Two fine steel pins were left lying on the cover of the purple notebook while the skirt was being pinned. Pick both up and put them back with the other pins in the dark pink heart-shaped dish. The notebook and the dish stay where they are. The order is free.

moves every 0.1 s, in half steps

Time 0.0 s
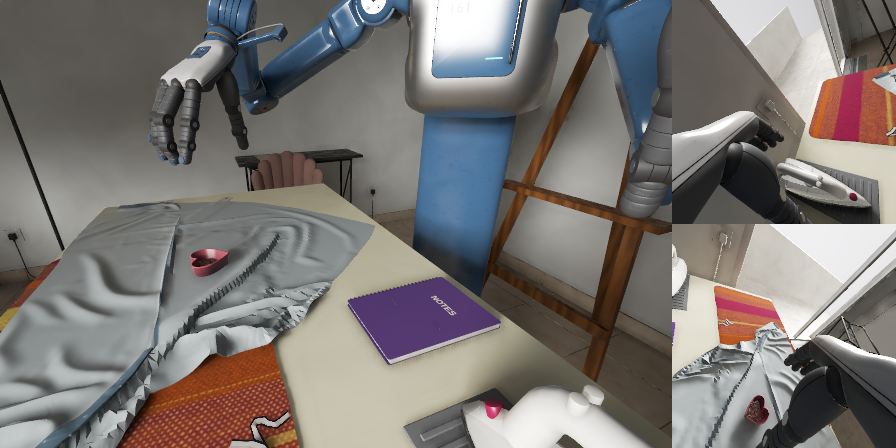C522 R439522403500600500460500408136t521485675i530648677m506649678r482650673l460647646e432496536 L549518288500600500540500592136t521515675i530352677m506351678r482350673l460353646e632525368

R503498503 L503498503
Ri499500500m500497500
Ri497500500m500473498r500485502l500497502
R502496501i494500500m501438479r501441491l502469509
Ri493500499m502423446r502416458l509424494 L503498500
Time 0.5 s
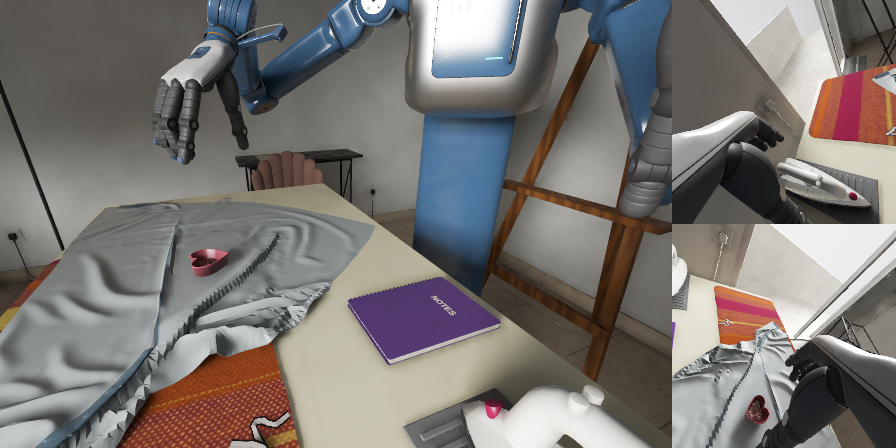C522 R439522403500600500460500408119t521485675i525648677m506601667r483608670l461627654e433496536 L549518288500600500540500592136t521515675i530352677m506351678r482350673l460353646e632525368

Rm503444439r503429424l511413454
Rm502476456r501467433l506445432
Rm501495483r501494465l502484452
Rm500498491r501500492l499503479
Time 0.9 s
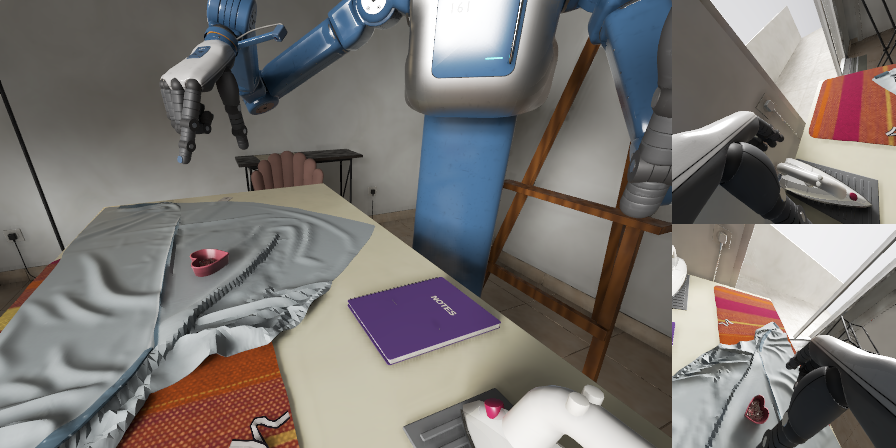C522 R439522403500600500460500408097t521484675i522643678m509562612r485557596l469554591e433496536 L549518288500600500540500592136t521515675i530352677m506351678r482350673l460353646e632524368

Ri499501500m500500494r501501498l501501494
R508500499t500503501i499498500m500500495l501501495 L507498504
R515502494499498502500t500507501i500494500 L512498508e518496494
R530508486499494502500t500510501i500491500 L525498514e542494488
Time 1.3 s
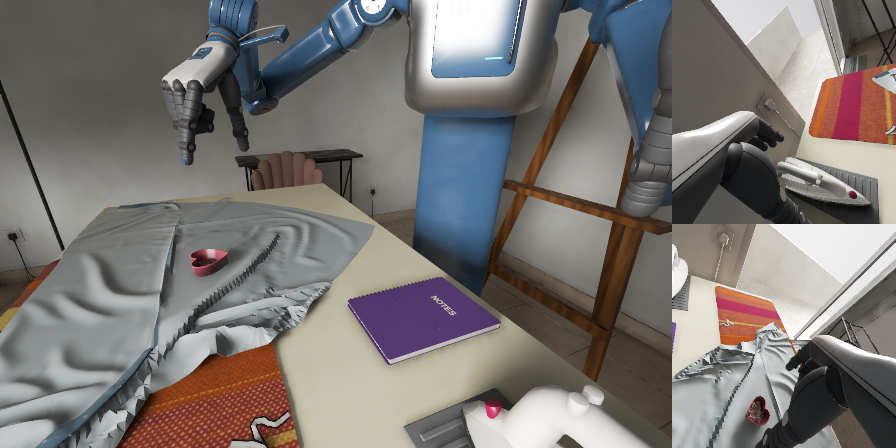C522 R441522402500600499461499408089t522490676i521638678m509562606r486557594l470555585e433496535 L550518289500600500540500592136t521515675i530352677m506351678r482350673l460353646e633525368

R546514476497490500500t500511501i500491500 L541498519e553500493
R564522465496486502500t500510500i500491500 L560498528
R579528457495482503500t500510500i500490500 L574498536
R588532451493480502500t500511500i500489500 L583498541
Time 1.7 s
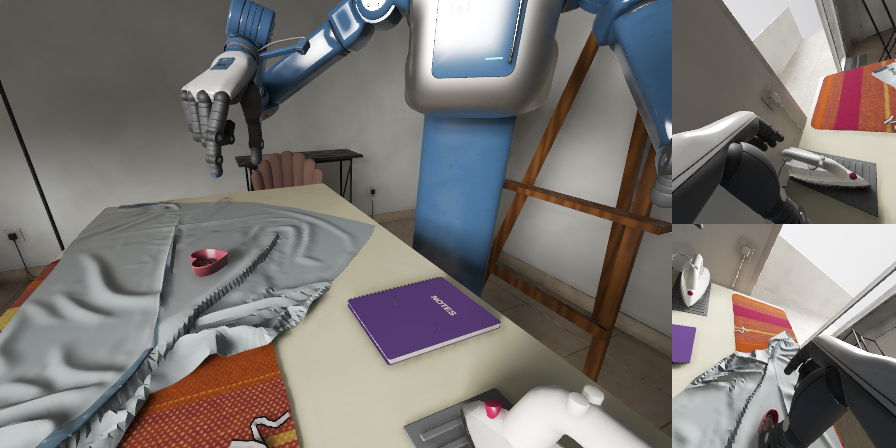C522 R454528394498600497471497404069t522503677i521626678m509562606r486557594l470555585e433502528 L563518295500600499539501592136t521515675i530352677m506351678r482350673l460353646e645527369

R592534450493480499500t500511500i500489500 L589498544
R594534448493480499500t500511500i500489500 L593498545
R592534447492480501500t500510500i500489494 L593500545
R592534447492480501500t500509499i500489488 L595500546
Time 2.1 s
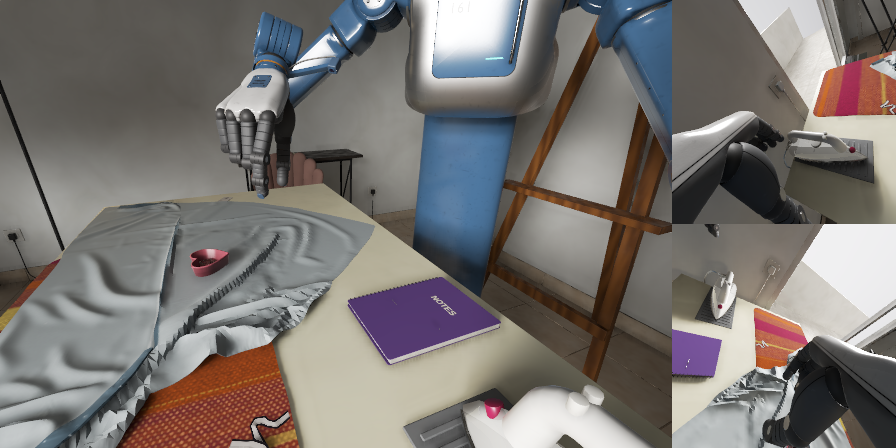C522 R472535383498600493485493401049t522516677i521610675m509562606r486557594l470555585e439513516 L581518304500600499540501592136t521515675i530352677m506351678r482350673l460353646e660532376

R591536448493480499500t500509494i501490483 L593500545
R592536447493480499500t500510486i502491484 L592498546
R592536447493480499500t501509483i502491490 L592500546
R592536450493480499500t500503491i501497496 L590498545
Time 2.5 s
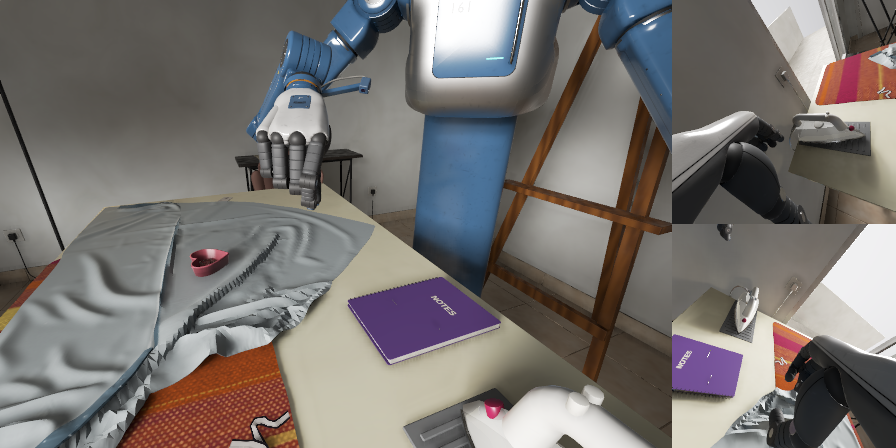C522 R489542373499599490497490401031t522528664i523599657m509562606r486557594l470555585e446524504 L597518312499600499540501592136t521515675i530352677m506351678r482350673l460353646e674535385

R591536448491480498500t501504492i501497500 L587500542e576498538
R591536448491480498500t501506494i500497500 L577498539e590482529
R589536447491480498500t501509494 L564498533e595468520
R588536449491480498500t500501501i500497499m500500499r500500499 L546498523e580466510
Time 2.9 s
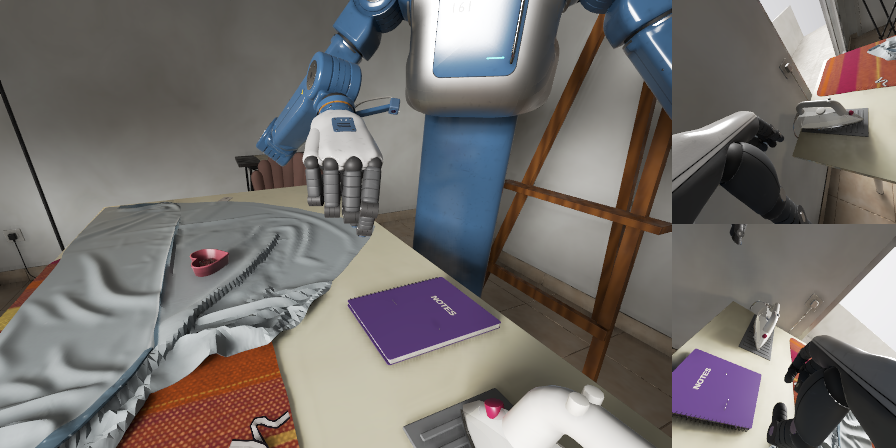C522 R510550360502599485514485402021t523536655i524595656m509562605r486557594l470555585e455531493 L614518320500600500540500592136t521515675i530352677m506351678r482350673l460353646e692532392

R588538449491480498500t500507499i501490496m500500496r500500496l500501497 L530498515e556472505
R584538450491482498500t500498499i500499500m500500501r500499500l501500500 L515498507e531482500
R578542454493482496500t501500498m500500502r500500501l500500501 Le511492496
R569546462493482496500t501501500r500500502
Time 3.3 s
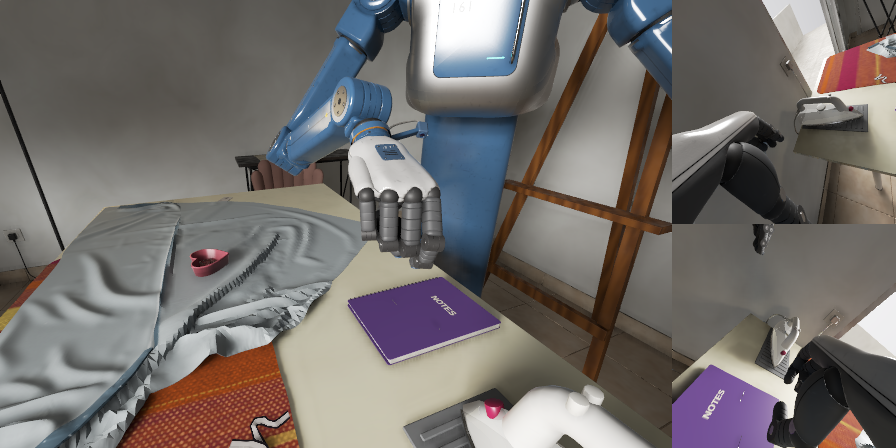C522 R527559349504598482527481405020t524536654i524593656m509561605r486557594l470555585e464537483 L617518321500600500540500592136t521515675i530352677m506351678r482350673l460353646e701528393

R560552467493484496500
R542558478494486498500
R523562488495490496500l501500500
R505554497495494496500
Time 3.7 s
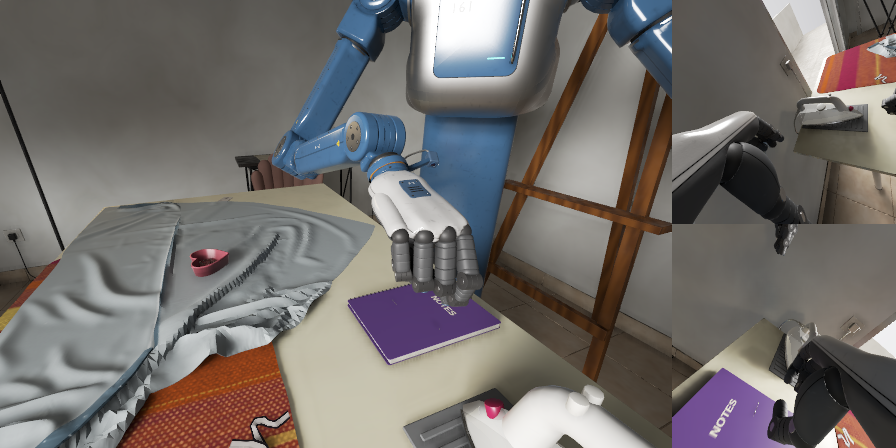C522 R535571344507598480535479409017t524539655i524594656m509561606r486557594l470556585e469539480 L617518321500600500539500592136t521515675i530352677m506351678r482350673l460353646e701528393

R497538503 L499498504
R496520505
R497508503498500499500
hold
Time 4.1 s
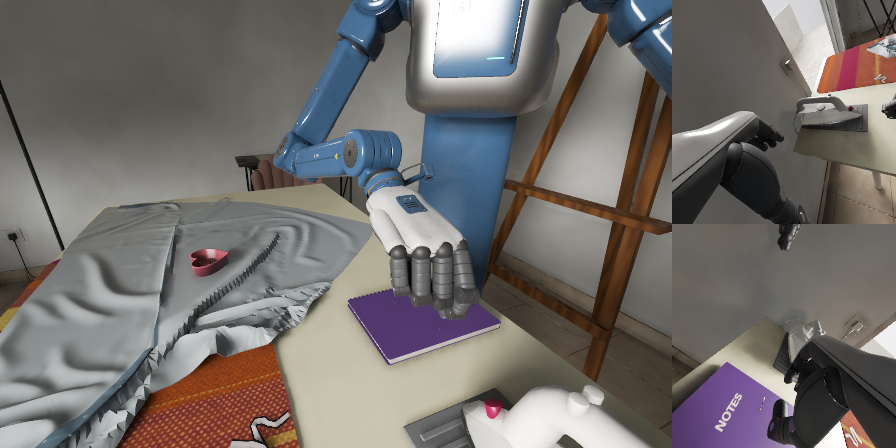C522 R535575345508597479536477410017t524539655i524594656m509561606r486557594l470556585e469540482 L617518321500600500540500592136t521515675i530352677m506351678r482350673l460353646e701528393

hold
R497498503500500500500
hold
L499496504
R499496504 L498494506
R498496506
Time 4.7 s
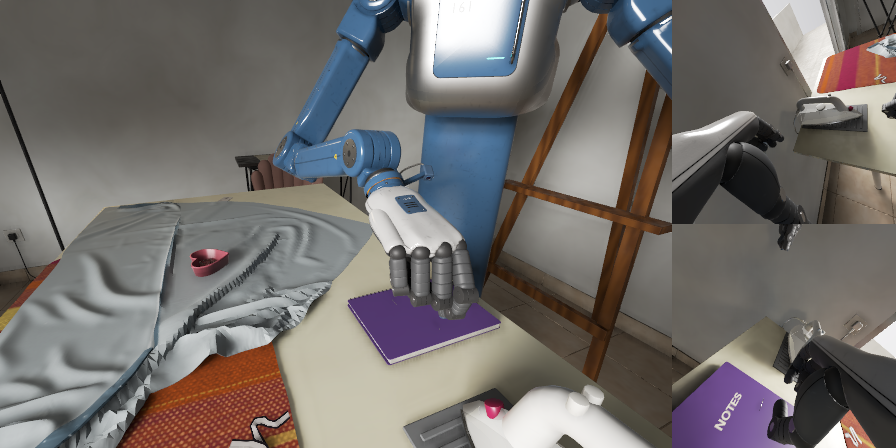C522 R535575345508597479536477410017t524539655i524594656m509561606r486557594l470556585e469540482 L617518321500600500540500592136t521515675i530352677m506351678r482350673l460353646e701528393

hold
hold
hold
R505508504
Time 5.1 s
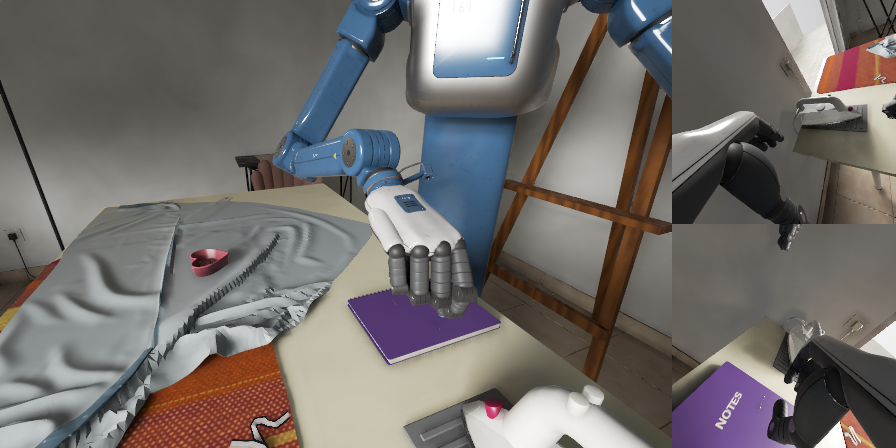C522 R534575345508597479536477409017t524539655i524594656m509561606r486557594l470556585e469540483 L617518321500600500540500592136t521515675i530352677m506351678r482350673l460353646e701528393

R509520508
R515536510
R515542510
R512536508
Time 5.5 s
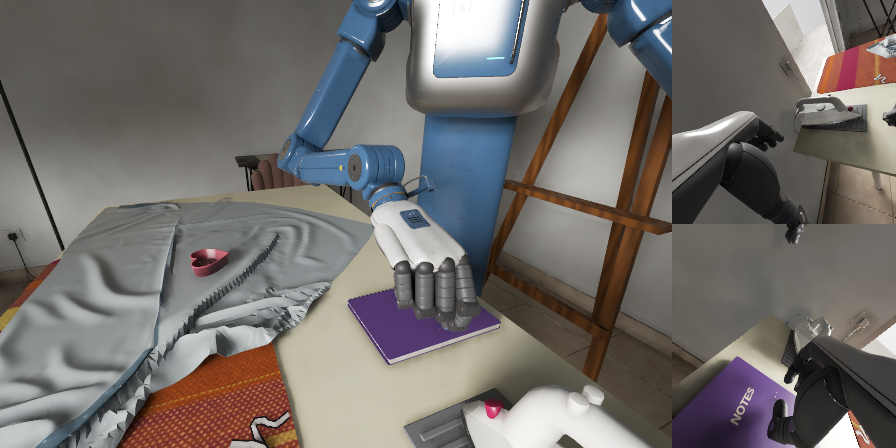C522 R537582346508597479536478409017t524539655i524594656m509561606r486557594l470556585e471542484 L617518321500600500540500592136t521515675i530352677m506351678r482350673l460353646e701528393

R503522505
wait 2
R499504502
Rt500498501
hold
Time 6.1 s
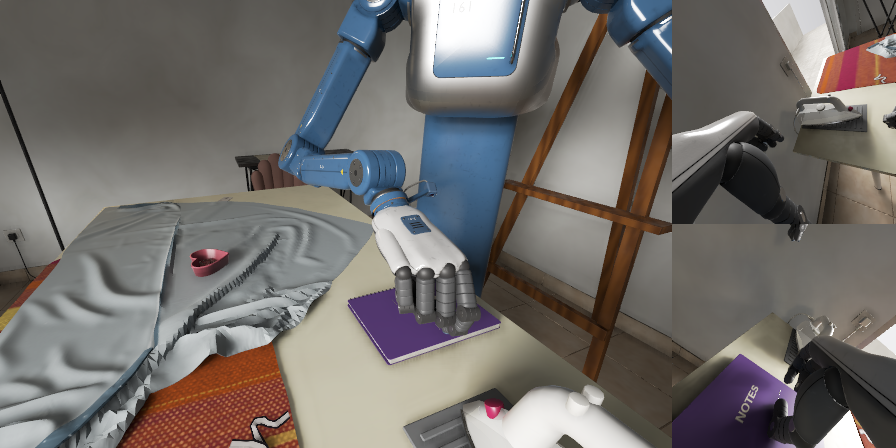C522 R538583347508597479536478409016t524540654i524594656m509561606r486557594l470556585e472542485 L617518321500600500540500592136t521515675i530352677m506351678r482350673l460353646e701528393

R502502501
R503500500
R504500495t500498501
R505500494
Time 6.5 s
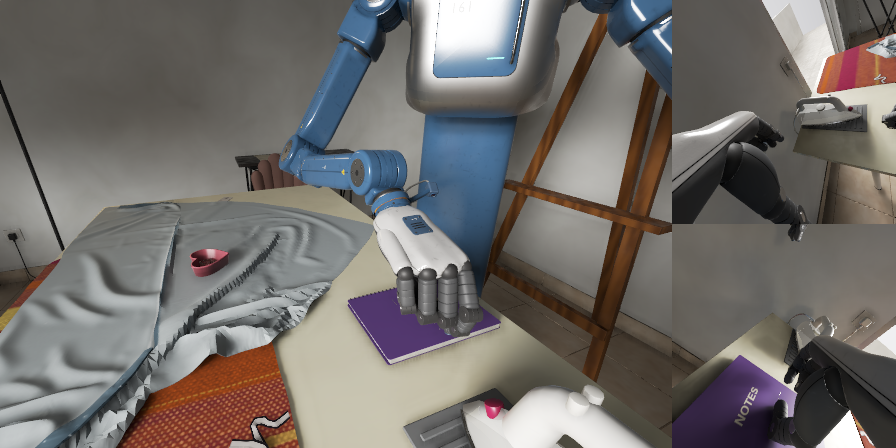C522 R538583346508597479536478409018t524538654i524594656m509561606r486557594l470556585e473542484 L617518321500600500540500592136t521515675i530352677m506351678r482350673l460353646e701528393

R505500491t500499501
R503502490
R503502490
R503502490
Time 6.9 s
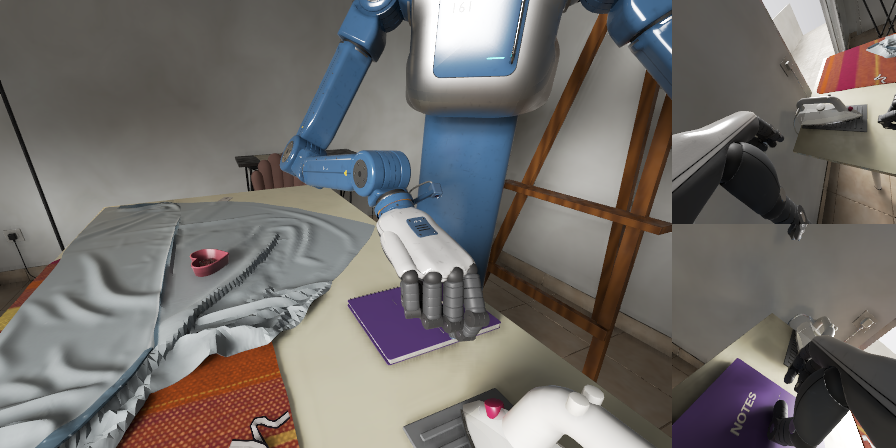C522 R539583344508598479536478409019t524538654i524594656m509561606r486557594l470556585e474543482 L617518321500600500539500592136t521515675i530352677m506351678r482350673l460353646e701528393

R503502490t501500501
hold
R501502498t501501501
hold
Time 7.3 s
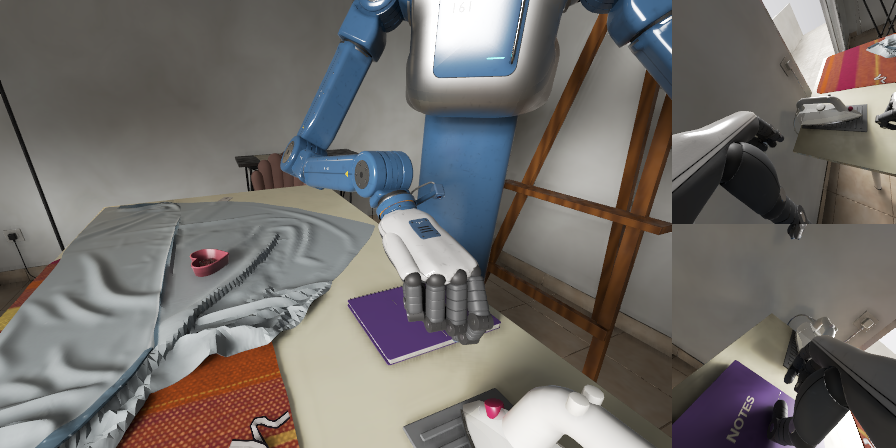C522 R540583342508598479536478409018t524538655i524594656m509561606r486557594l470556585e474543480 L617518321500600500540500592136t521515675i530352677m506351678r482350673l460353646e701528393

hold
R499502502
hold
hold
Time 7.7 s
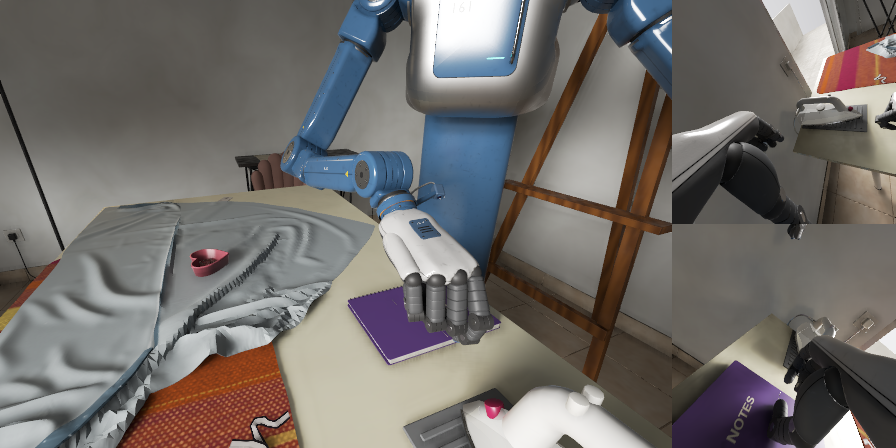C522 R540583342508597479536478409017t524539655i524594656m509561606r486557594l470556585e474543480 L617518321500600500539500592136t521515675i530352677m506351678r482350673l460353646e701528393

R499502504
Rt500500501
R500500506
hold
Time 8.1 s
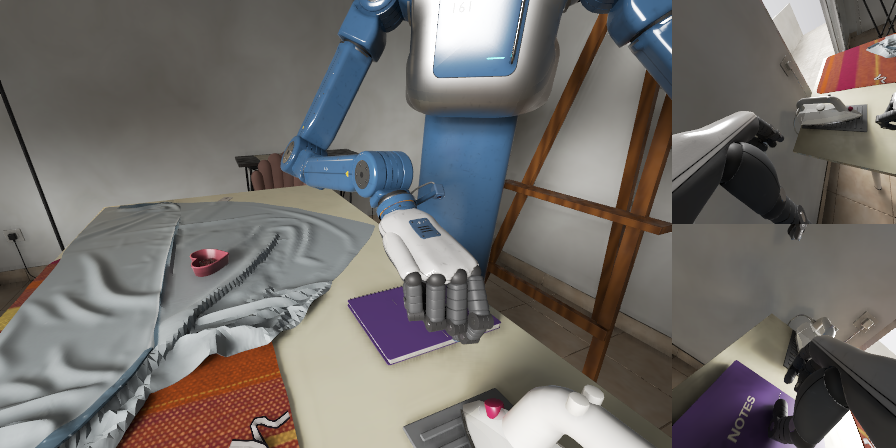C522 R540583343508597479536478409016t524540655i524594656m509561606r486557594l470556585e474543481 L617518321500600500539500592136t521515675i530352677m506351678r482350673l460353646e701528393

R502500501
R503500497
R504500493t501499501
R502500491t501499501
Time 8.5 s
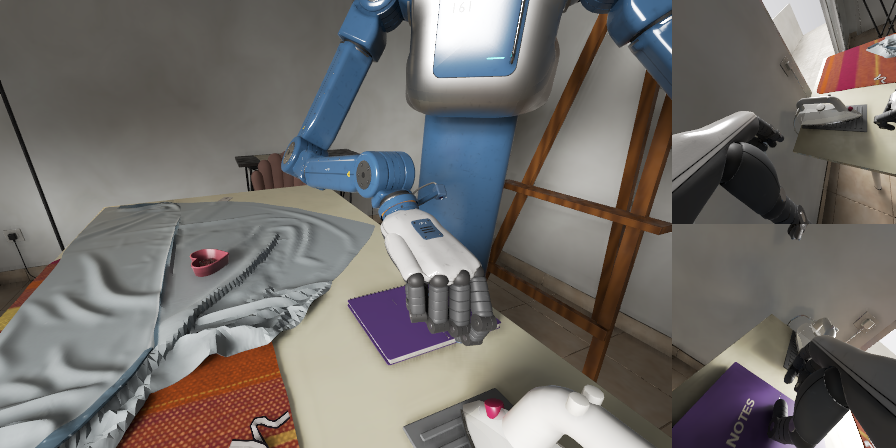C522 R541583342508597479536478409017t524539655i524594656m509561606r486557594l470556585e475543480 L617518321500600500540500592136t521515675i530352677m506351678r482350673l460353646e701528393

R502500491
R502500491t500499500
R504500493
R504500493
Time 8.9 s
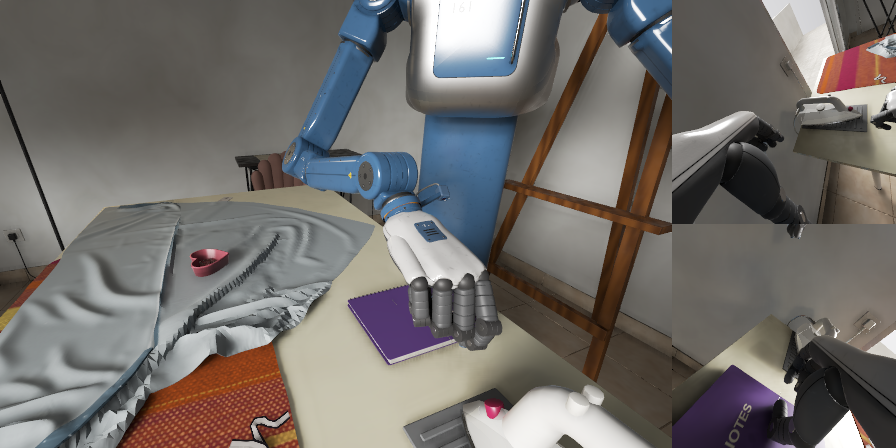C522 R541583339508597479536478409018t524538655i524594656m509561606r486557594l470556585e476543478 L617518321500600500540500592136t521515675i530352677m506351678r482350673l460353646e701528393

R502500494
R501500496
hold
hold
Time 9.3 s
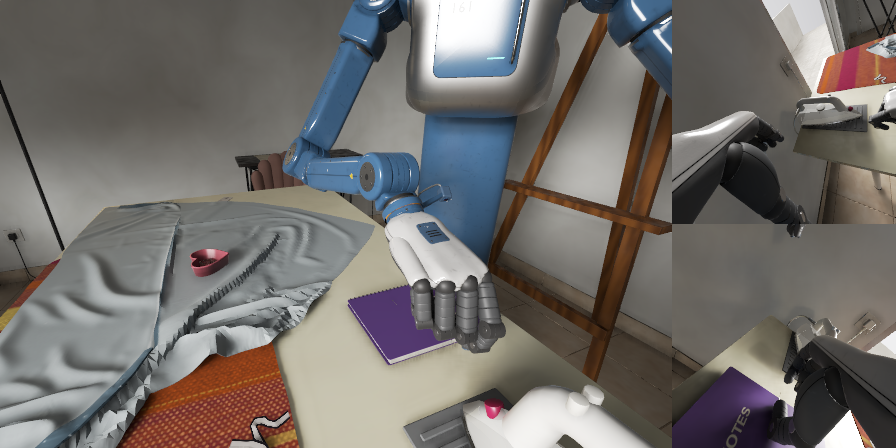C522 R542583338508597479536478409018t524538655i524594656m509561606r486557594l470556585e477543477 L617518321500600500540500592136t521515675i530352677m506351678r482350673l460353646e701528393

hold
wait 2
R500500500
R501500498t499500500
R501500498
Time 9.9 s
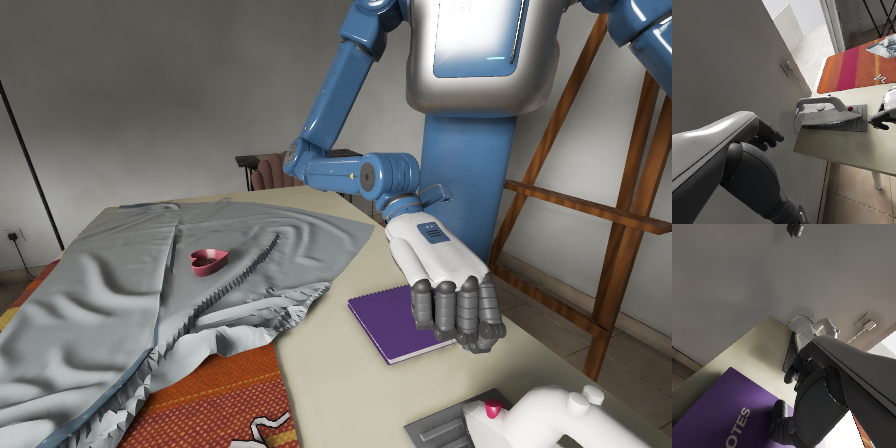C522 R542583338508597479536478409018t524538655i524594656m509561606r486557594l470556585e477543477 L617518321500600500540500592136t521515675i530352677m506351678r482350673l460353646e701528393

R501500498
hold
hold
Rt500501500
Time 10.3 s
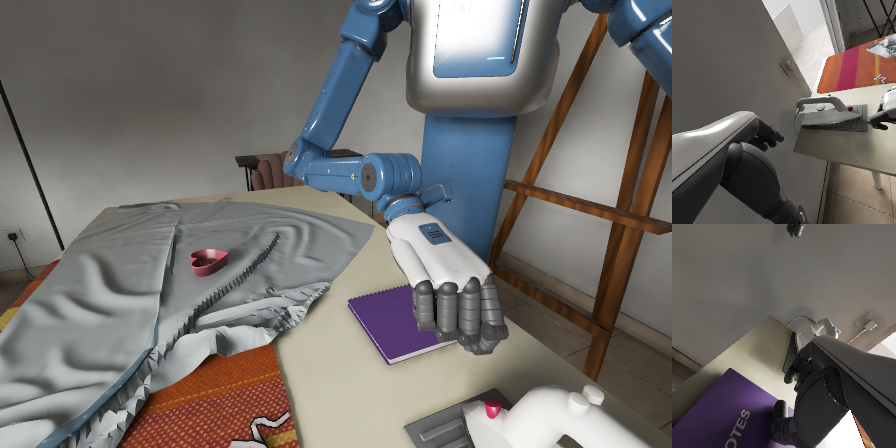C522 R542583338508597479536478409018t524539654i524594656m509561606r486557594l470556585e477543476 L617518321500600500540500592136t521515675i530352677m506351678r482350673l460353646e701528393

hold
hold
R496492505500502500500t501500501
R496484507504504501500
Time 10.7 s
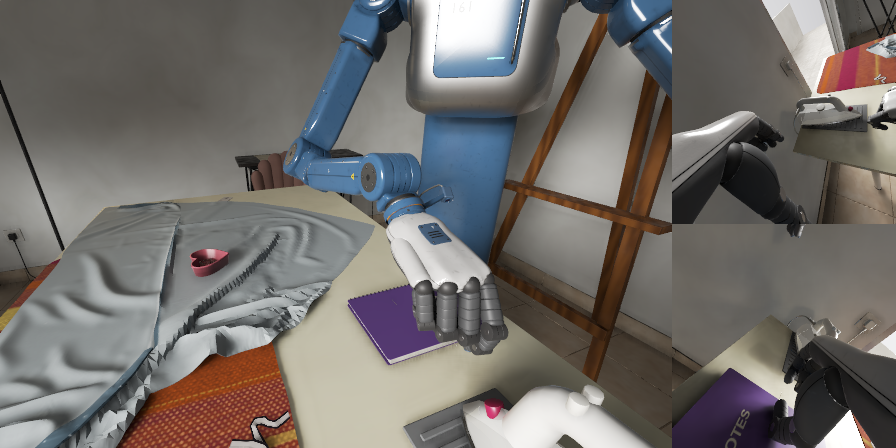C522 R542583338508597479536478409017t524539655i524594656m509561606r486557594l470556585e477543476 L617518321500600500540500592136t521515675i530352677m506351678r482350673l460353646e701528393

R496474505515510504500
R497468497522514508500
R498468496522514508500t500500499
R498476499518510507500
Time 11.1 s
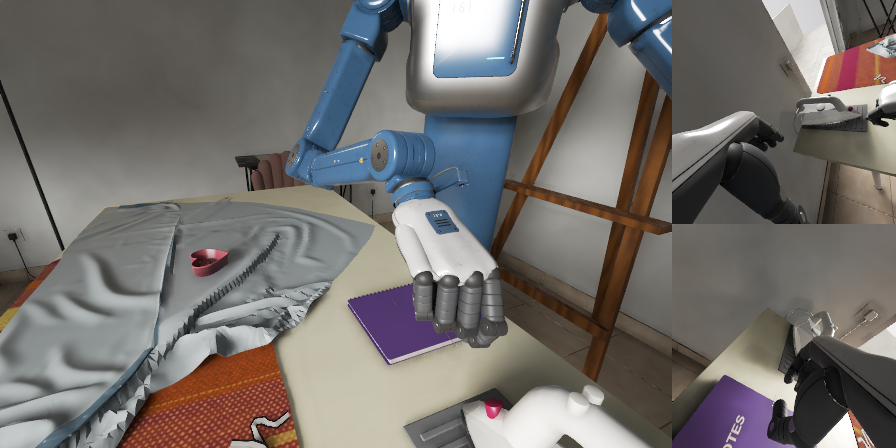C522 R541578339503600491528490405017t524539655i524594656m509561606r486557594l470556585e480543469 L617518321500600500539500592136t521515675i530352677m506351678r482350673l460353646e701528393

R497486500
R499492502
hold
hold
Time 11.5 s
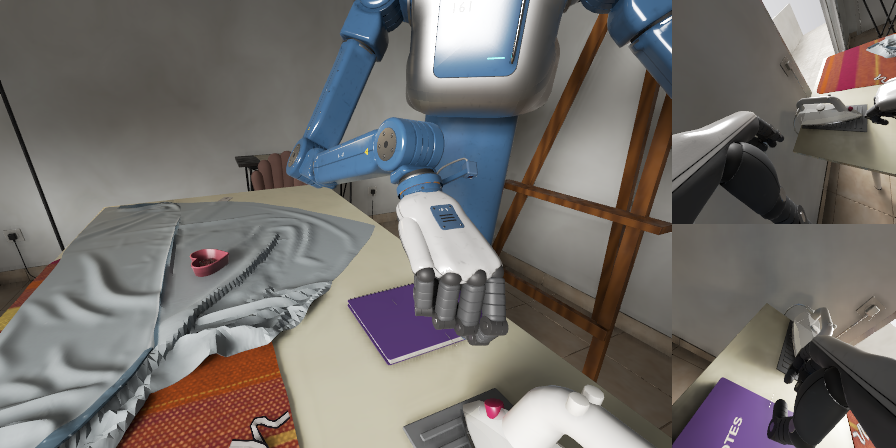C522 R541577339501600495527495404017t524539654i524594656m509561606r486557594l470556585e481543466 L617518321500600500540500592136t521515675i530352677m506351678r482350673l460353646e701528393

hold
hold
hold
R502498501
hold
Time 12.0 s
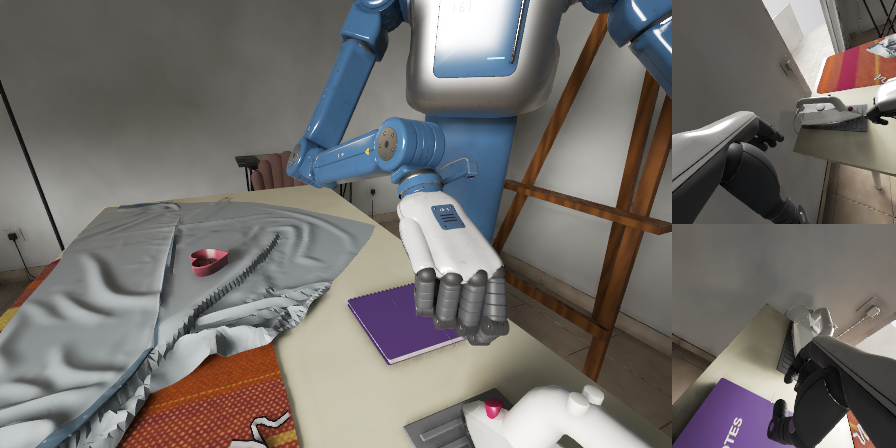C522 R541577338501600495527495404017t524539654i524594656m509561606r486557594l470556585e481543466 L617518321500600500539500592136t521515675i530352677m506351678r482350673l460353646e701528393

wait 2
Rt500499502i500502503
Rt500491512i498513514
Rt499475521i496533521
Rt501457519i498545515
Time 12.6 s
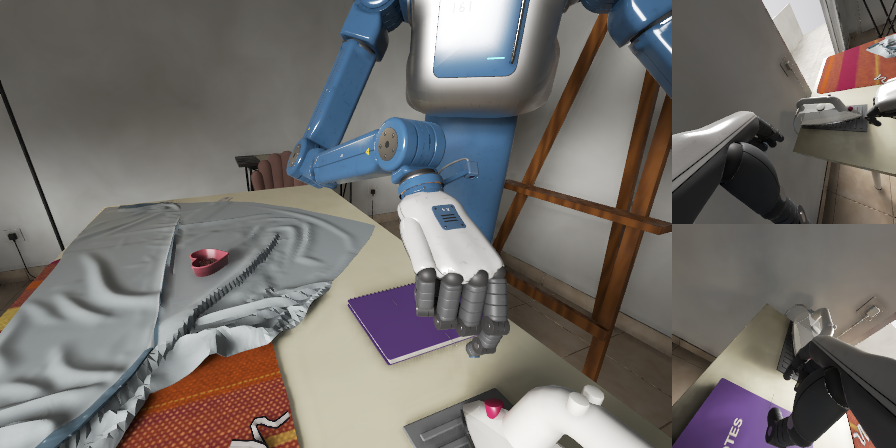C522 R541577338501600495527495404036t524529667i522610672m509561606r486557594l470556585e481543466 L617518321500600500540500592136t521515675i530352677m506351678r482350673l460353646e701528393

Rt499461510i500537505
Rt497471500i501517500
Ri501507499
Ri500502499
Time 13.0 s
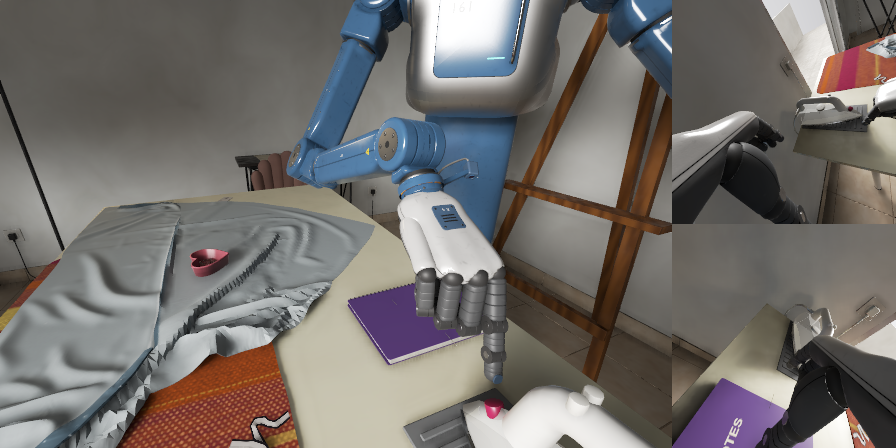C522 R541577338501600495527495404097t521486676i522647677m509561606r486557594l470556585e481543466 L617518321500600500540500592136t521515675i530352677m506351678r482350673l460353646e701528393

Rt500498499
R499498502500502500500t500506501i500498501
R499498502500506500500t500510501i500497500
R502498501500512500500t500512501i500494500
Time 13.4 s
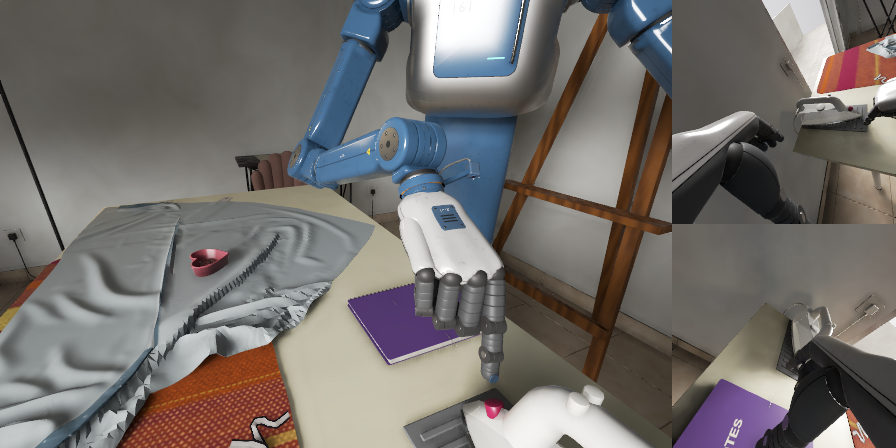C522 R541577338501600495524495403087t522493677i522641678m509561606r486557594l470556585e482543466 L617518321500600500540500592136t521515675i530352677m506351678r482350673l460353646e701528393

R503498503502518501500t500511500i500491500
R504498501502526501500t500511500i500490500
R504498501500534503500t500511500i500490500
R506500500502540504500t500511500i500490500
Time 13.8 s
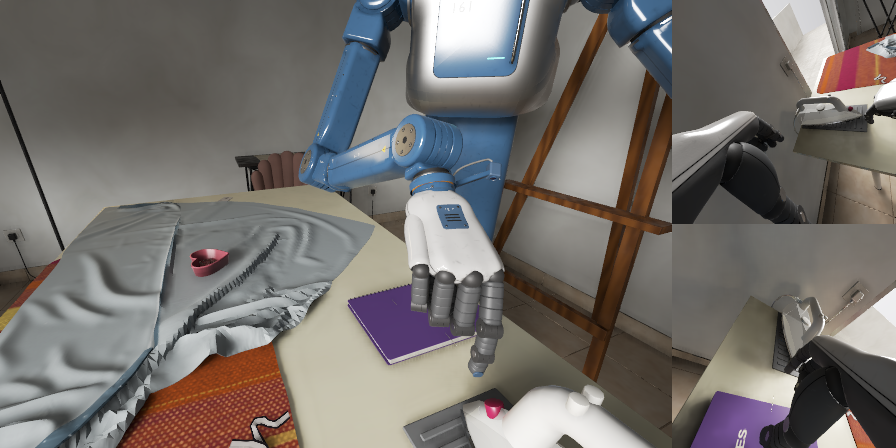C522 R542577338500600496508496400069t522505677i522630678m509561606r486557594l470556585e489546467 L617518321500600500540500592136t521515675i530352677m506351678r482350673l460353646e701528393

R506498500502546504500t500511500i500490500e547510482
R507498498502548504500t500511500i500489500e537504471
R506498500502548504500t500510500i500489500
R507500498502548504500t500510500i500489500
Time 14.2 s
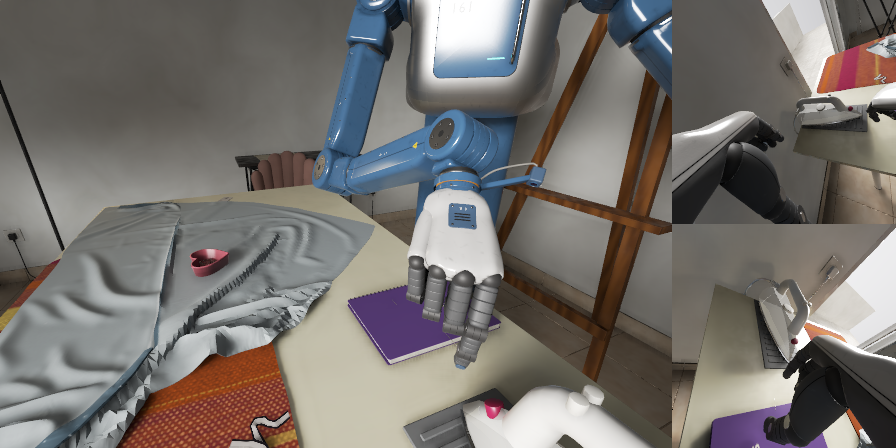C522 R543577338498600497475497403049t522518677i522616678m509561606r486557594l470556585e499549464 L617518321500600500539500592136t521515675i530352677m506351678r482350673l460353646e701529393

R508500499502548504500t500509500i500489500
R507498498503548505500t500509500i500489500e570502467
R506498500505548504500t500509500i500489500
R505498497503550503500t500509500i500489500
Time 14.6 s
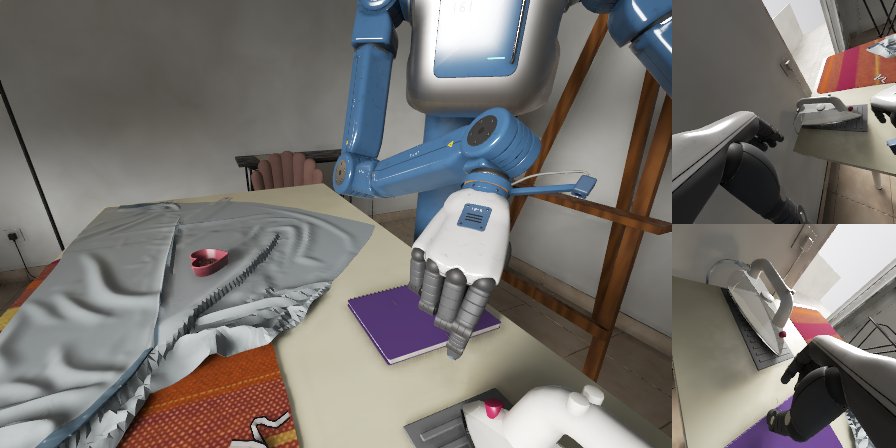C522 R544577337496600500444498417031t522530677i522603678m509561606r486557594l470556585e513550459 L617517321500600500539500592136t521515675i530352677m506351678r482350673l460353646e701528393

R507498498503550503500t500510500i500489500e548488452
R506498500503548503500t500510500i500489500e516476438
R503498497503548503500t500510500i500495500e501468430
R501500498504546501500t500503500i500494500e501464430
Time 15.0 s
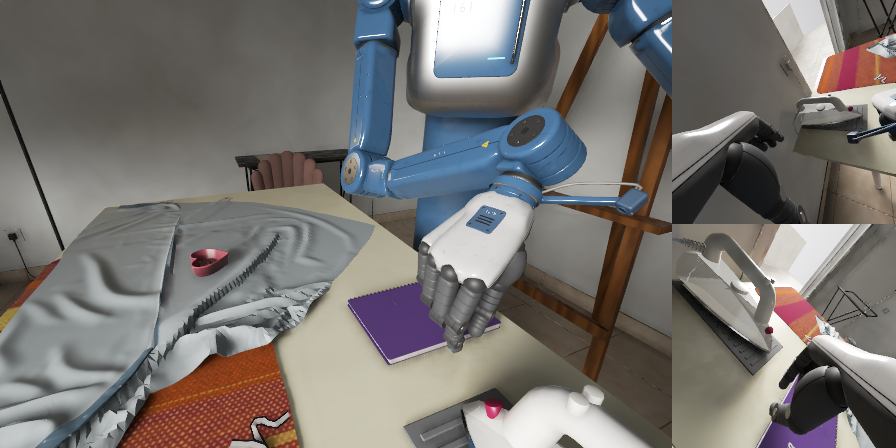C522 R545577337496600502419499442013t522542677i522591678m509561606r486557594l470556585e519547450 L617518321500600500539500592136t521515675i530352677m506351678r482350673l460353646e700528393

R504498498506544500500t500503500e501464430
R503496500506538500500t500502499i500496499e504468440
R501496498504530501500t501513497i502487496m500500497r500500497l500500497e531482463
R500496500503522500500t500502500i500499500m500501500r500499500l500500499e557496488
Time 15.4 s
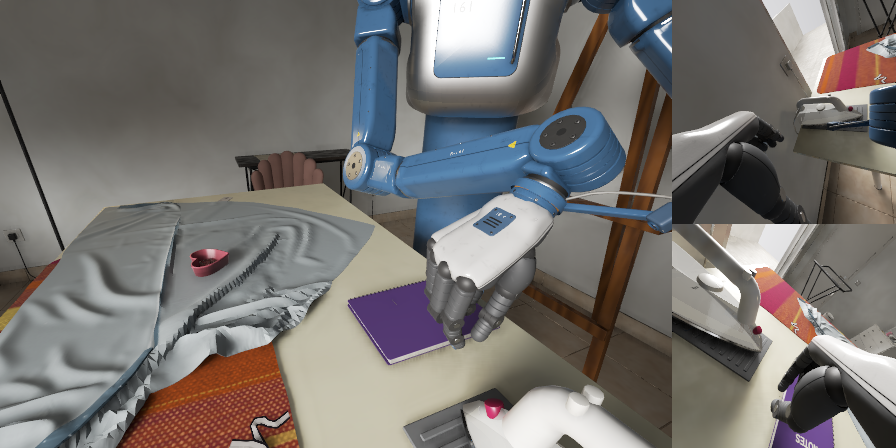C522 R546577336498600506405500468000t522550675i523581676m509561604r486557592l470556583e520542440 L617518321500600500539500592136t521515675i530352677m506351678r482350673l460353646e701528393

R503498503503516500500t500504499i500496499m500500499r500500499e562504500
R500498503502510501500t500509497i501491497m500500496r500501497l501501497
Rt499497501i499504501m500500501r500501501l500500501
R499498502r500500502
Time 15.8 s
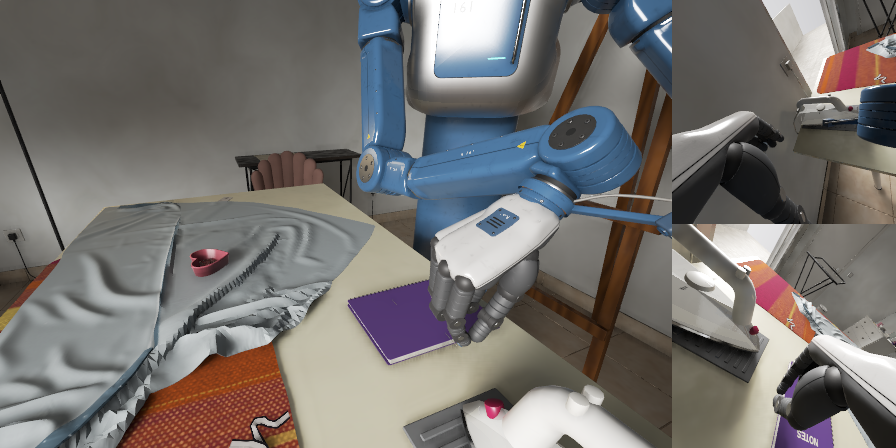C522 R546577336498600507404500474000t522552675i523580676m509562604r486557592l470556583e528542440 L617518321500600500539500592136t521515675i530352677m506351678r482350673l460353646e701528393

hold
hold
Rl501500500
hold
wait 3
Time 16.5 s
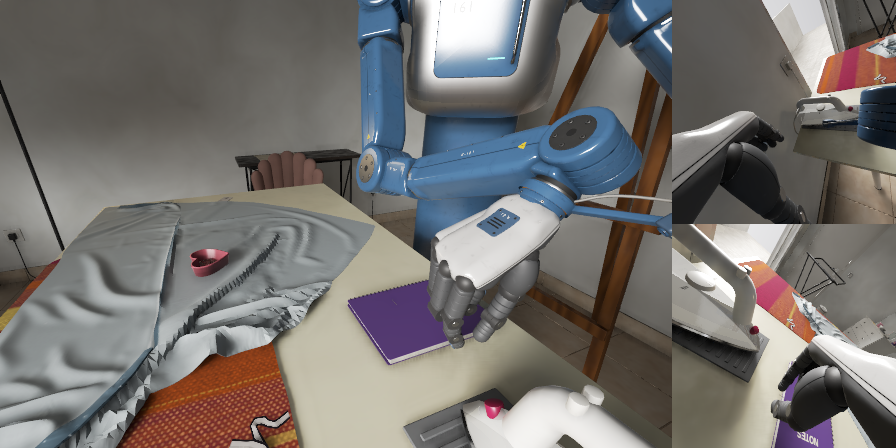C522 R546577336498600507404500473007t521546677i522586678m509562606r486557594l470556584e528542440 L617518321500600500540500592136t521515675i530352677m506351678r482350673l460353646e700528393

R494504500
R491510498498500499500e488496495
R487520497e471494491
R484524497e462490489
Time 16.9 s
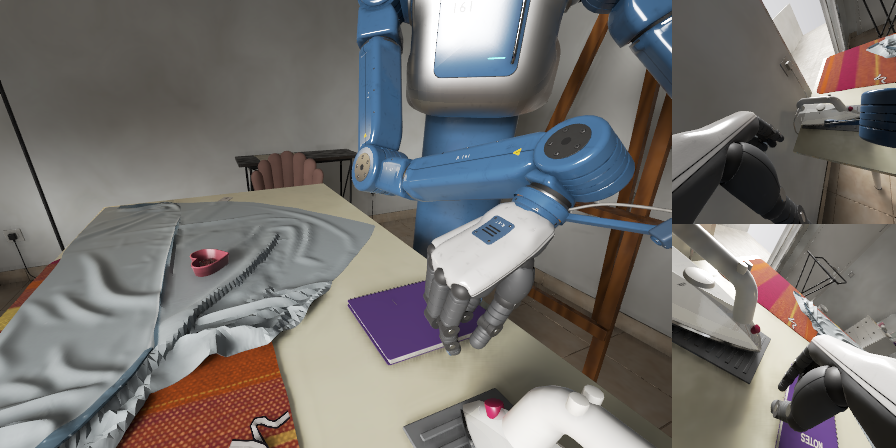C522 R545579335498600506404500473007t521546677i522586678m509562606r486557594l470556584e525542440 L617518321500600500540500592136t521515675i530352677m506351678r482350673l460353646e701528393

R486522498e468492488
R494514500e479492490
R500508503e490496494
hold
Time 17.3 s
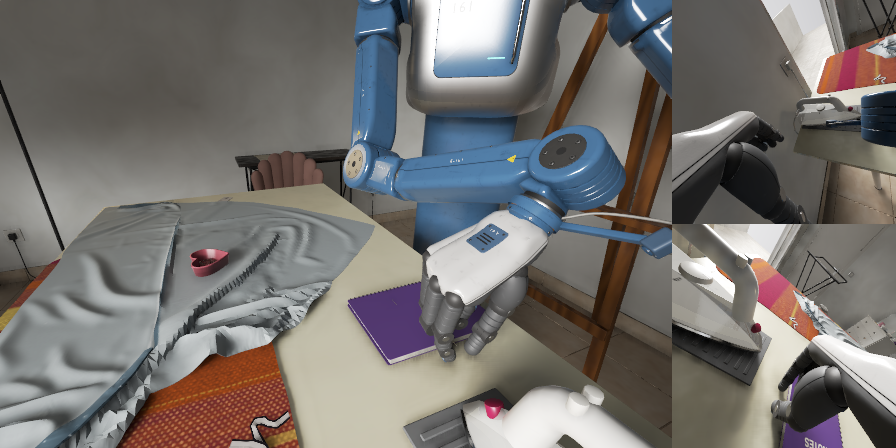C522 R543582335498600506404500473007t520546677i522586678m509562606r486557594l470556584e520541438 L617517322500600500540500592136t521515675i530352677m506351678r482350673l460353646e701528393

hold
Rt502500500i500502500
hold
R499506504
R499502504e488494492
R498500506t501503500i500499500m500500499e479492490
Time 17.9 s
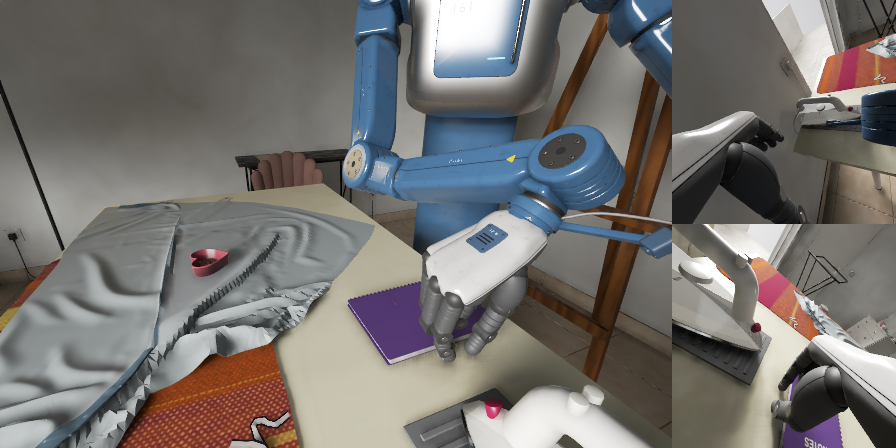C522 R543582335498600506404500473007t521546676i522586678m509562606r486557594l470556584e519540438 L617518321500600500540500592136t521515675i530352677m506351678r482350673l460353646e700529393

R498496509t501507499i501495499m500500496r500500497l500500498e482492493
R497496513t501512497i501490497m500499495r500500496l501500496e497502503
R496496515t500508498i501492498m500500495r500500496e508508512
R497498513t499494501i499505502m500500503r500500502l500500502e512508513
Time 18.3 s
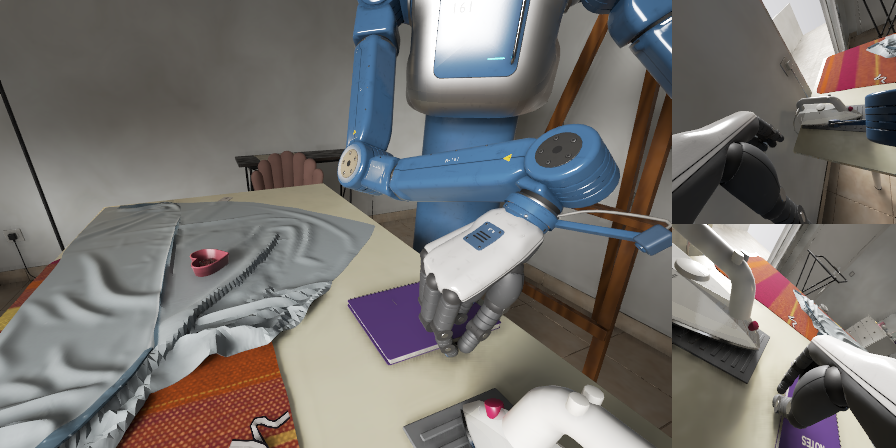C522 R543582336498600506404500473000t522555675i523579676m509562602r486557591l470556582e517541439 L617518321500600500540500592136t521515675i530352677m506351678r482350673l460353646e700529393

R499496510m500500503l500500503e509504508
Rm500500503e506502502
R499498504m500500502l500500501
hold
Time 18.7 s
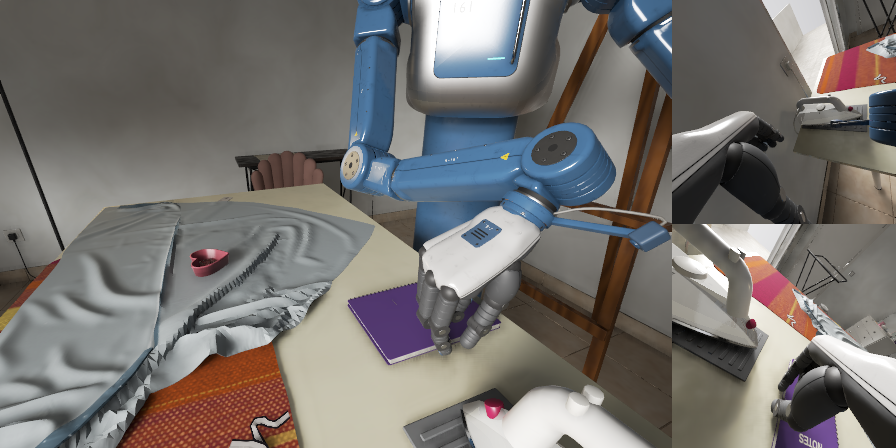C522 R543582338498600506404500473005t521547676i522586678m509562604r486557593l470556584e518542440 L617518321500600500539500592136t521515675i530352677m506351678r482350673l460353646e700529393

hold
R499498502
R496498502t500502500i500498500
Rt500505500i500494500
hold
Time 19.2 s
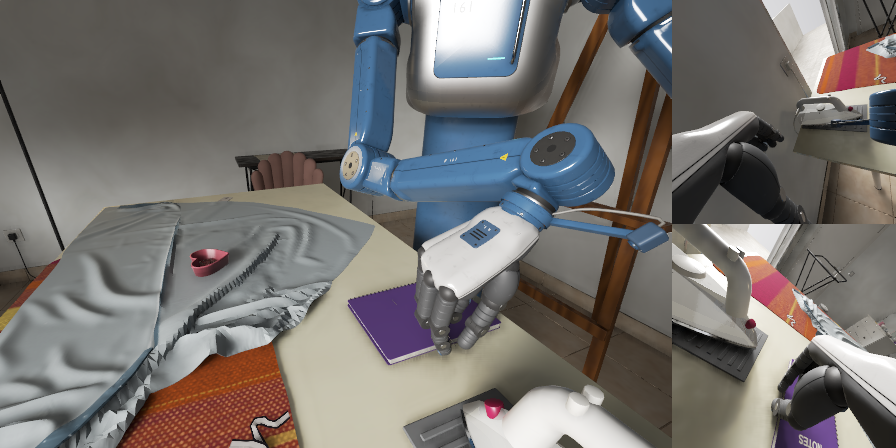C522 R542582338498600506404500473001t521550676i522583679m509562606r486557593l470556584e518542440 L617518321500600500540500592136t521515675i530352677m506351678r482350673l460353646e700529393

Rt500504500i501494500
Rt500504500i501494500
Rt500504500i501494500
Rt500504500i501495499
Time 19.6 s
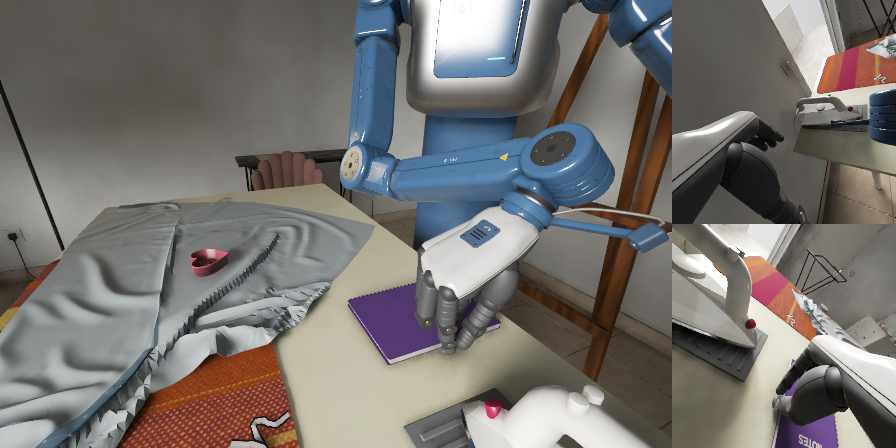C522 R542582338498600506404500473000t521555676i523576679m509562606r486557593l470556584e518542440 L617518321500600500540500592136t521515675i530352677m506351678r482350673l460353646e700529393

Rt500504500
Rt500500499
Ri500498500m500500498r500500499l501500499
Rt500499500
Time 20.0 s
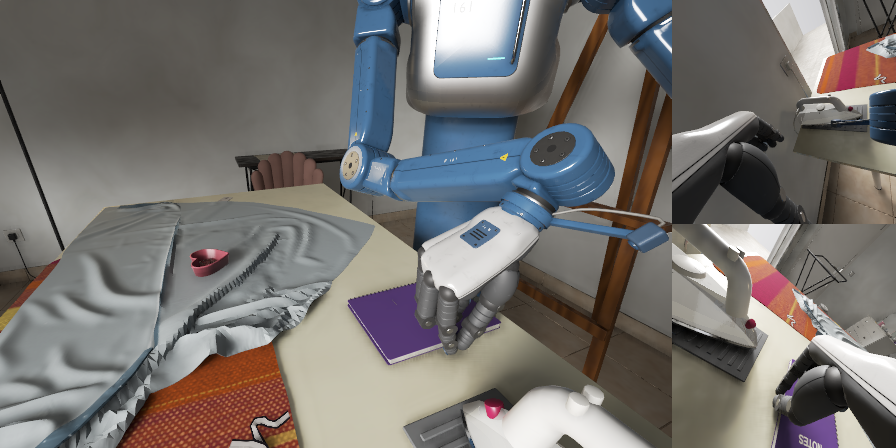C522 R542582338498600506404500473000t521555676i524575679m509562605r486557593l470556584e518542440 L617518321500600500540500592136t521515675i530352677m506351678r482350673l460353646e700529393

R499498504m500500498r500500498
Rt500501500l500500499
Rt500502500m500500499
R497496503
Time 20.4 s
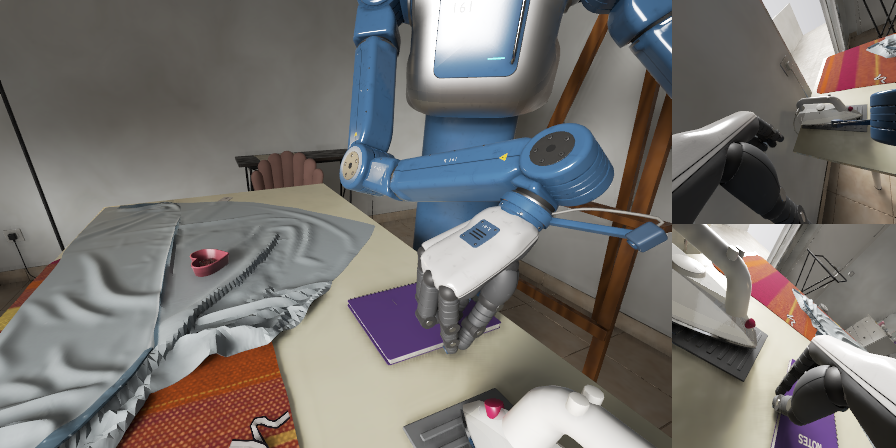C522 R542582338498600506404500473000t521554677i524574679m509562603r486557592l470556583e518542440 L617518321500600500540500592136t521515675i530352677m506351678r482350673l460353646e700529393

hold
hold
hold
Rt501502499
R500498503
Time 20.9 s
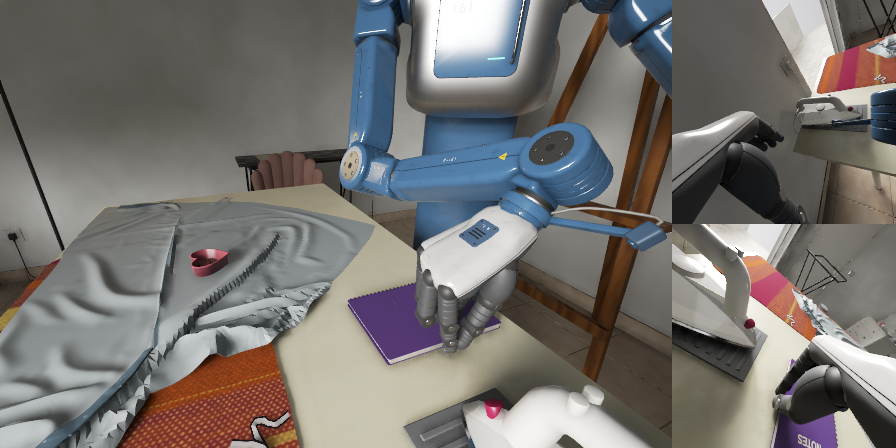C522 R542581338498600506404500473000t521555677i524574679m509562603r486557592l470556583e518542441 L617518321500600500540500592136t521515675i530352677m506351678r482350673l460353646e700529393

hold
hold
hold
R499494502e512500502
R497490503e520504504
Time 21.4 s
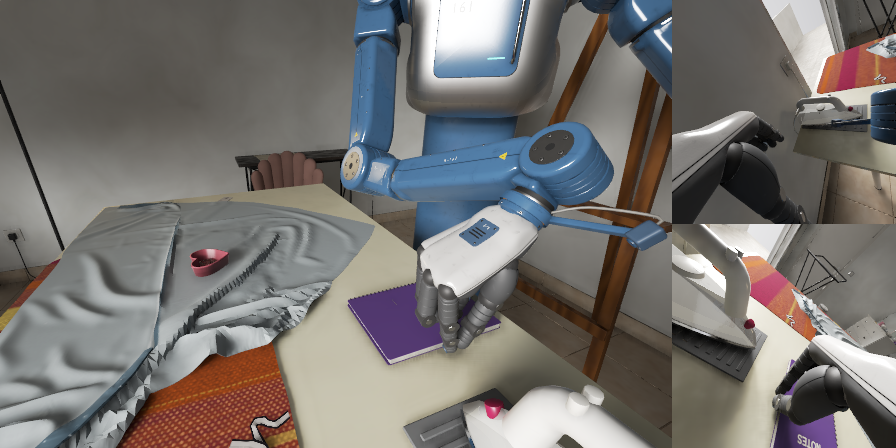C522 R542581338498600506404500473000t522555676i524574679m509562603r486557592l470556583e519542441 L617518321500600500540500592136t521515675i530352677m506351678r482350673l460353646e701528393

R498482506e531508510
R498478512e540514518
R492472522e546518529
R484474534e545522540
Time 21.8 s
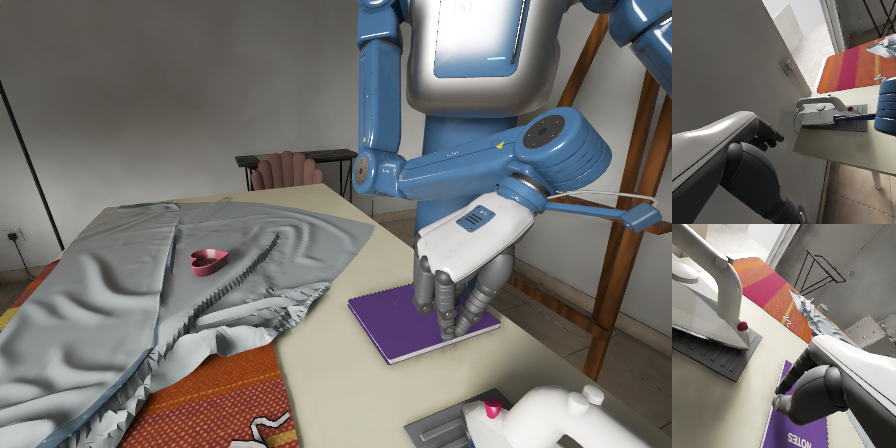C522 R541577341499600507404501473000t522555676i524574679m509562603r486557592l470556583e526545445 L617518321500600501540500592136t521515675i530352677m506351678r482350673l460353646e701528393

R478476539e535520543
R475482539e523518538
R480490530e512512526
R490494518e507506514
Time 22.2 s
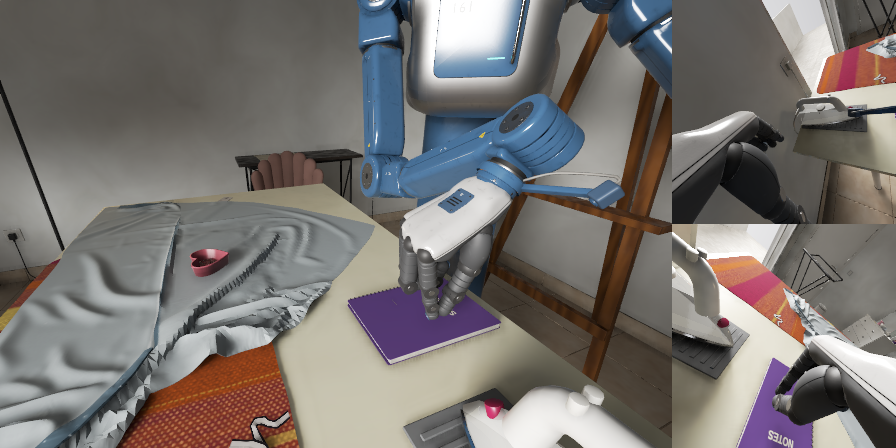C522 R537574347499600506404501473000t522555676i524574679m509562603r486557592l470556583e531549454 L617518322500600500540500592136t521515675i530352677m506351678r482350673l460353646e700529393

R496496507e504500501
hold
hold
hold
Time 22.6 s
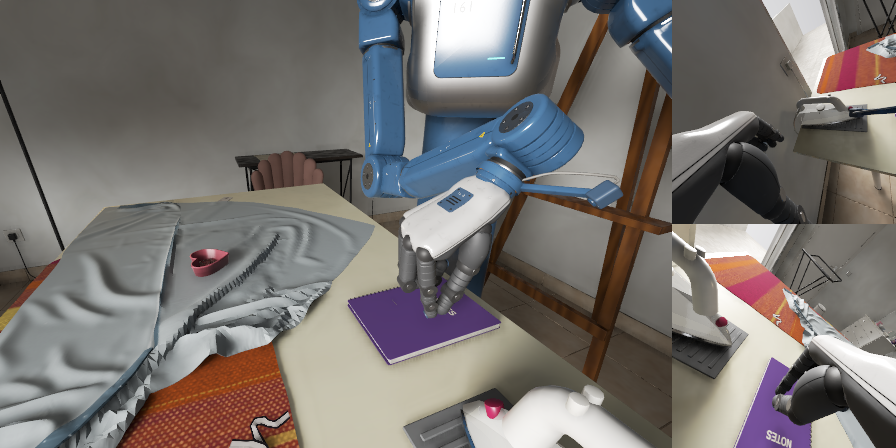C522 R537574348499600506404500473000t522555676i524574679m509562603r486557592l470556583e531549454 L617518321500600500540500592136t521515675i530352677m506351678r482350673l460353646e700528393

R488492508500498500500
R476484513500496500500
R451474524500492500500
R429468534498488499500
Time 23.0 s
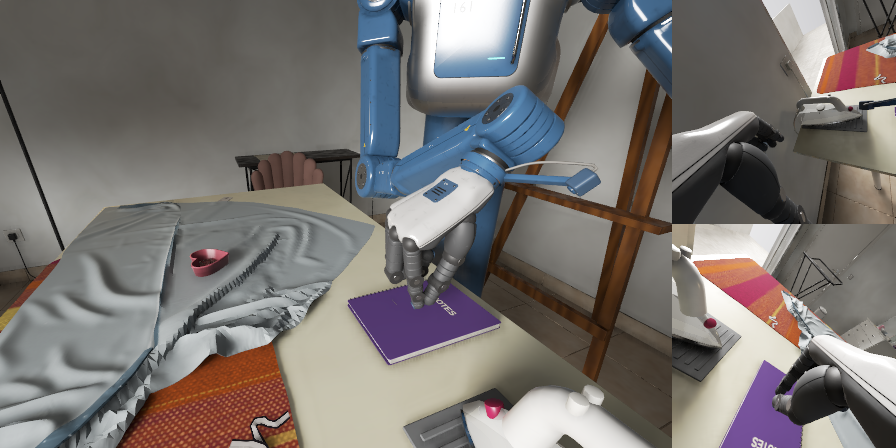C522 R530570351498600506405500469000t522555676i524574679m509562603r486557592l470556583e527550456 L617518321500600500540500592136t521515675i530352677m506351678r482350673l460353646e700528393

R404470545497484500500
R389476550498482499500
R381488554498480499500
R380494555498480499500e404504576
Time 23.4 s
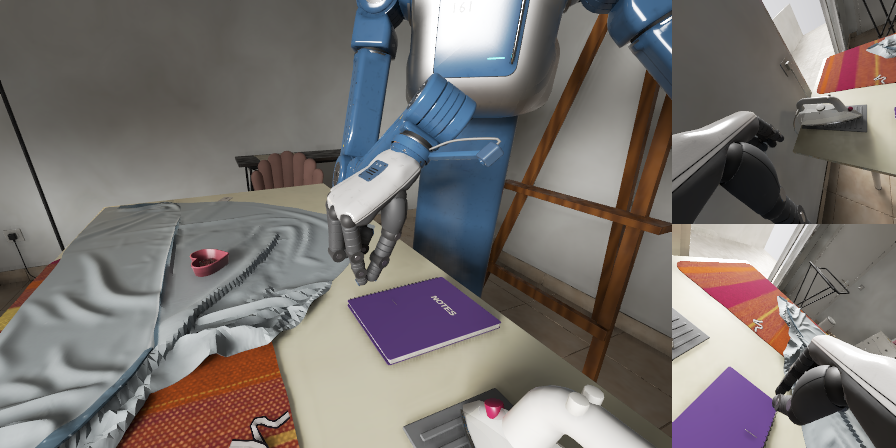C522 R508566360498600504410501457000t522555676i524574679m509562603r486557592l470556583e511553469 L617518321500600500540500592136t521515675i530352677m506351678r482350673l460353646e701529393

R380498558497480500500e403498583
R378496557497482500500e406492583
R380498555498482499500e412486585
R380498555498482499500e415478588
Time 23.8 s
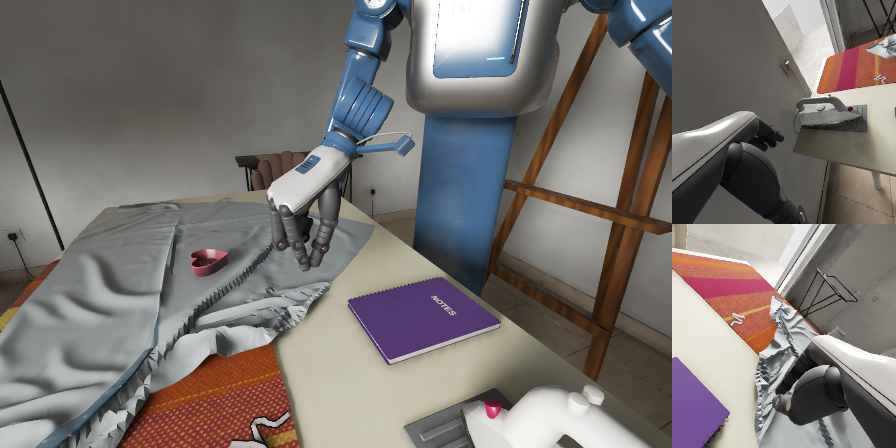C522 R483566371499600503417501445000t522555676i524574679m509562603r486557592l470556583e492552486 L617518321500600500540500592136t521515675i530352677m506351678r482350673l460353646e701529393

R380498555497480500500e418472591
R381498557497480500500e420468592
R380498555497480500500e422462592
R380498555498482499500e427454590
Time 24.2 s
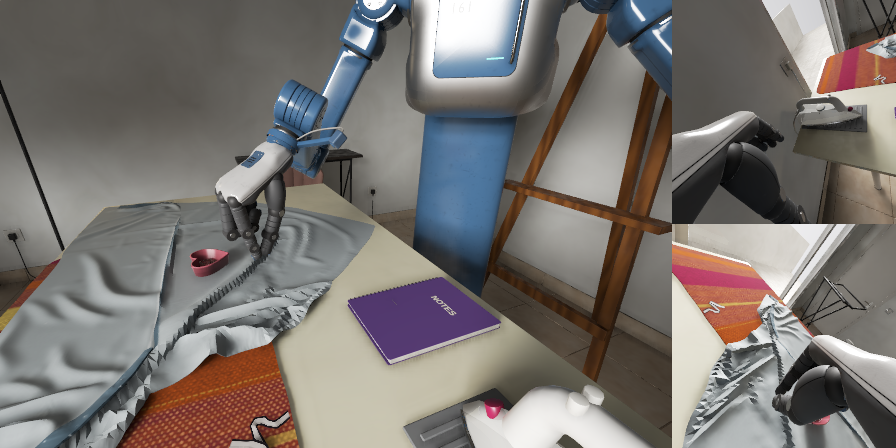C522 R458566382499600502426500433000t522555676i524574679m509562603r486557592l470556583e475545506 L616517321500600500540500592136t521515675i530352677m506351678r482350673l460353646e701529393

R381502554497482497500e432450587
R387506553497482497500e440448583
R400516547497484500500e454454573
R417524540497488500500
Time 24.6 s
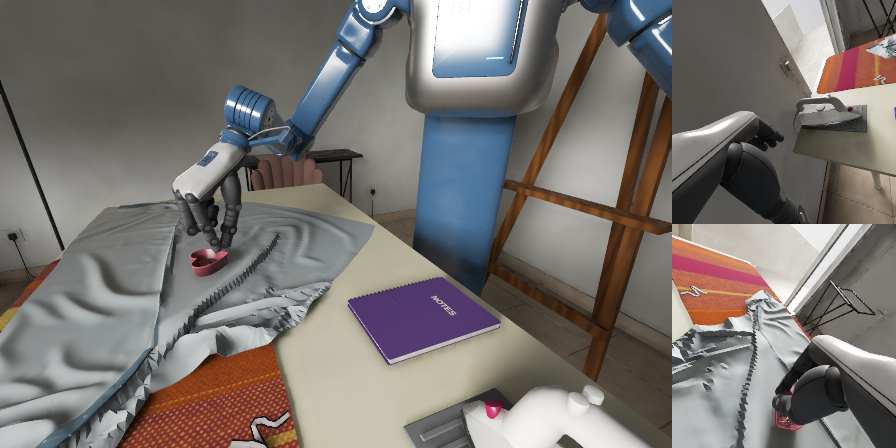C522 R438568391500600501434501425000t522555676i524574679m509562603r486557592l470556583e462534523 L616517322500600500540500592136t521515675i530352677m506351678r482350673l460353646e701528393

R444526529497492500500
R467520517
R488510508
hold
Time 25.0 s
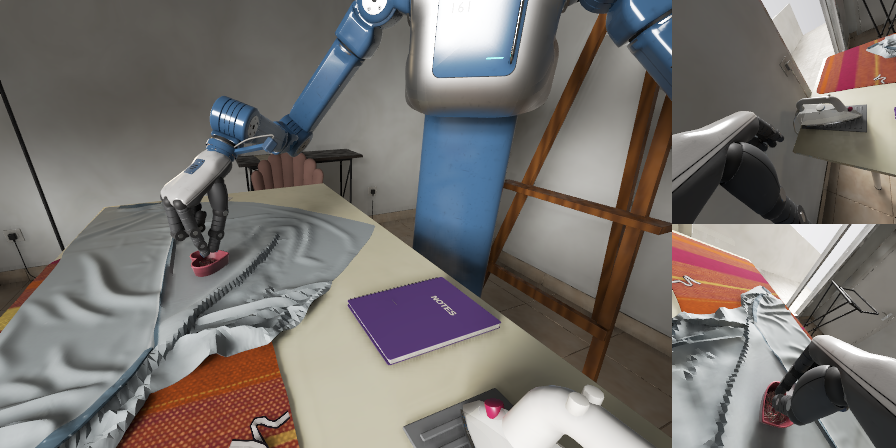C522 R430572395500600500437500422000t522555676i524574679m509562603r486557592l470556583e460531529 L616517322500600500540500592136t521515675i530352677m506351678r482350673l460353646e701528393

R502498501
hold
hold
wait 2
R504498501
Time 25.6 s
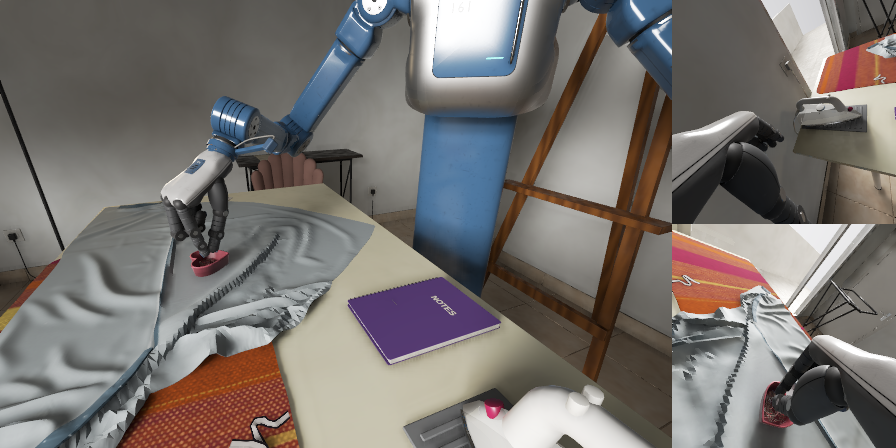C522 R430572395500600500437500423000t522555676i524574679m509562603r486557592l470556583e460531529 L616517322500600500540500592136t521515675i530352677m506351678r482350673l460353646e701528393

Rt499501500
hold
hold
R497504503
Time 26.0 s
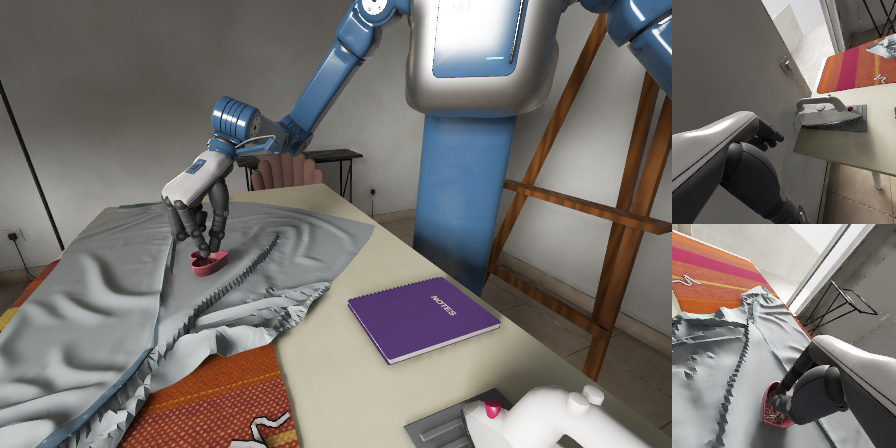C522 R430572395500600500437500423000t521554677i524574679m509562603r486557592l470556583e460531529 L616517322500600500539500592136t521515675i530352677m506351678r482350673l460353646e701528393

R495510506
R494522508
R492528506
R493526505500498500500
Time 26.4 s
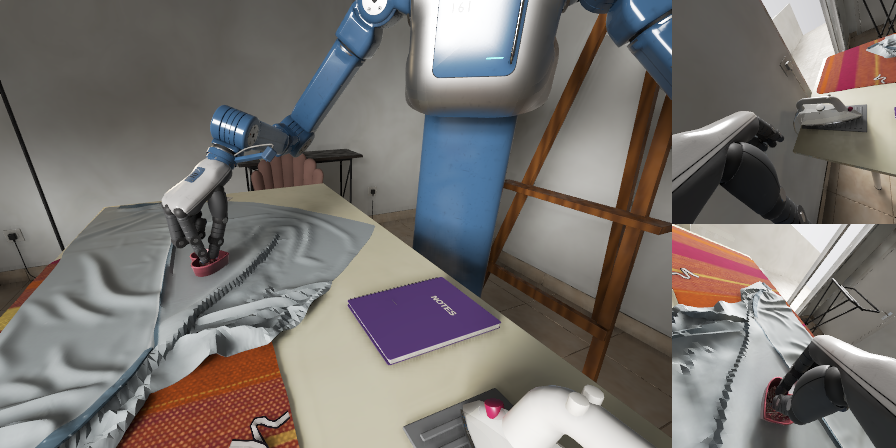C522 R429577396500600500437500422000t521554677i524574679m509562603r486557592l470556583e461531530 L616517322500600500539500592136t521515675i530352677m506351678r482350673l460353646e701528393

R497516503t501502499
R502506501500500500500
hold
Rt500501500
hold
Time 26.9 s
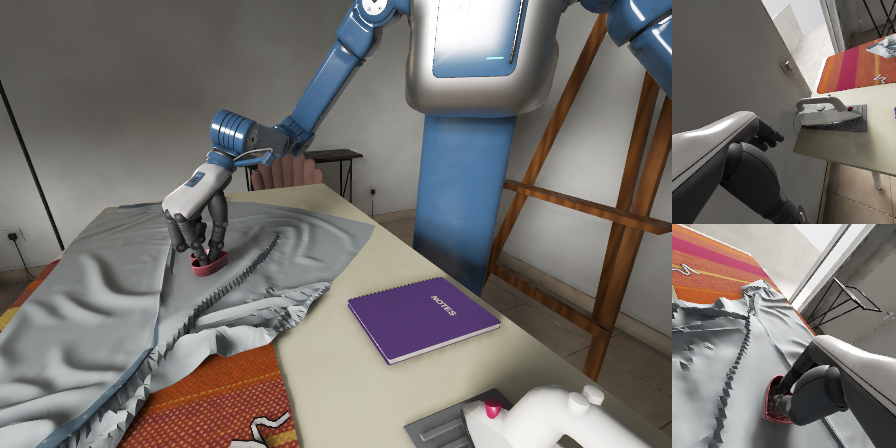C522 R429579396500600500437500422000t521555676i524574679m509562603r486557592l470556583e462532530 L616517322500600500540500592136t521515675i530352677m506351678r482350673l460353646e701528393

hold
Rt500501500i500499500
Rt500500499i500501500
Rt500499500
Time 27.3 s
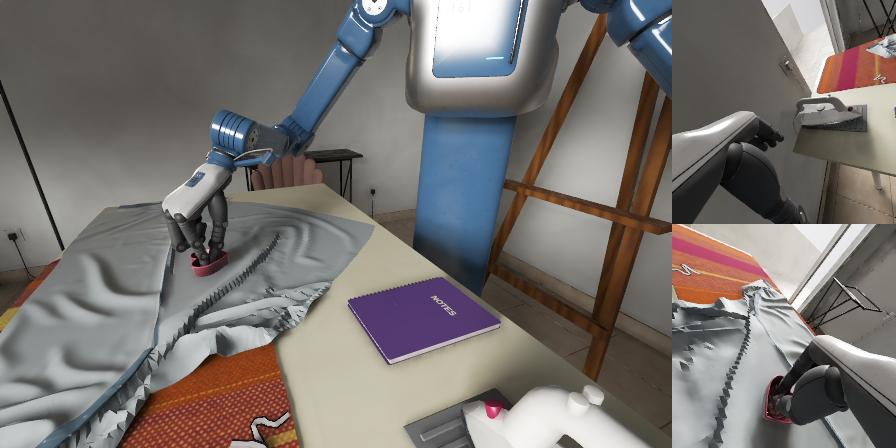C522 R429579396500600500437500422000t521554676i524573678m509562603r486557592l470556583e462532530 L616517322500600500540500592136t521515675i530352677m506351678r482350673l460353646e701528393

Ri500502500
Rt500499500i499505501
Rt501498499i499509501
Rt501494499i498518501m500500501r500500501l500500501
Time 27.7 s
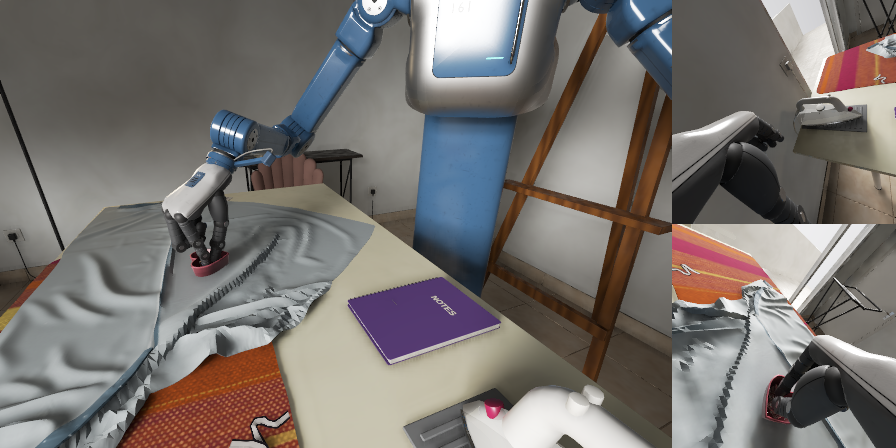C522 R429579396500600500437500422000t521551676i524573678m509562603r486557592l470556583e462532530 L616517322500600500540500592136t521515675i530352677m506351678r482350673l460353646e701528393

Rt501493499i498516498m500500502
Rt500496500i499509498r500500502
Rt500500501i500501500l501500501
Rt500502501
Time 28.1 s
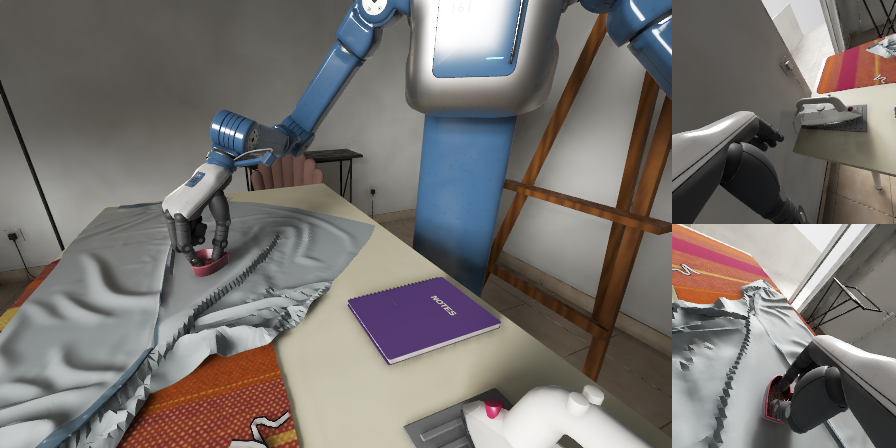C522 R429579396500600500437500422006t522546676i523586678m509562605r486557593l470555584e462532530 L616517322500600500540500592136t521515675i530352677m506351678r482350673l460353646e701528393

Rt500503500
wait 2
R502496501
R502492501m500500501
R502486501
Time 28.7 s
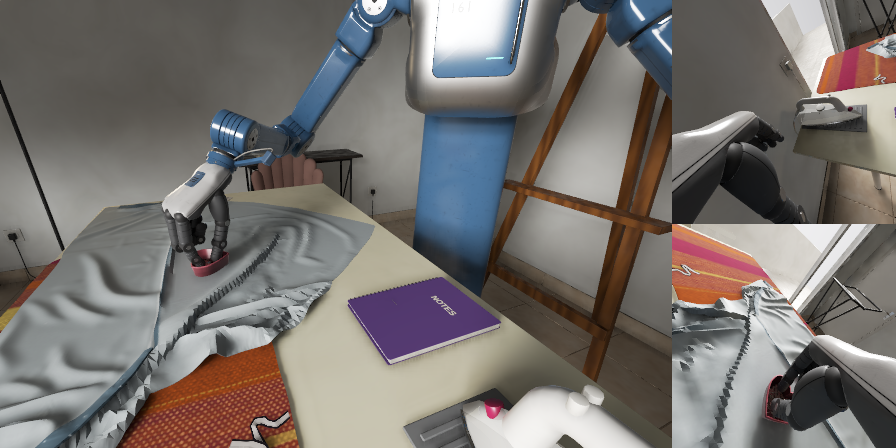C522 R429579396500600500437500422004t522548676i523585678m509562605r486557594l470555584e462532530 L616517322500600500540500592136t521515675i530352677m506351678r482350673l460353646e701528393

R500478503
R500464503
R502452501
R500456500
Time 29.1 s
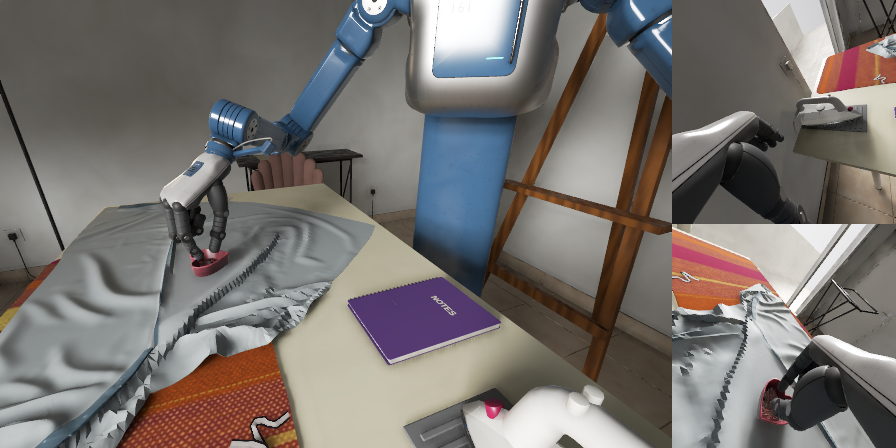C522 R429572396500600500437500422003t522549676i523585678m509562606r486557594l470555584e460530530 L616517322500600500540500592136t521515675i530352677m506351678r482350673l460353646e701528393

R502470501
R502486501
R502494501
hold
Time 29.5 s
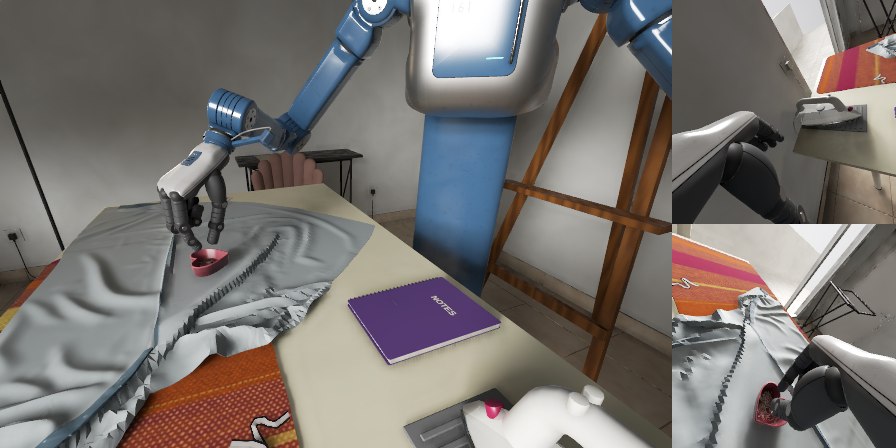C522 R429568396500600500437500422003t522549676i523585678m509562606r486557594l470555584e458529530 L616517322500600500540500592136t521515675i530352677m506351678r482350673l460353646e701528393

hold
Rt499498501i499503501
Rt499485503i498519503
Rt499463504i498540503
Rt500447500i498553498
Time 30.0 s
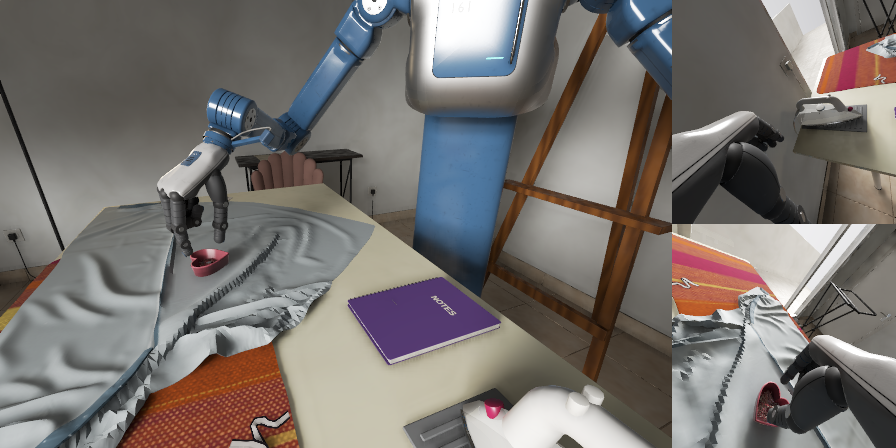C522 R429568396500600500437500422043t520524680i521614682m509562606r486557594l470555584e458529530 L616517322500600500540500592136t521515675i530352677m506351678r482350673l460353646e701528393

Rt501456497i500544494
Rt501470495
Ri501509497
hold
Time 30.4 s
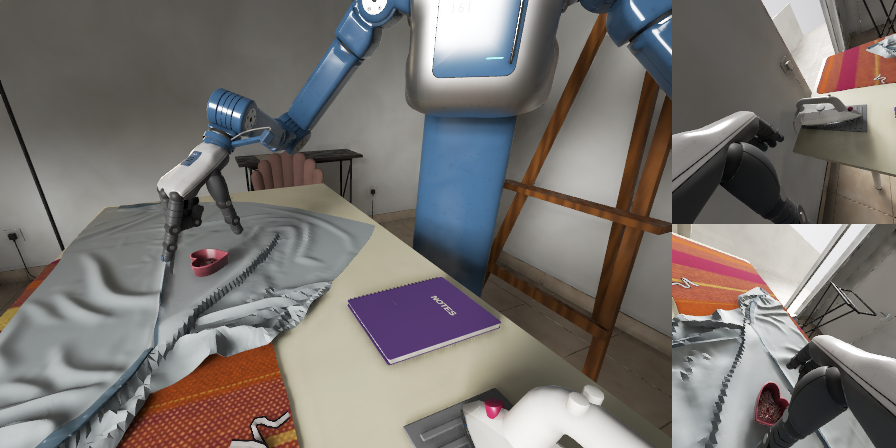C522 R429568396500600500437500422097t522485675i521644678m509562606r486557594l470555584e458529530 L616517322500600500540500592136t521515675i530352677m506351678r482350673l460353646e701528393

Rt500499500
hold
R504498501t499507501i500498500
R511498499499498502500t500510501i500495500
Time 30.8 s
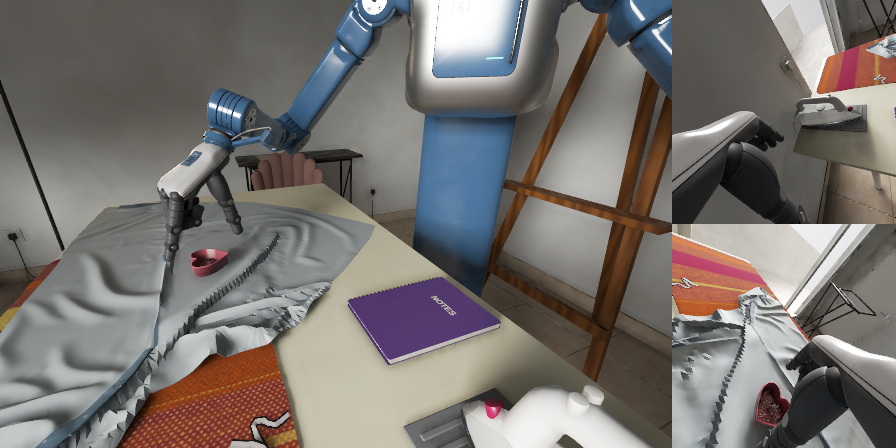C522 R429568396500600500437500422091t521489676i521639679m509562606r486557594l470555584e458529530 L616517322500600500540500592136t521515675i530352677m506351678r482350673l460353646e701528393

R522498495499494502500t500512501i500493500
R535498490499490502500t500511500i500495498
R548498483499486502500t500511500i500496498
R562500479496482502500t500511500i500495499
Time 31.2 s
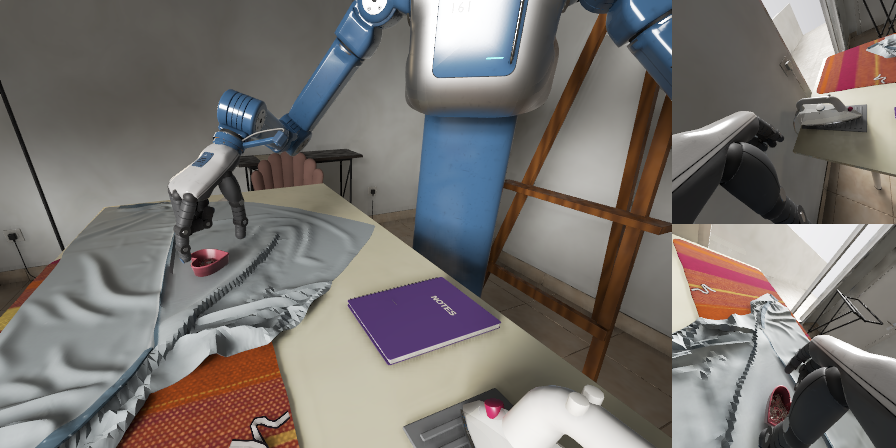C522 R437568393499600499444499417072t521503677i521631678m509562606r486557594l470555584e459530529 L616517322500600500539500592136t521515675i530352677m506351678r482350673l460353646e701528393

R575502477496478502500t500510500i500493500
R583502476495474503500t500511500i500491500
R587500474493472502500t500511500i500490500
R587502474494474500500t500510498i500489500
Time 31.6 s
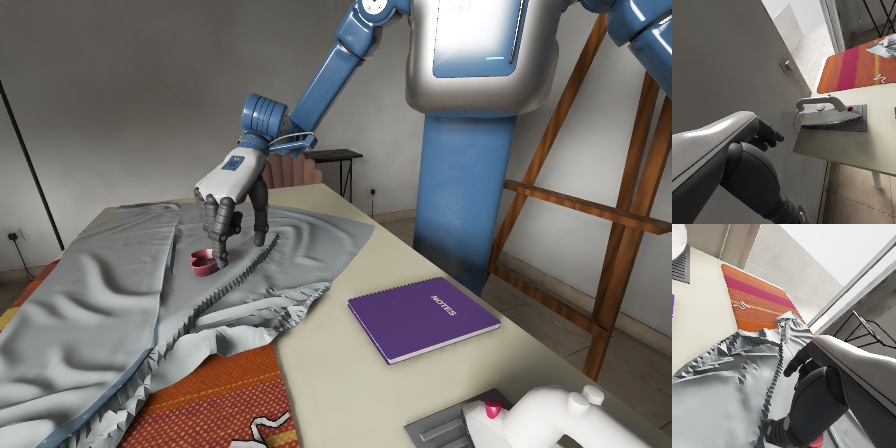C522 R453569388497600496460495409053t521517677i521620678m509562606r486557594l470555584e461532528 L616517322500600500540500592136t521515675i530352677m506351678r482350673l460353646e701528393

R586502473494474500500t500509493i500489495
R587502471493474499500t500509486i500489489
R587500471493474499500t501507486i501490484
R587500474493474499500t500503492i502491484
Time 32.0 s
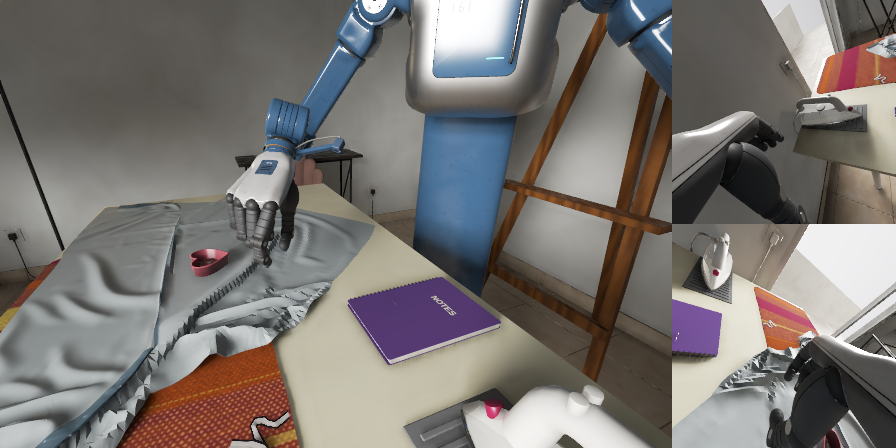C522 R469570382497600492475491404035t522528664i522606667m509562606r486557594l470555584e463534524 L616517321500600500540500592136t521515675i530352677m506351678r482350673l460353646e701528393

R587500474493474499500t501504491i502491489
R586502473493474499500t501507493i501495495
R586502473493472499500t501505495
R586502473493472499500t501503498i501497500
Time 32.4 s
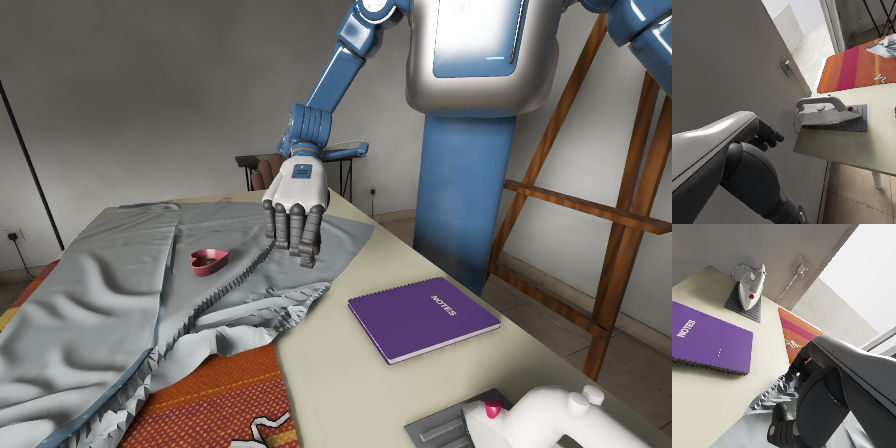C522 R489571375498599487496487401024t523534655i524598656m509562606r486557594l470555584e465537520 L616518321500600500539500592136t521515675i530352677m506351678r482350673l460353646e701528393

R584502472493474496500i500497500
R584502472493474496500t500501500
R583504473493474496500t500503500i500499500
R579504475494474498500t500502500m500500499
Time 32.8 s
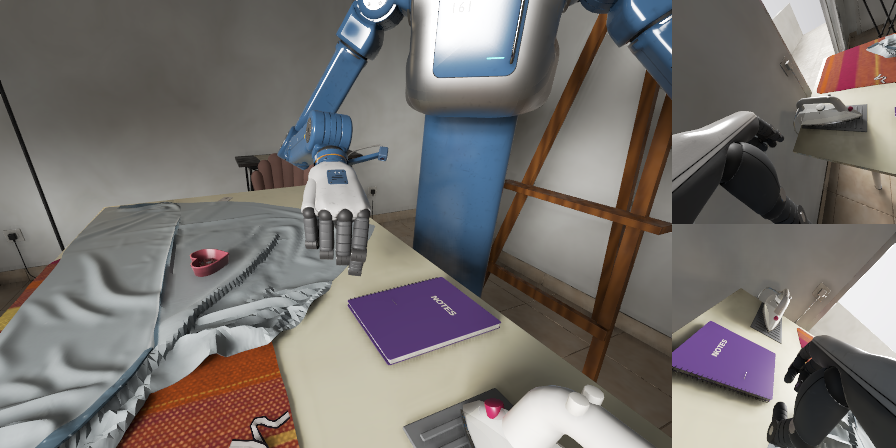C522 R507572369501598483514483403021t524536655i524595656m509562606r486557594l470555584e467539513 L616518321500600500540500592136t521515675i530352677m506351678r482350673l460353646e701528393

R575506477494476498500m500500498r500500499l500500499
R569508477493476496500t500502500m499500500r499500500l500500501
R558516481494478495500t500501500i500499500m499500500l500500499
R542522488495480496500m500500501r500500501l500500501
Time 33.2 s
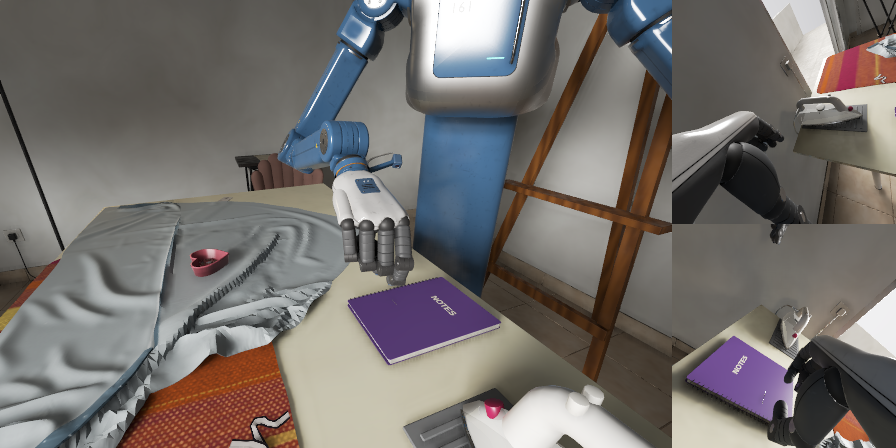C522 R520574364505598480530480407019t524538655i524594656m508562605r486557593l470555584e468541506 L617518321500600500540500592136t521515675i530352677m506351678r482350673l460353646e701528393

R522524495495484496500r500501500l501500500
R507520501497490497500t501501500l500500501
R497514503
Rt500501500
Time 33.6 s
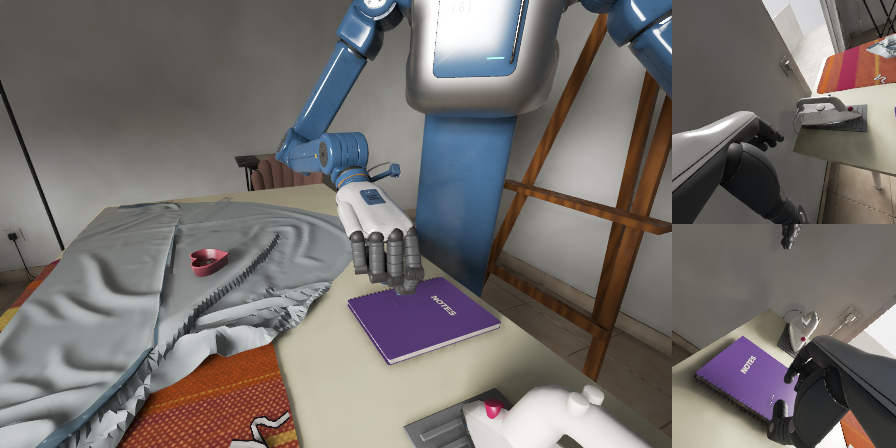C522 R522578363508598479536478409018t524539655i524594656m509562605r486558594l469555585e466540505 L616518321500600500539500592136t521515675i530352677m506351678r482350673l460353646e701528393

R499500502
Rl501500500
Rr500499500
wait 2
R497500503
hold
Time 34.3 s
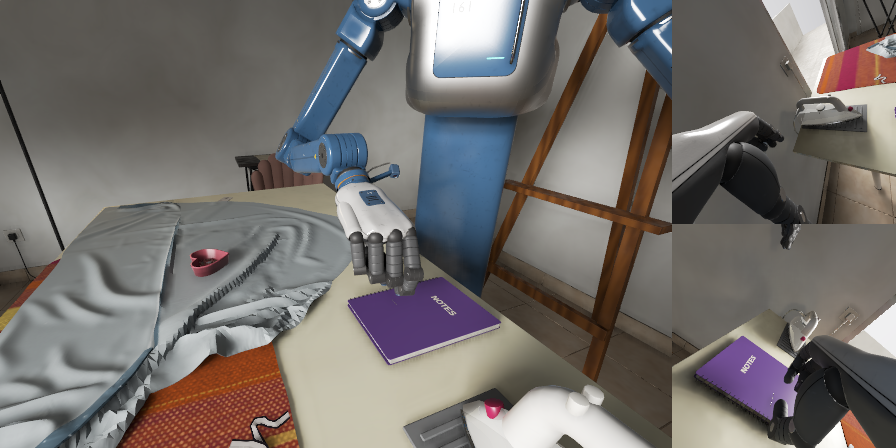C522 R522578363508597479535478409018t524539654i524594656m509562605r486557594l470555585e466540505 L617518321500600500540500592136t521515675i530352677m506351678r482350673l460353646e701528393

R497498503
hold
hold
R502504501
R504512501498498499500
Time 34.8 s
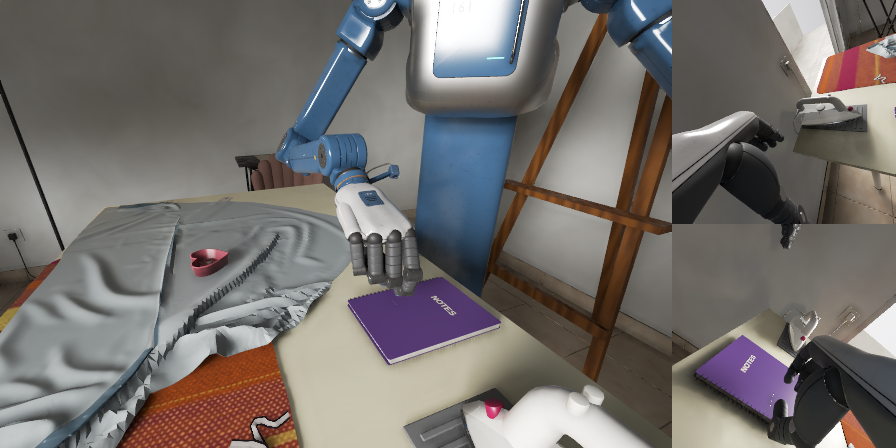C522 R522579363508597479535478409018t524539654i524594656m509562605r486557594l470555585e466540505 L616518321500600500540500592136t521515675i530352677m506351678r482350673l460353646e701528393

R507520501
R506522502
R504518501
R502512501
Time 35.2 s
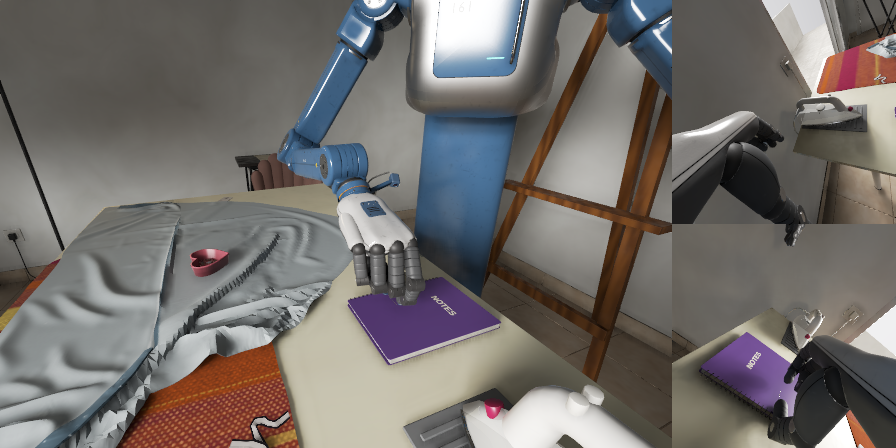C522 R523583363508597479536477410018t524539654i524594656m509562605r486557594l470555585e467540506 L617518321500600500540500592136t521515675i530352677m506351678r482350673l460353646e701528393

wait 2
R499500502
hold
Rt501499501
R500500500
R501500498
R504500495t500499501
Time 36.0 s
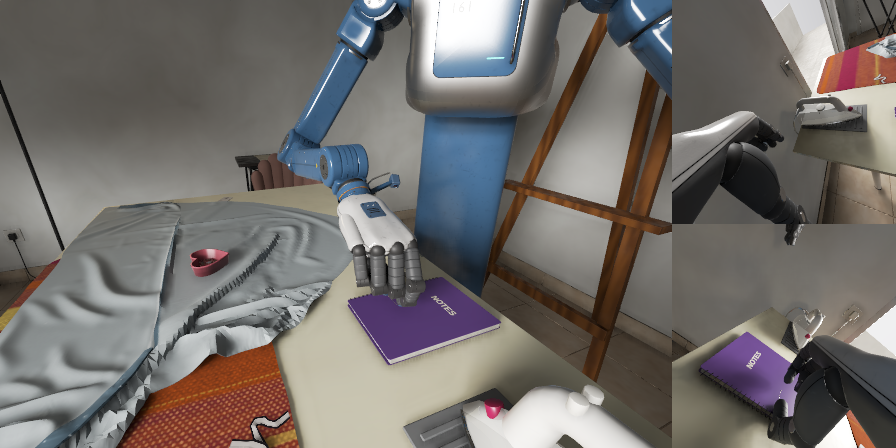C522 R523583363508597479536477410018t524539654i524594656m509562605r486557594l470555585e468541505 L617518321500600500540500592136t521515675i530352677m506351678r482350673l460353646e701528393

R505500491
R505500488
R503500490t500499501
R505500491
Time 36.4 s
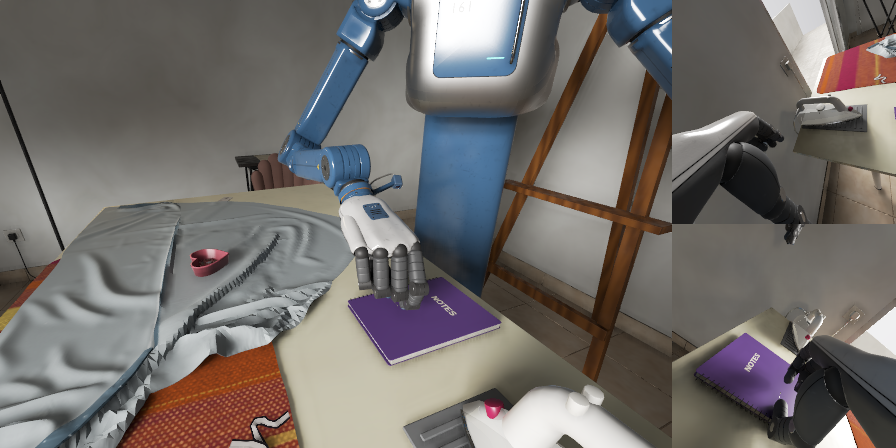C522 R524583361508597479536477410018t524539654i524594656m509562605r486557594l470555585e468541503 L617518321500600500540500592136t521515675i530352677m506351678r482350673l460353646e701528393

R505502491
R505502491t500499501
R502502491
R503502490
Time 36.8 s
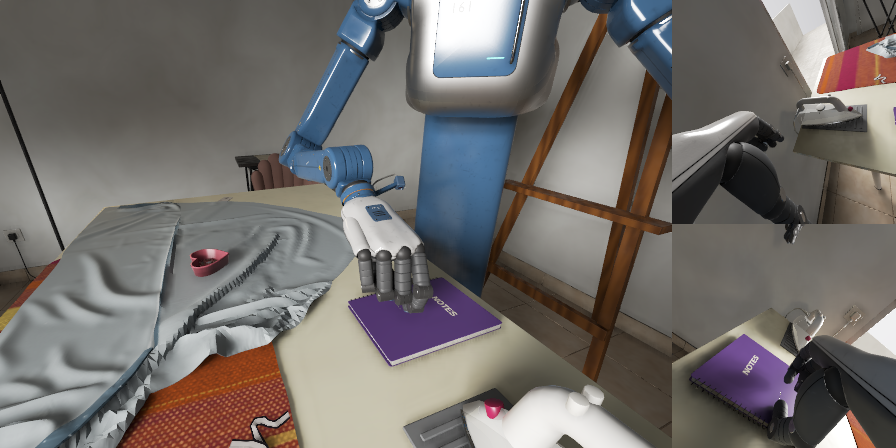C522 R525583359508597479536477410018t524538655i524594656m509562605r486557594l470555585e469542501 L617517321500600500540500592136t521515675i530352677m506351678r482350673l460353646e701528393

R503502490t500500501
R505502491
R505502491
R504502493
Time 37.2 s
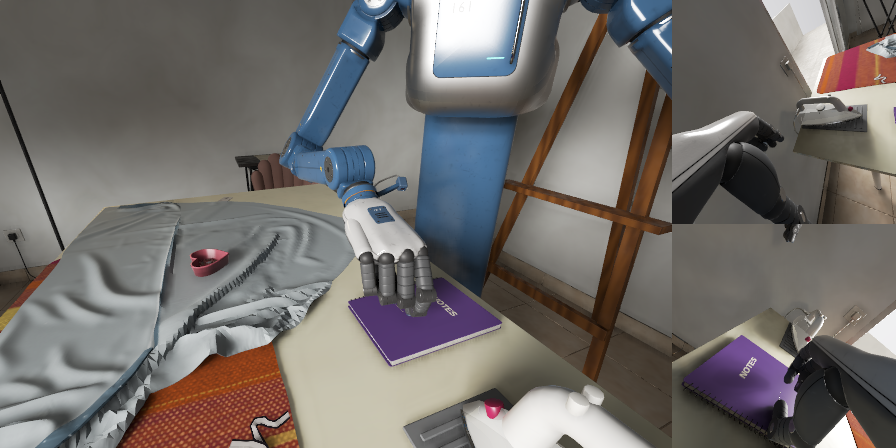C522 R526583356508597479536478409018t524538655i524594656m509562605r486557594l470555585e470542498 L617518321500600500540500592136t521515675i530352677m506351678r482350673l460353646e701528393

R504502495
R501502498
hold
hold
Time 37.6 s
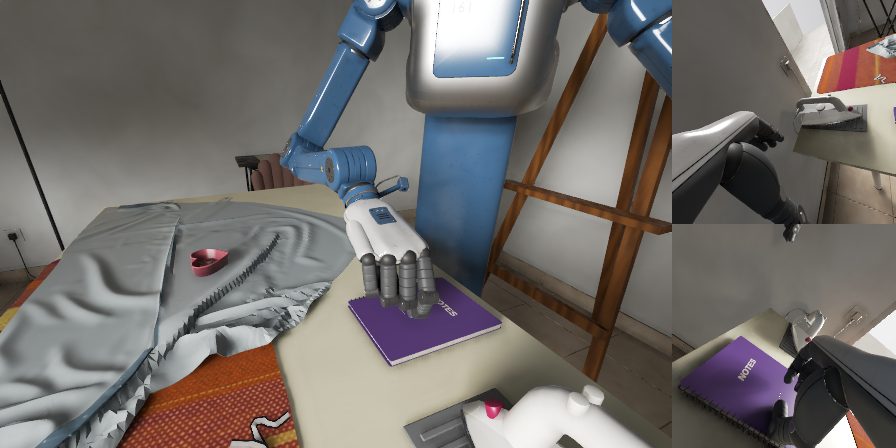C522 R526583356508597479536478410018t524539655i524594656m509562605r486557594l470555585e471543498 L617518321500600500540500592136t521515675i530352677m506351678r482350673l460353646e701528393

hold
hold
R501502498
R503502497
R504502493t501501501
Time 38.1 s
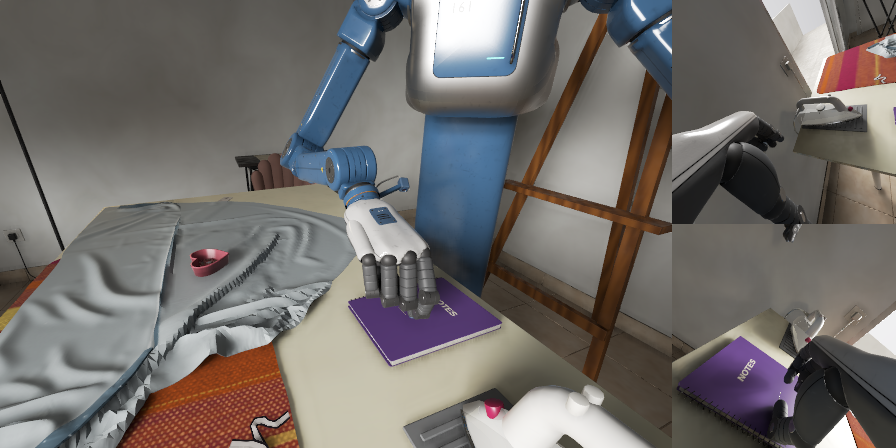C522 R527583355508597479536477410018t524538655i524594656m509562605r486557594l470555585e471543497 L617518321500600500539500592136t521515675i530352677m506351678r482350673l460353646e701528393

R504502493
R505502491
R505502491t500500501
R506502490
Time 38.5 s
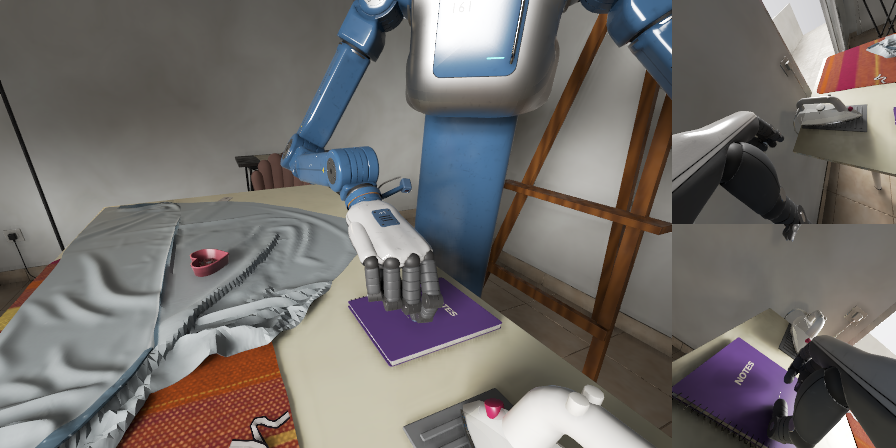C522 R527583353508597479536478409017t525540655i524594656m509562605r486557594l470555585e472543495 L617518321500600500540500592136t521515675i530352677m506351678r482350673l460353646e701528393

R506502490t500499501
R506502490
R503502490t500499500
R503502490
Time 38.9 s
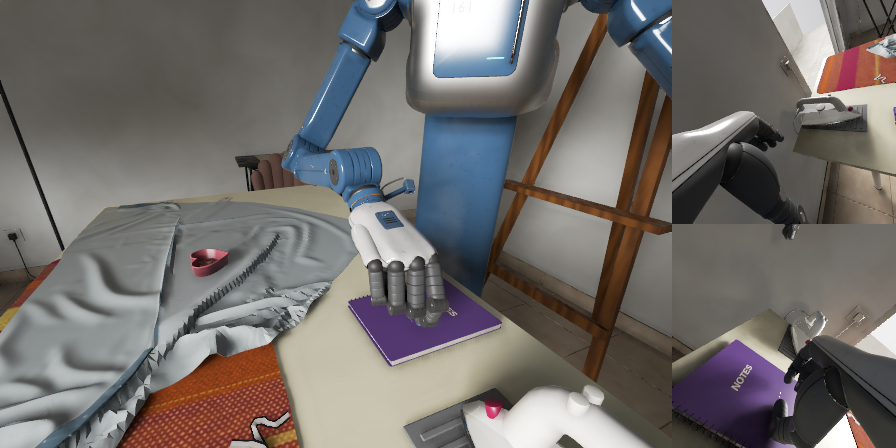C522 R528583351508597479536478410017t524539655i524594656m509562605r486557594l470555585e473544493 L617518321500600500540500592136t521515675i530352677m506351678r482350673l460353646e701528393

R503502490
R504502493
R502502494
hold
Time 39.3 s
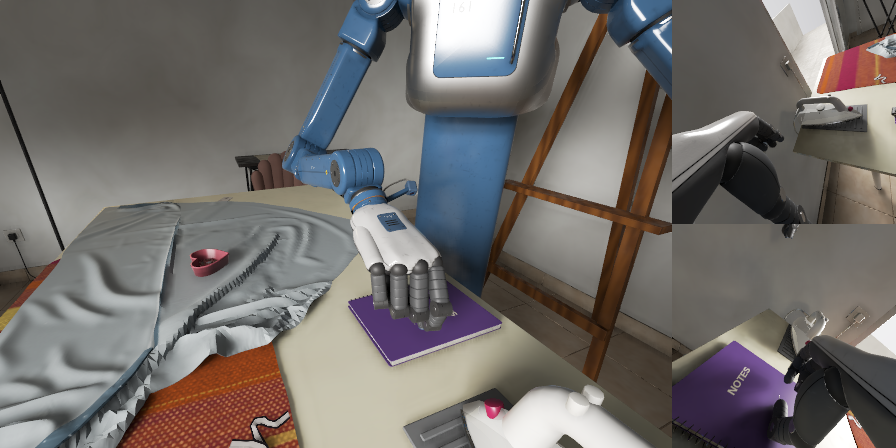C522 R529583349508597479536478409018t524539654i524594656m509562605r486557594l470555585e474544491 L617518321500600500540500592136t521515675i530352677m506351678r482350673l460353646e701528393

hold
hold
R501502498
R503502497
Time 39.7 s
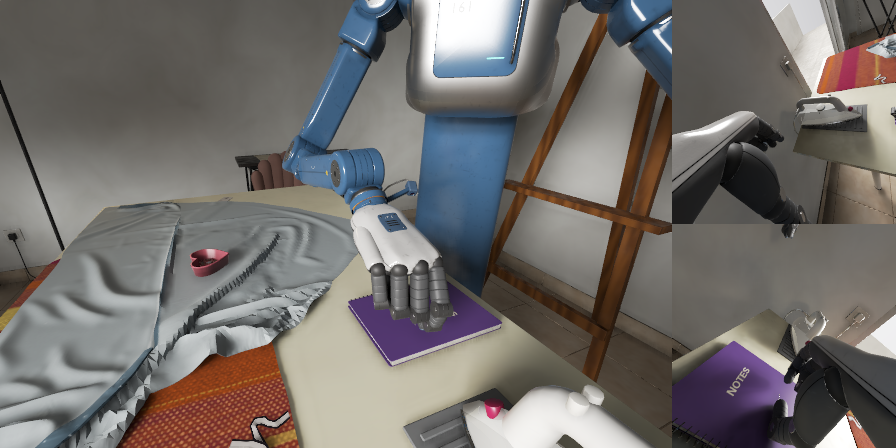C522 R529583348508597479536478409018t524539654i524594656m509562605r486557594l470555585e474544491 L617518321500600500540500592136t521515675i530352677m506351678r482350673l460353646e701528393

R504502493
R505502491
R505502491t499500501
R505502491
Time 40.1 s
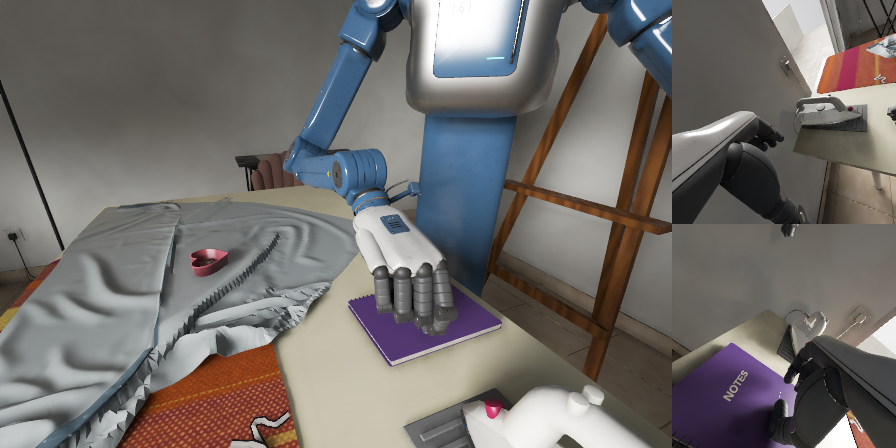C522 R530583347508597479536477410018t524539654i524594656m509562605r486557594l470555585e475544489 L617518321500600500539500592136t521515675i530352677m506351678r482350673l460353646e701528393

R505502491
R503502490
R503502490
R505502491
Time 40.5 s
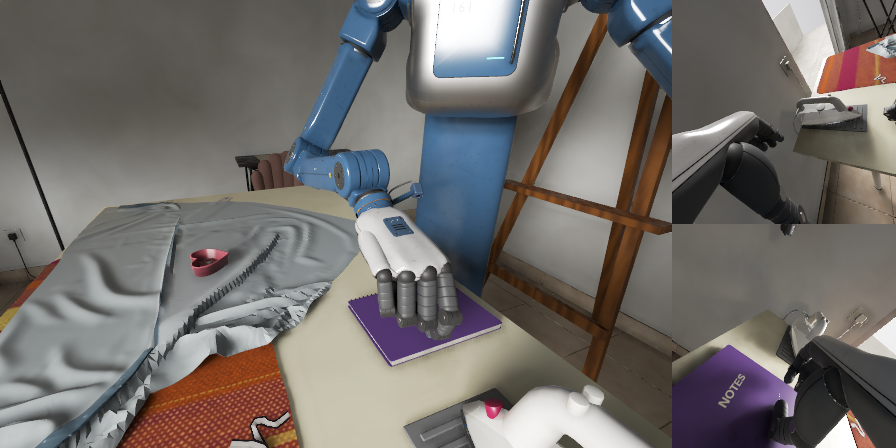C522 R531583344508597479536478409018t523539654i524594656m509562605r486557594l470555585e476544486 L617518321500600500540500592136t521515675i530352677m506351678r482350673l460353646e701528393

R505502491t501499501
R505502491
R504502493
R504502495
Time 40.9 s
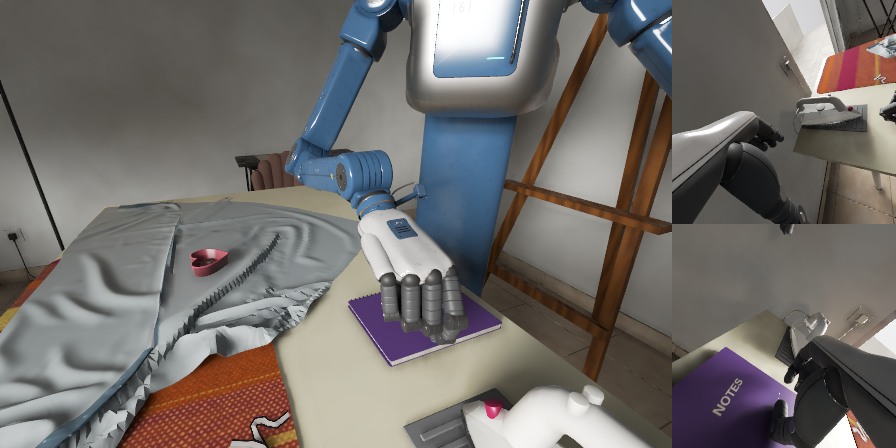C522 R532583342508597479536477410018t524539655i524594656m509562605r486557594l470555585e477545484 L617518321500600500540500592136t521515675i530352677m506351678r482350673l460353646e701528393

hold
hold
hold
Rt501500501
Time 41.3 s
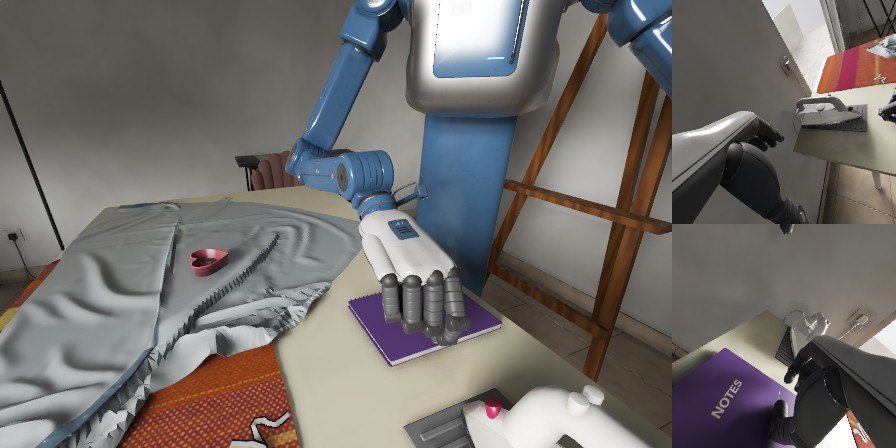C522 R532583342508597479536477410018t524538655i524594656m509562605r486557594l470555585e477545484 L617518321500600500540500592136t521515675i530352677m506351678r482350673l460353646e701528393

hold
R500502500498498499500
R501502498498496499500
R501502498498496499500
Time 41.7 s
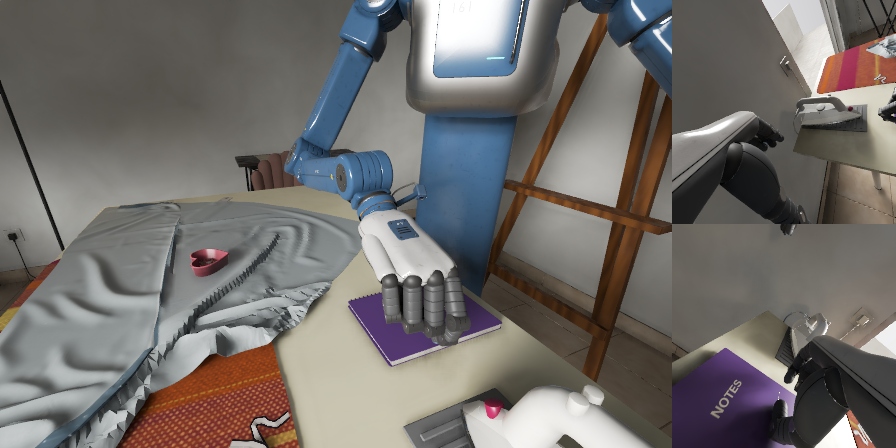C522 R532583341509597479537477410018t524539655i524594656m509562605r486557594l470555585e476544483 L617518321500600500539500592136t521515675i530352677m506351678r482350673l460353646e701528393

R504502498500494500500
R503502497500494500500
R503502497498494499500
R503502497498494499500t500500501
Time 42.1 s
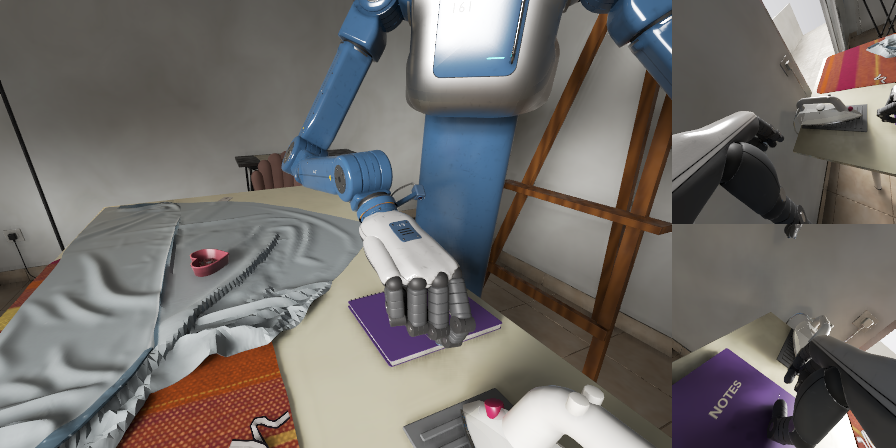C522 R533583341510597480541478412018t525539655i524594656m509562605r486557594l470555585e475543481 L617518321500600500539500592136t521515675i530352677m506351678r482350673l460353646e701528393

R504502495
R504502493
R505502491498498499500t499500501
R505502491
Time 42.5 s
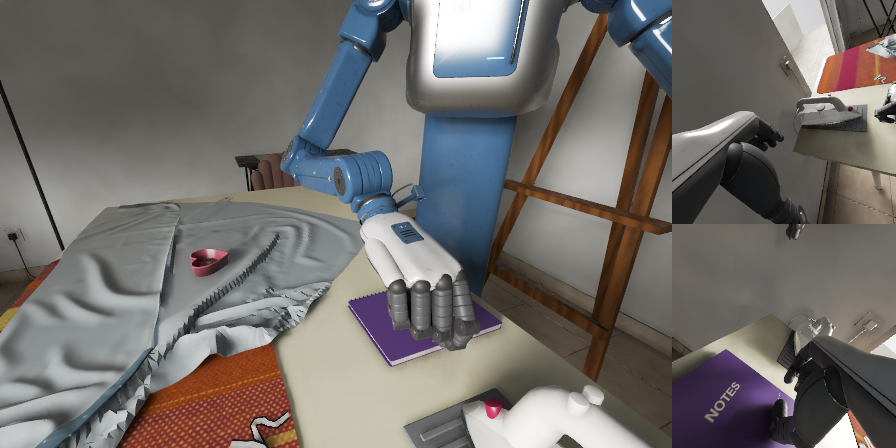C522 R534583339510597480543477412018t524539655i524594656m509562605r486557594l470555585e474543479 L617518321500600500540500592136t521515675i530352677m506351678r482350673l460353646e701528393

R505502491
R505502491
R505502491
R506502490
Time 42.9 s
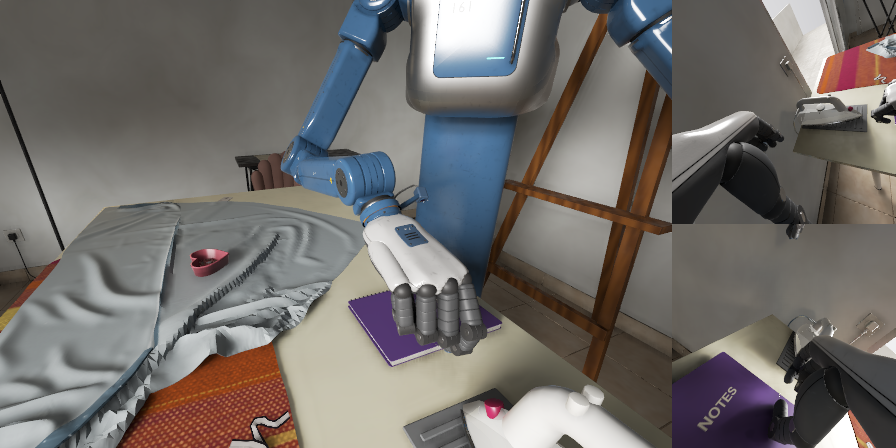C522 R535583337510597480543477413018t524539655i524594656m509562605r486557594l470555585e475543477 L617517321500600500540500592136t521515675i530352677m506351678r482350673l460353646e701528393

R505502491
R505502494
R503502497
Rt501500500
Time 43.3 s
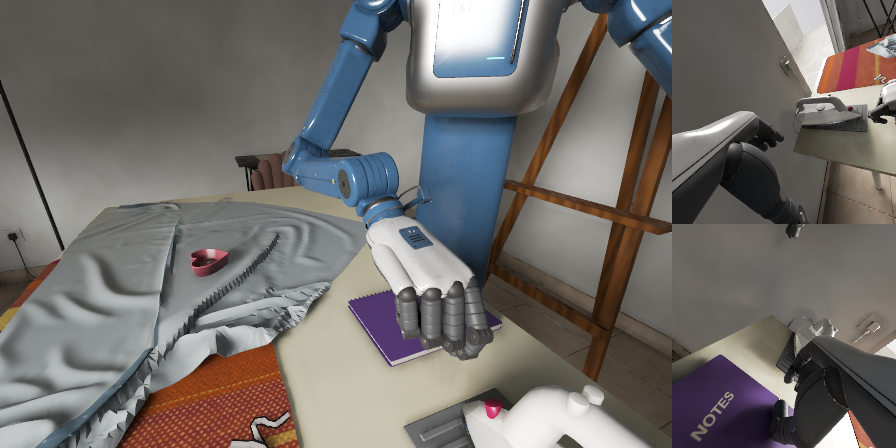C522 R536583335510597480543477413018t524539655i524594656m509562605r486557594l470555585e476543475 L617518321500600500539500592136t521515675i530352677m506351678r482350673l460353646e701528393

hold
hold
hold
Rt500499500
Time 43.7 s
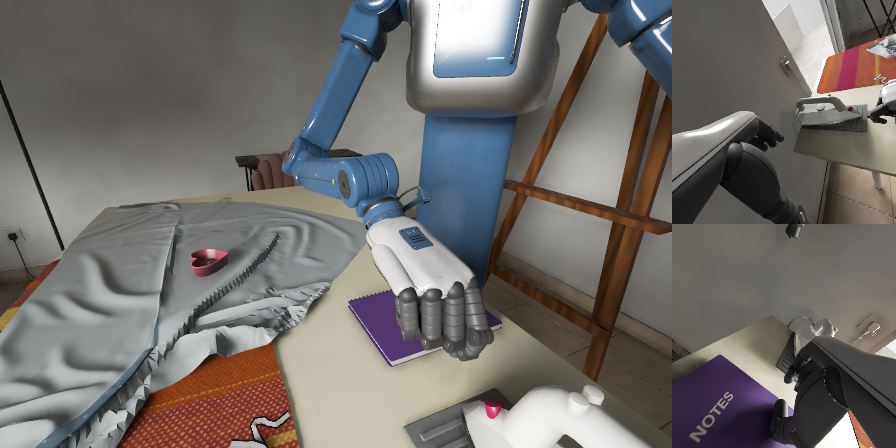C522 R536583335510597480543477413017t524539655i524594656m509562605r486557594l470555585e476543475 L617518321500600500539500592136t521515675i530352677m506351678r482350673l460353646e701528393

hold
hold
R500500500
Rt501499501
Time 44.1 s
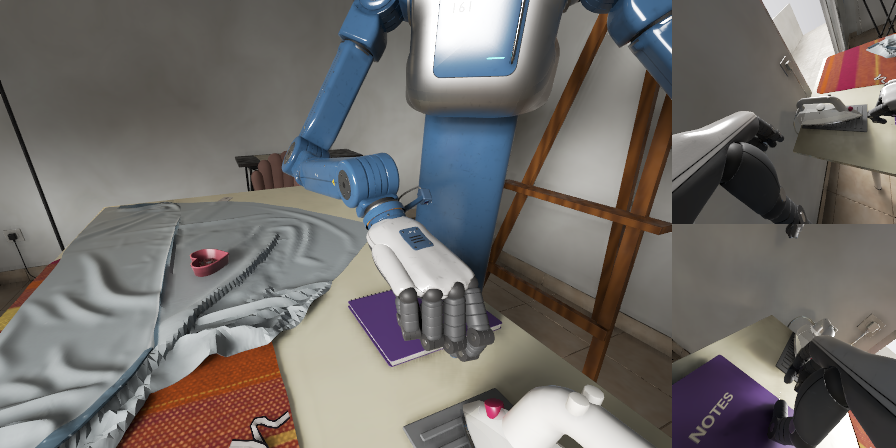C522 R536583335510597480543477413018t524539654i524594656m509562605r486557594l470555585e476543475 L617518321500600500539500592136t521515675i530352677m506351678r482350673l460353646e701528393

hold
hold
hold
hold
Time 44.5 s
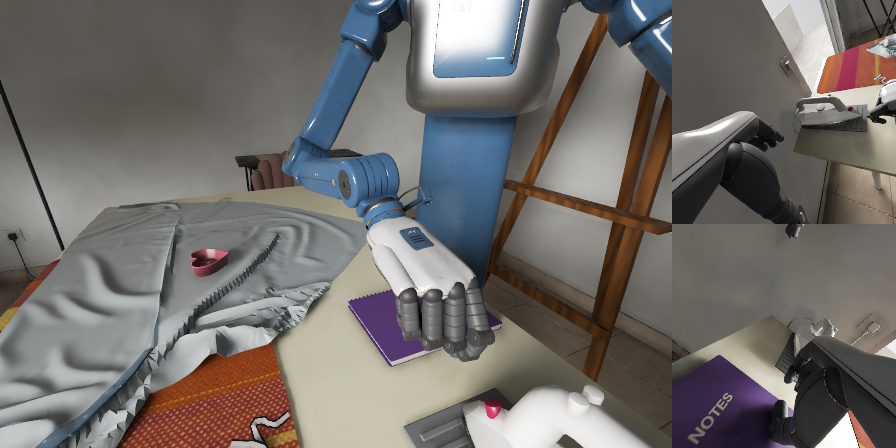C522 R536583335510597480543477413018t524538654i524594656m509562605r486557594l470555585e476543475 L617518321500600500540500592136t521515675i530352677m506351678r482350673l460353646e701528393

R498494506502502501500
R496486507503504503500
R496474505513508506500t500500501
R497468500521514510500t500501500
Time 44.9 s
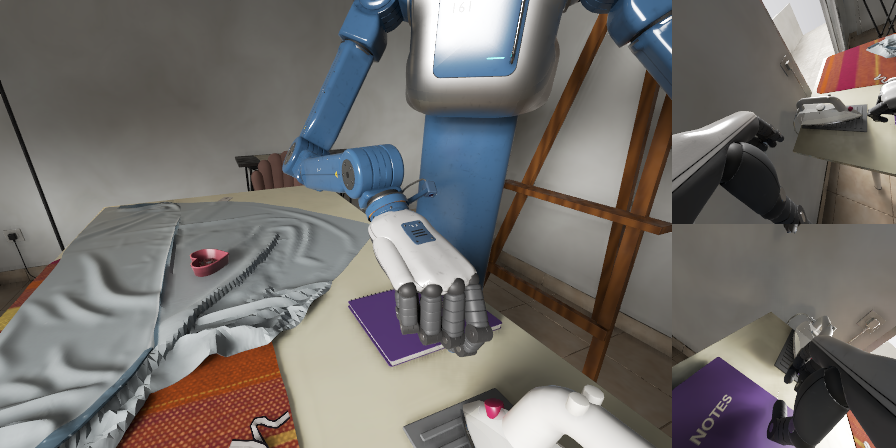C522 R535581336508598483541482411019t525538655i524594656m509562605r486557594l470555585e477543474 L617518321500600500539500592136t521515675i530352677m506351678r482350673l460353646e701528393

R498468496522514511500
R497476497516510509500
R497486500509506505500
R499492502
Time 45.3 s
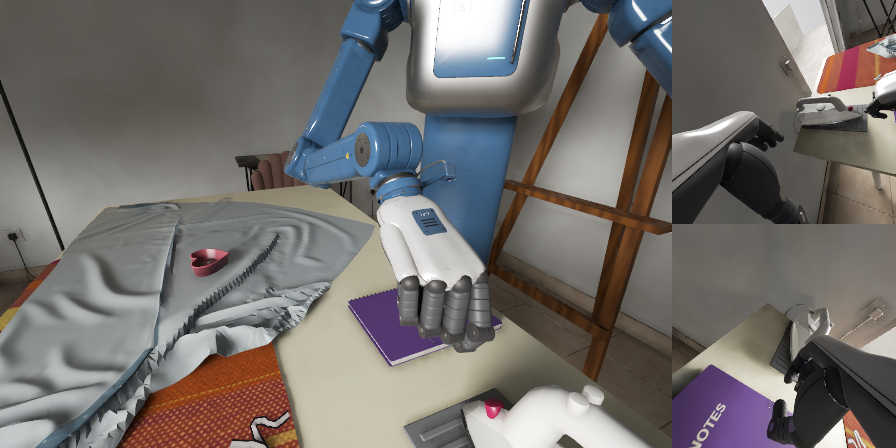C522 R535577336502600495534494406018t525539655i524594656m509562605r486557594l470555585e479542466 L617518321500600500540500592136t521515675i530352677m506351678r482350673l460353646e701528393

R500496503502500501500
hold
hold
R499504504497496497500
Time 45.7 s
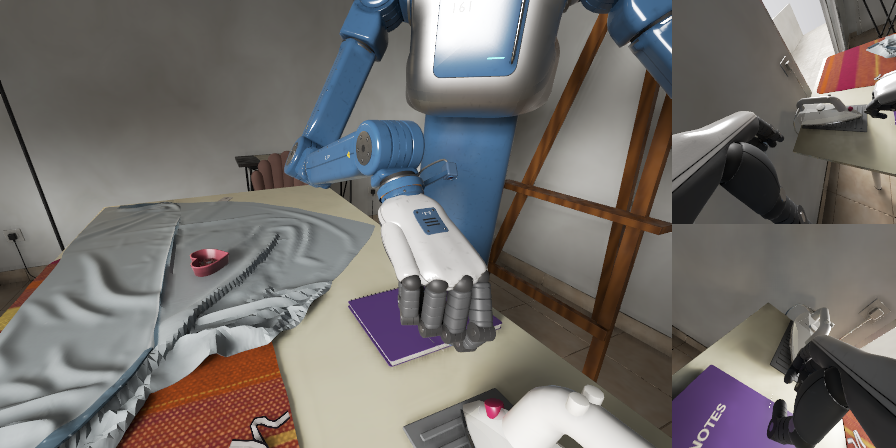C522 R535577336501600495535495406018t525539655i524594656m509562605r486557594l470555585e480542465 L617518321500600500539500592136t521515675i530352677m506351678r482350673l460353646e701528393

R499506504493492496500
R498514506485488493500
R500518506481484492500
R499522507482484490500
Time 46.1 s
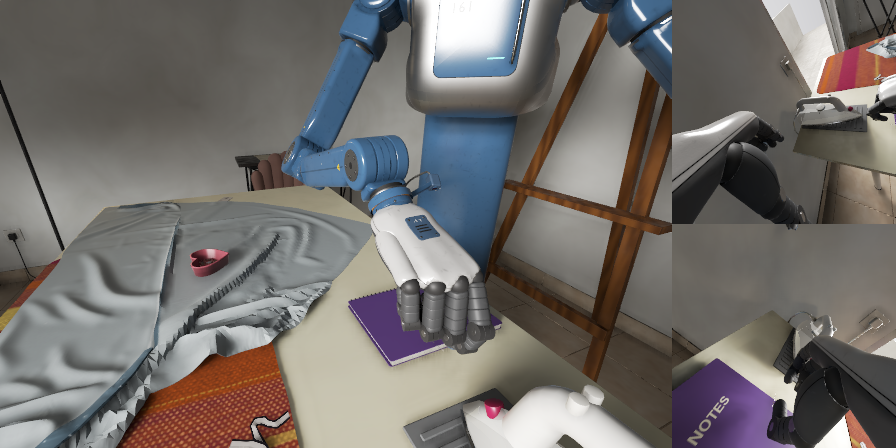C522 R535580336506599486543484411018t525539655i524594656m509562605r486557594l470555585e477542471 L617518321500600500540500592136t521515675i530352677m506351678r482350673l460353646e701528393

R499520507485486490500
R499518504490492494500
R497514503
R500506503
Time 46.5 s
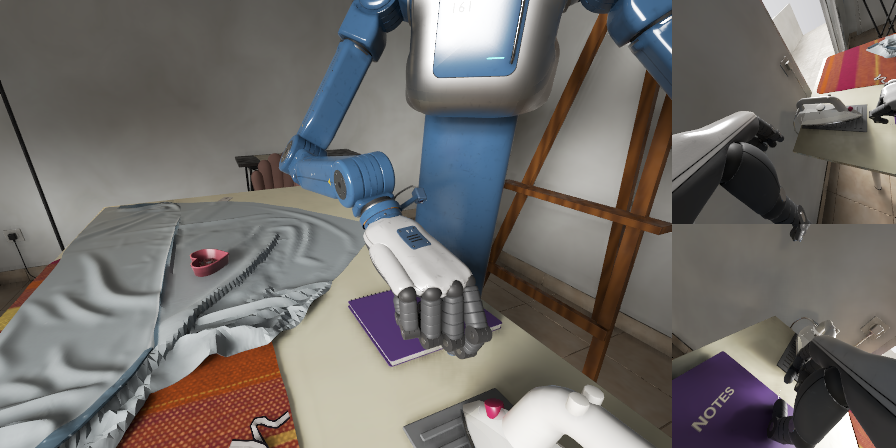C522 R535583336510598480547478414018t525539655i524594656m509562605r486557594l470555585e474542475 L617518321500600500540500592136t521515675i530352677m506351678r482350673l460353646e701528393

R500502503498500499500t499500500
hold
hold
R502500501
R503500500t500499500
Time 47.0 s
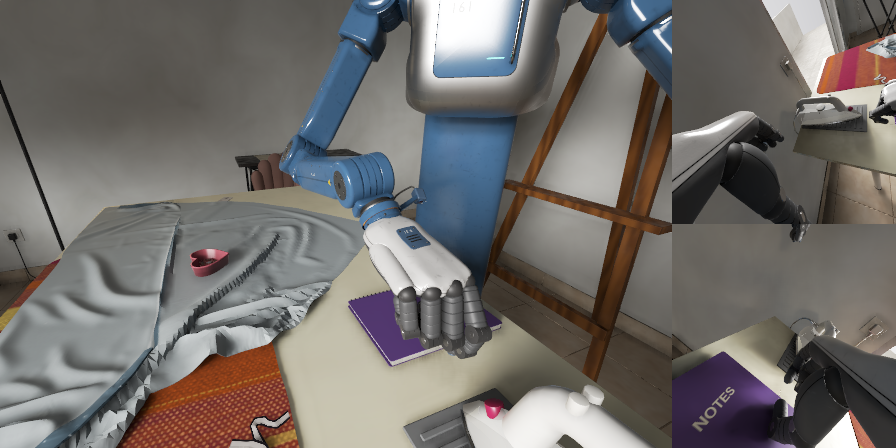C522 R535583336511597480547477415017t524539654i524594656m509562605r486557594l470555585e474542475 L617518321500600500540500592136t521515675i530352677m506351678r482350673l460353646e701528393

R504500498
R503500497
hold
Rt500500501
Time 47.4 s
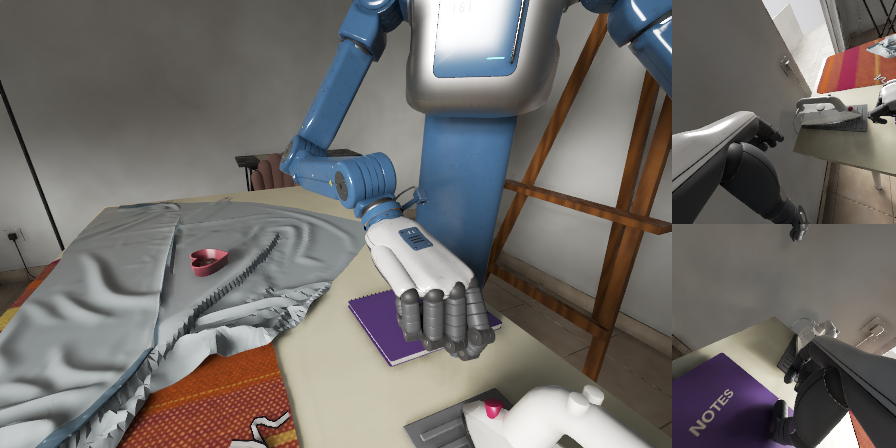C522 R536583335511597480547477415018t524538654i524594656m509562605r486557594l470555585e475542474 L617518321500600500539500592136t521515675i530352677m506351678r482350673l460353646e701528393

R502500501
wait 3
R502502501
hold
R503502500
Rt501501501
hold
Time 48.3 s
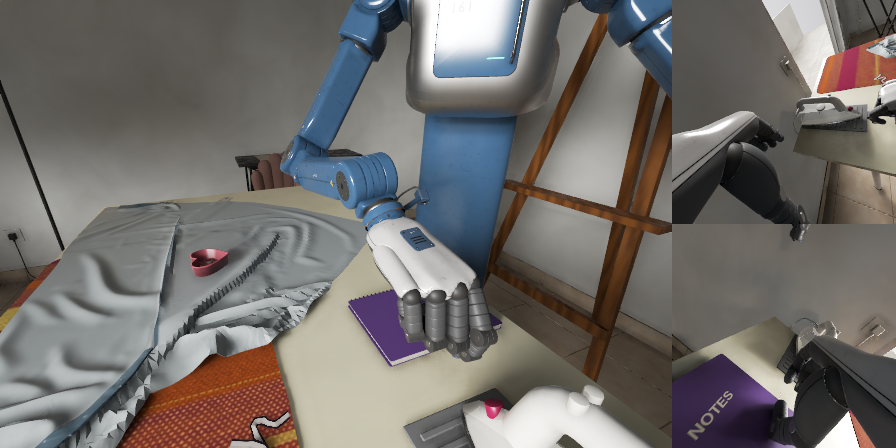C522 R536583335511597480547478415018t524539654i524594656m509562605r486557594l470555585e475542474 L617518321500600500540500592136t521515675i530352677m506351678r482350673l460353646e701528393

hold
hold
R500500503
R498494506500502500500
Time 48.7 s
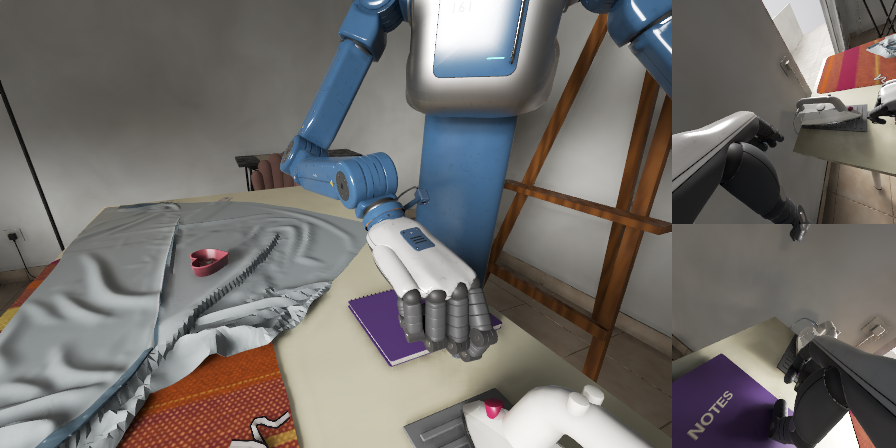C522 R536583335511597480547478414017t524540655i524594656m509562605r486557594l470555585e475542474 L617518321500600500539500592136t521515675i530352677m506351678r482350673l460353646e701528393

R498486509504504501500
R499474504513508506500t500499500
R498466499522512511500
R498468496521514512500
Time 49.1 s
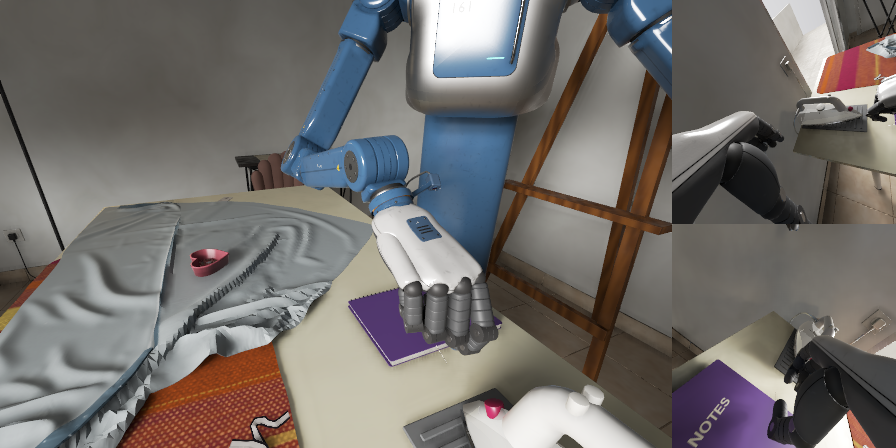C522 R536579336505599490542489410018t524539655i524594656m509562605r486557594l470555585e477541470 L617517321500600500539500592136t521515675i530352677m506351678r482350673l460353646e701528393

R498476499516510509500
R497486500509506505500
hold
hold
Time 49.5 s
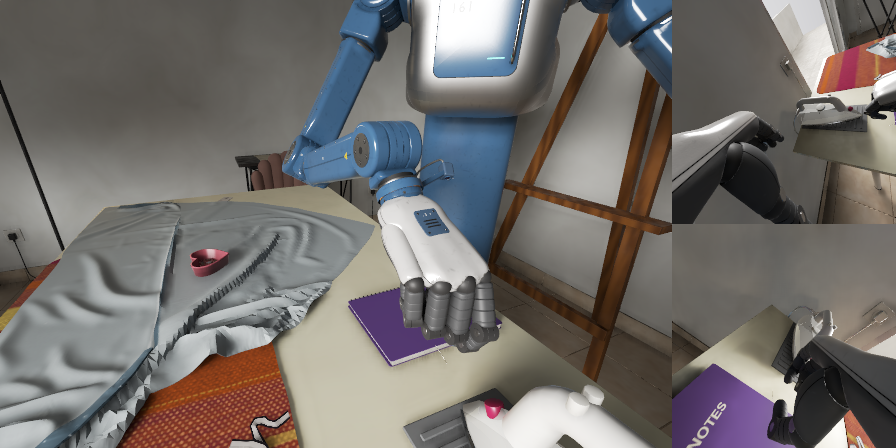C522 R535577335502600495538495408018t524539655i524594656m509562605r486557594l470555585e478541465 L616518321500600500540500592136t521515675i530352677m506351678r482350673l460353646e701528393

R500498503
R500498503i500501500
Rt518507503i500508504m500499506r500500502
Rt550533498i498549511m498513543r499501524l500499506
Rt565559482i506587497m496573572r495539569l495510541
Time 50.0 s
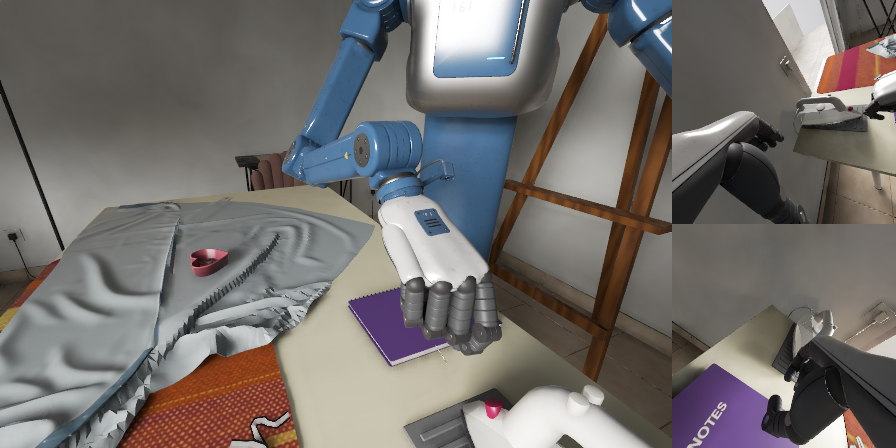C522 R535577336502600495538495408016t545547659i523609664m508561619r486556600l470555586e478541465 L617518321500600500539500592136t521515675i530352677m506351678r482350673l460353646e701528393

Rt550578462i509587483m497637544r488612565l483559562
Rt510579450i511553477m499634498r491638522l468606535
Rt486554462i509518487m501579471r494607476l477601499
Rt487523483i506509490r501533483l490551483
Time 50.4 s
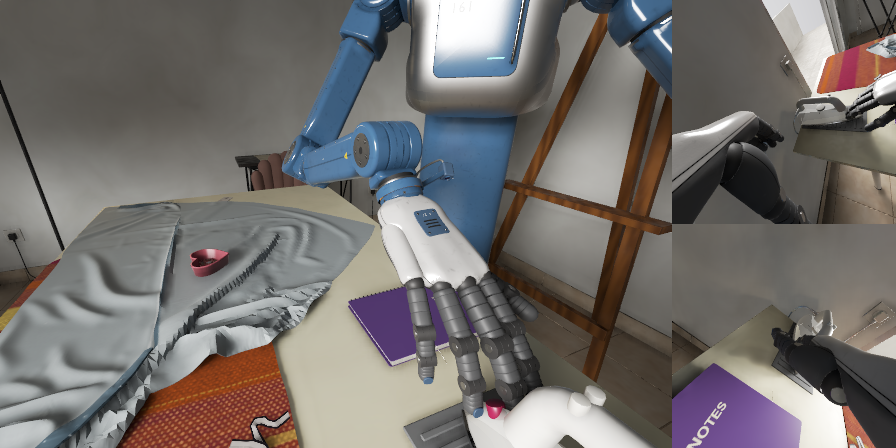C522 R535577336502600495538495408038t590641607i534696646m507706656r472687655l442652639e478541465 L617518321500600500540500592136t521515675i530352677m506351678r482350673l460353646e701528393

Rt493501503i505502498m499499501r504505496l499515488
Rt494488517i504491509m498441526r505468519l500494504
Rt483478525i503469524m499370502r510392513l512441517
Rt470472523i502462526m499359439r513362458l525393487
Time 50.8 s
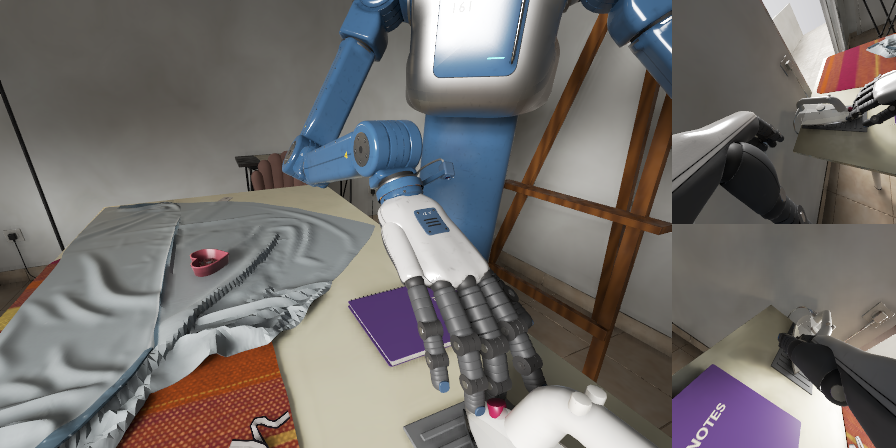C522 R535577335502600495538495408009t577634622i540687654m507642680r477653669l444648640e478541465 L617518321500600500539500592136t521515675i530352677m506351678r482350673l460353646e701528393

Rt471478514m501415413r509400421l525403444
Rt480490503i500486508r504465429l522453435
Rt493496500i500494503l507494460
Rt498497499m500500495r500500493l499501488
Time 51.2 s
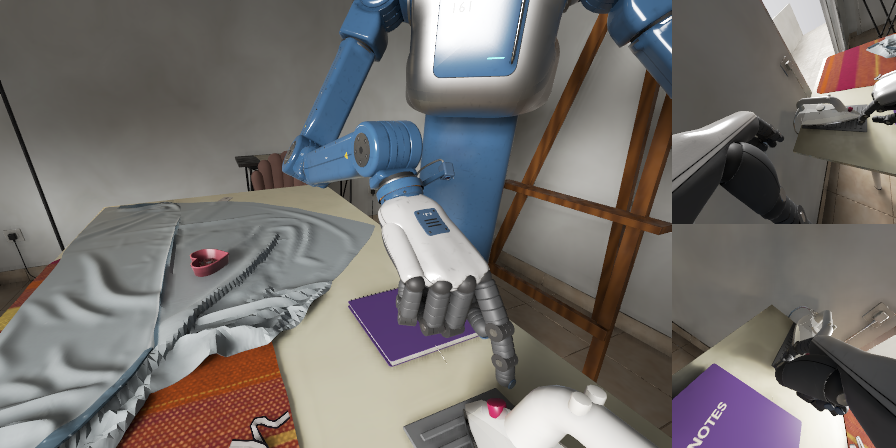C522 R535577336502600495538495408000t548614634i541659671m508557594r486552591l469552586e478541465 L617518321500600500539500592136t521515675i530352677m506351678r482350673l460353646e701528393

Rr500501494l500501495
R495498509m500500498
R487498518502498501500t499499501
R477500533
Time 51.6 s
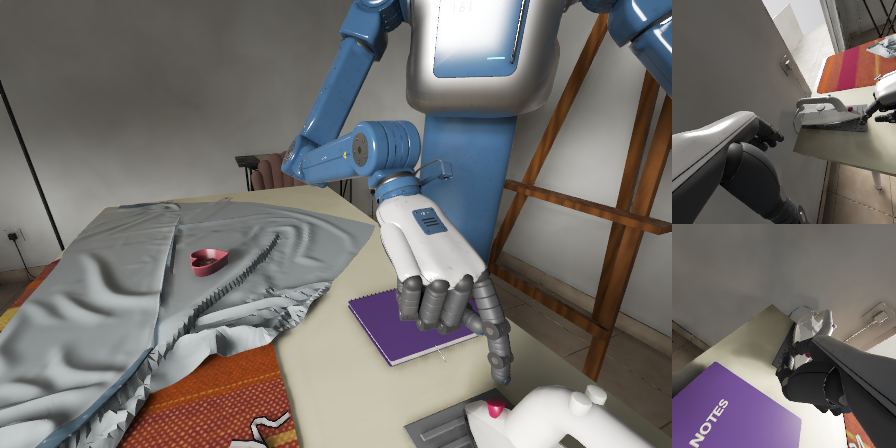C522 R534577337501600496539495408000t547611634i541656672m508557591r486553584l469553578e477540466 L617518321500600500540500592136t521515675i530352677m506351678r482350673l460353646e701528393

R467502545503498500500
R462504554504496501500
R459502554504496501500
R460500553504496501500
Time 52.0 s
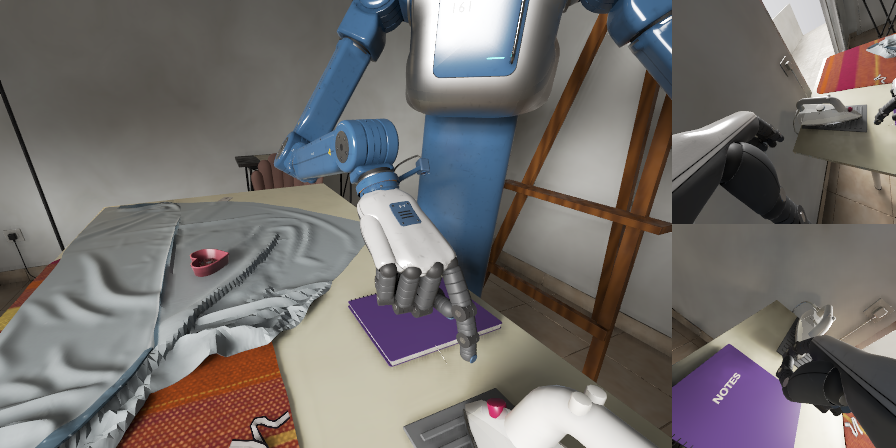C522 R528577345501600497541497409000t546611634i541656672m508557591r486553584l469553577e470539474 L616518321500600500540500592136t521515675i530352677m506351678r482350673l460353646e701528393

R463502550504496501500
R472502539
R482500527
R491500514503500500500
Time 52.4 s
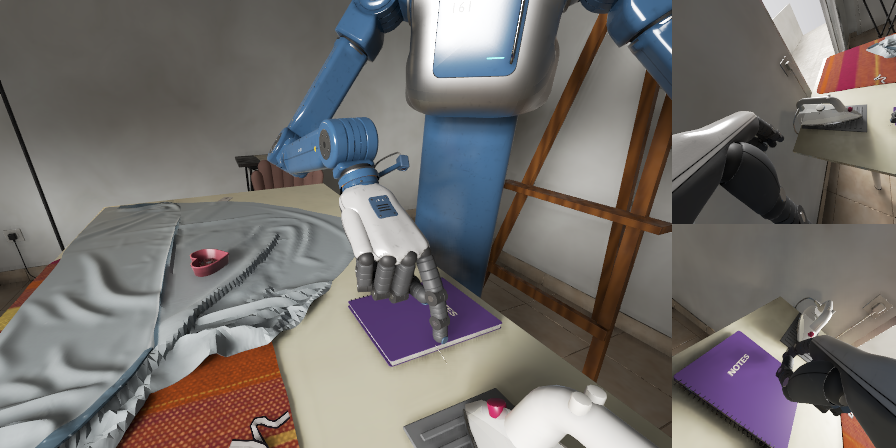C522 R522578355500600499543499410000t546611634i541656672m508557591r486553584l469553577e465537482 L617518321500600500539500592136t521515675i530352677m506351678r482350673l460353646e701528393

hold
hold
hold
R500500503
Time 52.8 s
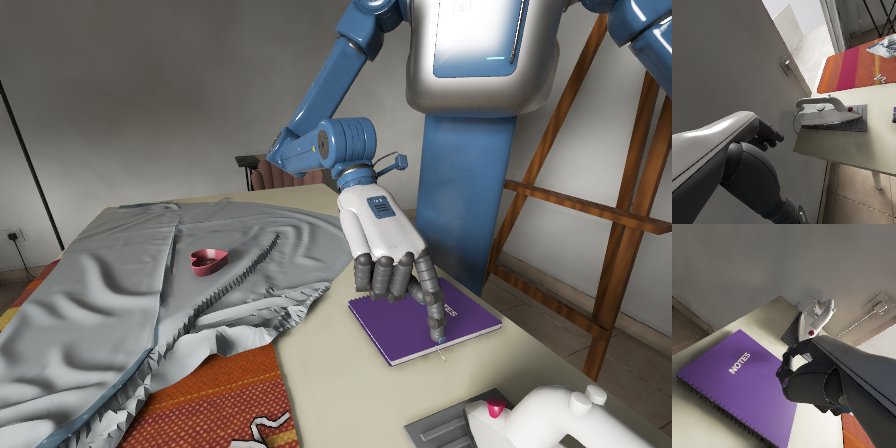C522 R521578355500600500542500409000t546611634i541656672m508557591r486553584l469553577e465537482 L617518321500600500540500592136t521515675i530352677m506351678r482350673l460353646e701528393

R500502503
R502506501
R500508500
R500508500
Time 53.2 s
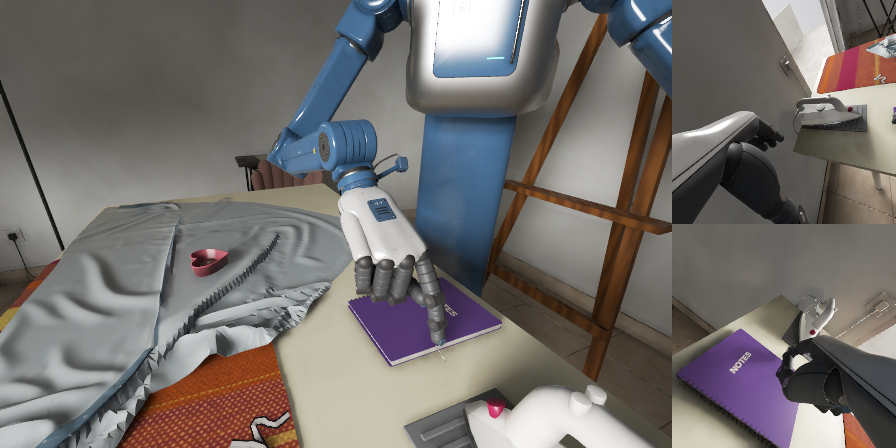C522 R521580355500600500543500409000t546611634i541656672m508557591r486553584l469553577e465537482 L617518321500600500540500592136t521515675i530352677m506351678r482350673l460353646e701528393

R499504502
hold
R500498503
hold
hold
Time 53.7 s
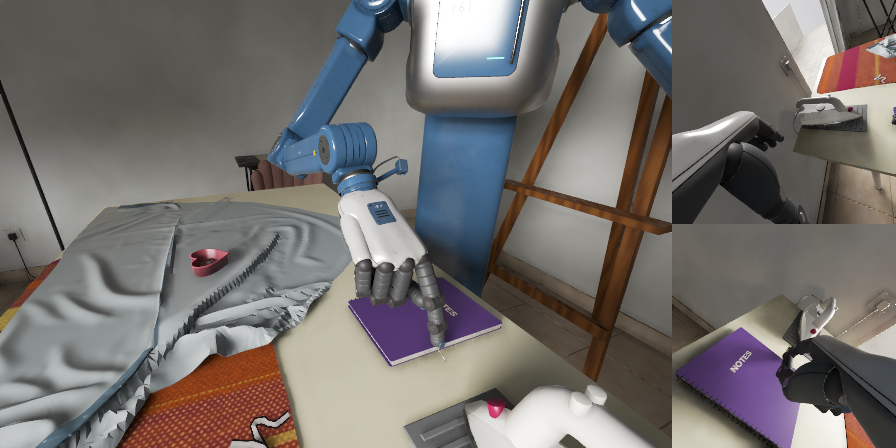C522 R521580355500600500542500409000t546611634i541656672m508557591r486553584l469553577e465538482 L617518321500600500539500592136t521515675i530352677m506351678r482350673l460353646e701528393

R499500502
hold
R500502503
hold
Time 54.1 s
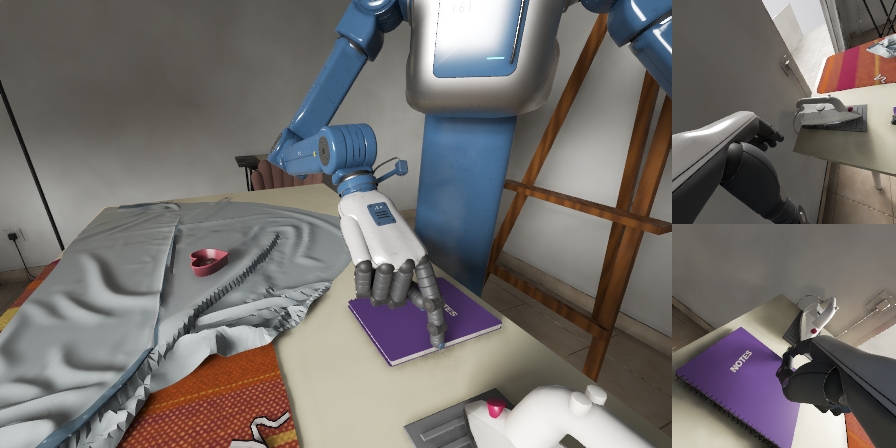C522 R521581355500600500543500409000t546611634i541656672m508557591r486553584l469553577e465538482 L617518321500600500540500592136t521515675i530352677m506351678r482350673l460353646e701528393

hold
hold
hold
hold
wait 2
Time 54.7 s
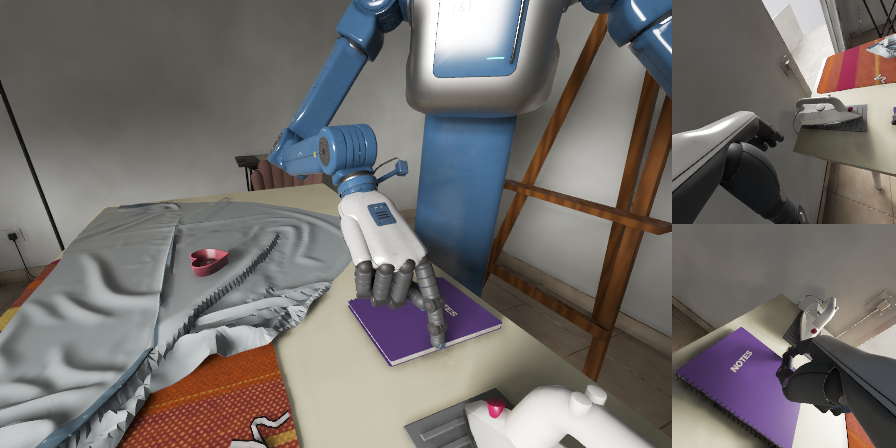C522 R522581355500600500542500409000t546611634i541656672m508557591r486553584l469553577e466538482 L617518321500600500540500592136t521515675i530352677m506351678r482350673l460353646e701528393

hold
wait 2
Ri500499500
hold
hold
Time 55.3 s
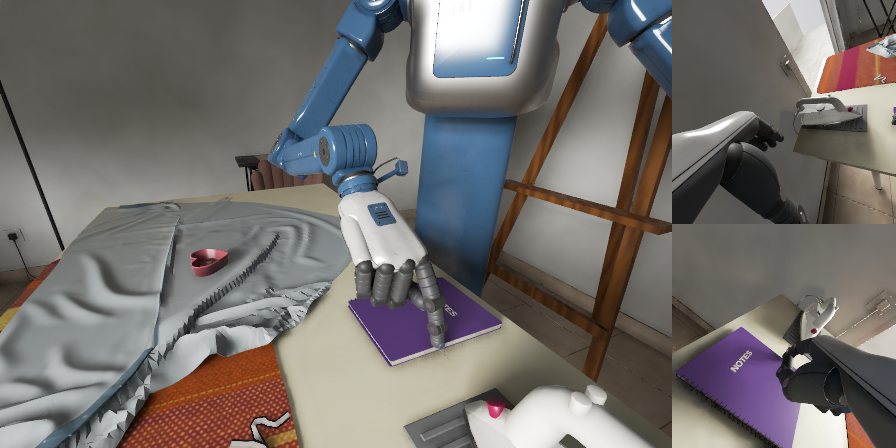C522 R522581355500600500542500409000t546611634i541656672m508557591r486553584l469553577e466538482 L617518321500600500540500592136t521515675i530352677m506351678r482350673l460353646e701528393

hold
R499500504
R498500506
R499498507i499500500
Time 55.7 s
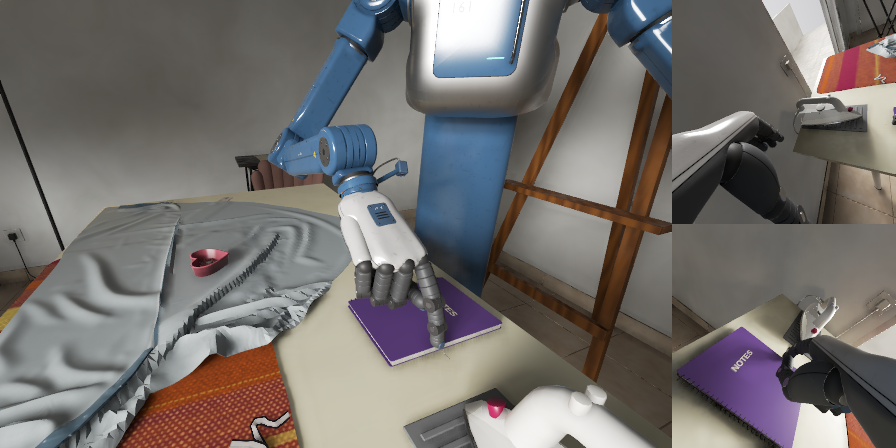C522 R521581355500600500543500409000t546611634i541656672m508557591r486553584l469553577e465538483 L617518321500600500540500592136t521515675i530352677m506351678r482350673l460353646e701528393

R498498509
hold
R498500506
Ri501500500
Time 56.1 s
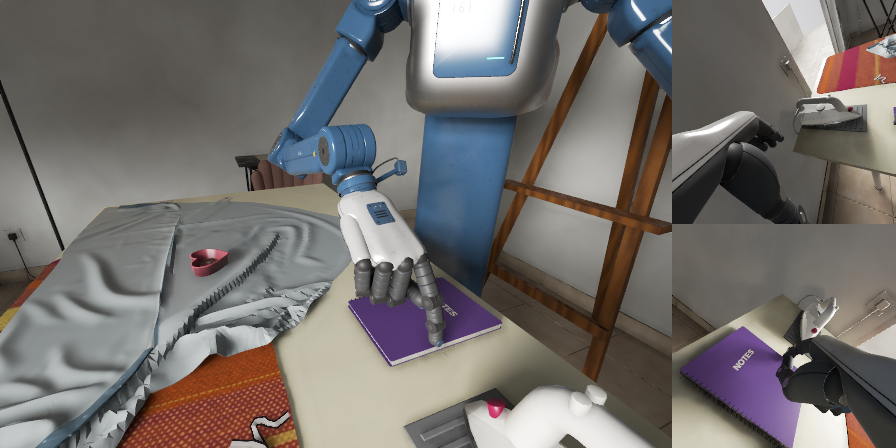C522 R521581356500600500543500409000t546611634i540656672m508557591r486553584l469553577e465538484 L617518321500600500540500592136t521515675i530352677m506351678r482350673l460353646e701528393

hold
hold
hold
hold
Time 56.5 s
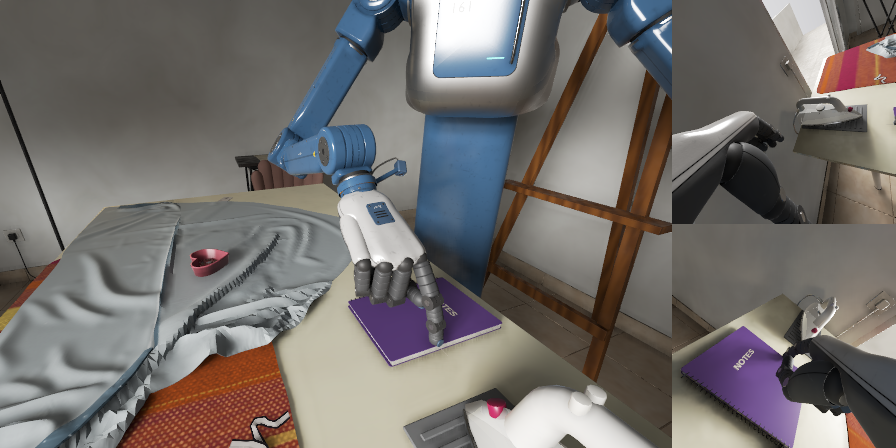C522 R521581356500600500542500409000t546611634i541656672m508557591r486553584l469553577e465538484 L617518321500600500540500592136t521515675i530352677m506351678r482350673l460353646e701528393

Ri500499501
hold
hold
hold
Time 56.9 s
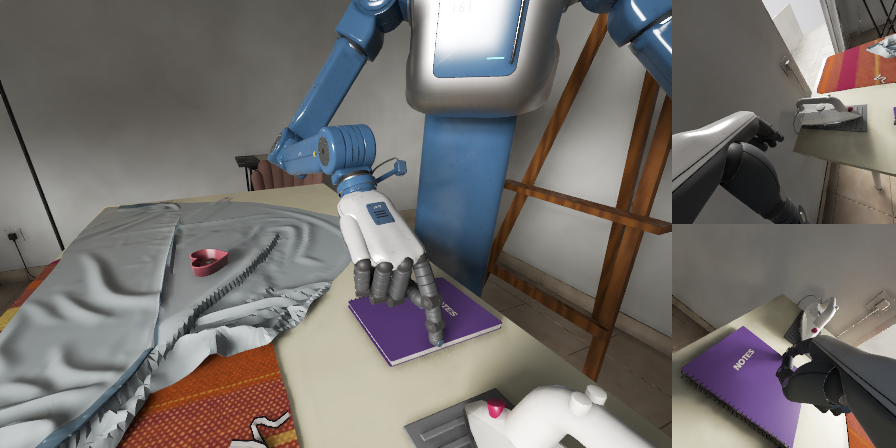C522 R521581356500600500542500409000t546611634i541656673m508557591r486553584l469553577e465538484 L617518321500600500540500592136t521515675i530352677m506351678r482350673l460353646e701528393

hold
hold
Ri500499500
hold
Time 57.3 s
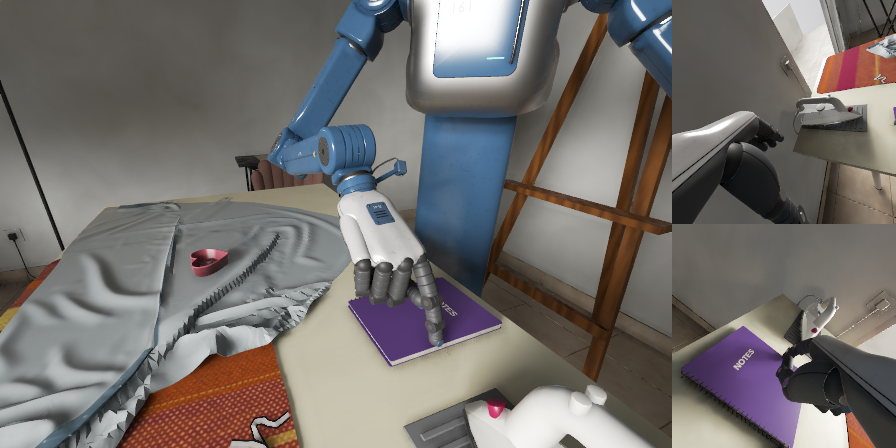C522 R521581356500600500542500409000t546611634i541656673m508557591r486553584l469553577e465538484 L617518321500600500540500592136t521515675i530352677m506351678r482350673l460353646e701528393

hold
hold
hold
hold
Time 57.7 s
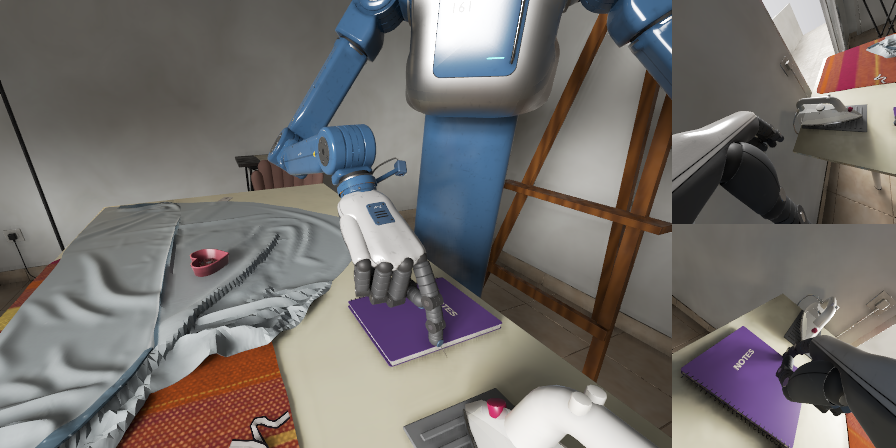C522 R521581356500600500542500409000t546611634i541656672m508557591r486553584l469553577e465538484 L617518321500600500540500592136t521515675i530352677m506351678r482350673l460353646e701528393

Ri499499500
hold
hold
hold
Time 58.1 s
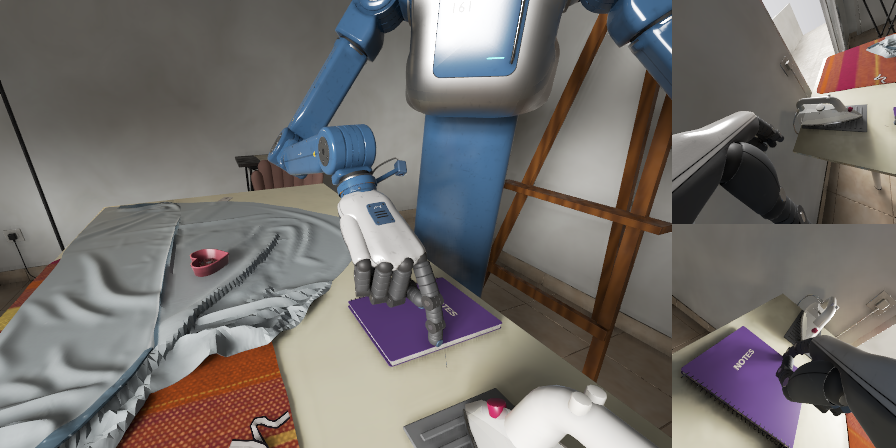C522 R521581356500600500543500409000t546611634i540656672m508557591r486553584l469553577e465538484 L617518321500600500540500592136t521515675i530352677m506351678r482350673l460353646e701528393

R497486503
R497476503500502500500
R499464502500514500500i501500500
R502464501500524500500i501501500
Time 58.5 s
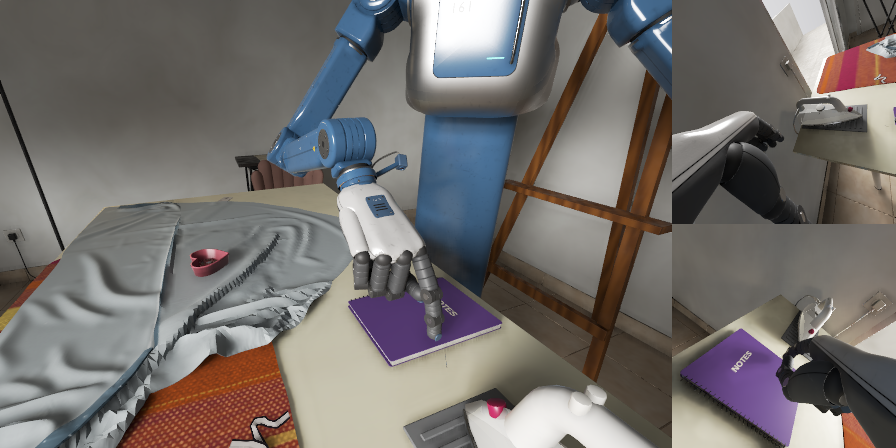C522 R521577356500600500539500408000t546611634i540655672m508557591r486553584l469553577e465538483 L616518321500600500540500592136t521515675i530352677m506351678r482350673l460353646e701528393

R502470501500524500500
R502480501502518501500
R500490503502510501500
R500496503
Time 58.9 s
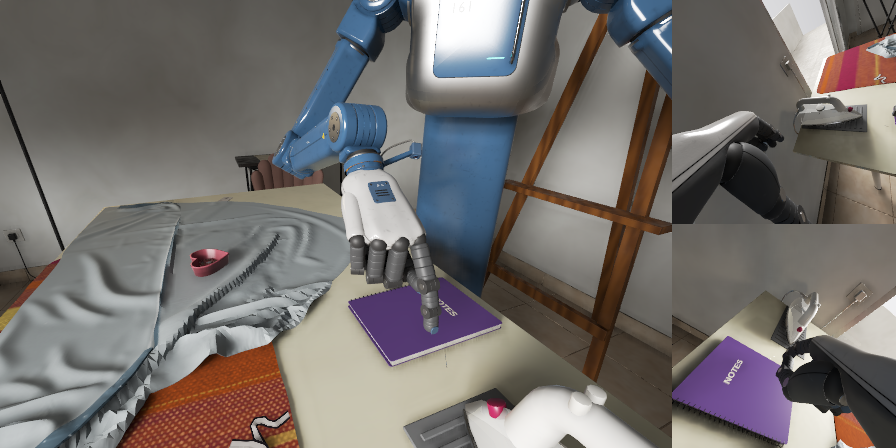C522 R521573356500600500526500404000t546611634i541656672m508557591r486553584l469553577e468540483 L617518321500600500539500592136t521515675i530352677m506351678r482350673l460353646e701528393

R499500502499500502500
hold
R500498503
hold
hold
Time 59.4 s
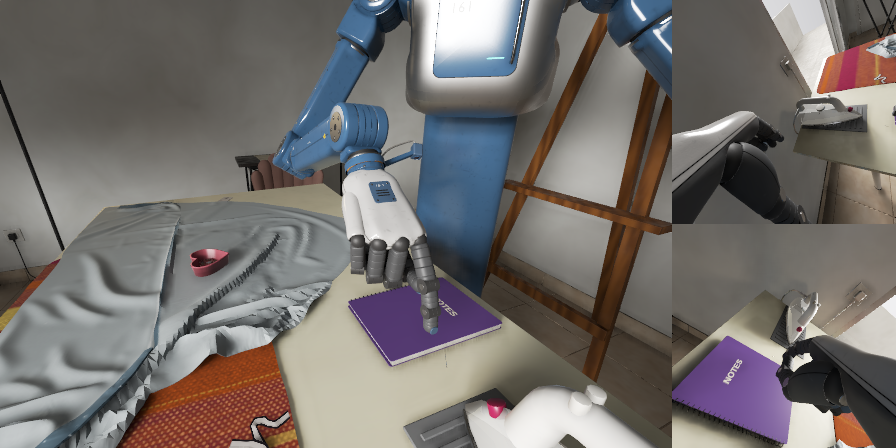C522 R521573356500600500526500403000t546611634i541656672m508557591r486553584l469553577e468540483 L617518321500600500540500592136t521515675i530352677m506351678r482350673l460353646e701528393

Rt500497503i498499500
Rt499478522i494498502m500501502
Rt492441542i488500501m501502507r500501502l500500501
Rt484410541i487493504m501502510r500501504l501500502
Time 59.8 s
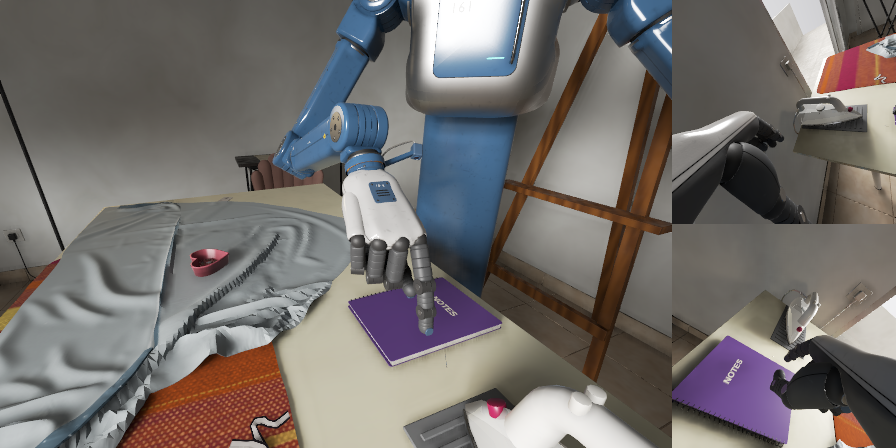C522 R521573356500600500526500404012t542574667i532656674m508558595r486554585l469553578e468540483 L617518321500600500540500592136t521515675i530352677m506351678r482350673l460353646e701528393

Rt482409522i490493503m501501508r500503509l501502506
Rt484439503i492496501m500502507
Rt490469496i495497500m500503505
Rt494480495i497499500l500501502
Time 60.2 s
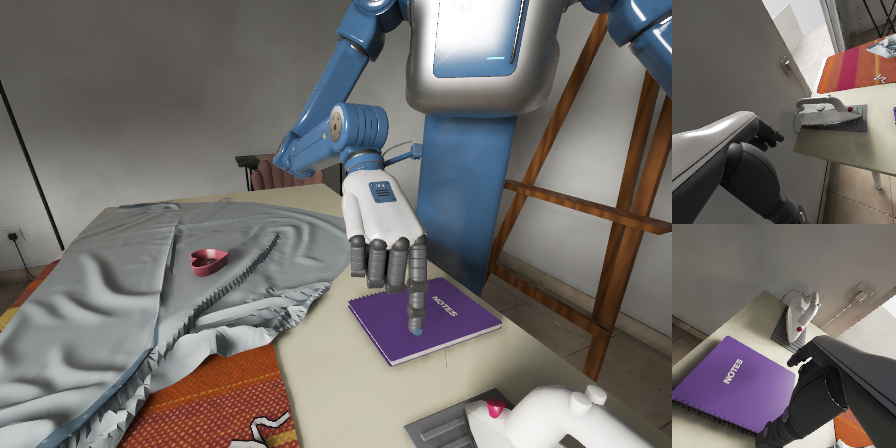C522 R521573356500600500526500404088t523496678i522649676m509561604r486556593l470555584e468540483 L617518321500600500540500592136t521515675i530352677m506351678r482350673l460353646e701528393

Rt497486496i499498501r499501501
Ri500500501
hold
Rt500508502i500491502
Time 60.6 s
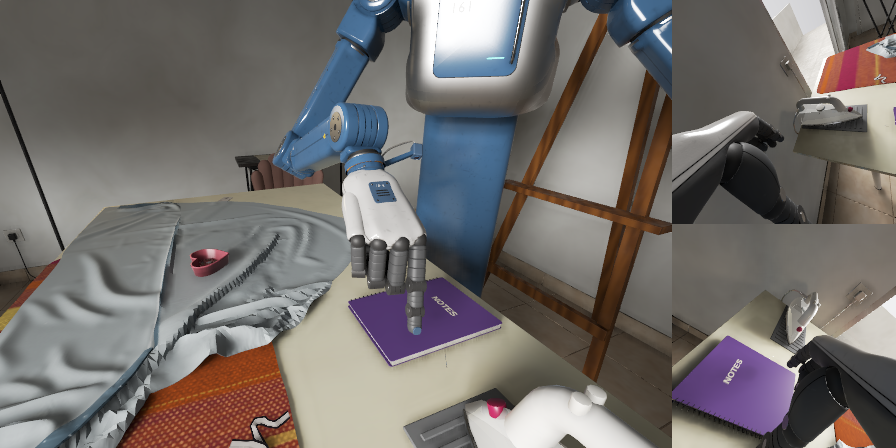C522 R521573356500600500526500404099t521484675i522648677m509562605r486557593l469556585e468540483 L617518321500600500540500592136t521515675i530352677m506351678r482350673l460353646e701528393

R502498501500504500500t500512502i500488502
R503498500500508500500t500514501i500489501
R504498498500512500500t500512500i500495498
R504498495500514500500t500510500
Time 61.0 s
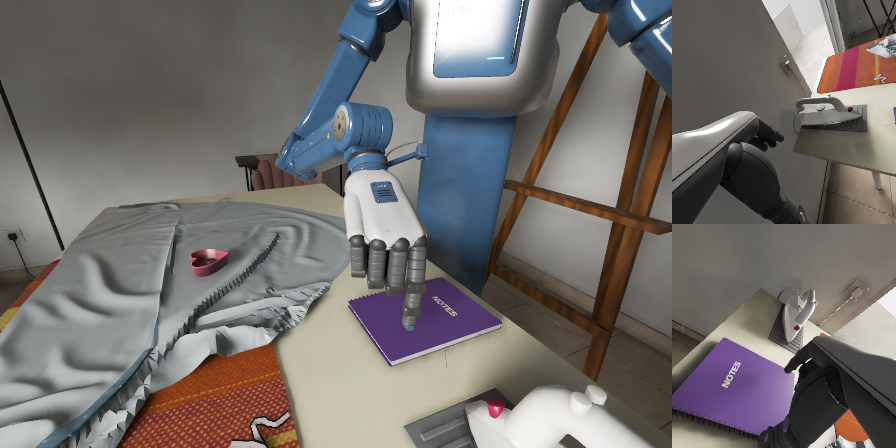C522 R522573356500600500520500402074t522501677i522631679m509562605r486557593l469556585e470541483 L617518321500600500540500592136t521515675i530352677m506351678r482350673l460353646e701528393

R506500492500520500500t500510500i500496499
R511500491497526500500t500510500i500493500
R512500489497530500500t500511500i500490500
R513500488499534502500t500510500i500489500
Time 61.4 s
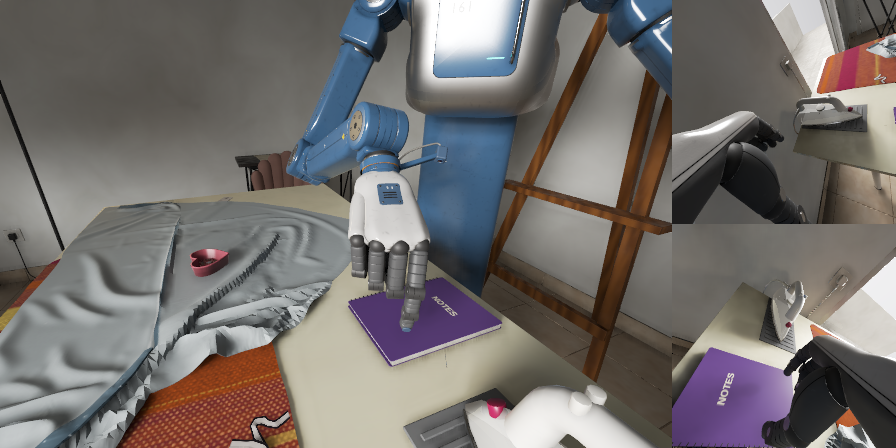C522 R524573353501600499501499400057t522514677i522622678m509562605r486557593l469556585e478545482 L617518321500600500540500592136t521515675i530352677m506351678r482350673l460353646e701528393

R514500486499536502500t500509498i500490500
R516500487499538502500t500509493i500490495
R514500486499538502500t500509486i500489489
R514500486500538503500t501508485i501490483
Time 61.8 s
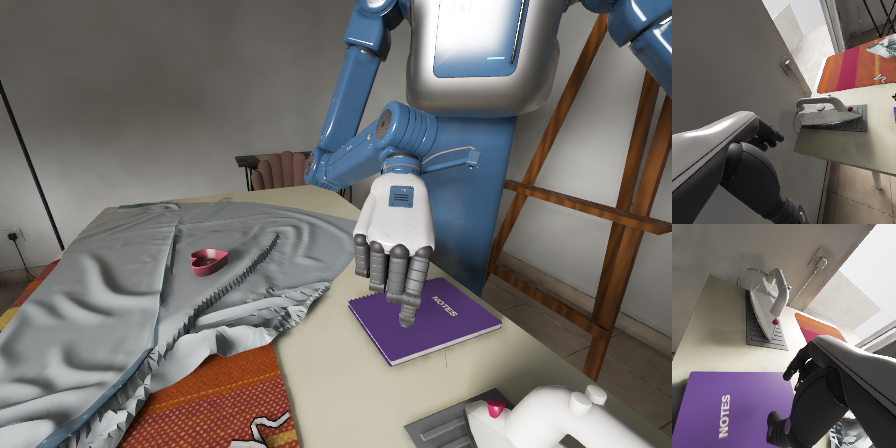C522 R527574350501600499475499403036t522527667i522607670m509562605r486557593l469556585e491550479 L617518321500600500540500592136t521515675i530352677m506351678r482350673l460353646e701528393

R514500486500538503500t500503492i502491483e560514469
R516502487500538503500t501503492i502491490e538504464
R514500486500538503500t501506494i501491496e519496456
R514500486500538503500t502509494i501490499e511490449
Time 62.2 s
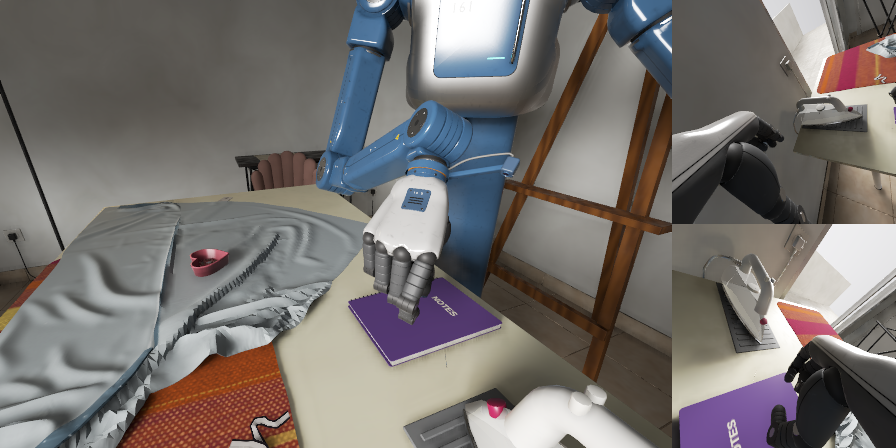C522 R530574347500600499449499414024t523533656i524595657m509562605r486557593l469556585e500551473 L617518321500600500539500592136t521515675i530352677m506351678r482350673l460353646e701528393

R513500485499538502500t501510498i500495500e520492451
R513500485499536502500i501495500e540496455
R514500486500536503500t500505500e555500460
R516500487500538503500t500502500e562500458
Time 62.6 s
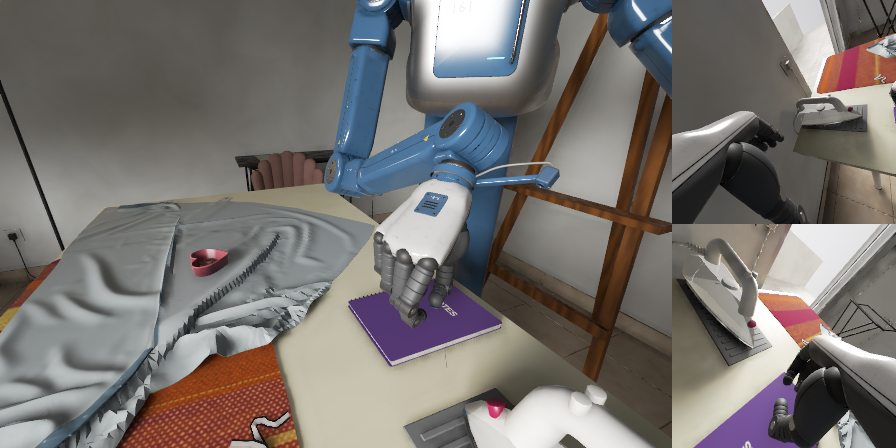C522 R532575343499600498428498430013t524542655i525590657m509562605r486557593l469556585e507551465 L617518321500600500540500592136t521515675i530352677m506351678r482350673l460353646e701528393

R516498484500538503500
R514500483499538502500t501502500
R513500485499536502500t500501499i500496499l501500499e552488455
R514502486502536501500t500499500i499499500l501500500e533482449
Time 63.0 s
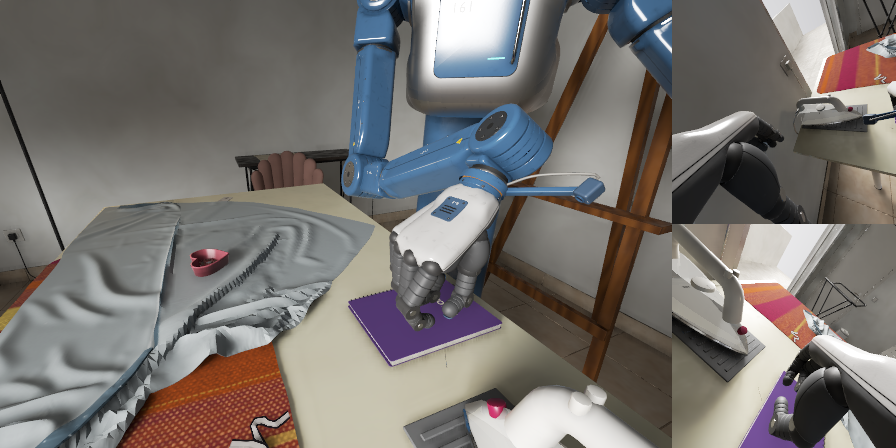C522 R535575340498600498412497452010t524543655i525588656m509562605r486557593l470556584e519550457 L617518321500600500539500592136t521515675i530352677m506351678r482350673l460353646e701528393

R514500486502538501500t500500499i500499500e519476440
R513500485502538501500t500501500i500501500e515472439
R513500488499534502500e512472442
R509504489500530500500e514476452
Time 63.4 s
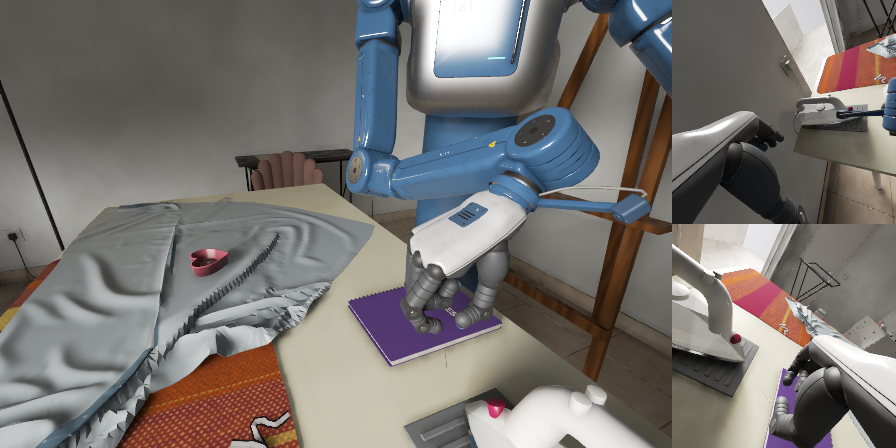C522 R538576337496600498403496477010t524544654i525588656m509562605r486557593l470556585e522545446 L617518321500600500539500592136t521515675i530352677m506351678r482350673l460353646e701528393

R509514492500524500500t500501500e520484467
R505522494502514501500e518490479
R501526498502506501500e503494490
R499524502e490496494
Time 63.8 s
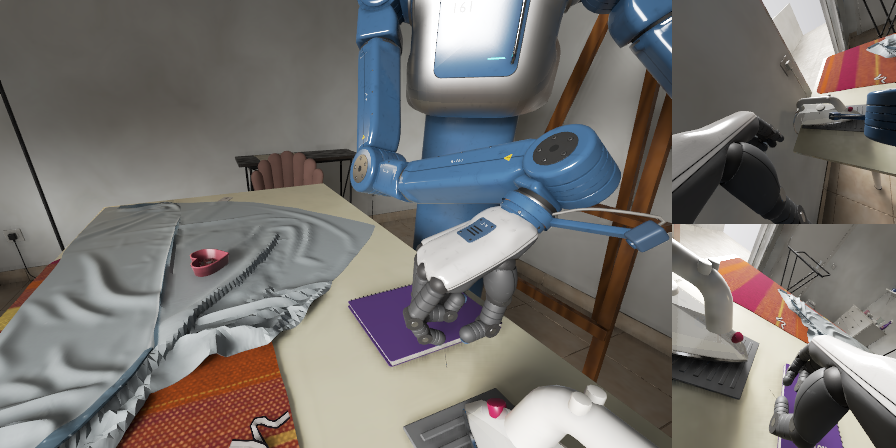C522 R539581335495600499401495486009t524544654i525589656m509562605r486557593l470556585e525543442 L617518321500600500539500592136t521515675i530352677m506351678r482350673l460353646e701528393

R497516503e484494494
R499508504e487494494
Re494496495
hold
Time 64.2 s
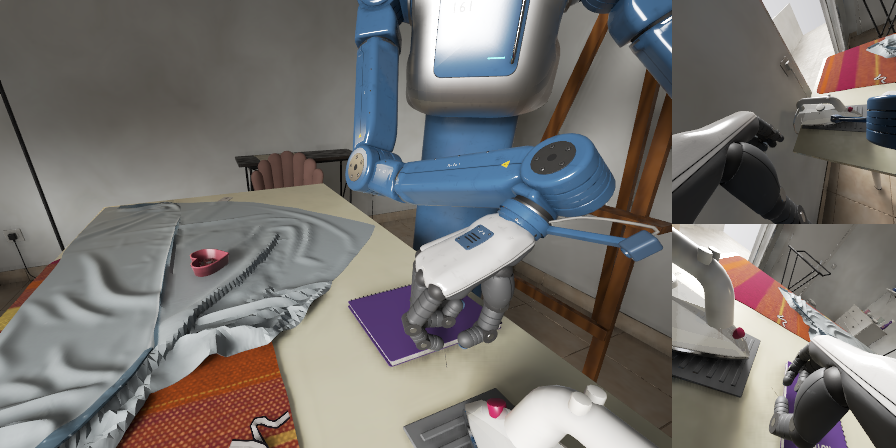C522 R539583336495600499401495486009t524544654i525589656m509562605r486557593l470556585e522543441 L617518321500600500540500592136t521515675i530352677m506351678r482350673l460353646e701528393

R499498502
hold
R499500502
R497506500e491494492
R496512499e483492489
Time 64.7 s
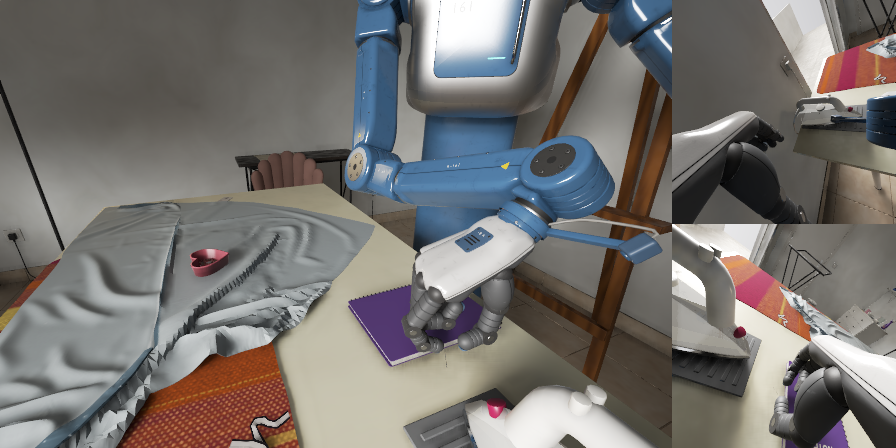C522 R539584335495600499401495486009t524544654i525589656m509562605r486557593l470556585e521542441 L617518321500600500539500592136t521515675i530352677m506351678r482350673l460353646e701528393

R493518499e481492489
R496518499e485494490
R497514500e486492491
R499506502e489492491
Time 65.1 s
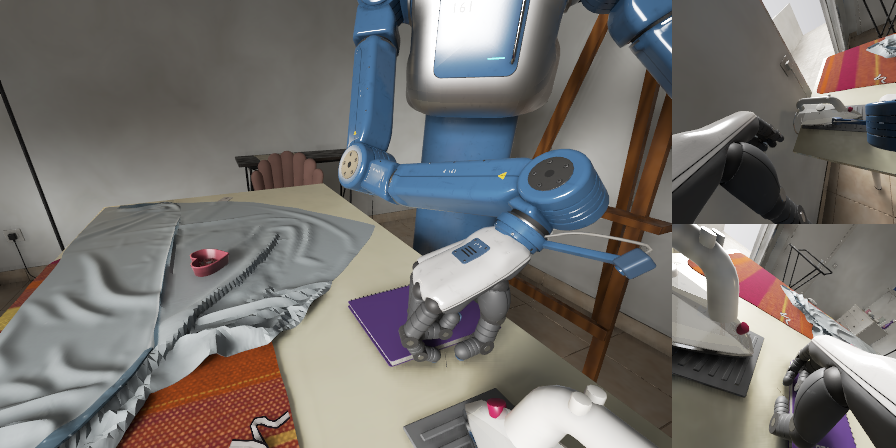C522 R538587335495600499401495486009t524544654i525589656m509562605r486557593l470556585e517541440 L617518321500600500540500592136t521515675i530352677m506351678r482350673l460353646e701528393

Re494496495
R499502504500500497500
Ri499501501
hold
Rt500503500i500498501
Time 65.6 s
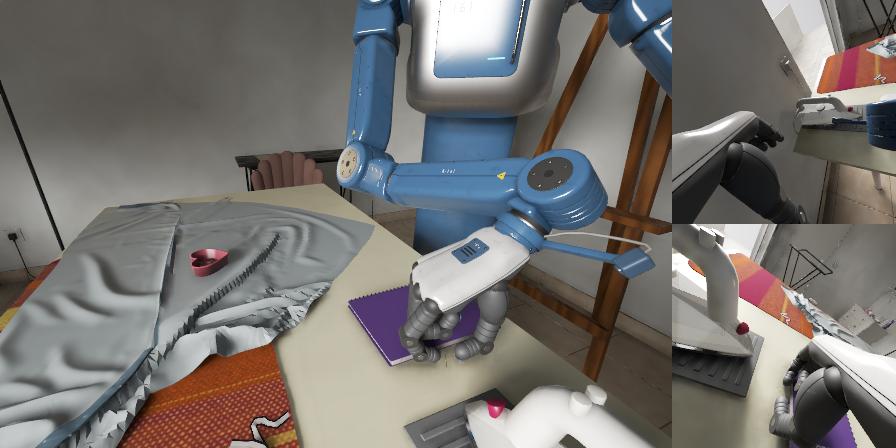C522 R538587335495600499401495486009t524545654i525588656m509562605r486557593l470556585e516541439 L617518321500600500539500592136t521515675i530352677m506351678r482350673l460353646e701528393

Rt500505500i500496500
Ri501495500
Rt500503500i501495500
Rt500502500i501495500
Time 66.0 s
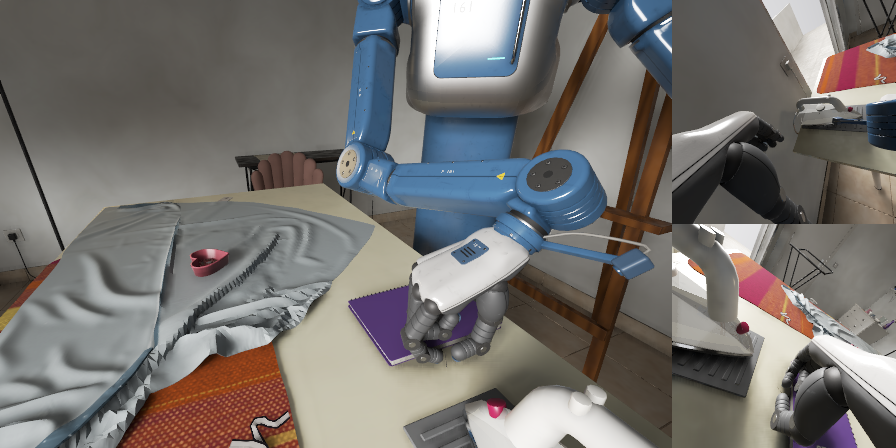C522 R538588335496600499401496486002t524549654i526584657m509562605r486557593l470556585e516541439 L617518321500600500540500592136t521515675i530352677m506351678r482350673l460353646e701528393

Rt500502500i500495500
Rt500503500i500495500
Rt500503500i500495500
Rt500504500i500495500
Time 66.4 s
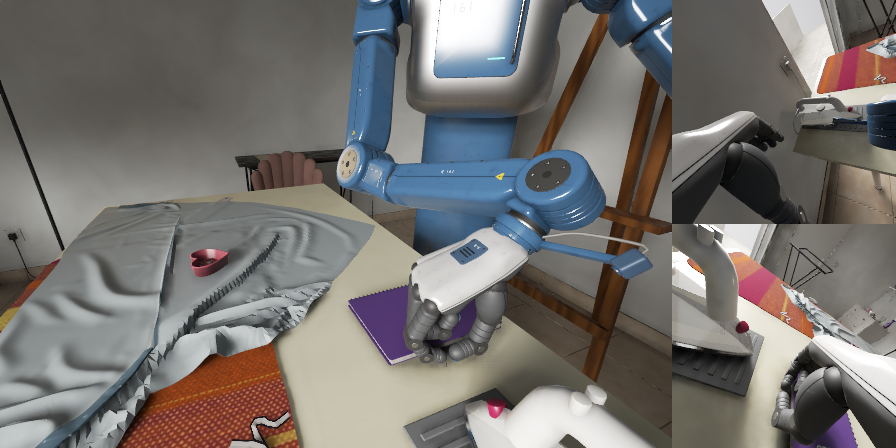C522 R538588335496600499401496486000t524553655i526578657m509562605r486557593l470556585e516541440 L617518321500600500540500592136t521515675i530352677m506351678r482350673l460353646e701528393

Rt500504500i500495500
Rt500504500
Rt500504500
Rt500504500
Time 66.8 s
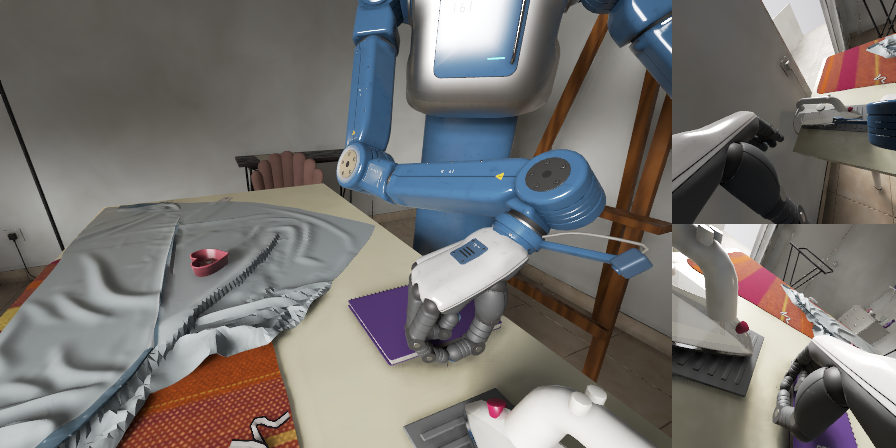C522 R538588335496600499401496486000t524557655i526575657m509561605r486557593l470556585e516541440 L617518321500600500540500592136t521515675i530352677m506351678r482350673l460353646e701528393

Rt501504498i501495498m500500499r500500499l500500499e493492489
R499500502t500501499i500496499m500500495r500500496l501500496e486488486
Rt501508495i502490495e484488484
R499500502t502516491i503484490m500500495r500500496l501501496
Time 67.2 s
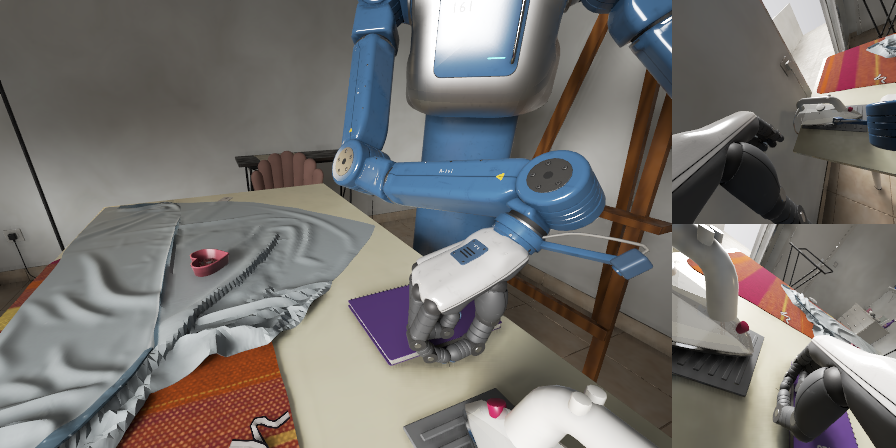C522 R538588335496600499401496486000t524557654i527573656m509562600r486557590l470556581e514540438 L617518321500600500539500592136t521515675i530352677m506351678r482350673l460353646e701528393

Rt503522487i504480486m500500496r500500496l501501496
R500500503i504481487m500500496r500501496
Rm500500496r500501496l500501497
Rm500500496r500501496l500501497
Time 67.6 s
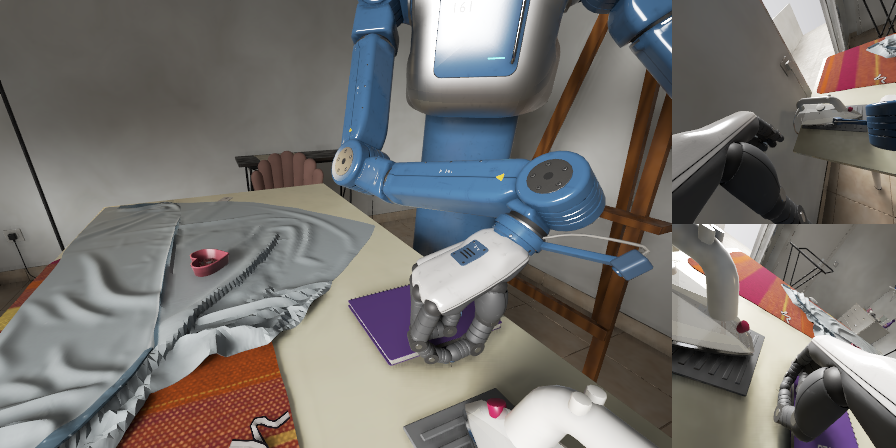C522 R539588335496600499401496486000t524558654i527572655m509562595r486557585l470557577e514540438 L617518321500600500539500592136t521515675i530352677m506351678r482350673l460353646e701528393

R499500502m500500496r500501496l500501497
Rm500500496r500501496l500501497
Rm500501497l500501497
Rm500502498r500502498l500501498
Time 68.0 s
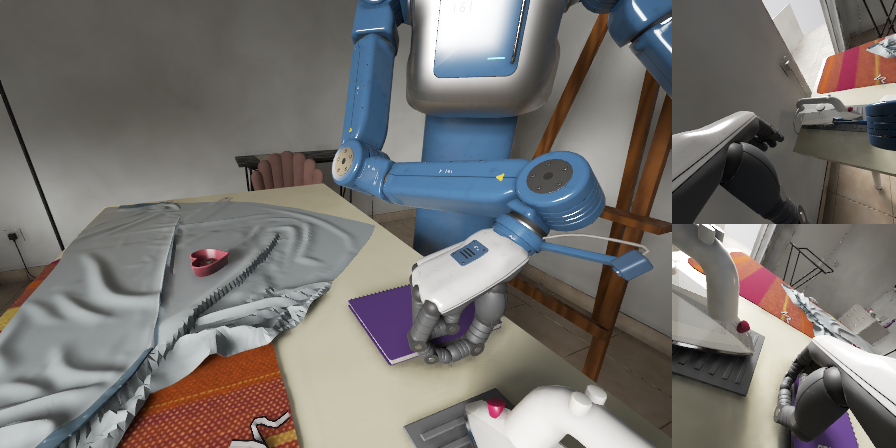C522 R539588335496600499401496486000t524558654i527572655m509563590r486559580l469559573e514540438 L617518321500600500540500592136t521515675i530352677m506351678r482350673l460353646e701528393

Rm500502498
Rr499502499
Rr499502499
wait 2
R503500503
R507500504500502500500e505494488
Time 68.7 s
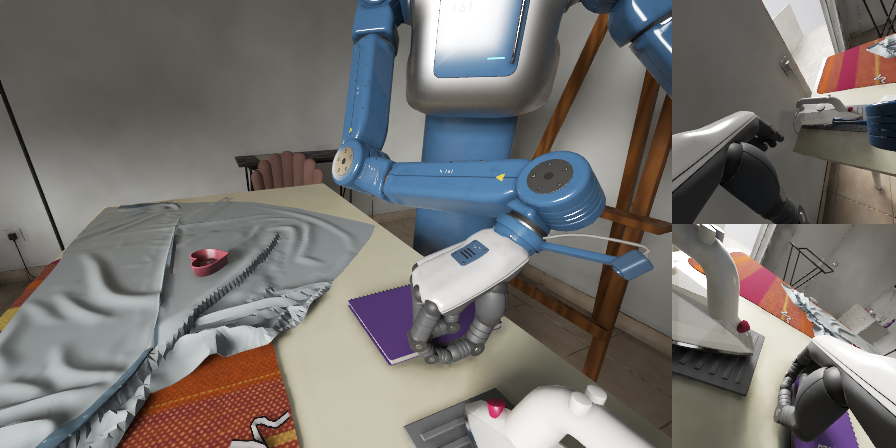C522 R539588335496600499401496486000t524558654i527572655m509564589r486561579l469559572e514540438 L617518321500600500540500592136t521515675i530352677m506351678r482350673l460353646e701528393

R515500504500504500500e506490484
R519500503500506500500
R521500502500506500500e529498490
R521502502500506500500e541506498
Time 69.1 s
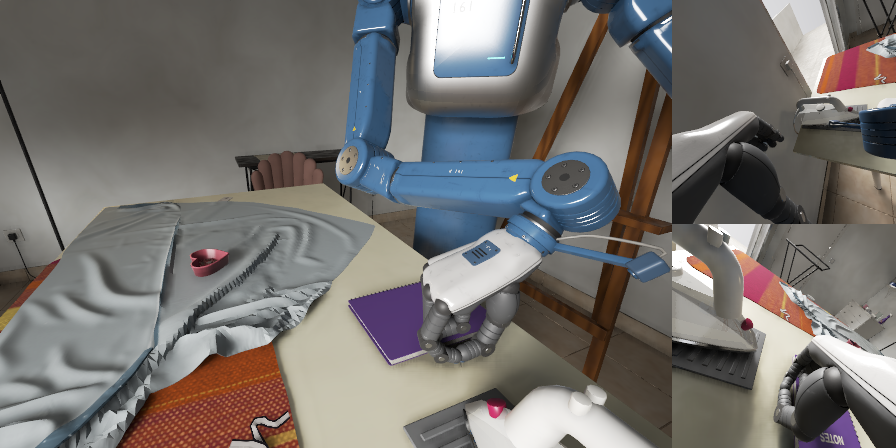C522 R543588335496600499401496490000t524558654i527572655m509564589r486561579l469559572e516539436 L617518321500600500540500592136t521515675i530352677m506351678r482350673l460353646e701528393

R521502502500504500500e550508503
R520502504500504500500e553508506
R521502502500504500500e551506504
R520502504500504500500e543504502
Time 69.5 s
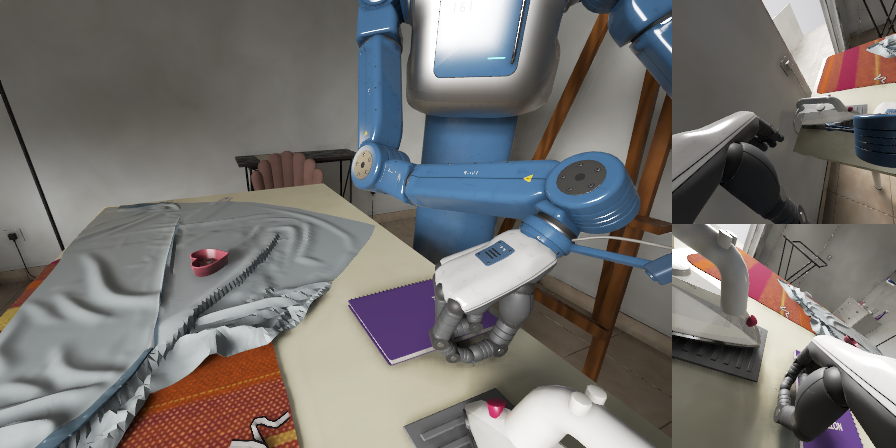C522 R547588335497600499400497493000t524558654i527572655m509564589r486561579l469559572e525541438 L617518321500600500540500592136t521515675i530352677m506351678r482350673l460353646e701528393

R513502503499504502500e530500499
R507502504e518498497
hold
hold
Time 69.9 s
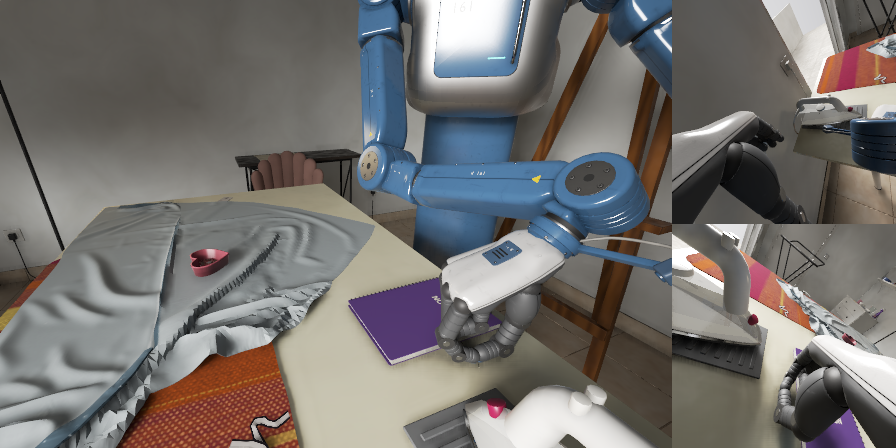C522 R549588335496600499400496494000t524558654i527572655m509564589r486561579l469559572e529541438 L617518321500600500540500592136t521515675i530352677m506351678r482350673l460353646e701528393

R502502504500498500500
R505502504500496500500e495496493
R509502502500494500500e488494490
R513502503500490500500e486494488
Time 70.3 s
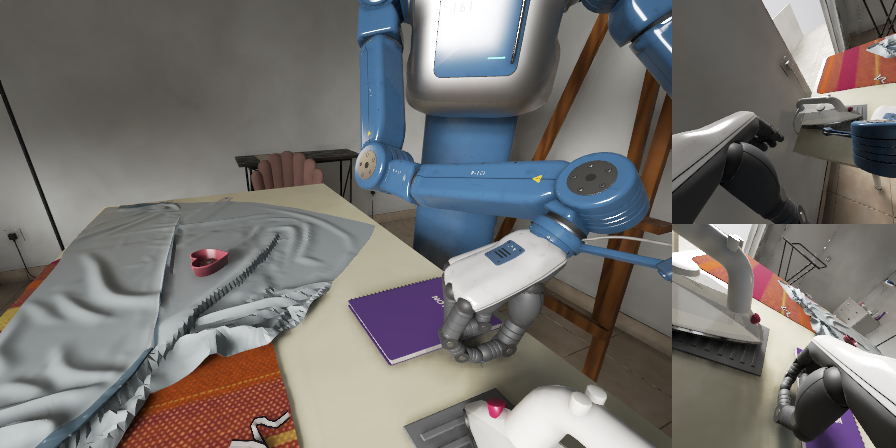C522 R550588335496600499400496491000t524558654i527572655m509564589r486561579l469559572e528541438 L617518321500600500540500592136t521515675i530352677m506351678r482350673l460353646e701528393

R519502503501486498500e485494490
R521502502501484498500e485492490
R523502501500484500500e483492489
R526502504500482500500e483492489
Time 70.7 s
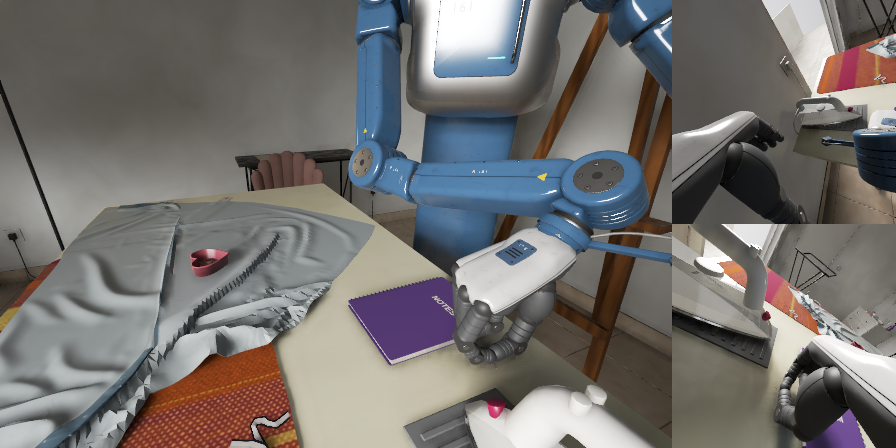C522 R555588335496600498402495481000t524558654i527572655m509564589r486561579l469559572e524539436 L617518321500600500540500592136t521515675i530352677m506351678r482350673l460353646e701528393

R526502504500482500500e483492489
R526502504501482498500e483492489
R524502502501482498500e485492487
R521502502501482498500e485490487
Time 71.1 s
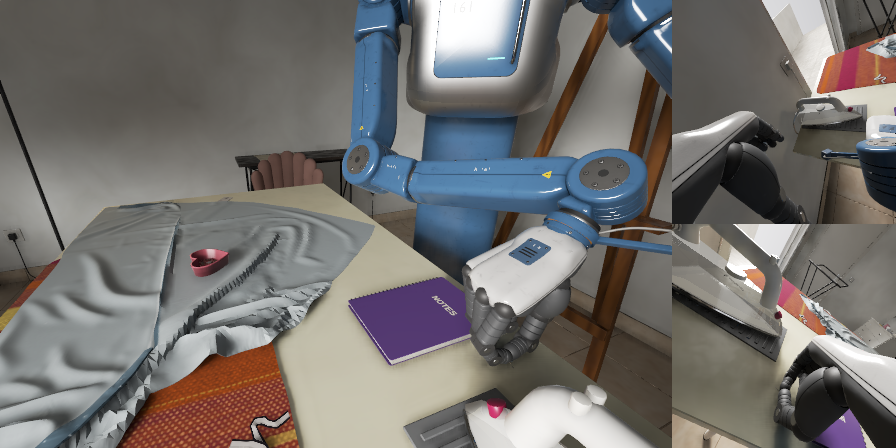C522 R559588335496600498405495470000t524558654i527572655m509564589r486561579l469559572e520538434 L617518321500600500540500592136t521515675i530352677m506351678r482350673l460353646e700528393

R519502503501484498500e482488487
R516502503501484498500e480488486
R513502503501484498500e478490489
R509504502500484500500e475490489
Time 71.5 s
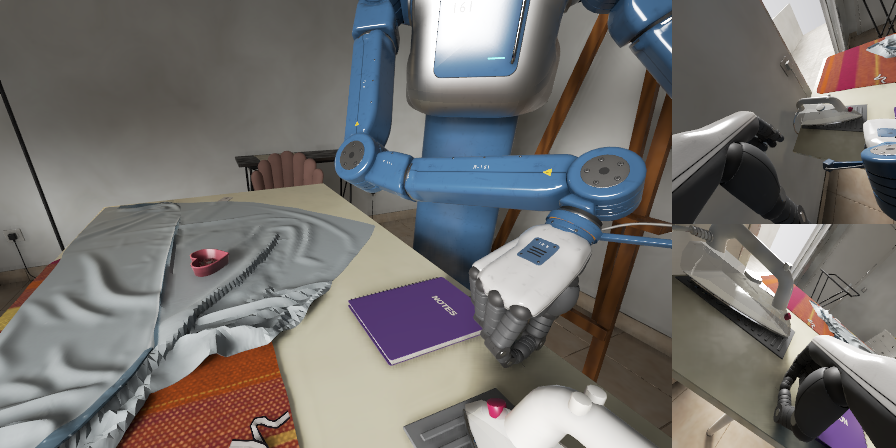C522 R563588335496600498409496458000t524558654i527572655m509564589r486561579l469559572e516536432 L617518321500600500540500592136t521515675i530352677m506351678r482350673l460353646e701528393

R502504501500482500500e473492495
R500504503501480498500
R500502503501478498500
R499504502500476500500
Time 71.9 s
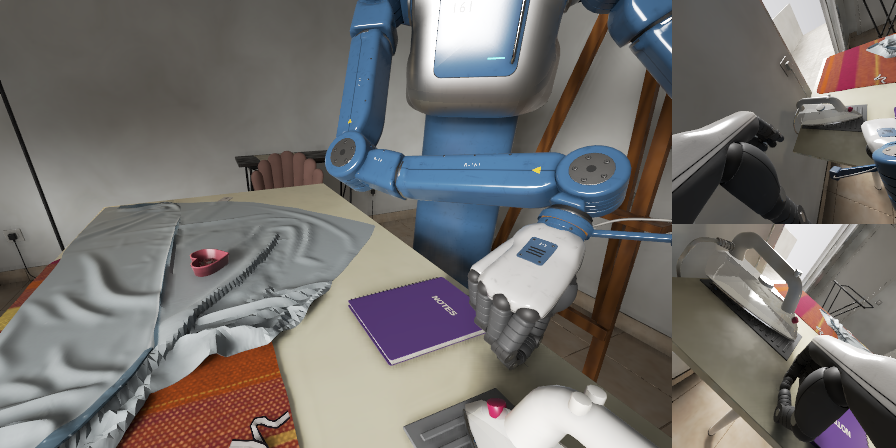C522 R564588335496600498416496446000t524558654i527572655m509564589r486561579l469559572e510535432 L617518321500600500540500592136t521515675i530352677m506351678r482350673l460353646e701528393

R497504503500474500500
R497504503500472497500
R499504504500470497500
R499504504500468500500e455490504
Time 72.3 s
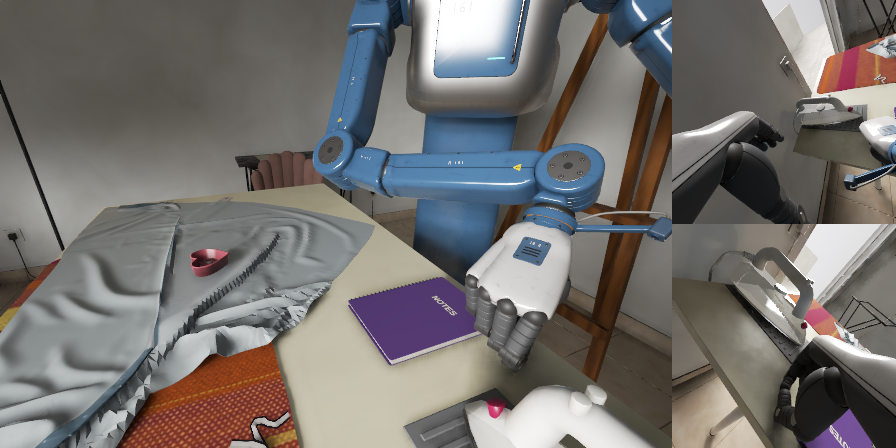C522 R564588334497600497428496430000t524558654i527572655m509564589r486561579l469559572e503534434 L617518321500600500539500592136t521515675i530352677m506351678r482350673l460353646e701528393

R499504504500466500500
R497504503500464500500
R497504503501464498500
R497504503501462498500
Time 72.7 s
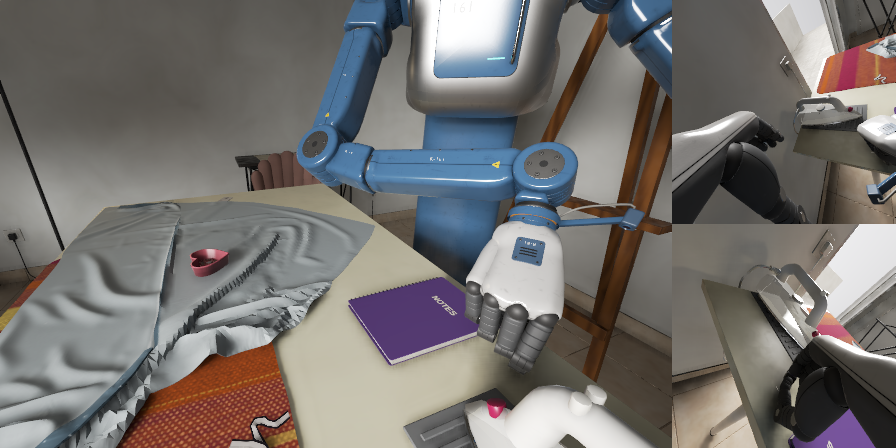C522 R564588334497600497448496415000t524558654i527572655m509564589r486561579l469559572e493532435 L617518321500600500540500592136t521515675i530352677m506351678r482350673l460353646e701529393

R499504504500462497500e451482506
R497504503498462499500
R497504503498462499500e460492516
R497502503500464497500
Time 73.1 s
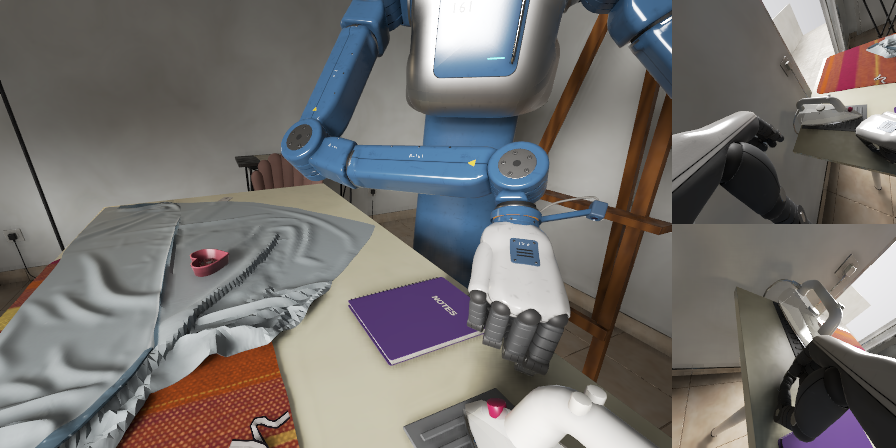C522 R564588334498600496472496404000t524558654i527572655m509564589r486561579l469559572e484529436 L617518321500600500540500592136t521515675i530352677m506351678r482350673l460353646e701528393

R499502504500464497500
R499502504498464499500
R499502502498464499500
R499502502501466498500
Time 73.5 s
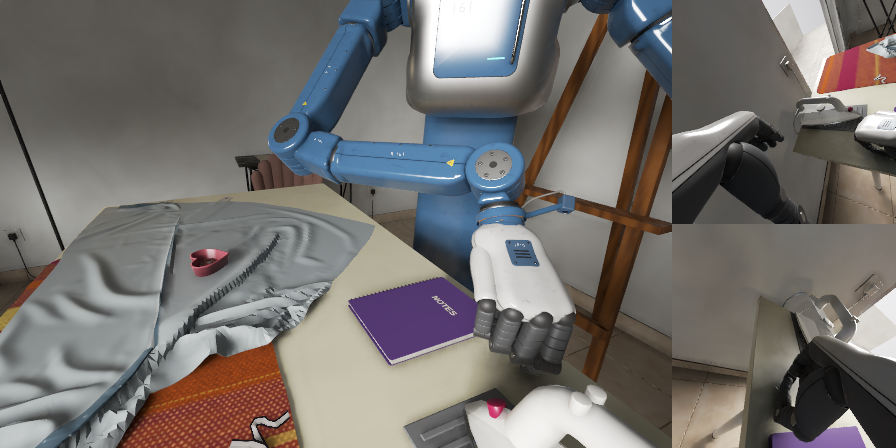C522 R564588334499600496496496400000t524558654i527572655m509564589r486561579l469559572e477525437 L617518321500600500539500592136t521515675i530352677m506351678r482350673l460353646e701529393

R497502503501468498500
R497502503500470497500
R497502503500474497500
R497502503498476499500e477476493
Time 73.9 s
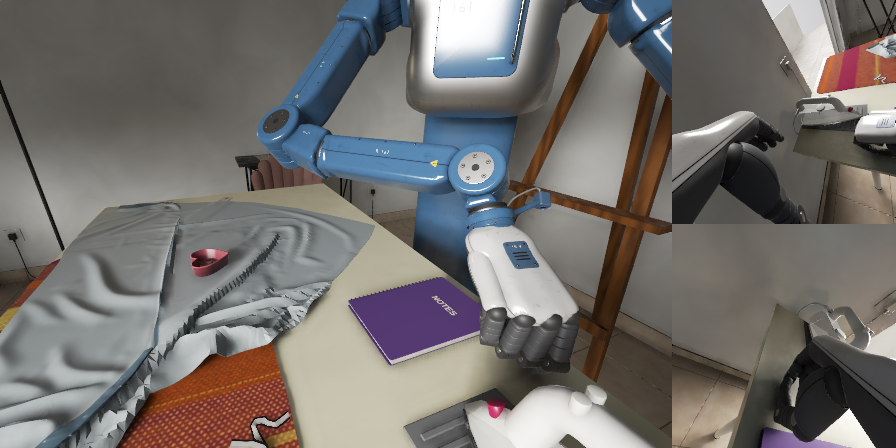C522 R564588334500600497516497401000t524558654i527572655m509564589r486561579l469559572e471521437 L617518321500600500540500592136t521515675i530352677m506351678r482350673l460353646e701528393

R497502503498478499500
R497502503498480499500
R497502503501484498500
R499502502501486498500
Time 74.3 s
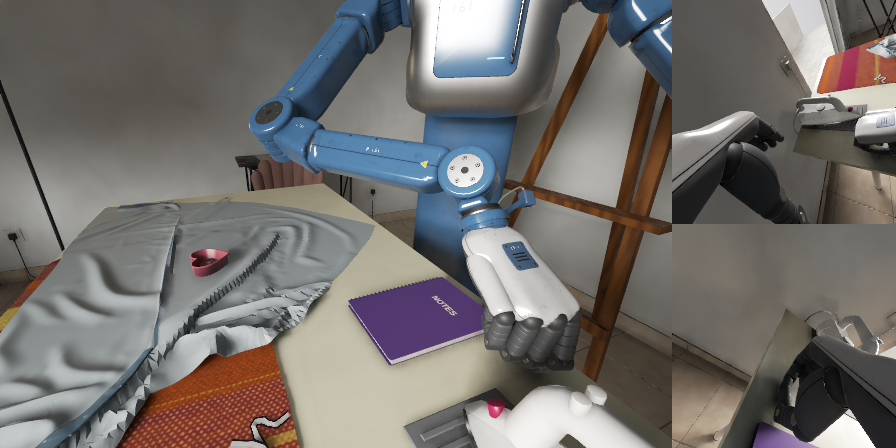C522 R564588334501600497529497404000t524558654i527572655m509564589r486561579l469559572e467517436 L617518321500600500540500592136t521515675i530352677m506351678r482350673l460353646e701528393

R499504502500490500500
R497502503500494500500
hold
hold
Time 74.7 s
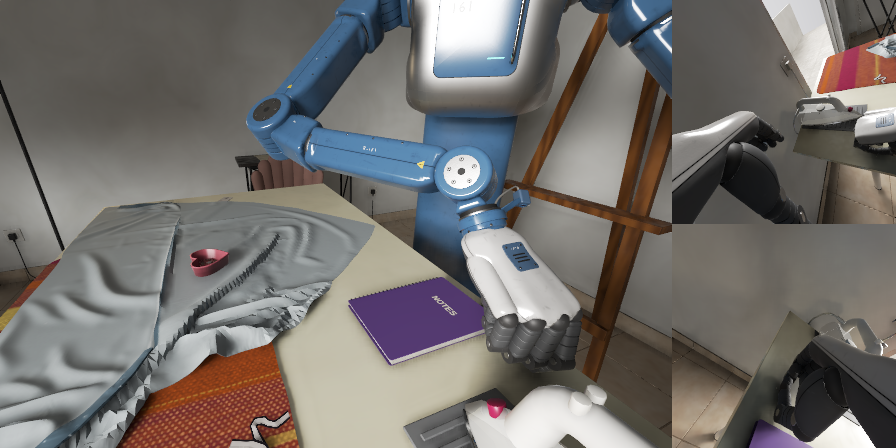C522 R564588334501600497533497405000t524558654i527572655m509564589r486561579l469559572e466515435 L617518321500600500540500592136t521515675i530352677m506351678r482350673l460353646e701528393

hold
R499502502498496499500
R499502502500490500500
R499502502500484500500
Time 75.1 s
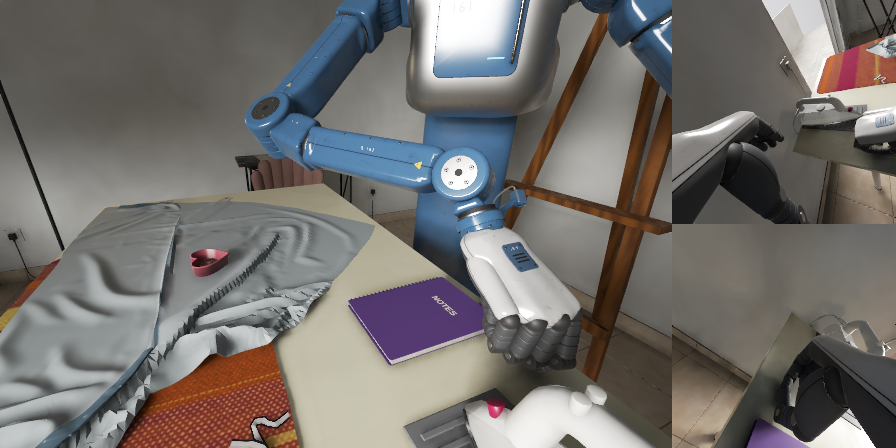C522 R564588334501600497537497407000t524558654i527572655m509564589r486561579l469559572e465515435 L617517321500600500539500592136t521515675i530352677m506351678r482350673l460353646e701528393

R499502502500478500500
R497502503500474500500
R497504503500470500500
R497504503500468500500
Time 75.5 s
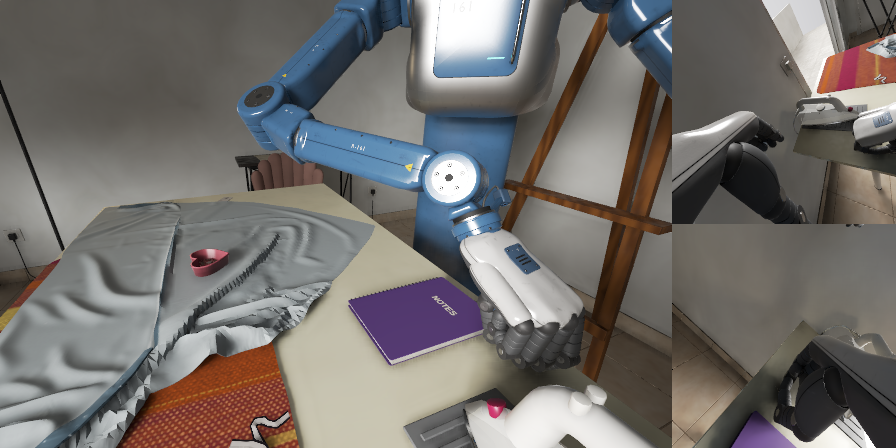C522 R564588334501600497554497416000t524558654i527572655m509564589r486561579l469559572e463509432 L617518321500600500539500592136t521515675i530352677m506351678r482350673l460353646e701528393

R497502503500468497500e486456470
R499502502500470497500
R497502500501474498500
R499502502500482500500
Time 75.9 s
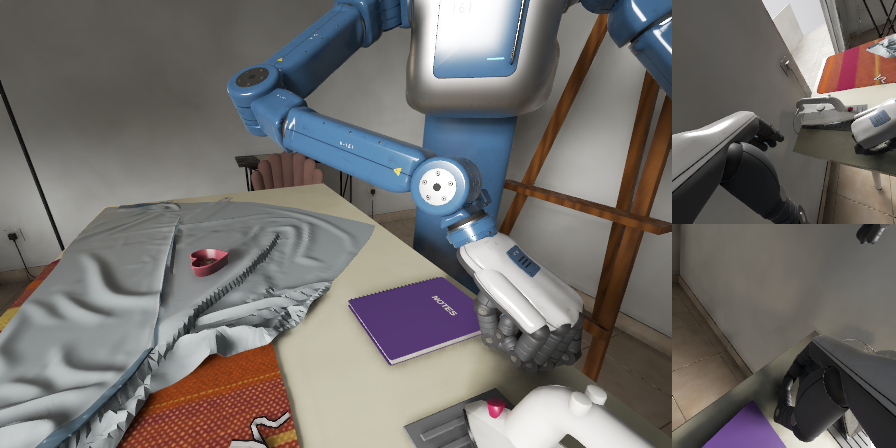C522 R564588334502600498569497428000t524558654i527572655m509564589r486561579l469559572e460501426 L617518321500600500540500592136t521515675i530352677m506351678r482350673l460353646e701529393

R499502502500488500500
hold
hold
R499502504498498499500
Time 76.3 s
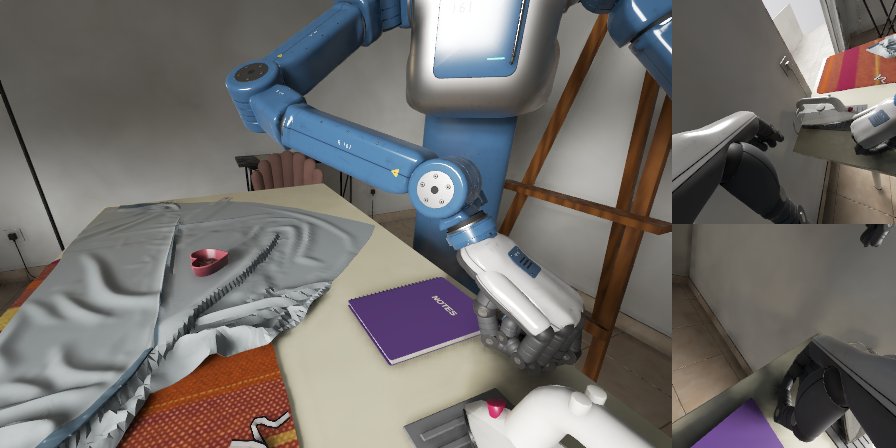C522 R564588334502600498572497430000t524558654i527572655m509564589r486561579l469559572e460499425 L617518321500600500539500592136t521515675i530352677m506351678r482350673l460353646e701529393

hold
hold
R499498504
R499490504t504520489i504482489
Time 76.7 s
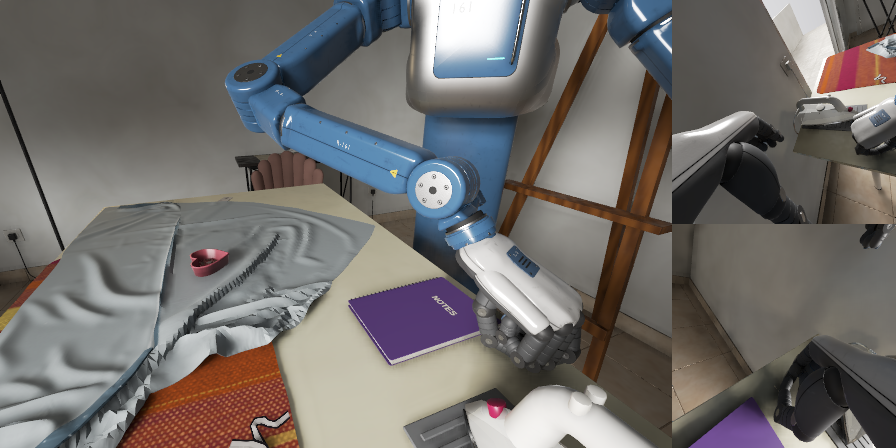C522 R564588334503600497572496431000t524558654i527572655m509564589r486561579l469559572e459499425 L617518321500600500539500592136t521515675i530352677m506351678r482350673l460353646e701529393

R500478503500494500500t503511493i502491493m500500503r500499502l501499502
R502468501498488499500t501494501i499508499m500499506r500499506l501499505
R503474503498474496500t501482502i498519501m500498513r500495510l501497510
R502486504497462495500t500481504i497520502m500499508r500497511l501498506
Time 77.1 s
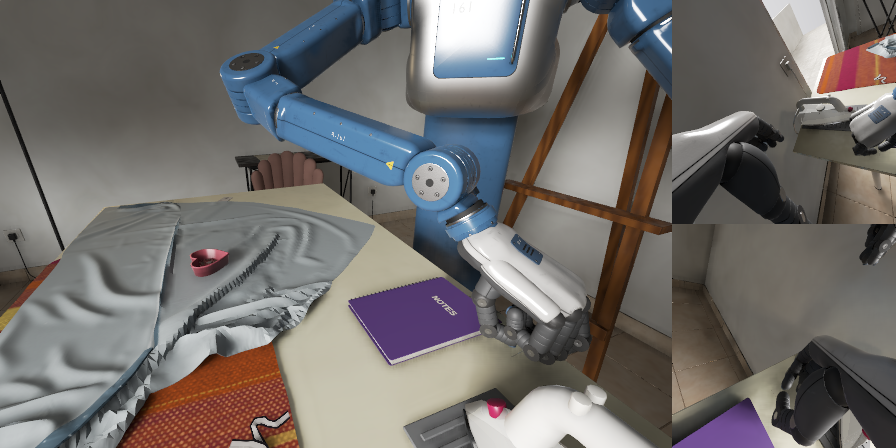C522 R565584334504600497580495441004t525548655i526585655m509562599r486557588l469557580e458495424 L617517321500600500539500592136t521515675i530352677m506351678r482350673l460353646e701529393

R500492500498456493500t500486502l500499503
R503492500496456492500m499500503r500500503l500500502
R504490498496456492500t500498499i500502500m499500506r500501502l501499503
R504492501498452490500t500500498l501499503e537548503
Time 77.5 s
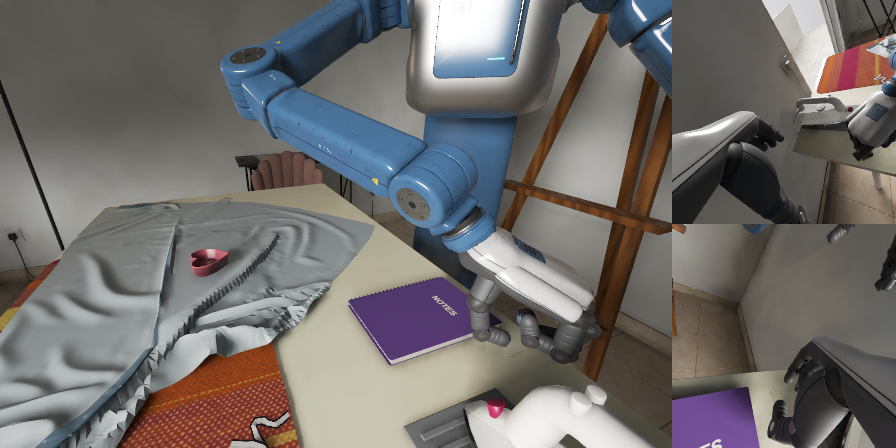C522 R566583334509600496593490465018t524538656i524594656m509562603r486557593l469556583e460492421 L617518321500600500540500592136t521515675i530352677m506351678r482350673l460353646e701529393

R504492501501448490500r500500501e551554496
R505494504501442490500e562540479
R506490500501440490500
R506492500502442488500
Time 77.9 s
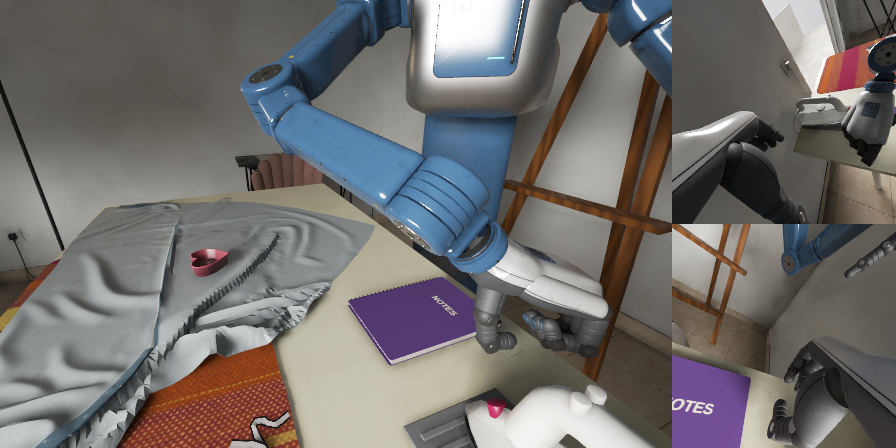C522 R567581334518598501598482509018t524539654i524595656m508562606r486557594l470555584e470500418 L617518321500600500539500592136t521515675i530352677m506351678r482350673l460353646e701528393

R504492498502448491500
R503494500502460494500
R503494500504474498500
R502496501503486500500
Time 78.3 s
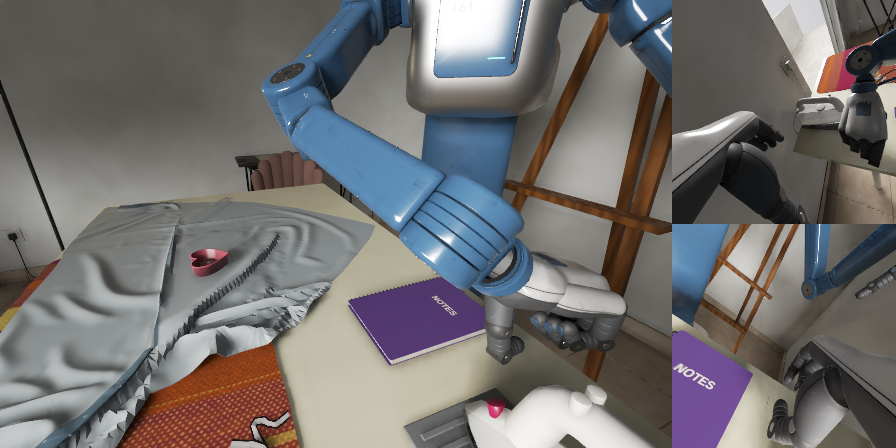C522 R568580334522597508591477533018t524539654i524595656m508562606r486557594l470555584e482500411 L617518321500600500540500592136t521515675i530352677m506351678r482350673l460353646e701528393

R500496503502494501500
hold
hold
hold
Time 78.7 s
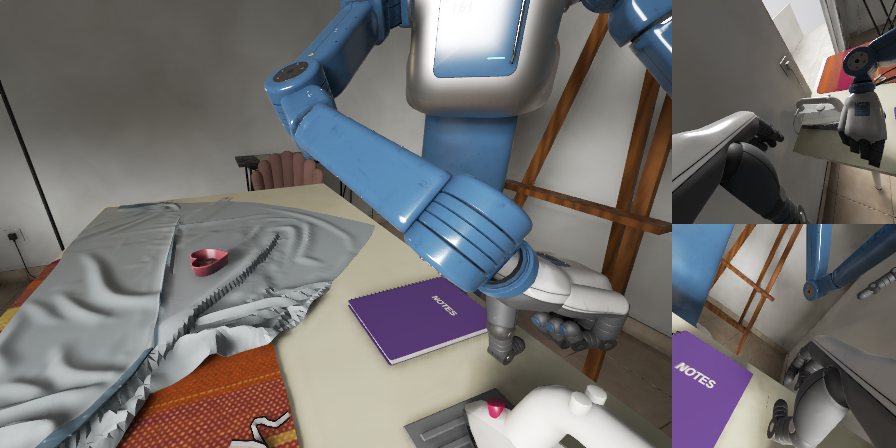C522 R568580334521597508591477534018t524539654i524595656m508562606r486557594l470555584e483500410 L617518321500600500539500592136t521515675i530352677m506351678r482350673l460353646e701528393

R498506506500496500500e513494488
R495514509500490500500e522496487
R492524512500486500500
R491528514500486500500
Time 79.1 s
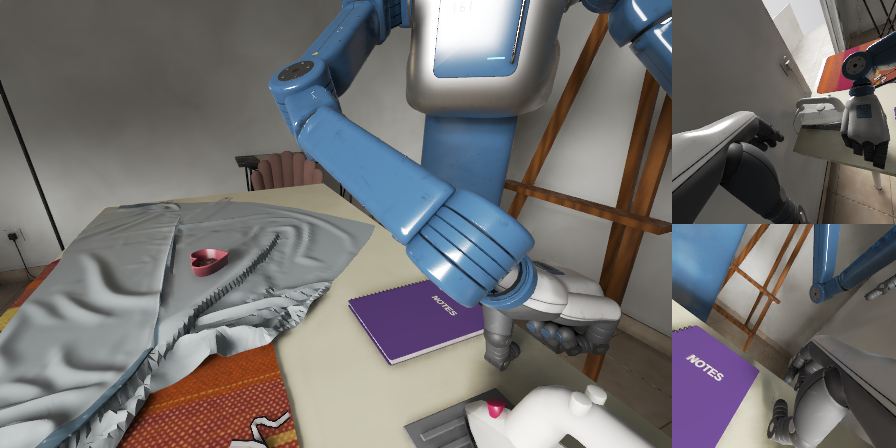C522 R567584335521597510588477541018t524539654i524595656m508562606r486557594l470555584e485500408 L617518321500600500539500592136t521515675i530352677m506351678r482350673l460353646e701528393

R494522510499490502500
R498514506
hold
hold
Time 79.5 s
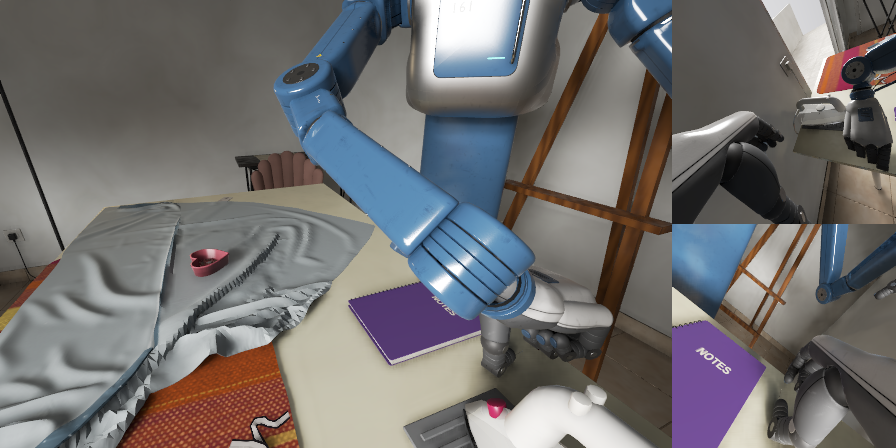C522 R567586336520598510587478544018t524539654i524595656m508562606r486557594l470555584e488501408 L617517321500600500540500592136t521515675i530352677m506351678r482350673l460353646e701528393

Rt500500501
hold
Rt500499501
hold
R503502505501500498500
R506502508t500499501
R509502511
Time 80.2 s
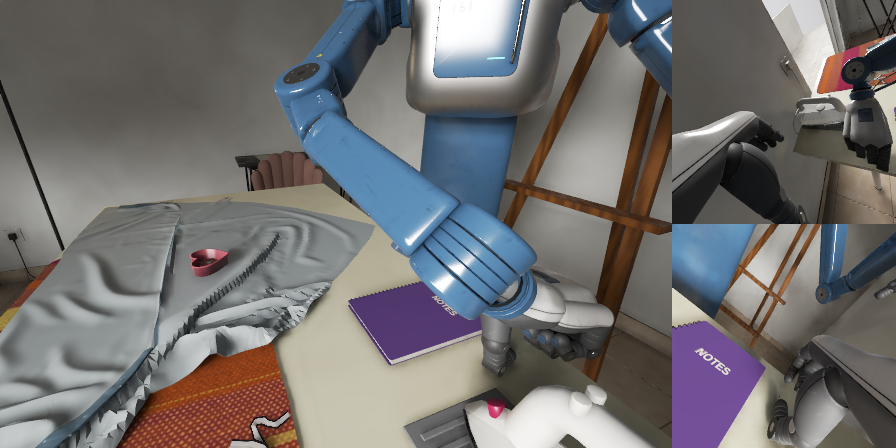C522 R567586336520597510587478544018t524539654i524595656m508562606r486557594l470555584e488501408 L617518321500600500540500592136t521515675i530352677m506351678r482350673l460353646e701528393

R512502510t500500502
R512502510
R512502510
R512502510
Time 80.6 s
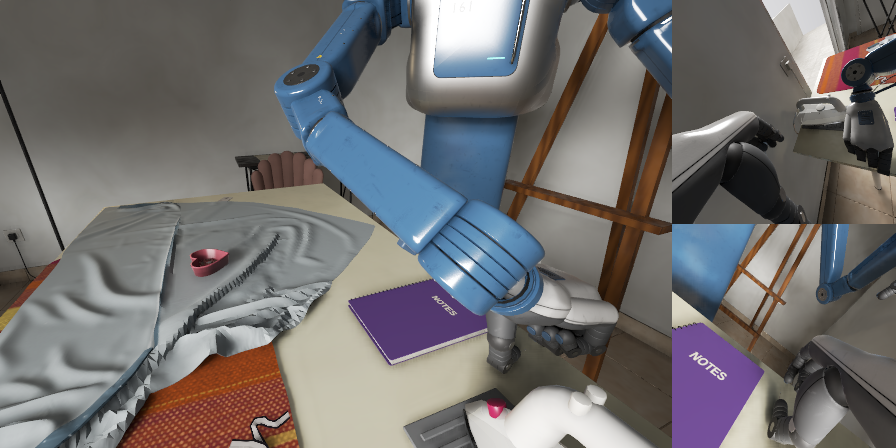C522 R569586338520598510587478544018t524539655i524595656m508562606r486557594l470555584e488501408 L617518321500600500540500592136t521515675i530352677m506351678r482350673l460353646e701528393

R512502510
R512502510t500499501
R512502510
R512502510
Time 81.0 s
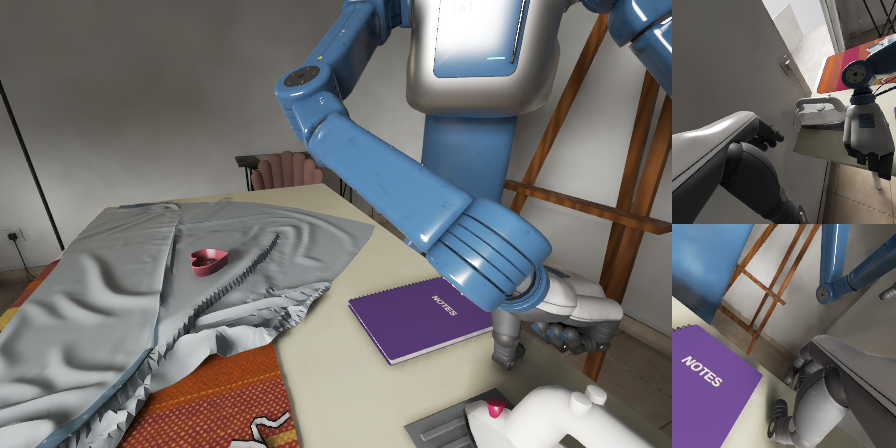C522 R571586339520598510587478544018t524539655i524595656m508562606r486557594l470555584e488502408 L617518321500600500540500592136t521515675i530352677m506351678r482350673l460353646e701528393

R511502509
R508502506
hold
hold
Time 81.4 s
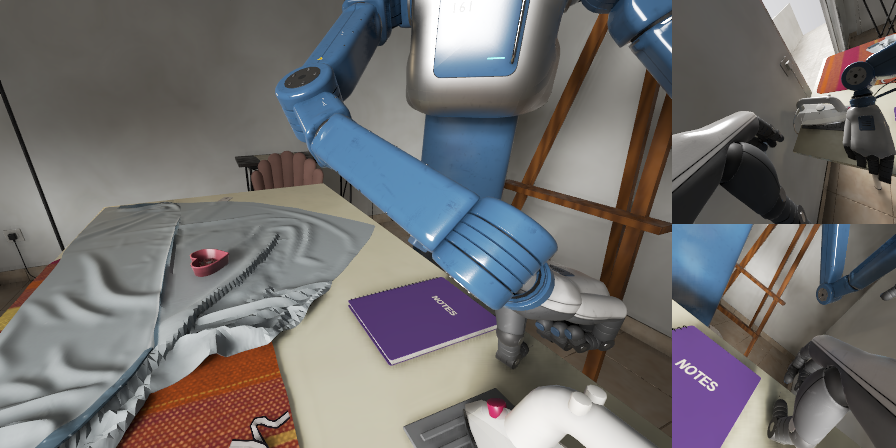C522 R573586339520598510587478544018t524539655i524595656m508562606r486557594l470555584e488502409 L617518321500600500540500592136t521515675i530352677m506351678r482350673l460353646e701528393

hold
R502502507t499499501
R505502507t499499500
R508502509
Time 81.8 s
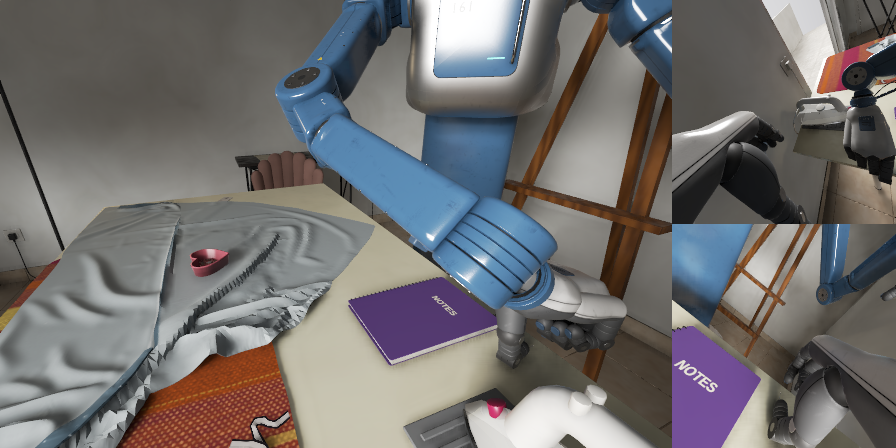C522 R573586340520597510587478544018t524539655i524595656m508562606r486557594l470555584e488502409 L617518321500600500540500592136t521515675i530352677m506351678r482350673l460353646e701528393

R511502509
R511502509
R511500509
R509500511t501499501
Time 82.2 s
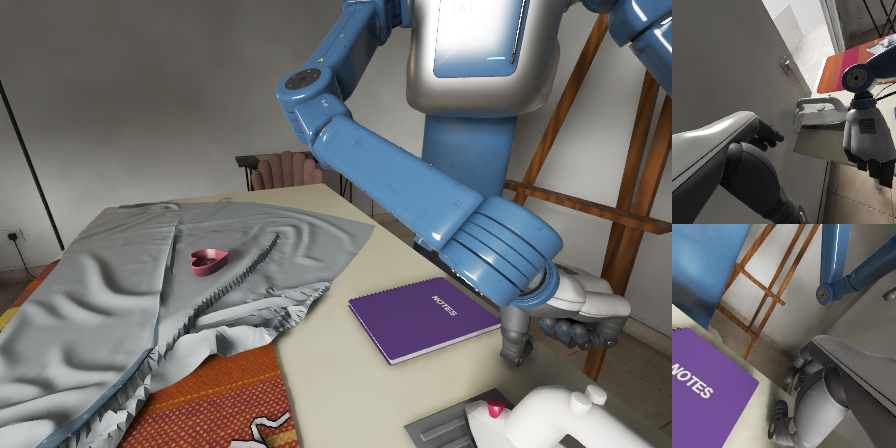C522 R575586341520597510587478544019t523538654i524595656m508562606r486557594l470555584e488503409 L617518321500600500539500592136t521515675i530352677m506351678r482350673l460353646e701528393

R511502509
R511502509t501500501e510498495
R511502509
R509502508
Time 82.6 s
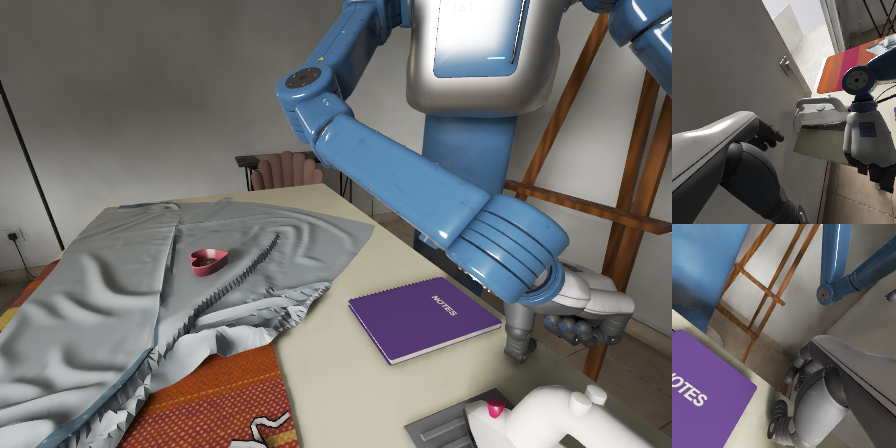C522 R577586342520598510587478544019t524538655i524595656m508562606r486557594l470555584e488502409 L617517321500600500540500592136t521515675i530352677m506351678r482350673l460353646e701528393

R511502509
R508500509
R506500508
hold
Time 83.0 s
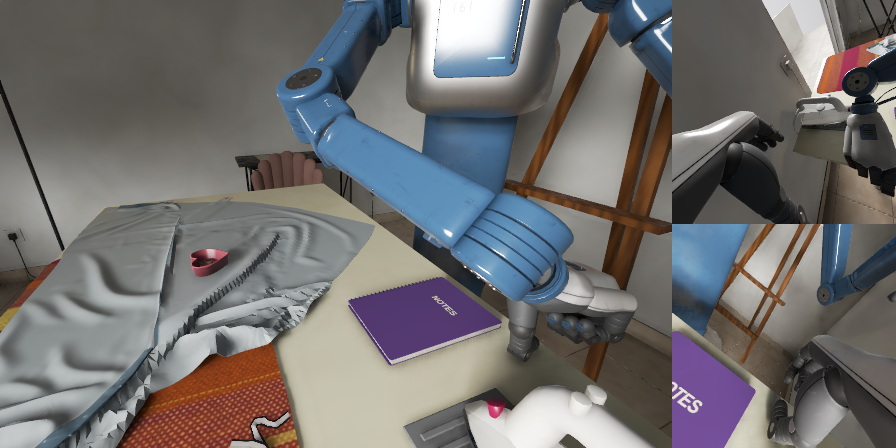C522 R579586343520598510587478544019t524539655i524595656m508562606r486557594l470555584e488503409 L617518321500600500540500592136t521515675i530352677m506351678r482350673l460353646e701528393

hold
hold
hold
hold
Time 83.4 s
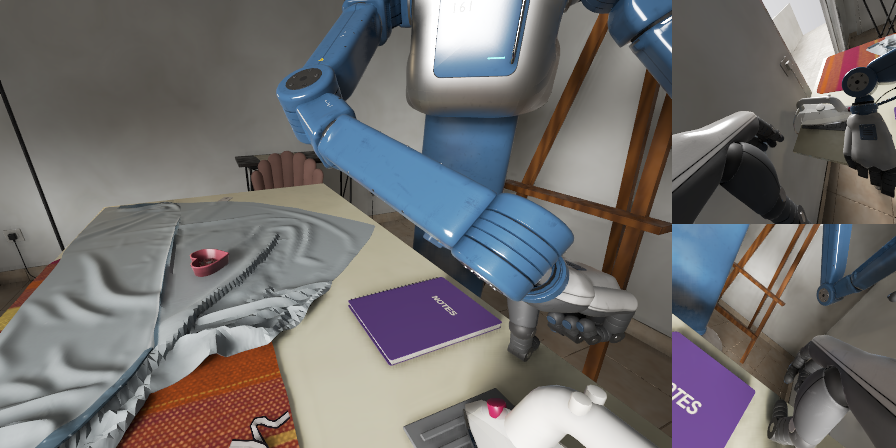C522 R579586343520597510587478544019t524539655i524595656m508562606r486557594l470555584e488503409 L617518321500600500539500592136t521515675i530352677m506351678r482350673l460353646e701528393

R503502505
R506502505
R508502506
R508502506
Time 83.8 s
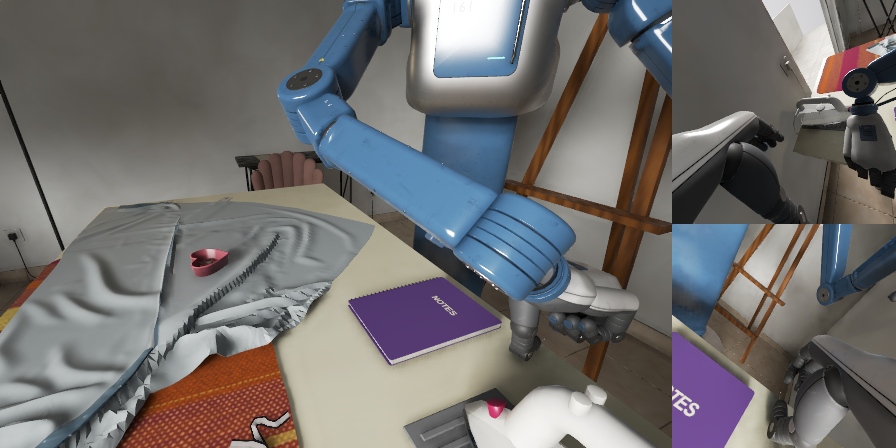C522 R580586343520597510587478544019t524539655i524595656m508562606r486557594l470555584e489503409 L617518321500600500540500592136t521515675i530352677m506351678r482350673l460353646e701528393

R505502507
hold
hold
hold
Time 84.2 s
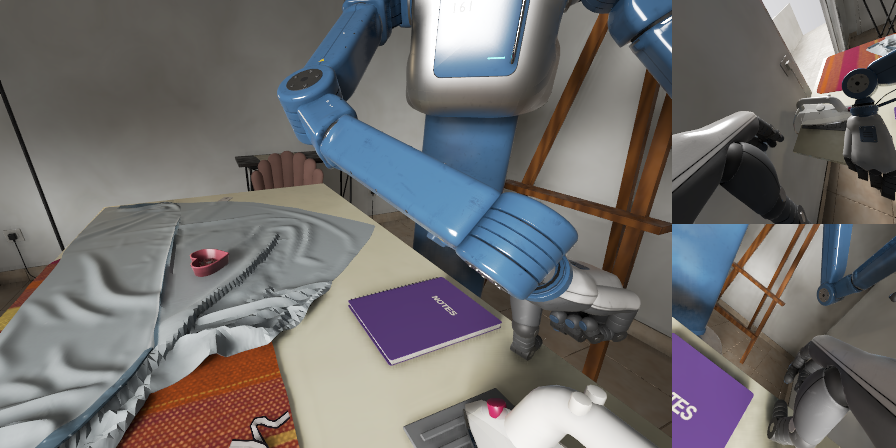C522 R580586343520597510587478544019t524539655i524595656m508562606r486557594l470555584e489503409 L617518321500600500539500592136t521515675i530352677m506351678r482350673l460353646e701528393

R502502504t500501500
hold
hold
hold
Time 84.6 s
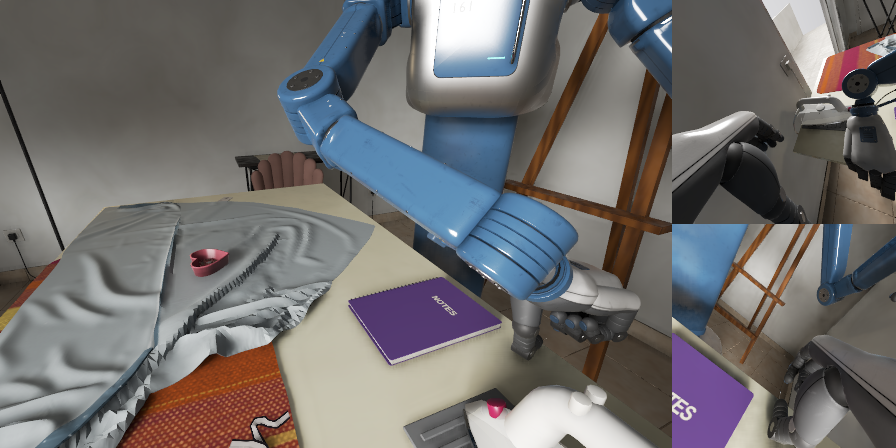C522 R580586343520597510587478544018t524539654i524595656m508562606r486557594l470555584e489503409 L617518321500600500540500592136t521515675i530352677m506351678r482350673l460353646e701528393

R497498503t500500501
R496494502500502500500
R496486499498506506500t500499501
R498478499494510510500t500499500
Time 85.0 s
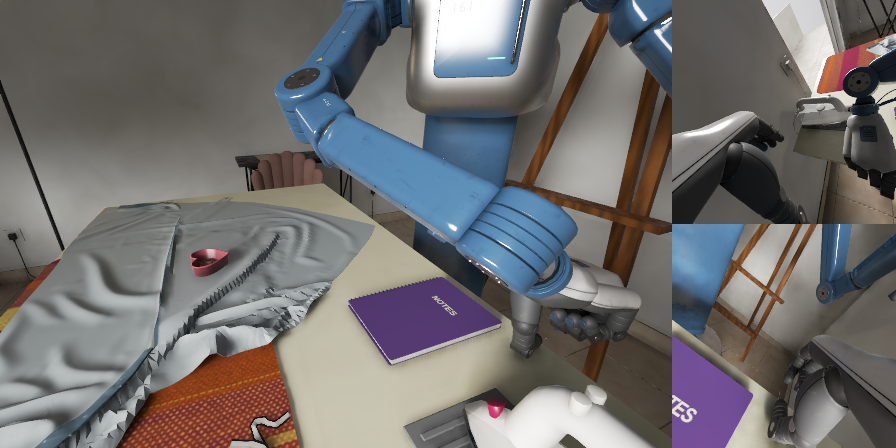C522 R580585343517598509589481542018t524539655i524595656m508562606r486557594l470555584e487503409 L617518321500600500539500592136t521515675i530352677m506351678r482350673l460353646e701528393

R500470500491514516500
R502470501492516519500
R504474501493514515500
R502484501495510509500
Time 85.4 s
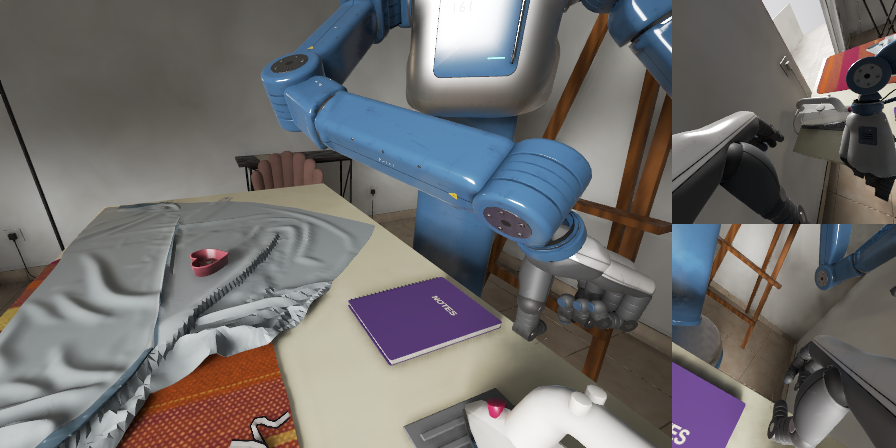C522 R580580342506600502594494533019t524539655i524595656m508562606r486557594l470555584e482497408 L617517321500600500540500592136t521515675i530352677m506351678r482350673l460353646e701528393

R499492502498504506500
hold
hold
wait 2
Rt500496505i498505508
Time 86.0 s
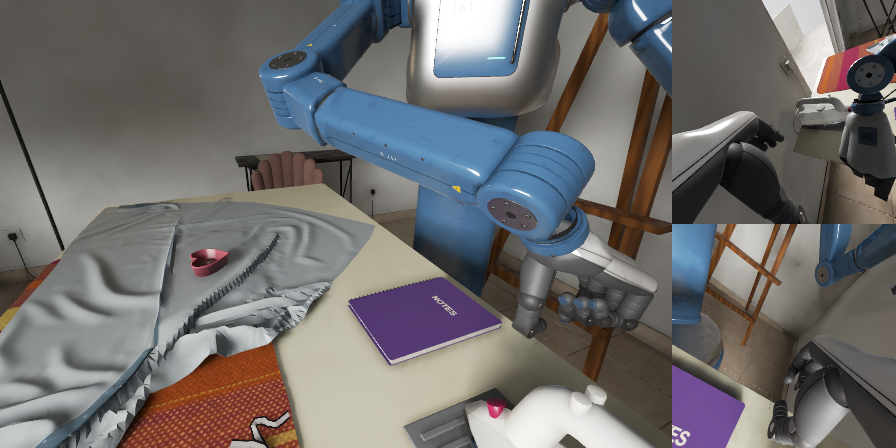C522 R580580342504600502595495532019t524539655i524595656m508562606r486557594l470555584e481496408 L617518321500600500540500592136t521515675i530352677m506351678r482350673l460353646e701528393

Rt500482517i496522519
Rt501465522i496541520
Rt501456515i500540511
Rt498464503i501529500
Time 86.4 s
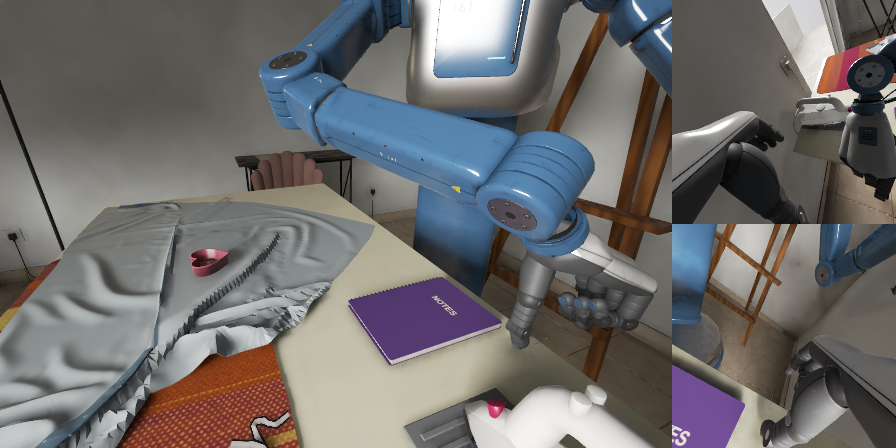C522 R580580342504600502595495532073t525504678i520636679m508562606r486557594l470555584e481496408 L617518321500600500540500592136t521515675i530352677m506351678r482350673l460353646e701528393

Rt497480498
hold
hold
hold
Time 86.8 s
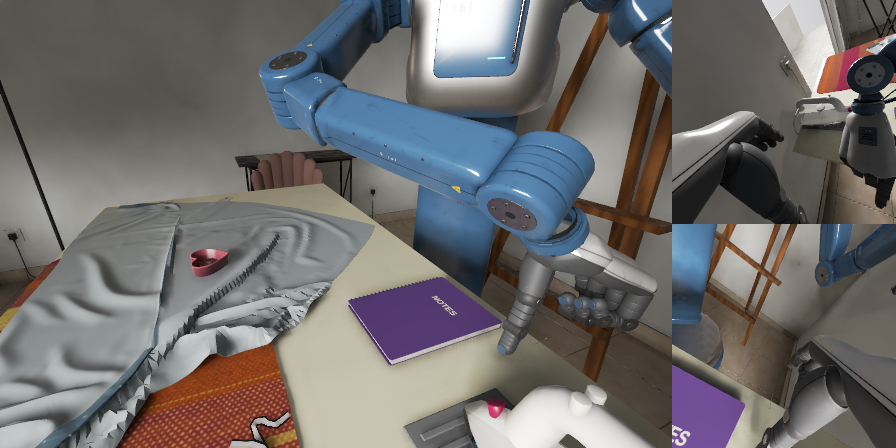C522 R580580342504600502595495532100t522484675i521648676m508562606r486557594l470555584e481496408 L617518321500600500540500592136t521515675i530352677m506351678r482350673l460353646e701528393

R497496503500504500500t499505502i500492502
R497494503500508500500t499509502i500489502
R497492503498514499500t500511501i500487501e485496506
R497488503498520499500t500511500i500489500
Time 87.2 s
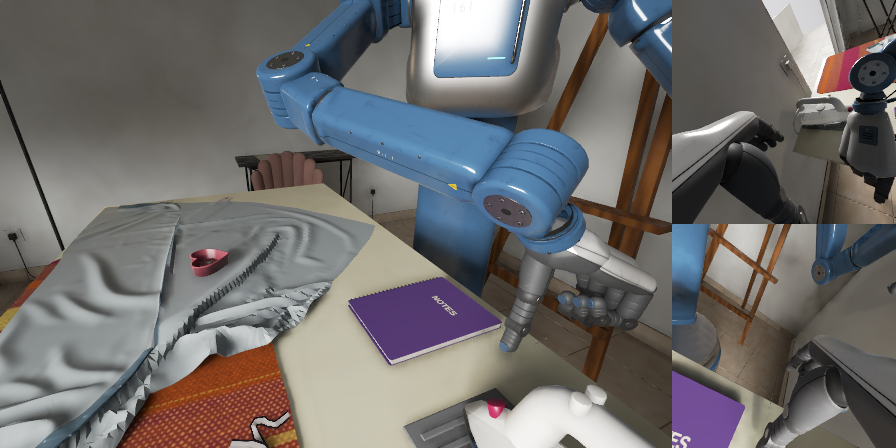C522 R580579342505600501596495527086t521492677i521636678m508562606r486557594l470555584e479495409 L617518321500600500540500592136t521515675i530352677m506351678r482350673l460353646e701528393

R496484502497530500500t501508500i500490500
R495482503497536500500i500490500
R496482505497542500500t500502498i500489500
R496484505497546500500t500505500i500489500
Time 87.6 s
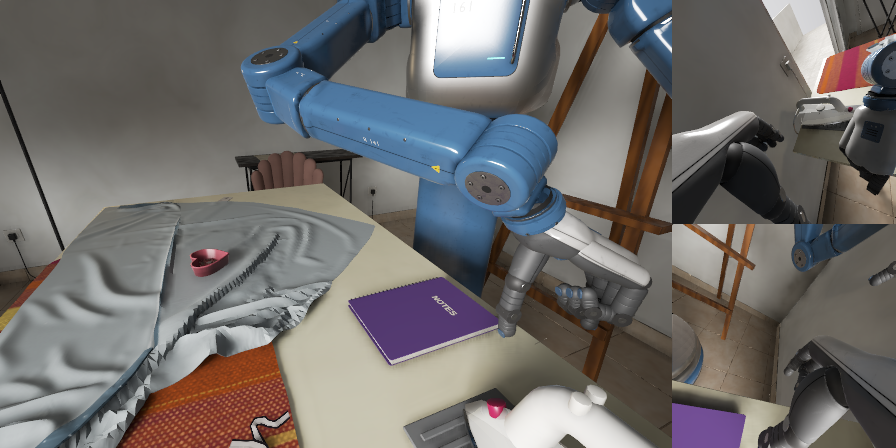C522 R579576342504600499600496503071t522501677i521623678m508562606r486557594l470555584e471494413 L617518321500600500540500592136t521515675i530352677m506351678r482350673l460353646e701528393

R496488505499546502500t500508500i500489500e463484516
R496492505499546502500t500510500i500489500
R496496505496546502500t500511500i500489500
R496498505496546502500t500511500i500489500
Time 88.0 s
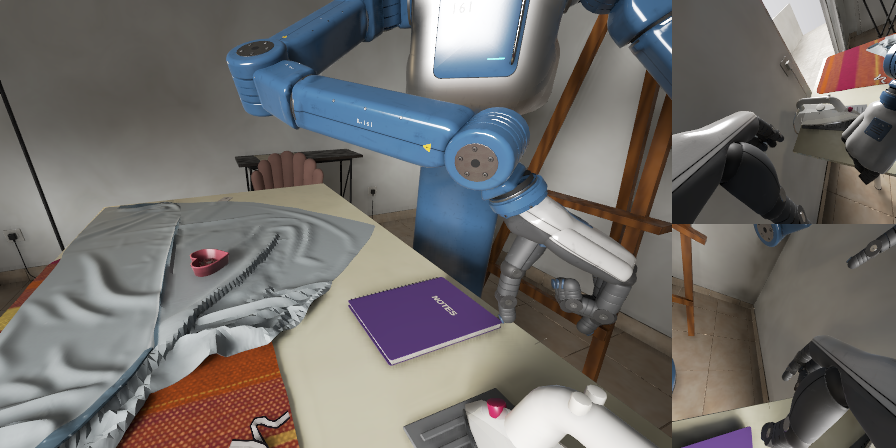C522 R578575342502600498596498474055t522510677i521611678m508562606r486557594l470555584e464490416 L617518321500600500540500592136t521515675i530352677m506351678r482350673l460353646e701529393

R496498505497546500500t500511500i500489500
R496498505499546502500t500511500i500489500
R496500505497546503500t500511500i500488500
R497500503497546503500t500511500i500488500
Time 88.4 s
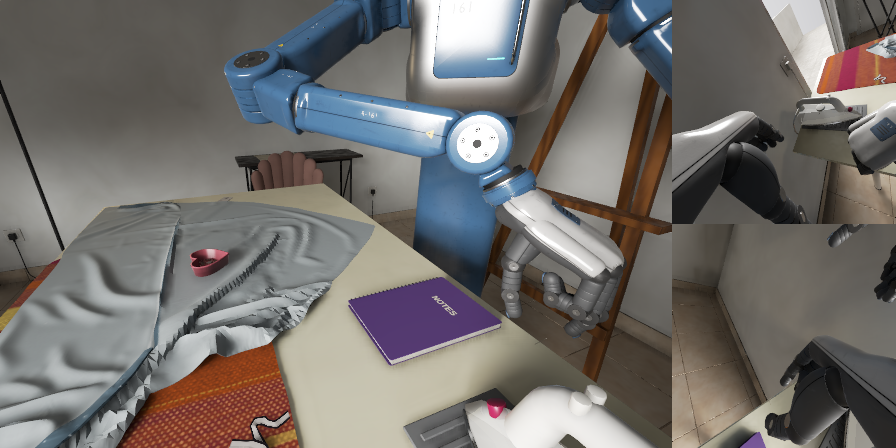C522 R577575342500600496580498440033t521525677i522596678m509562606r486557594l470555584e462495421 L617518321500600500540500592136t521515675i530352677m506351678r482350673l460353646e701529393

R497500503499548504500t500511500i500494500
R497498500498548506500t500511500i500495500
R497500500498548506500t500511500
R496500502499546504500t500511500
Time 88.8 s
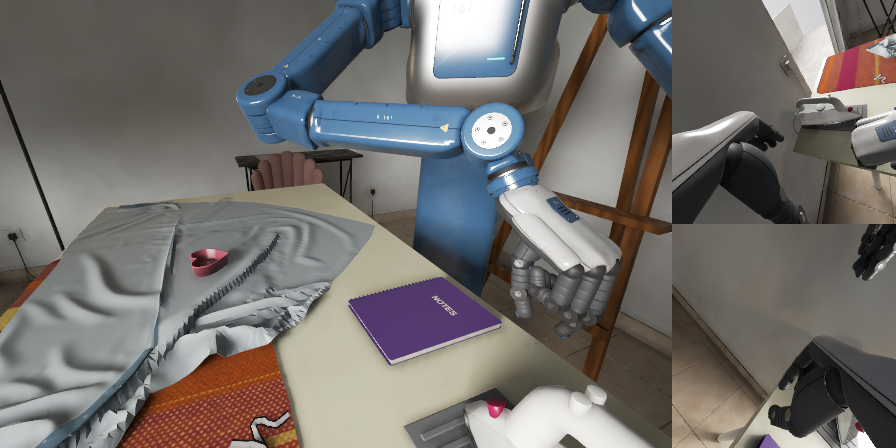C522 R577575342497600497555499417015t522538677i522588678m509562606r486557594l470555584e465506426 L617518321500600500540500592136t521515675i530352677m506351678r482350673l460353646e701529393

R496500502499544504500t500508498i501490497m500500498r500500498l500500499e535536506
R496502502499538504500t499500500i500499500m500499500r500501500l500500501
R497510503500530506500t500501500r500501500
R497520503500522506500t500505499i500497499m500500499r500500499l501500500
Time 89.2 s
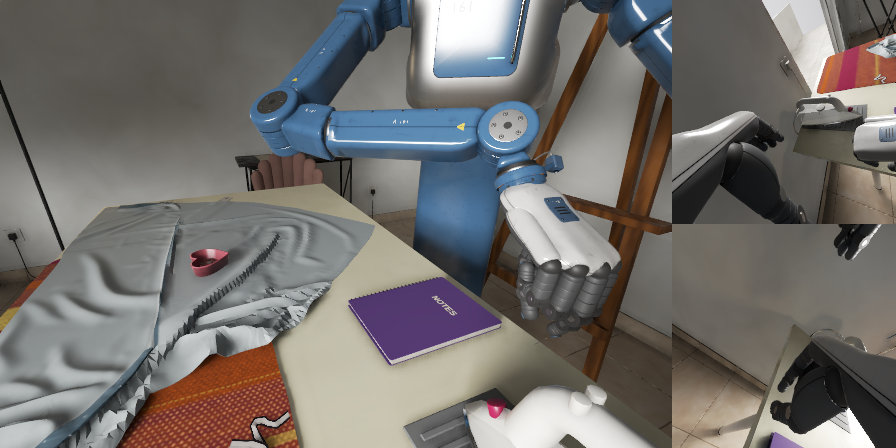C522 R576576342495600498531500405008t521544676i522585678m509561606r486557594l469555585e471513428 L617518321500600500540500592136t521515675i530352677m506351678r482350673l460353646e701528393

R497518500t501518495i502485495m500500496r500500496l501501496
R497516503t500501500i500503500m500501500r500499500l501500500
Ri499508502m500500502r500500502
R499502504500500500500t499491503
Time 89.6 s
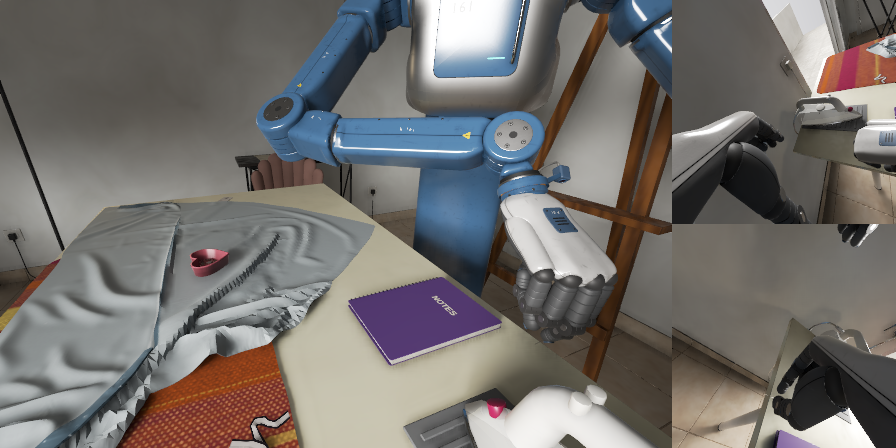C522 R576579342493600498526500403000t522553675i523579676m509562604r486557592l470555583e473515428 L617518321500600500539500592136t521515675i530352677m506351678r482350673l460353646e701528393

Ri499504501l500500501
hold
R499500502
R499506502
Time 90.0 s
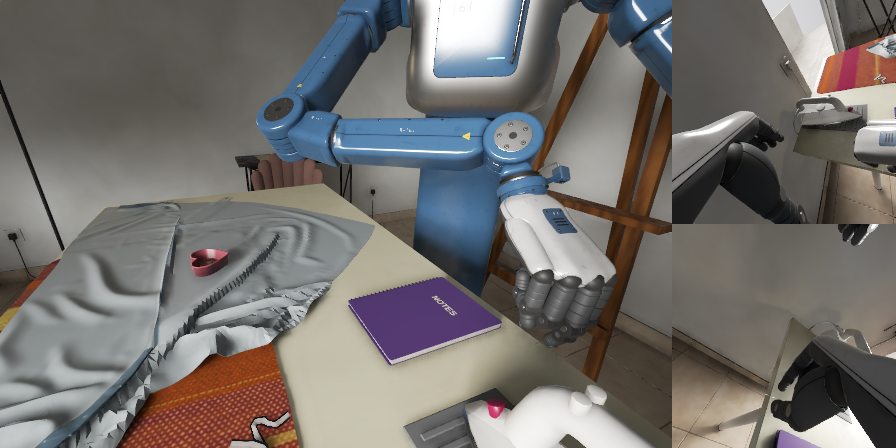C522 R576579342493600498526500403007t521546677i522586678m509562606r486557594l470555585e473515428 L617518321500600500539500592136t521515675i530352677m506351678r482350673l460353646e701528393

R499512502
R499516502
R497514503
hold
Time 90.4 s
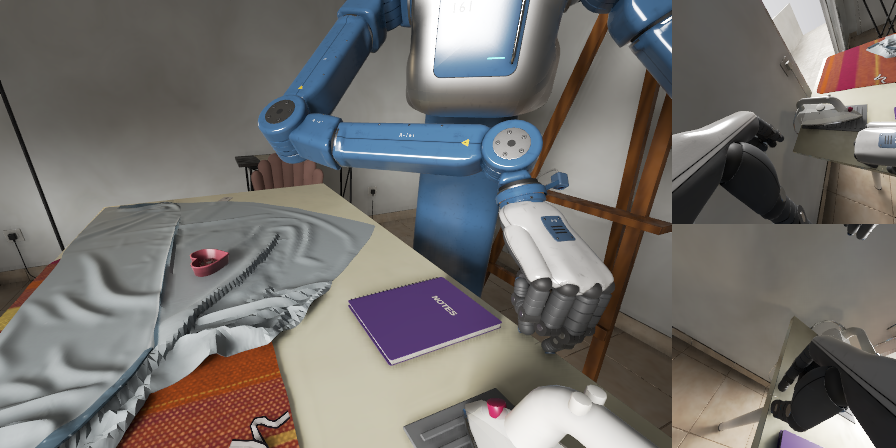C522 R575582341493600498526500403006t521546677i522586678m509562606r486557594l470555585e474516429 L617517321500600500540500592136t521515675i530352677m506351678r482350673l460353646e701528393

R499504504
hold
Rt501500500i500502501
hold
R499500504
R502494504i499503501
R512492508
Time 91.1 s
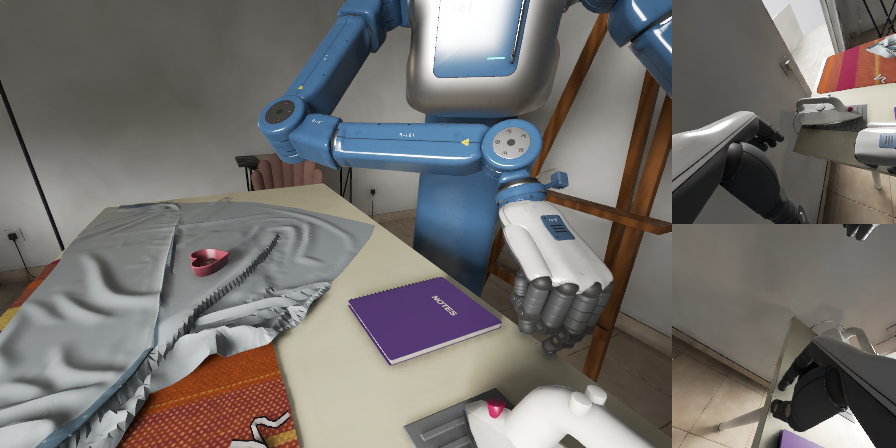C522 R576581342493600498526500403007t522546677i522587679m509562606r486557594l470555585e474516429 L617518321500600500540500592136t521515675i530352677m506351678r482350673l460353646e701528393

R525492511e516500487
R533498517i500500499e522504487
R531504516i500499499
R519516511
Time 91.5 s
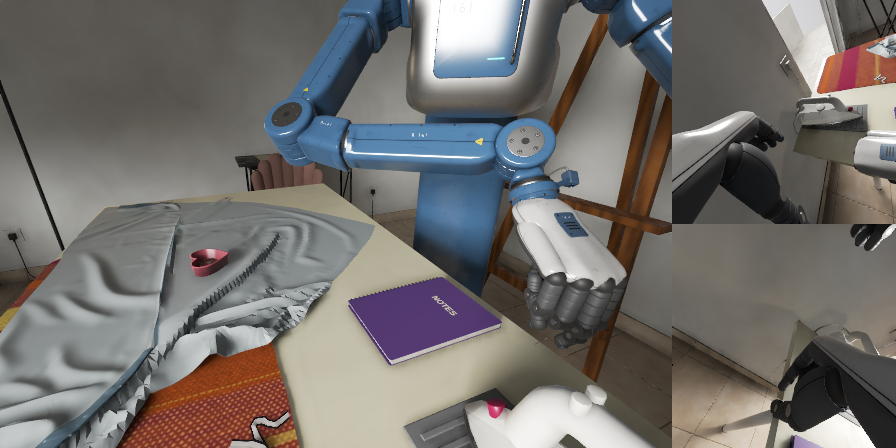C522 R581581344493600498526500403007t522546677i522586678m509562606r486557594l470555585e477517427 L617518321500600500539500592136t521515675i530352677m506351678r482350673l460353646e701529393

R505522504
R492516501
R490504499
R493498499
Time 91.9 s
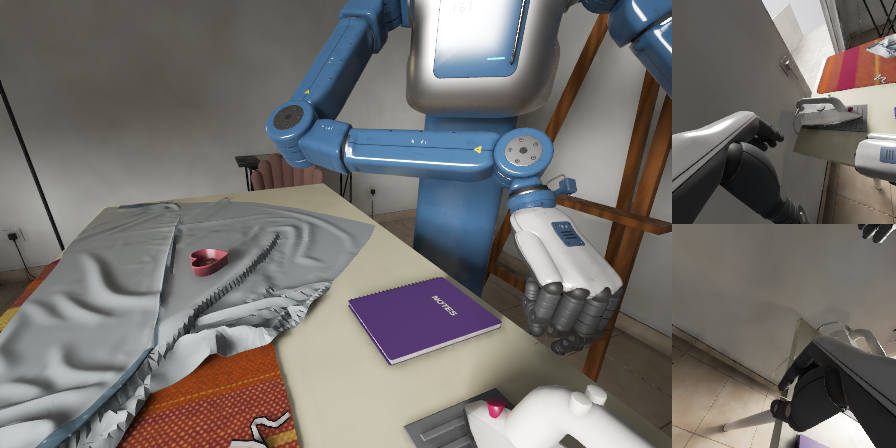C522 R581585344493600498526500403007t522546677i522586678m509562606r486557594l470555585e478519428 L616518321500600500540500592136t521515675i530352677m506351678r482350673l460353646e701528393

hold
hold
hold
R497496500500498500500
hold
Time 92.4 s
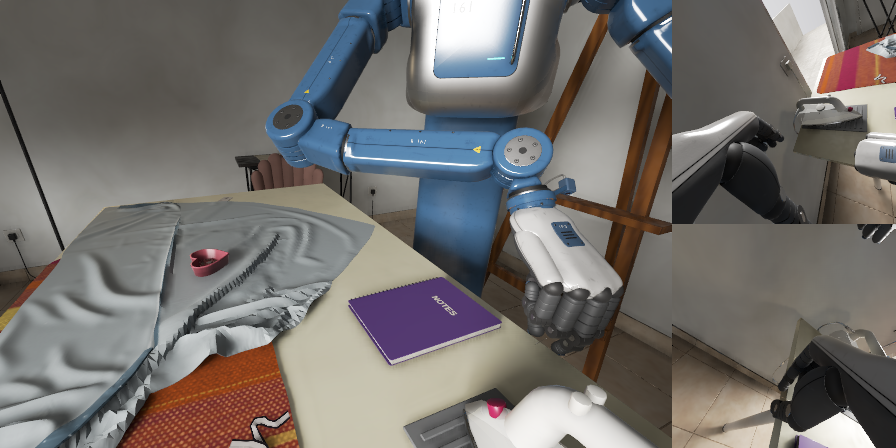C522 R581585344493600498527500404007t522546677i522586678m509562606r486557594l470555585e478519428 L617518321500600500540500592136t521515675i530352677m506351678r482350673l460353646e701529393

R496496499500498500500
R499498502
hold
hold
Rt499504500i500498500
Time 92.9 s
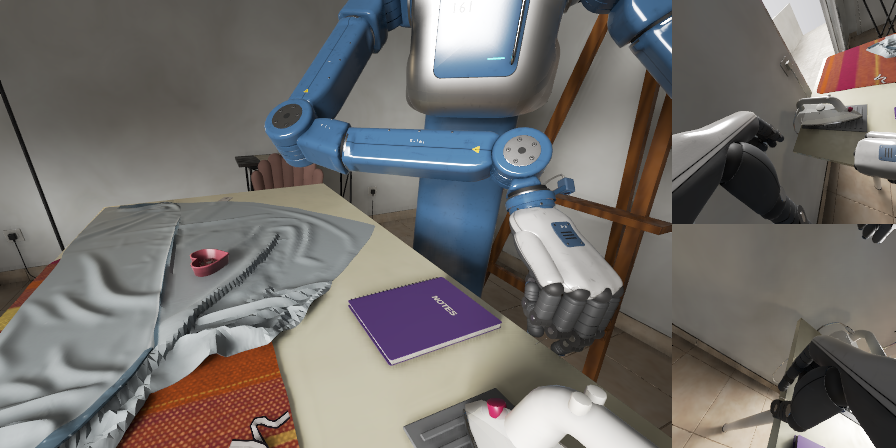C522 R581585343493600498527500404007t522546677i522586678m509562606r486557594l470555585e477518428 L617518321500600500540500592136t521515675i530352677m506351678r482350673l460353646e701528393

Rt499505500i500496500
R499498502t500505500
Rt500505500i500496500
Rt500505500i500496500
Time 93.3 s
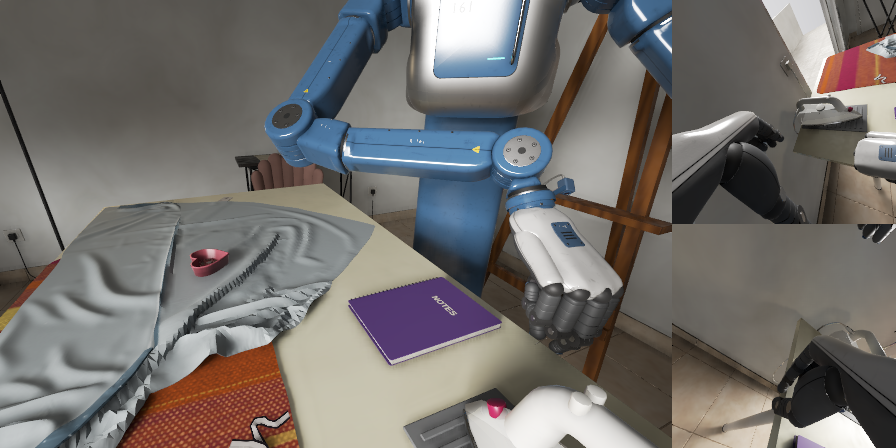C522 R581585343493600499527500404000t521551677i522583678m509562606r486557594l470555585e477518428 L617518321500600500540500592136t521515675i530352677m506351678r482350673l460353646e701528393

Rt500504500i500496500
Rt500505500i500496500
Rt500505500i500496500
Ri501495500
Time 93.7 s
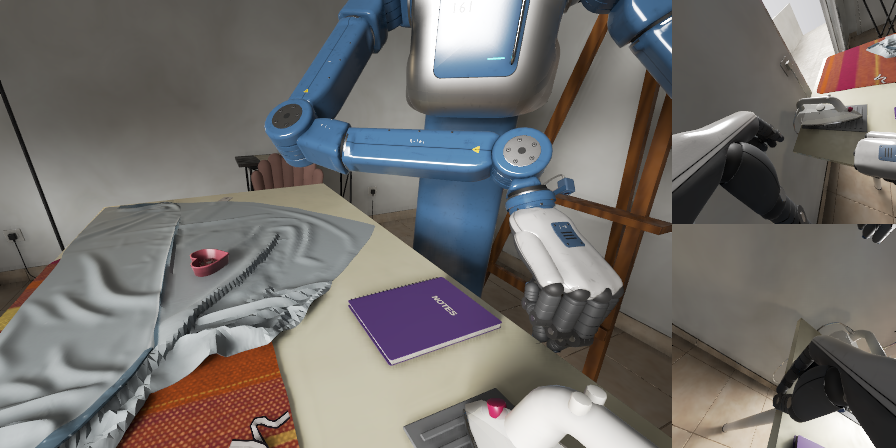C522 R581585343493600499527500404000t521557677i523578678m509562606r486557594l470555585e477518428 L617518321500600500540500592136t521515675i530352677m506351678r482350673l460353646e701528393

Rt500501499i500499499r500500499
Ri500499499m500500498l500500499
Rr500500498l500500498
R499498502m500500498
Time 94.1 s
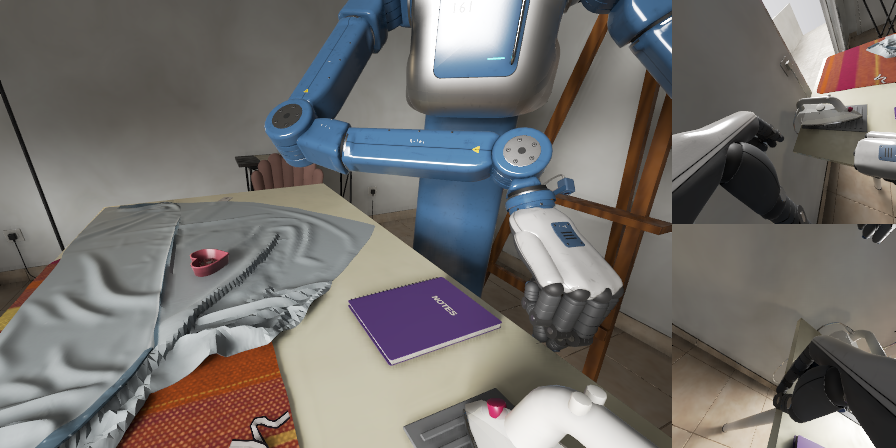C522 R581585343493600498527500404000t521557676i523577678m509562604r486557593l469555583e477518428 L617518321500600500540500592136t521515675i530352677m506351678r482350673l460353646e701528393

hold
Rm500500499r500500499
R497498503
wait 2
R499496502
hold
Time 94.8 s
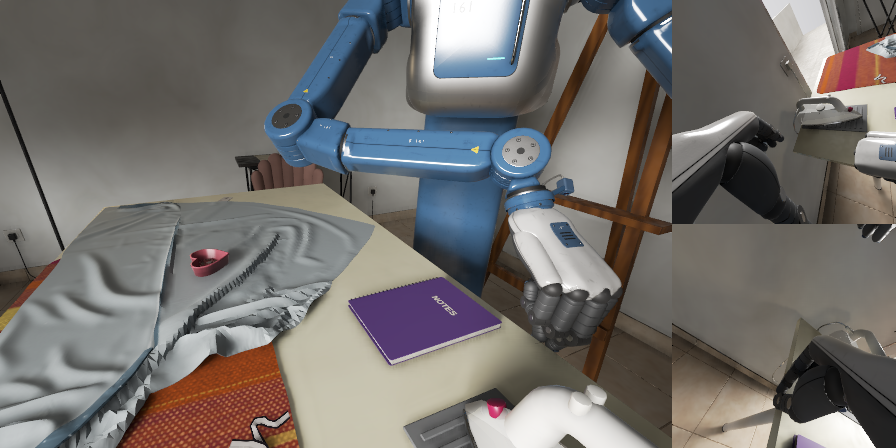C522 R580585343493600498527500404000t521557676i523577678m509562603r486557592l469555583e477518428 L617518321500600500540500592136t521515675i530352677m506351678r482350673l460353646e701528393

hold
hold
R500494503
R499490502
R497482500
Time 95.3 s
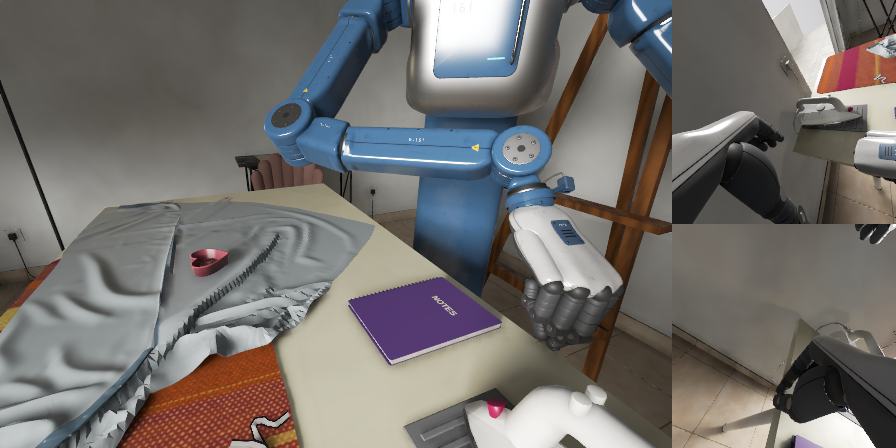C522 R580584343493600498527500404000t521557676i523577678m509562603r486557592l469555583e477518428 L617518321500600500540500592136t521515675i530352677m506351678r482350673l460353646e701529393

R490478499
R478474495
R465472492e474476496
R457476492e467474501
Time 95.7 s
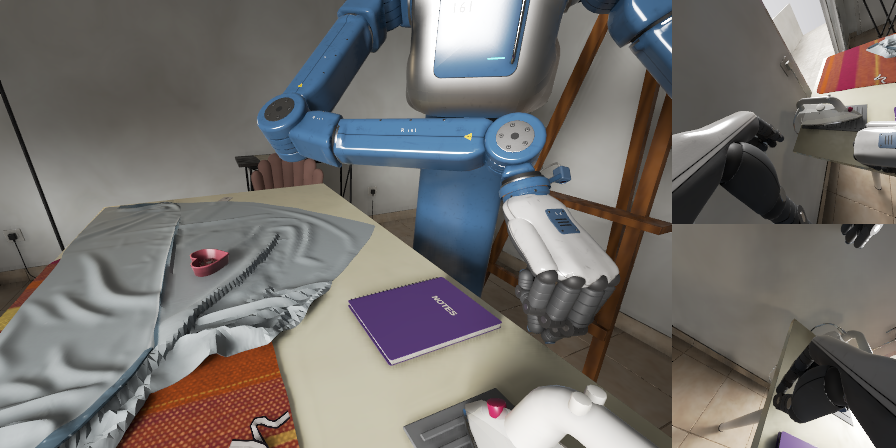C522 R575579341493600498527500404000t521557676i523577678m509562603r486557592l469555583e474515428 L617518321500600500540500592136t521515675i530352677m506351678r482350673l460353646e701528393

R455482494
R466488497
R479492498
hold
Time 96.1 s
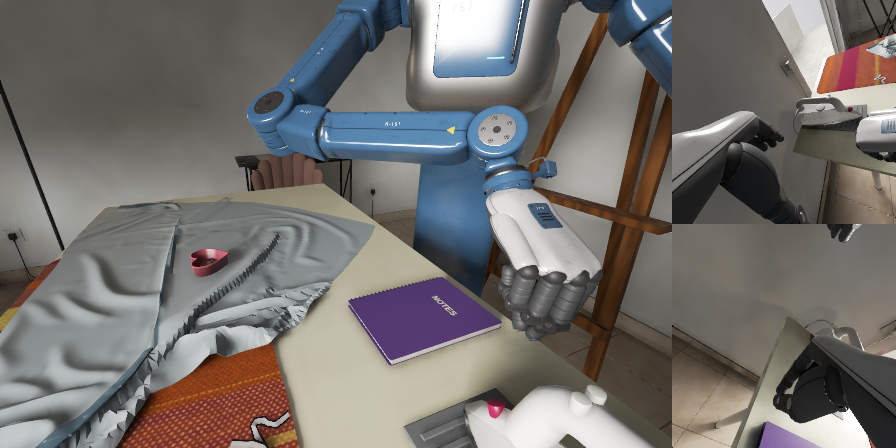C522 R569577340493600498527500404000t521557676i523577678m509562603r486557592l469555583e468512429 L617518321500600500539500592136t521515675i530352677m506351678r482350673l460353646e701528393

hold
R499496502
hold
hold
hold
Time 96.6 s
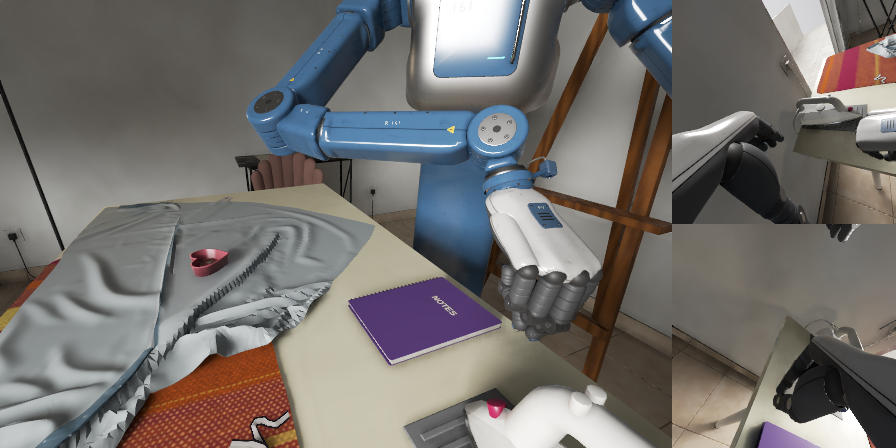C522 R569577340493600499527500404000t521557676i523577678m509562603r486557592l469555583e468512429 L617518321500600500540500592136t521515675i530352677m506351678r482350673l460353646e701528393

R489492507
R477482512
R455470519500502500500
R434460528500504500500e443476530
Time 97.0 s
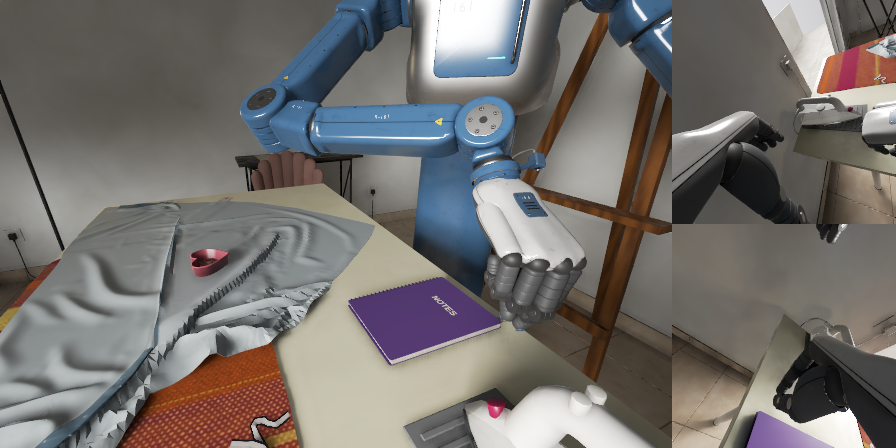C522 R565574342493600498527500404000t521557676i523577678m509562603r486557592l469555583e464510432 L617518321500600500540500592136t521515675i530352677m506351678r482350673l460353646e701528393

R411458537501506498500e424468546
R393462543501506498500e415464564
R382476550501506498500e413464578
R380488553501506498500e416464586
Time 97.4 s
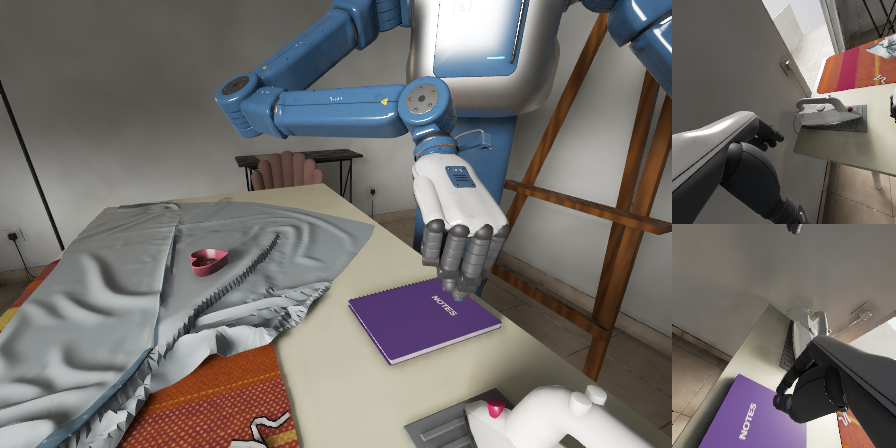C522 R542566352494600498522499403000t521557676i523577678m509562603r486557592l469555583e447504445 L617518321500600500540500592136t521515675i530352677m506351678r482350673l460353646e701528393

R381496551503508497500e422464592
R379498550503508497500e430460592
R378498549503506500500e434456593
R378500551503506500500e440452596
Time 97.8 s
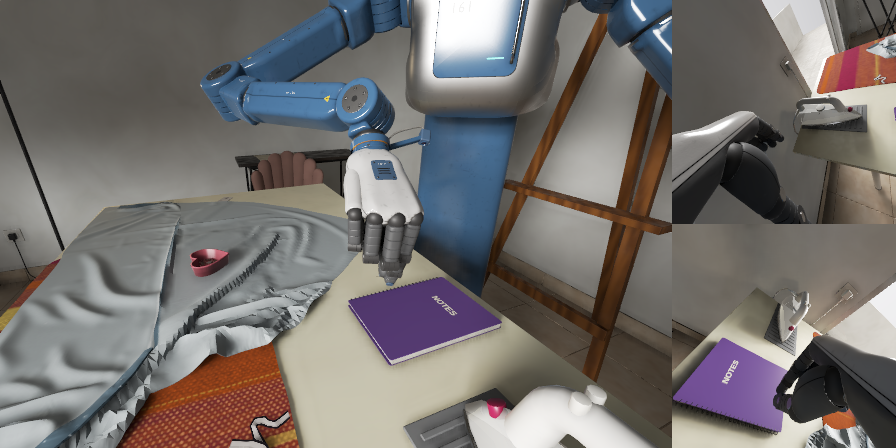C522 R517566361495600499518499402000t521557676i523577678m509562603r486557592l469555583e432496465 L617518321500600500540500592136t521515675i530352677m506351678r482350673l460353646e701528393

R379498550501508498500e446450598
R379500550501508498500e453448596
R381498548501506498500e458444593
R382498550501506498500e465442591
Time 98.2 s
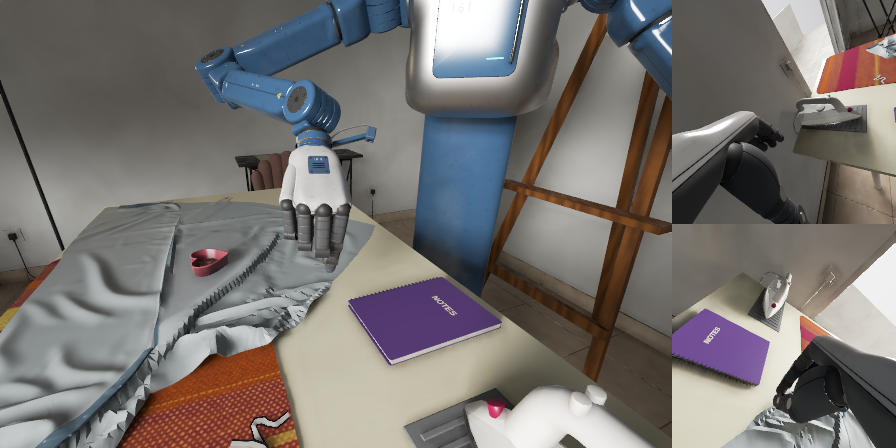C522 R492566371497600499513499401000t521557676i523577678m509562603r486557592l469555583e422485485 L616517322500600500540500592136t521515675i530352677m506351678r482350673l460353646e701529393

R381498548501508498500e470440588
R381500551501508498500
R381498548501508498500
R382498550501506498500
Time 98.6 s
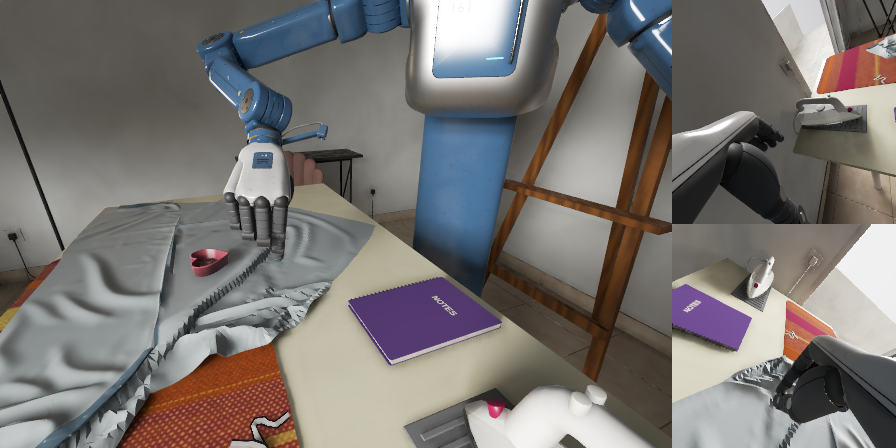C522 R471566380498600500509500400000t521557676i523577678m509562603r486557592l469555583e417473504 L616517322500600500540500592136t521515675i530352677m506351678r482350673l460353646e701529393

R381498548500506500500
R382500550500508500500
R385502547500508497500
R392508545501508498500
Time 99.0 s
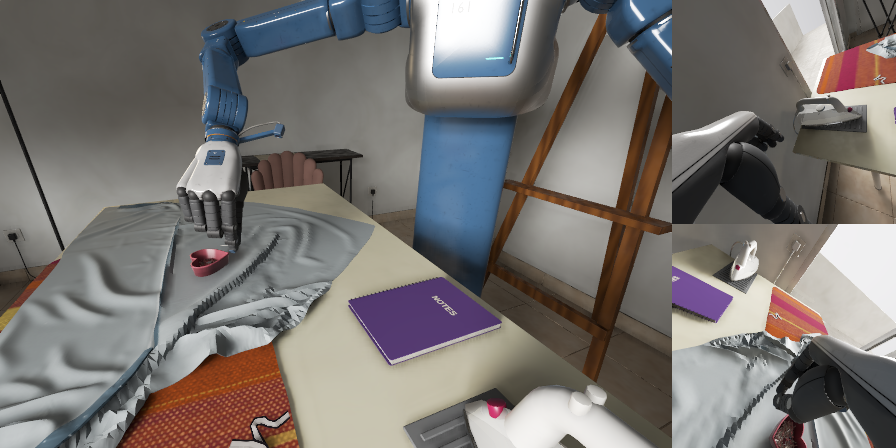C522 R443566391499600499503500400000t521557676i523577678m509562603r486557592l469555583e416462519 L616517322500600500540500592136t521515675i530352677m506351678r482350673l460353646e701529393

R404516539500506500500
R422524533500504500500
R447522523
R469516515500502500500
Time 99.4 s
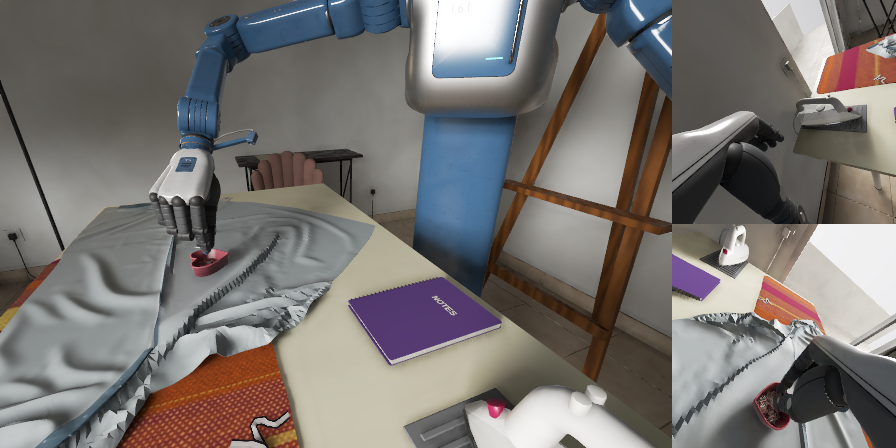C522 R429571397500600500501500400000t521557676i523577678m509562603r486557592l469555583e416458525 L616517322500600500540500592136t521515675i530352677m506351678r482350673l460353646e701528393

R486506507
hold
hold
hold
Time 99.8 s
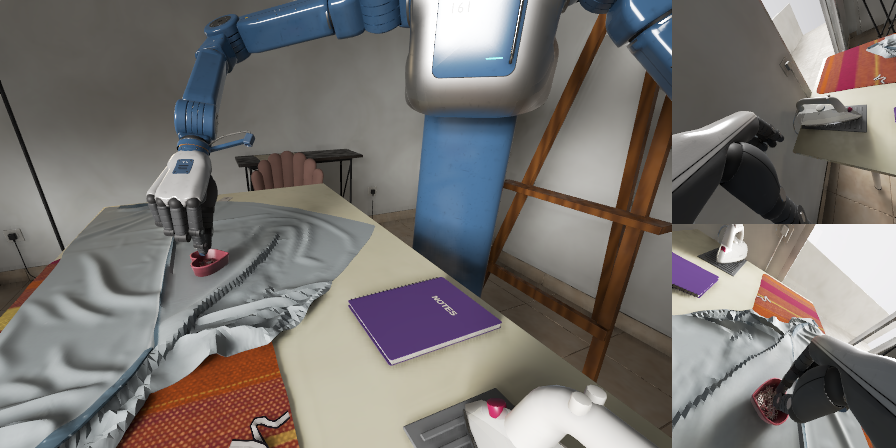C522 R427572398500600500500500400000t521557676i523577678m509562603r486557592l469555583e416458525 L616517322500600500540500592136t521515675i530352677m506351678r482350673l460353646e701528393

hold
hold
R506496500
R507496498
hold
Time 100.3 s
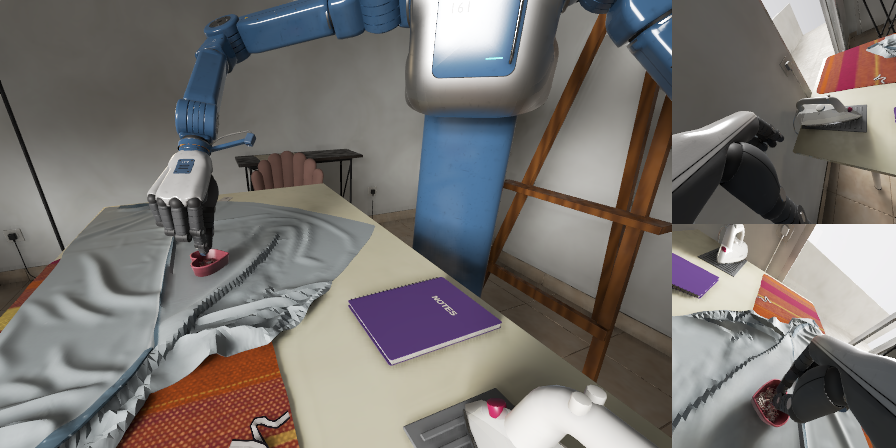C522 R428572397500600500500500400000t521557676i523577678m509562603r486557592l469555583e416459525 L616517322500600500539500592136t521515675i530352677m506351678r482350673l460353646e701528393

hold
hold
R502504501
R502512501
R502522501500502500500e499510483
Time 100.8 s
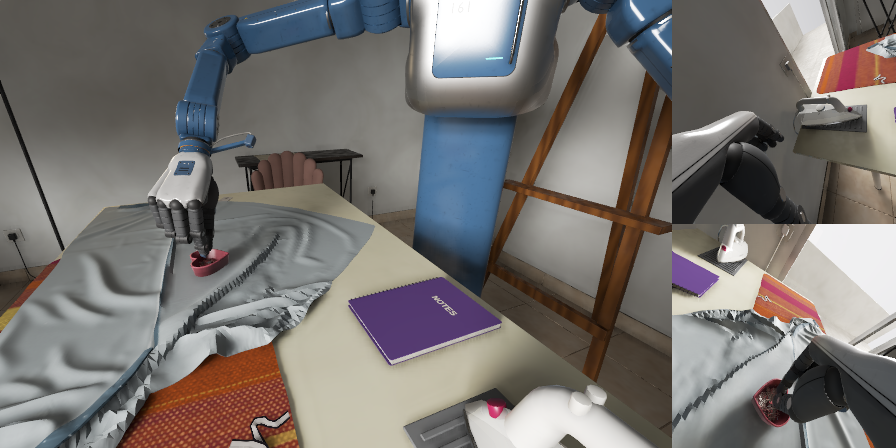C522 R428573397500600500500500400000t521557676i523577678m509562603r486557592l469555583e416459524 L616517322500600500539500592136t521515675i530352677m506351678r482350673l460353646e701528393

R502526501
R503524500
R503518503
R502508501
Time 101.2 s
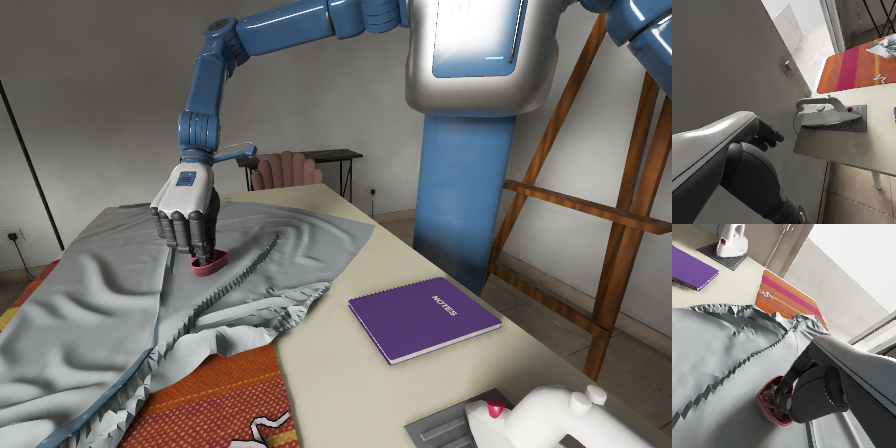C522 R428578397500600500500500400000t521557676i523577678m509562603r486557592l469555583e416461522 L616517322500600500540500592136t521515675i530352677m506351678r482350673l460353646e701528393

hold
hold
hold
hold
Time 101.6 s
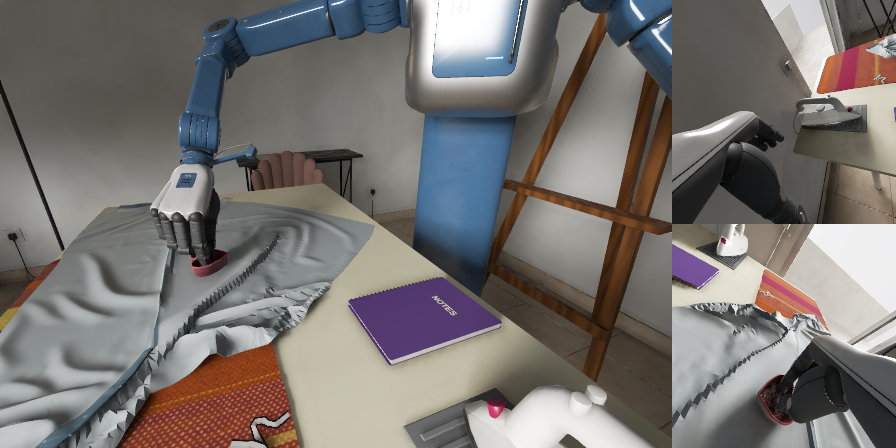C522 R428579397500600500500500400000t521557676i523577678m509562603r486557592l469555583e416461522 L616517322500600500540500592136t521515675i530352677m506351678r482350673l460353646e701528393

Rt499500500i500499500
Rt500499500i500501500
hold
Rt501498500i500502500
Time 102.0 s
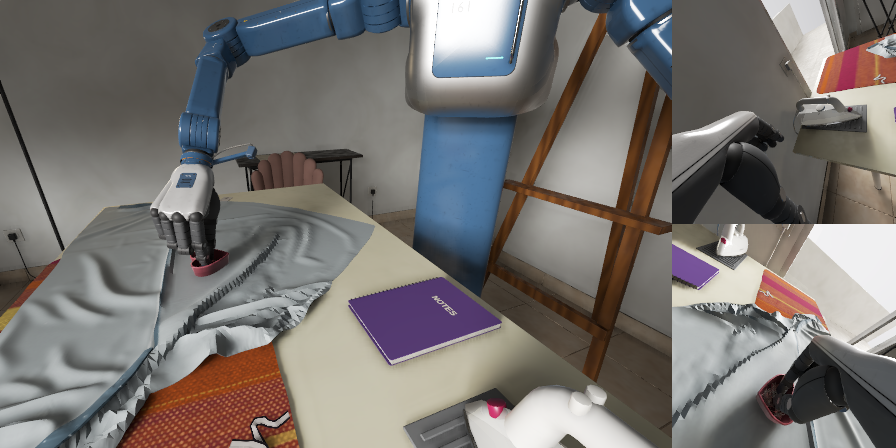C522 R428579397500600500500500400000t521557676i523577678m509562603r486557592l469555583e416461522 L616517322500600500540500592136t521515675i530352677m506351678r482350673l460353646e701528393

Rt500498500
Rt500494500i499506500m500500501r500500501l500500501
Rt500494500m500500502
Rr500500502
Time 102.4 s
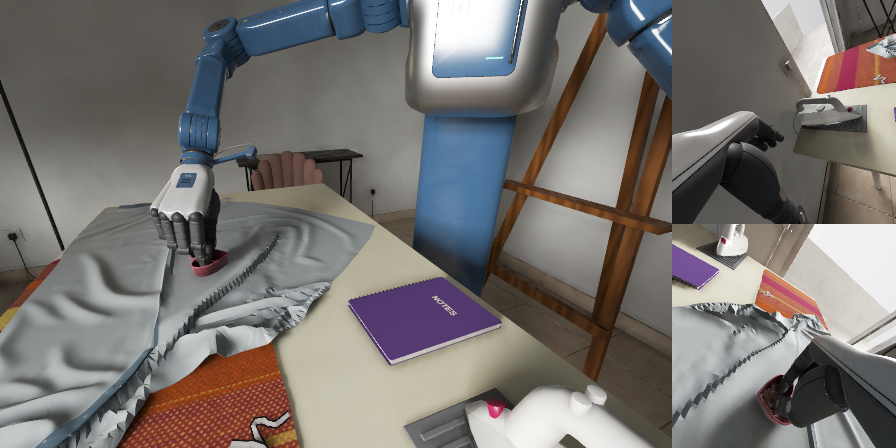C522 R428579397500600500500500400000t521552676i523582678m509562604r486557592l469555583e416461522 L616517322500600500540500592136t521515675i530352677m506351678r482350673l460353646e701528393

Rl501500501
R504494501t500499500
hold
R502488501
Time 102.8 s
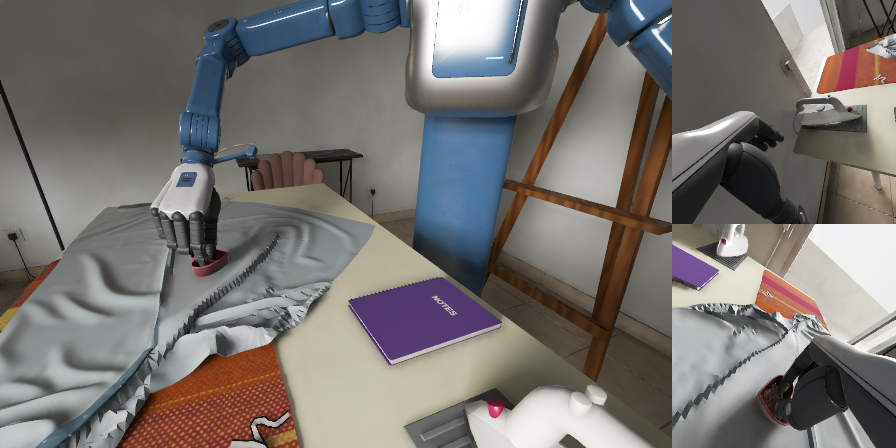C522 R428578397500600500500500400002t521549676i522583678m509562605r486557594l470555584e416461522 L616517322500600500540500592136t521515675i530352677m506351678r482350673l460353646e701528393

R502480501
R502462501t500496500i499505500
R503444503t500492500i499508500
R504424511t500489500i499511500
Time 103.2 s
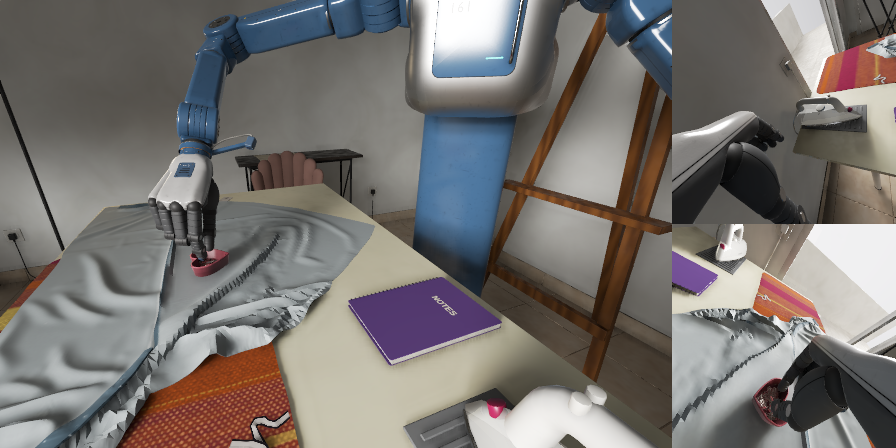C522 R428574397500600500499500400005t521547676i522585678m509562605r486557594l470555584e416458525 L616517322500600500540500592136t521515675i530352677m506351678r482350673l460353646e701528393

R504412527t500489500i499512500
R507406545t500489500i499512500
R506408560t500489500i499512500
R505414565t500488500i500511500
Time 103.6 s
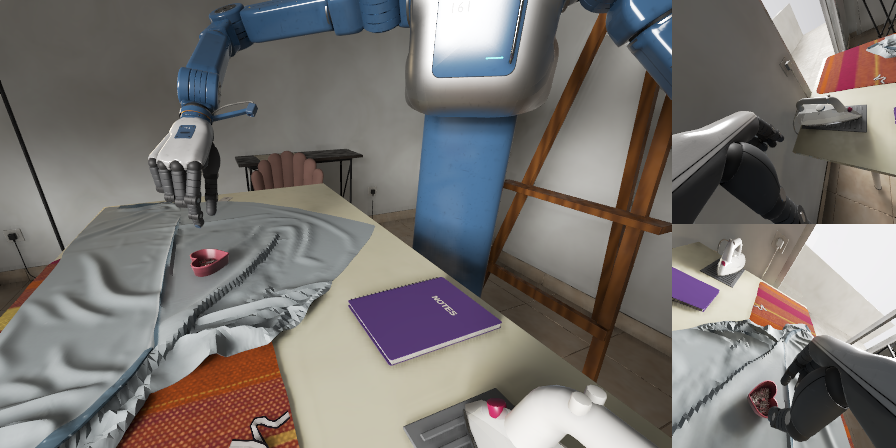C522 R428554405499600499499499400028t521532676i521602678m509562605r486557594l470555584e418447536 L616517322500600500540500592136t521515675i530352677m506351678r482350673l460353646e701528393

R505428559t500488500i500511500
R507446545t500489500i500510500
R504464529m500500501
R503482518
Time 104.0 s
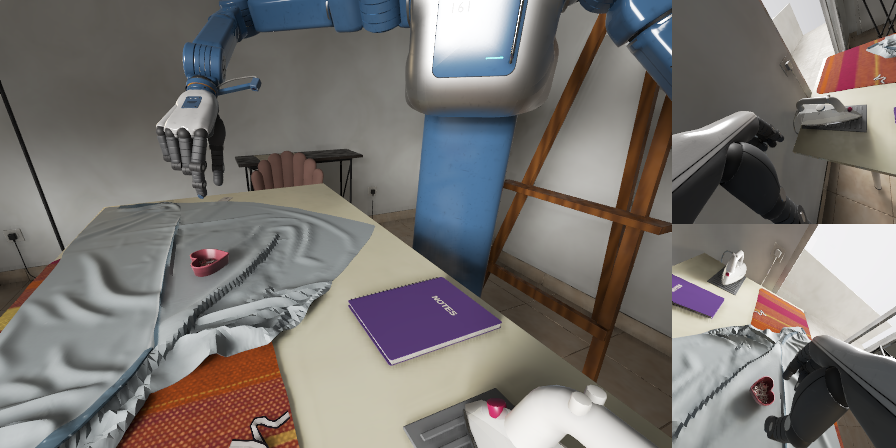C522 R429542415499600499499499400048t521519676i521614678m509562605r486557594l470555584e422438547 L616517322500600500539500592136t521515675i530352677m506351678r482350673l460353646e701528393

R502492507
R503498503
hold
hold
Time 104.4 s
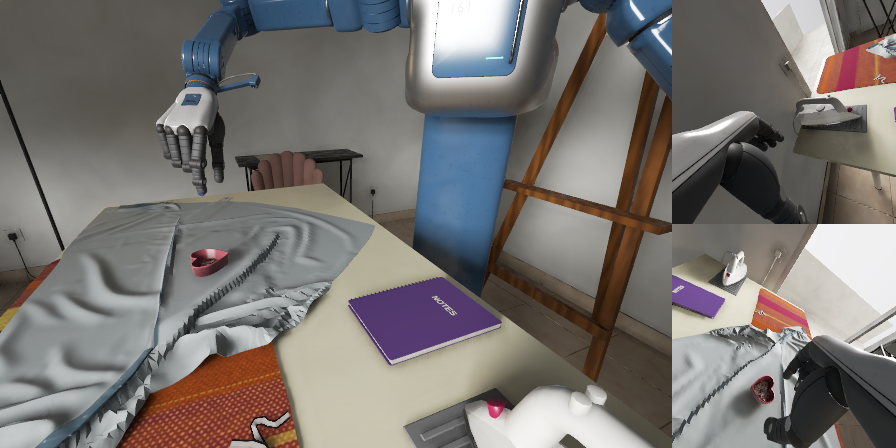C522 R429541415500600500500500400050t521518676i521615678m509562606r486557594l470555584e423437548 L616517322500600500540500592136t521515675i530352677m506351678r482350673l460353646e701528393

hold
hold
hold
hold
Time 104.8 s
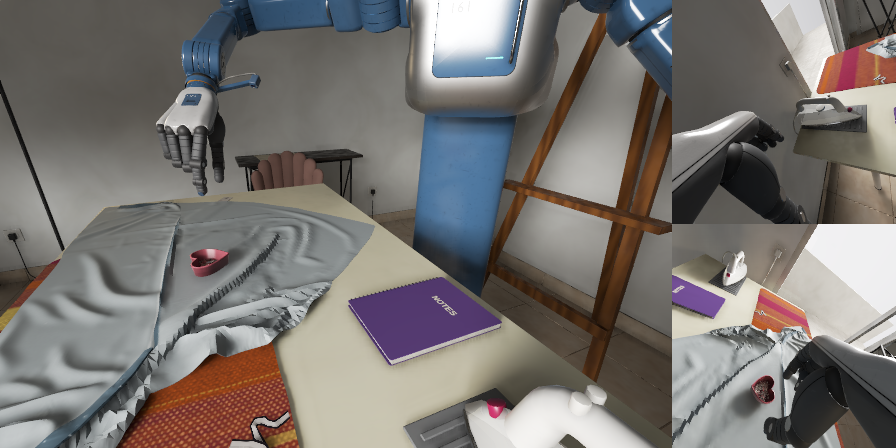C522 R429541416500600500500500400050t521518676i521615678m509562606r486557594l470555584e423437548 L616517322500600500540500592136t521515675i530352677m506351678r482350673l460353646e701528393

hold
hold
hold
hold
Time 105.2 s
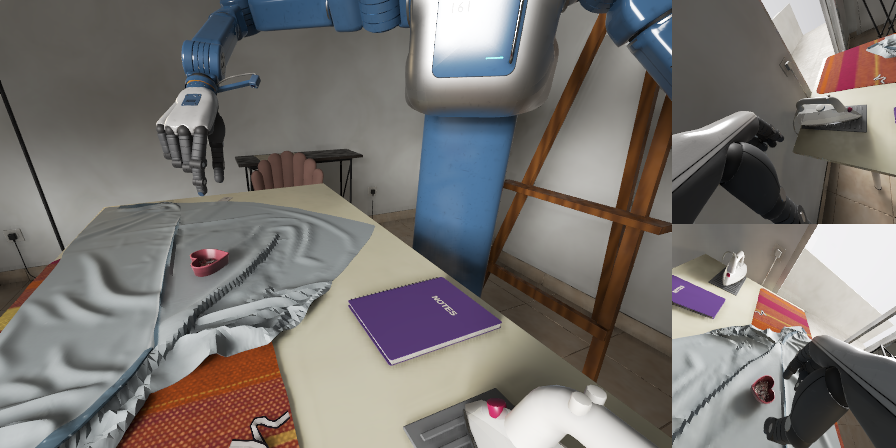C522 R429541416500600500500500400050t521518676i521615678m509562606r486557594l470555584e423437548 L616517322500600500540500592136t521515675i530352677m506351678r482350673l460353646e701528393

hold
hold
hold
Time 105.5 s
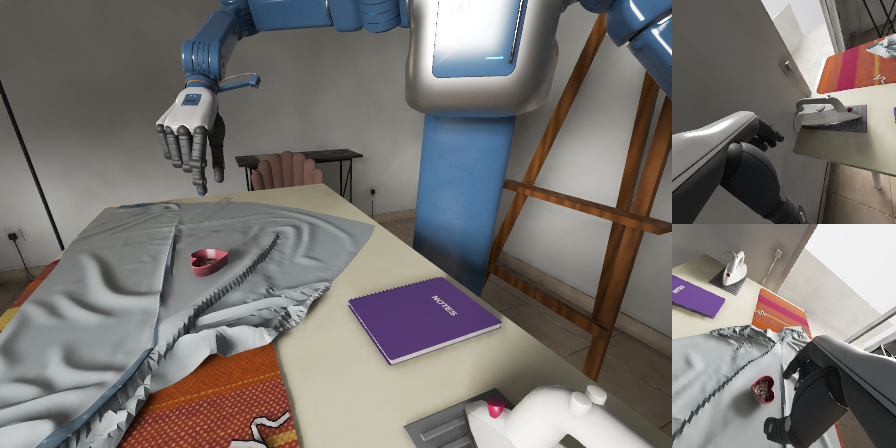C522 R429541416500600500500500400050t521518676i521615678m509562606r486557594l470555584e423437548 L616517322500600500540500592136t521515675i530352677m506351678r482350673l460353646e701528393

hold
hold
hold
hold
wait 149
done
